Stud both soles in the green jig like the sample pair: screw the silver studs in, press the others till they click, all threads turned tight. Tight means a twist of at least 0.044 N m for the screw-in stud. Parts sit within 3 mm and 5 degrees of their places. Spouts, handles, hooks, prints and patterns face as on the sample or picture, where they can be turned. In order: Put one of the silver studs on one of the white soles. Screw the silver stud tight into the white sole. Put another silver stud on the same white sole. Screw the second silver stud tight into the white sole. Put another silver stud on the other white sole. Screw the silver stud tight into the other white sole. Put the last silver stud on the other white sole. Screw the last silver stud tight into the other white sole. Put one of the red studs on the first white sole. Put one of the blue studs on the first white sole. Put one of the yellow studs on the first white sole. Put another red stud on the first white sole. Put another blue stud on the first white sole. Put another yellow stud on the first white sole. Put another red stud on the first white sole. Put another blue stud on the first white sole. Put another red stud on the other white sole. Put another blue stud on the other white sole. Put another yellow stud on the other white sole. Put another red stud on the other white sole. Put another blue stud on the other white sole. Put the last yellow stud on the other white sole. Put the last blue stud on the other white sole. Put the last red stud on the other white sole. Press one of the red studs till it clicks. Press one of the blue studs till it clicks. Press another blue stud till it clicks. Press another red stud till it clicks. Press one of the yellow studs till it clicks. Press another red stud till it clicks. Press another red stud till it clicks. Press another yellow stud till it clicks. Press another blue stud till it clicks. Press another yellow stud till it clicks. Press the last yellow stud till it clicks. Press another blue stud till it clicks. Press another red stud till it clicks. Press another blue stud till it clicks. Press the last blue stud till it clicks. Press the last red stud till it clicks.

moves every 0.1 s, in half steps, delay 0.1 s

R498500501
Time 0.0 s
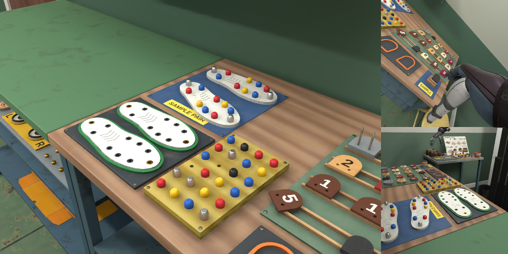C533 R552568266500600500569500572081t513490603i518589604m503590605r489590602l476588586e504485205

hold
Ri501500500r500491501l500498501
R497498502m501500500r500464495l502480506
Ri502500500m502500500r502446473l505455497
Rr502456456l506448473
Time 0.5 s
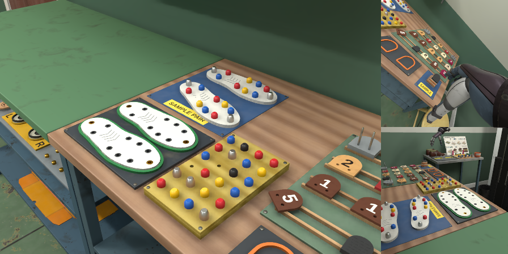C533 R552568266500600500569500572081t513490603i519589604m504590605r489554597l478567591e504485205

Rl504466460
hold
Rl500500487
Rr500500498l501500498
Rr500500498l500500498 B501502500
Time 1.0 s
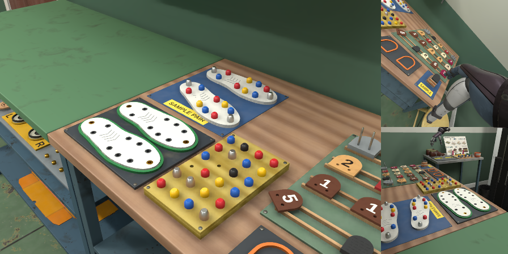C533 R552568266500600500569500572081t513489603i520589604m505590605r491533559l482532552e504485205

B504508501
Rr500500498 B509517502
Rr500500498 B514526504
B517533505
B520539506
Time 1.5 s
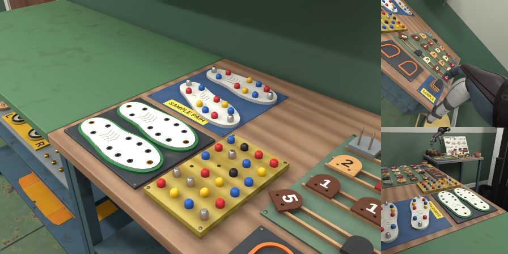C533 R548567282500600500568500573081t513489603i520589604m505590605r491533556l482533550e501485217

B524545506
B527550507
B528555508
B529558508
B531559508
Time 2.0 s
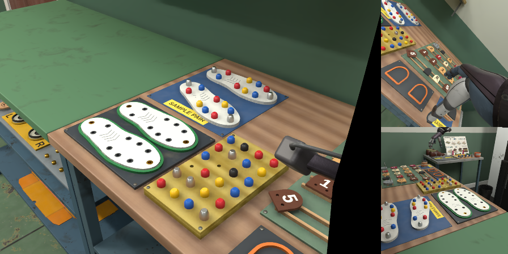C533 R536568317500600500566500575081t513489603i520589604m505590605r491533556l482533550e492485250

B532560509
B531559509
B530559508
B529556508
B527552507
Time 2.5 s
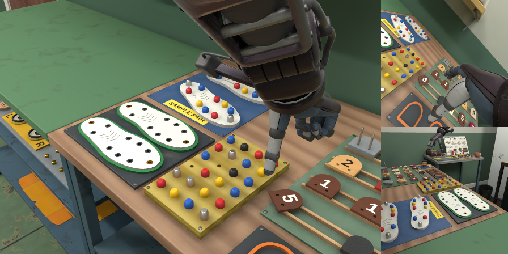C533 R524568352500600500564500577081t513489603i520589604m505590605r491533556l482533550e481485288

B524546507
B521540506
B518534505
B514527503
B510519502
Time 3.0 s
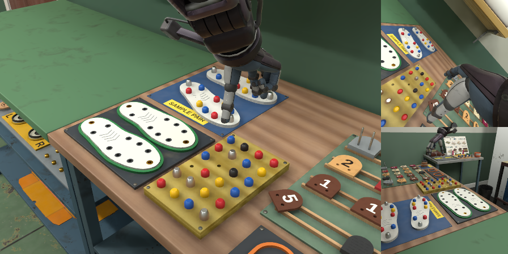C533 R514568378500600500562500578081t513489603i520589604m505590605r491533556l482533550e472485312

B506511502
hold
hold
hold
hold
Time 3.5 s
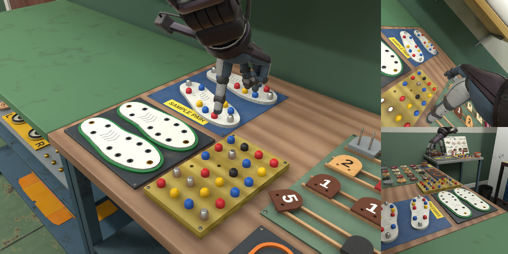C533 R514568380500600500562500578081t513489603i520589604m505590605r491533556l482533550e471485315

hold
hold
hold
hold
hold
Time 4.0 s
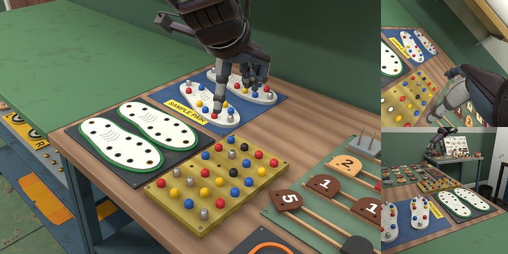C533 R513568380500600500562500578081t513489603i520589604m505590605r491533556l482533550e471485315

E487501
E461504
E427508
E396511
E377514
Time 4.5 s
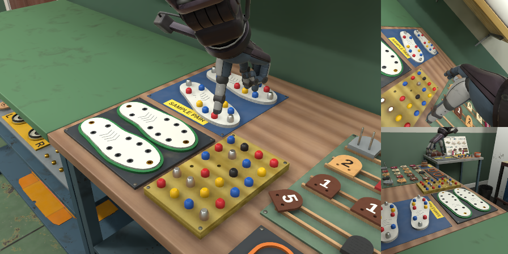C533 R513568380500600500562500578081t513489603i520589604m505590605r491533556l482533550e471485315

E372514
E383513
E408510
E444506
hold
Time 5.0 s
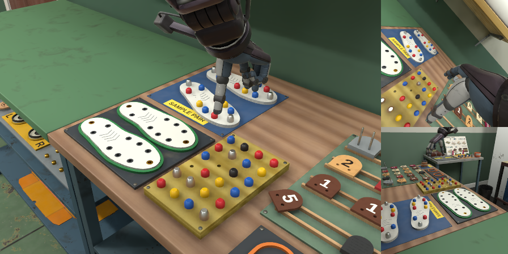C533 R513568380500600500562500578081t513489603i520589604m505590605r491533556l482533550e471485315

hold
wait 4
R498498501
hold
Re501490506
Re500488508
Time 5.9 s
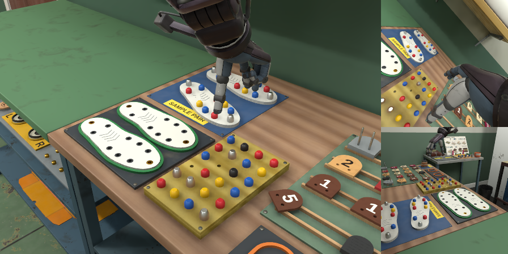C533 R513567380500600500562500578081t513489603i520589604m505590605r491533556l482533550e471484315

Re500488510
Re498490510
hold
R496500501e499494506
hold
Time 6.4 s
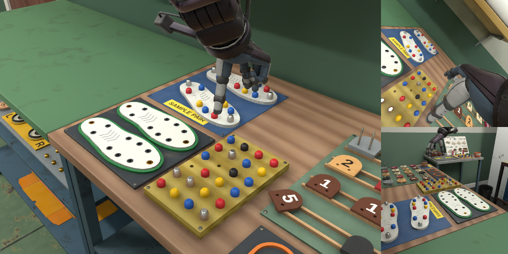C533 R513567380500600500562500578081t513489603i520589604m505590605r491533556l482533550e471482317

hold
hold
R498500501
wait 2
R496500499
R493504496500502502500
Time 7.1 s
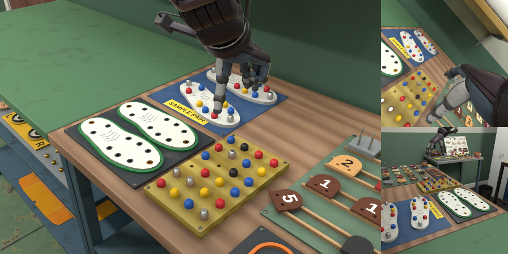C533 R513568380500600500562500578081t513489603i520589604m505590605r491533556l482533550e471482318

R488510491499504504500
R483516486499506504500e495514486
R478520482497508505500e493522480
R471526483496508507500e493524480
R465532483498508510500e494524484
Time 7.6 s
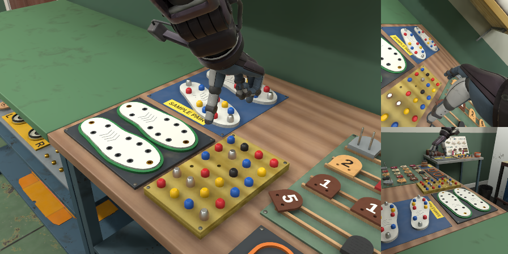C533 R509572376495600499566504575081t513489603i520589604m505590605r491533556l482533550e470486314

R460536488497508512500e492528482
R452540494497508512500e493536480
R446542501499508512500e497540489
R441544512499506512500e501544496
R437544522499504514500
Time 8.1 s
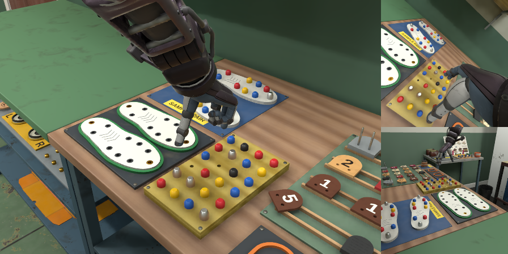C533 R494584376483599498570514570081t513489603i520589604m505590605r491533556l482533550e468495310

R434538533499500512500
R435534540498498508500
R437526548499496504500
R440518551501494502500e510544519
R444510552502492500500e520524534
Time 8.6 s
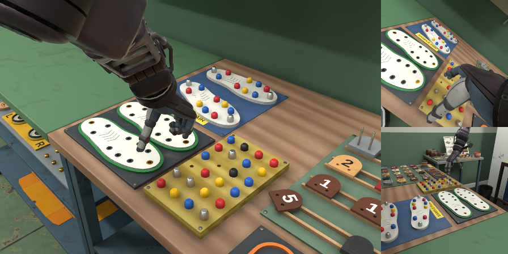C533 R479591386478597497568518571081t513489603i520589604m505590605r491533556l482533550e470508314

R452502554501492496500e524512543
R453496556500490492500e527506548
R460490552500490490500e525502549
R469486542502490490500e519496540
R477482534503492488500e518488537
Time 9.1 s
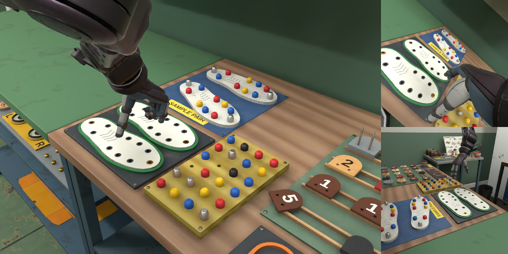C533 R470590398484599497563513577081t513489603i520589604m505590605r491533556l482533550e476509325

R485482529503492486500e516486535
R490480524503494486500e514482528
R493480519503496488500e510482525
R496482516501496488500e509484523
R497486512502496490500e506486516
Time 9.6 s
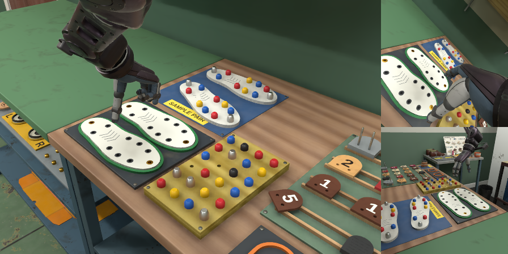C533 R468585404496600499560503580081t513489603i520589604m505590605r491533556l482533550e480505333

R498488508502498492500e503490511
R499492504e502490507
R500496502500500498500
R500498502
hold
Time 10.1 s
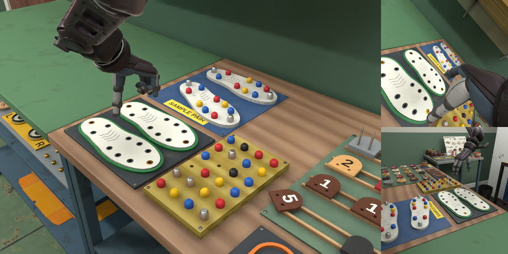C533 R468583405500600500559500581081t513489603i520589604m505590605r491533556l482533550e480503335

hold
hold
hold
R496498501
hold
hold
R498500501
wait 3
Re504486507
Re506478516
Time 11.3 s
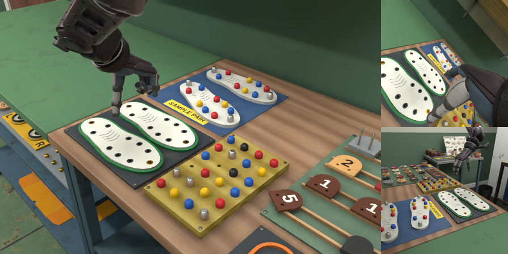C533 R468583405500600500559500581081t513489603i520589604m505590605r491533556l482533550e481502336

Re507478520
hold
hold
hold
R503508497500508500500t500508501i500490501m500492500
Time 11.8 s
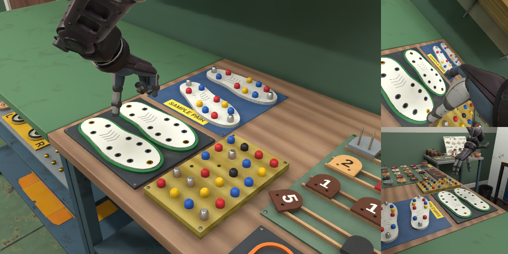C533 R468583405500600500559500581081t513489603i520589604m505590605r491533556l482533550e481499338

R509518490498518500500t500512501i500485501m500488500e497522495
R514530483499524498500t500512501m500488500e497534489
R520536478500528498500t500512500i500489500m500488500e495536486
R525542475500530500500t500512500i500488500m500488500e495534488
R527546474500530500500t500513500i500488500m500488500e493536486
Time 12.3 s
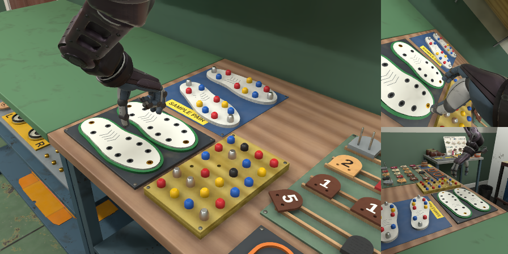C533 R473591400500600500575500566052t513507605i520569606m505572605r491533556l482533550e480507337

R525548473500530500500t500512500i500488500m500488500e492538490
R528546472500530498500t500511500i500495500m500489500e491536485
R530534468500528498500t500503500i500495500m500495500
R534524463500530500500t500503500m500496500
R536512463500530500500t500502499m500498499
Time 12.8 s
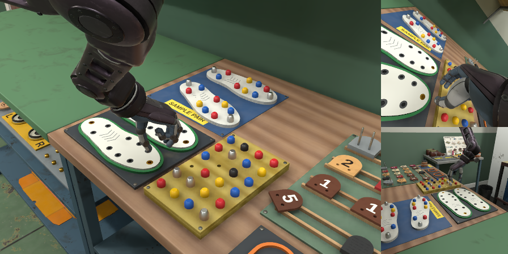C533 R481602392500600500590500543027t513519605i520558606m505559605r491533556l482533550e478514334

R535506465500530500500t501512497i499494498m500493498r500501498l501500498
R528506472500524500500t500504499i500498499m500498499r500500499l500500499
R517506480500518500500t501510498i500495499m500495499r500500498l500501498
R509504490499510498500t499496501i501503501m500503501r500500501l500500501
hold
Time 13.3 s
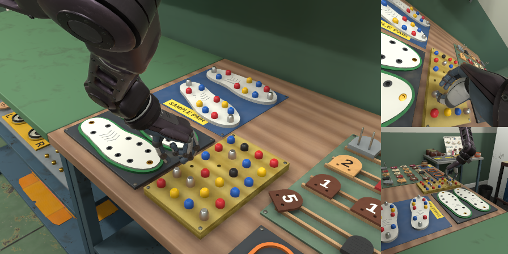C533 R488603385500600500597500525013t513528603i520553604m505554604r491534554l482533549e478514331

R500500502500500500500t499494502
hold
hold
hold
R498518501
R498536501
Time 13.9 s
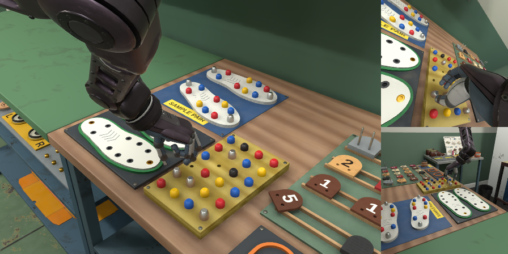C533 R488604385500600500597500525022t512522605i520557605m505557605r491534556l482533550e478515332

R498536501
R498524500
hold
R498502500
hold
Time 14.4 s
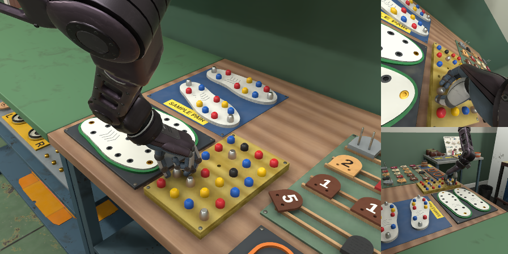C533 R488611385500600500597500525022t512522605i520557605m505557605r491534556l482533550e478518334

R500500502
hold
Rt500507500i500495500m500496500
hold
Ri500495500m500495500
Rt500506499i500495500m500495500
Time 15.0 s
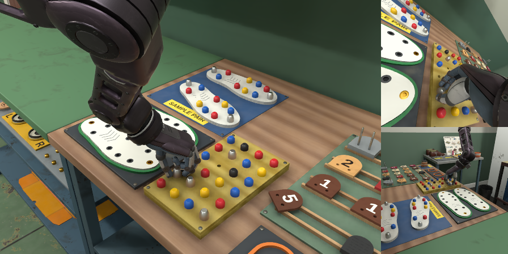C533 R488610385500600500597500525014t512526605i520552605m505553605r491534556l482533550e478518334

Ri500495500m500495500
Rt500502499i499499500m500499500
Rt501507498i499498499m500499499r500500499
Rt501512496i499496498m500497498r500500498l500500498
Rt502514496i499494498m500495498r500500497l501500498
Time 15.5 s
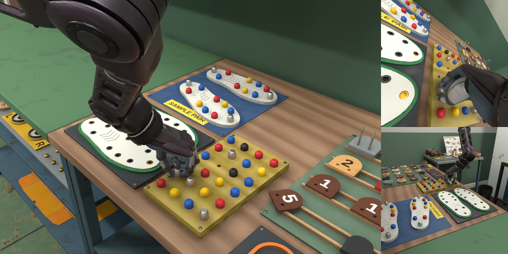C533 R488611385500600500597500525010t512528604i520551605m505551605r492534554l482533549e478518335

Rm500495498
R498494501r500500498l501501498
R498482501500496500500i498493498r500500498
R496472507500486500500r500500498l500500498e501478488
R489464518500476500500
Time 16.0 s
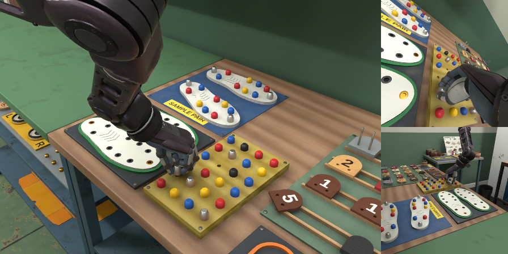C533 R488607386500600500596500529010t512529604i520551606m505551605r492534552l482533547e478516333

R480464540500468500500t501511496r500500498l500500498
R468472564500466500500
R458482586500466500500
R454492596500466500500r500501498l500501498e514510567
R453498598500468500500e513510580
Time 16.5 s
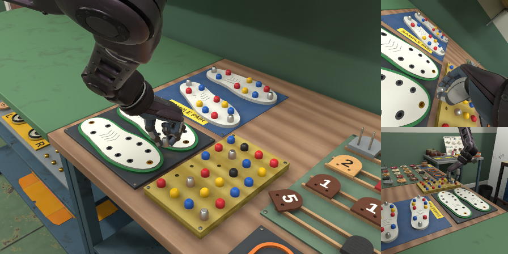C533 R478601406500600500581500559010t512529604i520551606m505551605r492534549l482534544e480515341

R453500598500468500500
R451500597500466500500
R452498595500466500500r500501499l500501499
R452498595500466500500e494504583
R453498598500466500500e491498588
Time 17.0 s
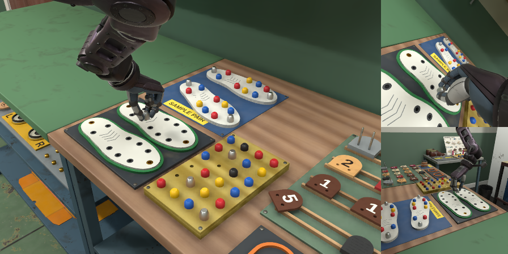C533 R466601431500600499560500580010t512529604i520551606m505551605r492535547l482535542e481518363

R451500597500468500500e485502585
R452500595502468500500e480504582
R456504586502470500500e477502575
R467510568500474500500
R477512544500482500500
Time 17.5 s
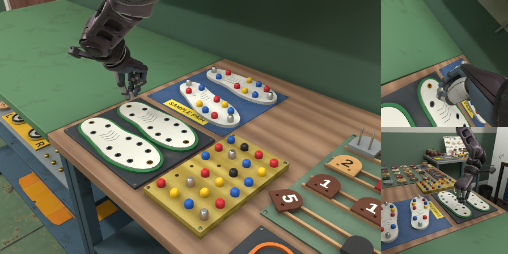C533 R456603452500600499538501592010t512529604i520551606m505551605r492535547l482535542e475518384

hold
hold
R499498498
hold
R498502501
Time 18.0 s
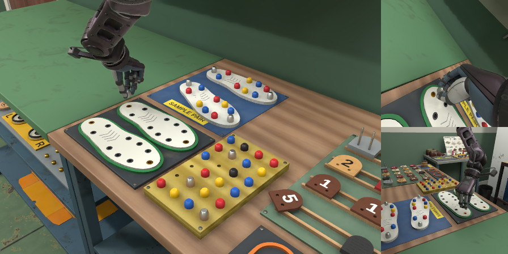C533 R455604454500600500535500594010t512529604i520551606m505551605r492535547l482535542e474519386

R496514499
R497526497
R497528497
R498522500t500511497r499501499
R498516500
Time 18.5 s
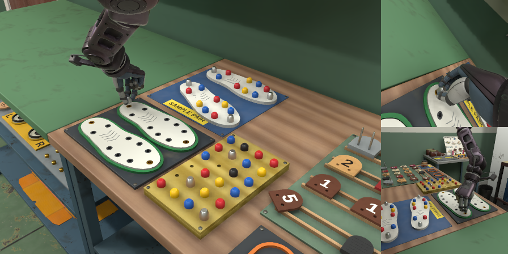C533 R455610454500600500535500594010t512529604i520551606m505551605r491536547l482535542e473523386

R498510500
hold
R496502499
hold
hold
R498502500500516500500t502516495i499492497m499493497
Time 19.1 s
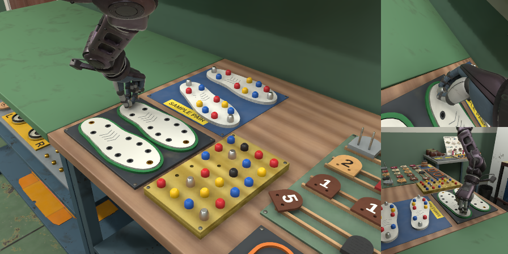C533 R455610454500600500536500593010t511528605i520551606m505551605r491536547l481535542e473524386

R498504501500536500500t502517494i499491497e489514510
R500504502500566500500
R500502502500592500500t503517494m500493497e468538531
R498502500500606500500e458538545
R498504500498610500500e450516568
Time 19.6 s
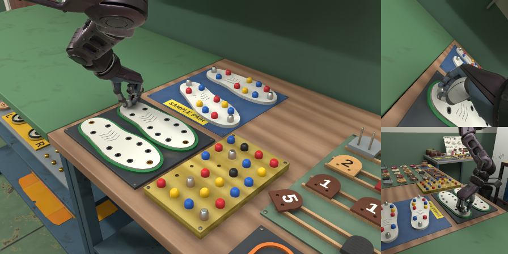C533 R455611454499600500583500555008t511529604i520550605m504550604r491536547l481535542e467531392

R498504500498612500500e442482593
R498502500499610498500e433458603
R499502498499610498500e427460595
R500502498499610498500e424476576
R501502496498612500500e421492561
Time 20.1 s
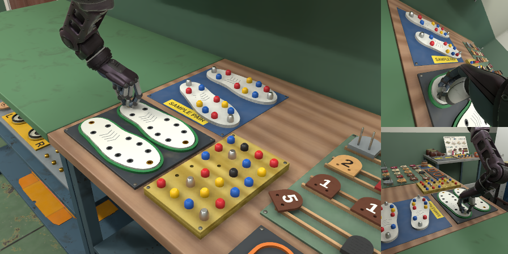C533 R455611454500600500592500461008t512529604i521550605m504550604r491536547l481535542e450524414

R501502496500604500500e424504549
R498500500502566499500
hold
R499502498500506500500
hold
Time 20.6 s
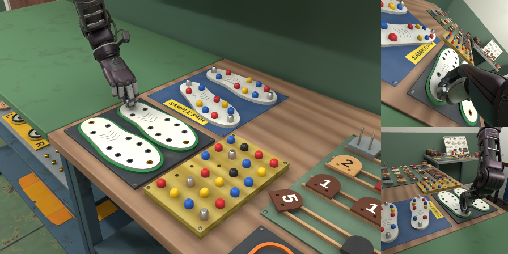C533 R455611454500600500562500422008t511529604i521550605m504550604r491536547l481535542e440525420

hold
Ri498491496
R499500498t502509498i499495499m500497499
R500496498t500501500i500500501m500500501
R500496498500492500500t500498500i500502500m500502500
R500498498500476500500t500496500i500504500m500504500
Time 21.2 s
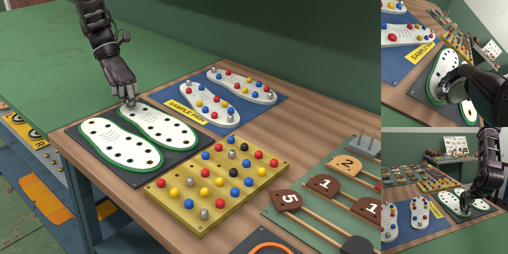C533 R455610454500600500563500423011t511527605i521551606m504551605r491536547l481535542e441524420

R500498498498450500500t500494499i500507499m500507499r500500501l500500501e527482490
R498498500498422500500t501494499i499506499m500507500r500498505l501498504e545482478
R498498500500402500500t501497500i499503500m501503501r500499504l500499503
R498498500500394502500t501499500m501500501r500499506l501498505e561484461
R496500499500394502500i500499500l500500503e570506441
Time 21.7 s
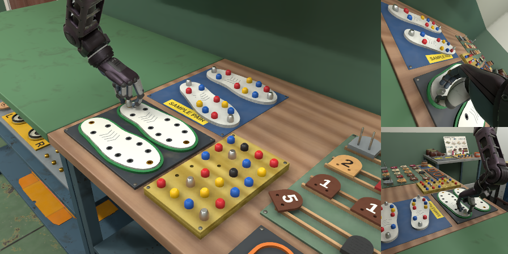C533 R455610454500600499600500492023t512521604i520557606m505557605r491534552l482533547e452519415

R496500499502394500500r500499504e567508436
R498500500502394500500r500500502l500500501e565508427
R498500500500394500500l500500501e562516416
R498500500500394500500r500500501e558524405
R500498500502394500500e550508415
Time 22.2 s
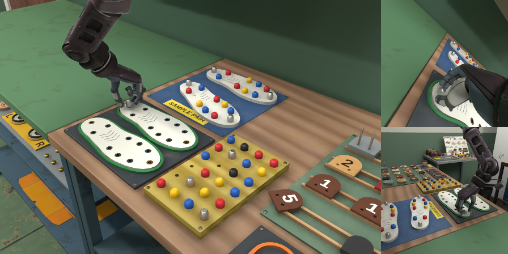C533 R455610454500600499563501578022t512522604i520556605m505557605r491534555l481533549e468522395

R500500500502394500500l501500501e535478451
R500500500502392500500
R500500500500392500500
R500500500500394500500l500499501
R500498502500394500500
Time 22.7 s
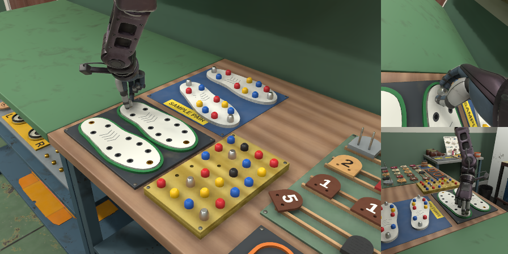C533 R455610454500600500480500598022t512522604i520556605m505557605r491534556l482533550e473515391

R500498502500396500500e478496540
R500496502500396500500e476526529
R499500498498394500500e470552523
R499500496496396499500e455566530
R499500496496402499500
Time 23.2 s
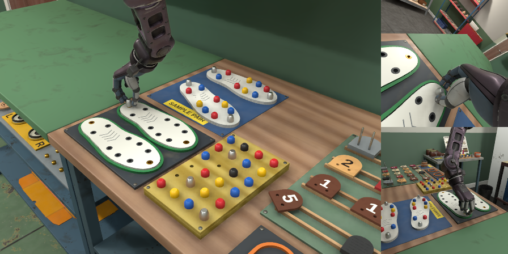C533 R455610454500600501408500540022t512522604i520556605m505557605r491534556l482532551e465523399

R499500498498418500500
R494498499500454500500
R494498499
R499498498498498500500
hold
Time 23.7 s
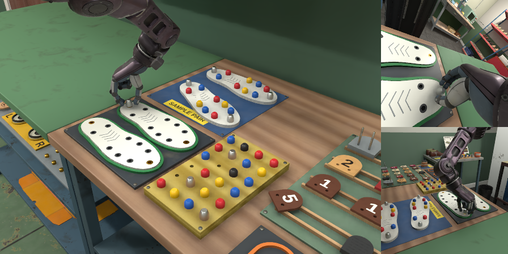C533 R455610454500600500400500503022t512522604i520556605m505557605r491534556l482532551e455529407

R496500501500500500500
Rt500502500i500499500m500497500
R498500501t500505500i500496500m500495500
Rm500494500
R498500501t500504500i500496500m500494500
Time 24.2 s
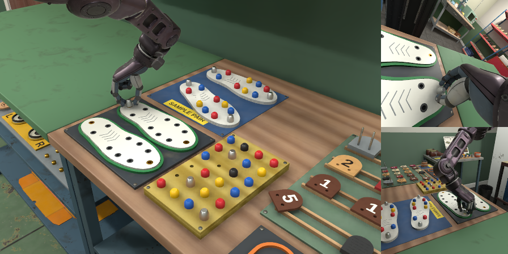C533 R455610454500600500400500503015t513525604i520553605m505552606r491534556l482532551e454530407

Rt500504500i500496500m500494500
Rt500502500i500496500m500499499
Rt500499500i500495500m500500499
R498500500500512500500t500506498i499498499m500496498l501500499e520496484
R498500500500526500500t501512496i499496498m499492497r500500497l501500498
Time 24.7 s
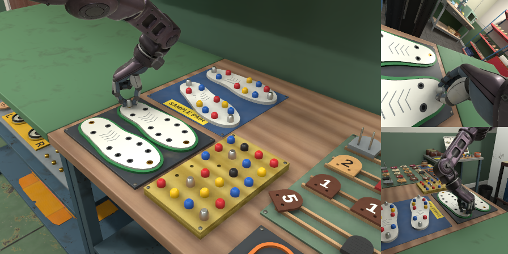C533 R455611454500600500400500508011t512526604i520550605m506549605r491534556l482532550e455530407

R498500500500554500500m499493498
R498498500500584498500t502513496l501500498
R496498499500602498500t502514496i499495498m500493497r500500498l501500498
R496498499502608500500t502515495i498493498m500492496r500500498
R494498501502608500500t501517494m500491495r500500498l500500498
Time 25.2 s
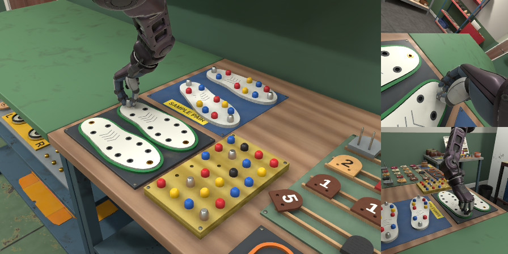C533 R455611454500600500436501577009t513528604i520550605m505549605r491534552l483533547e471521392

R494498501502608500500r500500498l500500498
R496498501502610500500i499492497m499491496r500500498
R500498502502608500500i499493497r500500498l500500498e485468535
R501498502502608499500e490500514
R500498500500606498500i499494498r500501498l500501499e496540493
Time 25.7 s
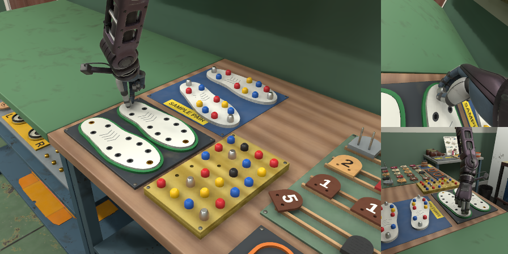C533 R455610454500600501519499598009t512527604i520549605m504548605r492533549l482533545e470512397

R498500500498606500500e495570478
R498500500498606500500
R500502500498606500500
R498500501500606500500i498492497r500501499l500501499e455538540
R498500501500606500500e446516561
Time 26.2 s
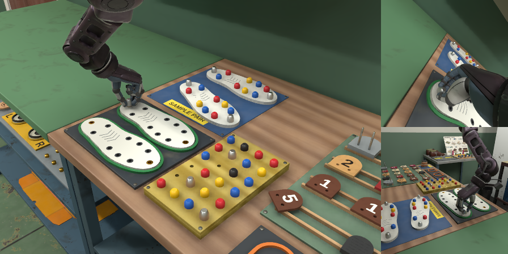C533 R455610454500600500592500540008t512528604i520550605m504548605r492535548l482534544e464526399

R498500501500606500500e442496570
R498500501500608498500e431484578
R498498501499608498500e427482573
R500498502499608498500e423492561
R500498500500606500500e424500551
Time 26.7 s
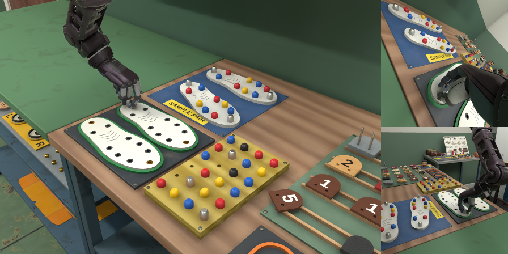C533 R455611454501600499579499439008t512528604i520550605m504547605r492535548l482534543e447524417

R498496501502574500500e445502532
R497496503502534500500
hold
hold
hold
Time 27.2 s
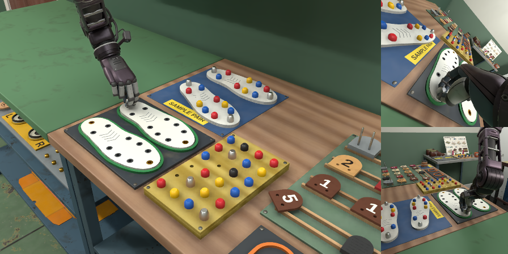C533 R455610454500600500562500422008t512528604i520550605m504548605r492535548l482534543e439524421

Rt502515495i499493498r500501499
R499498498500498500500t501507498i499497499m500497498
R499498498500486500500t500499500i500501500m500501500r500499500
R499498498500466500500t500497500i500503500m500503500r500499501e524486494
R499500498500436500500t500495500i500504500m500504500e545486478
R498498500500408500500t500495500i500506500m500508500r500500502l500499502
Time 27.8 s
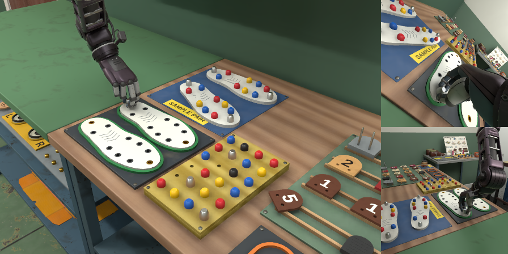C533 R455611454500600499580500439014t512525604i520553605m504550605r492535548l482535543e444522419

R498498500500396500500i500504500m501507500r500499503l500499504e555478470
R497500497500394500500t500499500m501504500e566496450
R496500499502394500500t501500500r500499505e572508435
R498498501502394500500l500500501e566506432
R498500500500394500500l500500501e565510421
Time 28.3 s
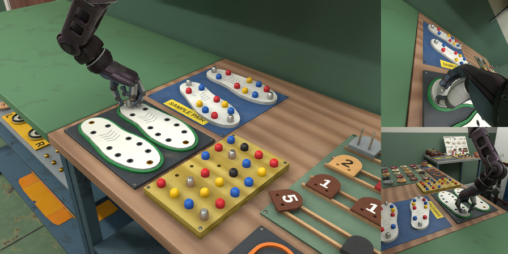C533 R455610454500600500595500530022t512522604i520557605m505557605r492533553l482533547e461520406

R496500499500394500500r500500502l501499502e561520410
R498500500500394500500l501499502e554520408
R500500500502394500500l500500501
R502500500502392500500l500500501e526470471
R500500500500394500500l500500501
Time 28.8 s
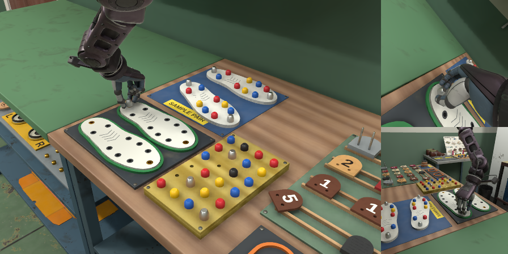C533 R455610454500600500519500598022t513522604i520557605m505557605r492533555l482533549e472520389

R500500500500394500500
R500500500500394500500
R500498500500394500500
R498498501500394500500e477512534
R496496501500396502500e475542525
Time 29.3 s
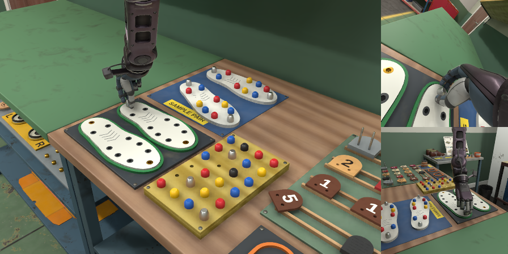C533 R455610455501600502437499577022t513522604i520557605m505557605r492533555l482533550e470515396

R497500497498396500500e465560526
R499500496496400499500e445562538
R499502496496406499500
R497500497498434500500
R494498499500470500500
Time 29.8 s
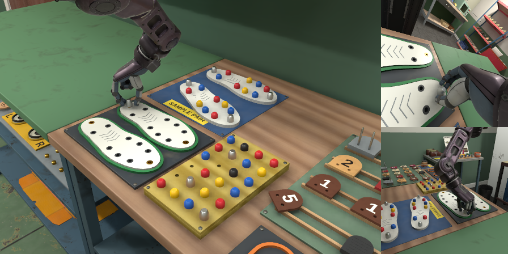C533 R455610454500600500400500503022t513522604i520557605m505557605r492533555l482533550e456529406

hold
hold
hold
R497498503t500504500i500496500m500495500
R497500503
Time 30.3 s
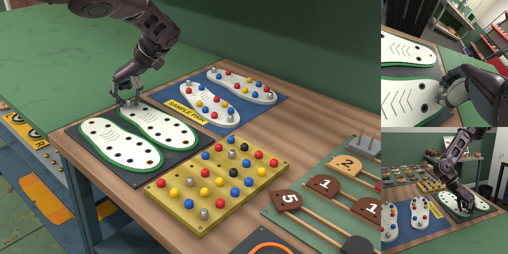C533 R455610454500600500400500503021t513522604i520556605m505556605r492533555l482533550e455530407

Rt500504500i500496500m500495500
Rt500504500i500495500m500495500
Rm500495500
R498498500498502500500t500499500i500495500m500497500
R498500500498516500500t500503499i499499499m500498499
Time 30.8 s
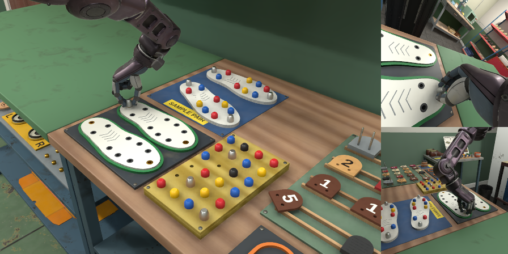C533 R455610454500600500400500503012t513525605i520550606m505550606r492533555l482533550e454531407

R496500499500534500500t501511497i499496498m500496497r500501499l500500499
R498500500502564499500t502518494i498494497m500493496r500500497l501500498
R498500500502592499500t501513496i499495499m500495498
R498498500500606500500t501513496m500494498r500500498l501501498
R496498499500608500500t501514495i499493498m500493497r500500498l501500498
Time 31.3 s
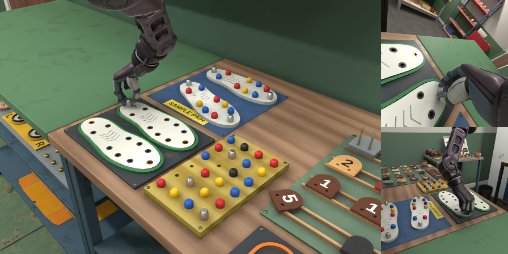C533 R455611454501600499427501568010t513528604i520550605m505550605r492534552l483533547e469522395

R496498501502606500500t502516494i498492497m500492496r500500498
R496498501502608500500r500500498l500500498
R498498501502606500500r500500498l500500498e494464525
R500496502502608499500r500500498e495492511
R500498502500606498500e498530491
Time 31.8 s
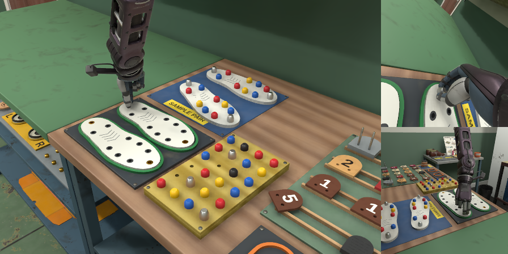C533 R455611454499600501506499600009t512527604i519549605m506549605r492534550l483533545e471513395

R498500500499606498500e496566476
R498500500498606500500r499501499l500501499e486580480
R500500500500606500500
R500500502500608500500e457544539
R498500501500608500500e449514564
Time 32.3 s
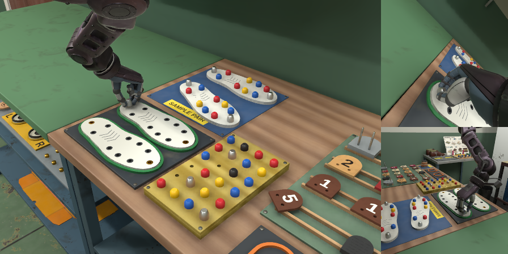C533 R455611454499600500586501551009t512527604i519550605m506549605r491534548l482534544e466528395

R498500501500606498500i499493497m499492496r500501499l500501499e444494577
R498498501500606498500e436480583
R500498502499606498500e428474581
R499498504500608498500e425480572
R500498502500608498500e424492559
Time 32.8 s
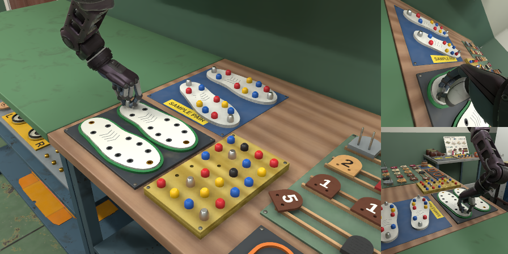C533 R455611454501600500587499450009t513528604i519550605m505549605r492535548l482535543e449524415

R498498501500600500500e423500545
R498496501502564500500
R498496501502524500500
R498498500
hold
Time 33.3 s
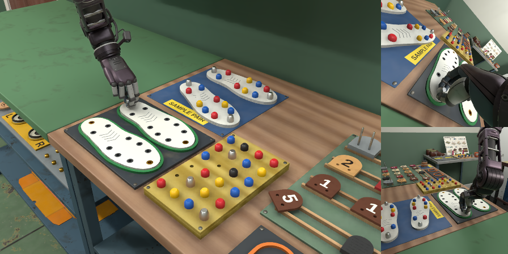C533 R455611454500600500562500421009t513528604i519550605m505549605r492535547l482535543e439525421

hold
Rt501508498i500496499m500496499
R499498498500498500500t500499500i500499500m500499500
R499498498500484500500t500498500i500502500m500502500
R499498498500466500500t500496500i500504500m500504500
R499498496498436500500e542484481
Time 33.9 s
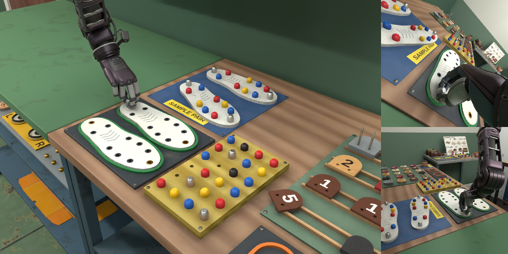C533 R455610454500600500571500429014t513525604i520552605m505551605r492535547l482535543e441522420

R499498498500410500500m500503500
R498500500500396502500e560480465
R496500499500394502500i500501500m500503500r500498502l500499501e566496450
R496500499500394500500t500499500i500502500r500499505l500498505e573512431
R498498501502394500500l500499504e567510430
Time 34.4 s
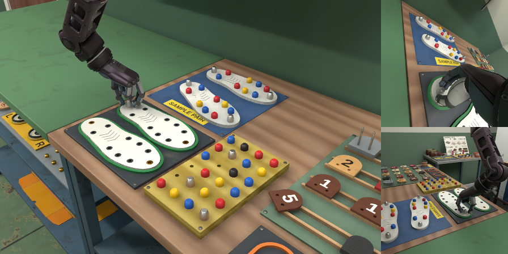C533 R455610454500600499599500512020t512523604i520555605m505556605r492534549l482534544e458520409

R498500500502394500500r500500503e561510427
R496500499500394500500r500500502l500500501e560514414
R498500500500394500500r500500502l500500501e553518410
R500500500502392500500
R500500500502392500500r500500502l501500501e526468471
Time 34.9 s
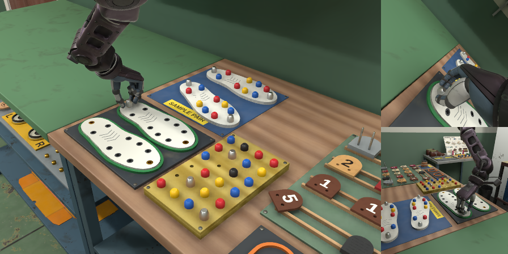C533 R455610454500600500547500588021t512522604i520556605m505556605r492534554l481533548e471522390

R500500500500392500500l501500501
R500500500500394500500
R500500500500394500500l500500501
R500498498500396500500
R498496500500394502500e479514534
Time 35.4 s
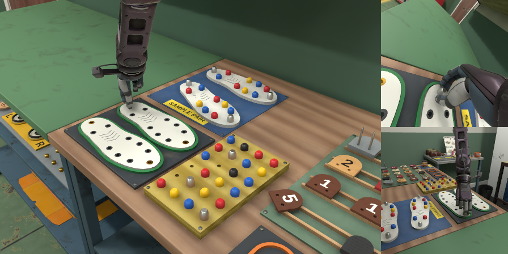C533 R455611454501600501453500588021t512522604i520556605m505556605r492534555l482533549e471514394

R496496501498394501500l500500501e473540526
R496500499498394500500e462562528
R499502496498400500500e447566538
R501502494496406499500
R499498498498434500500
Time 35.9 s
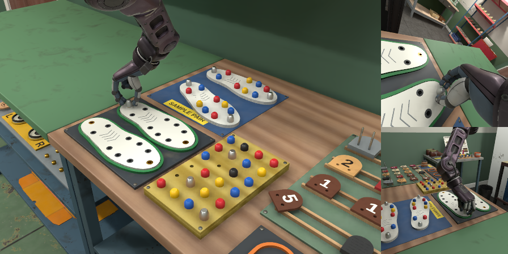C533 R456611454500600500401500515021t512522604i520556605m505556605r492534555l482533550e459528404

hold
R494498499500494500500
hold
hold
R497500503t500504500i500496500m500495500
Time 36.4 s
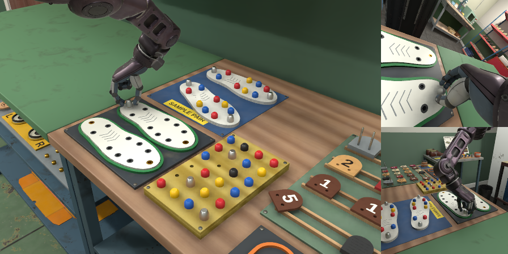C533 R455610454500600500400500503021t512522604i520556605m505556605r492534555l482533550e455530407

R497502503
Ri500496500m500495500
Rt500503500i500496500m500495500
Rt500503500i500496500m500495500
R498498501500502500500t500498500i500496500m500500499
R498500501499516498500t501500500i499500500m500499499
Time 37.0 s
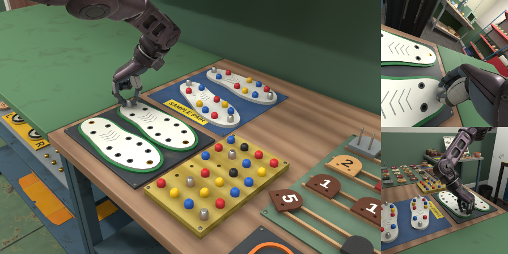C533 R455611454500600500400500503012t512526604i520550605m505550606r492534555l482533550e454531408

R498500500500534498500t501507498i499498499m500496498l500500499
R499500498500564500500t501513497i499495498m500493498r500500497l501500498
R499498498502590500500t501511497m500494498
R496498499502604500500t501511497i499494498m500494498l501500498
R496498499502608500500t501512496i498493498m500493497r500500498l500500498
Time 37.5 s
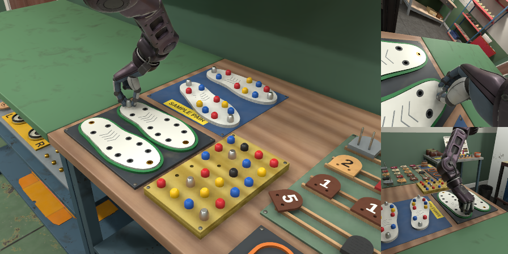C533 R455611454501600500415501553010t513527604i520550605m505549605r492534553l482533548e469522394

R496498501500606500500t501514495i498492497r500500498
R496498501500608500500t501516494m499492496r500500498l500500498
R497496503502608500500r500500498e494462525
R500498502502606499500r500500498l500501498e496492509
R500498500500606498500r500500498e498530491
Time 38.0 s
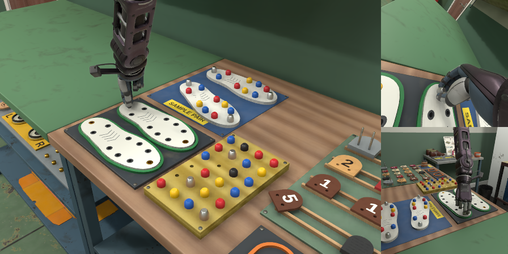C533 R455611454499600500506500600009t512527604i519549605m504548605r492533550l482534545e471513395

R498500500500606498500e496566476
R498500500498606500500r500501499l500501498e486578480
R498500500498606500500
R500500500500606498500e458544537
R498500501500608498500e450516562
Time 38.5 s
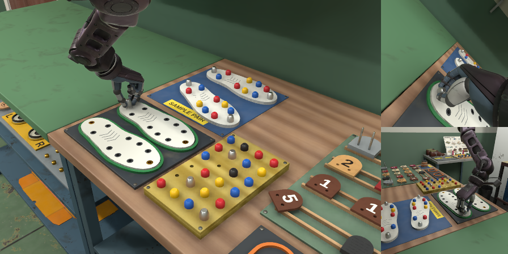C533 R455611454500600499580501560009t512527604i520549605m504548605r492534548l482535543e466528395

R498500501500608498500r500501499e442496578
R497498503500606498500e436480583
R500498502500608498500e428474583
R500498502500608500500e427480571
R500498502500608500500e424492559
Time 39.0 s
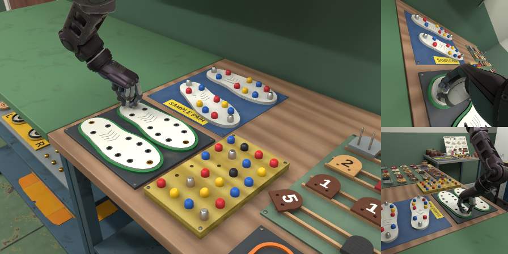C533 R455611454500600499595499468009t512527604i520549605m504548605r492535547l482535543e450524415

R498498501500600498500e423504547
R497496503502562499500
R497496503502524500500
hold
hold
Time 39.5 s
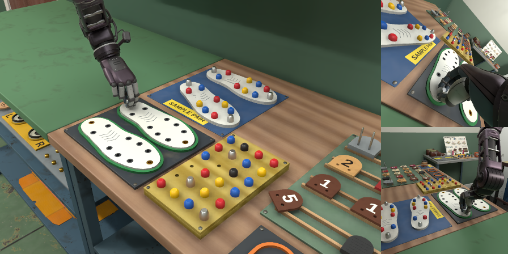C533 R455611454500600500562500421009t512528604i520549605m504548605r492535547l482535543e439525421

R498498500t502512496i499494498m500494497r500501500
R498498500500496500500t501504499i500498499m500498499
R499498498500484500500t500499500i500501500m500501500r500499500
R499498498500466500500t500497500i500503500m500503500r500499500
R499498498500436500500t500496500i500504500m500505500e541482483
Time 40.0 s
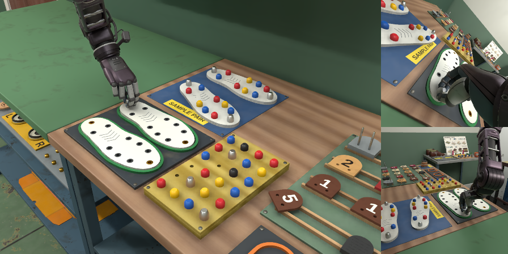C533 R455611454500600500568500427011t512526604i520551605m504549605r492535547l482535543e442523420

R498500500500410500500
R498498500500396500500t500498500i500503500m500504500r500500501l500500501e557480469
R497500497498394501500i500502500m501503500r500499503l500499503e566496450
R496500499500394502500i500502500e575512430
R498500501502394500500m501502500r500499506l501498504e569510428
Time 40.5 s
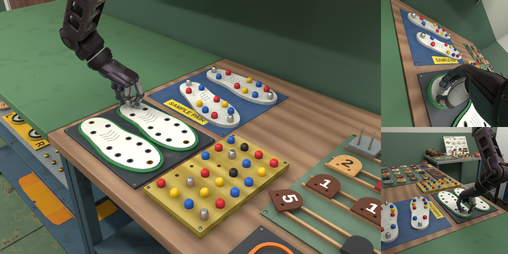C533 R455611454500600499600500502020t512523604i520555605m504555605r492534549l482534544e457520410

R498500500502392500500l500500503e564508425
R496498499500392500500e560514414
R496500499500394500500l500500501e553518410
R500500500502394500500r500500501l501499502
R502500500502394500500e525468473
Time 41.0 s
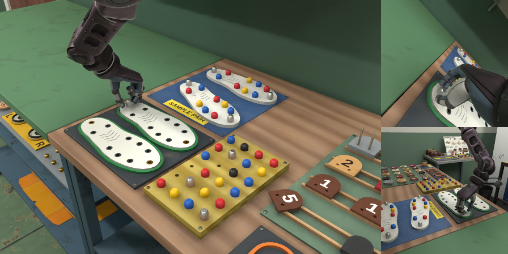C533 R455611454500600499555501583021t512523604i520556605m505557605r492534554l482534548e471522390

R500500500500394500500l500500501
R498500500498394500500l500500501
R500500500500394500500
R502498500500394502500
R498498500500392502500e478514532
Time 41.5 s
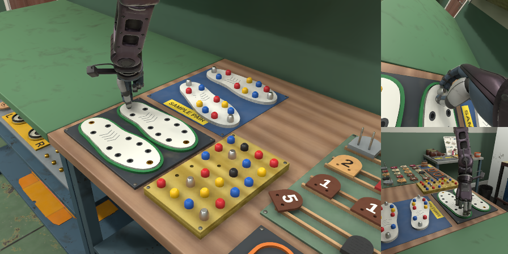C533 R455611454501600500463500593021t512522604i520556605m505557605r492533555l482533550e471514394

R496496501500392502500e473540524
R497500497498396500500e465562526
R499500496496400499500e447566538
R499502496496406499500
R497500497498436500500
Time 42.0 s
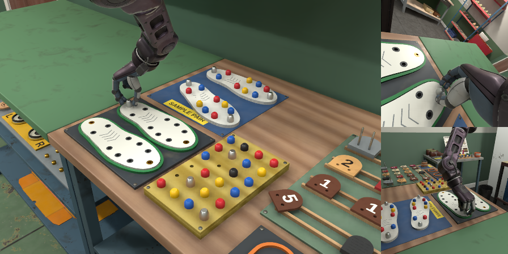C533 R455611454500600500403500524021t512522604i520556605m505557605r492533555l482533550e459528404

R494496501500472500500
R496498499
hold
hold
Rt501503500i500496500m500496500
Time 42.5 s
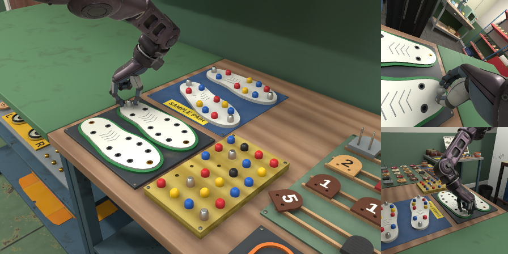C533 R455611454500600500400500503021t512522604i520556605m505557605r492533555l482533550e455530407

R498500501
Ri500496500m500496500
Rt500503500i500496500m500496500
Ri500496500m500496500
R496500499500502500500i500496500m500496500
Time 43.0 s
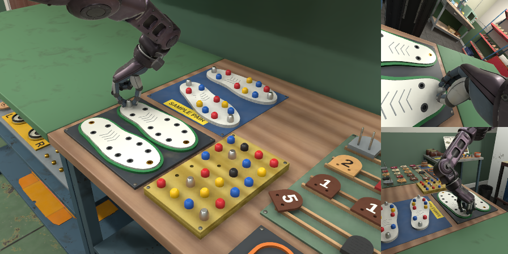C533 R455611454500600500400500503013t513526604i520551605m505551605r492533555l482533550e455531407

R496500499500514500500i500499500m500499500
R498500500500532500500t501508497i499497498m500497498r499501499l500500499
R498500500500560500500t502516495i498494498m500495497r500500497l500500498
R498500500500580500500t502517494i498493497m500493496
R498498500500592500500i499492498r500500498l501500498
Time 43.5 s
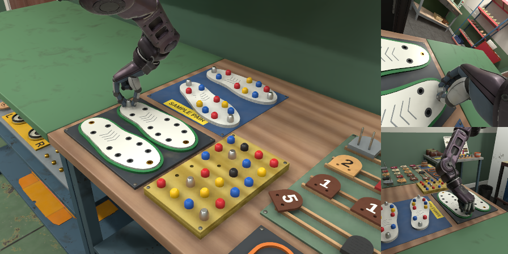C533 R455611454500600499409501541009t513528603i520550605m505550605r492534553l482533549e465525398

R496498499500594500500t502515495i499492497r500500498l501500498
R496498499502594499500m499492497r500500498
R496498501502594499500r500500498l500500498
R498498501502594500500
R498498501502594500500r500500498l500500498e491468527
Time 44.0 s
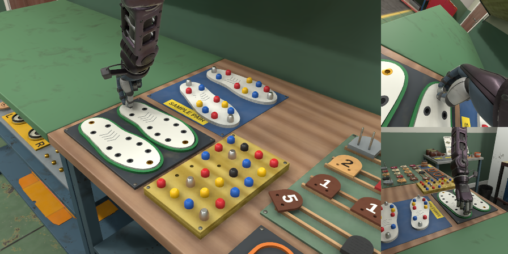C533 R455611454499600500480500598009t512528604i520549605m505550605r492534550l482533546e472514393

R500498502500592498500e492492515
R500498500499590498500e496522499
R500500500499582498500m500493497r499501499l500501499e500542484
R498500500500574498500e497556477
R500498500500568498500e493558480
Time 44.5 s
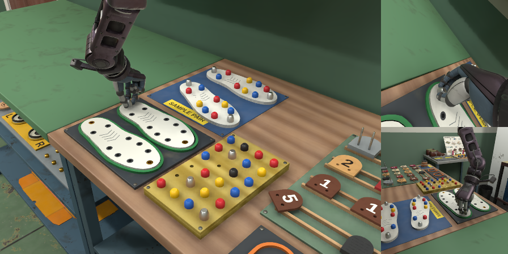C533 R455611454500600500547500588009t512528604i520549605m505549605r492534548l482534544e471520393

R498498500500562500500
R499500498500538498500r500501499l500501499
R498500500500514498500
hold
hold
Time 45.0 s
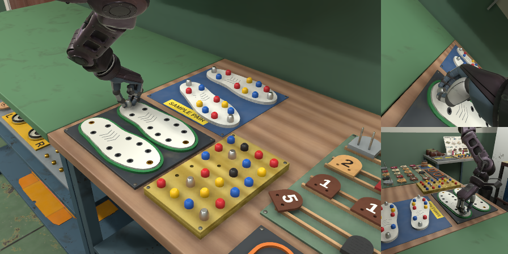C533 R455611454500600500571500571009t512528604i520549605m505549605r491535547l482535543e469526392

hold
R498498501500516500500
R498498501500534500500
R498498501500556500500
R498500500500572500500e466516539
R496500499500580498500e459496558
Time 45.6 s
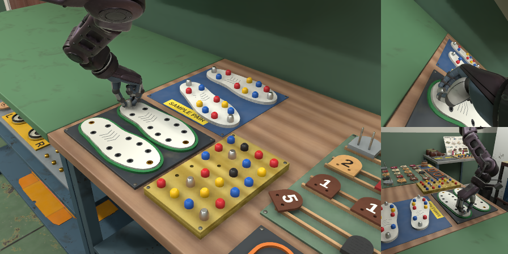C533 R455611454499600500589501546009t513528604i520549605m505549605r491535547l482535543e464529397

R498498501500582498500e455484567
R498498501500582498500e450476568
R498498500500578500500e449474564
R498496500500550500500
hold
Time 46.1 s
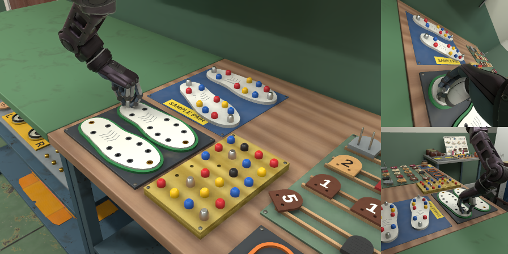C533 R455611454500600500597500477009t513528604i520549605m505550605r491535547l482535543e453525412

hold
hold
hold
hold
Rt501508498i499496499m500496499
R498498500498498500500t500499500i500499500m500499500
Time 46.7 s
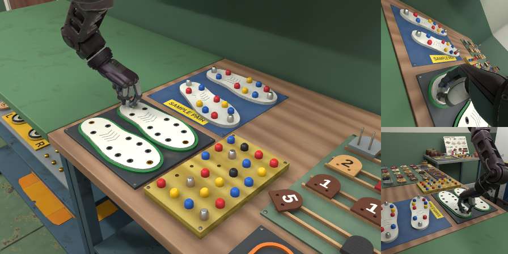C533 R455611454500600500597500474009t513528604i520549605m505550605r491535547l482535543e453525412

R498498500498484500500t500498500i500502500m500502500
R498498500500466500500t500496500i500504500m500504500e513482497
R499498498500434500500i500504500m500504500
R500498498500406500500i500503500m500503500e548478462
R497500497500392500500i500502500m500503500e560494439
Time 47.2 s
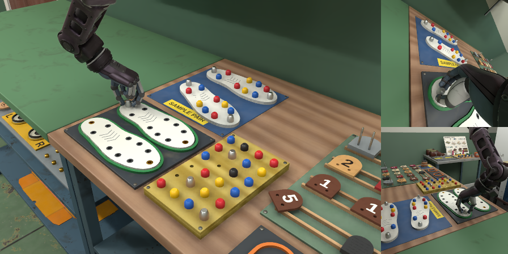C533 R455611454500600499596500529018t512523604i520554605m505554605r491535547l482535543e459521408

R496500499500390502500i500502500r500500501l500499503e563510419
R496498499500388502500m500502500r500499505e560518406
R500498500502390500500r500499504l501498505e550510413
R500498500502388500500t500499500i500501500
R498498501502390500500r500500502l500500502e520462486
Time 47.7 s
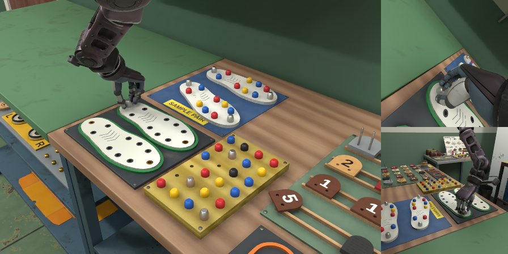C533 R455611454501600499527501596021t512523604i520556605m505556605r492534552l482533548e472521389

R498498501502388500500l500500501
R498498501500388502500r500500502l500500502
R500498500500388502500
R500496502500390500500r500500502e479508536
R498496501500390500500e475540527
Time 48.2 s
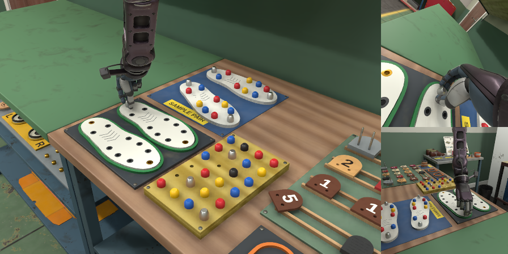C533 R455610454500600501440500580022t512522604i520556605m505556605r492534554l482533550e470515396

R499500498498390500500e462560528
R501500496498398500500r500500501e449568539
R499500498498406500500
R497500497498430500500
R494498499498466500500
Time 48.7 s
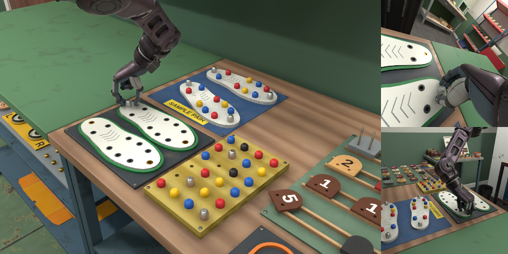C533 R455611454500600500400500504022t512522604i520556605m505556605r492534555l482533550e456529406

hold
hold
hold
R495500503t500503501i500495500m500495500
hold
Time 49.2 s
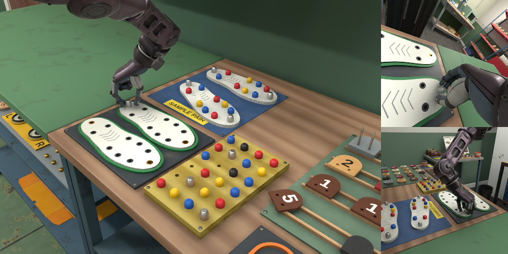C533 R455611454500600500400500503021t512522604i520556605m505556605r492534555l482533550e454530407

Rt500504500i500495500m500495500
Rt500505500i500495500m500495500
Rt500505500i500495500m500495500
R498500500500502500500t501500500i500496500m500499500
R498500500500516500500t501507498i499497499m500497498r500500499
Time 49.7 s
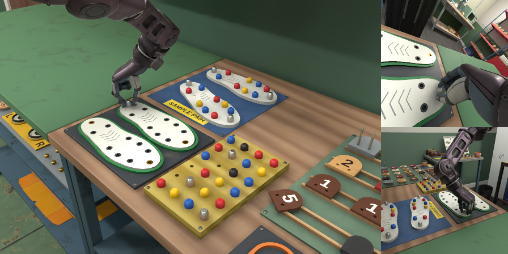C533 R455611454500600500400500503011t512526605i521550606m505550606r492534555l482533550e454531407

R498500500500534500500t501514495i498495497m500494496r500500497l501500498
R498500500500556500500t501517494i498494497m500493496
R498500500500574500500t501513496i499495498m500495498
R498498500502584500500t502513495i499494498m499494497r500500498l501500498
R496498499502586500500t502515495i498493498m499492497r500500498
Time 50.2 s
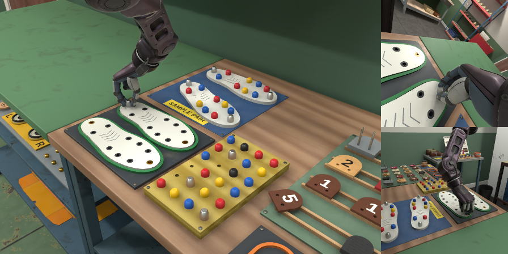C533 R455611454500600499416500554010t512528604i520549605m505550605r492534552l483533548e468523396

R496498499500578500500t502516494i498492497m499491496r500500498l500500498
R498498500500572498500r500500498l500500498
R498498501500566498500r500500498
R498498501502562500500r500500498l500500498
R498498500500540500500
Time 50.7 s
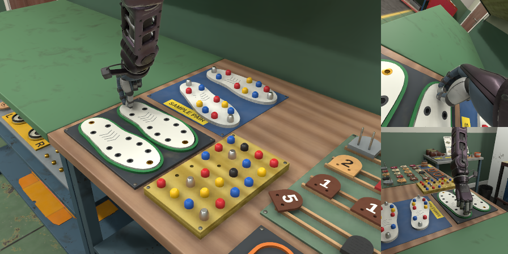C533 R455611454500600500466500594009t512528604i520549605m505550605r492534549l482533545e472515393

R498500500500514498500
Rt501514495i499494498m500493497r500501499l500501499
Rt501511497i499495499m500494498
R498498500500500500500
Ri499495498r500501499l500501499
hold
R498498500
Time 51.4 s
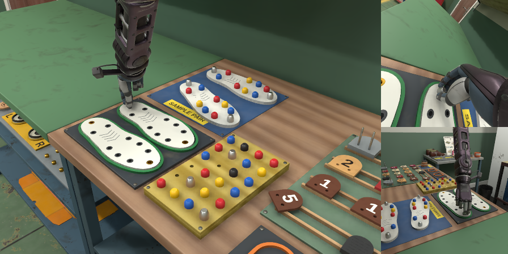C533 R455611454500600500472500596010t512527604i520549605m505550605r492535547l482535543e472514393

hold
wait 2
R496498499500516500500
R496498499500534500500
R498498501500556500500e495490511
R498498501500572498500e498504501
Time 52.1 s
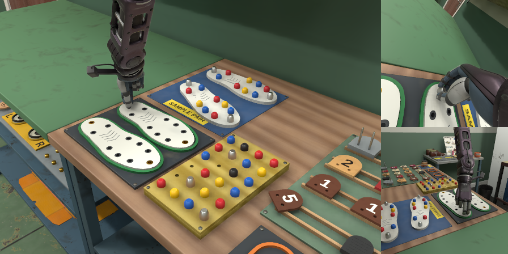C533 R455611454499600500495500600009t512527604i520549605m505550605r492535547l482535543e471512395

R498498500500580498500t501512496m500494497r499501499e501528486
R498500500500582500500t502515495i499494498e500552475
R498500500500582500500t502516494i498493497m500493496e493564478
R499500498498578500500t502517493m500492496
R499500498499550498500t502516494
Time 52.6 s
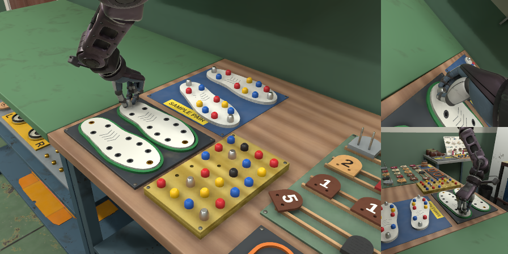C533 R455611454499600499567501575009t512528604i520550605m505550605r491536547l482535543e470524392

R498498500500518498500
Rt501510497i499495499m500494498
hold
R498500500
Ri499494498
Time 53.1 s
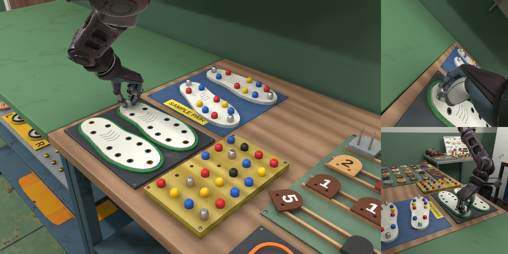C533 R455611454500600500569500572010t512528604i520550605m505550605r491536547l482535543e469525392

hold
R498500501
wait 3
R498498500500516500500
R498498500500534500500
R498500501500556500500
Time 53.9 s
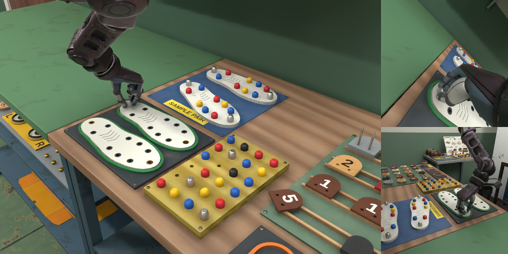C533 R455611454500600500577500564010t512527604i520549605m505550605r491536547l482535543e468527393

R498500501500572500500e467522535
R496500499500580500500t501512496m500494497e460504554
R496498499500584498500t502514495i499494498m500493496e455488565
R498498500499582498500t503516494m500492496e450478568
R498498501498578500500t505516494i499493497m499491496e447476565
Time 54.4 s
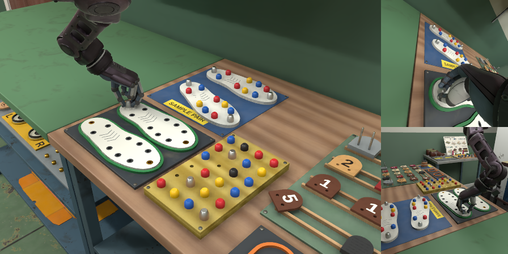C533 R455611454500600500600500499009t509528604i520548605m505551605r491536547l482535543e457527407

R498498501500550500500m499490496
Rt507516495
hold
R499498498500500500500
Rt509516494i498495498
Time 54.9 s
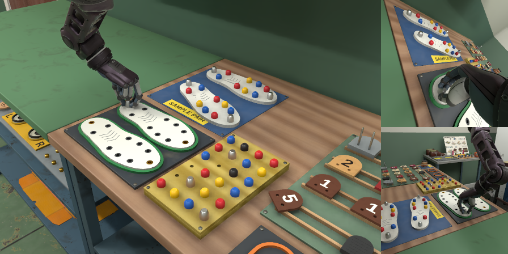C533 R455611454500600500597500477008t508529604i520548604m505551605r491536547l482535543e453525411

R498498500500510500500e494494509
R498498500500524500500e483492518
R498498500500534500500e476494523
R498498500500540500500t510515495i498494498e474496520
R496498499500544500500e470498523
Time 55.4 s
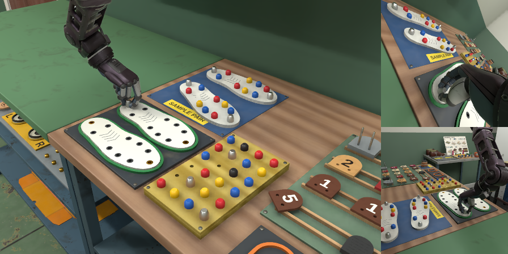C533 R455611454500600500590500456007t508529603i520548604m505551605r491536547l482535543e449524415

R496498499500544498500e468500523
R498498500500534500500t513516494m500489495
R498498500500518500500
Rt505512496i499498500m500490496
Rt497508497i500498499m499489495
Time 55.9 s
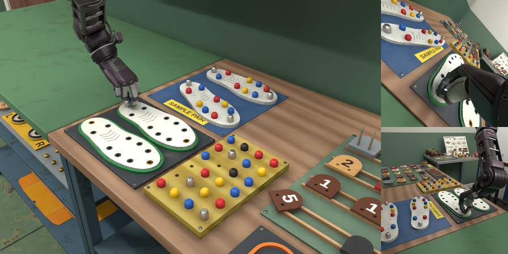C533 R455611454500600500577500436000t521536601i519545604m505549605r491536547l482535543e444524418

R494500499t494508497i500497498m499492496
Rt494509497i499495498m500491497
hold
Rm500492497
Rt494503498i500499499m499495497r500500501l500500501e495494505
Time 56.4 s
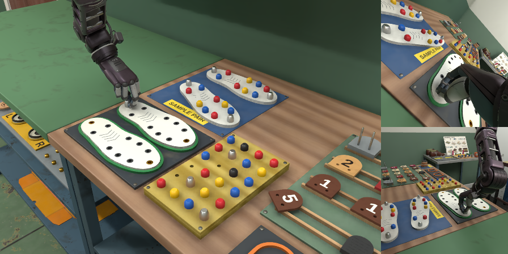C533 R455611454500600500577500436000t520536602i519545604m506549605r491536547l482535543e444524418

R494498499t493493501i501506501m500503499r500499503l501499505
Rt492487502i501511501m500507500r500498507l500499504
R494496499t492485503m501508500r500499505l501498506
R494488499500496500500t491485503i500508501
R501474496500492500500t496493501i500503500r500500502
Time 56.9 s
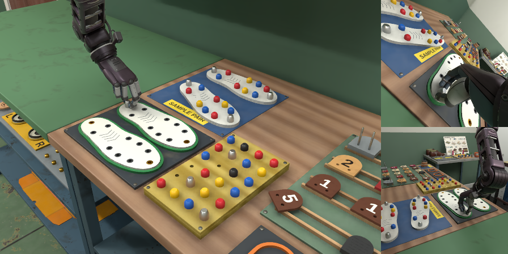C533 R455609454500600500578500437024t512521605i520557605m506558605r491534553l482533549e444522419

R514466487500484500500t499499500i500501500m499500500
R527464474500478500500t501502499m500499500r500500502
R551472453500474500500t501502500
R570482435500474500500t501501500r500500501
R578490425498474500500
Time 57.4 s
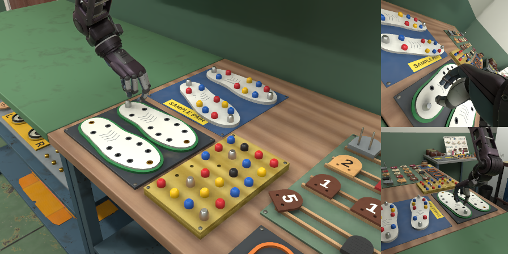C533 R465603445500600500588500453023t512521604i520557605m506557605r491534555l482532550e459511411

R581496423498474500500
R578498425500474500500e566484417
R579498423500474500500e566500399
R581498423500474500500e562512381
R581500423500474500500e551518375
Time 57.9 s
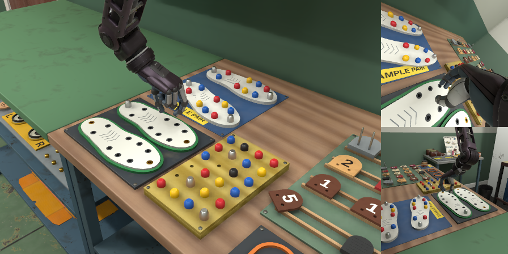C533 R487602425500600500597500475023t512521605i520557605m506557605r491534555l482532550e476508387

R580498425500474500500e539516376
R580498425500476498500e526514377
R578498425500476498500e514518378
R578500426500474500500e503520386
R565504438500478500500e498512417
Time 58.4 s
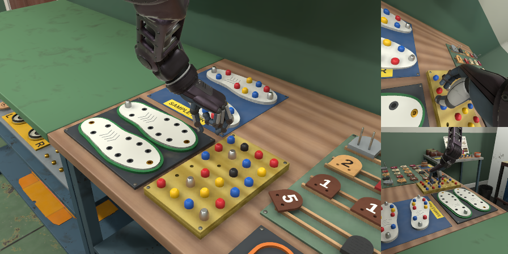C533 R508602405499600500600501498023t512521605i520557605m506557605r491534555l482532550e482513355

R549508452500484498500e496506448
R526506478500490498500
hold
hold
hold
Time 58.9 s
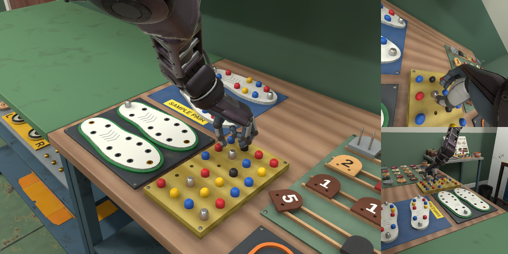C533 R516603399500600500600500506023t512521605i520557605m506557605r491534555l482532550e482514349

R498518500
R498536500
R498534501
R498522501
R496512499
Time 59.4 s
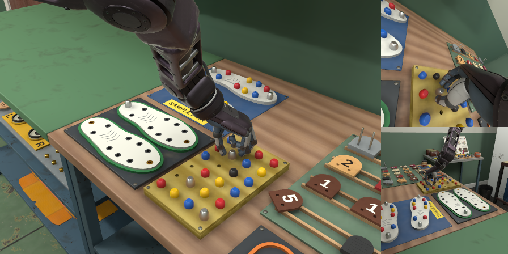C533 R516610399500600500600500506023t512521605i520557605m506557605r491534555l482532550e481518351

hold
R498498500
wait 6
Rt500505500i500496500m500495500
hold
Rt500505500i500496500m500495500
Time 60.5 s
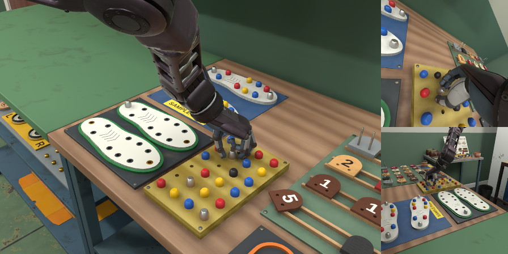C533 R516611399500600500600500506019t512524605i520555605m506555605r491534555l482532550e481518351

Rt500505500i500496500m500495500
Rt500504500i500496500m500495500
R500498500t500499500i500496500m499500500
Rt500503499i500499500m499499499
Rt501508497i500499499m499497498r500500499l500500499
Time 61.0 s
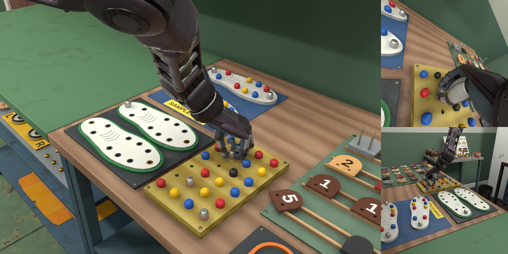C533 R516610399500600500600500506012t512526605i520551605m505551606r491534555l482532550e481518351

Rt501514496i499497499m500494498r500500498l500500498
Rt501510498m500496499l501500498
R498492501500498500500t501508498i499496499r500500498l501500498
R498482501500496500500m500495498r500500498l501501498
R493472504500488500500r500500498
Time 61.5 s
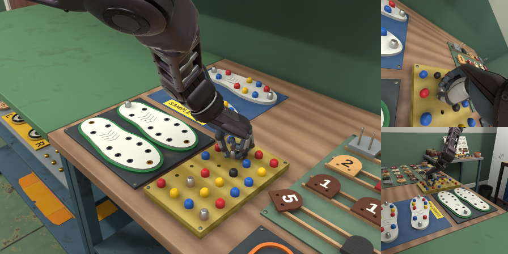C533 R516610399500600500600500507010t513528605i520552606m505550606r492534553l483532548e481517351

R484466508500478500500r500500498l500500498
R467464519500472500500
R444470534500470500500r500500498l500500498e503478495
R427480546500472500500
R419492552500472500500
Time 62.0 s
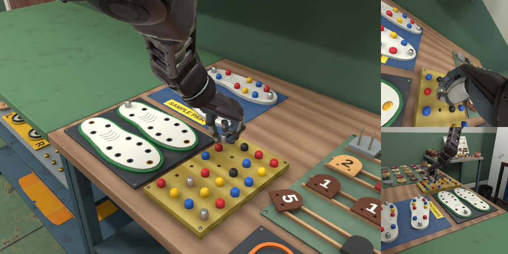C533 R505601406500600500595500530010t513528605i520552605m505550605r492534550l482533545e482512348

R424504549500474500500t500508498r500501498l500501499
R439512539500476500500
R459512525500484500500
R479506511
hold
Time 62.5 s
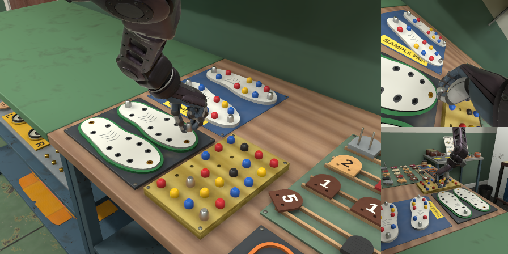C533 R492603414501600500589500546010t513528605i520551605m505550605r492535548l482534544e481515353

Rr500501499l500501499
Rt500509497
R500502500i499495498
R500516498
R499528498t501510497e498512510
R497528497m500495498e497512512
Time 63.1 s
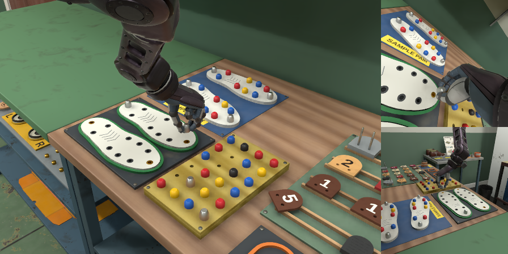C533 R492607414500600500589500546010t512528604i520551605m505550605r492536547l482535543e481517354

R498520500500498500500
R498516500
R498512500
hold
hold
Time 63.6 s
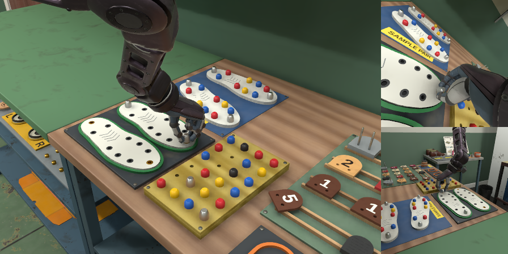C533 R492610414500600500589500546010t513528604i520551605m505549605r492536547l482535543e481519355

R498502501500516500500t501513496i499494498m499494497
R498502501500536500500t502517494i499492498m499492496
R498500501500568500500e494516540
R500500500500596500500t502517494
R500502502500610500500e485524570
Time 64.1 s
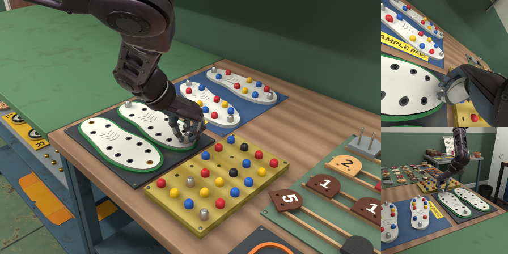C533 R492610414500600500599500513008t512528604i520551605m504549604r492536547l482535543e479522362

R498502500500614500500e484504589
R498502500498612500500e482486599
R500502500498614500500e477484595
R500500498498614500500e473488586
R500500498500616500500e470496573
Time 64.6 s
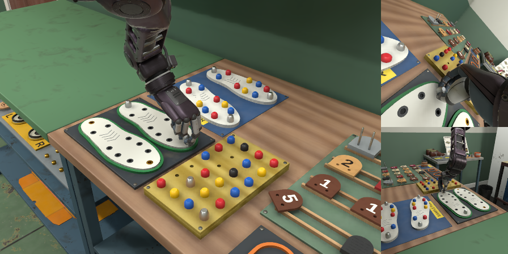C533 R492611414500600500555500417008t512528604i520550605m504548604r492536547l482535543e474521385

R500500498500614498500e469510558
R500500498499606498500e465516549
R500500500500568500500
hold
R500500500500506498500t504517494i498493497
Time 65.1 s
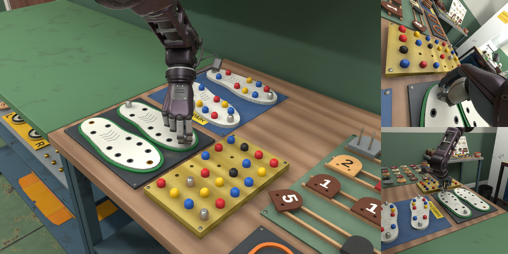C533 R492611414499600500488500401008t511529604i520550605m504549604r492536547l482535543e468523395

hold
hold
R500498498t502509498i499496499m500497499
R500494498500496500500t499500500i500499500m500499500
R500494498500484500500t499498500i500502500m500502500e506482501
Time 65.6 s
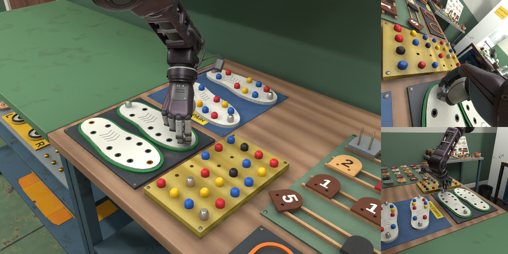C533 R492610414500600500487500401009t512528605i520551605m504549605r492536547l482535543e468523395

R500496498500466500500t500496500i500504500m500504500
R500496498500434500500t501495500i500506500m500507500r500500501l500500501
R499498498500406500500t502495499i500504500m501507500r500497503l500500503
R496498499500392500500t501497499m501504500r500498505l500499503e526472469
R494498501500390500500t501499500r500499503l501498505e533492442
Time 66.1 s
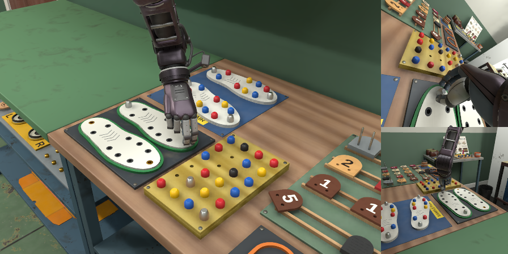C533 R492610413500600499550500414022t512522604i520556605m505557605r492534550l481535545e472514392

R498498501500390500500r500500502l500499503e534506422
R498500500500388500500r500500502e531514409
R498500501502388500500l500500501e527520398
R498500501502388500500r500500502e521522388
R498498500502390499500r500500502e514518386
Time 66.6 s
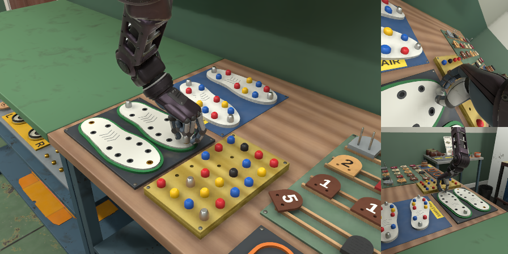C533 R492610414499600499600501497022t512521605i520556605m505557605r492534553l482533549e480518368

R500498498502390499500l500500501e507506397
R500498498502388499500r500500502
R500500500500388500500l501499501
R498500500500390500500e501486455
R500500498500388500500
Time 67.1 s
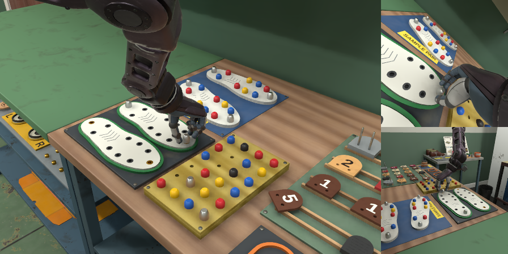C533 R492610414500600499564501577022t512521605i520556605m505557605r492534556l482533550e481516350

R502500499502390500500
R502500500500390500500
R500498500500388500500e500506541
R500498502500390500500e493532537
R499500496498390501500
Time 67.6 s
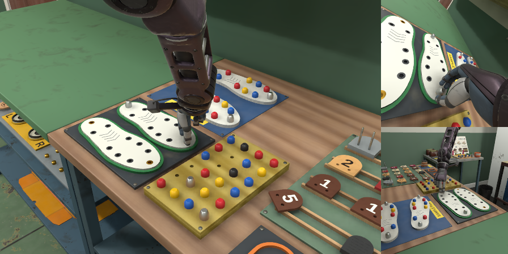C533 R492610414501600501468499595022t512521605i520556605m505557605r492534556l482532550e481516357

R497500495498390501500
R496498499498390500500
R495498503500398500500
R495498503500434502500
hold
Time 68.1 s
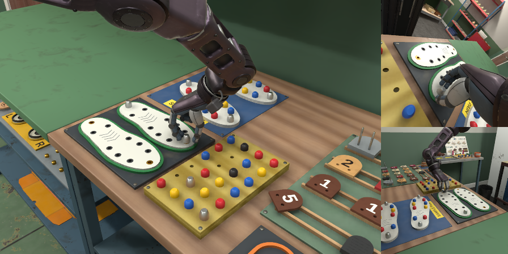C533 R492610414500600501405500530022t512521605i520556605m505557605r492534556l482532550e475526377

R496498499
hold
hold
R498500501t500506500i500496500m500496500
R498502501
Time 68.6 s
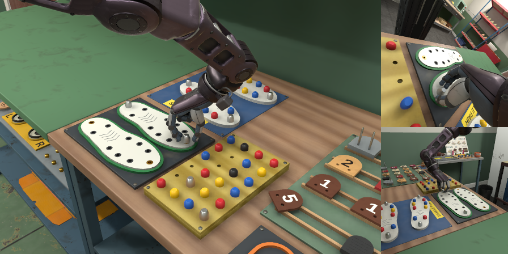C533 R492610413500600500403500525022t512522605i520556605m505557605r492534556l482532550e475527378

Ri500496500m500496500
R496498499t500505500i500496500m500496500
Rt501500500i500496500m500496500
R496498499500502498500i500497500m500496500
R496498501500514498500t501506498m500499499
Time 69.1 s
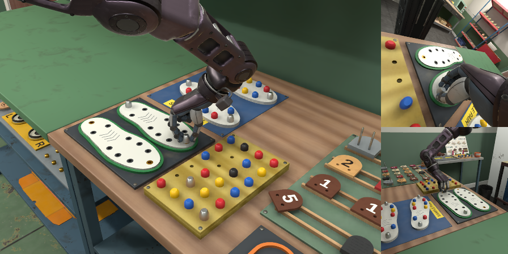C533 R492610414500600500403500526012t513526605i520551606m505551605r492534556l482532550e475527378

R498498500500534500500t501514495i499496498m500497498r500500498l500501499
R498500500500566500500t502521493i498493497m500495497l500500498
R498500500500594500500m500493497r500500497
R496498499500608500500t502517494i498492497l501500498e522458409
R496498499500612500500i499491497r500500498l501500498
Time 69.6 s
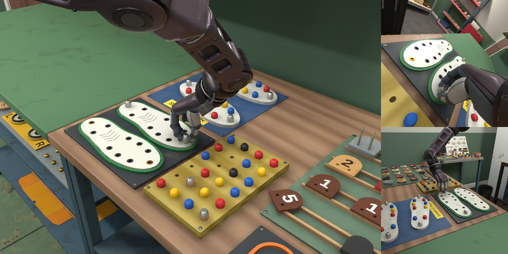C533 R492611414500600499431500572009t512529604i520551605m505551605r492533553l482533548e480519361

R496498501502612499500r500500498
R498498501502612499500m499492496r500500498l500500498
R498498501500610500500
R500498502500610500500r500500498l500500498e499496485
R500498502500610498500
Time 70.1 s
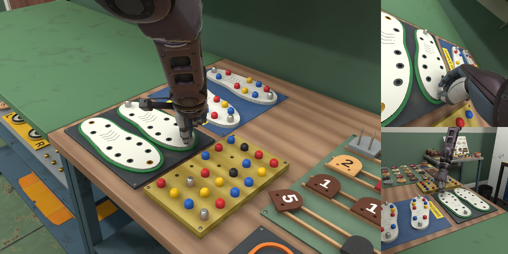C533 R492610414499600500534500594009t512529604i520550605m504551604r492533550l483533545e482514351

R500500498499612498500e491540496
R500500498499610498500m500493497r500501498l500501499
R500500498500612498500e492536541
R500500500500610498500
R502498500499610498500e489526569
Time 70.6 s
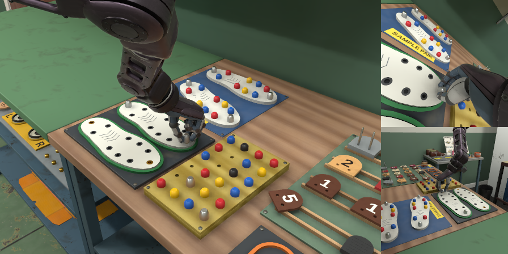C533 R492610414500600501598500521009t512529604i521550605m504551604r492534548l482534544e480523357

R500500500498612500500r499501499l500501499e489508588
R500498500498612500500e488490598
R502498500499612498500e483484595
R502496499499610498500e478484587
R500496498500610500500e476486581
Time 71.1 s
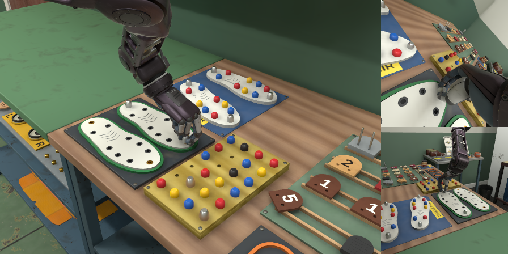C533 R492611414500600500576500436009t512529604i520550605m504551604r491535547l482535543e475522381

R500498498500610500500e473494569
R499498496498610500500e469502560
R499498498498604500500e466510553
R500496500500568498500
hold
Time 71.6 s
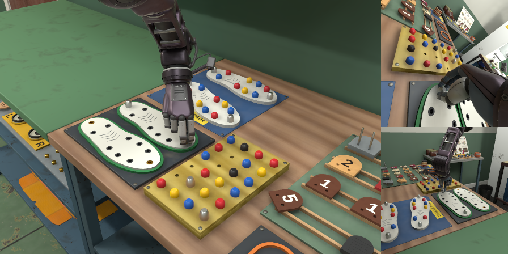C533 R492611414500600499492499400009t512529604i520550605m504550604r491535547l482535543e468523395

hold
hold
Rt502513496i498494498m500495498r500501500
R497498497500498500500t501504499i499498499m500498499
R497498497500484500500t500499500i500501500m500501500r500499500e501484502
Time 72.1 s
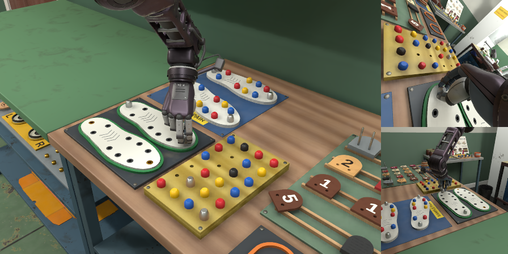C533 R492610414500600500487500401009t512529604i520550605m504550604r491535547l482535543e469522395

R496498499500466500500t500497500i501503500m500503500r500499500
R496498499500434500500t500496500i501505500m500505500
R497498497500406500500e520462486
R497498497500392500500m500502500e527470467
R496498499500390502500t500498500r500500501l500500501e532492446
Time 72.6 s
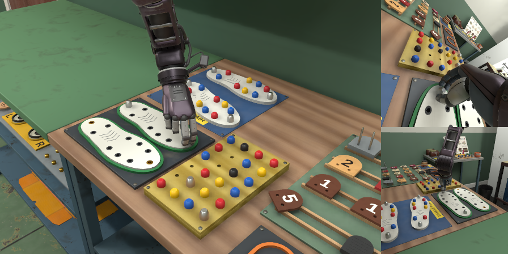C533 R492610413500600500550499413019t512523605i521555605m504555604r492534547l482535543e472515392

R498500501500388502500i499501500r500500503l500498502e534508422
R498500501500388500500m501501501l500499504e531518409
R498498501502390499500r500499505e527518399
R498498501502388499500l500500502e521520388
R498498501502390500500r500500504l500500501e514518386
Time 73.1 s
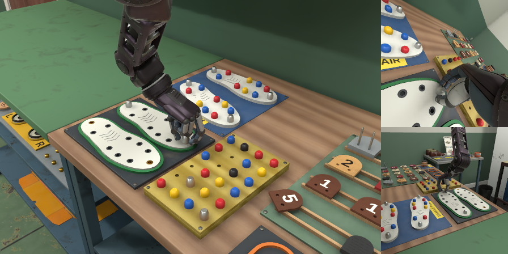C533 R492610414499600499599500487021t512522605i520556605m505556605r492534552l482534547e480518368

R500498500502390500500l500500501e507506397
R500500498500388498500r500500502l500500501
R500500498500388498500l500500501e502486435
R500500500500390500500l500500501
R500500498500388500500l501499502
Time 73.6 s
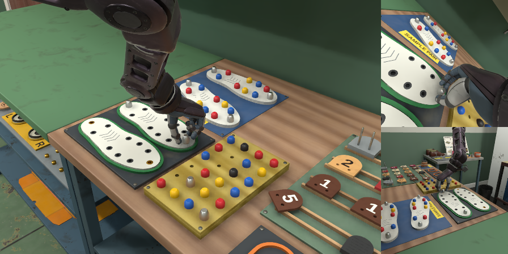C533 R491610414500600499564500577021t512522605i520556605m505556605r492534555l481533548e481516349

R500500498502390500500
R500500500500388502500l501500501
R500498500500390502500e502508544
R500496502500388500500e494530540
R499500496498390500500
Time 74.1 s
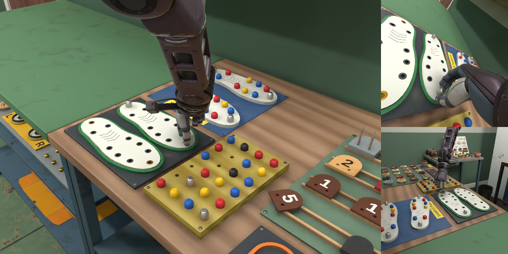C533 R492610414501600501469500595021t512522605i520556605m505556605r492533555l482533550e481516356

R497500495498390501500
R496500499498390501500
R495498503498398501500
R495496503498434501500
R494498501500476500500
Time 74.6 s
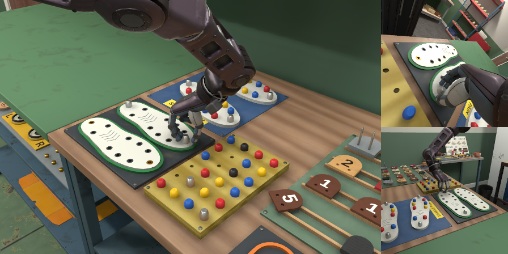C533 R492610414500600500405500530021t512522605i520556605m505556605r492533555l482533550e475526377

R496498499
R496498499500500500500
hold
hold
hold
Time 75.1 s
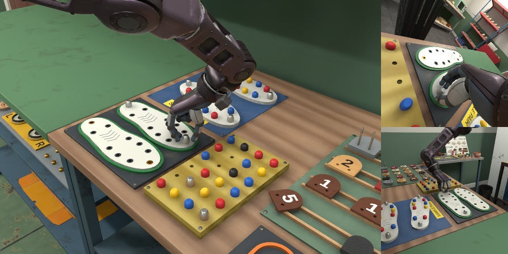C533 R492610413500600500403500525021t512522605i520556605m505556605r492533555l482533550e475526377

R498500500t501505500i500496500m500495500
R498502500
Rt500505500m500494500
Rt500505500i500496500m500494500
Rt500499500i500496501m500494500
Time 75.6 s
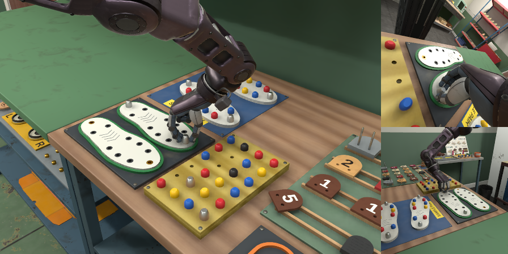C533 R492611414500600500403500525012t513526605i520552605m505551606r492533555l482533550e474527378

R496498499500502500500i500496500m500500499
R498498500500514500500t500505498i499499499m500497498
R500500500500534498500t501514496i499498498m499495497r500500499l500500499
R498500500500566498500t502520494i499495498m499491497r500500497l500500498
R496498499500594500500t501515495i499495498m499492497
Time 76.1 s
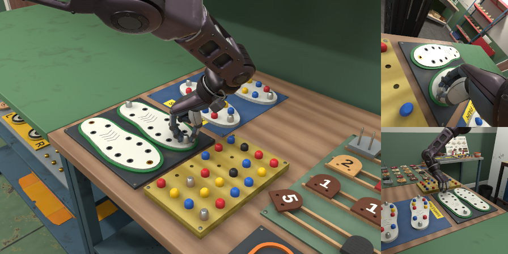C533 R492611414501600500413501549009t513528604i520551605m505549605r492533554l482533549e478523370

R496498499502608500500i499494498m500492497l500500498
R498498500502612500500t501515495i498492497m500492496r500500498l501500498
R498498501500614500500t501517494m500491496r500500498
R498498501500612500500t501518494i498491497r500500498l500500498
R498498501502610499500r500500498l500500498
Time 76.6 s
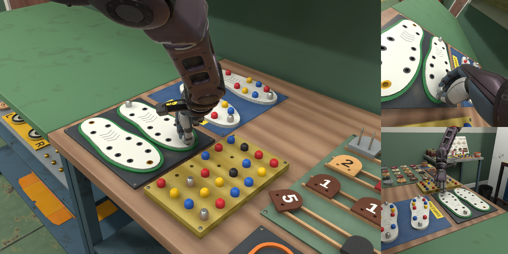C533 R492611414500600500504500600008t513529604i520551605m505549606r492533551l482533546e482515352

R498498501502610499500i499491497r500500498e500494484
R498498501500612498500e494524484
R498500500498612500500r500501498l500501499
R499500498498612500500
R500500500500610498500e493534544
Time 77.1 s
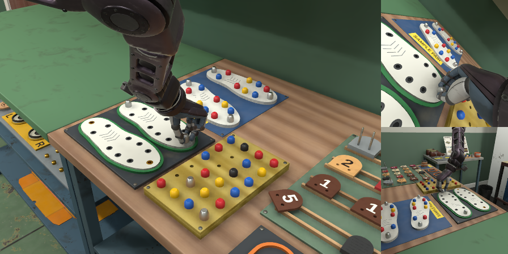C533 R492610413500600500582500558008t512529604i520550605m505549606r492534548l482534544e480519352

R500500502500610498500
R499498504500610500500e489526571
R497500503500612500500e487512585
R500500502498610500500r499501499l500501499e486496598
R500500502498610500500e482488597
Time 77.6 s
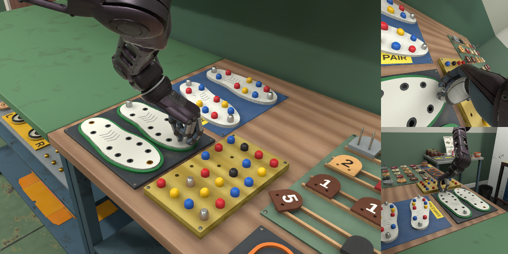C533 R491611413499600500593501463008t512529604i520550605m505549606r492534548l482534544e478524371

R501498502499612498500e477484593
R500496502500612498500e475488584
R500496500500612500500t502518493r500501500e472494571
R499498498500612500500e471506561
R499498498500602500500e469510552
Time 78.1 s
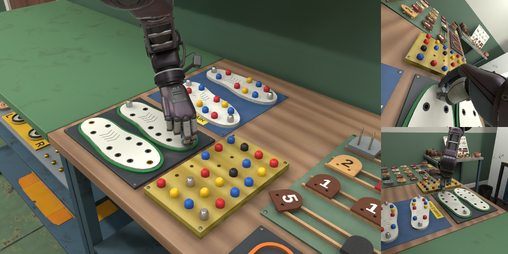C533 R492611413500600499507499400008t512528605i520550605m505548606r491536547l482535543e471521391

R500498500500566498500
hold
hold
R498498500500500500500
hold
hold
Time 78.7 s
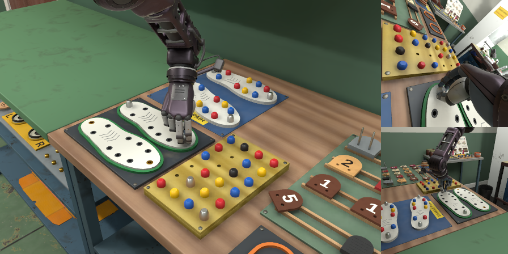C533 R492610414500600499487499401008t512528604i520550605m505549606r491536547l482535543e468523395

hold
Rt501509497i499496499m500495498
R498498500500496500500t499500500i500499500m500499500
R498498500500484500500t500498500i500502500m500502500
R498498500500466500500t500496500i500504500m500504500e506476501
R498498500500434500500t500495500i500507500m500509500r500500501l500500501
R498498500500406500500t501495499m500508499r500499504l500500503
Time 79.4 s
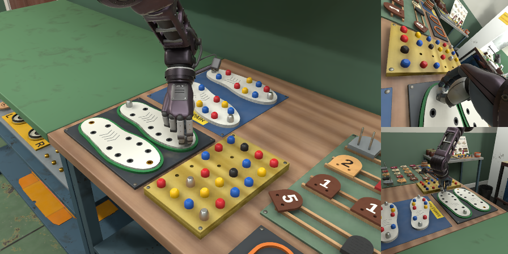C533 R492610414500600499505499400015t512525605i520553605m505552606r491536547l482535543e469519395

R497498497500392500500t501498500i500503500m500504499r500499503l500499503e527468465
R496498499500390500500r500499505l501498505e533492440
R498500501500390500500r500499504l501498503e534510422
R498500501500390500500r500499504l500500502e532514411
R498498501502390500500i499500500r500500502l500500501e528520396
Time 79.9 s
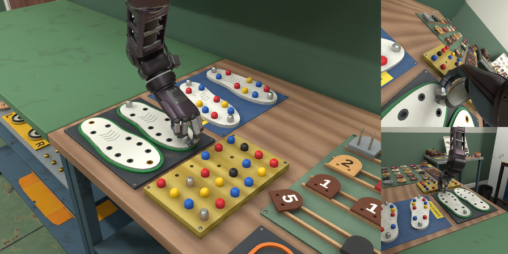C533 R492610413500600499591500458023t513522605i521557605m505557605r492534554l482533548e477516380

R498498501502390500500l500500501e521520390
R498498500502390499500r500500501e513516388
R499500498500390498500l500500501e508504401
R500500498500388498500e504494417
R500500498500388500500
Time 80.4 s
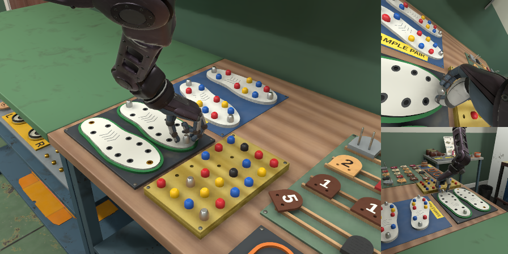C533 R492610414500600500589500545023t513522605i520557605m505557605r492534555l482533549e481518354

R500500498500388500500e501484453
R500500498500388500500
R502498500500390500500
R502498500500390500500
R500498500500390502500e501510539
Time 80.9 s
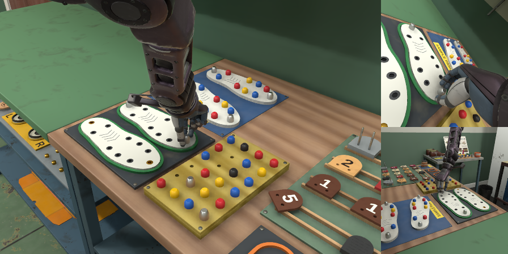C533 R492610414501600500499500600023t513522605i520557605m505557605r492534555l482533550e482513353

R498500500500388502500
R499502496498390501500e487540554
R498498500498390500500
R496498499498390501500
R494498501498396501500
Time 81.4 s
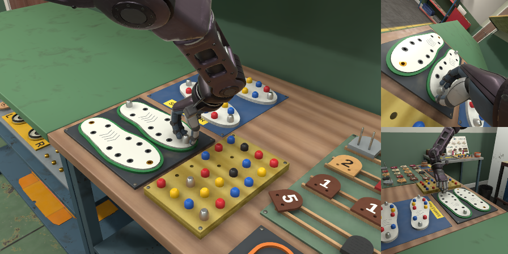C533 R492610413501600500421501561023t513522605i520557605m505557605r492534555l482533550e478523369

R494498501500434502500
R496498501500474500500
R496498499
hold
hold
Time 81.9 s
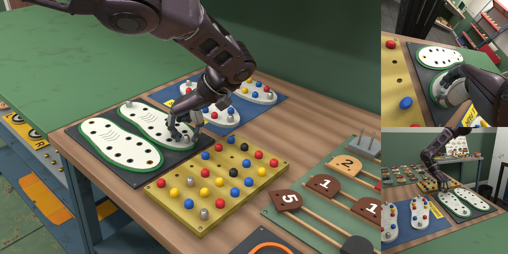C533 R492610413500600500403500525023t513522605i520557605m505557605r492534555l482533550e475527377

Rt500506500i500496500m500496500
R498500501
Ri500496500m501496500
R496500499t500501500i500496500m501496500
Rt500499500i500496500m500496500
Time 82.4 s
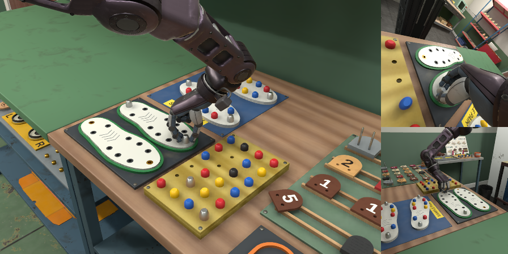C533 R492611414500600500403500525014t513527605i520553605m505553605r492534555l482533550e475527378

R498498500500502500500i500495500m500495500
R498498500500516500500t500503499i500499500m500499500
R498500500500536500500t501511497i500498499m500498499r500500499
R498500500500566500500t502518494i499496498m499496497r500500497l501500498
R496500499500594500500t502520493i499493497m499493496
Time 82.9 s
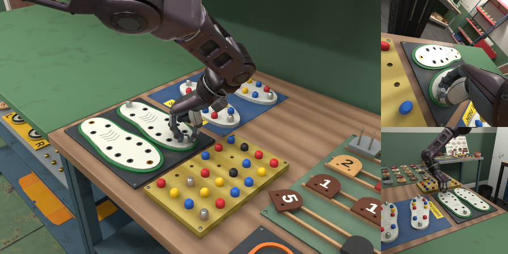C533 R492611414500600500413500549010t513528604i520551605m505551605r492534555l482533549e478524371

R496498499500608500500t502518494i498492497
R496498499500612498500t502516494m500492497r500500498l500500498e517462422
R498498501500612498500r500500498
R498498501502612500500i499491497r500500498l500500498
R498498501502610499500
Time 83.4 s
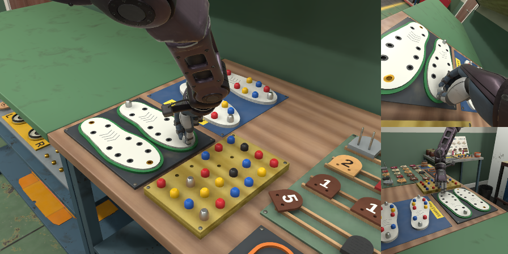C533 R492611414500600499485501599009t512529604i519551605m505551605r492533551l482533546e482515353

R500498502502610499500r500500498l501501498e498500481
R500498500500612498500e494524484
R499500498498612500500
R499500498498610500500r500501498l500500498
R500498502500610498500e493534546
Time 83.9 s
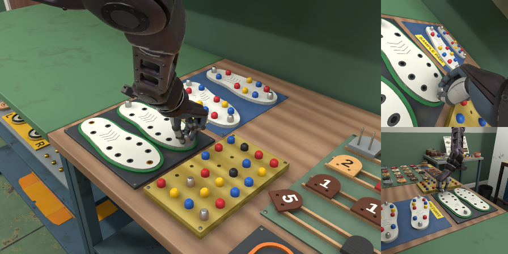C533 R492611413499600500582501558009t512529604i520550605m505551605r492534549l482534544e480519352

R500500502500612498500
R500500502499610498500e489526571
R500500502498610500500e487510585
R500498502498610500500e487492596
R500498502500610498500r500501499l500501500e483488595
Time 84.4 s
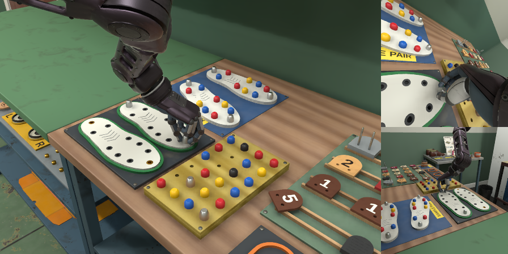C533 R492611413499600500596501471009t513529604i520550605m505550605r492534548l482534543e478524371

R500498500500612498500e479484594
R500498500500612500500e474486580
R498496500500612500500e473496569
R497498497498610500500e469504560
R499498498500602500500e469508552
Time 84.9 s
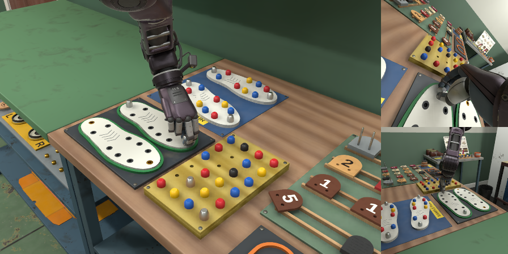C533 R492611414500600500526500403009t512528604i520550605m505550605r492535547l482535543e471522391

R498498501500564500500
R498498501502526500500
hold
hold
hold
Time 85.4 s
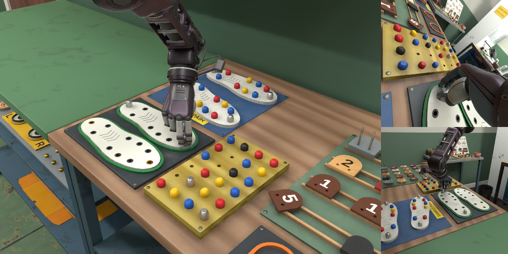C533 R492611414500600500487500401009t512528604i520550605m505550605r492535547l482535543e468523395

R496498499t501509497i499496498m500496498
R496496499500496500500t499500500i500499500m500499500
R499496498500484500500t500498500i500502500m500502500
R498498500500466500500t500496500i500504500m500504500e505478503
R496498499498434500500t500496500i500505500m500505500
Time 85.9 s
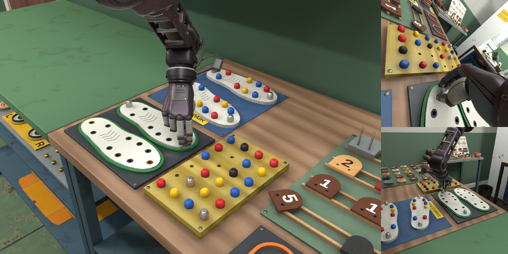C533 R492611414500600500499500400014t512525604i520552605m505552605r492535547l482535543e469521395

R496498499498406500500e517460490
R497498497500392500500m500503500r500499503l500499503e527468467
R497500497500388500500i500501500e532488444
R496500499500390500500i500501500r500499506l500498505e533506424
R498500501502390500500t501500500e533514409
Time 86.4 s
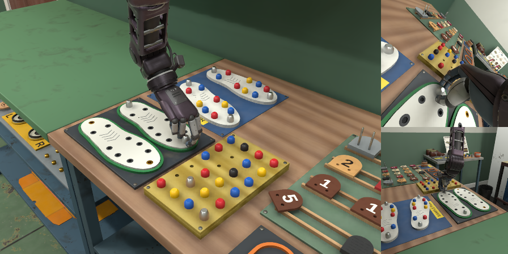C533 R492611413500600499580499440021t512522604i520556605m505557605r492534550l482534546e476515385

R499498504502388500500r500499503l500500502e529516400
R498498501500388500500r500500502l500500501e521522388
R498498500500390500500r500500502l500500501e513520388
R500498498502390499500l501499502e507508397
R500498500502390499500
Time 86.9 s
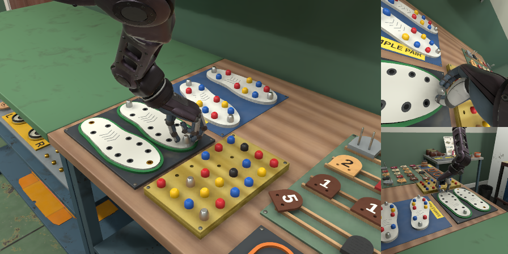C533 R491610414500600499593500536021t513522604i520556605m505557605r492534555l482533549e481519358

R500500500500390500500
R500500500500388500500e501482453
R500500498500388500500
R500500498502390500500
R500500500500390502500
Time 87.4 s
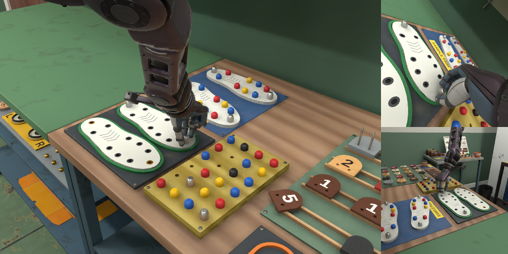C533 R491611414501600500509500600021t513522604i520556605m505557605r492534555l482532550e481514350

R500498500500390502500e500506541
R500498502500388500500e494528542
R499500496498390501500
R497500497498390501500
R496498501498390501500
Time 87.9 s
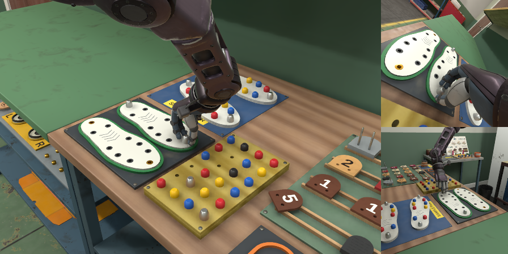C533 R492611413501600500427500568021t513522604i520556605m505557605r492534555l482532550e480520365

R495498503498396501500
R495496503500434502500
R494498501
hold
hold
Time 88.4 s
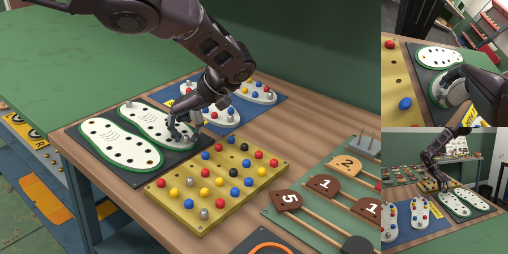C533 R492611413500600500403500525021t513522604i520556605m505557605r492534555l482532550e475527378

hold
Rt500505500i500496500m500495500
R498500501500500498500
Ri500495500m500495500
Rt500499500i500495500m500495500
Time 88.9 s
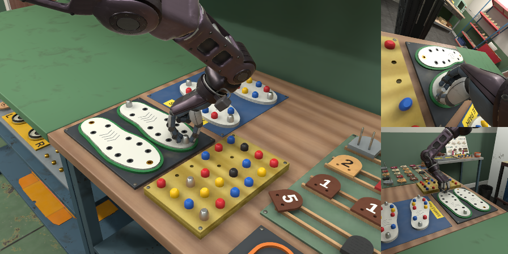C533 R492611414500600500403500525013t513526605i520552605m505552605r492534555l482532550e475527378

Ri500495500m500495500
R496498501500502500500i499495500m500500499
R498498501500514500500m500502500
R498500500500534500500t501508498i499498499m500496498
R498500500500564500500t501514496i499496498m500493498r500500498l500500498
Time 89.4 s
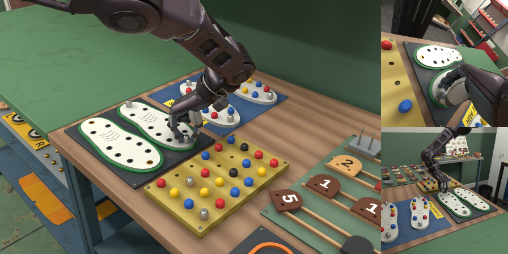C533 R492611414500600500407500536012t513524604i520548606m505551605r492534555l482532550e476525375

R498500500500590498500t501510498i499498499m500495499
R498498500500602498500t500510497i499497498m499495498r500500497l501500498
R496498499500606500500t500511497i499495498m499493497l501500498
R498498500502606500500t501512496i499494498m499492497r500500498
R498498500502604499500t501514496i499494498m500492497r500500498l500500498
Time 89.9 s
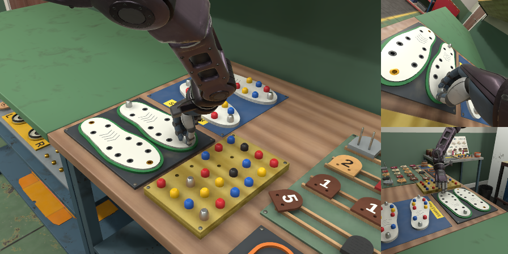C533 R492611414500600499469501595010t513527604i520548605m505550605r492534552l483532547e481517355

R498498500502606499500t501516495i499493498m500491496r500500498l500500498
R498498501502606500500t501516494i499493497r500500498
R500498502500604500500r500500498l500501498e497512487
R500500500499602498500t501516494m499490495r499501498
R499500496499604498500
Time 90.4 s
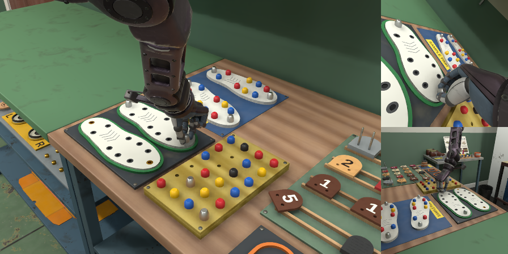C533 R492611414500600500560500580009t513527604i520547605m505549605r492534549l482533544e481517350

R500498500500606498500
R500500500500606500500e492530548
R500500500498604500500e491526564
R500498500499602498500r500501499l500501499e490520567
R498498500499604498500e487512577
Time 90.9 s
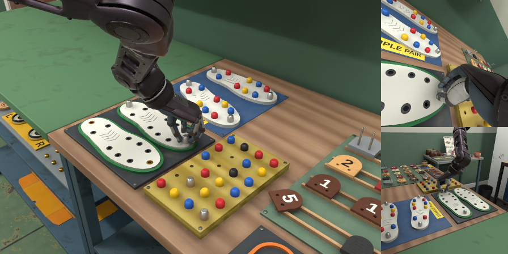C533 R492611414500600500600500498008t513527604i520548605m504549605r491534548l482534544e479524362

R498500500499606498500e486494589
R498498500498604500500e484484591
R500498500500604500500e481482586
R498496500500600498500e478488573
R498496500500588498500e478494556
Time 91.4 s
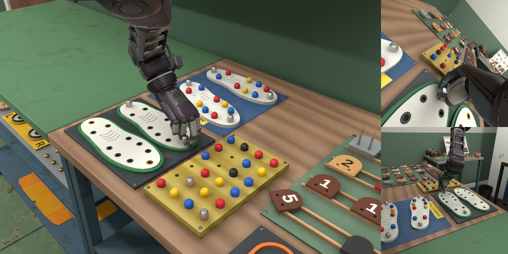C533 R492611414500600500556500417008t513527604i520548605m504549605r492535548l482535543e474522384

R498498500500576500500e479500542
R498498500500568500500t500515495r500501499l500501500e481504535
R496498499500562500500e482504531
R496498501500540500500t500513496i499495498m501492496
Rt500510497i499497499m501493497
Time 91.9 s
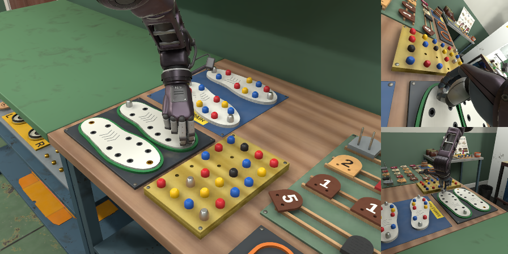C533 R492611414501600499501499400009t511527604i520547604m505550605r492536547l482535543e469522393

Rt501510497
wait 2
Rt501505499i500498500m500496499
R496496499500496500500t499500500i500499500m500499500
R496496501500484500500t500498500i500502500m500502500
R496496501500466500500t500496500i500504500m500504500
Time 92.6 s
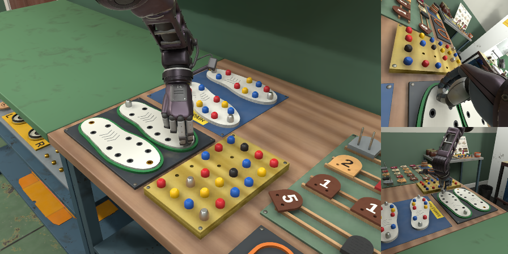C533 R492611414500600499509499400013t511525604i520549605m505551606r492536547l482535543e470522393

R496498499500438500500t500496500i500505500m500505500e511468497
R496498499500412500500
R496500499500398500500t500499500i500504500m500503500r500500502l500498502e521468474
R496500499500398502500t501500500i500503500r500499503l500499502e528492445
R496500499500398502500i500503500r500498506l501498505e531510423
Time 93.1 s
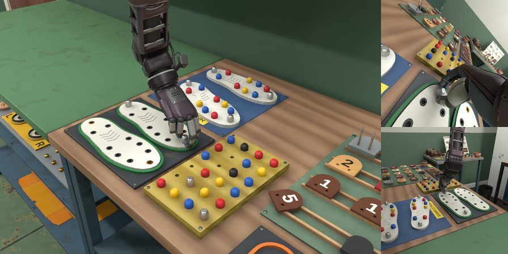C533 R491611414499600499580500439021t512522604i520555605m505556606r492535549l481534545e475515387

R498500500500396500500l500499502e529512415
R498498501502396499500r500500503l500500501e525514405
R498498501502404499500r500500503l500500501e519518400
R498498500500440498500r500500502
R500498498500478498500
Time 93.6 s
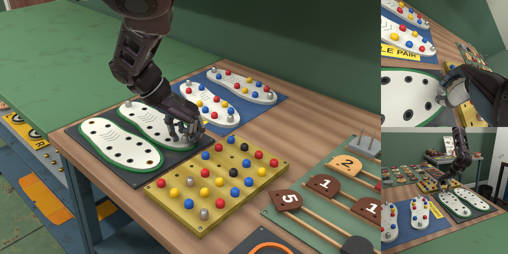C533 R491611414500600499600500508022t512522604i520556605m505556606r492534554l482533547e480519366

Rr500500501l500500501
Rl500500501
Rl500500501
Rl501500502
R498498500500500500500
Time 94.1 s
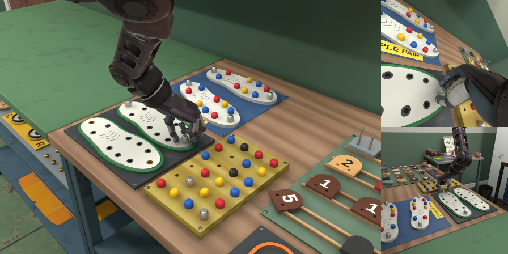C533 R491611414500600500600500510022t512522604i520556605m505556606r492534555l482533549e480519366

R498500500
hold
hold
R498498500
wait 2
R500500500t501505500i499496500m500494499
hold
R498500501i500496500m500494500
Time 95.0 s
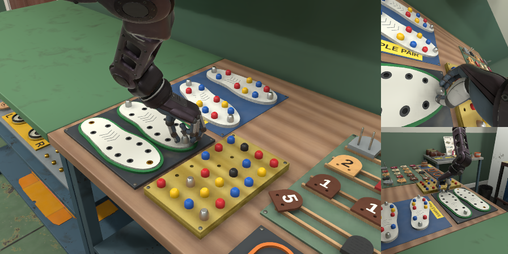C533 R492611413500600500600500510014t513526604i520553605m505551605r492534555l482533550e480519365

Rt500504500i500496500m500495500
Rt500504500i500496500m500496500
R498500500500502500500t500501500i500499500m500499500
R498500500500516500500t501507498i499497499m500497498r500500499l500500499
R498500500500530500500t502514495i499494498m499494497r500500497l500500498
R500500500500540500500t502518493i499492497m499492496
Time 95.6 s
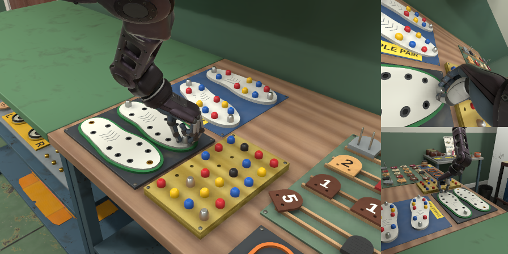C533 R491611414500600500600500499010t512528604i520551605m506549605r492534554l482533549e480520367

R500500500500546500500l500500498
R500500502500548500500t502511497i499493498m500493498r500500498l501500498
R498498500500548500500i498493498r500500498
R498498500500548500500t504511497r500500498l500500498e492502533
R498500500500544500500m500494497r500500498l500500498e492494539
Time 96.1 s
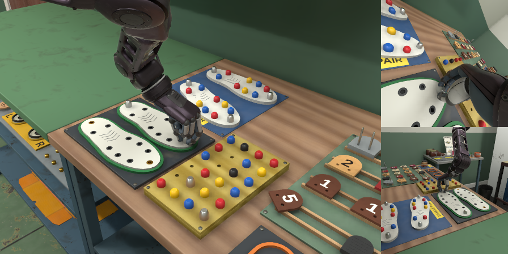C533 R492611413500600500592500461008t511528604i521550605m505548605r492534551l483533547e477523373

R498500501500528500500r500500498
Rt505513496r500500498l500500498
Rt505514495r500501498
Rt505513496l500501499
Rt505515495i498493498m500493497l500501499
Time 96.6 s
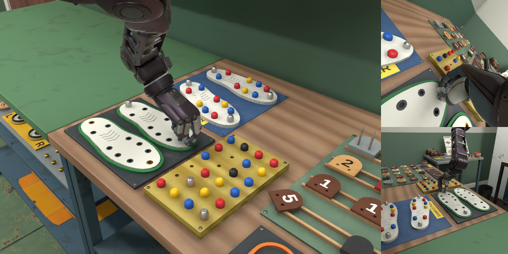C533 R492611414500600500584500446008t511528604i520550605m505548605r492534548l482534544e477522376

Rt505516494i498492497m499492496r499501499
R498498500500508498500t505517494i498491497l500501499e499494512
R498500500500524500500e496492526
R500500502500538500500t506517494m500492496r500501499e491492535
R500498502500548500500e489494536
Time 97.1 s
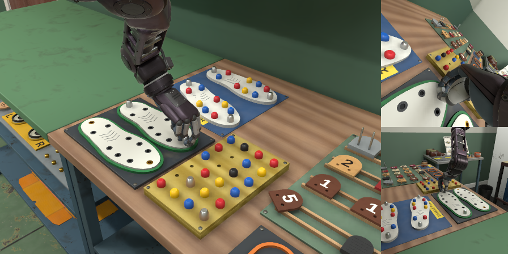C533 R492611413500600500578500438007t510529604i521550605m504548605r491535547l482535543e476521381

R498498501500552500500e487496538
R498498501500554500500e486500534
R498498500498554500500t509516494i497491496e485504529
R500498500500554500500
R500500500500544500500t511516494i497490496m500494497e489510512
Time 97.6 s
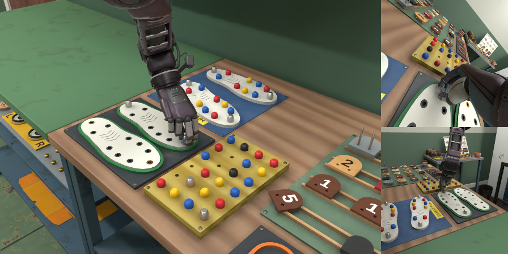C533 R491611413500600499541500409005t508530604i520550605m505546604r491536547l482535543e472521388

Rm500497499
hold
Rt512515494i498489496m500499500
R502498500500500498500
hold
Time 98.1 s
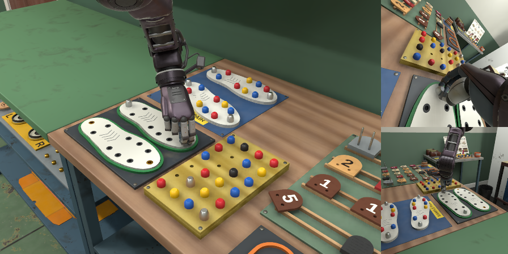C533 R491611414500600500527500404004t509531603i520551605m505544603r491536547l482535543e472522390

R502500500500500500500
hold
hold
R502498500500514500500e496500507
R502498500500530500500e492500517
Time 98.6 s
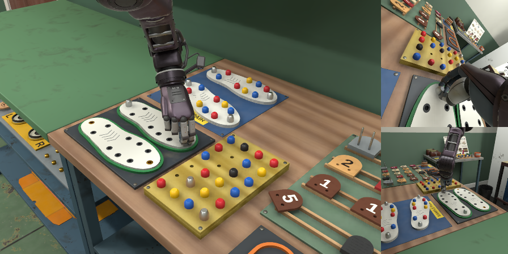C533 R491611414500600500523500403004t508531603i520551605m505544604r491536547l482535543e471522390

R502500500500540498500e489502520
R502500500500542498500t513515494i498487495e487504519
R504498499500542500500t506515495i499490497m500495498e486504517
R506500499500540500500e483506518
R504500499500526498500
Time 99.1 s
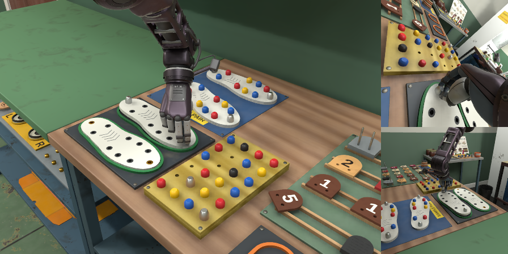C533 R491611414500600500484500401000t506533602i520550605m505542603r491536547l482535543e468523396

hold
R504500499500502500500
hold
hold
hold
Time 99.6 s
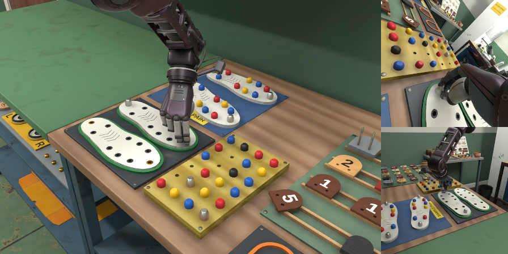C533 R491611414500600500481500402000t506533602i520550605m505543603r491536547l482535543e467524396

hold
R504498499t508512496m499497498r500500501l500500501
Rt507503499i499498499m500504500r500499503l500500502
Rt507492502i500505500m500512502r500498507l501498505
R502496499500498498500t507488502i500507500m501514502r500499504l501498506
R502488499500490500500t508488502i500507500m500512502
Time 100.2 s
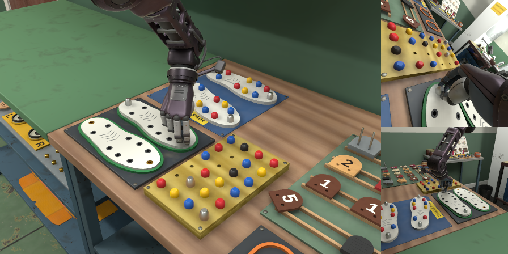C533 R491611414500600500481500402009t508529603i520552605m505549604r492534551l482534546e467523396

R499478496500478500500t505492500m500505500r500500502
R497470489500458500500t501498500i500501500l500500501
R500466475500438500500t499500500l500500501e530430480
R506470452500428500500r500500502e533428465
R509476430498428500500t499501500e538440437
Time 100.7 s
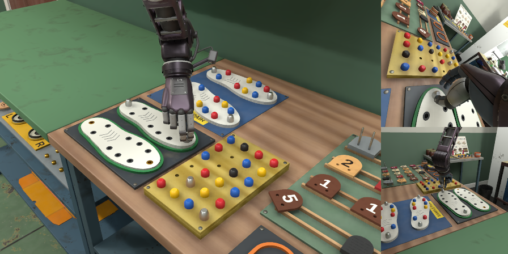C533 R492605410501600500517500401024t513521604i520557605m505557605r492534554l482533550e474509391

R509486414498428501500e542462405
R508494407500428502500e539484390
R511498406500428500500e531496374
R510498408500428500500e520504359
R511498406500426500500e506508343
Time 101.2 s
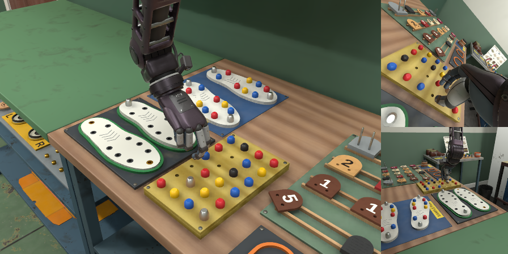C533 R496602387500600500574500432023t513521604i520557605m505557605r492534555l482533550e483504361

R511500406500426500500e489508335
R512500410500428498500e469510334
R511502414500430498500e451512340
R508504428500440498500e447506372
R506506444500452498500e456502413
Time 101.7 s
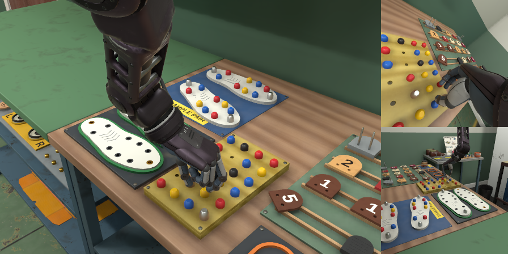C533 R499603362500600500600500496023t513521604i520557605m505557605r492534555l482533550e475506321

R505504470500474500500e476498455
R502502492500492500500
hold
R500500502
R500500500500500500500
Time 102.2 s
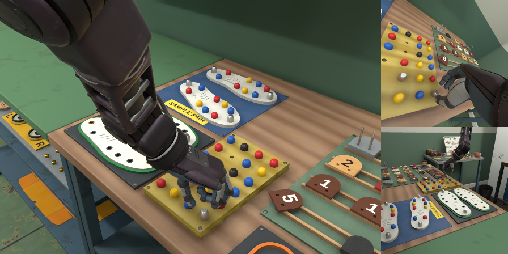C533 R500603358500600500600500508023t513521604i520557605m505557605r492534555l482533550e471506315

hold
hold
hold
R499498504
R499498506
hold
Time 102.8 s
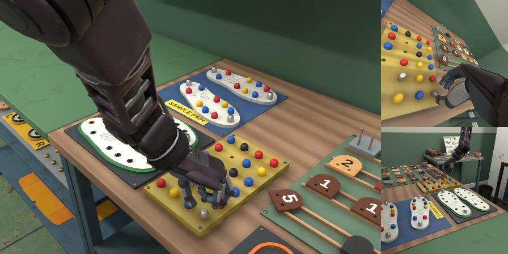C533 R500603358500600500600500508023t513521604i520557605m505557605r492534555l482533550e472506315

hold
R500500502
hold
hold
R498518501
R498536500e512520528
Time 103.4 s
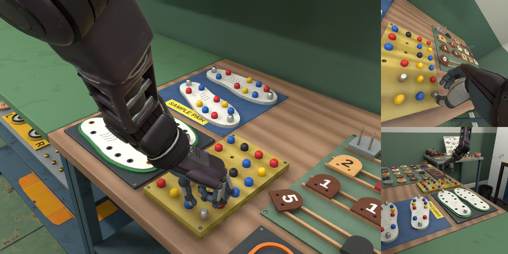C533 R500605358500600500600500508023t513521604i520557605m505557605r492534555l482533550e473506317

R500536502
R500524502
R500510502
hold
hold
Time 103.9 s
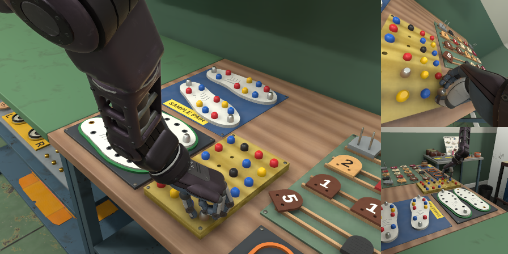C533 R500611359500600500600500508023t513521604i520557605m505557605r492534555l482533550e474510321

hold
hold
R498500500
hold
R498498500
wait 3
Rt500505500i500495500m500496500
hold
Rm500496500
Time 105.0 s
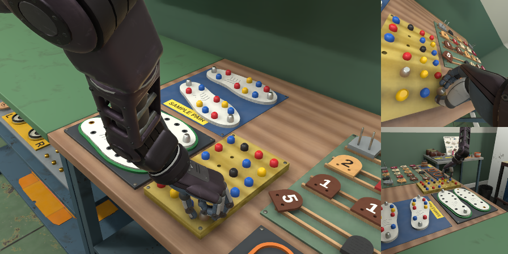C533 R500610358500600500600500508019t513523604i520555605m505555605r492534555l482533550e474509321

Rt500504500i500495500m500496500
Rt500504500i500495500m500496500
Rt500504500i499495500m500496500
Rt500501500i499499500m500499500
Rt500506498i499497499m500498499r500500499l500500499
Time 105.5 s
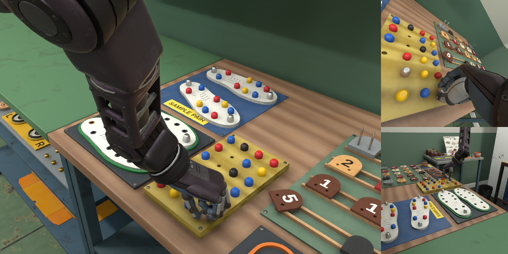C533 R500610358500600500600500508012t513526605i520550606m505551606r492534555l482533550e474509321

Rt501511497i499495498m500496498r500500497l500500498
Rt501513495i499493497m500495497l501500498
R498494500500498500500t501512496l501500498
R498484501500494500500t501513496i499493498m499494498r500500498l501501498
R494470509500484500500r500500498
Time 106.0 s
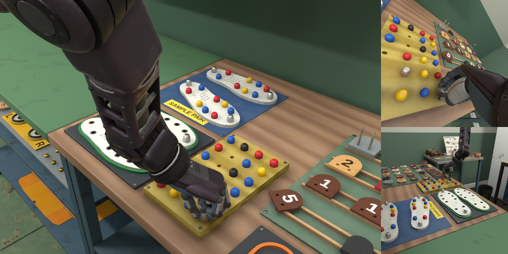C533 R500608358500600500599500511009t512528604i521550605m505551605r492534552l483534547e474509319

R486462517500474500500t502512496r500500498l500500498
R469462536500466500500
R451472558500464498500r500500498l500500498
R438482575500464500500e503510511
R432494582500464500500e512520526
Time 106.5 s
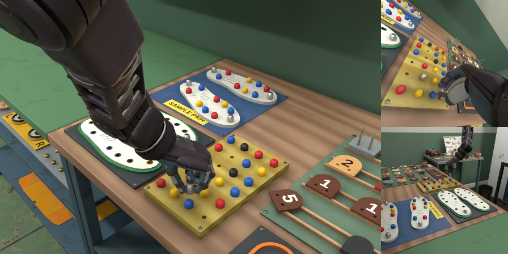C533 R489601371500600500591500541009t513529604i521549606m504550605r492534549l482534545e472507316

R428500585500464500500r500501498l500501498
R428500585500466500500
R428500585500466500500
R430500584500464500500
R430500584500464502500i498493497r499501499
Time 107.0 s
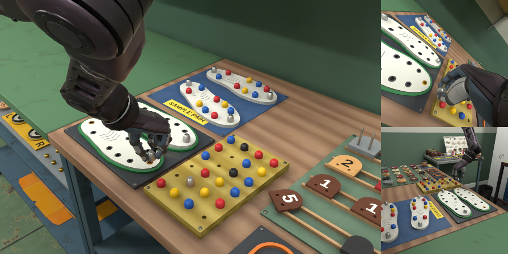C533 R472601391501600500576500565009t513529604i521549606m504550605r492535547l482535543e477515329

R430500584500464502500e518522570
R428500583502464500500e515520580
R430498584502466500500
R428500583500466500500
R428500583500464500500
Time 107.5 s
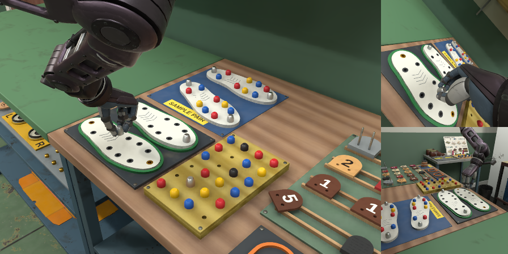C533 R454601413500600500551500586009t513528604i520549605m504550605r491536547l482535543e480521350

R428500583500464500500e496514592
R430500584500464500500e491508595
R436506575500468500500e485510587
R448512559500474500500e486508567
R466512537500482500500
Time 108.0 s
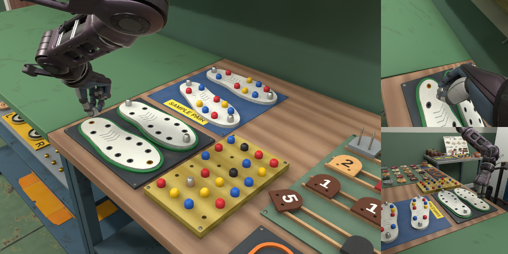C533 R437603433501600500524500597009t513528604i520549605m504550605r491536547l482535543e477525373

R484504517
R495500503
hold
hold
R498514500
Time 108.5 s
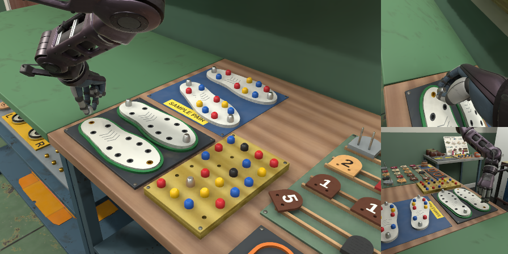C533 R435604435501600500520500598009t513528604i520549605m504550605r491536547l482535543e476525375

R499528498
R499530498
R498522500t500511497i498493498m501494497
R496516499
R498512500
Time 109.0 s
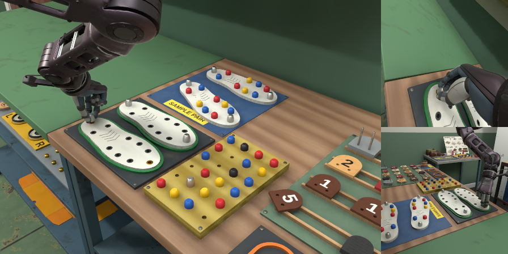C533 R435610435501600500520500598009t512528604i520549605m505550605r491536547l482535543e474530375

hold
hold
R500504500500514500500t502515495m499494497
R500504502500534500500t503518493i498492497m499492496
R500504502500564500500t503519493e476538513
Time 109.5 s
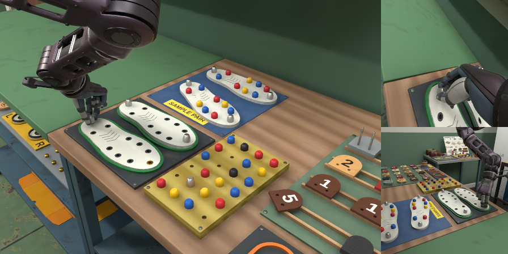C533 R435610435500600500531500595009t512528604i520549605m505550604r491536547l482535543e473532375

R500504502500584500500
R498504501500570500500i499491497e471536528
R487504501500544502500e483476576
R494504501500532502500e486426614
R502504500498528500500e480424606
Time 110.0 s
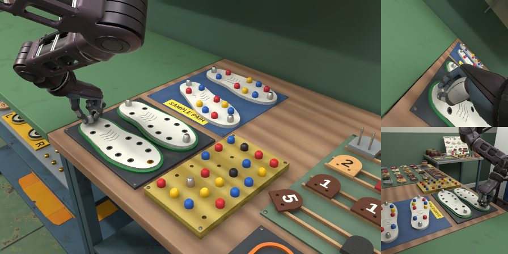C533 R434611435499600501574500567008t511529604i521548605m505551605r491536547l482535543e467531390

R504502501499528498500e471444584
R504502499499528498500e470460565
R504502499498528500500e471470552
R502502499498542500500e462474554
R502502500498572500500e445474565
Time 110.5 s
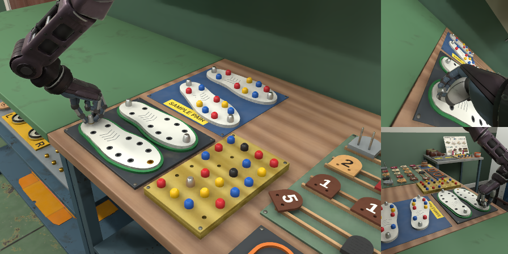C533 R435611435500600500590500544008t512529604i521548605m505551604r491536547l482535543e459521407

R500502500500576500500e447480555
R500502500500544498500
hold
hold
R500498498t503514495i498493497m500492497
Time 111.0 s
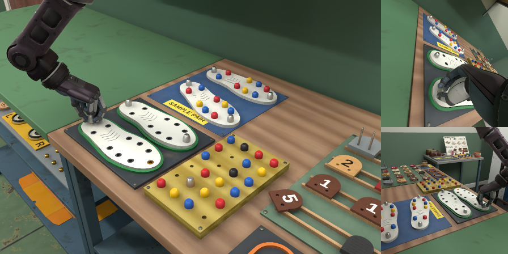C533 R435611435500600500599500511008t512529604i521548605m505550604r491536547l482535543e453518414

R500496498t501505499i499497499m500497499
R499496498500486500500t500499500i500501500m500501500
R499498498500466500500t500497500i500503500m500503500e513496491
R499500498498434500500t500496500i500505500m500505500e537506466
R499500498498408500500t500495500i500508500m500507500r500498502l500499502e561514437
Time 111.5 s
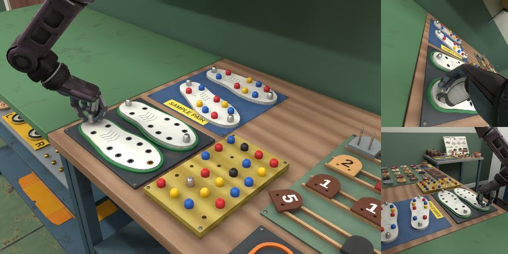C533 R435610435500600500593500535014t512525604i521551605m505553605r491536547l482535543e456518411

R499498498500394502500i499506500m500504500r500498505l500498505e572514415
R498498500501392502500t500498500i499503500m500501500r500499504l500499503e571510404
R498500500502390500500r500500503e566504401
R498500500502388500500l501500501e555500402
R498498500502390500500r500500502e539490425
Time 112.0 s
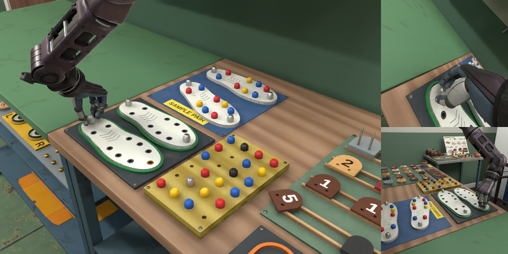C533 R435610435500600499513501599022t512522604i520557605m505557605r491534552l482533547e473520389

R498498501502390500500
R498498501500392500500r500500502l500500501
R498498501500390500500l500500501
R500498500500390502500r500500502l500500501
R500500498498390501500l500500501
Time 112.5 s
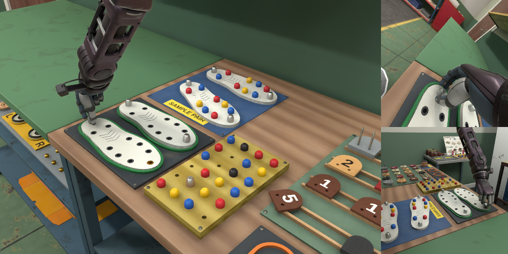C533 R435610435500600501431500572022t512522604i520557605m505557605r491534554l482533548e475512388

R498500500500392500500l500500501e482512533
R496498501500392500500r500500501l501500501e479532526
R498498500498392500500l501500501e474546522
R500500498499392498500
R499500498498392500500
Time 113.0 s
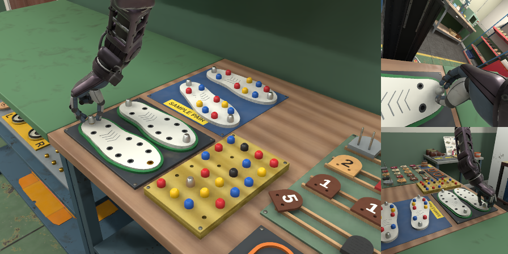C533 R435610435500600501402500482022t512522604i520557605m505557605r491534555l482533550e468520396

R496498499498392500500
R496498499498392500500
R496500499499392498500
R496500499499392498500
R498498500499392498500
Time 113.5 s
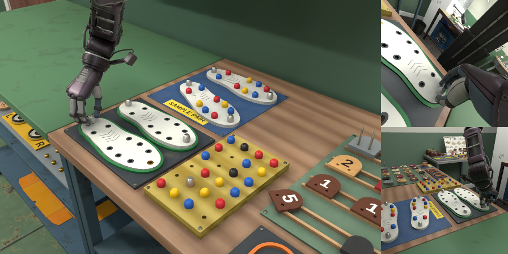C533 R435610435500600500461500408022t512522604i520557605m505557605r491534556l482533550e454521412

R496498499500392500500
R496498499500392500500
R499498498498394500500e479486519
R499498498499392498500e489492510
R498500500500392498500e500492502
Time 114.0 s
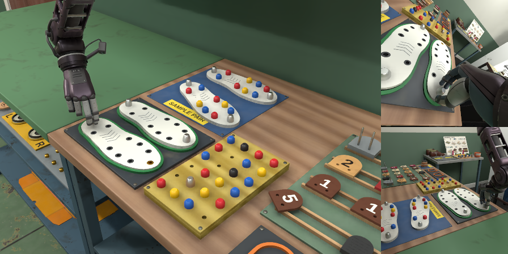C533 R435610435500600500555500416022t512522604i520557605m505557605r491534556l482533550e447518419

R498500500500392500500e501490502
R498500500500394500500e506488499
R498498501500392500500
R498498501500394500500e508476500
R498500501500394500500e530494480
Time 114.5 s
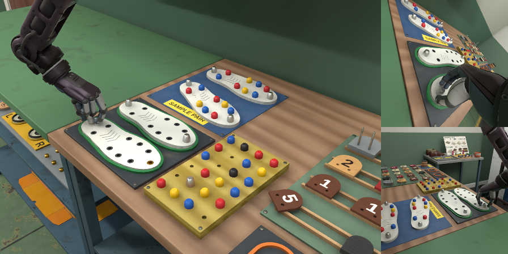C533 R435610435500600499600500500022t512522604i520557605m505557605r491534556l482533550e448513419

R498500500502392500500e557510454
R499500498502400500500e566516440
R498500500502436500500e546510456
hold
hold
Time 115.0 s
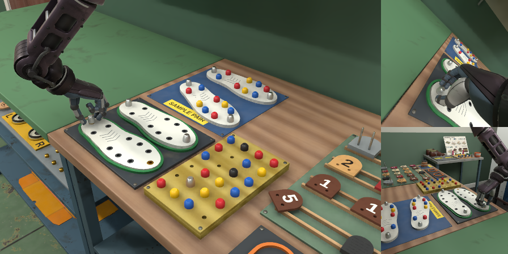C533 R435610434500600500577500563022t512522604i520557605m505557605r491534556l482533550e459515409

hold
hold
R500500498500500500500t500505500i500495500m500496501e504508493
R500502500e509510488
Rt500505500i500494500m500496500e510512486
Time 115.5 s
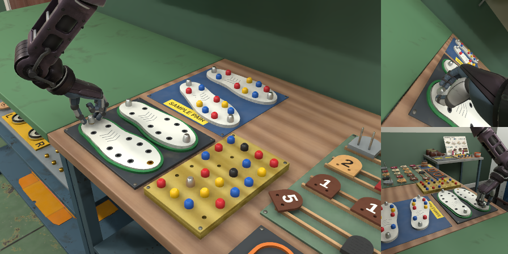C533 R435610435500600500577500563016t512525605i520553606m505554606r491534556l482533550e460517408

Rt500505500i500494500m500494500
Rt500505500i500494500m500494500
R498498500500502500500t501500500i500499500
R498500500500516500500t501507498i499496498m500498498r500500499
R498500501500536500500t502515495i498493497m500495496r500500497l500500498
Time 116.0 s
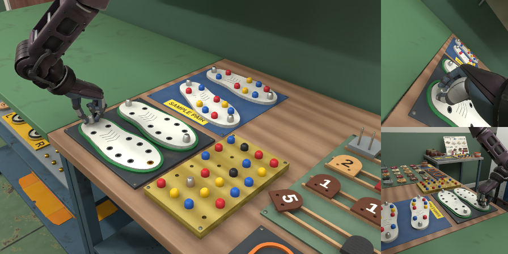C533 R435610435500600500580500560011t512526605i520550606m505549606r491534555l482533550e461518407

R498500501500568500500t502518493i498492497m500495496e468508529
R498500501500596500500t502517494m500494497l501500498e446492553
R498500501499612498500t502517494i498491497m500493497r500500498l501500498e441488554
R498498500499614498500t502518493i498490496m500492496r500500498e456494537
R498498500500614500500r500500498l500500498e472502520
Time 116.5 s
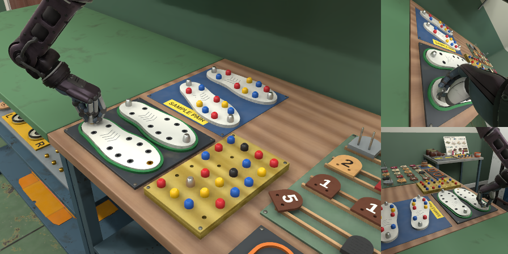C533 R435610435500600500596500471009t512528604i520549605m506550605r492534552l483533547e450518417

R500498500500616500500r500500498l500500498e483506510
R498500500500616500500r500500498e488510505
R497500497500612500500e501512496
R499500498500612500500t504519494r500501498l500501498
R499498498500614500500e522518477
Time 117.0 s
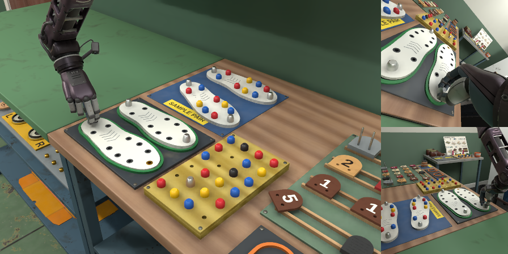C533 R435611435501600500532500405009t511528604i520549605m506550605r492534549l482533544e449521416

R499500498500612500500
R498500500502614500500
R498500500502612500500r500501499l500501499
R498498500502614500500
R499498498500612500500
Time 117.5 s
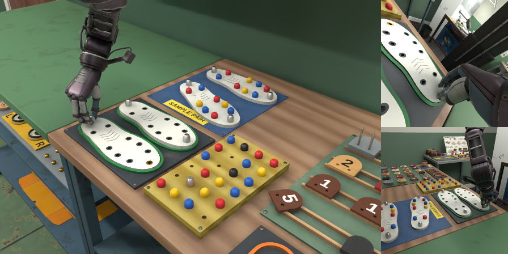C533 R435611435501600500434500425009t512528605i520549605m506550605r492535548l482535543e459525406

R499498498500612500500
R496500499502614500500e557488426
R496500499502612500500
R496498499502614500500
R496498499502612500500
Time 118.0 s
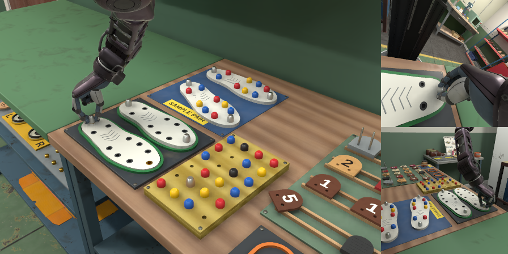C533 R436611435500600499402501518009t512528605i520549605m506550605r492535547l482535542e473522388

R494498499502606500500
R492498500502600500500
R494496501502584500500e495446536
R498498500502562500500
R500500498500550498500e500500500
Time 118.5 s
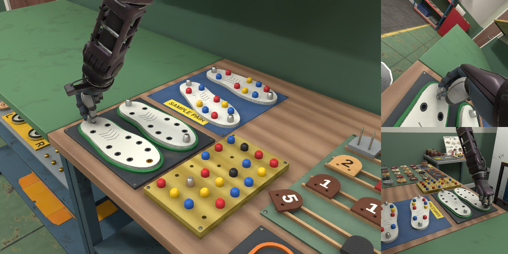C533 R435610435500600500450500586009t512528605i520549605m506550605r492535547l482535542e474511390

R499500498500546500500
R498498500500544500500e502512490
R496498501500562500500t504519492i499491497r500501499e505536472
R496500501500588500500e504570450
R498500500500606498500
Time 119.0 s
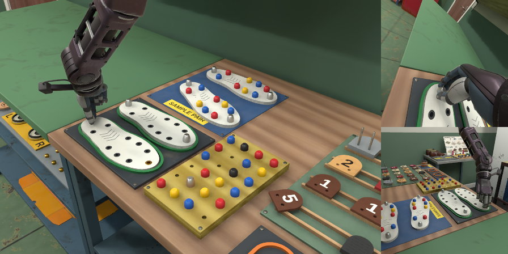C533 R435610435499600500499500600009t512528604i521549605m506550605r492536547l482535542e475519384

R498500500500614498500
R498500501500598500500
R496500501500574500500
R493500502500556500500e473504551
R494500501500550500500e464444611
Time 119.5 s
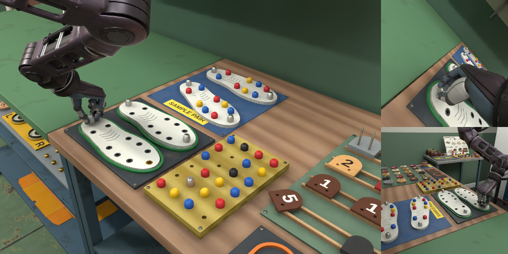C533 R435611435499600500573501568008t512529604i521549606m506551605r492536547l482535542e468533387

R499498504500556498500e448416637
R503498503500580498500e424424634
R503496503500592498500e426448599
R502496500500562498500
R500498500499524498500
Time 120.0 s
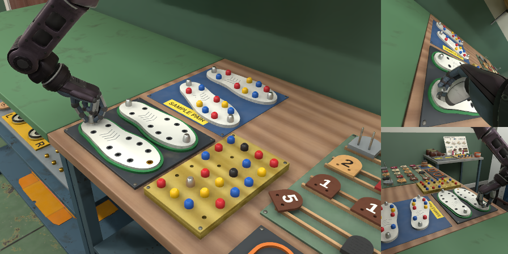C533 R435610435500600501598500518008t513529604i521550606m506551605r492536547l482535542e454518413

hold
hold
Rt504517494m499491497
Rt502508498i498495499m499496499
R498498500500498500500t500499500i500501500m500501500
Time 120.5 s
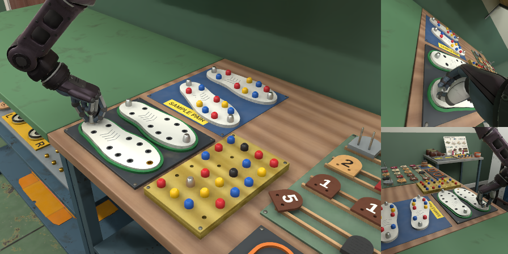C533 R435610435501600500599500516010t513528604i521550606m506550605r492536547l482535542e454518413

R498498500500484500500t500498500i500502500m500503500
R498498500500464500500t500496500i501504500m501505500e518498486
R498500500500432502500t500495500i500507500m500506500r500499502l500499502e541506461
R498500500500404502500i499506500m500503500r500499503l500498504e562514431
R499500498500388500500i498503500r500498506l500499503e573510411
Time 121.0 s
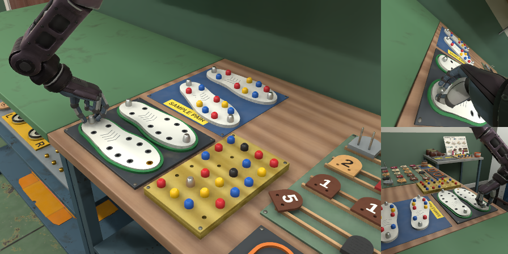C533 R435610435500600499576501565022t513522605i521557606m506557605r492535549l482533545e461519406

R499500498502386500500r500500504l501499505e572504400
R498498500502384500500r500500502e562500400
R498498500502382500500m499500500r500500502e550486415
R498498501502382500500
R498498501500384500500l500500501
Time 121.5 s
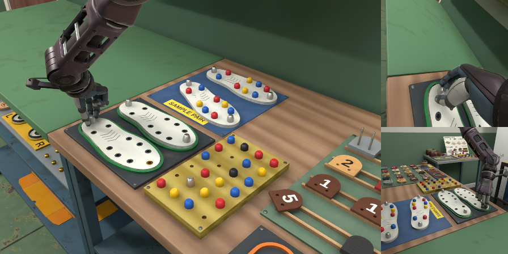C533 R435610435500600500481500598022t513522605i520557606m505556605r492534553l482533549e475517386

R498500501500386500500r500500502l500500501
R498500500500386502500
R500500498498384500500
R500498498500386500500r500499501e483516527
R496498501500386502500e478540521
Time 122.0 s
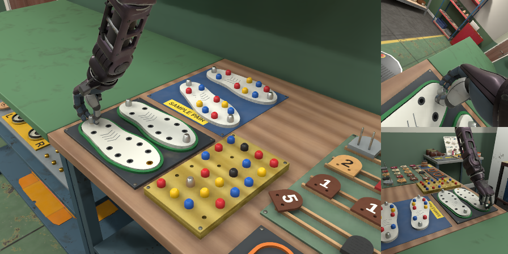C533 R435610435500600501405499532022t513522605i520557606m505556605r492534555l482533550e473514391

R499500498498388500500e473548526
R501500496497388497500
R499498498499386498500
R496498501498384500500
R494498501498386500500
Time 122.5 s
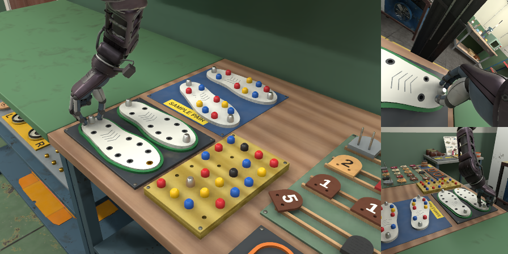C533 R436611435500600501417500444022t513522605i520557606m505556605r492533556l482533550e462522403

R494498499498384500500
R496498499498386500500
R498498500499386498500
R496498499500386498500
R496498499500386500500
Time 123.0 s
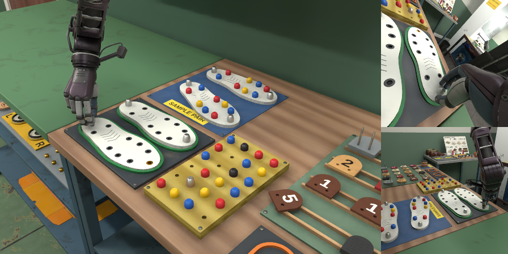C533 R435610435500600500518500402022t513522605i520557606m505556605r492533556l482533550e449520416

R497500497498386500500e479484519
R499500498499386498500e492492506
R498500500500386498500e502492500
R498498501500386500500e506488499
R498498501500388500500
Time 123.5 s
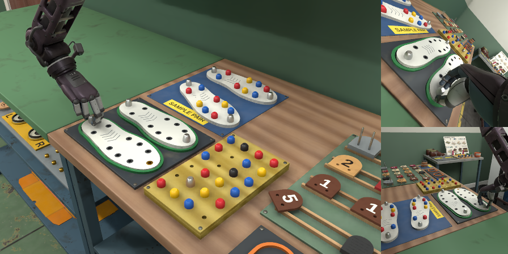C533 R435610435500600499590500457022t513522605i520557606m505556605r492533556l482533550e447517419

R500498500500388500500e516482494
R498500500500388500500e530492480
R498500500502388500500e551506459
R498500501502394500500e563512444
R498500500502432500500e546510456
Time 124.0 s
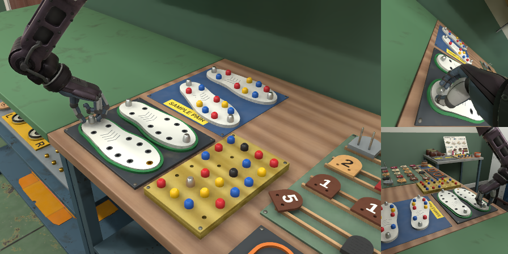C533 R435610435500600499584500554022t513522605i520557606m505556605r492533556l482533550e457515412

hold
hold
hold
hold
R500500502t500505500i500493499m500495500e506504493
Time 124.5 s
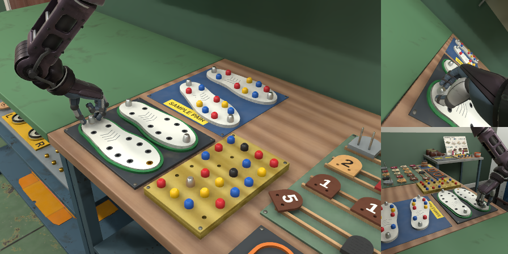C533 R435610435500600500578500563022t513522605i520557606m505556605r492533556l482533550e459516409

R500502502e509510488
Rt500505500i500494500m500495500e507514487
Rt500505500i500495500m500495500
Rt499500500i500501500m500495500e506504493
R498498500500502500500t500503499i500498499m500499499
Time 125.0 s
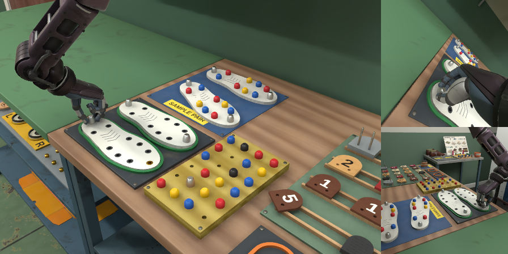C533 R435611435500600500578500563011t513526605i520550606m505550606r492533556l482533550e461518407

R498500500500516500500t501510497i499495498m500497498r500501498l500500499
R498500501500534500500t502517494i499491497m500494496r500500497l500500498
R498500501500568500500t501513496i499493498m500495497l501500498e468504531
R498500500500596500500m500494497r500500498l501500498e445490555
R498498501499612498500t501513496r500500498l501500498e443484554
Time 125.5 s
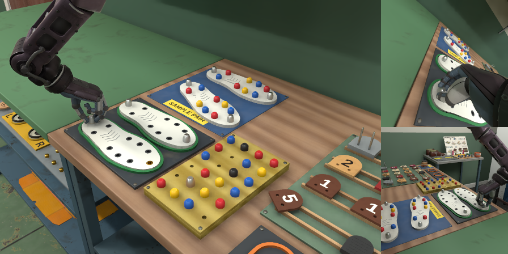C533 R435611435499600500598500522009t513528604i521549605m505550605r492534553l483533548e455519412

R498498501498614500500t502515495i498493498m500493498r500500498e456494537
R498498500500616500500t502517494i498492497m499493497r500500498l500500498e470500521
R498500500500614500500t503517494i498491497m499492497r500500498l500500498e481506512
R498500500500614500500r500500498e488510505
R498500500500614500500r499500498l500501498
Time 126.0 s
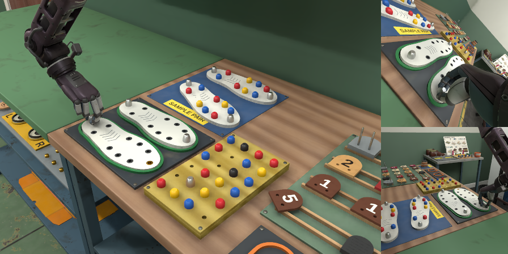C533 R435611435500600500568500427009t513528604i520549605m505550605r492533550l483533545e447519418

R499498498500614500500e512516486
R499500498500614500500
R498500500500614500500r500501499l500501499
R499500498500614500500
R499498498502614500500
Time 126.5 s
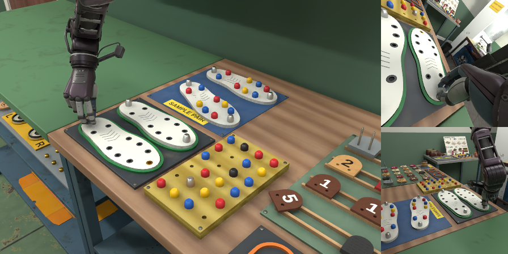C533 R435611435501600500471500404009t513528604i520549605m505549605r492534548l482534543e453524411

R498498500502614500500
R498500500502614500500e556498440
R497500497502614500500r500501499
R497498497502614500500
R496498499502612500500
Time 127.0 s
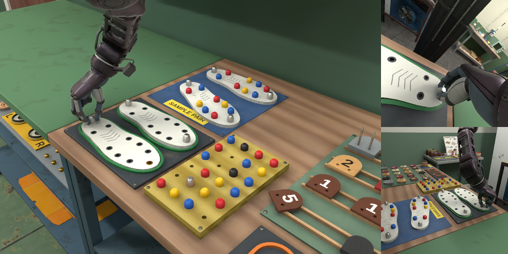C533 R435611435501600500403500478009t513528604i520549605m505549605r492535547l482535543e468524395

R498500500500612500500
R496500499502612500500
R494498501502612500500
R492498500501608502500
R494496501501584502500e494448540
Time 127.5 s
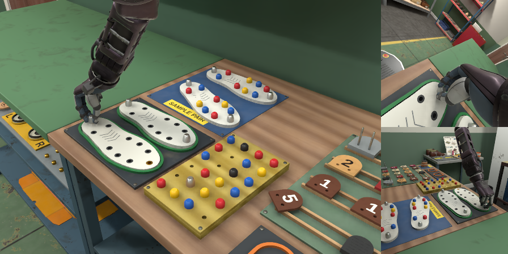C533 R435611435499600500429500571009t513528604i521549605m505549605r492535547l482535543e475514388

R500498500500558498500e496480517
R500500498501542496500
R499500498500538498500
R496498499500538500500e502512490
R496498501500548500500e505526479
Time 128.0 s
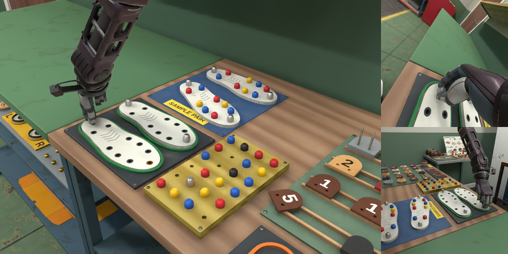C533 R435611435500600500466500594009t513528604i520549605m505549605r492535547l482535543e474512389

R497498503502576500500e506554458
R496500501502600500500e497588444
R498500500500610500500e482600454
R500500498498606500500
R498500500500582498500e470552511
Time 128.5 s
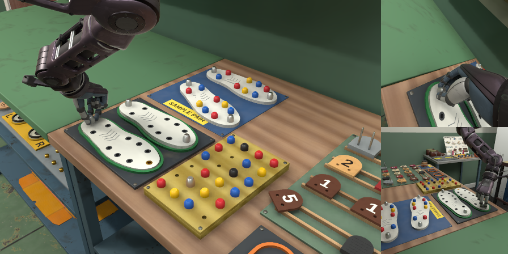C533 R435611435499600499548501588009t513528604i520549605m505549605r492535547l482535543e472532380

R497500503500558498500i498490496r500501500e475526527
R493500504500548500500e477474577
R496500501500546500500e468430620
R500498502500554498500e449416634
R501498502500578498500e426430624
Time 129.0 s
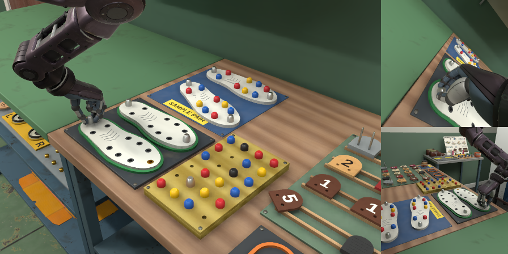C533 R435611435499600500584501554008t513528604i521548605m505549605r492536547l482535543e463524402

R501498502500588498500e430454592
R500496500499560498500
R500498500e486492515
Re494494507
hold
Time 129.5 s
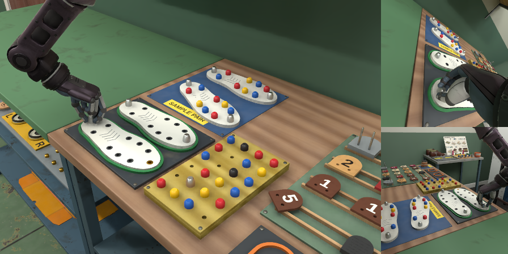C533 R435611435500600500599500516008t513528604i521548605m505549605r492536547l482535543e453518414

hold
R498498501t503516494i497491496m500494497
R498496500500498500500t501507498i499496499m500497499
R498498500500484500500t500499500i500501500m500501500e510498492
R498500500500466500500t500497500i501502500m500503500e521504481
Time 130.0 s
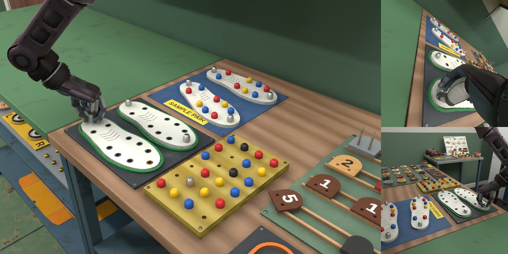C533 R435610435500600500597500523011t513526605i521550605m505550605r492536547l482535543e454518413

R498500500500434500500t500496500i500504500m500505500e541510459
R498500500500408502500t500495500i500507500m500506500r500499502l500499502e560514432
R499500498500396502500i499506500r500497503l500499505e569514414
R499500498502390500500t500499500r500498505l500499504e569508404
R496500499502390500500i499501500e562504400
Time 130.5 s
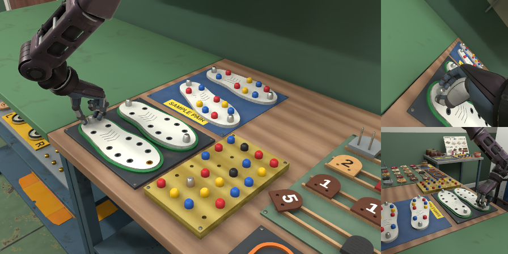C533 R435611435500600499546501589022t513522605i520557605m505557605r492533551l482533547e468520396

R496498499502390500500m501500500l500500501e550498405
R498498500502390500500r500500502l500500501
R500498500502390500500l500500501
R498500501500392500500r500500502l500500501
R498500501500390500500r500500502l500500501
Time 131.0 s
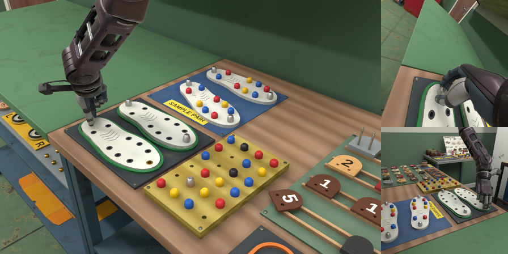C533 R435611435501600501452500588022t513522605i520557605m506557605r492533554l482533548e475515386

R500498500498390501500l501499502
R500498498498392500500
R498498500500392500500e479516534
R496498501500392502500e477538525
R499500498498390500500e471550526
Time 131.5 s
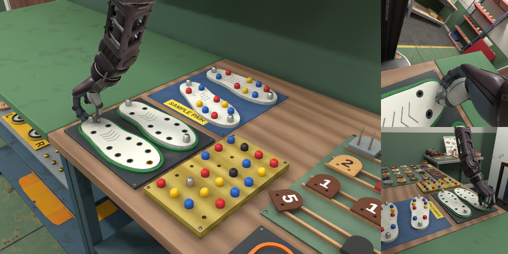C533 R435610436499600501400499507022t513522605i520557605m506556605r492533555l482532550e471516393

R499500496497392497500
R499500498499392498500
R496498501498392500500
R494498499498392500500
R496498499498394500500
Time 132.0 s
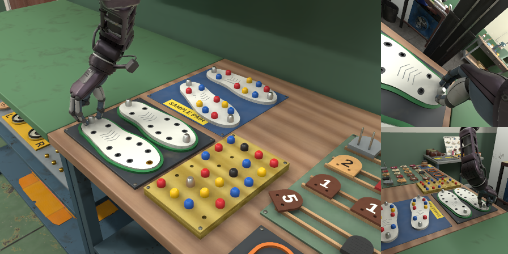C533 R436611435500600501440500420022t513522605i520557605m506556605r492533555l482532550e459522407

R496498499498394500500
R496500499499394498500
R496500499500392498500
R496498499500392500500
R497498497500394500500e483486518
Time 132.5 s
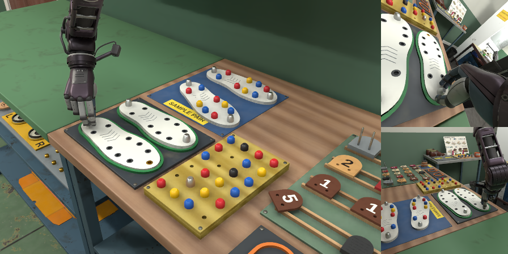C533 R435611435500600500523500403022t513522605i520557605m506556605r492533555l482532550e448519418

R498498500500394500500e497494505
R498500500500392498500e500496502
R498500500500392498500e502490500
R498500500500394500500
R500498502500394500500e514486495
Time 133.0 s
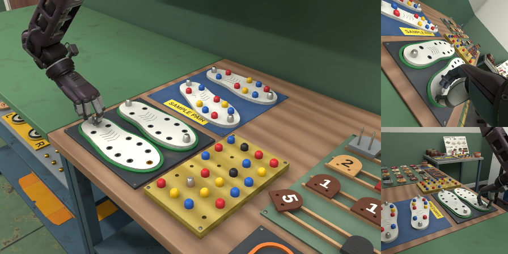C533 R435611435500600500594500466022t513522605i520557605m506556605r492533555l482532550e447516419

R498498501500392500500
R498500500500394500500e532494479
R498500500500394500500e554506456
R498500500502400500500e567514438
R498498500502436500500e546510454
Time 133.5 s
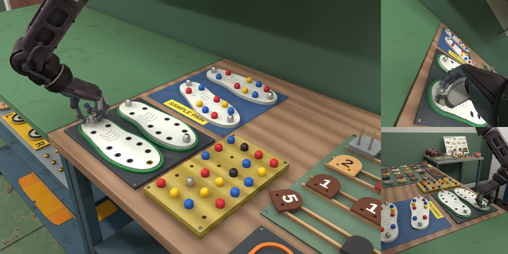C533 R435610435500600499582501558022t513522605i520557605m506556605r492533555l482532550e458515411

R500500500502476499500
hold
hold
hold
R498500500t500505500i500495500m500495500e506504493
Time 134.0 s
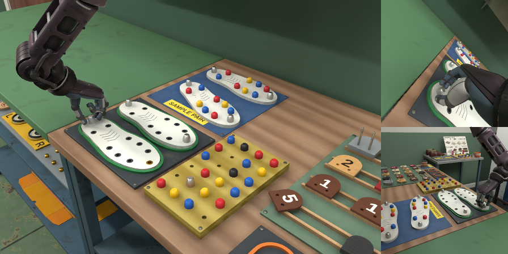C533 R435611435501600500575500566022t513522605i520557605m506556605r492533555l482532550e460516408

R498502501500500502500e507510489
Rt500505500i500495500m500495500e507512487
Rt500505500i500495500m500495500
Rt500499500i500495500m500495500
R498498500500502500500t500499500m499500500
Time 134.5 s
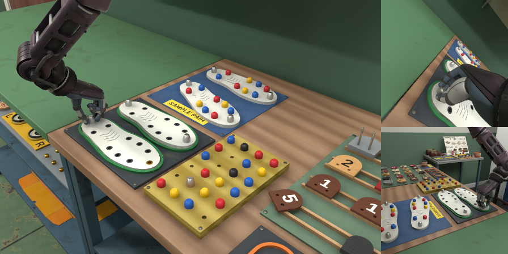C533 R435611435500600500575500566012t513526605i520550606m506551606r492533555l482532550e461518406

R498500500500516500500t501508498i499497499m499497498
R498500500500534500500t502517495i499496498m499495497r500500498l500500498
R498500501500568500500e471512526
R498500501500596500500i499494497m500494497r500500497l501500498e446496553
R498500501499610498500t501514495i499493497m500493497l501500498e441486557
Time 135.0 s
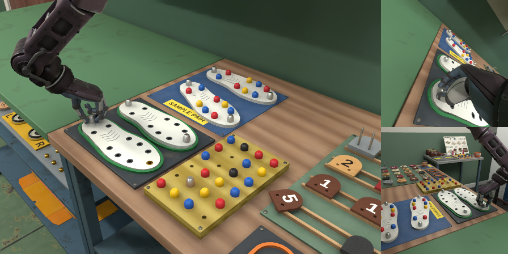C533 R435611435499600500599501517009t513528604i520550605m505550605r492533553l483533548e456519411

R498500501499614498500t501516494i498492497m500492497r500500498e451494541
R498498500500616498500t501518494r500500498l500500498e465500526
R500498500500616500500t502518493i498491497m500491496r500500498l500500498e478504515
R500498500500616500500r500500498e488508505
R498500500500612500500r500500498l500500498e499512496
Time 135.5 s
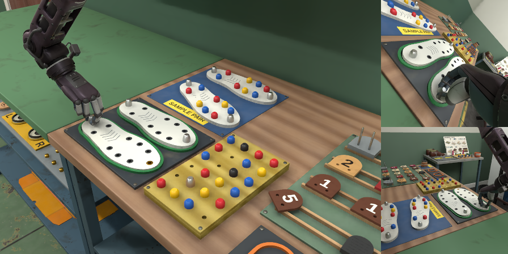C533 R435611435500600500564500423009t513528604i520550605m505550605r492533550l483533545e448519418

R498500500500614500500
R498500500500612500500e517518482
R498498500500612500500r499501499l500501499
R498498500500614500500
R499500498500614500500
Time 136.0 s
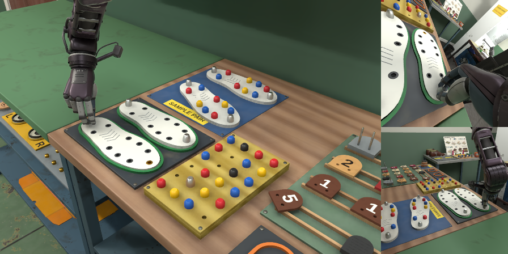C533 R435611435500600500476500403009t513528604i520550605m505550605r492534548l482533544e453524412

R500500498502612500500
R499500498502614500500r500501499l500501499
R498498500500614500500
R498498500500612500500e557488429
R496500499500614500500
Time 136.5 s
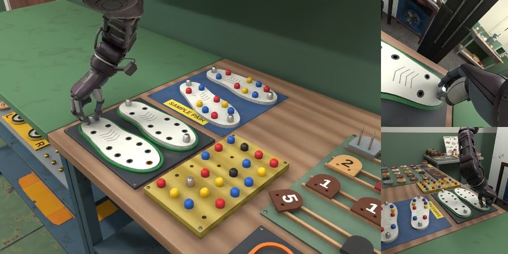C533 R436611436500600499402500482009t513528604i520550605m505550605r492535547l482535543e467525396

R496500499502614500500
R497498497502612499500
R496498499500612498500
R492498500502608500500
R494498501503582503500e495444538
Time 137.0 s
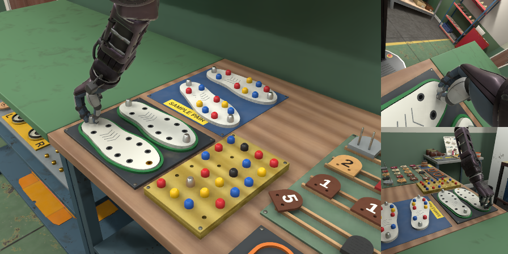C533 R435611435500600500425500566009t513528604i520550605m505550605r492535547l482535543e475515387

R498498500502560500500e494472523
R498498500500544500500e500496502
R498498500499540498500e501506496
R498500500500540500500
R496500501500556500500t505518493r500501499l500501500e504520484
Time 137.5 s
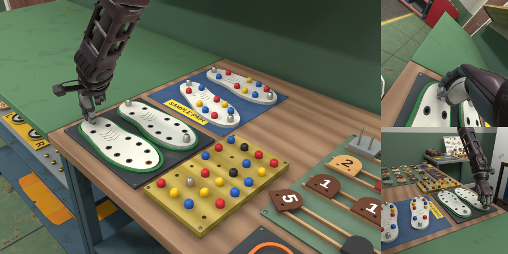C533 R435611435499600500467500594009t511528604i520549605m506550605r492535547l482535543e474513389

R495498503502584500500e503554464
R496498501500594500500e500576449
R498498500498584500500e492582451
R500500500499572498500t509519493m499489495r500501500
R500500498500570498500t510517494i499495498m499489495
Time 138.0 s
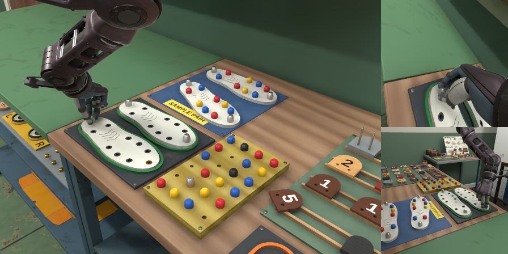C533 R435611435499600499533501594008t508529604i520547605m506551605r492536547l482536543e473529380

R500500500500554498500t511518494m499488495
R498500500500528498500t512518494i498494498
R498500500m499487494
Rt513517494m498487494
hold
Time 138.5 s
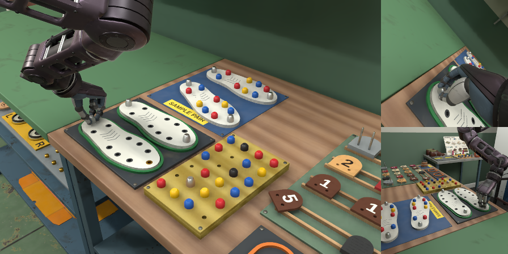C533 R435611435500600500555500583007t508530604i521548605m506551606r492536547l482536543e470534380

R498500500500500500500t511513496i498495498m499490496
R500498500t504504499i499498499m500497499
Rt500499500i500501500m501502500
R498498500t500497500i500503500m501504500
R498496500t500495500i500505500m501505500
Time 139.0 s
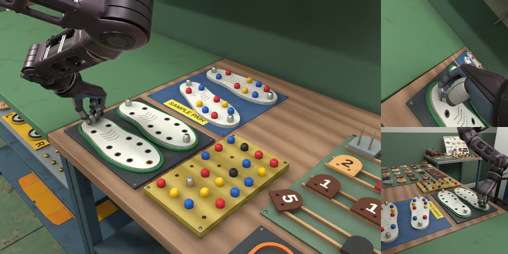C533 R435611435500600500555500583012t507527604i521550605m506554606r492536547l482536543e471534380

R498486500500504500500t504493501i500508500m501506500r500499504l500499503e503490505
R500474498500508500500t505494501i499507500m500503500r500499503l501498504e505486503
R509468488500518500500t504497500i499504500r500498506l501497504e510486492
R527466474500526500500r500500503l500499504
R549472452500530500500t501500500m499499499r500501503
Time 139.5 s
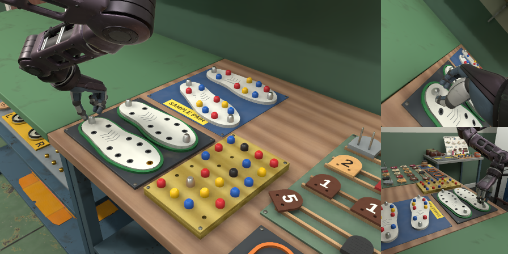C533 R440604431500600500567500574023t512521604i520557605m506558606r492535552l482533548e473531378

R565482436500532500500r500500502l500500502e527480431
R576492426500532500500e526476420
R579498423500530500500e521474415
R579500423500530500500r500499501l500500501e516474411
R579500421498530500500e511472414
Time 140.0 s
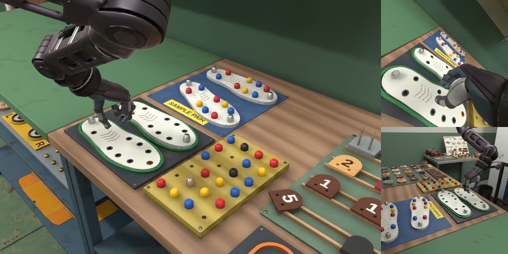C533 R458602413499600500584500555023t512521604i520557605m505557605r492534554l482533549e479524357

R577500422498530500500e504474418
R579500423500532498500r500500501e501470422
R579498423500532498500
R578498425500530500500
R578500426500530500500
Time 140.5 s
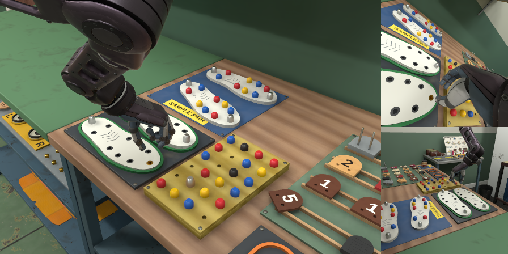C533 R479602393500600500596500529023t512521604i520557605m505557605r492534556l482533550e479517336

R575502428498530500500
R562506439498526500500
R546508456500520500500
R524506477
hold
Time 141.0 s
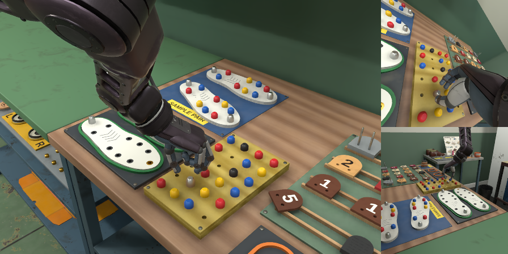C533 R494604379499600500600501510023t512521604i520557605m505557605r492534556l482533550e476513327

R498500500
hold
hold
R498518501
R498536501e506516526
R500534502499500498500
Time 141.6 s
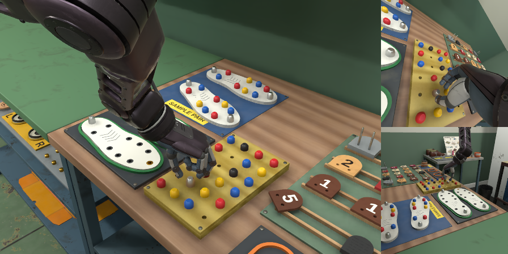C533 R494608378499600500600501510023t512521604i520557605m505557605r492534556l482533550e477515329

R499522504
hold
R498502500
Rt501500500
hold
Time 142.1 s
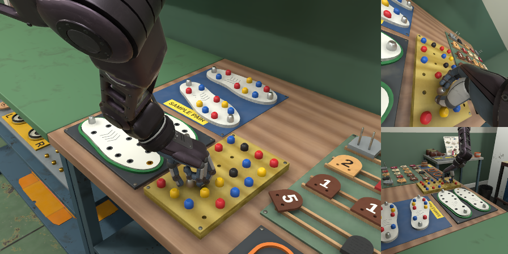C533 R494611378500600500600500510023t513521604i520557605m505557605r492534556l482533550e477517332

hold
R500500502t500505500i500496500m500496500
hold
Rt500505500i500496500
Rt500505500i500496500m500496500
Rt500505500i500496500m500496500
Rt500506499i500496500m500496500
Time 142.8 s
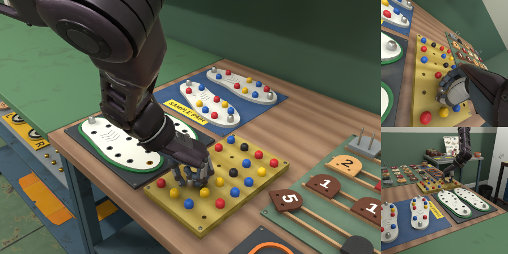C533 R494611379500600500600500510014t512525605i520552605m505552605r492534556l482533550e477516332

Rt500502499i500495500m500496500
Rt500505499i500499500m500499500
Rt501510498i499498499m500498499r500500499l501500499
Rt501515496i499496498m500496498r500500497l501500498
R500496500m500495497
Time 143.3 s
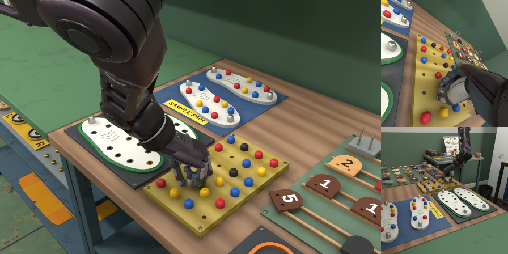C533 R494611379500600500600500510010t512527605i520551605m505550605r492534555l482533549e477516332

R500486502500496500500t501514496i499493498m499493497l501500498
R495474505500488500500r500500498l500500498
R485464511500480500500r500500498
R470464523500476500500t502513496r500500498l500500498
R451470539500474500500
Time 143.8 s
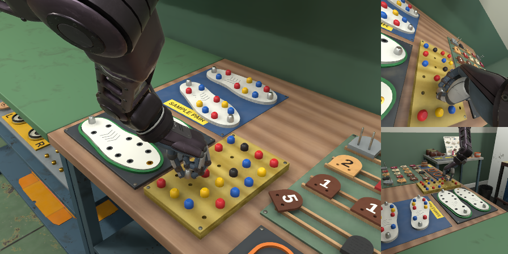C533 R491604381500600500598500522009t512528605i520550605m505550605r492534551l482533546e477513328

R438480553500472500500r500500498l500501498
R429492561500472500500e511514538
R432504557500476500500
R445512546500480500500r500501498l500501498
R464514530500486502500
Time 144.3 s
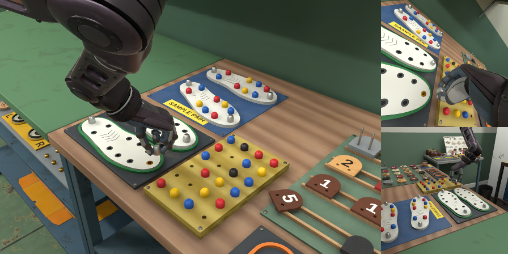C533 R475603394500600500590500544009t512528605i520550606m505550605r492534549l482534544e479517337

R484506515
hold
R498500500r499501499
R498500500
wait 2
R498514500
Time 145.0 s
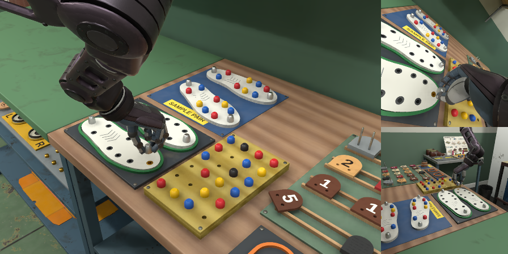C533 R473604396500600500589500546009t512528605i520550606m505550605r491535547l482535543e479518338

R498528500
R500528500
R500522500
R498516501
R498510500500500498500
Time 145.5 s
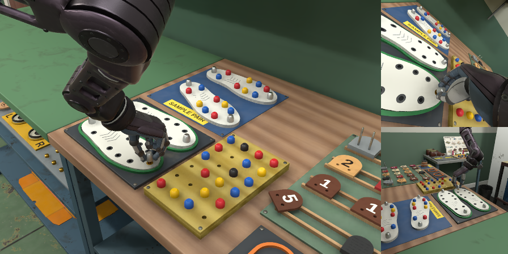C533 R474610396500600500589500546009t512528605i520550606m505550605r491535547l482535543e478522340

R498504500
hold
hold
R500504502500514500500t501517494i498490497m500493497r500501500
R500504502500532500500t501518493i498490496m500492496e501510523
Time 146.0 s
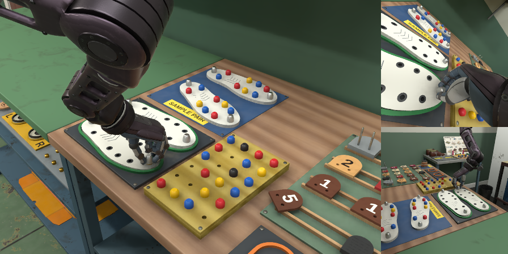C533 R473610396501600500589499545009t513528605i520550605m505549605r491535547l482535543e478523341

R500502502500544500500t501519493
R500504502500548500500t502519493
R498504501500546502500e501512537
R495504503500540502500e513480571
R498502501500534500500e516462584
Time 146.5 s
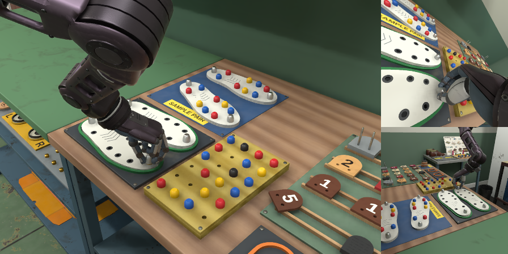C533 R473611396500600501600500508008t511529605i520549605m505550605r491536547l482535543e479524352

R502502500498522500500t505518493
hold
hold
R500498500t503514496i498493498m500493498e501496506
R500496500500498500500t501505499i499498499m500498499
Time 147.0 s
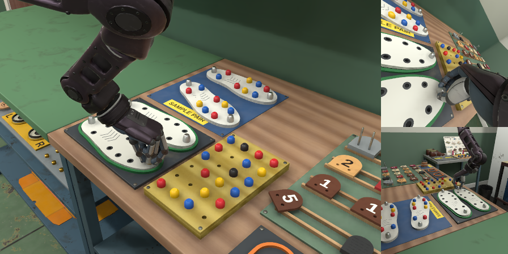C533 R473611396500600500600500495008t511528604i520549605m505549605r491536547l482535543e480521359

R498496501500484500500t499499500i500501500m500501500
R498498501500466500500t499497500i500503500m500504500e500500465
R498498500500436500500t499495500i500505500m500505500e497502427
R498498500500408500500t501494499i500506500m500507500r500498502l500500502e491502395
R499498498500394498500t501496499i500504500m500504500r500499502l500499503e488490392
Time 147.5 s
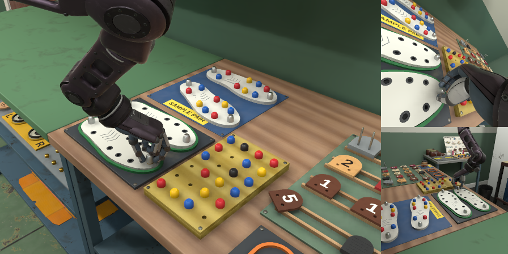C533 R474610397499600500593501538019t511523605i520555605m505555605r491536548l482535543e480520346

R499498498500392498500t502499500r500498505l500498505e487480410
R498498501500392500500m501500500r500500504l500499503
R500498502500390500500r500499503l500500503
R500498502502390500500r500500502l501500501
R498498500501392502500r500500502l501500501
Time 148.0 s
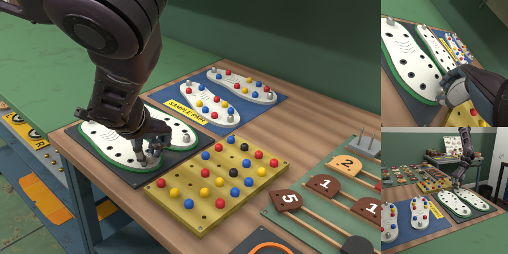C533 R474610396501600499530500596022t512522605i520557605m505557605r492534553l481533548e478514332

R498498501500392502500r500500502l500500501
R499498504500394500500r500500502l500500501
R500498502500394500500l500500501e508512543
R500498500498392500500e503528540
R499500496496394499500
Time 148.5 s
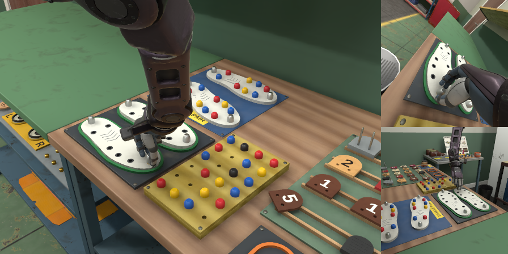C533 R474610397500600501437500578022t512522605i520557605m506557605r492534555l482533549e481514343

R498500500498392500500
R498498501500392502500
R497498503498394501500
R498498501498394500500
R496498501500392500500
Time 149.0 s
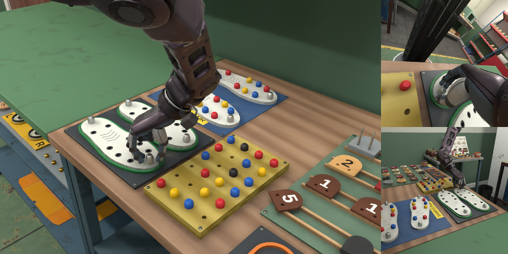C533 R474610396500600500400500492022t512522605i520557605m506557605r492534555l482533550e481518362

R496498501500392500500e492496576
R498498501498392500500
R496498501498392500500
R496500501500392500500
R498500501500394498500
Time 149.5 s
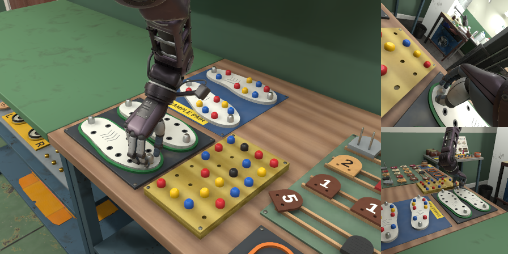C533 R474610396500600500452500412022t512522605i520557605m506557605r492534555l482533550e478515378

R498498500499394498500
R498498500498394500500
R496498499500394500500e493478529
R496500501500394500500e496484517
R498498501500400500500e504496493
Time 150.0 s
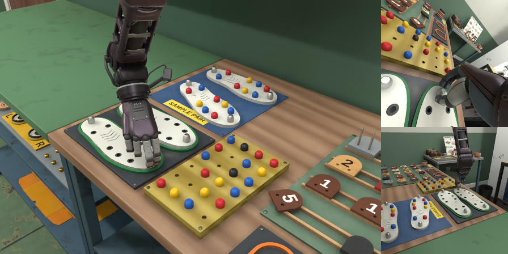C533 R474610396500600500546500411022t512522605i520557605m506557605r492534555l482533550e476510385

R498500501500436498500
hold
hold
hold
Rt500506500i500496500m500496500
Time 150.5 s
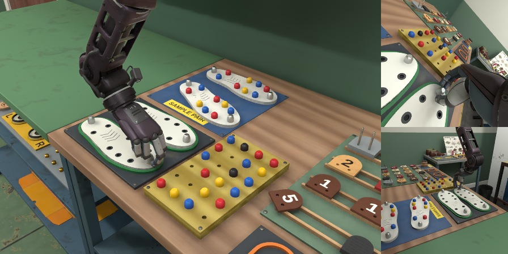C533 R474610396500600500576500435022t512522605i520557605m506557605r492534555l482533550e477511384

R498500500
Rt500506500i500495500m500495500
Rt500501500i500495500m500495500
Ri500495500m500495500
R498500500500502500500i500495500m499500500
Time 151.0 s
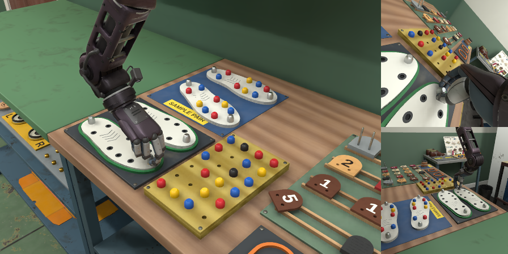C533 R474610396501600500576500435013t512526605i520551605m506552605r492534555l482533550e477511384

R498500501500516500500t501509498i499498499m499498499
R498500501500534500500t502517495i499496498m499496498r500500498l501500498
R498500500500566500500m500494498
R498500500500592500500t502513496i499494498r500500498
R498500500500606500500t502514495i499493498m500493497r500500498l500500498
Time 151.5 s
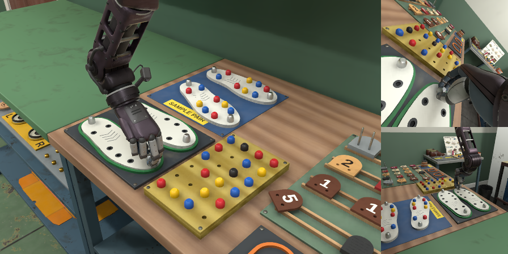C533 R474610397501600500540500409010t512529605i520550605m505551605r492534553l482533548e477514382

R498500500500610500500t502516494i498492497m500492496r500500498
R498500500502608500500t502517494i498491497m500491496r500500498l500500498
R498498500502608500500t502518493r500500498l500501498
R498498500500610500500r500500498
R496500499500608500500r500500498l500501498
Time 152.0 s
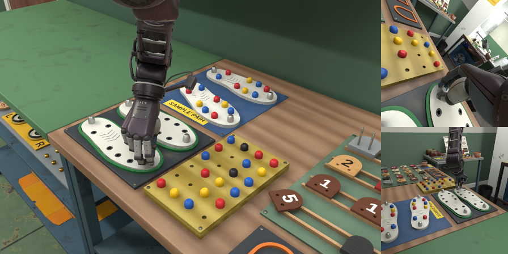C533 R474610396500600500454500411009t512529604i520550605m505551605r492534551l482534545e479519374

R496500499502608500500e509504447
R498498500502606500500r500501498l500501498
R498500500500608500500
R498500500500608500500
R496498499500608498500
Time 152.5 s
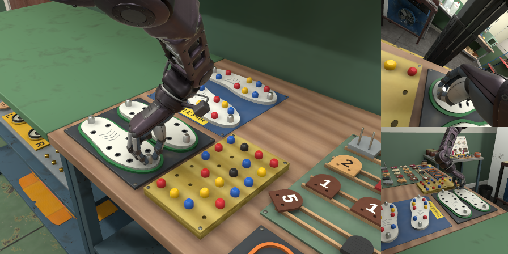C533 R474610397500600500400500491009t512529604i520550605m506551605r492535548l482535543e480519357

R496498499500606498500r500501499
R496498499502608499500
R496500499502606499500
R494500499502606500500
R496498501502610500500
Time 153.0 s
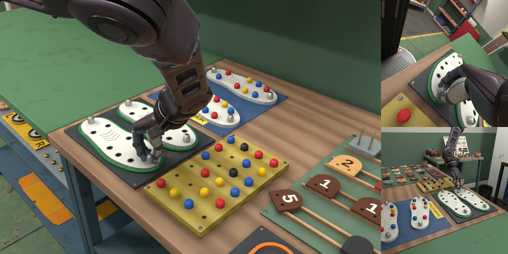C533 R474610396500600500445500584009t512529604i520550605m506551605r492536547l482535543e479516337

R495498503500608500500
R495498505502608499500e505478503
R497498503502608499500e496508491
R498500500498608500500e488532481
R498500500498606500500
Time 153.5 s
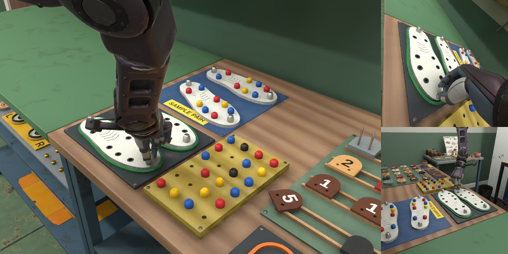C533 R474610397500600501531499595009t512529604i520549605m506551605r492536547l482535543e479515334

R498500500498608500500
R500500502500608500500
R500500502500602498500e499540553
R498498501500564498500
R500498502500524498500
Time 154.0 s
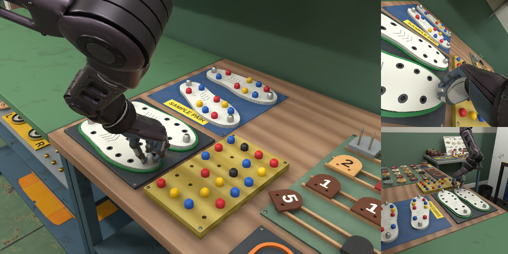C533 R473610396500600500595500532009t512529604i520549605m506551605r492536547l482535543e478524343

Rt503515495i498493497m499492496
Rt503513496i499495498m499493497
hold
Rt501507498i499497499m500497499
R500498502t499500500i500499500m501500500
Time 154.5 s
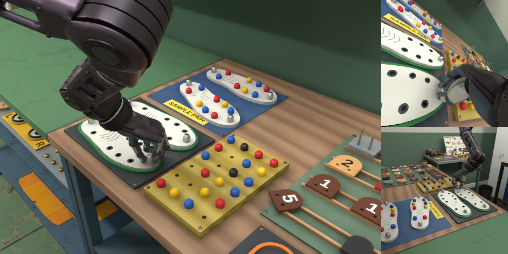C533 R474610396500600500596500527009t513528605i520550605m505550605r492536547l482535543e478525344

R500498500500492500500t499498500i500502500m501503500
R500498500500476500500t500496500i500504500m500505500
R500498500500450500500t500495500i500506500m500506500r500500501l500500501
R500498500500420500500t500496499i500506500m500504500r500497503l501497503
R498500500500400500500t500498500i500503500r500499505l500499503e501460455
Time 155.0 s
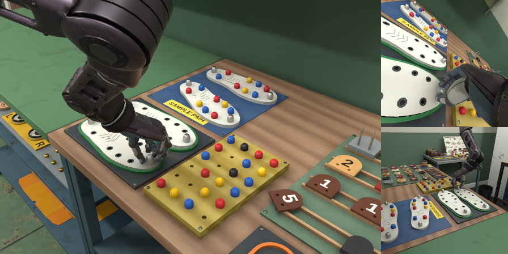C533 R474610396500600500586500551020t513523605i520555605m505556605r492536548l482535543e478521338

R496500499500390500500r500499503l500499505
R498500501500390500500r500500502l500500504
R500498502500390500500r500501503
R500498502500390500500l501499502
R500498502500392500500r500500503l500500501
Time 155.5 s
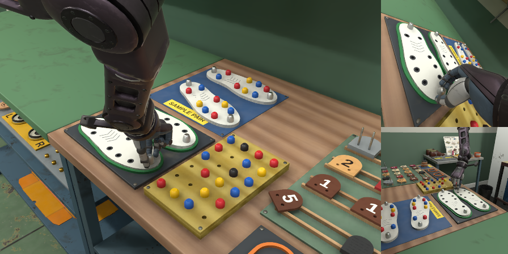C533 R474610396501600500505500600022t512522605i520557605m505557605r492534553l482533549e479513334

R498498501500392500500l500500501e512498544
R498498501500392502500e505518538
R498500500498392501500
R499500498496392499500
R498498501498392500500
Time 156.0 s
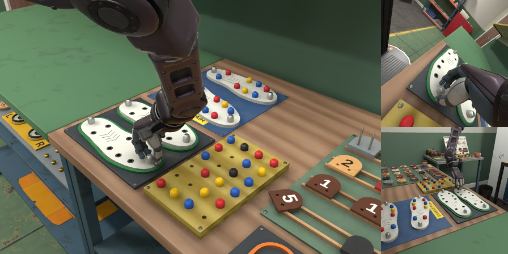C533 R474610396501600501419500559022t512522605i520557605m505557605r492534555l482533550e481515347

R495498503498394501500
R496498501498392501500
R496498501500392500500
R496498501500392500500
R496498501498392500500
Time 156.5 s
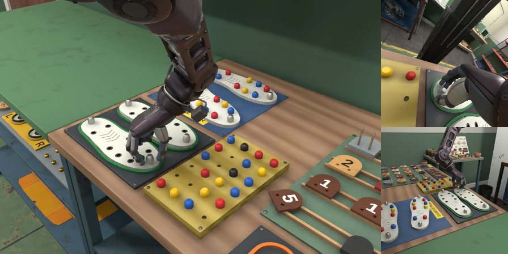C533 R474610396500600501410500456022t512522605i520557605m505557605r492534555l482533550e480518367

R496498501498392500500
R496500501498390500500e489486555
R498500501500392500500
R498498501500392500500
R496498499500392500500e493476537
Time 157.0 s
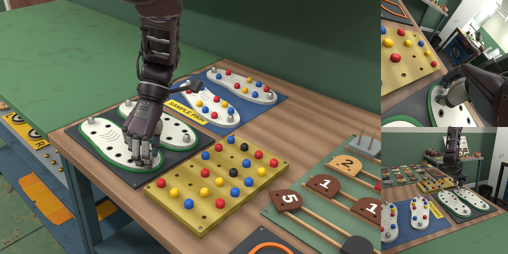C533 R474610396500600500478500402022t512522605i520557605m505557605r492534555l482533550e478514380

R496498499500392498500
R498498500500392498500
R498498501498394500500e500496502
R498500501498416500500e506502485
R498500500500460498500
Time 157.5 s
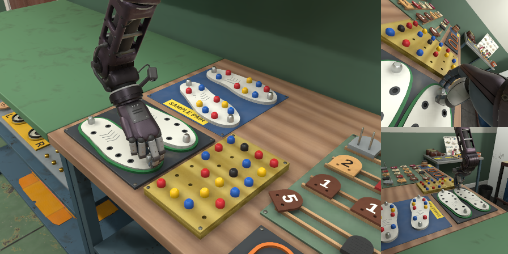C533 R474610396500600499569500427022t512522605i520557605m505557605r492534555l482533550e477511384

hold
hold
R498500501500500500500t500506500i500495500m500495500
R498502501
Rt500506500i500495500m500495500
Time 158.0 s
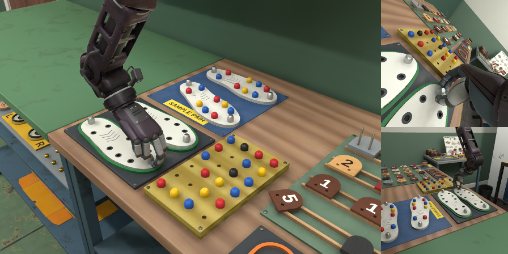C533 R474610396500600500576500435016t512525605i520553605m506554605r492534555l482533550e477511383

Rt500501500i500495500m500495500
R498498500i500495500m500495500
R498498500500504500500i499495500m500499500
R496500499500516500500t501506498i499498499m500498499
R496500501500534500500t501514496i499497498m499496498r500500499l500500499
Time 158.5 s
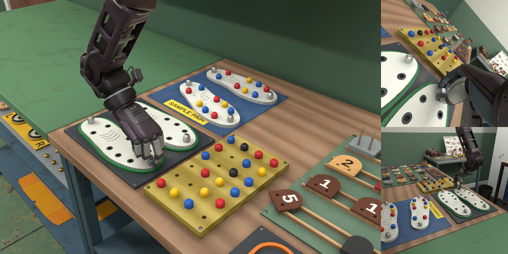C533 R474610396500600500574500433012t512525605i520549606m506550606r492534555l482533550e477512383

R498500500500564500500t502517495i499495498m499494497r500500497l501500498
R500500500500592498500i499494498
R498500500500606500500m500493497l501500498
R498498500502610500500t502516494i498493497m500492496r500500498l500500498
R498498500502608500500t502517494i498492497r500500498
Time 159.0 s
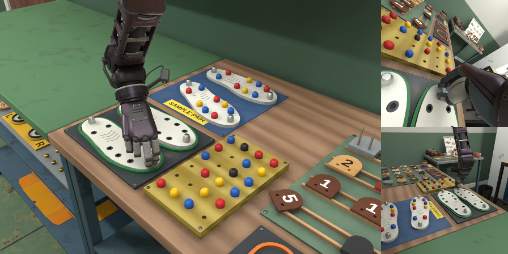C533 R474611396500600500512500401009t512528605i520549605m505550605r492534552l483533548e478516379

R498498500500608500500t502518493i498491497m500491496r500500498l500500498
R496500501500606500500r500500498e505512462
R496500499500606500500r499500498l500501498
R498498500502608500500
R498498500502610500500
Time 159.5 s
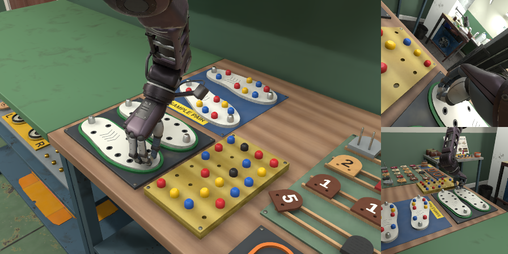C533 R474611396500600500417500444009t512528604i520549605m506550605r492534549l482534545e479520368

R498500500500606500500r500501499l500501498
R498500500500608500500e506492427
R496498499502608499500
R496498499500608498500
R496498499500608500500r500501499
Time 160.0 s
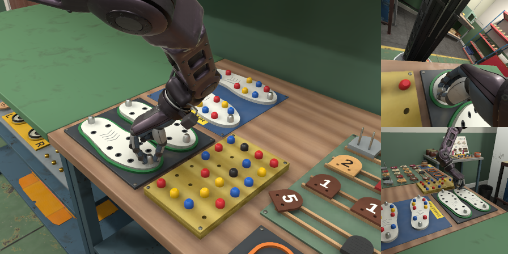C533 R474611396500600500405500530009t512528604i520549605m506550605r492535548l482535543e481518348

R496498501502606500500
R496500501502608499500
R496500501500608498500
R495498503502606499500
R495496503504608501500e503480497
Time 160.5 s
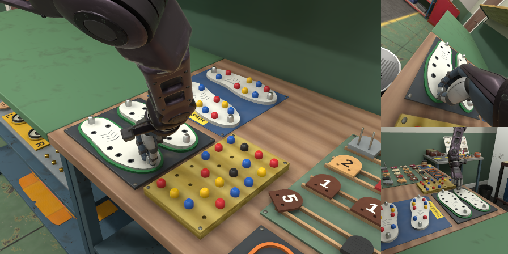C533 R474611396500600500482500598009t512528604i520549605m506550605r492535547l482535543e479513336

R497498503502608500500e495510488
R498500500498610500500e488532481
R499500498498608500500
R499500498498608500500
R500500502500608500500
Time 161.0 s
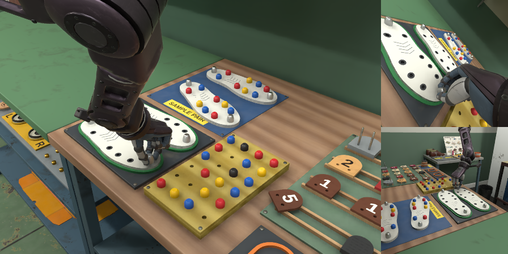C533 R474611396499600500565500576009t512528604i520549605m506550605r492535547l482535543e478519336

R500500502500600498500e499540553
R498498501499566498500
hold
Rt502515495i498493497m499492496r500501499
Rt502512497i498494498m499493497
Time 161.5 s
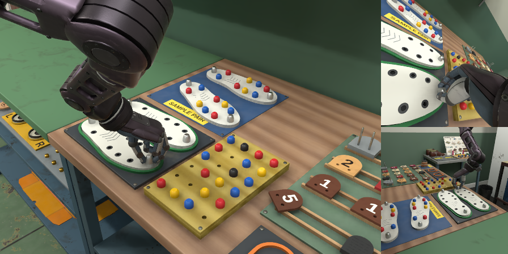C533 R473611396500600500596500527009t512528604i520549605m506550605r492536547l482535543e478525344

hold
R500498500500500500500t501507498i500497499m500497499
Rt500501500i501500500m501500500r500499500
R500498500500492500500t500498500i500502500m501502500
R498498500500476500500t500496500i500504500m500504500
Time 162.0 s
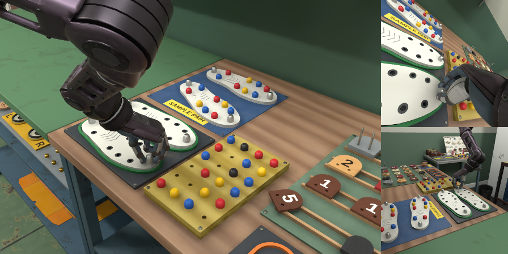C533 R474610396500600500596500528011t512526605i521550606m505551606r492536547l482535543e478525343

R498500500500450500500t500495499i500507499m500506499r500500501l500500501
R498500500500420500500i500507500m500505500r500499503l500498504
R500498500500400500500t500498500i500504500m500503500r500499506l500499503e501458455
R498498500500392500500l501499505
R498500500500390500500
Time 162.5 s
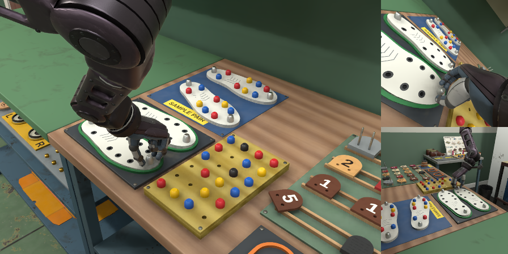C533 R474610396500600499561500579023t512521604i520557605m506557605r492534551l482534546e478517334

R498500501500390500500r500500502l501499503
R500498502502390500500r500500502
R500498502501392502500l500500501
R500498502500392502500l500500501e512498544
R498498501498390500500r500500501e507516545
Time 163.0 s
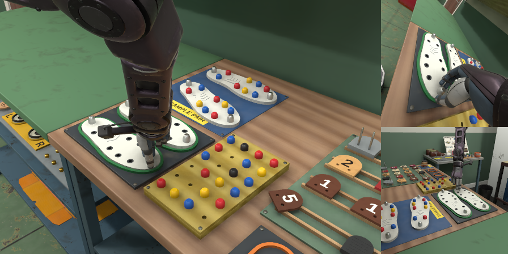C533 R474610396500600501467499594023t512522605i520557605m505557605r492534554l482533549e480512339

R498500500498392500500
R498498500498392500500
R498498501498392500500
R498498501498390500500
R496498501498390501500
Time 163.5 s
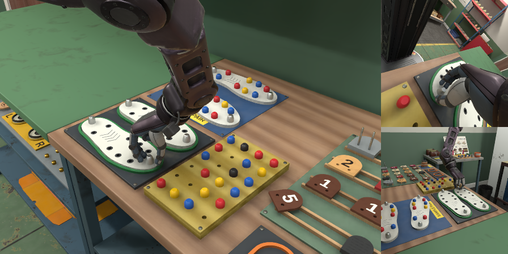C533 R474610396501600501403501524023t512522605i520557605m505557605r492534555l482533550e481517355

R496498501498392501500
R496498501500392500500
R496498501500392500500
R496500501498392500500
R496500501498392500500
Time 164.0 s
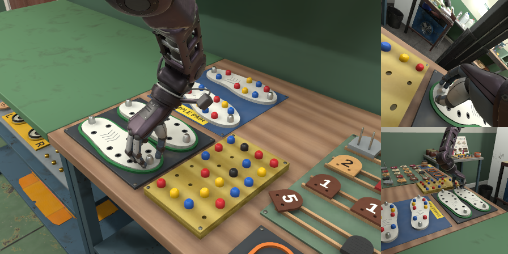C533 R474610396500600500427500431023t512522605i520557605m505557605r492534555l482533550e479517373

R497498503500394500500e490480547
R498498501500392500500
R496498499500392498500
R496500499500394498500
R498500501500392500500
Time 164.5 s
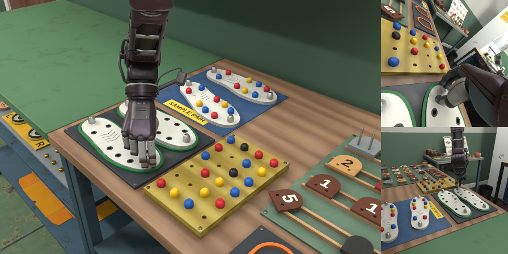C533 R474610396500600500518500402023t512522605i520557605m505557605r492534555l482533550e477512383

R498498500498394500500e498492508
R498498501500416498500e504498491
R498500501500460498500
R498500501500490500500
R498498501500500500500
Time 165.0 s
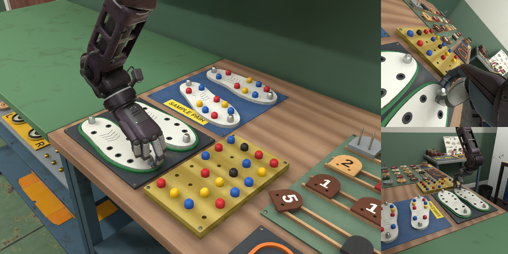C533 R474610396500600500576500435023t512522605i520557605m505557605r492534555l482533550e477511383

hold
Rt500506500i499495500m500495500
R498500500
R498502500t500506500i500495500m500495500
Ri500495500m500495500
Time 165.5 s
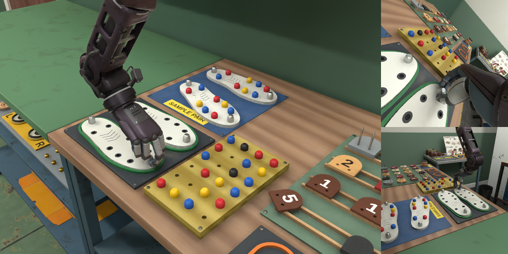C533 R474611396500600500576500435013t512526605i520552605m505552605r492534555l482533550e477511383

Rt500501500i500495500m500495500
Ri500494500m500499500
R498500500500502500500t501507498i500498499m500498499
R496500501500516500500t502515495i499496498m499495497r500500498l500500498
R498500501500534500500t502519493i498494497m499492496
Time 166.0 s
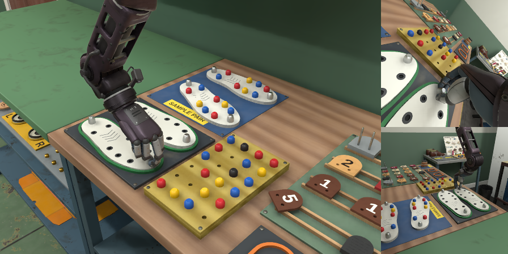C533 R473611396500600500573500431010t512527605i521550606m505551606r492534555l482533550e477512383

R498500500500564500500t501515495i498494498m499494497r500500498l501500498
R500500498500592498500t501513496r500500498l501500498
R499498498500606500500t501514495m500493497r500500498
R498498500500610500500t502516494i499493497r500500498l500500498
R498500500500610500500t502518494i499492497m500492497r500500498l500500498
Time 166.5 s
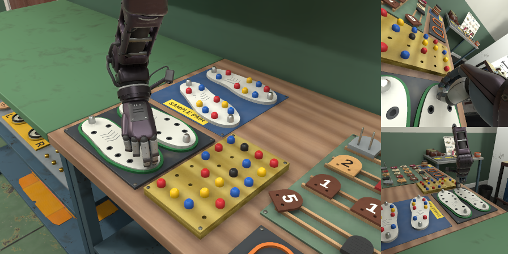C533 R474611396500600500492500400009t512528604i520549605m505550605r492534551l483533546e478516379

R498500500502610500500t502518493m500492496r500500498
R498498500502608500500i498492497m500491496r500500498l500500498
R498498500500608500500r500500498l500501498e508508459
R496500499500608500500
R498500500500608498500
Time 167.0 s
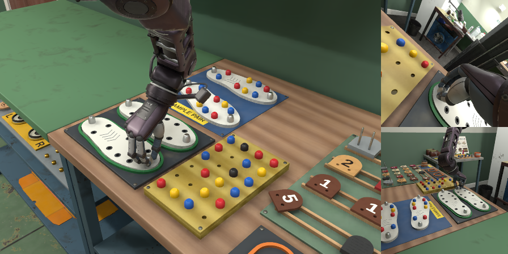C533 R474611396500600500412500453009t512529604i520549605m505551605r492534549l482534544e479519368

R498498500502608499500r499501499l500501499
R498498500502606500500
R496500499502606500500
R496500499500606500500
R496498499500608500500r500501499l500501500
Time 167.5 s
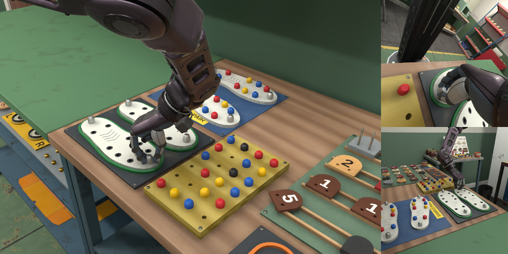C533 R474611396500600499412500548009t512529604i520549605m505551605r491535548l482535543e480519348

R496498499502608499500
R496498501502608499500
R496498501502606500500
R495498503502606500500
R495498505502608500500e504478499
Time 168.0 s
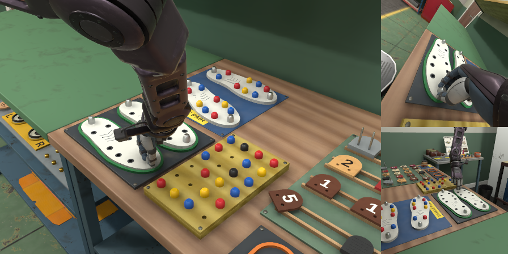C533 R474611396500600500481500598009t512529604i520549605m505551605r491536547l482535543e479513335

R497498503502610500500e496506491
R499500498498608500500e488532483
R499500498498606500500
R498500500498608500500
R500498502500608498500
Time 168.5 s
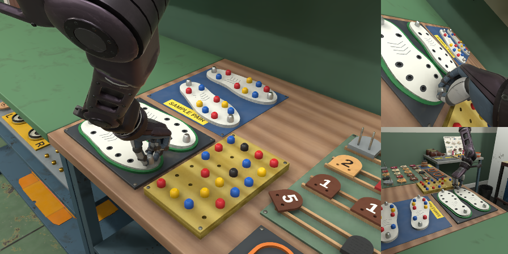C533 R473611396499600500579500561009t512529604i520550605m505551605r491536547l482535543e478520336

R500498502500600498500e500540551
R500500500499564498500
R500500500498524500500t501517494
R500498500500504500500t501514495i499492497m500492496
R500498500t501512497i499493498m500493497
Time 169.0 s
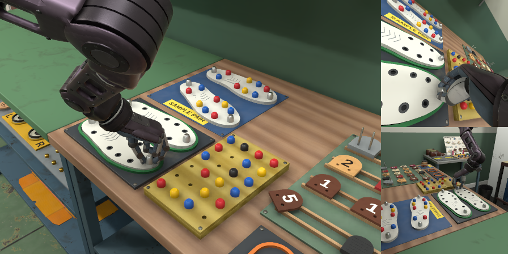C533 R473611396500600500596500527009t512528604i520549605m505551605r491536547l482535543e478525343

Rt501514495i499492497m500492496
Rt500508498i499496499m500496499
R500498500t500501500i499500500m499500500
R500498500500492500500t500498500i499503500m500502500
R500498500500476500500t500497500i500505500m500504500
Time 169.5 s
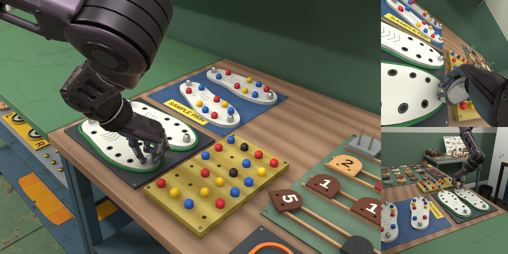C533 R474611396500600500595500531013t512526605i520551605m505552605r491536547l482535543e478525343

R500498500500448500500t500495499i500506500m500506500r500500501l500500501
R498500500500416498500i500505500r500497503l500498504
R498500500500396498500r500498505l500499503e500458457
R498498500500386500500t501499500i500501500r500499503l501498504
R498498501500386500500r500500502l500500503
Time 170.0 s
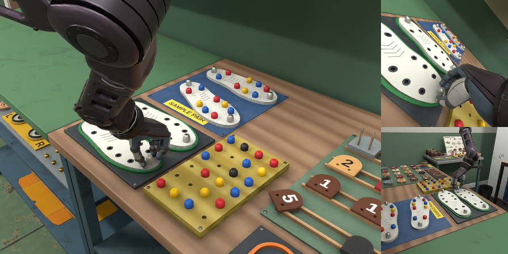C533 R474611396500600500541500591023t512521604i520557605m505557605r492534551l482534547e478517333

R498500500500384500500r500500502l500500501
R498500500500384500500l500500501
R498498501498386500500r500500502l500500501
R499498504498384500500r500500502e512502550
R500498502498384500500
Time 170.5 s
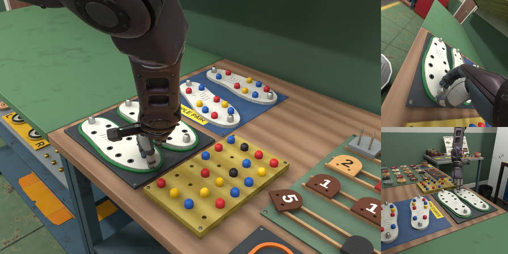C533 R474610396501600501451500587023t513522604i520557605m505557605r492533554l481534549e480513339

R499500498498386501500r500500502l501500501e505526557
R498498500498386501500m500499500l501499501
R496500501498386500500
R497498503498388500500
R497498503498388500500
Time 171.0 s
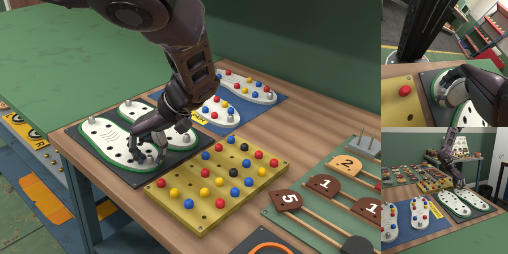C533 R474611396501600500400501492022t513522604i520557605m505556605r492533556l482533550e481518358

R498498501498388500500
R496498501498386500500
R496498501498386500500
R495500503500384500500e489486563
R495500503500386500500
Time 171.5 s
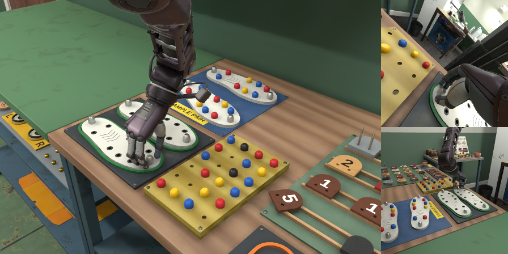C533 R474611396500600501448501415022t513522604i520557605m505556605r492533556l482533550e479517375

R496498501498386500500
R496498499498386500500
R498498500500386500500
R498500501500390498500
R498500501500412498500
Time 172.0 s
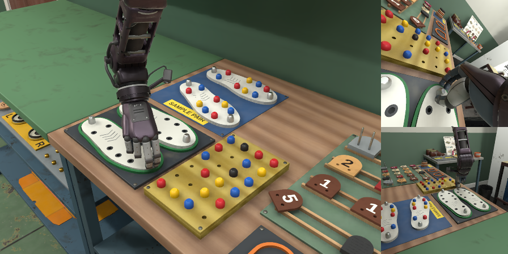C533 R474611396500600500547500412022t513522604i520557605m505556605r492533556l482533550e477512384

R498498501500456500500
hold
hold
R498500501t500504500i500495500m500495500
R496502501
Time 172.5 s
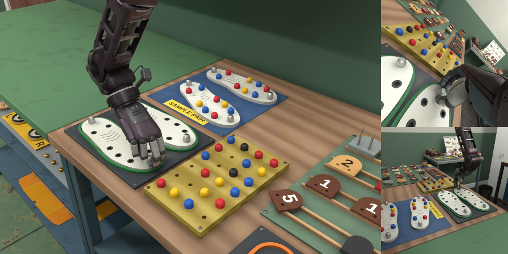C533 R474611396500600500563500423018t513523604i520555605m505554606r492533556l482533550e477511385

Rt500504500i500495500m500495500
R498500500t500504500i500494500m500495500
Ri500495500m500495500
R498498500500504498500t500499500i500497500m500494500
R498498501500516498500t500506498i499497498m500497498r500500499
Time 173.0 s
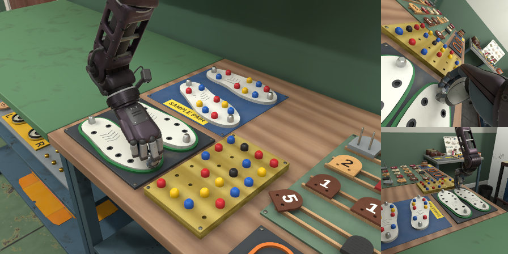C533 R474611396501600500561500421012t513524605i520549606m505548606r492533556l482533550e476511385

R498500501500534500500t501514496i498494498m500496497r500500498l500500498
R498500500500564500500t502520493i498493497m500494496r500500497
R498500500500590500500m500493496l501500498
R498500500500604500500i499491497m500491496r500500498l501501498
R498498500500606500500t502517494r500500498
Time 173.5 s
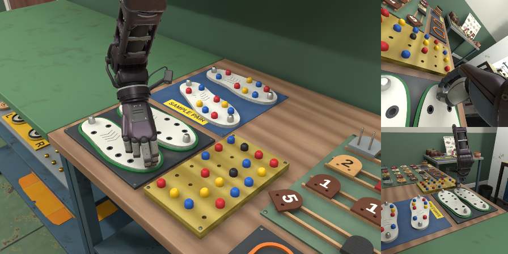C533 R474611396501600500505500400009t513528604i520549605m505549605r492533553l483533547e477515381

R498498500502606500500r500500498l500500498
R498500500502604500500
R498500500502606500500r500500498l500500498e509510457
R498498500500606500500
R498498500500606500500
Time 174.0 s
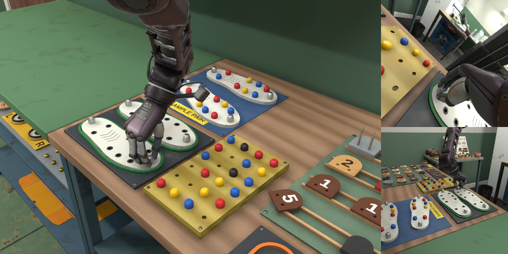C533 R474611396500600500420500440009t513527604i521549605m506549605r492533550l482533545e479518370

R498500500500606500500t503517494r500501498l500501498
R498500500502606499500
R496498499502604499500
R497498497502604500500
R496500499500606500500r500501499l500501500
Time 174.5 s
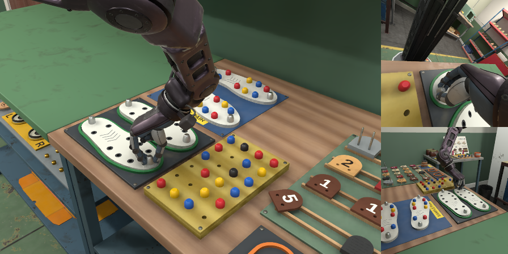C533 R474611396500600500405500531009t513527604i521549606m506549605r492534548l482534543e481518351

R496500499500606500500e495482427
R496498499502606499500
R496498499502606499500
R496500501500606500500r499501499
R496498501502606500500
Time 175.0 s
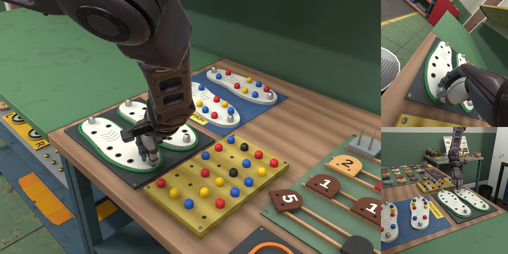C533 R474611396500600500472500596009t513527604i521549605m506549605r492535547l482535543e479514336

R496498501502604499500e494502482
R496498501500590498500e489522479
R497500497498574500500t506517494
R498500500500568500500t507515495i498494497
R500500502500564500500t509513496i498495498m499491496
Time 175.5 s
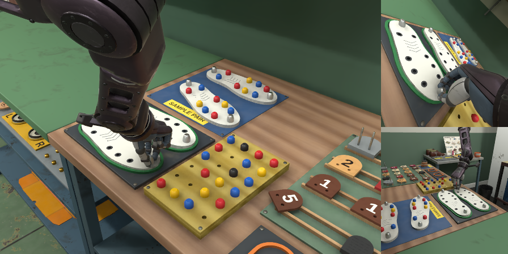C533 R473611396500600500548500588008t508528604i521547605m506550606r491536547l482535543e478517333

R500500502500540500500t511515495i498494498m498490495
Rt511517494i498492497
Rt511518494i497490497m499492496
R498498501i497490496m500494497
hold
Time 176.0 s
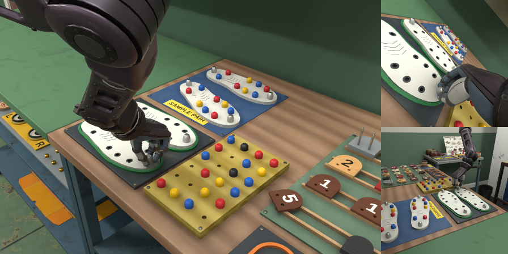C533 R474611396500600501563500578007t510528604i521549606m504547604r491536547l482535543e478519334

R498500501498510500500
R498500501500524500500
R500500502500538498500
R500500502500548500500t512517493i497489496
R500500502500554500500
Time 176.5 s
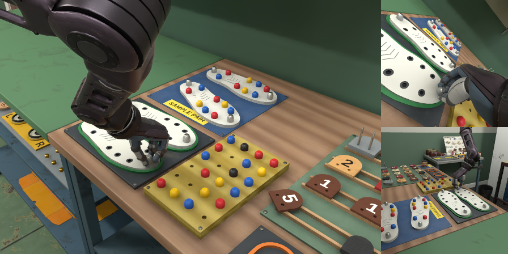C533 R474611396500600500580500560006t510529604i521550606m504545604r491536547l482535543e477522337

R497498503500554500500i496488495m500497499e500520533
R497498503500554500500
R497500503500554500500
R495500503500544500500
R495500505498522500500t512514495m500498499
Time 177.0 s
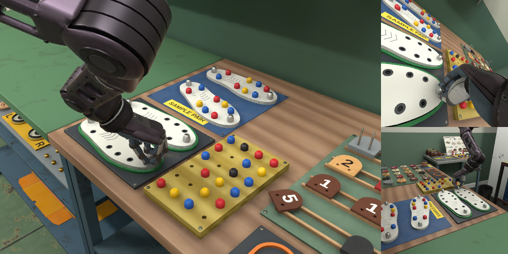C533 R474611395501600500599499516003t509531603i520551606m504543603r491536547l482535543e477527344

hold
hold
Rt509510497i499490497
R496498507t503503499i500496499m500499500
Rt500499500i500501500m500501500
R497496505t500497500i499503500m500504500
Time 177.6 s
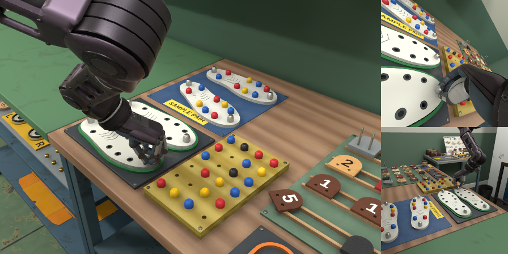C533 R474611395501600500599499515003t509531603i520551606m504542603r491536547l482535543e477527344

R497488505502496500500t501495500i499505499m500506500
R498478501502492500500t503491501i500506499m500513502r500500503l501498502
R503468488500482500500t503492501i501504499m501513502r500499503l500499502
R511464472498476500500t503495501i501502500m501509502r500498506l500499504
R519472447500472500500i500499500r500500504l500499502
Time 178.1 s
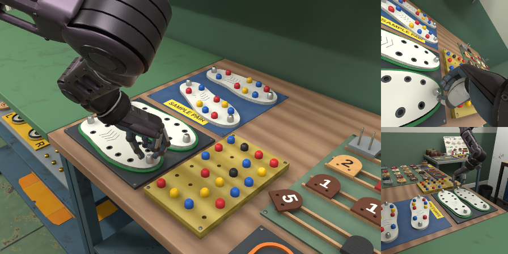C533 R474605395501600500597499524022t511522604i520558605m505555604r491535549l482534545e477522338

R525484430500472500500r500500503l501498503
R525496432500476500500i500499500r500500502l501499503
R520506445500482500500r500500502
R512508470500490500500
Rr500500501l500500501
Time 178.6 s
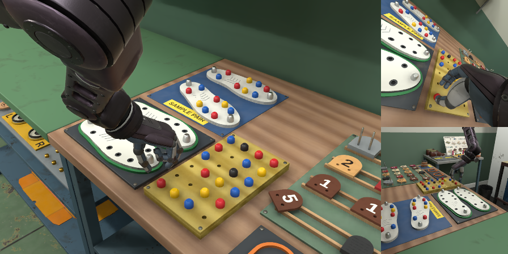C533 R480604379501600500590499543023t512521604i520557605m505557605r491534554l482533549e474513321

hold
R498498501r500499501
hold
R498510501
R500530502
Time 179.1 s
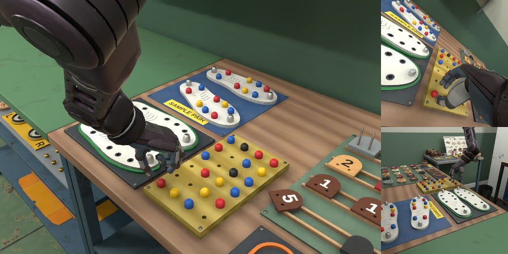C533 R480604379501600500590499544023t512521604i520557605m505557605r491534556l482533550e474514322

R500538502
R500528502e506512518
R498516501500498500500
hold
hold
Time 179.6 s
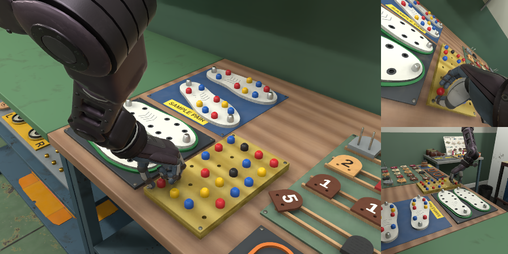C533 R480611379500600501589499545023t512521604i520557605m505557605r491534556l482533550e475517325

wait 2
Rt500504500i500496500m500496500
hold
Ri500496500m500496500
Rt500503500i500495500m500496500
Rt500503500m500496500
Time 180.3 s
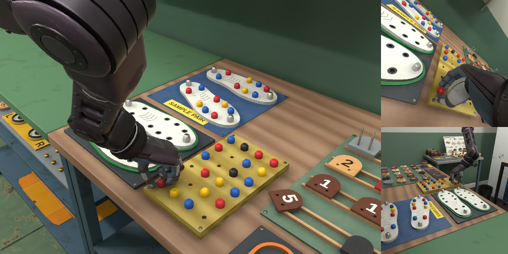C533 R480611379500600500589499545014t512525604i520551605m505552605r491534556l482533550e475517325

Rt500503500i500495500m500496500
Rt500504500i500498500m500495500
Rt501503499i500498499m500499499
Rt501508497i499497498m500497498r500500498l500501499
Rt501512496i499495498m499496497l501500498
R500494502r500500497
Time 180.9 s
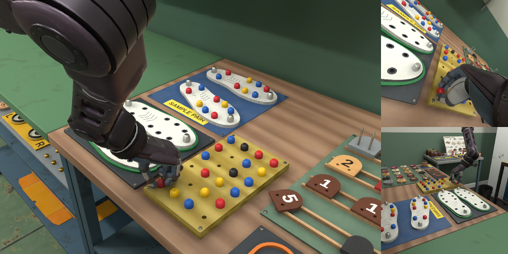C533 R480611379500600500589500545011t513527604i520550605m506550605r491534555l482533549e475517325

R500484502500496500500t501510497i499494498m499495498l501501498
R498472508500490500500m500495498r500500498l501500498
R496464517500482500500r500500498
R490464539500478500500r500500498l500500498
R486470567500476500500
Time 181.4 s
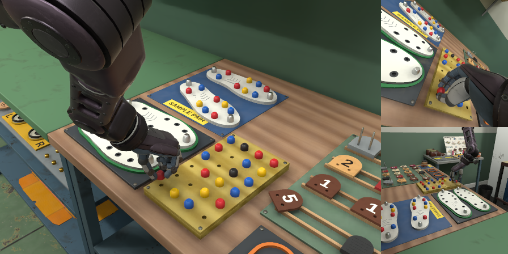C533 R480605381500600500585500553010t513527604i520549605m505550605r492533552l483533546e474513323

R482480590500476500500r500500498l500500498
R479492600498476500500e523516565
R479498602500476500500r500501498l500501498e522516578
R479498604500476500500
R477498603500476500500
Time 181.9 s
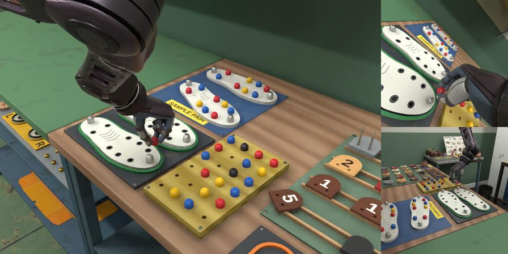C533 R475601408500600500570500572010t513527604i520549605m505550605r492534549l482534544e479517340

R477498601500476500500
R477500601500474500500r500501499l500501499
R479498604500474498500e501504589
R479500602500476498500e496500590
R478500600500478500500e491498586
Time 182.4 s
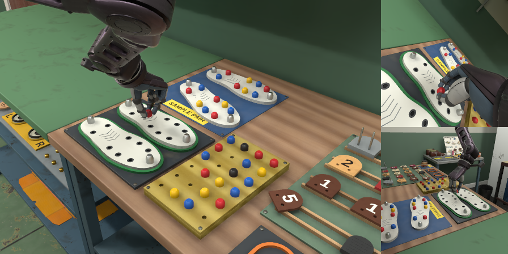C533 R469602434500600500552500586010t513527604i520549605m505550605r492535548l482535543e480520363

R478504589502478500500t500510497r500501499
R483510570502482500500
R489510545500488500500
R495506521
hold
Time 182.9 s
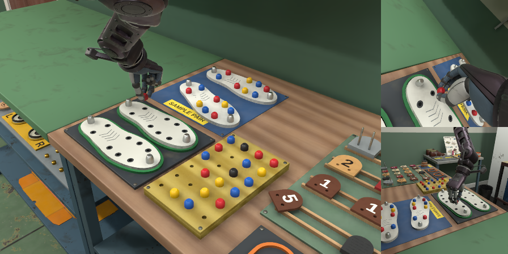C533 R466604450500600499540501592010t512527604i520549605m505550605r492536547l482535542e477521377

hold
hold
hold
hold
R497498497
hold
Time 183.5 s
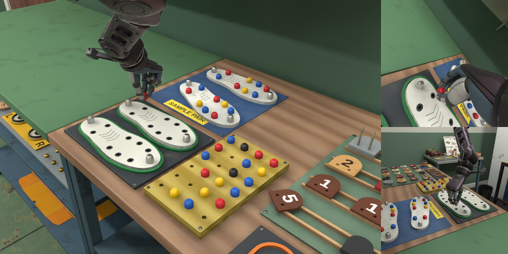C533 R466604450500600500540500592010t512527604i520549605m505550605r492536547l482535542e477521377

hold
hold
R497518497
R497534495
R497532497
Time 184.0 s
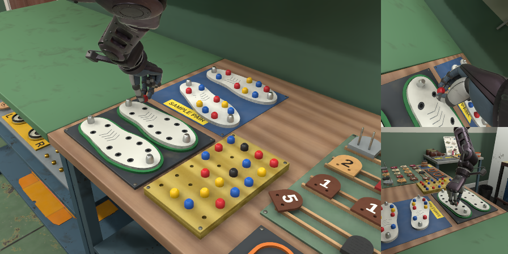C533 R466608450500600500540500592010t512527604i520549605m505550605r492536547l482535542e476523377

R498522500
R496516499
R498510500
R498506500
hold
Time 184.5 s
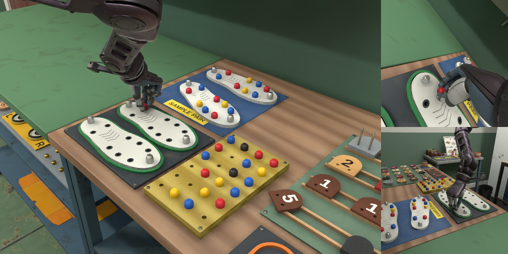C533 R466611450500600500540500592010t512527604i520549605m505550605r492536547l482535542e475526378

hold
R498500500t501505499i499497499m500498499
R498498500t501500500i500500501m500499500
Rt500498500i500502500m500502500
R498498500t500496500i500504500m500504500
R498488500500504500500m500504500
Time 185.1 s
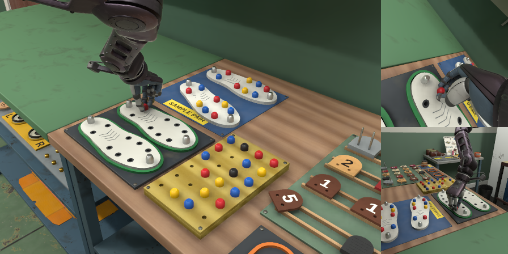C533 R466611450500600500540500592014t512525604i520551605m505552605r492536547l482535542e475526377

R500476498500510498500i500503500e507484498
R508468492500520498500i500503500m500503500r500500501l500499501
R521464482500530500500t500499500i500503500r500498505l500498504
R543470467500534500500r500499504l500499503
R563478454500536500500l501499505
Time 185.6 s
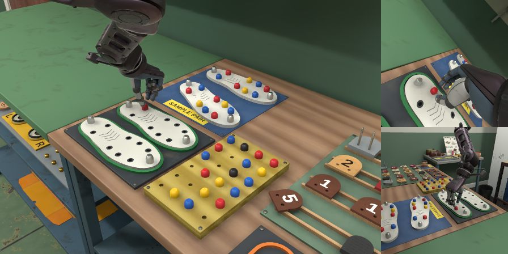C533 R469604447500600500555500584021t512523604i520556605m505556605r492535549l481534545e478522373

R574488444500534500500r500498503e514486450
R579496439500534500500r500498503l501499503e512486451
R583498438500536500500l500499502e509488455
R583498438500536500500r500500502l500500502e507490456
R581498438500536498500e504492458
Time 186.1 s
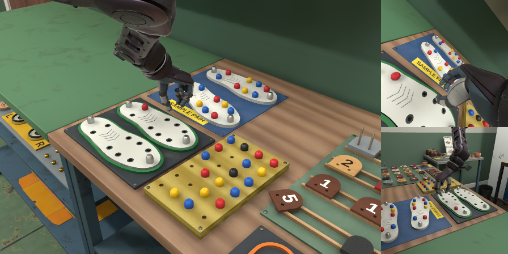C533 R492602430500600500580500559022t512522604i520557605m505556605r492533554l482532549e480519361

R581500438500536498500e503494464
R581500440500536500500r500501501
R575502444498534500500
R561504453498530500500
R544508465500522498500
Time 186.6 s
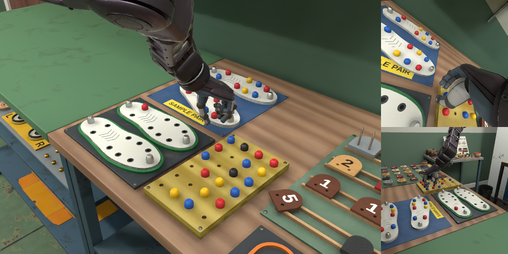C533 R513603415500600500595500532022t512522604i520557605m505556605r492534555l482533550e481518354

R525504481500512498500
hold
hold
R496500501500500500500
hold
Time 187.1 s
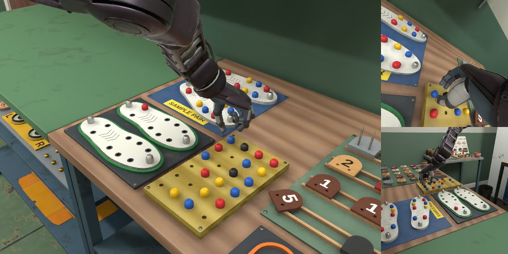C533 R516604413500600500596500527022t512522604i520557605m505556605r492534555l482533550e481519353

R498510501
R498528501
R498536500
R500528500e496512516
R498514500
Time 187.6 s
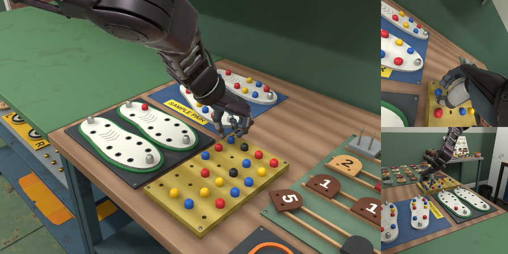C533 R516610413500600500596500527022t512522604i520557605m505556605r492534555l482533550e480522356

R498504500
hold
hold
Rt500504500i500496500m500496500
hold
Ri500495500
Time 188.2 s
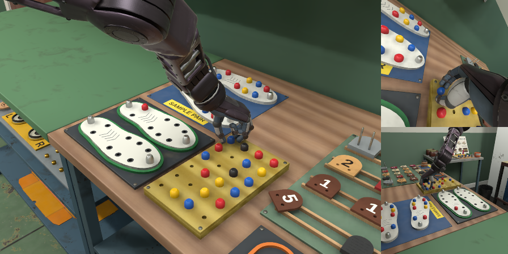C533 R516611413500600500596500527017t512524604i520554605m505554605r492534555l482533550e480523356

Rt500503500i500495500m500496500
Rt500503500i500495500m500496500
Rt500503500i500495500m500496500
Rt501500500i500499500m500500499
Rt501505499i499498499m500499499r500500499l500500499
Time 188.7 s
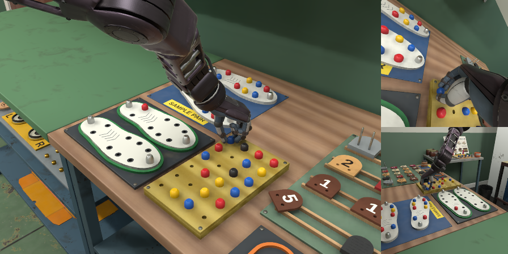C533 R516611413500600500596500527012t512525605i520550606m505551605r492534555l482533550e480523356

Rt501510497i499496498m500497498r500500498l500500498
Rt501513496i499494498m500495498r500500497l501500498
R498496501500498500500l501500498
R498486501500494500500r500500498l501500498
R495474503500484500500r500500498l500500498
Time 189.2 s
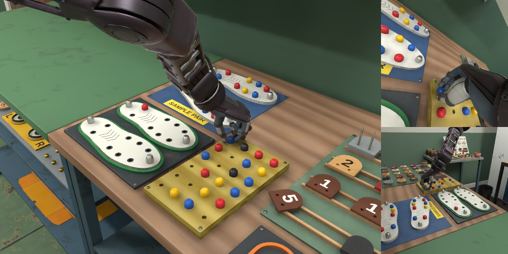C533 R516610413500600500596500528010t513528604i520550605m506551604r492534552l483533548e480522356

R486466505500472500500i498494498r500500498l500500498
R470464513500466500500r500500498l500500498
R451468525500464500500
R434476535500464500500r500500498l500500498
R420488542500462500500e502492507
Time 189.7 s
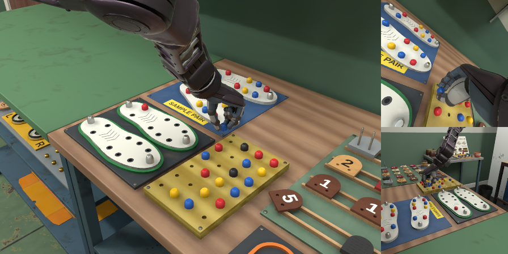C533 R507602418500600500584500555010t513528604i520550606m506550604r492534550l482533545e481517351

R415496545500462500500
R413500544500462500500r499501499l500501499
R413500544500464500500
R413500544500464500500
R413498544500462500500e499500537
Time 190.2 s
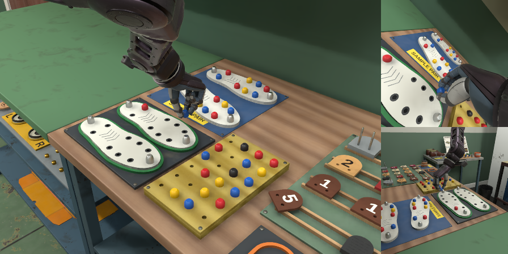C533 R485602429501600500560500580010t513528604i520550606m506550604r491534548l482534543e481518356

R413498544500462500500r500501499l500501499
R415500545500464500500
R418504542500464502500
R427506538500466502500
R439510530500472500500
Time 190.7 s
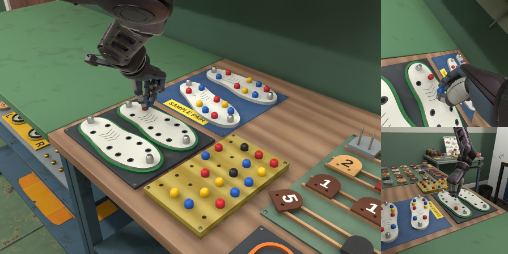C533 R463602441500600500531500595010t513528604i520550606m506550604r492535547l482535543e479520368

R460512519500482500500
hold
R496500501
hold
hold
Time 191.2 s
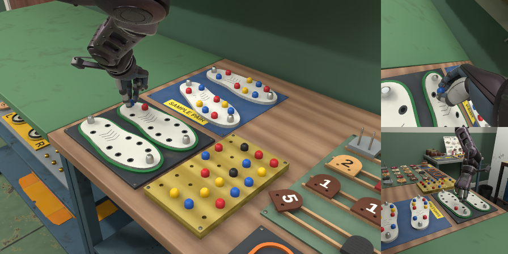C533 R458604443500600500523500597010t513528604i520550606m506550604r492535547l482535543e478521371

R498516500
R498532500e492520506
R498532500e492518508
R498522500
R496516501
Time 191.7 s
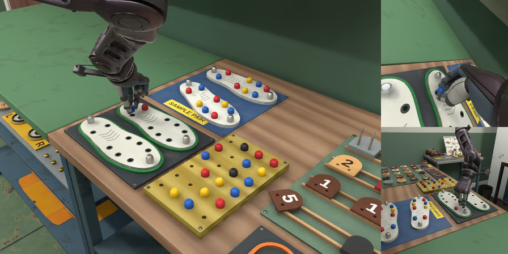C533 R458609443500600500523500597010t513528604i520550606m506550604r492535547l482535543e477525372

R498512500
hold
hold
R498500500t500508498i500495498m500496499r500501500
Rt500503500i500498500m500499500
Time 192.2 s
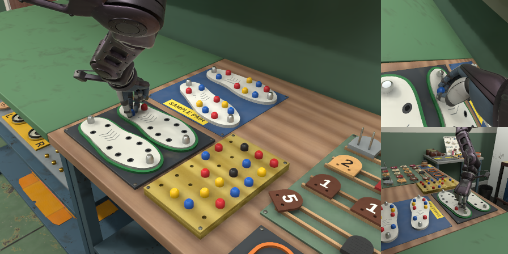C533 R458611443500600500523500597010t512528604i520550605m506550604r492535547l482535543e477526372

Rt500499500i500501500m500501500r500499500
R498496500t500497500i500504500m500503500r500499500
R498488500500502500500t500496500i500505500m500505500
R500478498500508500500i499504500
R505466487500516500500i499504500r500500501l500500501
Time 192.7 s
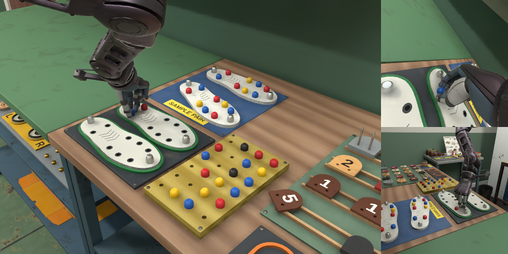C533 R458609443500600500524500597018t512524604i520554606m506554605r492535547l482535543e477525371

R510464469500524500500i500503500l500499503
R520470443500528500500m500501500r500499505l500498505
R530480421500530500500t501499500r500499504l500499503e512486425
R536490406500530500500e509486414
R537496400500528500500r500500502l501500501e504484410
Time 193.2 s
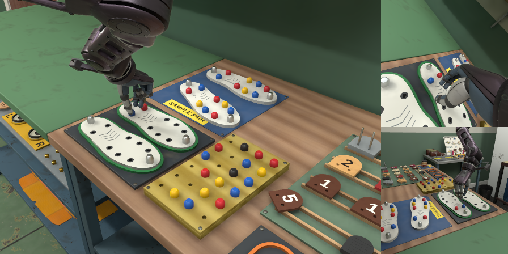C533 R464602429500600500546500589022t512522604i520557606m506557605r492534551l481533547e480521355

R537500400500528500500
R539500400498528500500r500500502
R539500400498528500500r500500502l500500501
R539500400500528500500l500500501
R538500402500528500500r500500502l500500501
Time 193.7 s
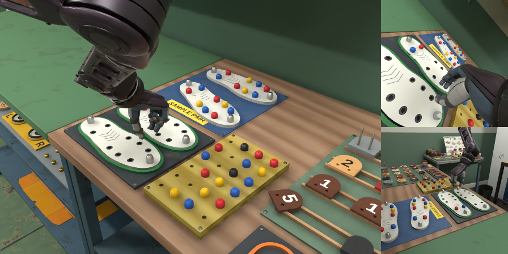C533 R475602403500600500567500574022t513522604i520557606m506557605r492534554l482533548e477517332

R538500402500530500500l500500501
R537500402498530500500l500500501
R535502410498528500500
R529506425500522498500
R522508444500518498500
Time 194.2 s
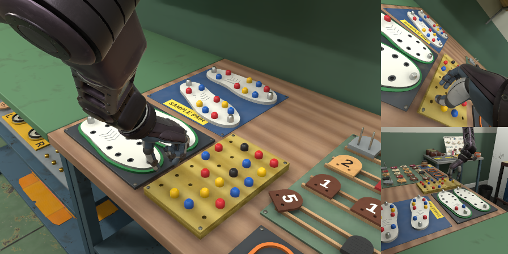C533 R485603376500600501585500553022t513522604i520557606m506557605r492534556l482533549e472510317

R512506470500510500500
hold
hold
R500500502498500500500
hold
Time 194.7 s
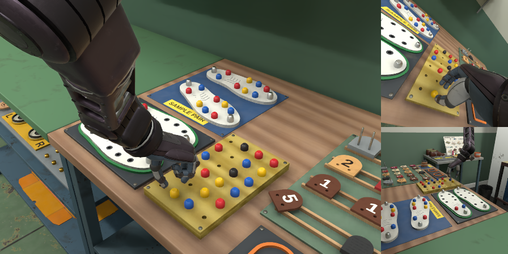C533 R487604372500600501587500549022t513522604i520557606m506557605r492534556l482533549e471509315

hold
R498518501
R498536501
R497538503
R500524502
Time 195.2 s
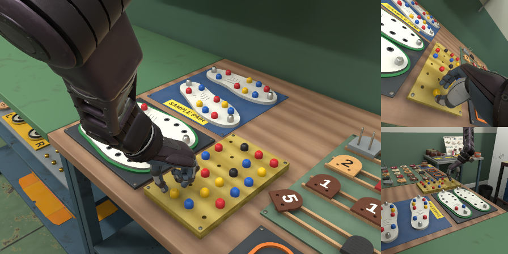C533 R487609372500600500587500549022t513522604i520557606m506557605r492534556l482533549e472513318

R500510502
R498502501
hold
hold
Rt500504500i500494499m500496500
Ri500494500
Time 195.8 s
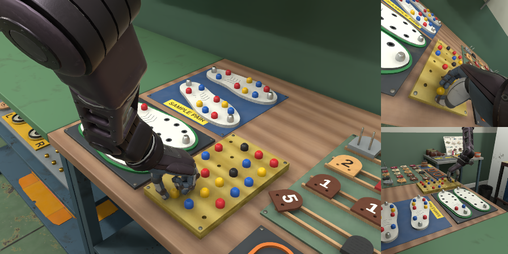C533 R487611372500600500587500549021t513522604i520557606m506556605r492534556l482533549e472514319

Rt500505500m500496500
Rt500505500i500495500m500496500
Rt500505500i500494500m500496500
Rt500505500i500494500m500495500
Rt500502499i500498499m499500500
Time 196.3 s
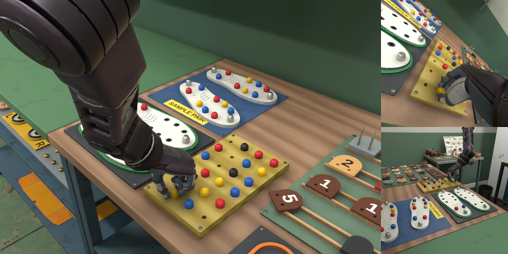C533 R487610372500600500587500549012t513526605i520550606m506551605r492534556l482533549e472513319

Rt500507498i499497499m499498499r500500499
Rt501512496i499496498m499496498r500500497l500500498
Rt501514496i498494498m500495498
Rl501500498
R500490502500498500500i498493497m500494497r500500498l501501498
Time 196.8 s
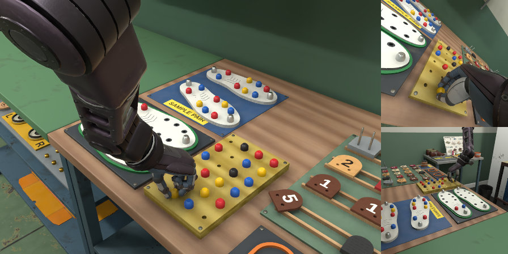C533 R487611372500600500587500549009t512528604i520549606m505550605r492534553l482533548e472514319

R499478504500496500500r500500498
R496466516500490500500r500500498l500500498
R494460532500484500500
R491466560500480500500m500495498r500500498l500500498
R492476584500480500500e521508542
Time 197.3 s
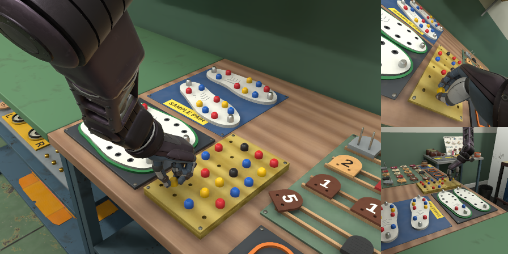C533 R486603378500600500581500558009t512528604i520549605m505550605r492534550l482534545e472511318

R489488602500482500500e528518562
R490496609500482500500i499493498r500501498l500501499
R488500608500482500500
R488498608500480500500
R487498610500480500500
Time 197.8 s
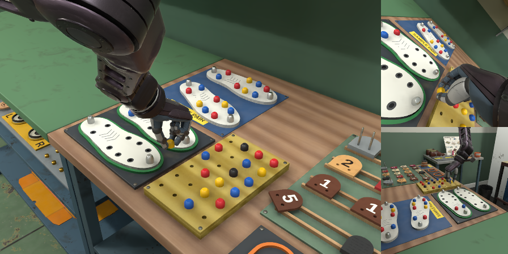C533 R484602403500600500572500570009t512528604i520549606m505550605r492534548l482535543e479516336

R485500610500482500500
R486500606500482498500r499501499l500500499e509508591
R487502602500482498500
R489506586500484500500
R492512566500488500500
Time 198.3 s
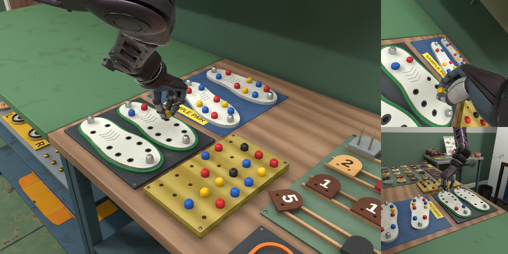C533 R481602433500600500558500582009t512528604i520549606m505550605r491535547l482535543e480519360

R495508536
hold
hold
hold
R496500499
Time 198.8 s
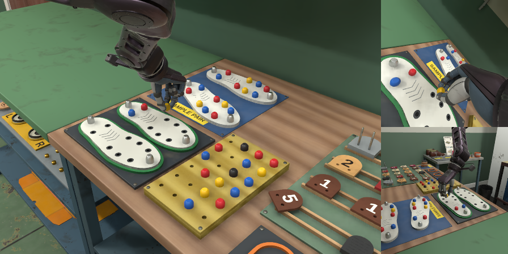C533 R480604437500600500556500583009t512528604i520549606m505550605r491535547l482535543e480520364

R496510501500498500500
R496526501
R496532499
R496526499
R496518501
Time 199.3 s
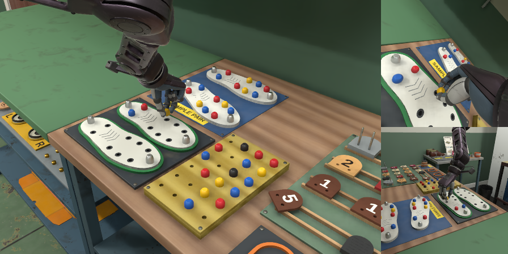C533 R480609437500600500555500584009t512528604i520549606m505550605r491535547l482535543e479524365

R498512501
R498508500
hold
hold
Rt501506498i499496499m500497499
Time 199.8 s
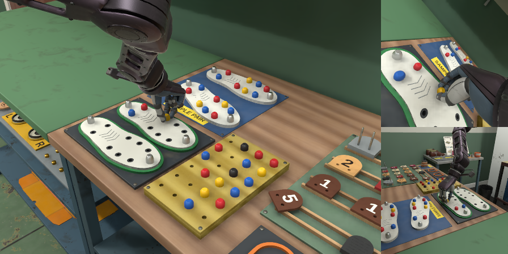C533 R480611437500600500555500584010t512527605i520549606m505550605r491535547l482535543e478525365

R498500500t501500500i500499500m500499500
Rt500498500i500502500m500502500
R498498500t500496500i500504500m500504500
R498488500500502500500t500494500i500508500m500507500r500500501l500500501
R499474496500506500500t500495500i500508500m500507500r501498503l500498504
R504464484500512500500t500498500i500504500m500503500r500499505l500499503
R512464468500516500500l501499505
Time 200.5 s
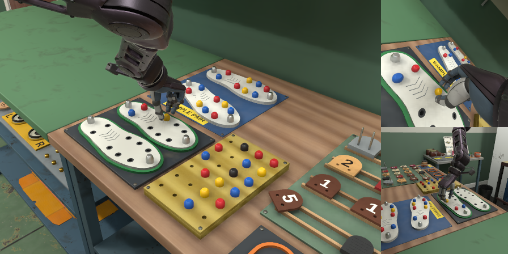C533 R481606435500600500560500580024t512521605i520558606m505558605r492534551l481534546e479523363

R523470442500518500500r500500502e511472447
R533480417500520500500r500500502l501499503
R538490404500520500500l500499502
R539496398500520500500r500500502l500500501
R539500398500520500500r500500502l500500501
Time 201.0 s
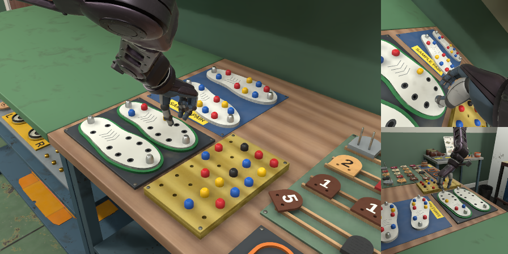C533 R490602412500600500573500568023t512521605i520557606m505557605r492534554l482533549e480518344

R539500400500520500500
R539500400500520500500
R538502406500518500500r500500501
R532506419498516500500
R523508440498512500500
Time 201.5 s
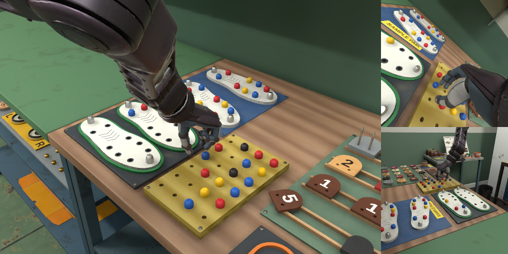C533 R500603390500600500583500556023t512521605i520557606m505557605r492534555l482533550e476513327

R512506470
R504502491
hold
hold
hold
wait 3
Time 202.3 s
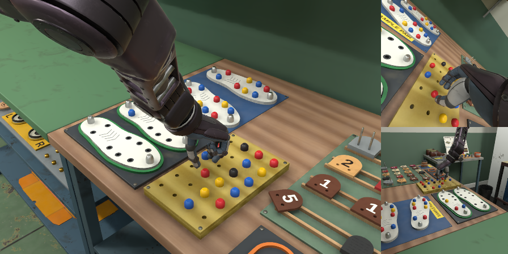C533 R501604386500600500584500554023t512521605i520557606m505557605r492534555l482533550e475513325

R499518504500502498500e505506514
R500536502e506516524
R500536502500500500500
R498524501
R498510500
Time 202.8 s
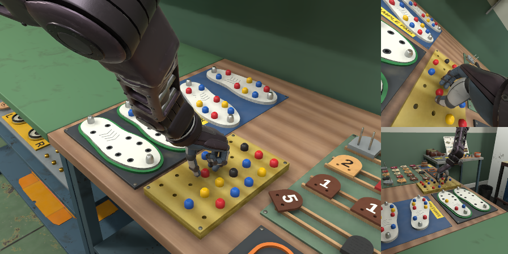C533 R501610386500600500584500554023t512521605i520557606m505557605r492534555l482533550e476516329

hold
Rt501500500
hold
R498502501
Rt500505500i500493499m500496500
hold
Ri500494500m500495500
Rt500506500i500496500m500495500
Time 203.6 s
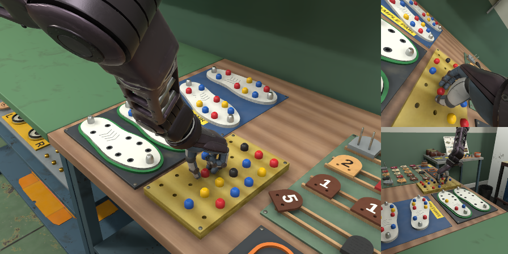C533 R501611386500600500584500554016t512523605i520551605m505553605r492534555l482533550e476516329

R501502502t501506499i500496500m500495500
Rt501507499i500495500m500495500
Rt500504499m500501500
Rt501507498i499498499m500498499
Rt501512497i499497498m500496498r500500498l500500498
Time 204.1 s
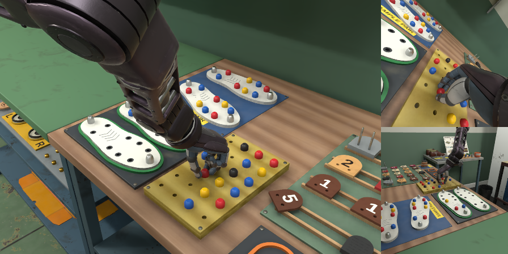C533 R501611386500600500584500554011t512525605i521548606m505551606r492534555l482533550e476516329

Rt502515496i498495498m500493497l501500498
R500496502500498500500i499495498r500500497
R500484502500494500500i499494498l501500498
R494472507500486498500t501512496m499493497r500500498
R487462518500478498500
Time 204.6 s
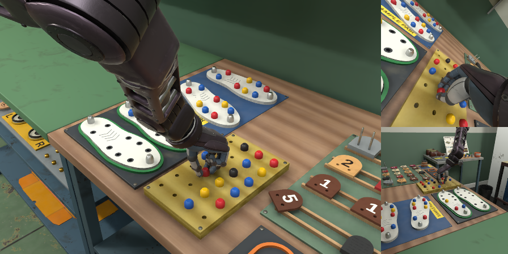C533 R501609386500600500583500556009t513527605i521548605m506550605r492534552l483533547e476514327

R473462535500470500500r500500498l500500498
R457470557500468500500
R446482575500468500500
R442492587500468500500r500500498l500501498
R440498586500468500500e516512560
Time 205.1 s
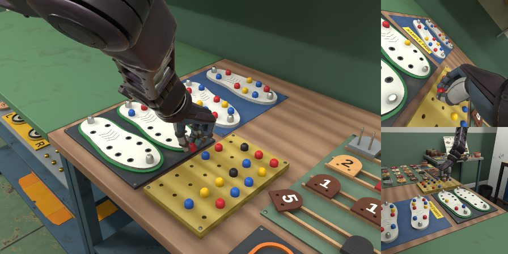C533 R492601399500600500565500576009t513528605i521548605m505550605r492534550l482533545e478514332

R438500586500468500500e516510568
R437500588500468500500t500512496r500501499l500501499
R438500586500468500500
R444504575500472500500
R454512561500476500500
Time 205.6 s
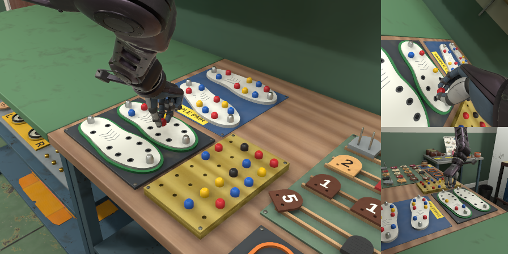C533 R475602423500600500538500593009t512528604i521548605m505550605r492534548l482535543e481517350

R470512540500484500500i498494498r500501499
R486506517
hold
hold
hold
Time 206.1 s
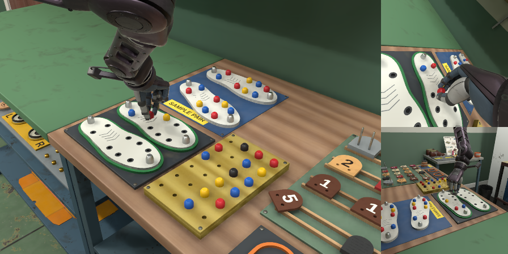C533 R471604429500600500531500595009t512527604i520548605m505550605r492535547l482535543e481519355

hold
R496516501
R494532501
R496532501
R498522500
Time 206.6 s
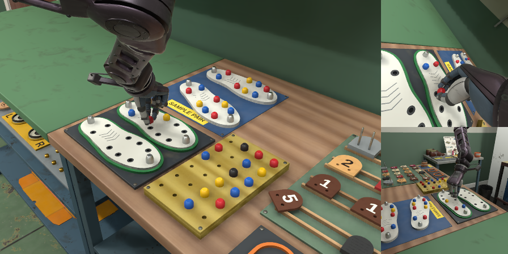C533 R471609429500600500531500595009t512527604i520548605m505550605r492535547l482535543e480522357

R498516500
R498512501
R498506501500498500500e501498504
R498502500e501496504
R498502500500500500500e500498500
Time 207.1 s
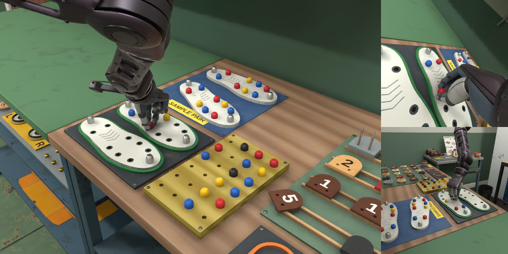C533 R471611429500600500530500595009t512527604i520548605m505550605r492535547l482535543e479524358

hold
hold
R498500500t500506499i499497499m500497499
Rt500499500i500499500m500499500
Rt500498500i500502500m500502500
R498498500t500496500i500504500m500504500
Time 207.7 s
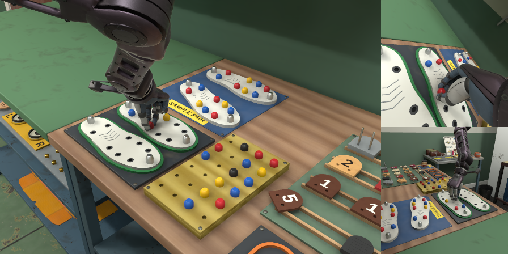C533 R471611429500600500530500595011t512525605i520548605m505550605r492535547l482535543e479523357

R498492500500504500500t501495500i500509500m500507500r500500501l500500501
R500486500500510500500i500509500m500507500r500500503l500499503
R500482500500520500500t501498500i500506500m500504500r500499503
R500478498500530500500i500502500m500501500r500499506l500499505
R506476493500536500500t500501500
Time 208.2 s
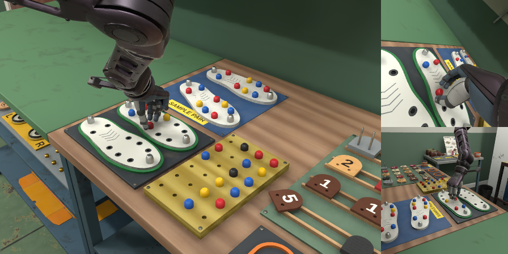C533 R471608429500600500540500591024t512521605i520558605m505558605r492535550l482534546e479523356

R512476486500536500500l500499503
R522478479500536500500l500500501
R530482470500534500500r500500501l501500501
R538488464500534500500e502490474
R543492459500534500500e502488474
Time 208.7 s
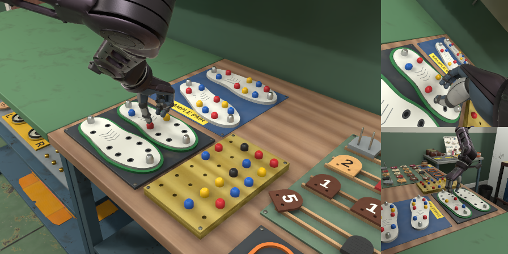C533 R478603422500600500570500572023t512522605i520557605m505557605r492534555l482533550e480522351

R545496458500536498500e500490473
R546498456500536500500
R546500456498536500500
R546500456498534500500
R546500456500534500500
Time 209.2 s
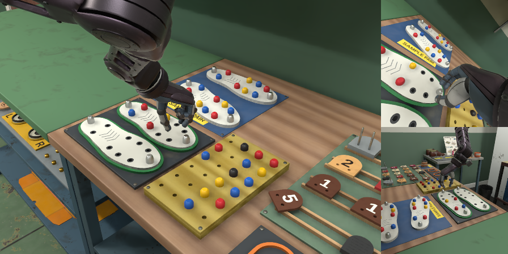C533 R489602412500600500587500549023t512522605i520557605m505557605r492534555l483533550e479520344

R545500458500536500500
R538500462500536498500
R533502467499534498500
R527506474498528500500
R521508481500522500500
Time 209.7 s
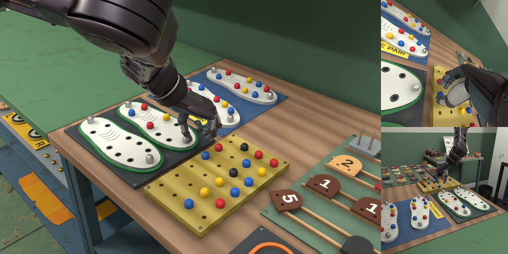C533 R501603401500600500599500517023t512522605i520557605m505557605r492534555l483533550e479520341

R511504490500514500500
hold
hold
R498518501e501504511
R496536499
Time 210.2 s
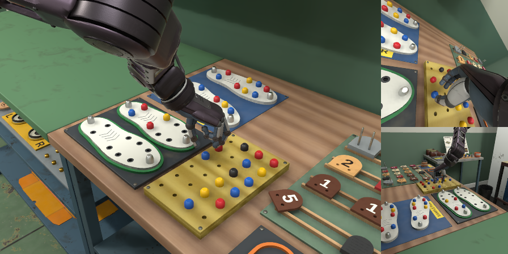C533 R502604399500600500599500511023t512522605i520557605m505557605r492534555l483533550e479521342

R498534501
R498524501
hold
R498502500
hold
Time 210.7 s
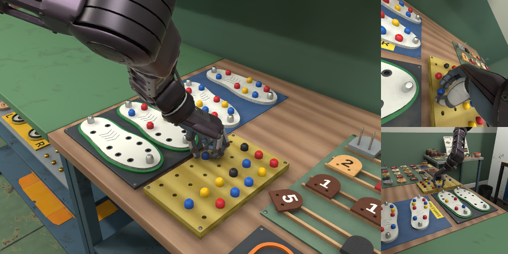C533 R502611399500600500599500511023t512522605i520557605m505557605r492534555l483533550e478524344

hold
Rt500506500i500495500m500495500
hold
Rt500506500i500495500m500495500
Rt500507500i500494500m500495500
Rt500507499i500495500m500495500
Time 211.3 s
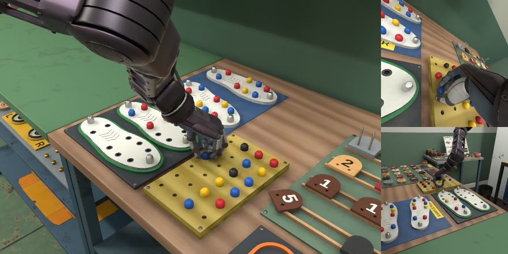C533 R502610399500600500599500511013t513526605i520552606m505552605r492534555l483533550e478523344

Rt500506499i500494500m500495500
Rt500507498i500498499m500498499
Rt501511496i499496498m500497497r500500499l500500499
R498502501t501516495i498495498m500495497r500500497l500500498
Ri498494498m500494497
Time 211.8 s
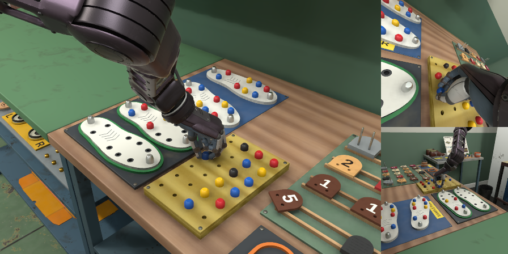C533 R502611399500600500599500511010t513528605i520550606m505551605r492534554l482533549e478523344

R498496501500498498500l500500498
R498486501500494498500r499500498l500500498
R497474505500488500500r499500498
R493466513500480500500
R485466529500476500500i499493497r500500498l501501498
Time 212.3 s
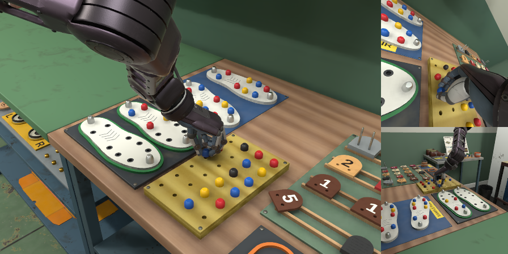C533 R501606400500600500598500519009t512529605i520550606m505551605r491534551l482533546e479521342

R473468551500472500500
R464476569500472500500
R460488581500474500500t502513496r500501498l500500498e506504551
R457496584500474500500e504508561
R457502584500472500500e500510560
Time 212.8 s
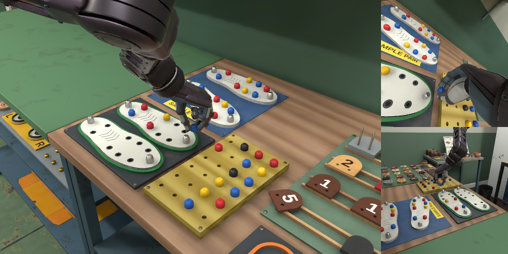C533 R493601418500600500590500543009t513528605i520550605m505551605r492535548l482534544e480521351

R461506575500474500500
R469510560500480500500
R480510538500488500500r500501499l500501500
R489506518
hold
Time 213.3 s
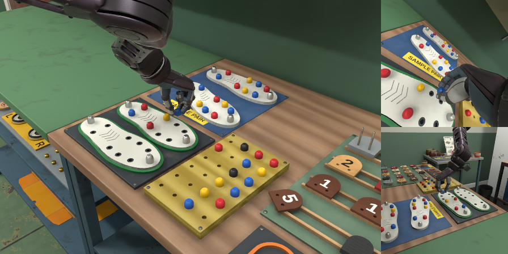C533 R486604432500600500583500556009t513528605i520550605m505551605r492536547l482535543e479524361

hold
hold
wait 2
R499500498
hold
hold
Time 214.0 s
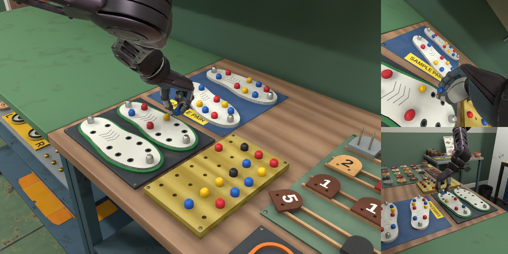C533 R486604431500600500583500556009t513528605i520550605m505551605r492536547l482535543e479524361

hold
R496514501
R496530501
R496532501
R496522501
R498514500500498498500
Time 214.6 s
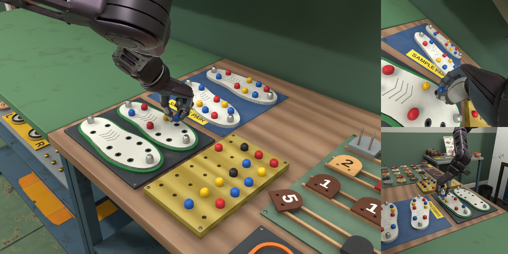C533 R486609431500600500583500556009t513528605i520550605m505551605r492536547l482535543e477528363

R498510500
R498506500
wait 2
Rt501507498i499497499m500497499
R498500500t500499500i500499500m500499500
R498498500t500498500i500502500m500502500
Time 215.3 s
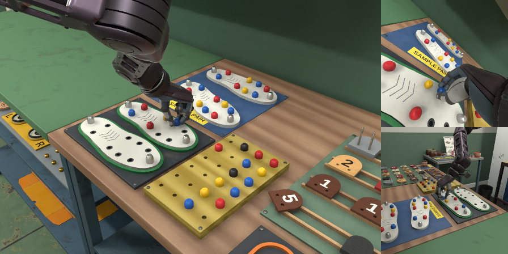C533 R486611431501600500582499557010t513528605i520550605m505551605r492536547l482535543e477528363

R498496500t500496500i500504500m500504500
R498488500500504500500t500493500i500507500m500508500r500500501l500500501
R499476498500508500500i500507500r500499504l500499503
R504466484500514500500t500497499i500503500m500502500r500499503l500499502e510478486
R512462466500520500500r500499505l501499504e511476472
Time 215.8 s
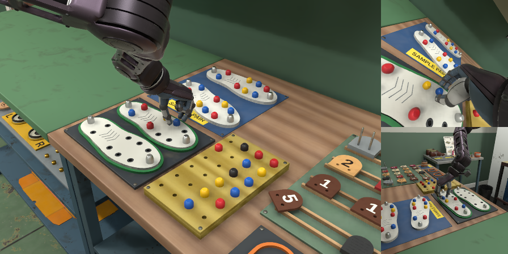C533 R486608431500600500584500554025t513521605i520558605m505558605r492535549l482534545e478526361

R523470440500524500500r500499504l500500503e510476451
R533480415500526500500r500499504e508476434
R539490400500524500500l500500501
R541496399500524500500l500500501
R541498399500524500500r500500501l501499502
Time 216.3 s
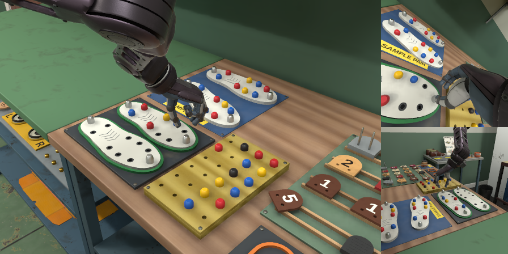C533 R494602411500600500594500534023t513521604i520557605m505557605r492534555l482534548e479520344

R540500397500526500500
R539500398500524500500
R540502405500524500500
R532506419500520500500
R523508440498516500500
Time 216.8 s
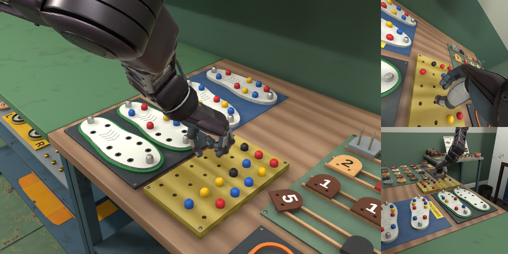C533 R506603383500600501599500511023t513521604i520557605m505557605r492534556l482533550e476515328

R512506468
hold
R500500502500500500500
hold
hold
hold
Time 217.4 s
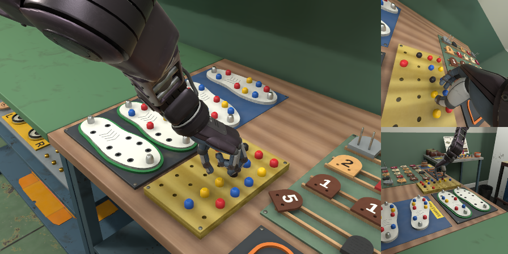C533 R508604379500600500600500507023t513521604i520557605m505557605r492534556l482533550e476515327

hold
R497498503
hold
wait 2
R498520500e504506516
R498538500
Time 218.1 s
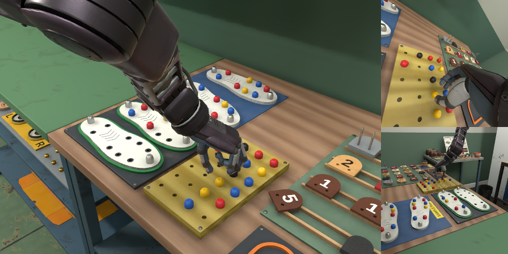C533 R508605379500600500600500507023t513521604i520557605m505557605r492534556l482533550e476515328

R500534500
R498524500
hold
hold
R498500501
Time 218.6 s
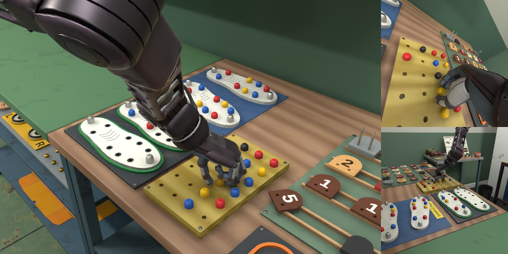C533 R508611379500600500600500507023t513521604i520557605m505557605r492534556l482533550e477518330

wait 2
Rt500504500i500495500m500495500
hold
Ri500495500m500495500
Rt500503500i500495500m500495500
Rt500503500i500495500m500495500
Rt500503500i500494500m500495500
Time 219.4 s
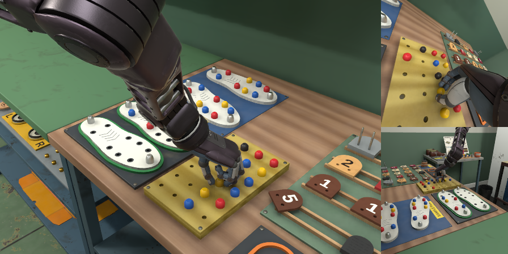C533 R508611379500600500600500507013t513525604i520551606m505551605r492534556l482533550e477518330

Rt500499500i500494500m500500499
Rt500501500i500498500m500499500
Rt500507498i499498498m500497498r500500499l500500499
Rt501512497i498496498m500494498r500500498l500500498
Rt501514496i498495497m499493497r500500497
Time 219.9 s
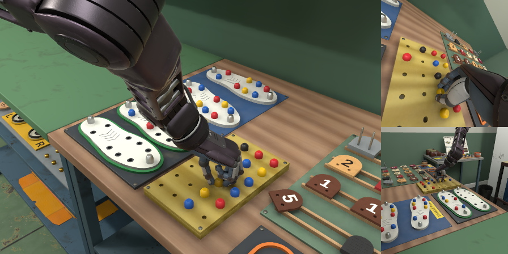C533 R508611379500600500600500507011t513525604i520548605m505549605r492534555l482533550e477518330

Rt501512496l501500498
R500494500i499494498r500500498l501500498
R498484500500496500500r500500498
R494470507500486500500t501511497r500500498l500500498
R486462517500476498500
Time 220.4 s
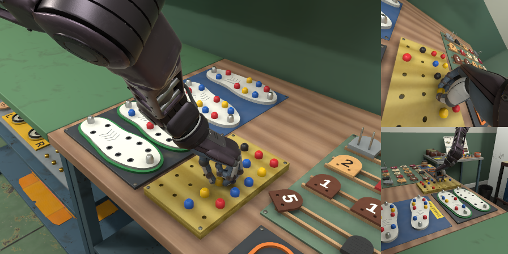C533 R508609379500600500600500510009t513527604i520548605m504549605r492533552l483533547e476516329

R472462536500470498500r500500498l500500498
R457470557500468500500
R444482577500468500500t500511497r500500498l500501498
R438492586500468500500
R435498587500468500500e512516550
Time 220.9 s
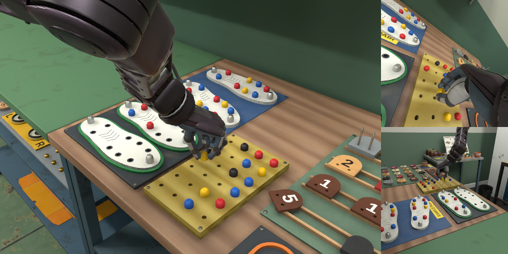C533 R498601392501600500593499536009t513526604i520548605m504549605r492533549l482534544e477516331

R435500587500468500500r499501499l500501499
R436500585500470500500
R434502585500470502500
R440506576500470500500
R454510561500476500500r500501499e502516550
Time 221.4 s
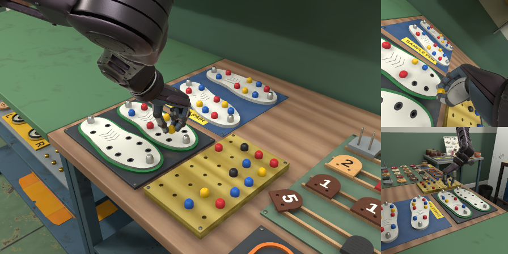C533 R481602415500600500579500561009t513526604i520547605m504549605r491534548l482535543e479522347

R470512540500484500500e502508535
R486506517
hold
hold
hold
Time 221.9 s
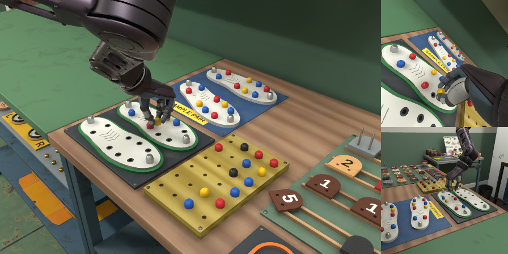C533 R476604422500600500573500569009t513526604i520547605m504549605r491535547l482535543e479523352

R498516501
R497532503
R498532501
R498522500
R498514501
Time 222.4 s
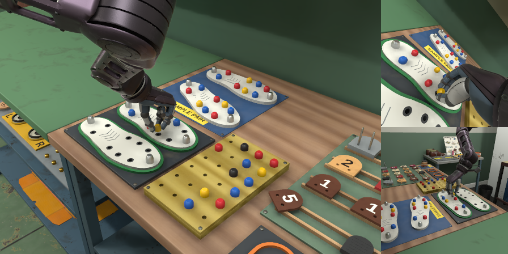C533 R476609422500600500573500568009t513526604i520547605m504549605r491535547l482535543e478527353

R498510501
R498506500
hold
hold
R500500500t500506498i499497499m500497499r500501500
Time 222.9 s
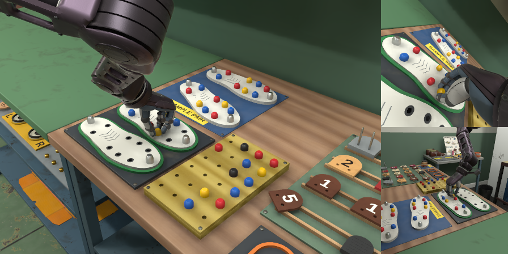C533 R476611422500600500573500568009t513526604i520547605m504549605r491535547l482535543e478528354

Rt500501500i500499500m500499500r500500499
R498498500t500498500i500502500m500502500r500499500
Rt500496500i500504500m500504500r500499500
R498490500t500494500i500509500m500508500r500500501l500500501
R500478500500502500500t500495500i500509500m500508500r500500503l501498502
R507468496500504500500t500499500i500506500m501505500r500499506l500498504
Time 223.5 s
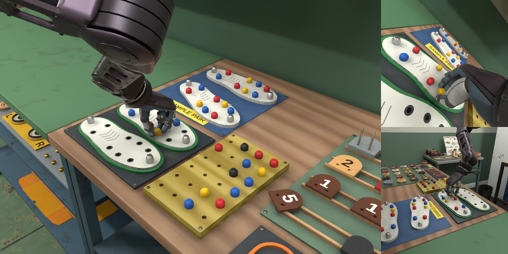C533 R476610422500600500573500568020t512521604i520554605m504554605r492535548l482535543e478527353

R519466490500506500500i500502500m501501500l500499503
R542470479500508500500l500500502
R563476470500508500500t500501500r500500502l500501503e508466467
R579486462500508500500r500500502
R584494459500508500500l500500501
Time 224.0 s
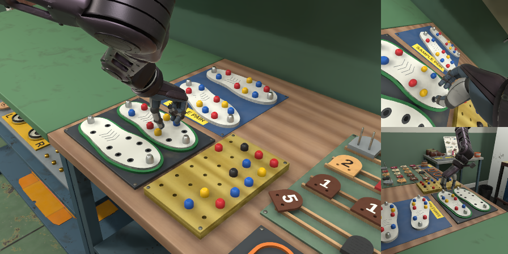C533 R487602417500600500577500564023t513521604i520557605m505557605r492533554l482533548e480519346

R584498459500508500500l500500501
R579500462500508500500r500500501
R565504469500508498500
R549508477500506498500l501499501
R526506488
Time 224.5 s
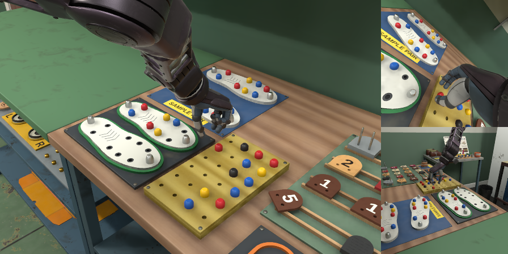C533 R507603407500600500581500558023t513521604i520557605m505557605r492533555l482534549e480517340

hold
hold
hold
hold
R496520501e501506513
R496538501
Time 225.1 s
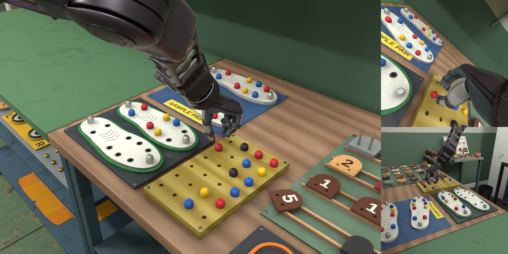C533 R509604406500600500582500557023t513521604i520557605m505557605r492533556l482533550e480518341

R498536501
R500522500
R498510500
R498502500
hold
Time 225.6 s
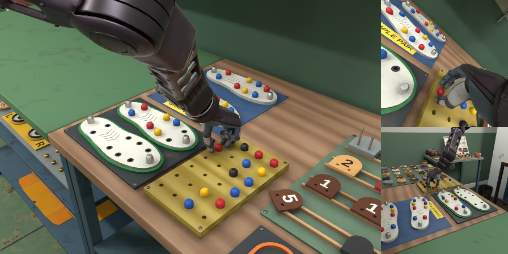C533 R509611406500600500582500558023t513522604i520557605m505557605r492533556l482533550e479521344

hold
Rt500504500i500495500m500495500
hold
Ri500494500m500495500
Rt500504500i500494500m500495500
Rt500504500i500494500m500495500
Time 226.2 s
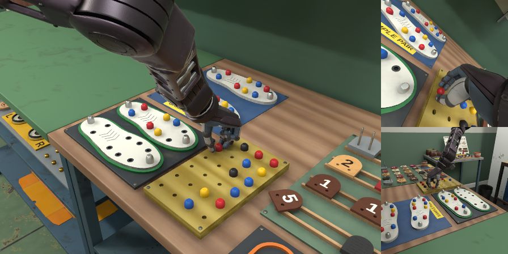C533 R509611406500600500582500558013t513525605i520550606m505551606r492533556l482533550e479521344

Rt500504500i500494500m500494500
Rt500502499i500498499m500499499
Rt501507498i499497498m500498498r500501499l500500499
Rt501512497i499496498m499496498r500500498l500500498
Rt501514496i498494498m499494497r500500497
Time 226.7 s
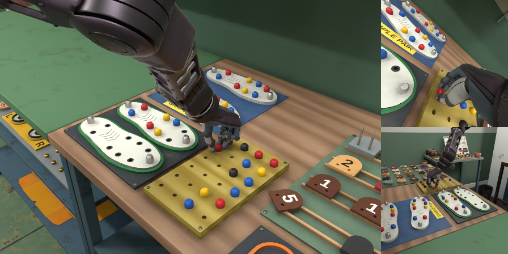C533 R509611406500600500582500558010t513526604i520549605m505549605r492534554l482533549e479521344

R498494501l501500498
R500486502500498500500i499493498m500493497r500500498l501500498
R495474505500494500500i499493498r500500498
R487466509500488500500r500500498l500500498
R474464522500484500500
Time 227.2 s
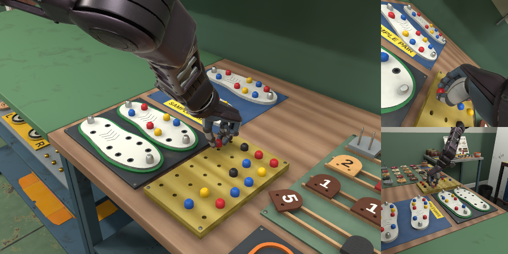C533 R508605407500600500578500562009t513527604i520548606m505549605r492533551l483533546e480518342

R459468539500484500500r500500498l500500498
R445478555500484500500
R437492563500484500500
R440502559500486500500r500501498l500501499e502510542
R449512547500488500500e500512541
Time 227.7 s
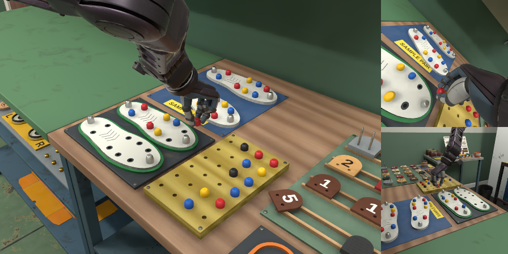C533 R494602421500600500569500573009t513527604i520548606m505549605r492534549l482533544e480518348

R466512531500492500500
R485506513
hold
Rr499501499l500501499
hold
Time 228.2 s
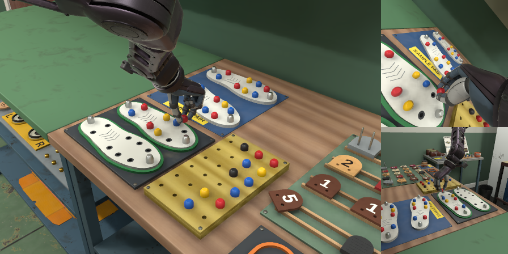C533 R491604424500600500567500574009t513527604i520548606m505549605r491535547l482535543e480520352

hold
hold
R496516499
R496532499r500501500
R498532501
R498524501
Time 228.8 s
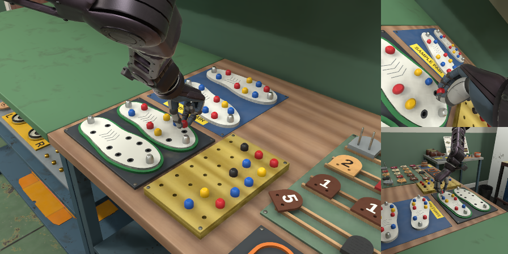C533 R491609424500600500567500574009t513527604i520548606m505549605r491535547l482535543e479523353

R498516501
R498510500
R498504500
hold
hold
Rt500506498i499497499m500497499
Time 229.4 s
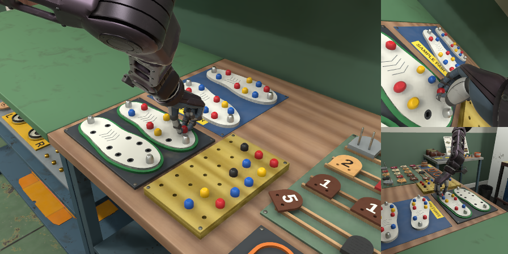C533 R491611424500600500567500574009t513527604i520548606m505549605r491536547l482535543e479525354

R498500500t500501500i500500501m500499500
R498498501t500498500i500502500m500502500
R498496501t500496500i500504500m500504500
R498488500500504500500t500494499i500510499m500508499r500500501l500500501
R499476498500510500500t500495500m500507500r500499504l501498502
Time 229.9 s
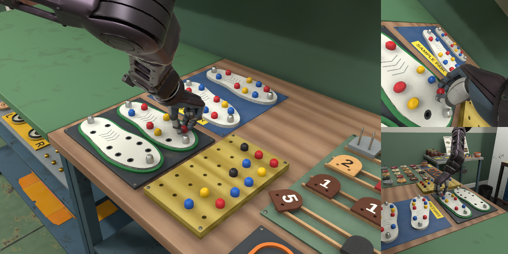C533 R491611424500600500567500574015t512523604i520551606m505552605r491536547l482535543e479524354

R507466487500520500500t500499500i500505499m500504500r500499503l500499504
R517464471500528500500r500499505l500499503
R533470448500532500500r500499504
R549478428500534500500r500499504l500500501e502476451
R556490415498536500500r500500502l500500501e500476451
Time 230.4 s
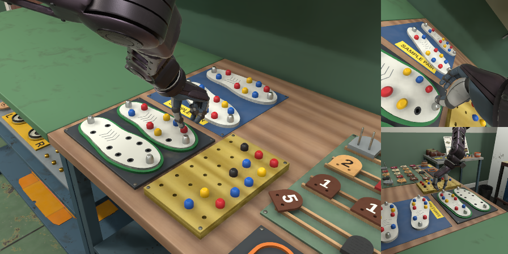C533 R496603416500600501582500557023t512521604i520557605m505557605r492534553l482533547e480519345

R557496411498536500500r500500502
R557500409500534500500r500500501l500500501
R559500410500534498500l501500501
R559498412500534498500l501500501
R556500417500532500500l500500501
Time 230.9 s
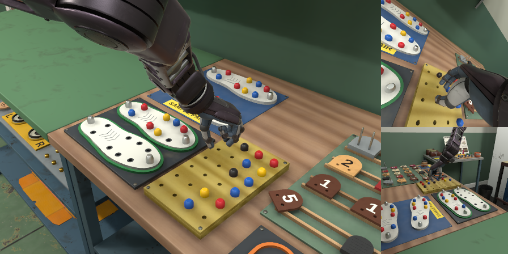C533 R512602393500600500596500529023t512521604i520557605m505557605r492534555l482533548e478515333

R546504431500528500500l500500501
R533508448498522500500l500500501
R519506472498514500500
hold
R498500501
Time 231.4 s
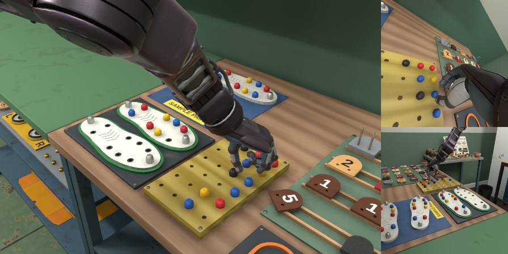C533 R522604379500600500600500509023t512521604i520557605m505557605r492534556l482533549e477515330

hold
hold
R498520501
R498536501e504518524
R498534501e503516521
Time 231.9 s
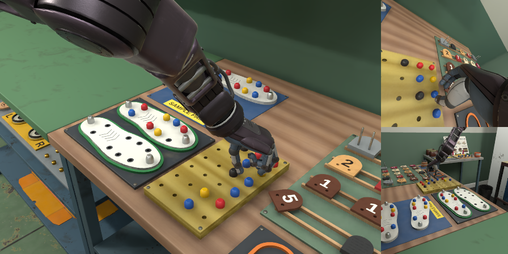C533 R521608379500600500600500509023t512521604i520557605m505557605r492534556l482533549e477517332

R500522502e501510513
R498512501
hold
hold
hold
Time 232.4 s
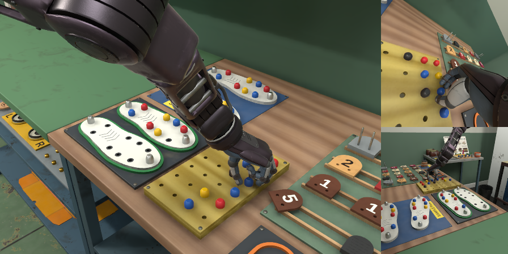C533 R521611379500600500600500509023t512522604i520557605m505557605r492534556l482533549e477518334

Rt501504500i500496500m500495500
hold
Rm500495500
Rt500504500i500496500m500495500
Rt500504500m500495500
Rt500505500i500496500m500495500
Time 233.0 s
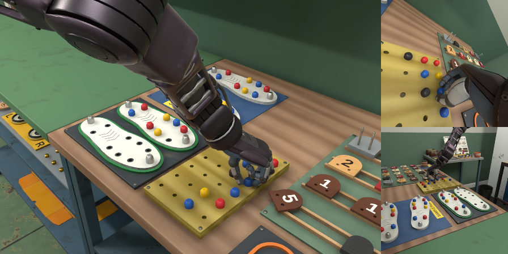C533 R521611379500600500600500509014t513525605i520552605m505551605r492534556l482533549e477518334

Rt500501500i500496501m500500499
Ri500496500m500501499
Ri499495500
Rt500506499i499498499m500497499
Rt501511497i499497498m500495498r500500498l500500499
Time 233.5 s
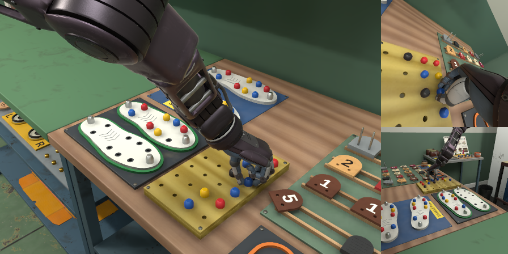C533 R522611379500600500600500509012t512525605i520548606m505551605r492534556l482533549e477518334

Rt502515496i499495498m500493498l500500498
R498496500500496500500i499494498r500500497l501500498
R500490500500492500500l501501498
R498482501500484498500m499493497r500500498l501501498
R495474505500474498500r500500498
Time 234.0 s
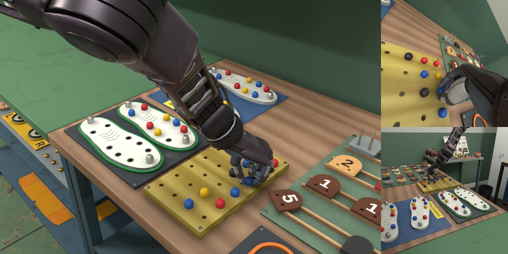C533 R521608379500600500598500518009t513527605i521549605m505550605r492534552l482534546e477517332

R490470508500466500500r500500498l500500498
R482470516500464500500
R469474527500464500500r500500498l500500498
R457480539500462500500
R449486547500462500500
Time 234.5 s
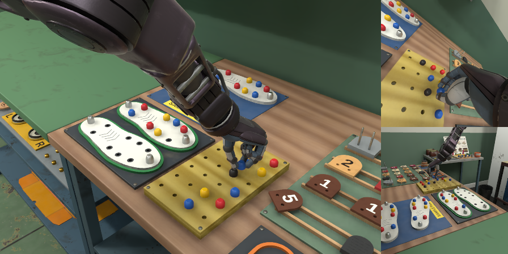C533 R515602384500600500589500546009t513527605i521548605m505550605r492534550l482534544e476513327

R444492550500464500500t501513496r500501498l500501499
R444498552500464500500
R443500554500462500500
R443500554500464500500e509498523
R444500552500464500500e508500525
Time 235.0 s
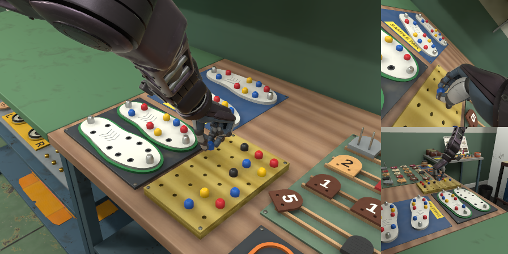C533 R501601398501600500569500573009t513527605i521548605m505550605r492534548l482535543e478513330

R444498552500464502500e508504527
R444500550500464502500e508502527
R444500550500462500500
R447504547500462500500
R455508540500466500500
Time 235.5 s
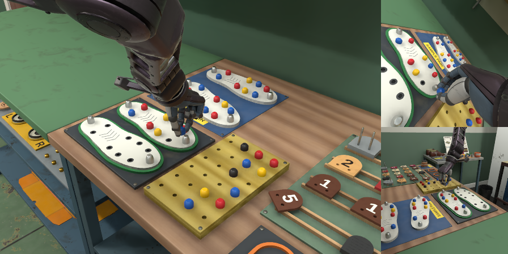C533 R487602411500600500540500592009t513527605i521548605m505550605r492534548l482535543e480514338

R465510533500472500500
R476510521500482500500
hold
hold
hold
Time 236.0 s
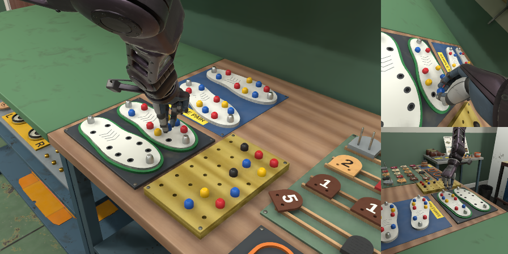C533 R482604416501600500527500596009t513527605i521548605m505550605r492534548l482535543e480516343

hold
R498516501
R497532503
R498532501
R498522501
R498516500t500512496m500493497r500501499
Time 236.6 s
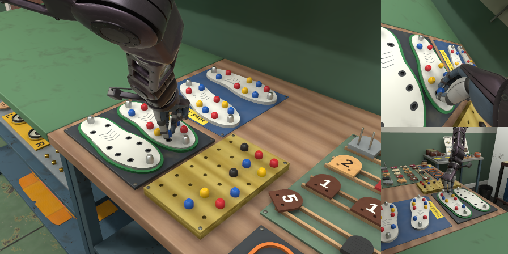C533 R482610416500600500527500596009t513527605i521548605m505550605r492534548l482535543e480520345

R498510500
R498504501
hold
hold
Rt500506498i499497499m500496498
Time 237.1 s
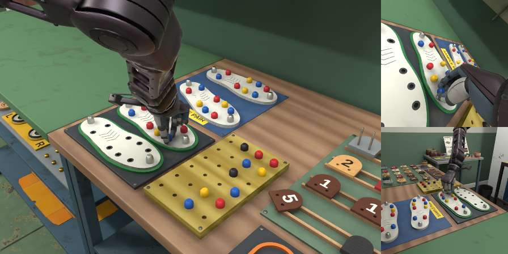C533 R482611416501600500527500596009t512527605i520548605m506550605r492535547l482535543e479521345

R498500500t501500500i500501500m500500501
Rt500498500i500502500m500502500
R498498500t500496500i500504500m500504500
R498492500500504500500t500494500i500509500m500507500r500500501l500500501
R498484500500510500500t500496500m500507500r500499505l500499503
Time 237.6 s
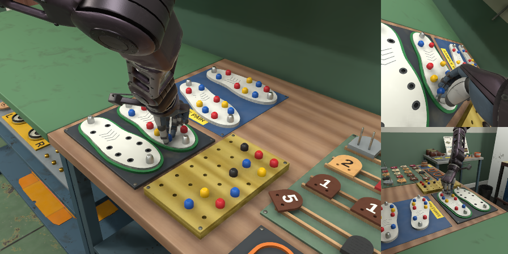C533 R482610416500600500528500596018t512523605i520553605m506554605r492535547l482535543e479521345

R502476500500522500500t500499500i500505500m500504500r500500504
R509472498500532500500r500499503l500498504
R520472493500536500500r500500502l500499503
R534474488500536500500l500500502
R552480482500536500500r500500502l500500501e502484490
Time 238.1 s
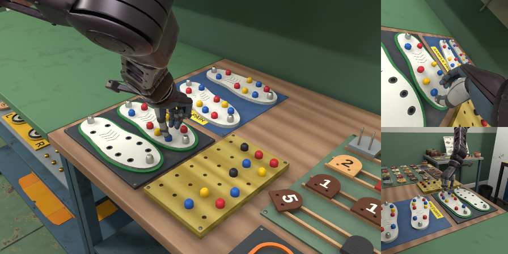C533 R486604414500600500553500585023t512521605i521558605m506558605r492534552l482533548e479519341

R565486477500536500500l500500501
R570494476500536500500r500500502
R574498475500536498500r500500502l501500501
R573500473500536498500
R572498475500536500500
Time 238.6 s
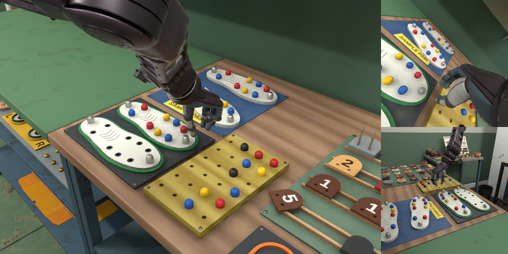C533 R503602408500600500575500566023t512522605i521558605m506558605r492534555l482533549e479517339

R572498475500538500500
R572498476499536498500
R568500476499536498500
R561502478500536500500e504502524
R549504483500530500500
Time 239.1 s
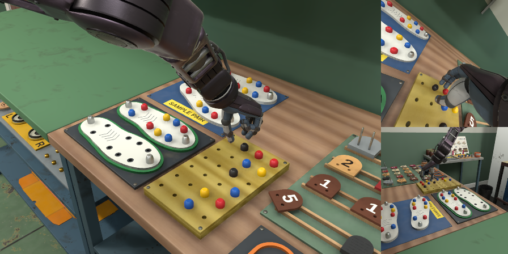C533 R522603402500600500593500537023t512522605i521558605m506558605r492534555l482533550e480518343

R538506489500524498500
R518504494
R505500497
R498498500500502500500
hold
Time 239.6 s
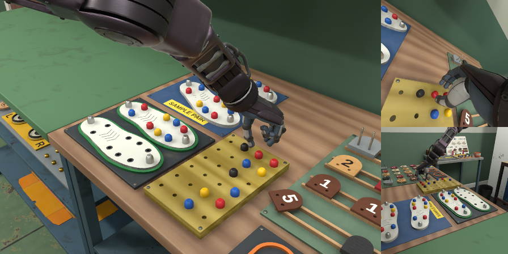C533 R529604399500600500597500524023t512522605i521558605m506558605r492534555l482533550e480519346

hold
R498518500498498500500
R498536500
R498536501
R498524501
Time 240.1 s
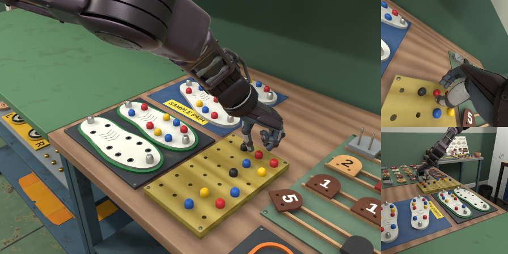C533 R529609399500600500597500524023t512522605i521558605m506558605r492534555l482533550e479523348

hold
R496502499
Rt501500500
hold
hold
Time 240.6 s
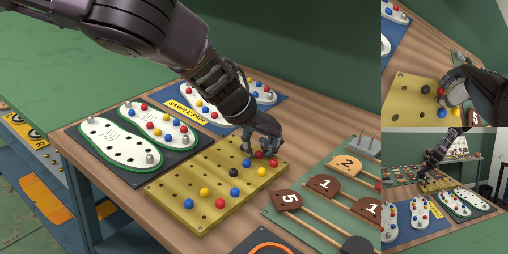C533 R529611399500600500597500524023t512522605i521558605m506558605r492534555l482533550e479524349

Rt500505500i499495500m500495500
hold
Ri500494500m500495500
Rt500506500i500494500m500495500
Rt500506500i500494500m500495500
Rt500504500i500494500m500497500
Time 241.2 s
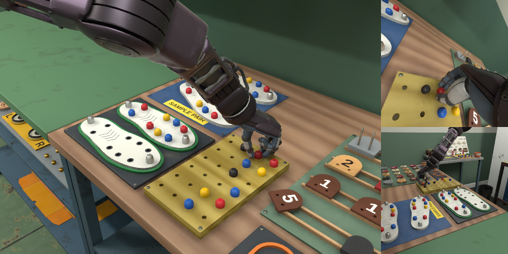C533 R529610399500600500597500524012t512526606i520550606m506551606r492534555l482533550e479523349

Rt501504499i500498499
Rt501509497i499497498m499496498r500500499
Rt502514495i498495498m499494497r500500497l500500498
Rt502515495i498494498m499494497
R500494500500498498500t501514495m500494497
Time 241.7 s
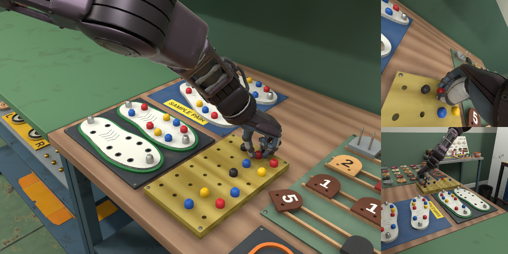C533 R529611399500600500597500524010t513528605i520549606m505550605r492534553l482533548e479524349

R498482500500494498500r500500498l500500498
R489468503500488500500i499493497r500500498
R473460508500478500500r499500498l501500498
R447462514500470500500
R419472521500468500500t500513496i499493498r500500498l500501498
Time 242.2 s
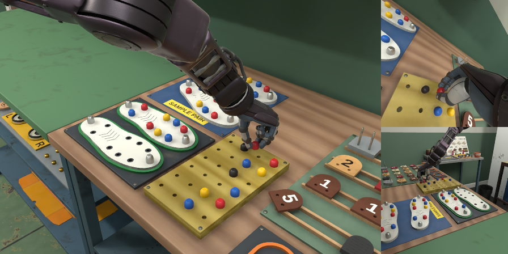C533 R524604401500600500592500538009t513528604i520549605m505550605r492534550l483533546e480519342

R399484527500468500500e498486475
R391494531500468500500e498494485
R389498532500466502500r500501498l500501498e498500491
R390500530500468502500e499506498
R390502530500468502500e499508504
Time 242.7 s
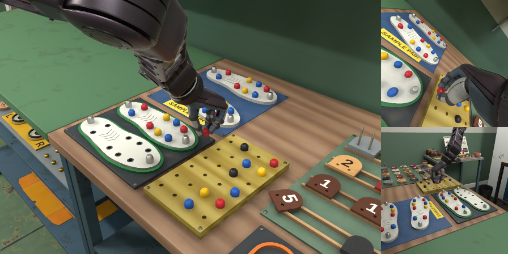C533 R493601409501600500575500566009t512528604i520549605m505550605r492535547l482535543e479518338

R390502530500468500500e499514512
R387500532500468500500r499501499
R390500530500468502500
R390500530500468502500
R391500531500468500500
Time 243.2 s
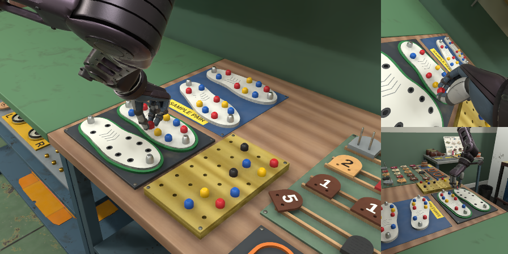C533 R464602417500600500553500585009t512528604i520549605m505550605r491536547l482535543e479523344

R391500531500468500500e497524545
R391502531500468500500e495524552
R400506529500470502500e491528551
R418512523500476502500e489528543
R447512514500484500500
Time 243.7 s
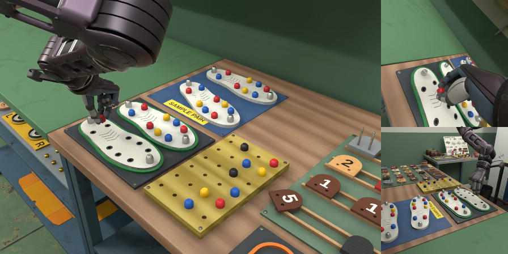C533 R440603424500600500530500595009t512528604i520549605m505550605r491536547l482535543e477530357

R474508506500492500500
hold
hold
hold
hold
R498516501
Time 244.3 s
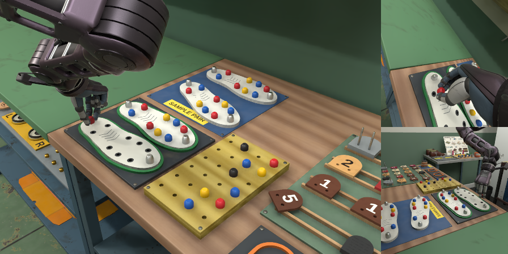C533 R438604424500600500528500596009t512528604i520549605m505550605r491536547l482535543e476532358

R498532501
R498532500
R498522500
R498516500
R498510501
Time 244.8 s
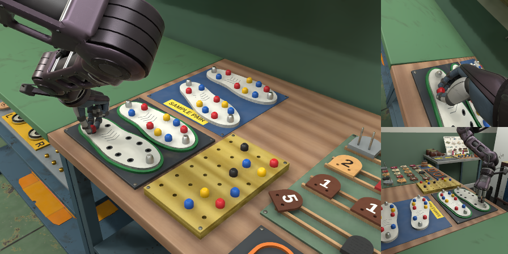C533 R438611424500600500528500596009t512528604i520549605m505550605r491536547l482535543e474535359

R498506501
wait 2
R498500500t501507498i499497499m500497499
Rt501500500i500500501m500499500
Rt500498500i500502500m500502500
R500498502t500496500i500504500m500504500
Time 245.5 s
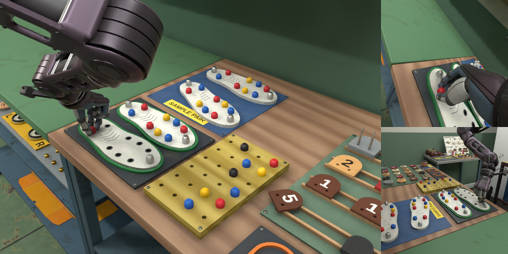C533 R438611424500600500528500596011t512526605i520549606m506551605r491536547l482535543e474536359

R500488500500504500500t500494500i500509499m500507500r500500501l500500501
R500476500500510500500r500498505l501497503
R512466495500520500500t500498500i500504500m500503500r500499504l500499504e508486492
R532464487500528500500r501498504l501498504e511480482
R559472477500532500500r500500504l500500504e513472464
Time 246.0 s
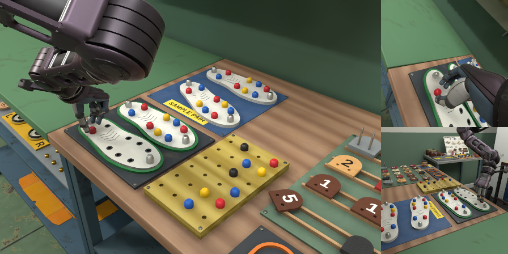C533 R440606424500600500537500593024t512521605i520558605m506558605r491534551l482533546e475533357

R582480469500534500500r500500504e512468450
R595490464500534498500e511466445
R598496462500532498500l500500501
R600498463500532500500r500500501
R598500462500534500500
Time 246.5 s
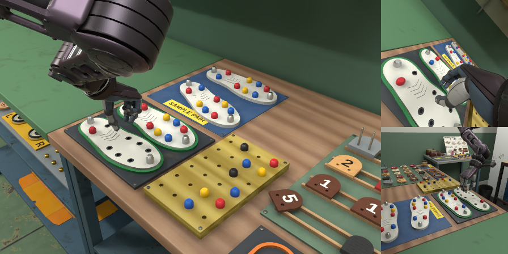C533 R463602415500600500563500577023t512521605i520557606m506558605r492534555l482533549e478525343

R600500461500534500500
R598500462500532500500e501474471
R600498463500534498500e501476478
R600498463499534498500e500482482
R602498461498534500500e501486488
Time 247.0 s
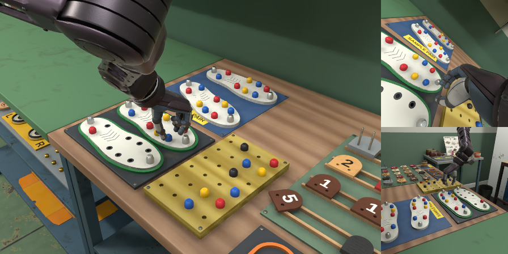C533 R490602405500600500584500555023t512521605i520557606m506558605r492534555l482533550e478519336

R600498463500532500500e501488494
R598500462500532498500
R593502463500532498500
R579504470499528498500
R557506479498522500500
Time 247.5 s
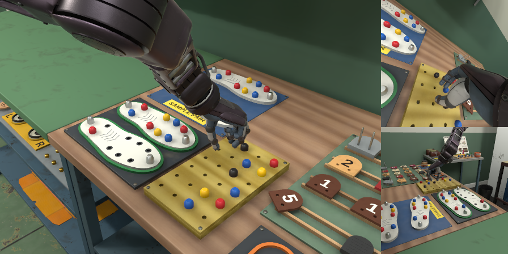C533 R516603395500600500596500528023t512521605i520557606m506558605r492534555l482533550e478518336

R530506489500512500500
R509502496
hold
hold
hold
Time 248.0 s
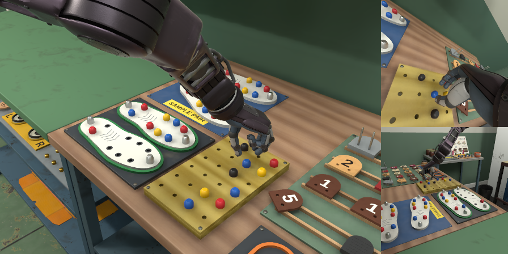C533 R522604392500600500598500521023t512521605i520557606m506558605r492534555l482533550e478519337

R498518501
R498536501
R498536501
R498524500
hold
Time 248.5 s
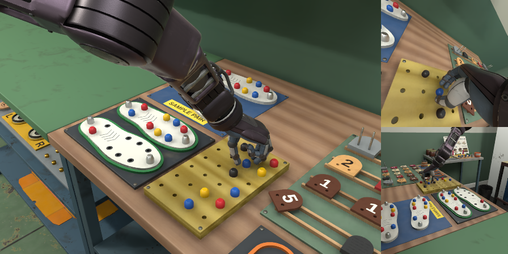C533 R522610393500600500598500521023t512521605i520557606m506558605r492534555l482533550e478522340

R498502500
Rt501500500
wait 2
Rt500506500i500494500m500495500
hold
Ri500493500m500495500
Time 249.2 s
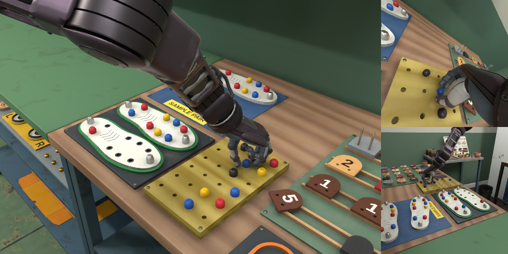C533 R522611392500600500598500521017t512525605i520554606m506554605r492534555l482533550e478523340

Rt500505500i500493500m500495500
Rt500505500i500493500m500495500
Rt500501499i499492499m500499499
R496502501t501505498i499496498m500498498l501500500
R496502501498500500500t501511497i498495498m499496498r500500498l501500499
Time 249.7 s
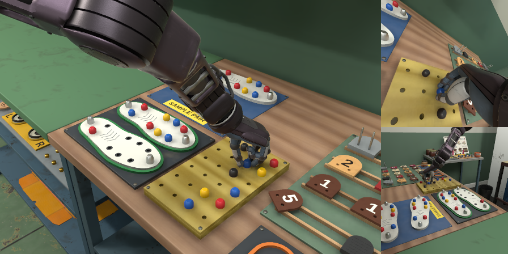C533 R522611392500600500598500521011t512526605i521548606m506551605r492534555l482533550e478523340

Rt502516495i498495497m499494498l501500498
Ri498494497r500500497
R498496500500498500500t502513496i499493497l501500498
R498484500500494500500i499492497r500500498l501500498
R491470504500486500500t501508497i499494498m500495498r500500498
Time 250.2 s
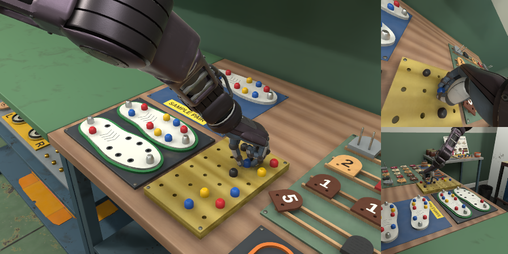C533 R522610392500600500597500522009t512528604i521549605m505551605r492534552l483533547e478522339

R479462509500476500500r500500498l500500498
R460462519500470500500r500500498l500500498
R437470532500468500500t501509498r500500498e502478484
R418482542500466500500
R408492547500466500500
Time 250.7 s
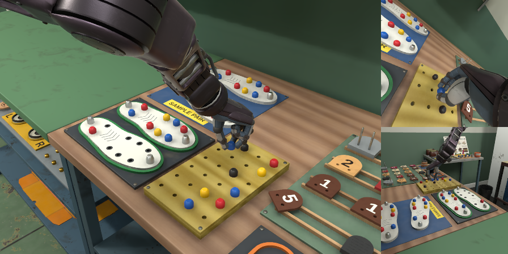C533 R507601400501600500587500550010t512527605i520548605m505551605r492534549l482533544e478517335

R404498548500466500500t502512497r500501498l500501499
R404500548500466502500t501510497
R404500548500466502500
R404502548500468500500r500501499l500501499e503512528
R406500549500468500500
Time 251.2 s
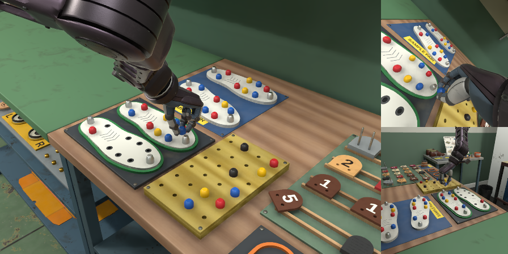C533 R482602412501600500568500573009t512528605i521548605m505551605r492535547l482534543e478520339

R406500549500466500500
R404500548500466502500
R404500548500466502500e501518546
R406500549500466500500e499518553
R408502547500466500500e497520555
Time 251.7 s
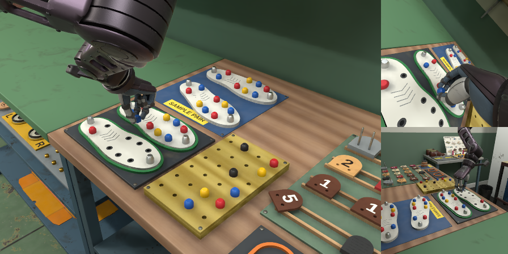C533 R458602425501600500542500591009t512528605i521548605m505551605r492535547l482535543e479525351

R415506543502470500500e493522552
R430512534502476500500
R455512522500484500500
R479506509
hold
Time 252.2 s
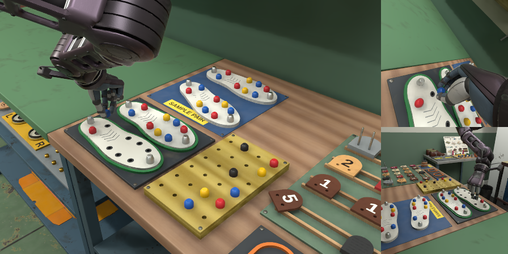C533 R445604431501600500528500596009t512528605i521548605m505551605r492535547l482535543e477530361

R498500500
R498500500500498500500
hold
R500498500500500500500
R498502501
R498516501
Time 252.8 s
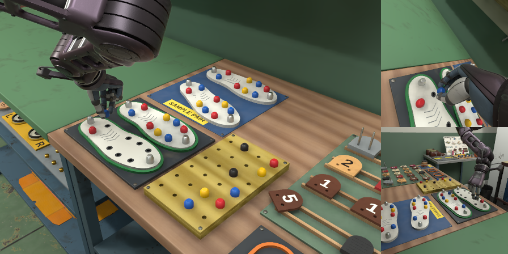C533 R445604431500600500527500596009t512528605i521548605m505551605r492535547l482535543e477530361

R496530499
R498530500
R498524500
R498516501
R498512501
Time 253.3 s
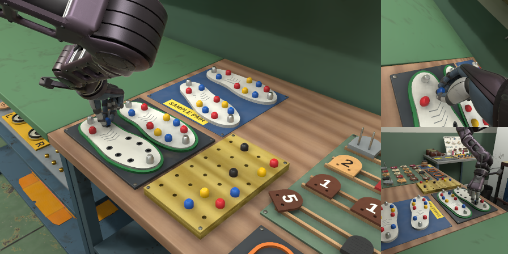C533 R445611431500600500527500596009t512528605i521548605m505551605r492535547l482535543e475534361

hold
hold
R498502500t501508498i499496499m500497499
R498500500t500503500i500499500m500499500
Rt500499500i500501500m500501500
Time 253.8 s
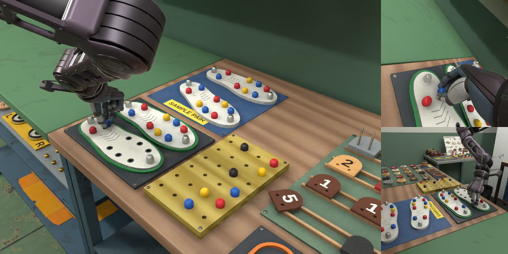C533 R445611431500600500527500596010t512527605i521549606m505551605r492535547l482535543e475534361

R498498500t500497500i500503500m500503500
R498488500500504500500t500495500i500505500m500505500
R500476498500510500500t501494500i500509500m500507500r500499503l500500502
R512466486500522500500t501497500i499506500m500504500l500499503
R523464473500532500500r500499506l500498505
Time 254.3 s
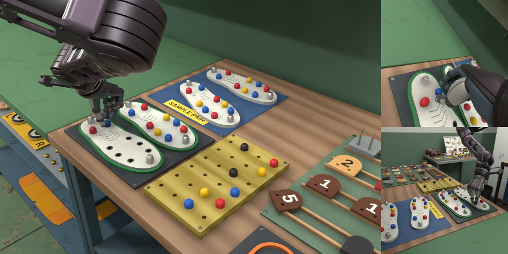C533 R446607430500600500535500594023t512521605i520557606m505558605r492534549l482534544e475533359

R543472451500536500500l500499503e510478453
R560482432500538500500l500500503e510470434
R571490423500538500500r500500503l501500503e507468423
R573496419500536500500e503468422
R575500420498536500500l500500501
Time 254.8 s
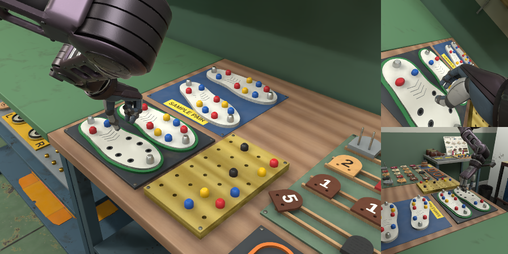C533 R464602411500600500566500575023t512521605i520557606m505558605r492534555l482533550e477526343

R573500419498536500500
R573500419500538500500
R575500420500538500500
R575498420499536498500
R573498419499536498500
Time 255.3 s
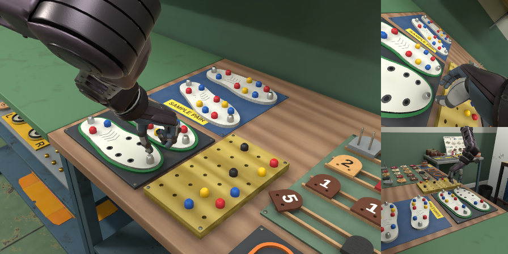C533 R485602389500600500587500548023t512521605i520557606m505558605r492534556l482533550e475518326

R573500419500538500500
R571502423500536500500
R561504437500530500500
R544508453500524500500
R523506475499514498500
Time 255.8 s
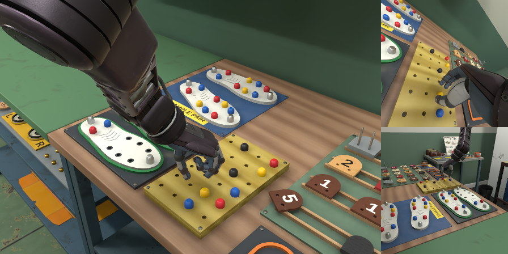C533 R499603373499600501597500524023t512521605i520557606m505558605r492534556l482533550e472512318

R506502491
hold
R498500501500500500500
hold
R500510502
R499528504
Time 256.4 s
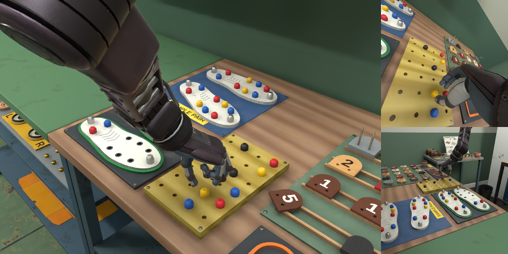C533 R501604372500600500598500522023t512521605i520557606m505558605r492534556l482533550e472513319

R499536504
R498530501e506514518
R498516500
R500506502500500500500
hold
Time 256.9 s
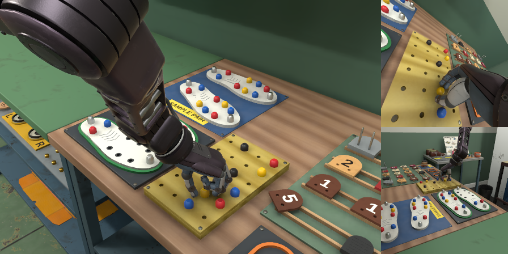C533 R501611372500600500598500522023t512521605i520557606m505558605r492534556l482533550e474516322

hold
Rt500505500i500494500m500495500
hold
Rt501506500i500494500m500495500
Rt501507500i500494500m500495500
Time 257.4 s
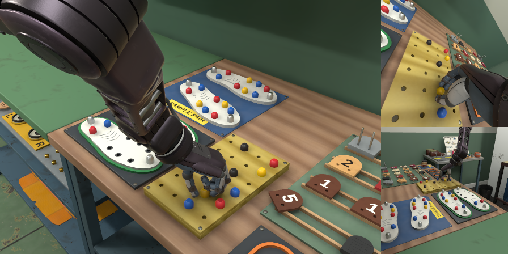C533 R501611372500600500598500522015t512524605i520551606m505553605r492534556l482533550e474516322

Rt501507500i500494500m500495500
Rt500508499i500498499m500495500
Rt500505499i500496499m500499500
Rt501510497i499495498m500498498r500500499
Rt502514496i499492498m500496498r500500497l501500498
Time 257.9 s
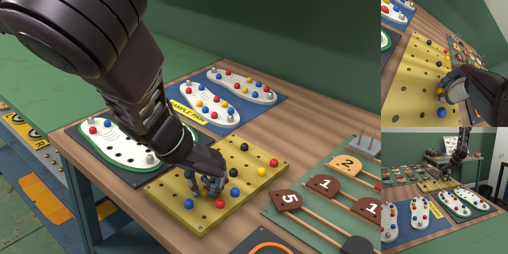C533 R501610372500600500598500522011t512526606i520549606m505550606r492534555l482533550e474516322

R498502500t502516495i498492497m500494497
R498496500500498500500
R498486501500494500500i498492497m500494497r500500498l500500498
R493472504500486500500r500500498
R485462511500476500500r500500498l500500498
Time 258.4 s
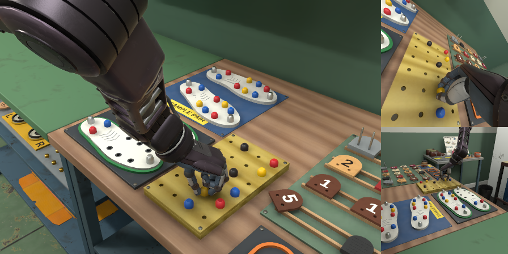C533 R500608372500600500596500527009t512527605i520548606m505550605r492534552l482533547e473514320

R467464525500470500500r499500498l500500498
R444470544500468500500
R427480554500468500500r500500498l500501498
R419490562500468500500
R416498564500468500500
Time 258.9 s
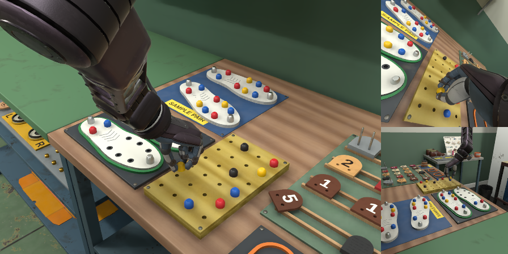C533 R486601383500600500585500553009t512527605i520548606m505550605r492534549l482534544e473513320

R416500566500468500500r500501499l500501499
R416500564500468500500e512530544
R414500563500468500500
R414500563500468500500
R417502562500468500500r499501499
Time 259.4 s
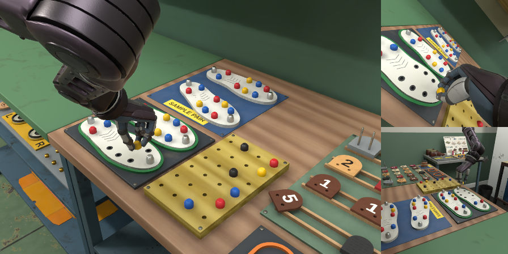C533 R464601400500600500566500575009t512527605i520548606m505550605r492535548l482535543e476522331

R427506554500472500500
R440512545500476502500
R460514529500484502500
R480508514500492500500e502508519
hold
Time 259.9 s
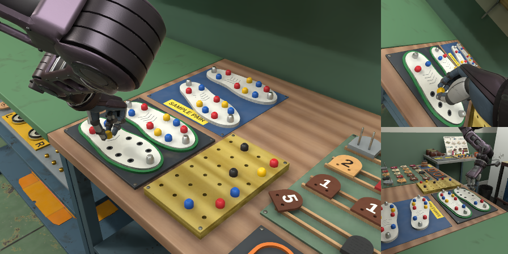C533 R451604409500600500551500586009t512527605i520548606m505550605r491535547l482535543e476529341

hold
hold
hold
R498516501
R498532501
R498532501
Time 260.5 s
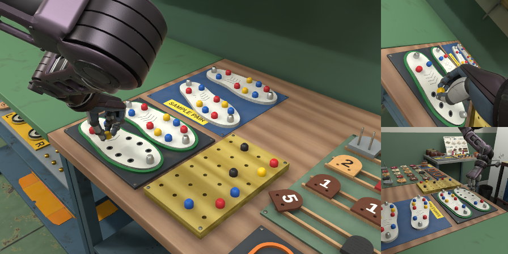C533 R451607409500600500551500586009t512527605i520548606m505550605r491535547l482535543e475531342

R498524501
R500516502
R500510500
R498506500
hold
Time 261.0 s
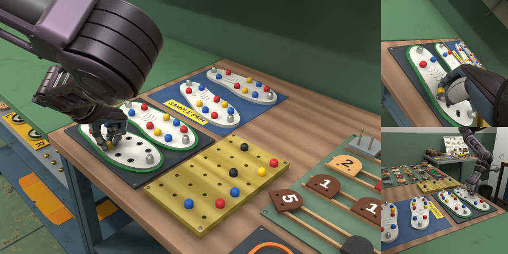C533 R451611409500600500551500586009t512527605i520548606m505550605r491535547l482535543e474533343

R498502500500500500500
hold
hold
Rt502507498i499496499m500497499
R498500500t500501500i500499500m500499500
Rt500498500i500502500m500502500
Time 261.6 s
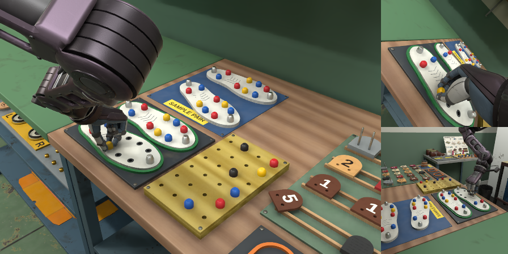C533 R450611409500600500551500586010t512527605i521549606m505550605r491535547l482535543e474533343

R500498500t500496500i500504500m500504500
R500490500500504500500t500493499i500509499m500508499r500500501l500500501
R500478500500506500500t500495499i500509499m500508500r501498503l500500503
R511468499500512500500t500497499i499505499m500504500r500499505l500499503
R530464495500520500500t501500500i499501500m500500501r500499503l501498505
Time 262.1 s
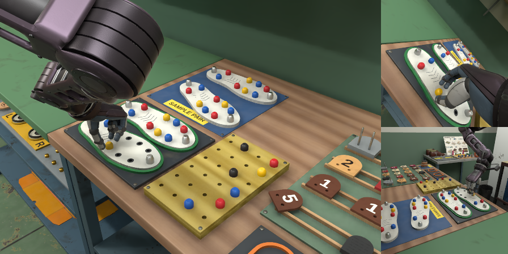C533 R452607409500600500555500583025t512521604i521558605m505559605r492534550l481535545e475531341

R558470490500524500500r500500502l501498503
R580478485500524500500m500499500r500500502e509458473
R595488482500522500500t500501500l500500501
R601496482500522500500r500500502l500500502
R604498480500524498500r500500502
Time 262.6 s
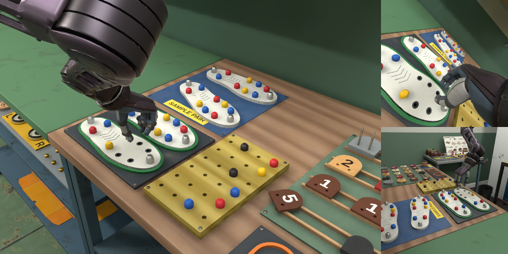C533 R473602405499600500572500570023t513521605i520557605m505557605r492534553l482533549e477522335

R602498480500524498500
R602498480500522500500r500500501
R604500480498522500500r500500501
R604500480499524498500
R602500480500524498500e506490510
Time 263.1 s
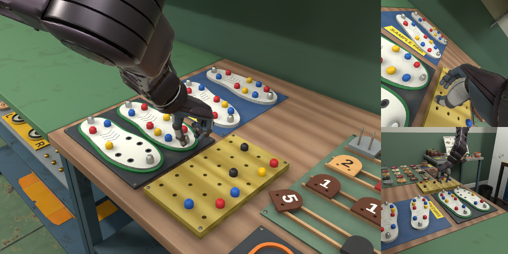C533 R500602399500600500585500553023t513521604i520557605m505557605r492534555l482533550e477518332

R602498480500524498500
R601498482500522500500
R599498481500522500500
R595500480500522498500
R578504484500520498500
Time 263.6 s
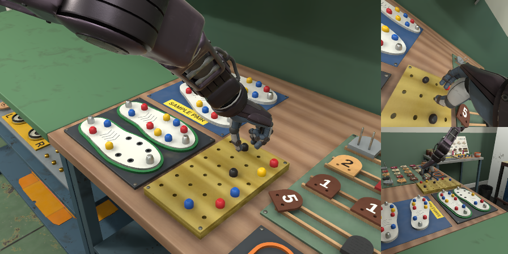C533 R530603393499600501595500533023t513522604i520557605m505557605r492534555l482533550e479518338

R558506490499516498500
R532504496
hold
hold
R496500499500500500500
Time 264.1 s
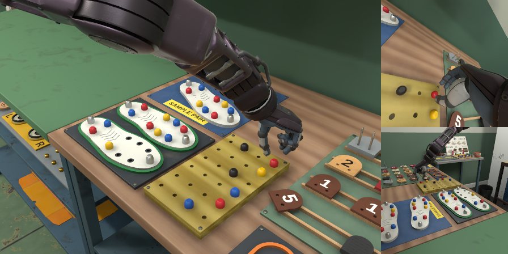C533 R536604393500600500596500528023t513522604i520557605m505557605r492534555l482533550e479520343

hold
hold
R498518501
R498534501
R498534500
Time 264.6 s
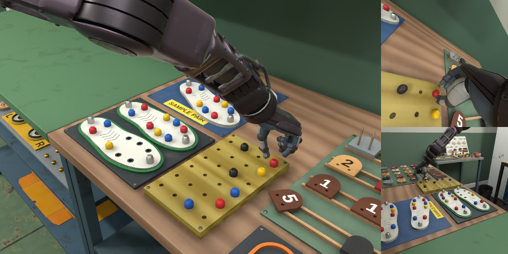C533 R536608393500600500596500528023t513522604i520557605m505557605r492534555l482533550e479522345

R498522500
R496510499
hold
hold
hold
Rt500504500i500495500m500495500
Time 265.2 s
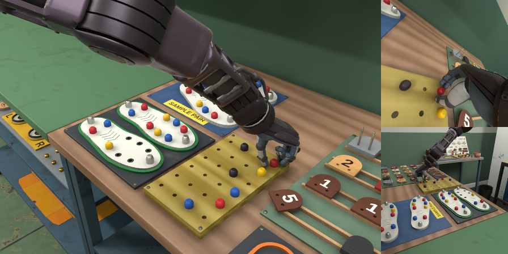C533 R536611392500600500596500528023t513522604i520557605m505557605r492534555l482533550e478524346

hold
Rt500505500i500495500m500495500
Rt500504500i500495500m500495500
Rt500504500i500495500m500495500
Rt500501500i500495500m500497500
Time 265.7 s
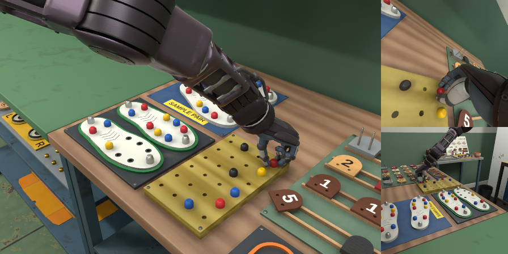C533 R536611392500600500596500528012t513526605i520550606m505550606r492534555l482533550e478524346

Rt500502499i500499499m500499499
Rt500507498i499498499m500497498r500500499l500500499
Rt501512496i499496498m500495497r500500498l500500498
Rt501514496i499495498m500494498l501500498
Ri499494498r500500498l501500498
R498488501500496500500r500500498l501500498
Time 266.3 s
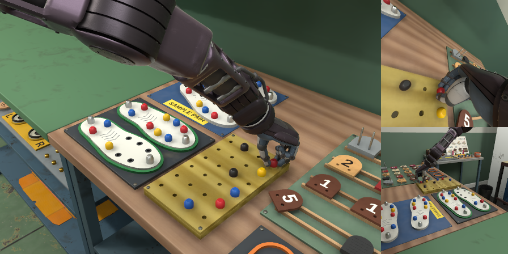C533 R536611392500600500596500528010t513527604i520550605m505550605r492534554l482533548e478524346

R496476501500492500500r500500498e507478489
R484464506500482500500r500500498l500500498
R465458510500474500500
R436466519500470500500t501511497m499494497r500500498l500500498
R413478528500470500500
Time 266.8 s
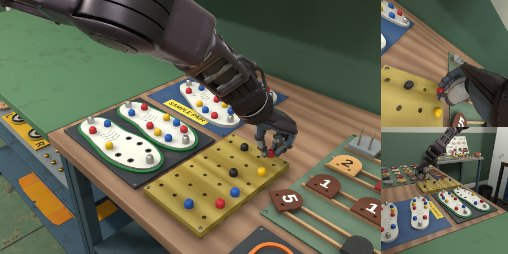C533 R529603395500600500590500544010t513528604i520550605m505550605r492534551l482533546e479518339

R399488535500468500500r500500498l500501498
R394496536500468500500
R392500537500470500500
R392500535501470502500t500512496r500501499l500501499
R392500537501468502500e500502502
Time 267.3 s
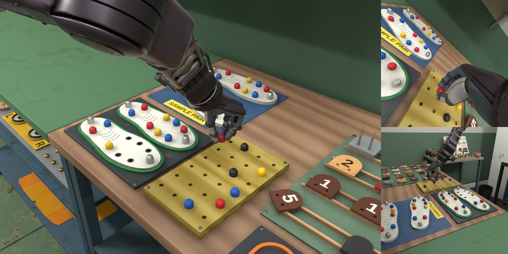C533 R501601404500600500574500567010t513527604i520550605m505550605r492534549l482534544e478518334

R394500536500468500500e501506511
R392500537500470500500e502510517
R392500537500470502500r500501499
R394500538500468502500
R397504534500470500500
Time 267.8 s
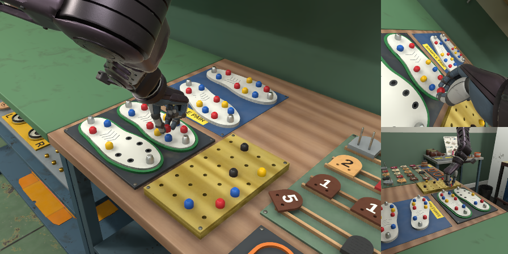C533 R474601414500600500552500585009t513528604i520550605m504550605r492535547l482535543e478521339

R415510528500474500500
R435514523500480500500
R462510513500488502500
hold
R498500500
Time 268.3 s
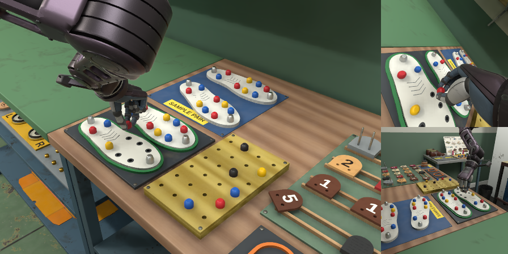C533 R460604418500600500539500592009t513528604i520550605m504550605r492535547l482535543e477526344

hold
hold
hold
R498516500
R498532500500500498500
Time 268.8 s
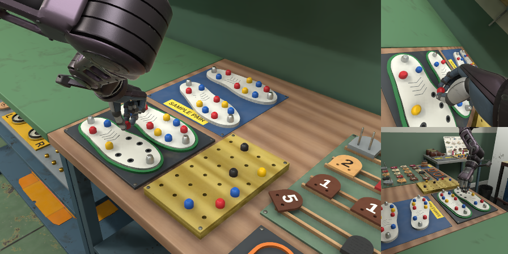C533 R460606418499600500539500592009t513528604i520550605m504550605r492535547l482535543e477527344

R498532501
R498524501
R498516500
R498510500
hold
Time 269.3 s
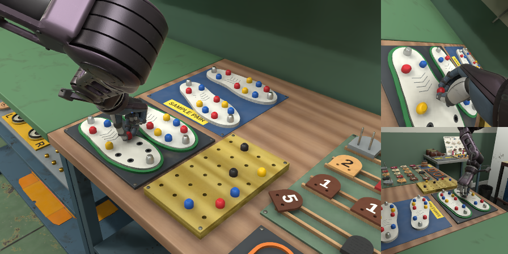C533 R460611418500600500539500592009t513528604i520550605m504550605r492535547l482535543e476530345

R498502501t499511496r499501499
hold
hold
hold
R498500500t500506499i500497499m500497499
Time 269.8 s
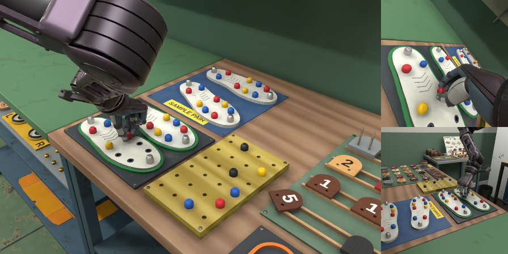C533 R460611418500600500539500592009t512527604i520549605m504550605r491536547l482535543e476531345

Rt501500500i500501500m500499500
Rt500498500i500502500m500502500
R498498500t500496500i500504500m500504500
R498488500500504500500t500495500i500506500m500506500r500500501l500500501e506488501
R500476500500508500500t500496500i500506500m500506500r500498505l500499503e506484499
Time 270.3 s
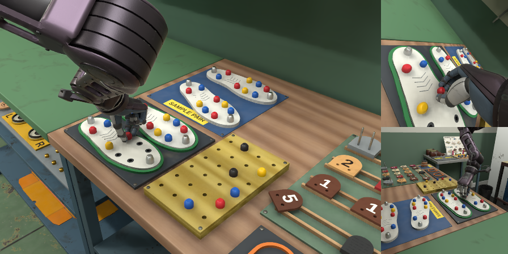C533 R460610418500600500540500592017t512523604i520553605m504554605r491536547l482535543e476530345

R506468491500516500500i500504500m501504500r500499504
R514466475500524500500r501498504l501498504
R528470451500526500500r500499504l500500503
R541478432500526500500r500499504
R551488420500528500500r500501503l500500501
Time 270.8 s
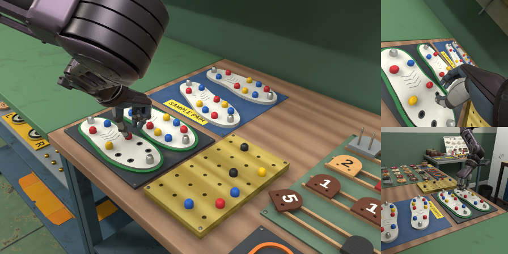C533 R467602406500600501559500581024t512521604i520557605m505558605r492533554l481534548e476524336

R552496414500528500500r500500502l501500501
R555500412498528500500r500500501
R554500414498526500500
R556500415500528500500l500499501
R555500413500528500500
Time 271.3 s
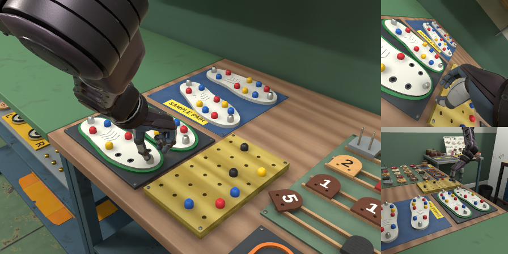C533 R480602385500600500576500565024t512521604i520557605m505558605r492534555l482533549e473514320

R554500416500526498500t501500500
R551502420500526500500
R541506434498524500500
R530508452498518500500
R517506473500510500500
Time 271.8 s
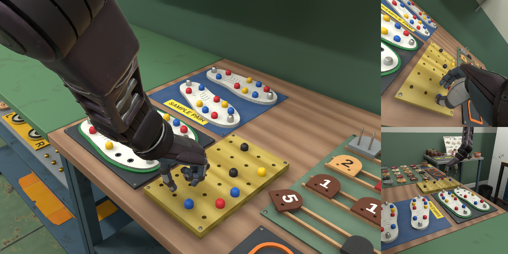C533 R493604365500600500589500546024t513521604i520557605m505558605r492533556l482533550e469507312

hold
hold
hold
hold
R500518502
R500536502
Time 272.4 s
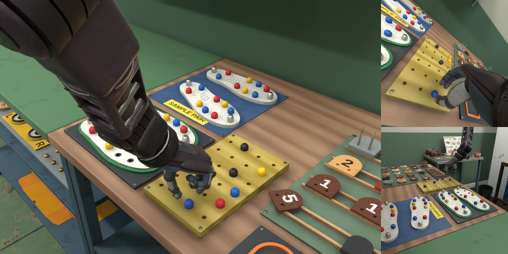C533 R493604365500600501589500546024t513521604i520557605m505558605r492533556l482533550e470508313

R500536502498500500500
R500524502
R498512501
hold
hold
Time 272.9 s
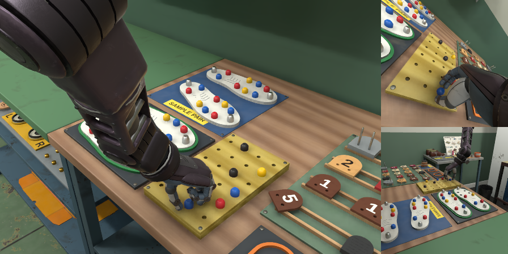C533 R494611365500600500589500546023t513521604i520557605m505558605r492533556l482533550e470512315

Rt500504500i500496500m500495500
hold
Ri500495500m500495500
Rt500504500i500495500m500495500
R500500502t500504500i500495500m500495500
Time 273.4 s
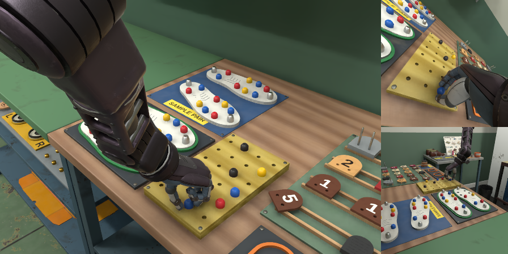C533 R493611365500600500589500546015t513524604i520552605m505552605r492533556l482533550e470512315

Rt500504500i500495500m500495500
Ri500495500m499500500
Rt500502499i499499499m500499499
Rt500507498i499498499m500497498r500500499
Rt501511497i499496498m500494498r500500497l501500498
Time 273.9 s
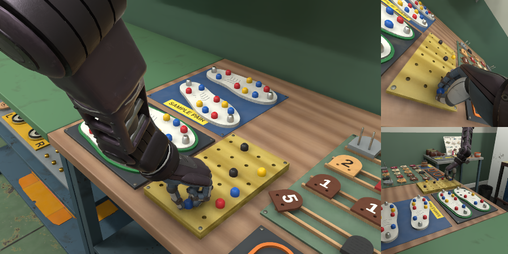C533 R493611365500600500589500546012t513526604i520549605m505550605r492533555l482533550e470512315

Rt501513496i499494498m500493497
hold
R500494502500498498500r500500498l501500498
R500484502500496498500r500500498
R494472507500492500500
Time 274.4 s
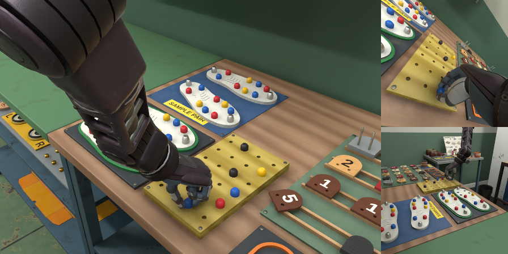C533 R493609365501600500588500547010t513527604i520549605m506549605r492533552l483533547e470511314

R484462515500486500500r500500498l500500498
R470462532500482500500
R450470554500480500500
R436482567500480500500r500501498l500501498
R428492575500480500500
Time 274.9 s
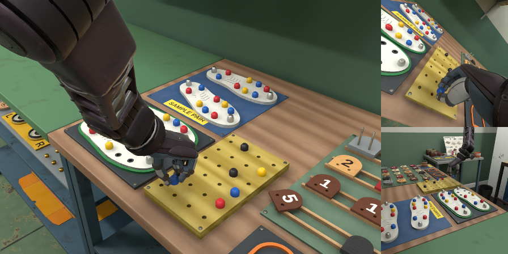C533 R484601375501600500580500560010t513527604i520549605m506549605r492533550l482533545e470509314

R426500576500480500500e519536542
R423502578500480500500
R425500578500478500500r500501499l500501499
R424502576500480502500
R434506568500482500500
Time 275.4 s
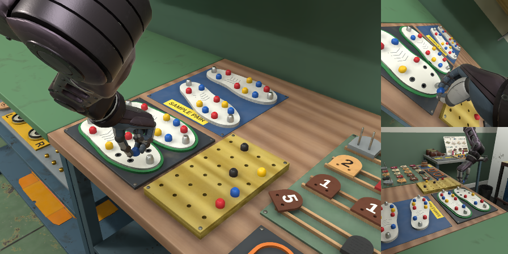C533 R462602397500600500566500575010t513527604i520549605m506549605r492535548l482535543e474521327

R445512555500484500500
R465512535500490500500r499501499
R482506516
R495502505
hold
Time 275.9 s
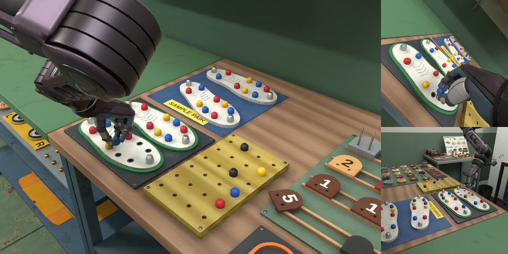C533 R456604403500600500562500579010t513527604i520549605m506549605r491536547l482535543e475527335

hold
R498516500
R498532501
R498532501
R498522501
R500516500
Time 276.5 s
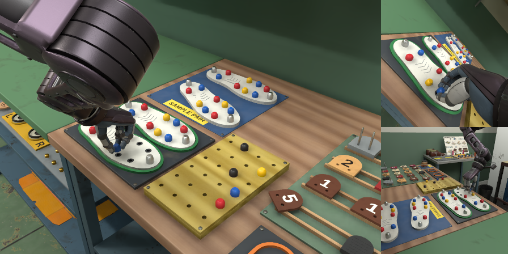C533 R456610403500600500562500579010t513527604i520549605m506549605r491536547l482535543e474531336

R500512500
hold
R498502501
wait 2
R498500501t501509498i499496499m499495499
Rt500503499i500499499m500498499
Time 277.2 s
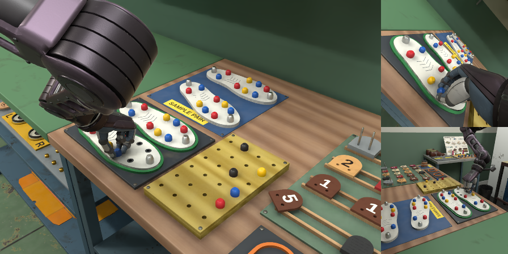C533 R456611403500600500562500579009t513527604i520549605m506549605r491536547l482535543e473531336

Rt500499500i500501500m500501500
R498498500t500497500i500503500m501503500e503494503
R498488500t500495500i500505500m500505500
R502478500500504500500t500494500i500508500m500507500r500500503l500500502
R513468499500510500500t500498500i500505500r500499503l500499503
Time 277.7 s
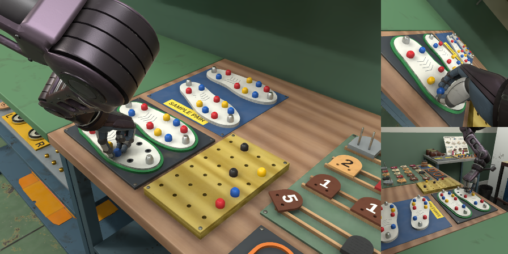C533 R456609403500600500562500579018t512523604i520553605m506553605r491536547l482535543e474530336

R528464495500516500500m499503500r500498506l500498505
R555470487500518500500r500500504l500499503
R579478480500518500500r500500503
R594488478500518500500r500500502l501500501
R598496477500518500500r500500502l501500501
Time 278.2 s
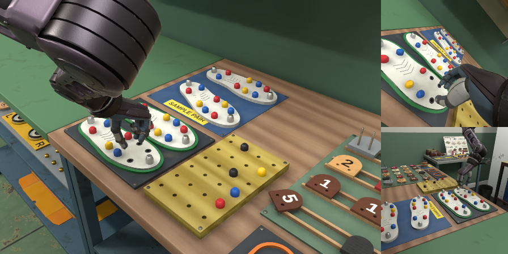C533 R470602400500600500573500569023t512522604i520557605m505558605r491535553l481533547e475522330

R601498475500518500500
R603498476500518500500r500500501l500500501
R601498475500518498500l500500501e503478495
R598498477500518498500r500499501l500500501
R601498475498518500500l500500501
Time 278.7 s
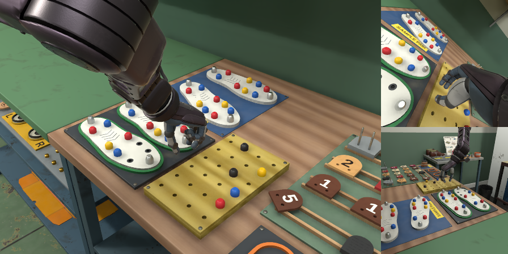C533 R500602393500600501584500555023t512522604i520557605m505558605r491534555l482533549e476516327

R601500475498516500500
R600500477500518498500
R592500479500518498500
R577504482500514498500
R557506485500512498500
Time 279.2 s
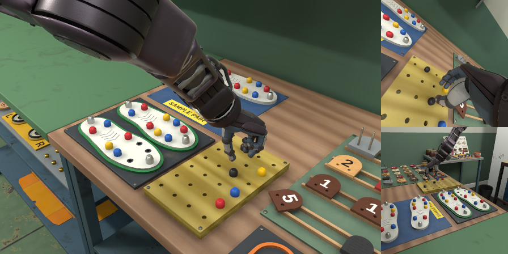C533 R523603387500600500591500542023t512522604i520557605m505558605r491534556l482533550e477516331

R531504493
hold
hold
hold
hold
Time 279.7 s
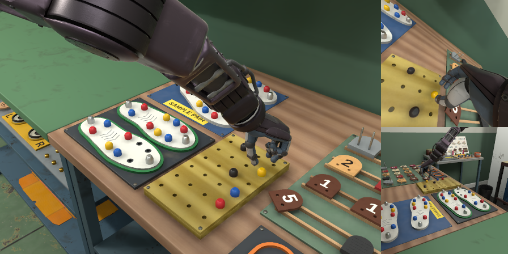C533 R529604386500600500592499539023t512522604i520557605m505558605r491534556l482533550e477517332

hold
R498500500
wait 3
R496518499
R496536499498500501500
R498536500
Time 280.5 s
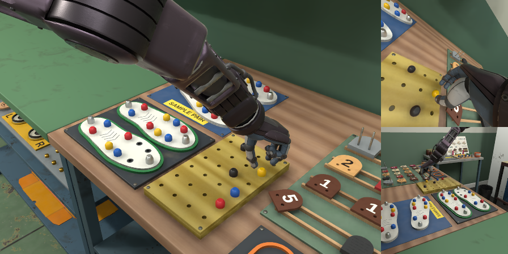C533 R528607385500600500592500539023t512522604i520557605m505558605r491534556l482533550e477520334

R500524502500500500500
R498512501
hold
hold
hold
Rt500504500i500496500m500495500
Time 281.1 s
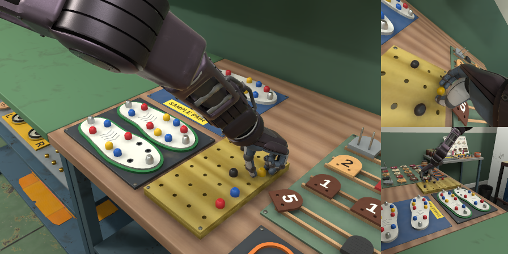C533 R528611385500600500592500539022t512522604i520557605m505557605r491534556l482533550e477522336

hold
Ri500496500
Rt500504500i500495500m500495500
Rt500504500m500495500
Rt500505500i500495500m500495500
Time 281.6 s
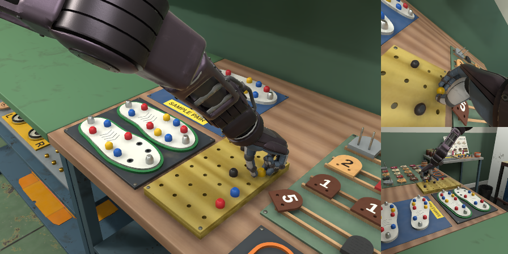C533 R528611385500600500592500539013t513526605i520551605m505551606r491534556l482533550e477522336

Rt500502500i499499500m500499500
Rt501506498i499498499m500498498r500500499
Rt501510496i499496498m500496497r500500498l501500498
Rt501513496i499494498m500494497r500500497
R498494501500498500500
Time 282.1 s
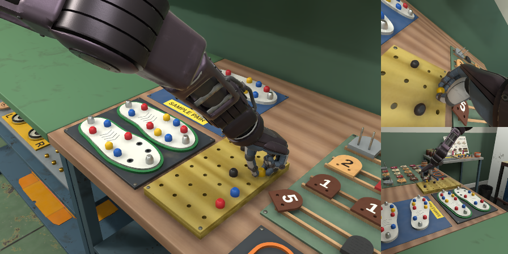C533 R528611385500600500592500539010t513527604i520550605m505550605r491534554l482533548e477522336

R498482501500494500500t501511497r500500498l501500498
R491470504500486500500r500500498
R477460509500476498500r500500498l500500498
R454462520500470500500
R426472533500468500500r500500498l500500498e499474479
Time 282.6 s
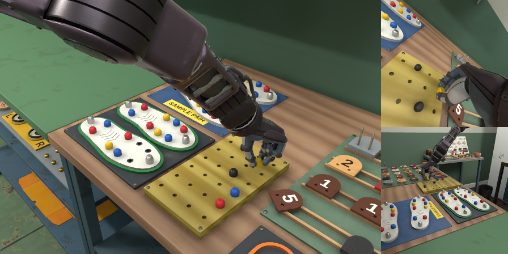C533 R524603387500600500585500553010t513528604i520550605m505550605r492533551l482533546e477516331

R407484541500466500500
R399492543500466500500
R394498544500466502500r500501498l500501499
R398500545500468502500
R398500545500468500500
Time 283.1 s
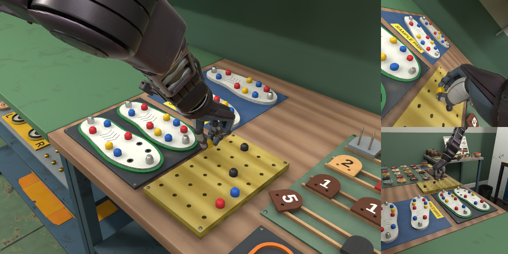C533 R498601398500600500565500576010t513528604i520550605m505550605r492534548l482534544e476515328

R398500545500468500500
R396500546500466502500
R398502545500466502500t500510497r500501499l500501499e505516528
R410506540500470500500e506516532
R426512533502476500500
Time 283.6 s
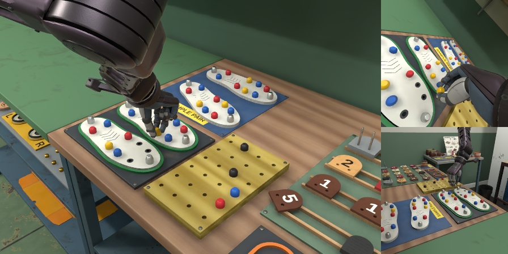C533 R471602411501600500538500592010t513528604i520550605m505550605r492535547l482535543e477520335

R449514522500484500500
R477508511500492502500
hold
R500498500500500500500i499494498r500501499
hold
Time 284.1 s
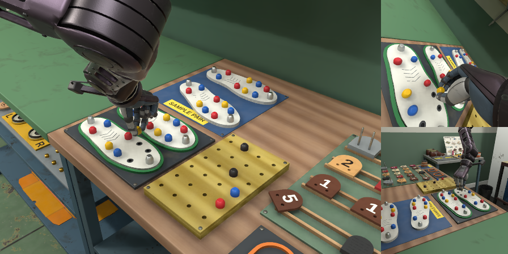C533 R466604413500600500533500594010t513528604i520550605m505550605r492535547l482535543e477522338

hold
hold
hold
R500500500
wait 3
R498516500
R498532500
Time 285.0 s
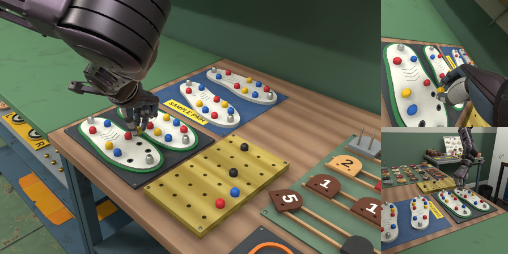C533 R467605413500600500533500594009t513528604i520550605m505550605r492536547l482535543e477523338

R498532500
R498522501
R498516501
R498512501
hold
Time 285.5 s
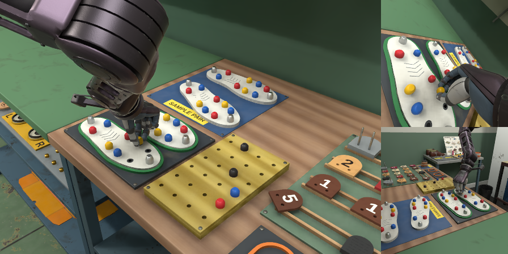C533 R466611413500600500533500594009t512528604i520550605m505550605r492536547l482535543e476527339

hold
hold
R498500500t501508498i499496499m500496499
Rt500503500i500499500m500499500
Rt500499500i500501500m500501500
R498498500t500497500i500503500m500503500
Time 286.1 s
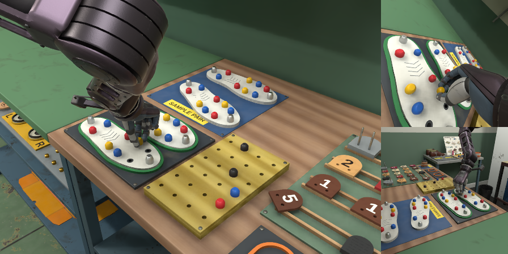C533 R466611413500600500533500594011t512527605i521550606m505550605r492536547l482535543e476527339

R498488500500504500500t500495500i500505500m500505500
R500478500500512500500t500494500i500507500m500506500r500499503l500499503
R510468492500524500500t500497500i500505500
R521464482500532498500i499502500r500498506l501498505
R540470464500536498500r500499503l500500503
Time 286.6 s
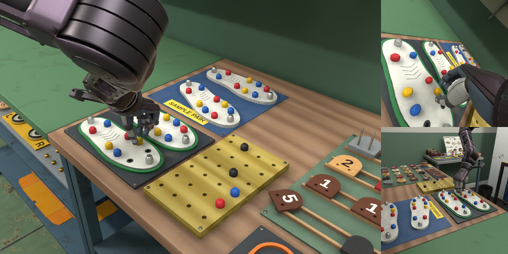C533 R469605410500600500548500588023t512521605i520557606m505557605r492535550l482534546e476524336

R560478449500538500500
R573488438500538500500r500500502l500500501
R578496433500540500500l500500501
R578498433500540500500
R578500435500538500500r500500502l501499502
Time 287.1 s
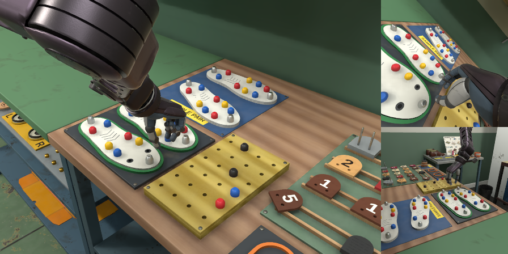C533 R485602396500600500573500569023t512522605i520557606m505557605r492534553l482534548e474517325

R578500433500538500500
R578500433498538500500e497474481
R578500435499538498500
R573500440500538498500
R560504449500532500500
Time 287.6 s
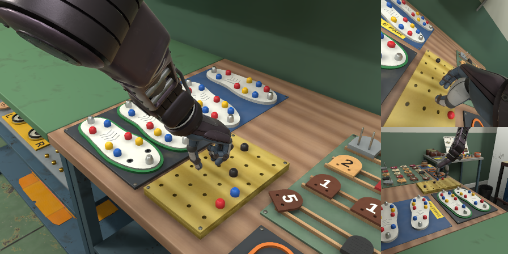C533 R506602379500600500592500540023t512522605i520557606m505557605r492534555l482533550e473513320

R544506462498524500500
R521506481499514498500
R505502495
hold
hold
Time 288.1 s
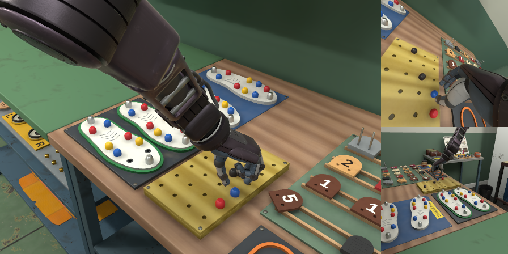C533 R514604372500600500597500525023t512522605i520557606m505557605r492534555l482533550e473513320

hold
hold
R498520501
R498538501500500502500
R500536502
R500522502
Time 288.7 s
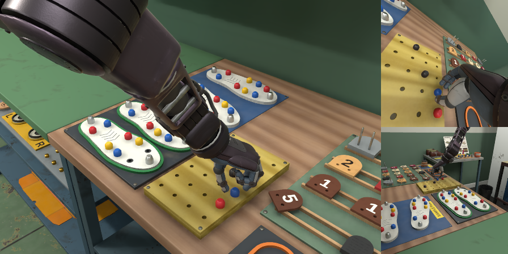C533 R514609372500600500597501525023t512522605i520557606m505557605r492534555l482533550e474516323

R498510501
hold
hold
Rt500505500i500494500m500495500
hold
Rt500505500i500494500m500495500
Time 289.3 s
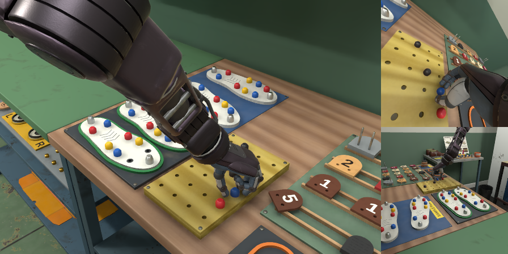C533 R514611372500600500597500525019t512524605i520556606m505555605r492534555l482533550e474517323

Rt500505500i500493500m500495500
Rt500505500i500493500m500495500
Rt500499500i500492499m500499500
Rt501505498i499496498m500498498
Rt501511497i499496498m500496498r500500498l500500498
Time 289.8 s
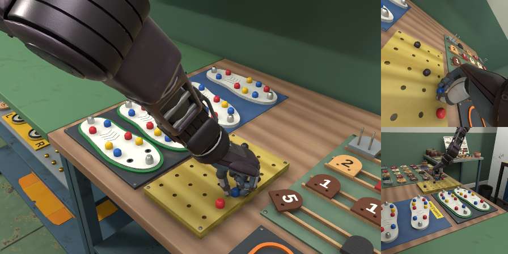C533 R514610372500600500597500525012t512525605i520549606m505551606r492534555l482533550e474517323

Rt502516495i499496498m500495498
Ri499495498r500500497
R498494500500498500500i499493498m499494498l501500498
R500484502500496500500m499493497r500500498
R494470507500490498500t502512496r500500498l501500498
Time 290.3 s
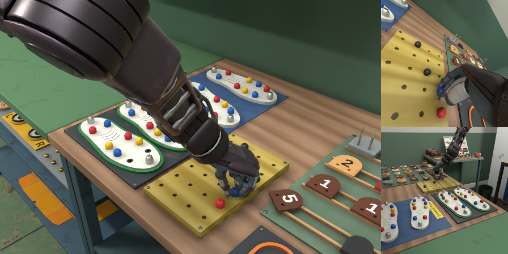C533 R514610372500600500597500526009t512528604i521550606m505551606r492534552l483533548e474516322

R482462516500480500500
R462462530500476500500r500500498l500500498
R441472547500474500500
R426482560500474500500i498492497r499500498l500500498
R417492568500474500500
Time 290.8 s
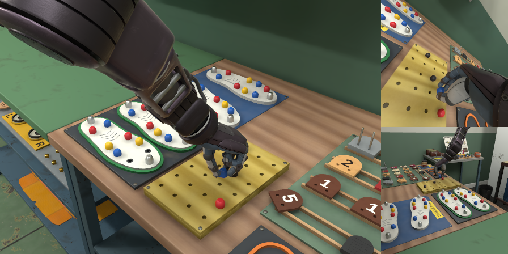C533 R503601381500600500589500546009t513528604i521549606m505550605r492533549l483533545e473513320

R413498569500474500500
R413500569500474500500e511520531
R413502567500474500500r500501499l500501499
R417502568500474500500
R424506559500476502500
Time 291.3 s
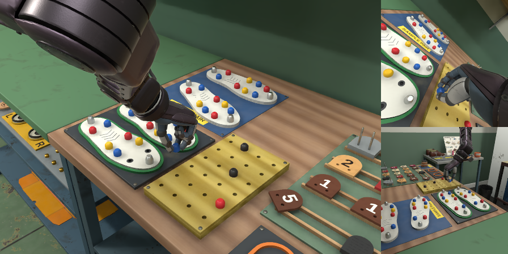C533 R481602399501600500576500565009t513528604i521549606m505550605r492534548l482534543e475520329

R439512549500480502500
R459512533500488500500
R480508516
hold
hold
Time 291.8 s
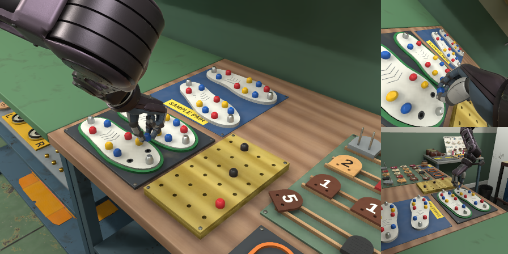C533 R472604406500600500569500572009t513528604i521549606m505550605r492534548l482534543e476525334

hold
R498516501
R498532501
R498532500
R498522500
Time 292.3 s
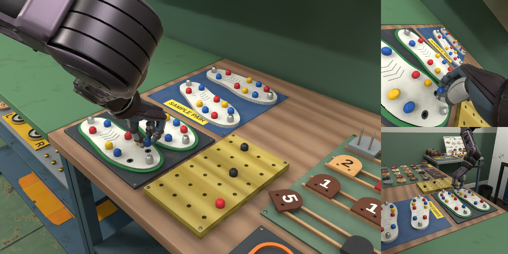C533 R472609406500600500569500572009t513528604i521549606m505550605r492534548l482534543e475527336

R498514500
R500510502
R500506502
Rt501513496m500495498r500501499l500501500
hold
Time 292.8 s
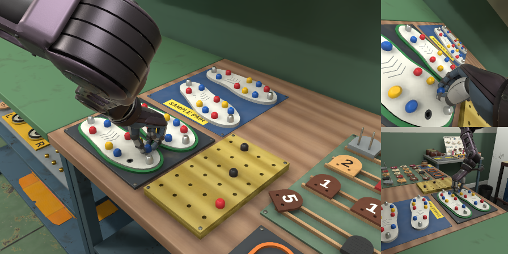C533 R472611406500600500569500572009t512527604i521549606m505550605r492534548l482534543e475529336

hold
R498500500t501507498i499496499m500498499
Rt501500500i500500501m500499500r500499500l500499500
Rt500498500i500502500m500502500
R498498500t500496500i500504499m500504500
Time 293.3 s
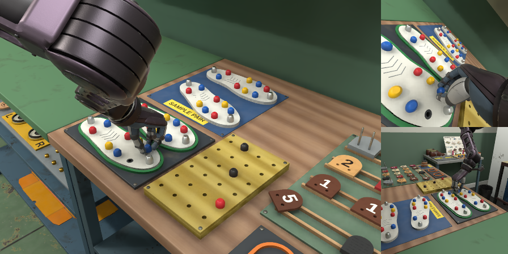C533 R472611406500600500569500572012t512526605i521550606m505551605r492534547l482534543e475529336

R498488500t500494500i500509499m500507500r500500502l500500501
R500476498500504500500i499509499m500506500r500501504e507480496
R509466490500508500500t500498500i499505500r500500504l501499504
R520464478500512500500i499500500m500501500
R540470454500514500500r500498503
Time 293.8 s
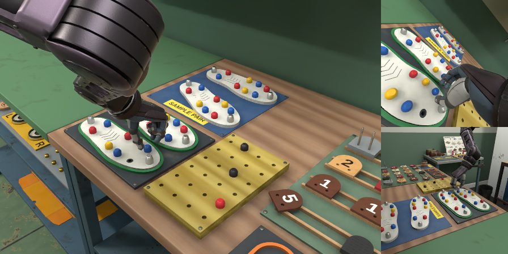C533 R474605404500600500573500569024t512521605i520558605m505557605r492534551l482533546e476524333

R555480435500514500500r500499503
R564490423500514500500l500500501
R569496420500514500500l500500501
R570498418500514500500r500500501l500500501
R569500420500514500500l500500501
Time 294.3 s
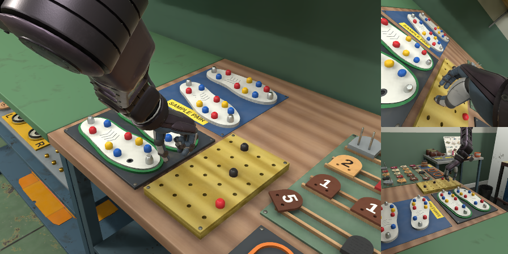C533 R493602382500600500582500558023t512521604i520557605m505557605r492533554l482533548e473513319

R569500422500512500500r500501501l500500502
R566502424500512500500
R553506437498512500500
R541508452498510500500
R520504476
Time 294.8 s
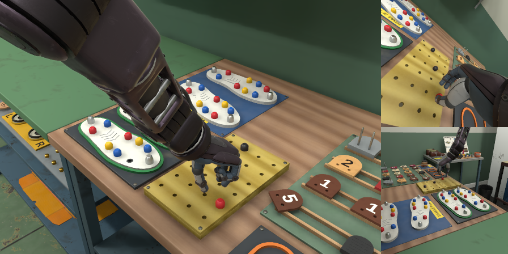C533 R506603366499600500587501550023t512521604i520557605m505557605r492534555l482533550e470508314

hold
R500500502
hold
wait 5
R497518503
R497536503500500498500
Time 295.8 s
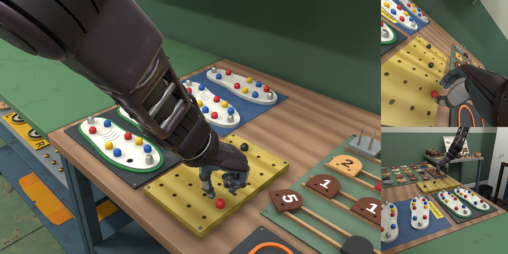C533 R507604365500600500587500550023t512521604i520557605m505557605r492534555l482533550e470509314

R498536501
R498524501
R500510502
hold
hold
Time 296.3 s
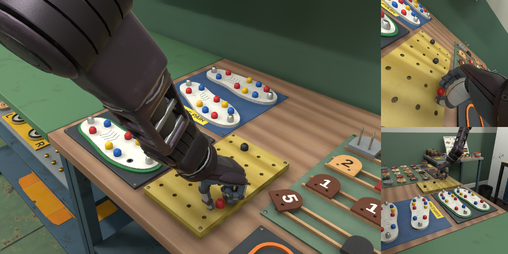C533 R507611365500600500587500550023t512521604i520557605m505557605r492534555l482533550e471513317

Rt500505500i500495500m500495500
hold
Rt500505500i500495500m500495500
Rt500505500i500495500m500495500
Rt500505500i500495500m500495500
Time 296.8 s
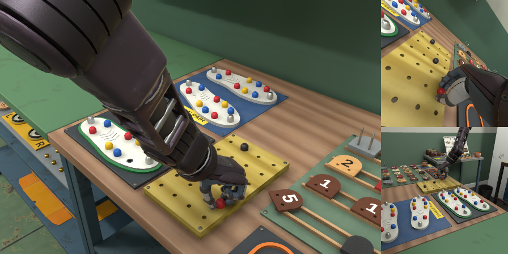C533 R507611365500600500587500550014t512525605i520551605m505552605r492534555l482533550e471513317

Rt500506500i500495500m500495500
Rt500503500i500497500m500499500
Rt501507498i500498499m500498499
Rt501512496i499496498m500495497r500500498l501500498
Rt502515495i499495498m500494497
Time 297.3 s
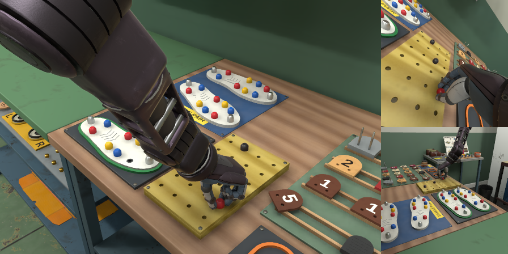C533 R507611365500600500587500550010t512527605i520549606m505550606r492534555l482533550e471513317

R498496501500498500500i499494498m500494497r500500497
R498484501500494500500i499493498m500493497l501500498
R492470506500486500500r500500498
R482462514500474500500r500500498l500500498
R462462528500466500500
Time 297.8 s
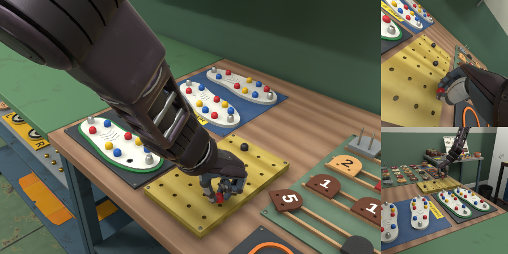C533 R505605367500600500579500561009t513528605i521548606m506550606r492534551l483533546e470509314

R440470545500462500500r500500498l500500498
R422482559500462500500
R416492564500464500500r500500498l500501498
R413498567500464500500
R411500567500462500500
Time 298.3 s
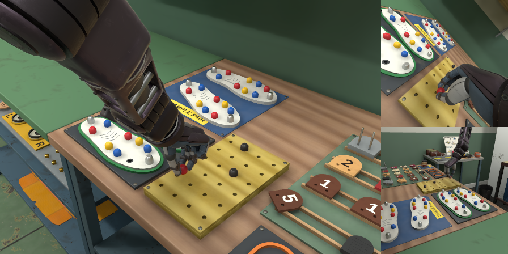C533 R486601381501600500557500582009t513527605i521548606m506550606r492534549l482533544e471509315

R410502566500462500500r499501499l500501499e514522528
R412502565500462502500e517524539
R421506561500466502500
R437512548500472500500
R457512531502482500500i498493497r500501499l500501499
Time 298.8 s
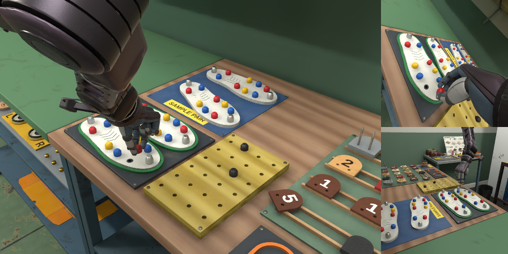C533 R464603397501600500527500596009t513527605i521548606m506550606r491535548l482534543e474517324

R480506514
R495502505500498500500
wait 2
R498498500
hold
R498508500
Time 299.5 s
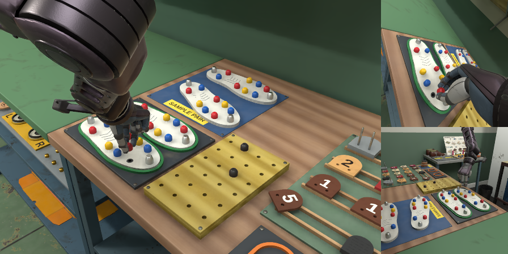C533 R463604398500600500525500597009t513527605i521548605m506550606r491535547l482535542e475518325

R498526501
R498532501
R498528501
R498520501
R498514501
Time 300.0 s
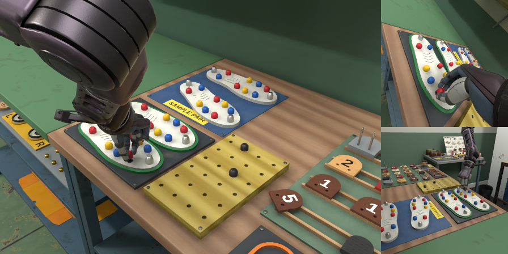C533 R463610398500600500525500597009t513527605i521548605m506550606r491535547l482535542e474522328

R500508502
hold
hold
R500500500t501507498i499497499m500496499
Rt500501500i500500501m500499500
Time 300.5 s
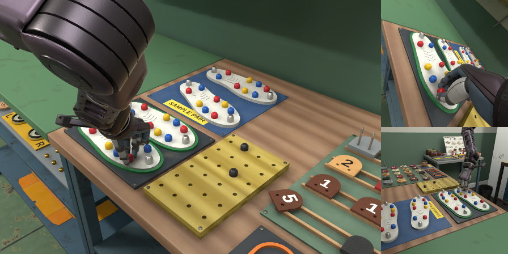C533 R463611398500600500525500597009t513527605i520548605m506550605r491535547l482535542e474523328

Rt500498500i500502500m500502500
R498498500t500496500i500504500m500504500
R498488501t500494499i500508499m500507499r500500501l500499501
R495476505r500498503l500498504
R483470518t500498500i500504500r500499505l500499503
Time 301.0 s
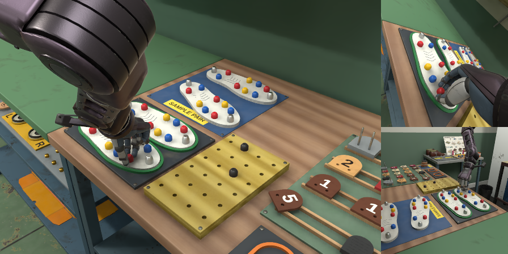C533 R463609398500600500525500597020t513522605i521554605m506555605r492535548l482535543e474521327

R469470534502500500500m500501500l501499505
R447478555508500502500t500501500i499500500r500500502
R433486570514502501500t500501500r500500502l501499503
R425494578518502500500l500499502e494556556
R425500578519500498500r500500502l500500501
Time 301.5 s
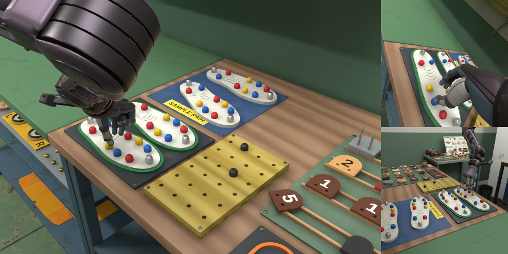C533 R449604413500600509526491596023t513522605i520557605m506557605r492534553l482533549e474529336

R434504566518500500500r500500502l500500501
R448506551518502500500
R470504530
R487502509504500499500r500500501
hold
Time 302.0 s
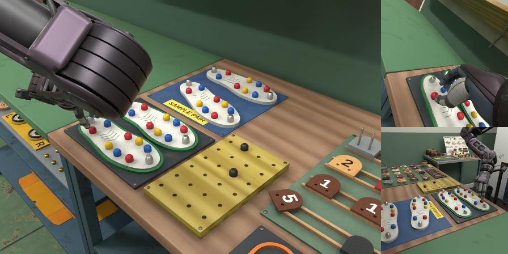C533 R439604425500598520527480594022t513522605i520557605m506557605r492534555l482533550e471540344

hold
hold
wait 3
R500500500
hold
hold
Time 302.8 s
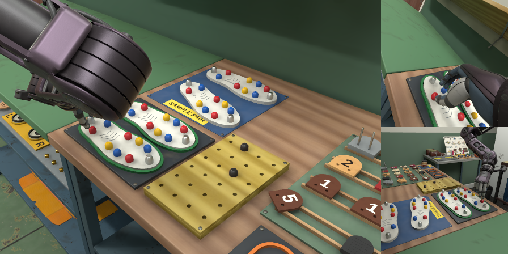C533 R439605424500598521527480594023t513522605i520557605m506557605r492534556l482533550e471540344

hold
Rt503502500i501504501m500500501
Rt523511498i502520501m500510503r500499504l500500501
Rt539528488i502540493m500535502r499507529l500499511
Rt540543474i502549483m499559489r495543545l494518534
Rt519550464i501544477m498557480r494580527l484554531
Rt498542467i500524485m498535482r495581498l483569510
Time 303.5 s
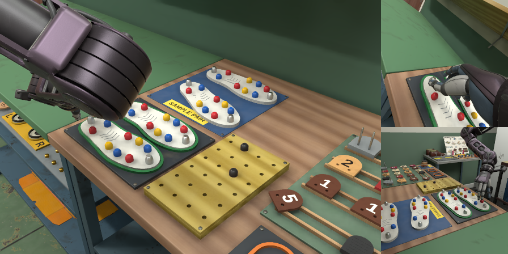C533 R439605424500598521527480594036t556553589i522601597m506602604r490553596l481538574e471540344

Rt492524479i500509492l487551492
Rt495508493i499498502m499502498l496517492
Rt498494504i494481514m499481512r500497502l499502498
Rt494482511i491454522m499442513r502459518l502483509
Rt484471511i494434517m501418485r505423502l509454506
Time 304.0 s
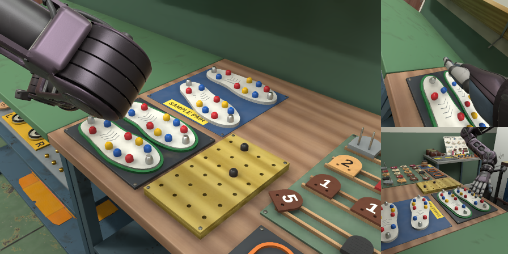C533 R439605424500598521527480594017t551581566i519607594m503614598r486616587l465596578e471540344

Rt474464502i498441506m502434462r506424470l515438482
Rt474469494m502468461r504454459l513453466
Rt483481494i500486497r502486471l509480470
Rt491490498i500496499m500499493
Rt498498498r500499494l501500495
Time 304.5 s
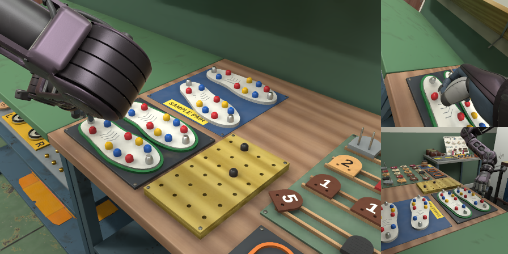C533 R439605424500598521527480594000t521540570i514543605m505537564r492533561l481532555e471540344

R499504498508500500500t499499499r500500496l500500496
R500510492525500500500t499499499r500501497l500501497
R500516490527500500500t499499499
R498516493t499499499
R497522497
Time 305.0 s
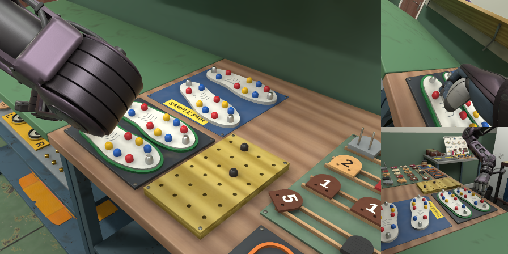C533 R439607423500594534527468591000t519537568i514541605m505537562r492534556l481533550e467543338

R495532495
R496532491i500499500e492510498
R498532491498500500500
R502518500
R504492509i501495499
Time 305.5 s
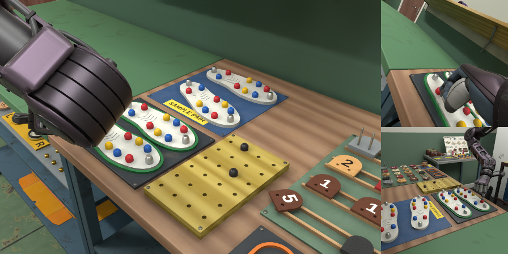C533 R438609422501593537526465590000t518537568i513546606m505537562r492534556l481533550e466544337

R520480528496502501500
R543482550498506501500i501494498
R542496545498508500500i500499500
R523506524
R503520503500502500500e498506508
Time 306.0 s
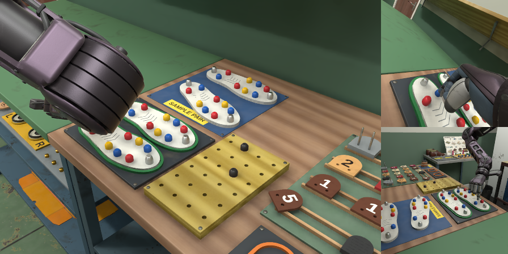C533 R446607430501594534530467590000t518537568i515539604m505537562r492534556l481533550e468543342

R496534491
R495534488
R496536491
R500520500
R504492509i501495499
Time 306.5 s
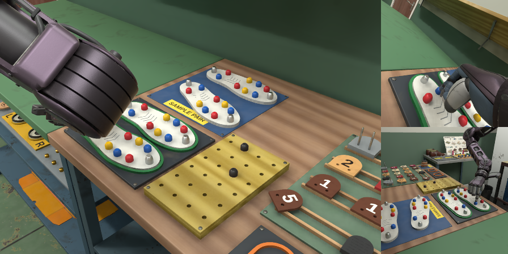C533 R445609428502593537530464589000t518537568i514546606m505537562r492534556l481533550e468544341

R518478527496502501500
R538476544498504500500i501495498
R551488552500506500500i500499500e513486538
R556500555500508500500
R545506544500506500500
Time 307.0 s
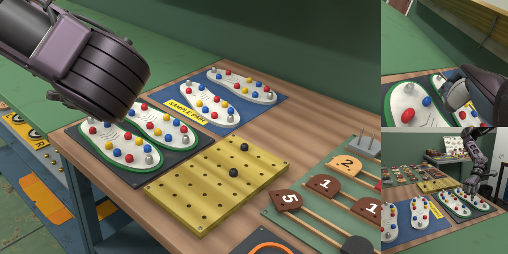C533 R454606437502594535533467588000t518537568i515538604m505537562r492534556l481533550e470541349

R523512522
R503522503
R492534490
R491536487
R493538488i500501500
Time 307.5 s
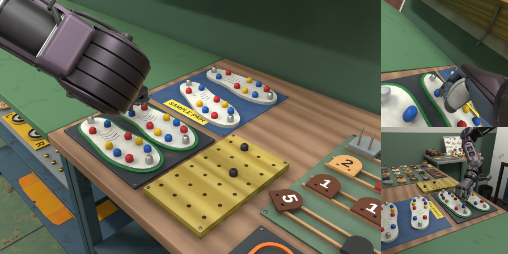C533 R458609441504593536535465587000t518537568i514542605m505537562r492534556l481533550e469544350

R499522498
R504492509
R518478527495502503500i501495499
R542480547498504501500i500497499e517480541
R544494546498504500500i500501500
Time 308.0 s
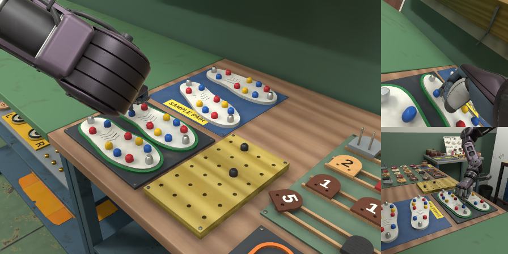C533 R461607444503594535536467587000t518537568i515539604m505537562r492534556l481533550e471541353

R522506526
R501520502
R493536488i500499500
R493540486i500499500
R495540488
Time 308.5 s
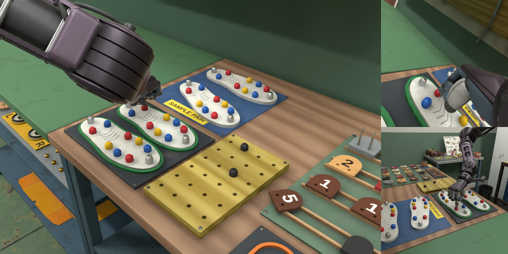C533 R465609447504593536537465586000t518537568i514544606m505537562r492534556l481533550e469543355

R500524500i500496499
R506492510i500495499
R507478512i501494498
R502480509i501494498
R496488501i500499500
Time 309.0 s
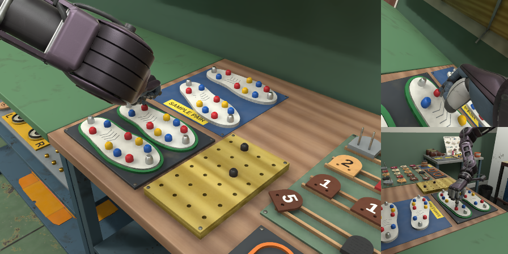C533 R466607449504594534537467587000t518537568i515539604m505537562r492534556l481533550e471541356

hold
Ri500501500
R503500497500502500500i500501500
R526498478500510500500e505490481
R551496453500520500500i500500501e508484461
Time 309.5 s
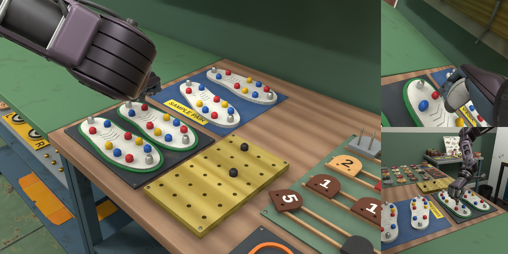C533 R466606448504594534538467586000t518537568i515539604m505537562r492534556l481533550e472540354

R564500442500524498500i500499500e506486452
R561506443500522498500i500499500
R537510466500514500500i500501500
R512516486i500501500
R495530495
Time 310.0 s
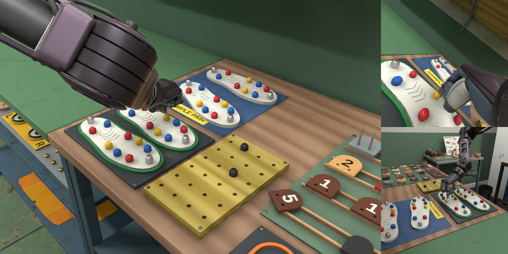C533 R480607436510594533552467579000t518537568i515539604m505537562r492534556l481533550e472539346

R490540491
R488538489
R493534494i500502501
R501508504i500499500
R502482509i500497499
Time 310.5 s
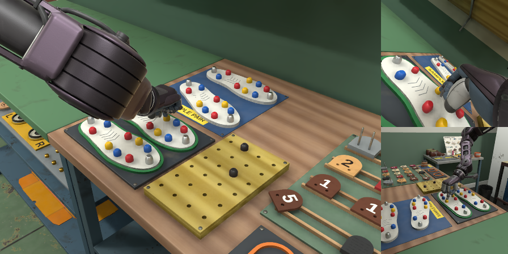C533 R479609434510593534552465578000t518537568i514544606m505537562r492534556l481533550e471540345

R488476497i500495499
R465480475e506482477
R452494459500498500500
R454504460
R473512475
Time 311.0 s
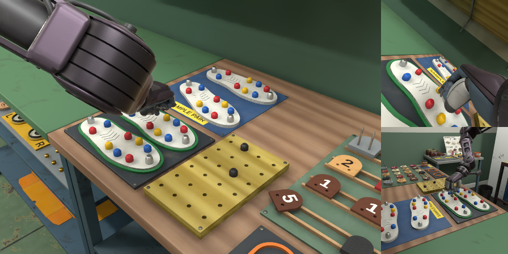C533 R472606428510594533551467579000t518537568i515538604m505537562r492534556l481533550e471538340

R490516491
R495528497
R492538492
R490536489
R495532495i500501500
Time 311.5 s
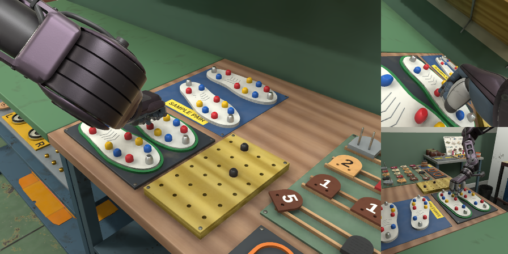C533 R470609426511593535551465578000t518537568i514542605m505537562r492534556l481533550e469540338

R503508505i500497499
R502482509i501496499
R483476492496498501500i501496499
R459480467i500501500e502482476
R444494451500498500500i500501500e495490470
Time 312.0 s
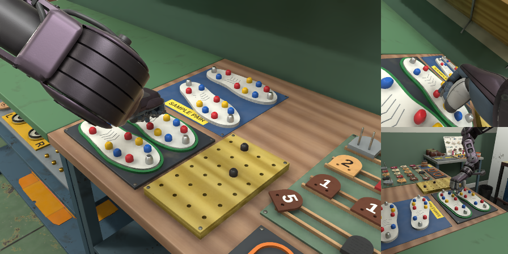C533 R467606423509594533551467580000t518537568i515539604m505537562r492534556l481533550e470537336

R446504454
R468512471500498500500
R488518491i500501500
R495528497
R494536492i500501500
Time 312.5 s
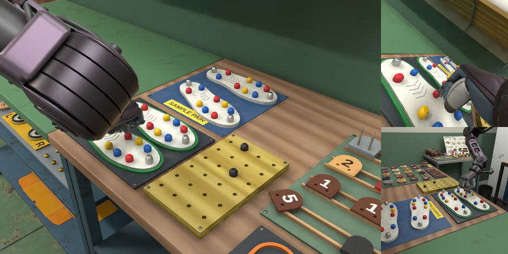C533 R459608417509594533550467580000t518537568i515538604m505537562r492534556l481533550e468539332

R492532490i499503501
R495530495i499500500
R503506505i500499500
R504482507i500497499
R489476493i500498499
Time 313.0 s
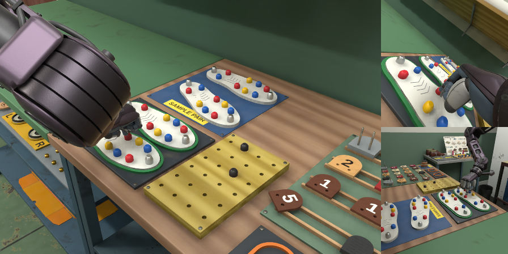C533 R459609416509594534550466580000t518537568i514542605m505537562r492534556l481533550e468538331

R467482473500498500500i500499500
R456496460500496500500e497492481
R458504463i500499500
R475510477i500499500
R490516491
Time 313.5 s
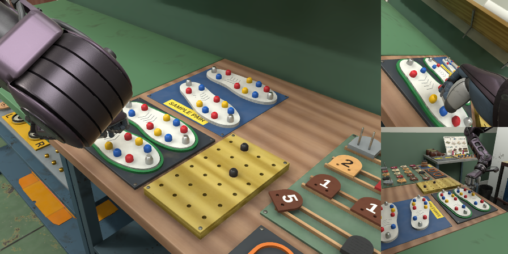C533 R451606409508594534548467581000t518537568i514540605m505537562r492534556l481533550e467537327

R495528497
R493534494i500501500
R494530492
R497526497i500501500
R501504504
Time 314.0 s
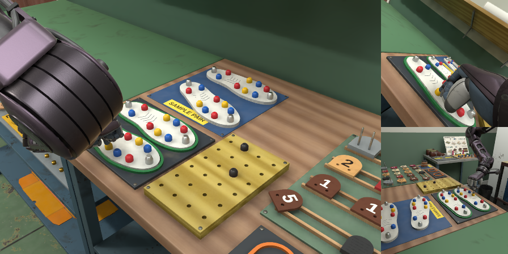C533 R450609407509593535548465580000t518537568i514543605m505537562r492534556l481533550e466539326

R504482509i500498500
R504478509
Ri500499500
Ri500499500
R500498502
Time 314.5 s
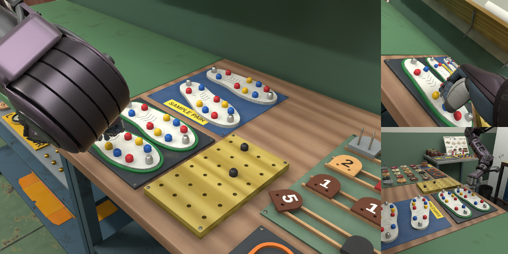C533 R450606408508594533548467581000t518537568i514541605m505537562r492534556l481533550e467537326

hold
R511500488500506500500
R531502466500520500500
R534506461500522498500
R518510478499512498500
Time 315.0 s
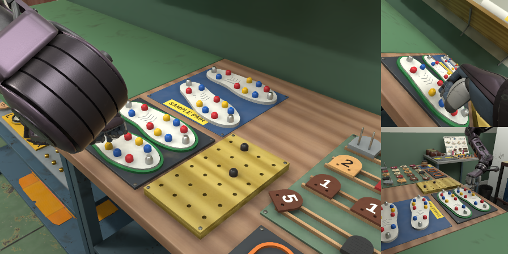C533 R455606404511594533555467576000t518537568i514540604m505537562r492534556l481533550e466535323

R502520492498504500500
R495530497
R493530494e496512507
R493530494
R500516502
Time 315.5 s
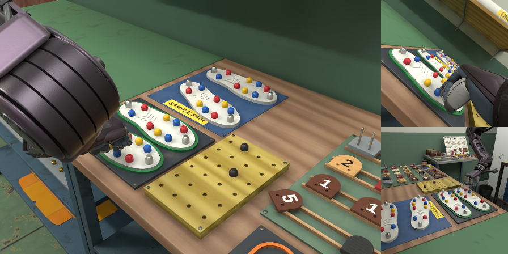C533 R455609401514593533557465574000t518537568i514544606m505537562r492534556l481533550e466536323

R506492510
R518478521
R533476535i501496499
R541488543i500499500
R544502548
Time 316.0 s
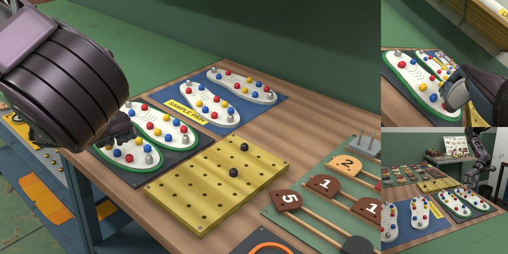C533 R461606407512594532557467575000t518537568i515539604m505537562r492534556l481533550e468534325

R536508538i500501500
R518512519
R501520502
R493532494
R492534492i499503501
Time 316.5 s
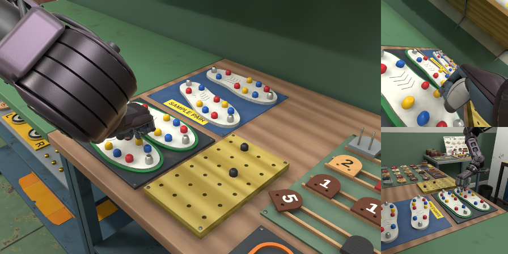C533 R466609412513594532557466575000t518537568i515540604m505537562r492534556l481533550e468537328

R492534492
R499520498i499502501e501504506
R506492508i500498500e511486505
R519478521i501496499
R533476535i501493498
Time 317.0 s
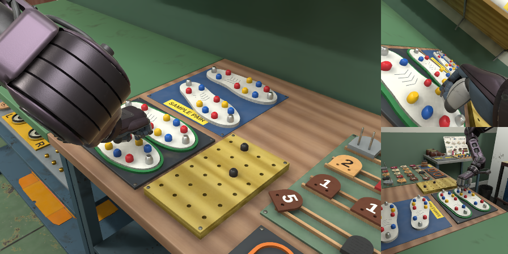C533 R466608411513594532557467575000t518537568i514544606m505537562r492534556l481533550e469535329

R540488539i501497499
R541500541i500499500
R533508533
R517512516
R501522502
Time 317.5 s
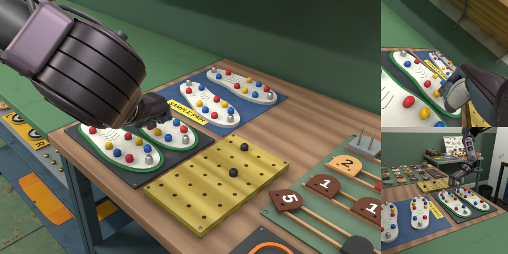C533 R476607420512594532557467575000t518537568i515540604m505537562r492534556l481533550e470536334

R492534492
R488536489
R490536489
R498520500i501496499
R506490508i501491498e511486505
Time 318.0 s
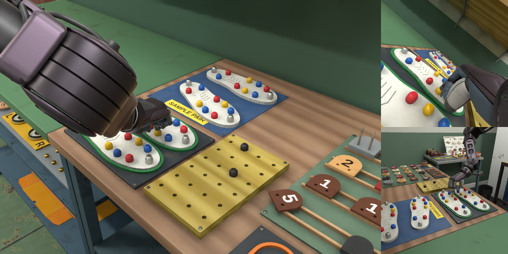C533 R475609419514593533557465574000t518537568i513548607m505537562r492534556l481533550e469538334

R519476521i502490497e516478510
R535476535e515484522
R540486545i500499500
R544498546
R536506536i499502501
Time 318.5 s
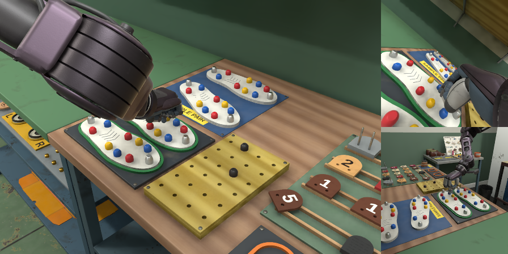C533 R482606427512594532557467575000t518537568i515539604m505537562r492534556l481533550e472536340

R518512519
R500522502
R492536490
R488538489
R490538489
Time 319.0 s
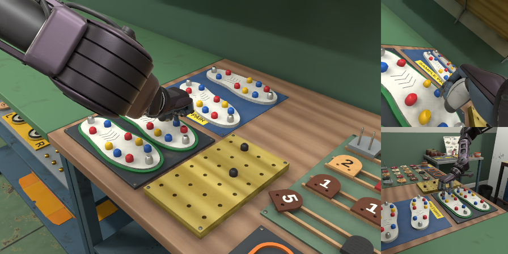C533 R485609429514593533557465574000t518537568i514545606m505537562r492534556l481533550e471539342

R498522500i501496499
R506492508i501495499
R508478510i501494498
R504478507i501493498
Ri500497499
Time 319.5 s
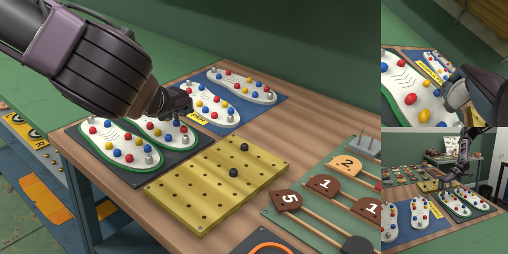C533 R486607430512594532557467575000t518537568i514541605m505537562r492534556l481533550e472537342

hold
Ri500501500
R503500497500502500500
R516500475500510500500e502490484
R528502453500516500500e501486471
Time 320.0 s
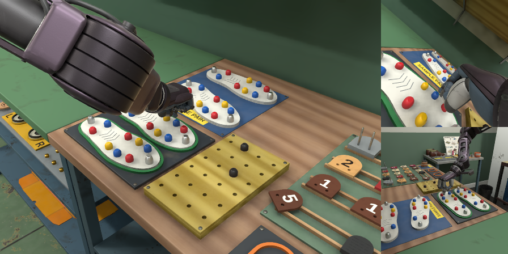C533 R487606429513594532559467574000t518537568i515538604m505537562r492534556l481533550e472536340

R520508462i500501501e499494479
R506516483500504500500
R493530494
R489538493i499501500
R488538491i499500500
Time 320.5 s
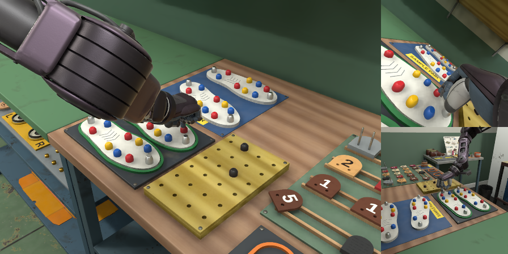C533 R490609422516594532563466570000t518537568i515540604m505537562r492534556l481533550e471537337

R493536496i500499500
R503508505i500498500
R504482507i501496499
R476480482498502501500i501495499
R442486451i501496499e495482460
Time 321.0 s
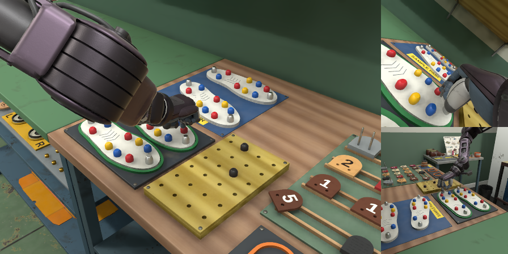C533 R490607422515594531563467570000t518537568i514542605m505537562r492534556l481533550e471535335

R447500456i500498499
R476512482
R493530496i500501500
R493540494i500501501
R490536491i500501500
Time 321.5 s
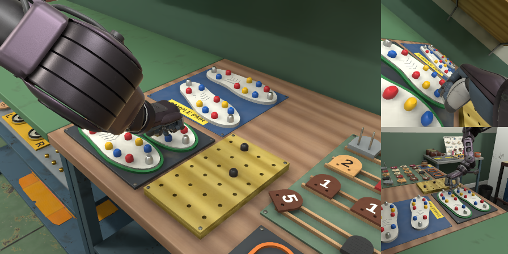C533 R482609415516593532564466569000t518536568i515538604m505537562r492534556l481533550e469536331

R493532494i500501500
R505508505i500498499
R508482508i500498499
R489476493i500497499
R462480470i501496499
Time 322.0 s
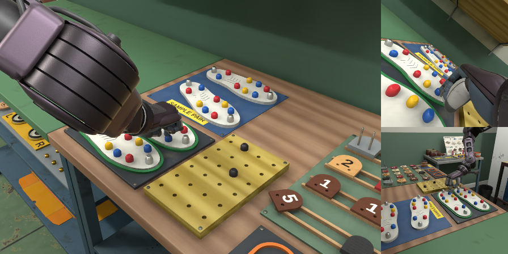C533 R481607414515594531564467569000t518537568i514542605m505537562r492534556l481533550e470534330

R445494456500502500500i500497499e494490476
R449504457e493494480
R469512474500502500500
R490518491i500501501
R495528497
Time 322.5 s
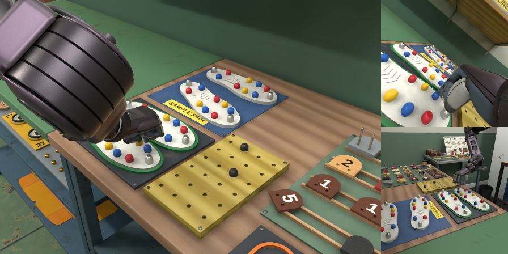C533 R471607405516594531565467568000t518537568i515539604m505537562r492534556l481533550e468533325

R491536494
R489534493
R495530497
R505506505i501496499
R505482505
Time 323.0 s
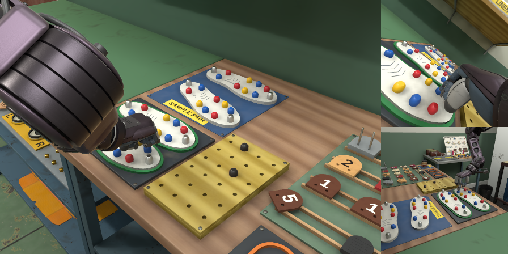C533 R470609404517593532564465568000t518537568i514546606m505537562r492534556l481533550e467534325

R476480480498502501500i501494498
R442488451
R449502456500502500500i500499500
R478512482
R495526497
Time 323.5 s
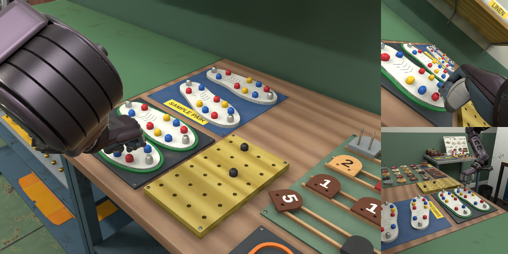C533 R463607397516594531566466567000t518537568i515540604m505537562r492534556l481533550e466533321

R495534497e496516509
R491530494
R497526497
R505504505495500503500i500496499
R510482511
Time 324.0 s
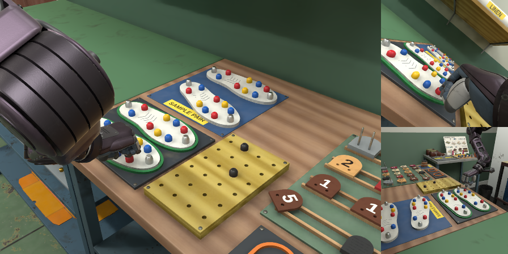C533 R462609396517593531566466567000t518537568i514544606m505537562r492534556l481533550e466534321

R510478511i500495498
Ri500498499
hold
hold
Ri500501500
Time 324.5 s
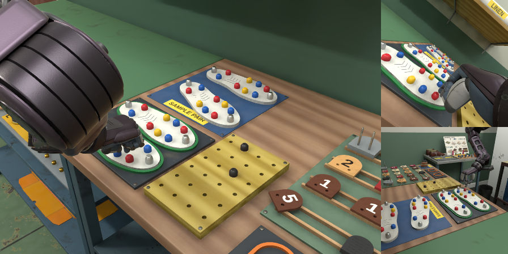C533 R463606397516594530566467568000t518537568i515538604m505537562r492534556l481533550e467532321

hold
hold
R500500502i500501500
hold
hold
Ri500501500
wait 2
R515486498493496502500
R533472492484490506500
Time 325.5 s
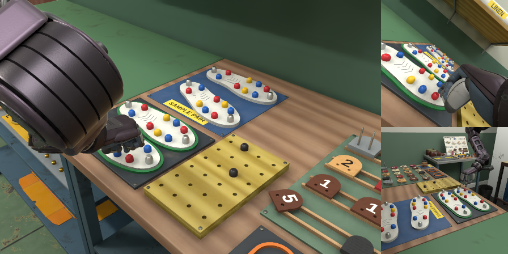C533 R463606397516594530566467568000t518536568i515537603m505537562r492534556l481533550e467530320

R542468490480488507500
R541472492477486509500
R539474491475486508500
R539474491475486510500
R539476491477486511500
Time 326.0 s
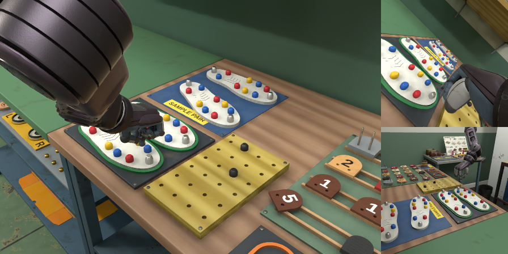C533 R474599394506599512559487580000t518536568i515537603m505537562r492534556l481533550e471516318

R537476493479486509500
R521484497486490505500
hold
hold
hold
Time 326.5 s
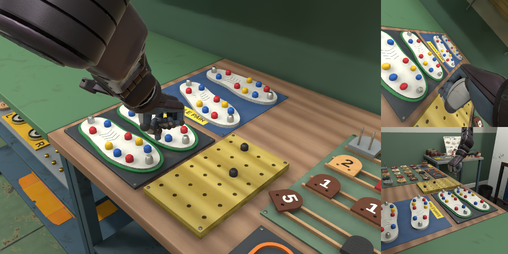C533 R480595392501600500552500585000t518536568i515537603m505537562r492534556l481533550e472512317

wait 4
Rt500501501i499503501
Rt499500513i498516504m500501510r500499504l500499501
Rt497486531i499533505m499509527r499501521l501498512
Rt495462535i501540502m498532540r498523542l499509532
Rt496456523i503539497m499550532r497546541l495536539
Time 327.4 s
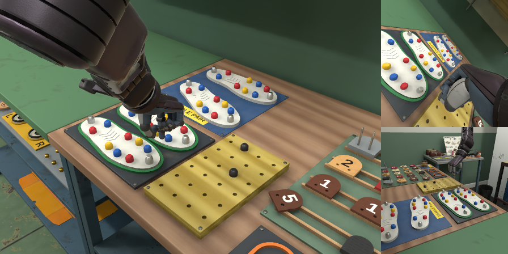C533 R480595392500600500552500585016t515525597i514564608m504545589r491535578l482530564e472512317

Rt498465507i504525496m500538516r499554524l494553524
Rm500523502r500532506l496546504
Rt500493498m500511499r500515499l500521496
Rm500507500r500507499l501508497
R498498500
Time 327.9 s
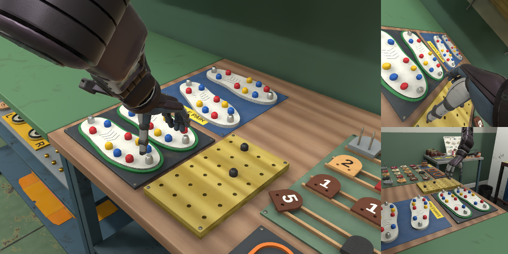C533 R480595392500600500552500585081t513490603i518589604m503589605r490587603l477584588e472512317

R498482500l500503498
R498460501l499502499
R498440501
R498430501
R498438500
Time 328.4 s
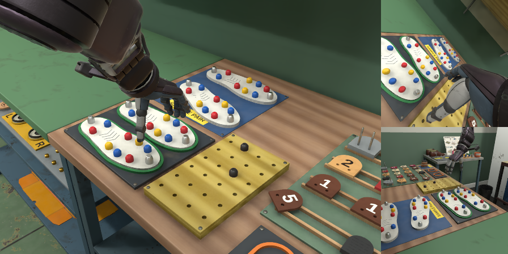C533 R480582392501600500552500585081t513489603i518589604m503590605r490590602l476587586e471506314

R498454501
R500474502
R500488502
hold
hold
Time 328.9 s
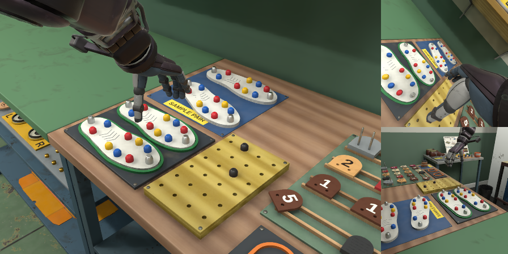C533 R480577392501600500552500585081t513489603i518589604m503590605r490590602l476587586e470502312

hold
hold
hold
hold
hold
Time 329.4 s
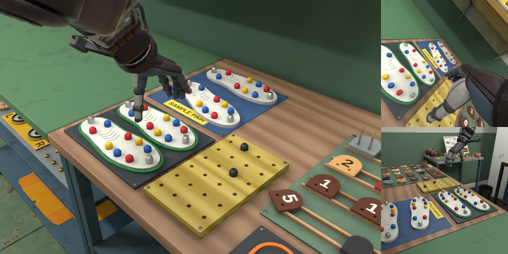C533 R480577392501600500552500585081t513489603i518589604m503590605r490590602l476587586e470502312

hold
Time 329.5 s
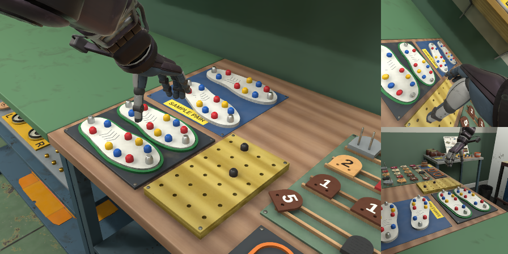C533 R480577392500600500552500585081t513489603i518589604m503590605r490590602l476587586e470502312

hold
hold
hold
hold
hold
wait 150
done
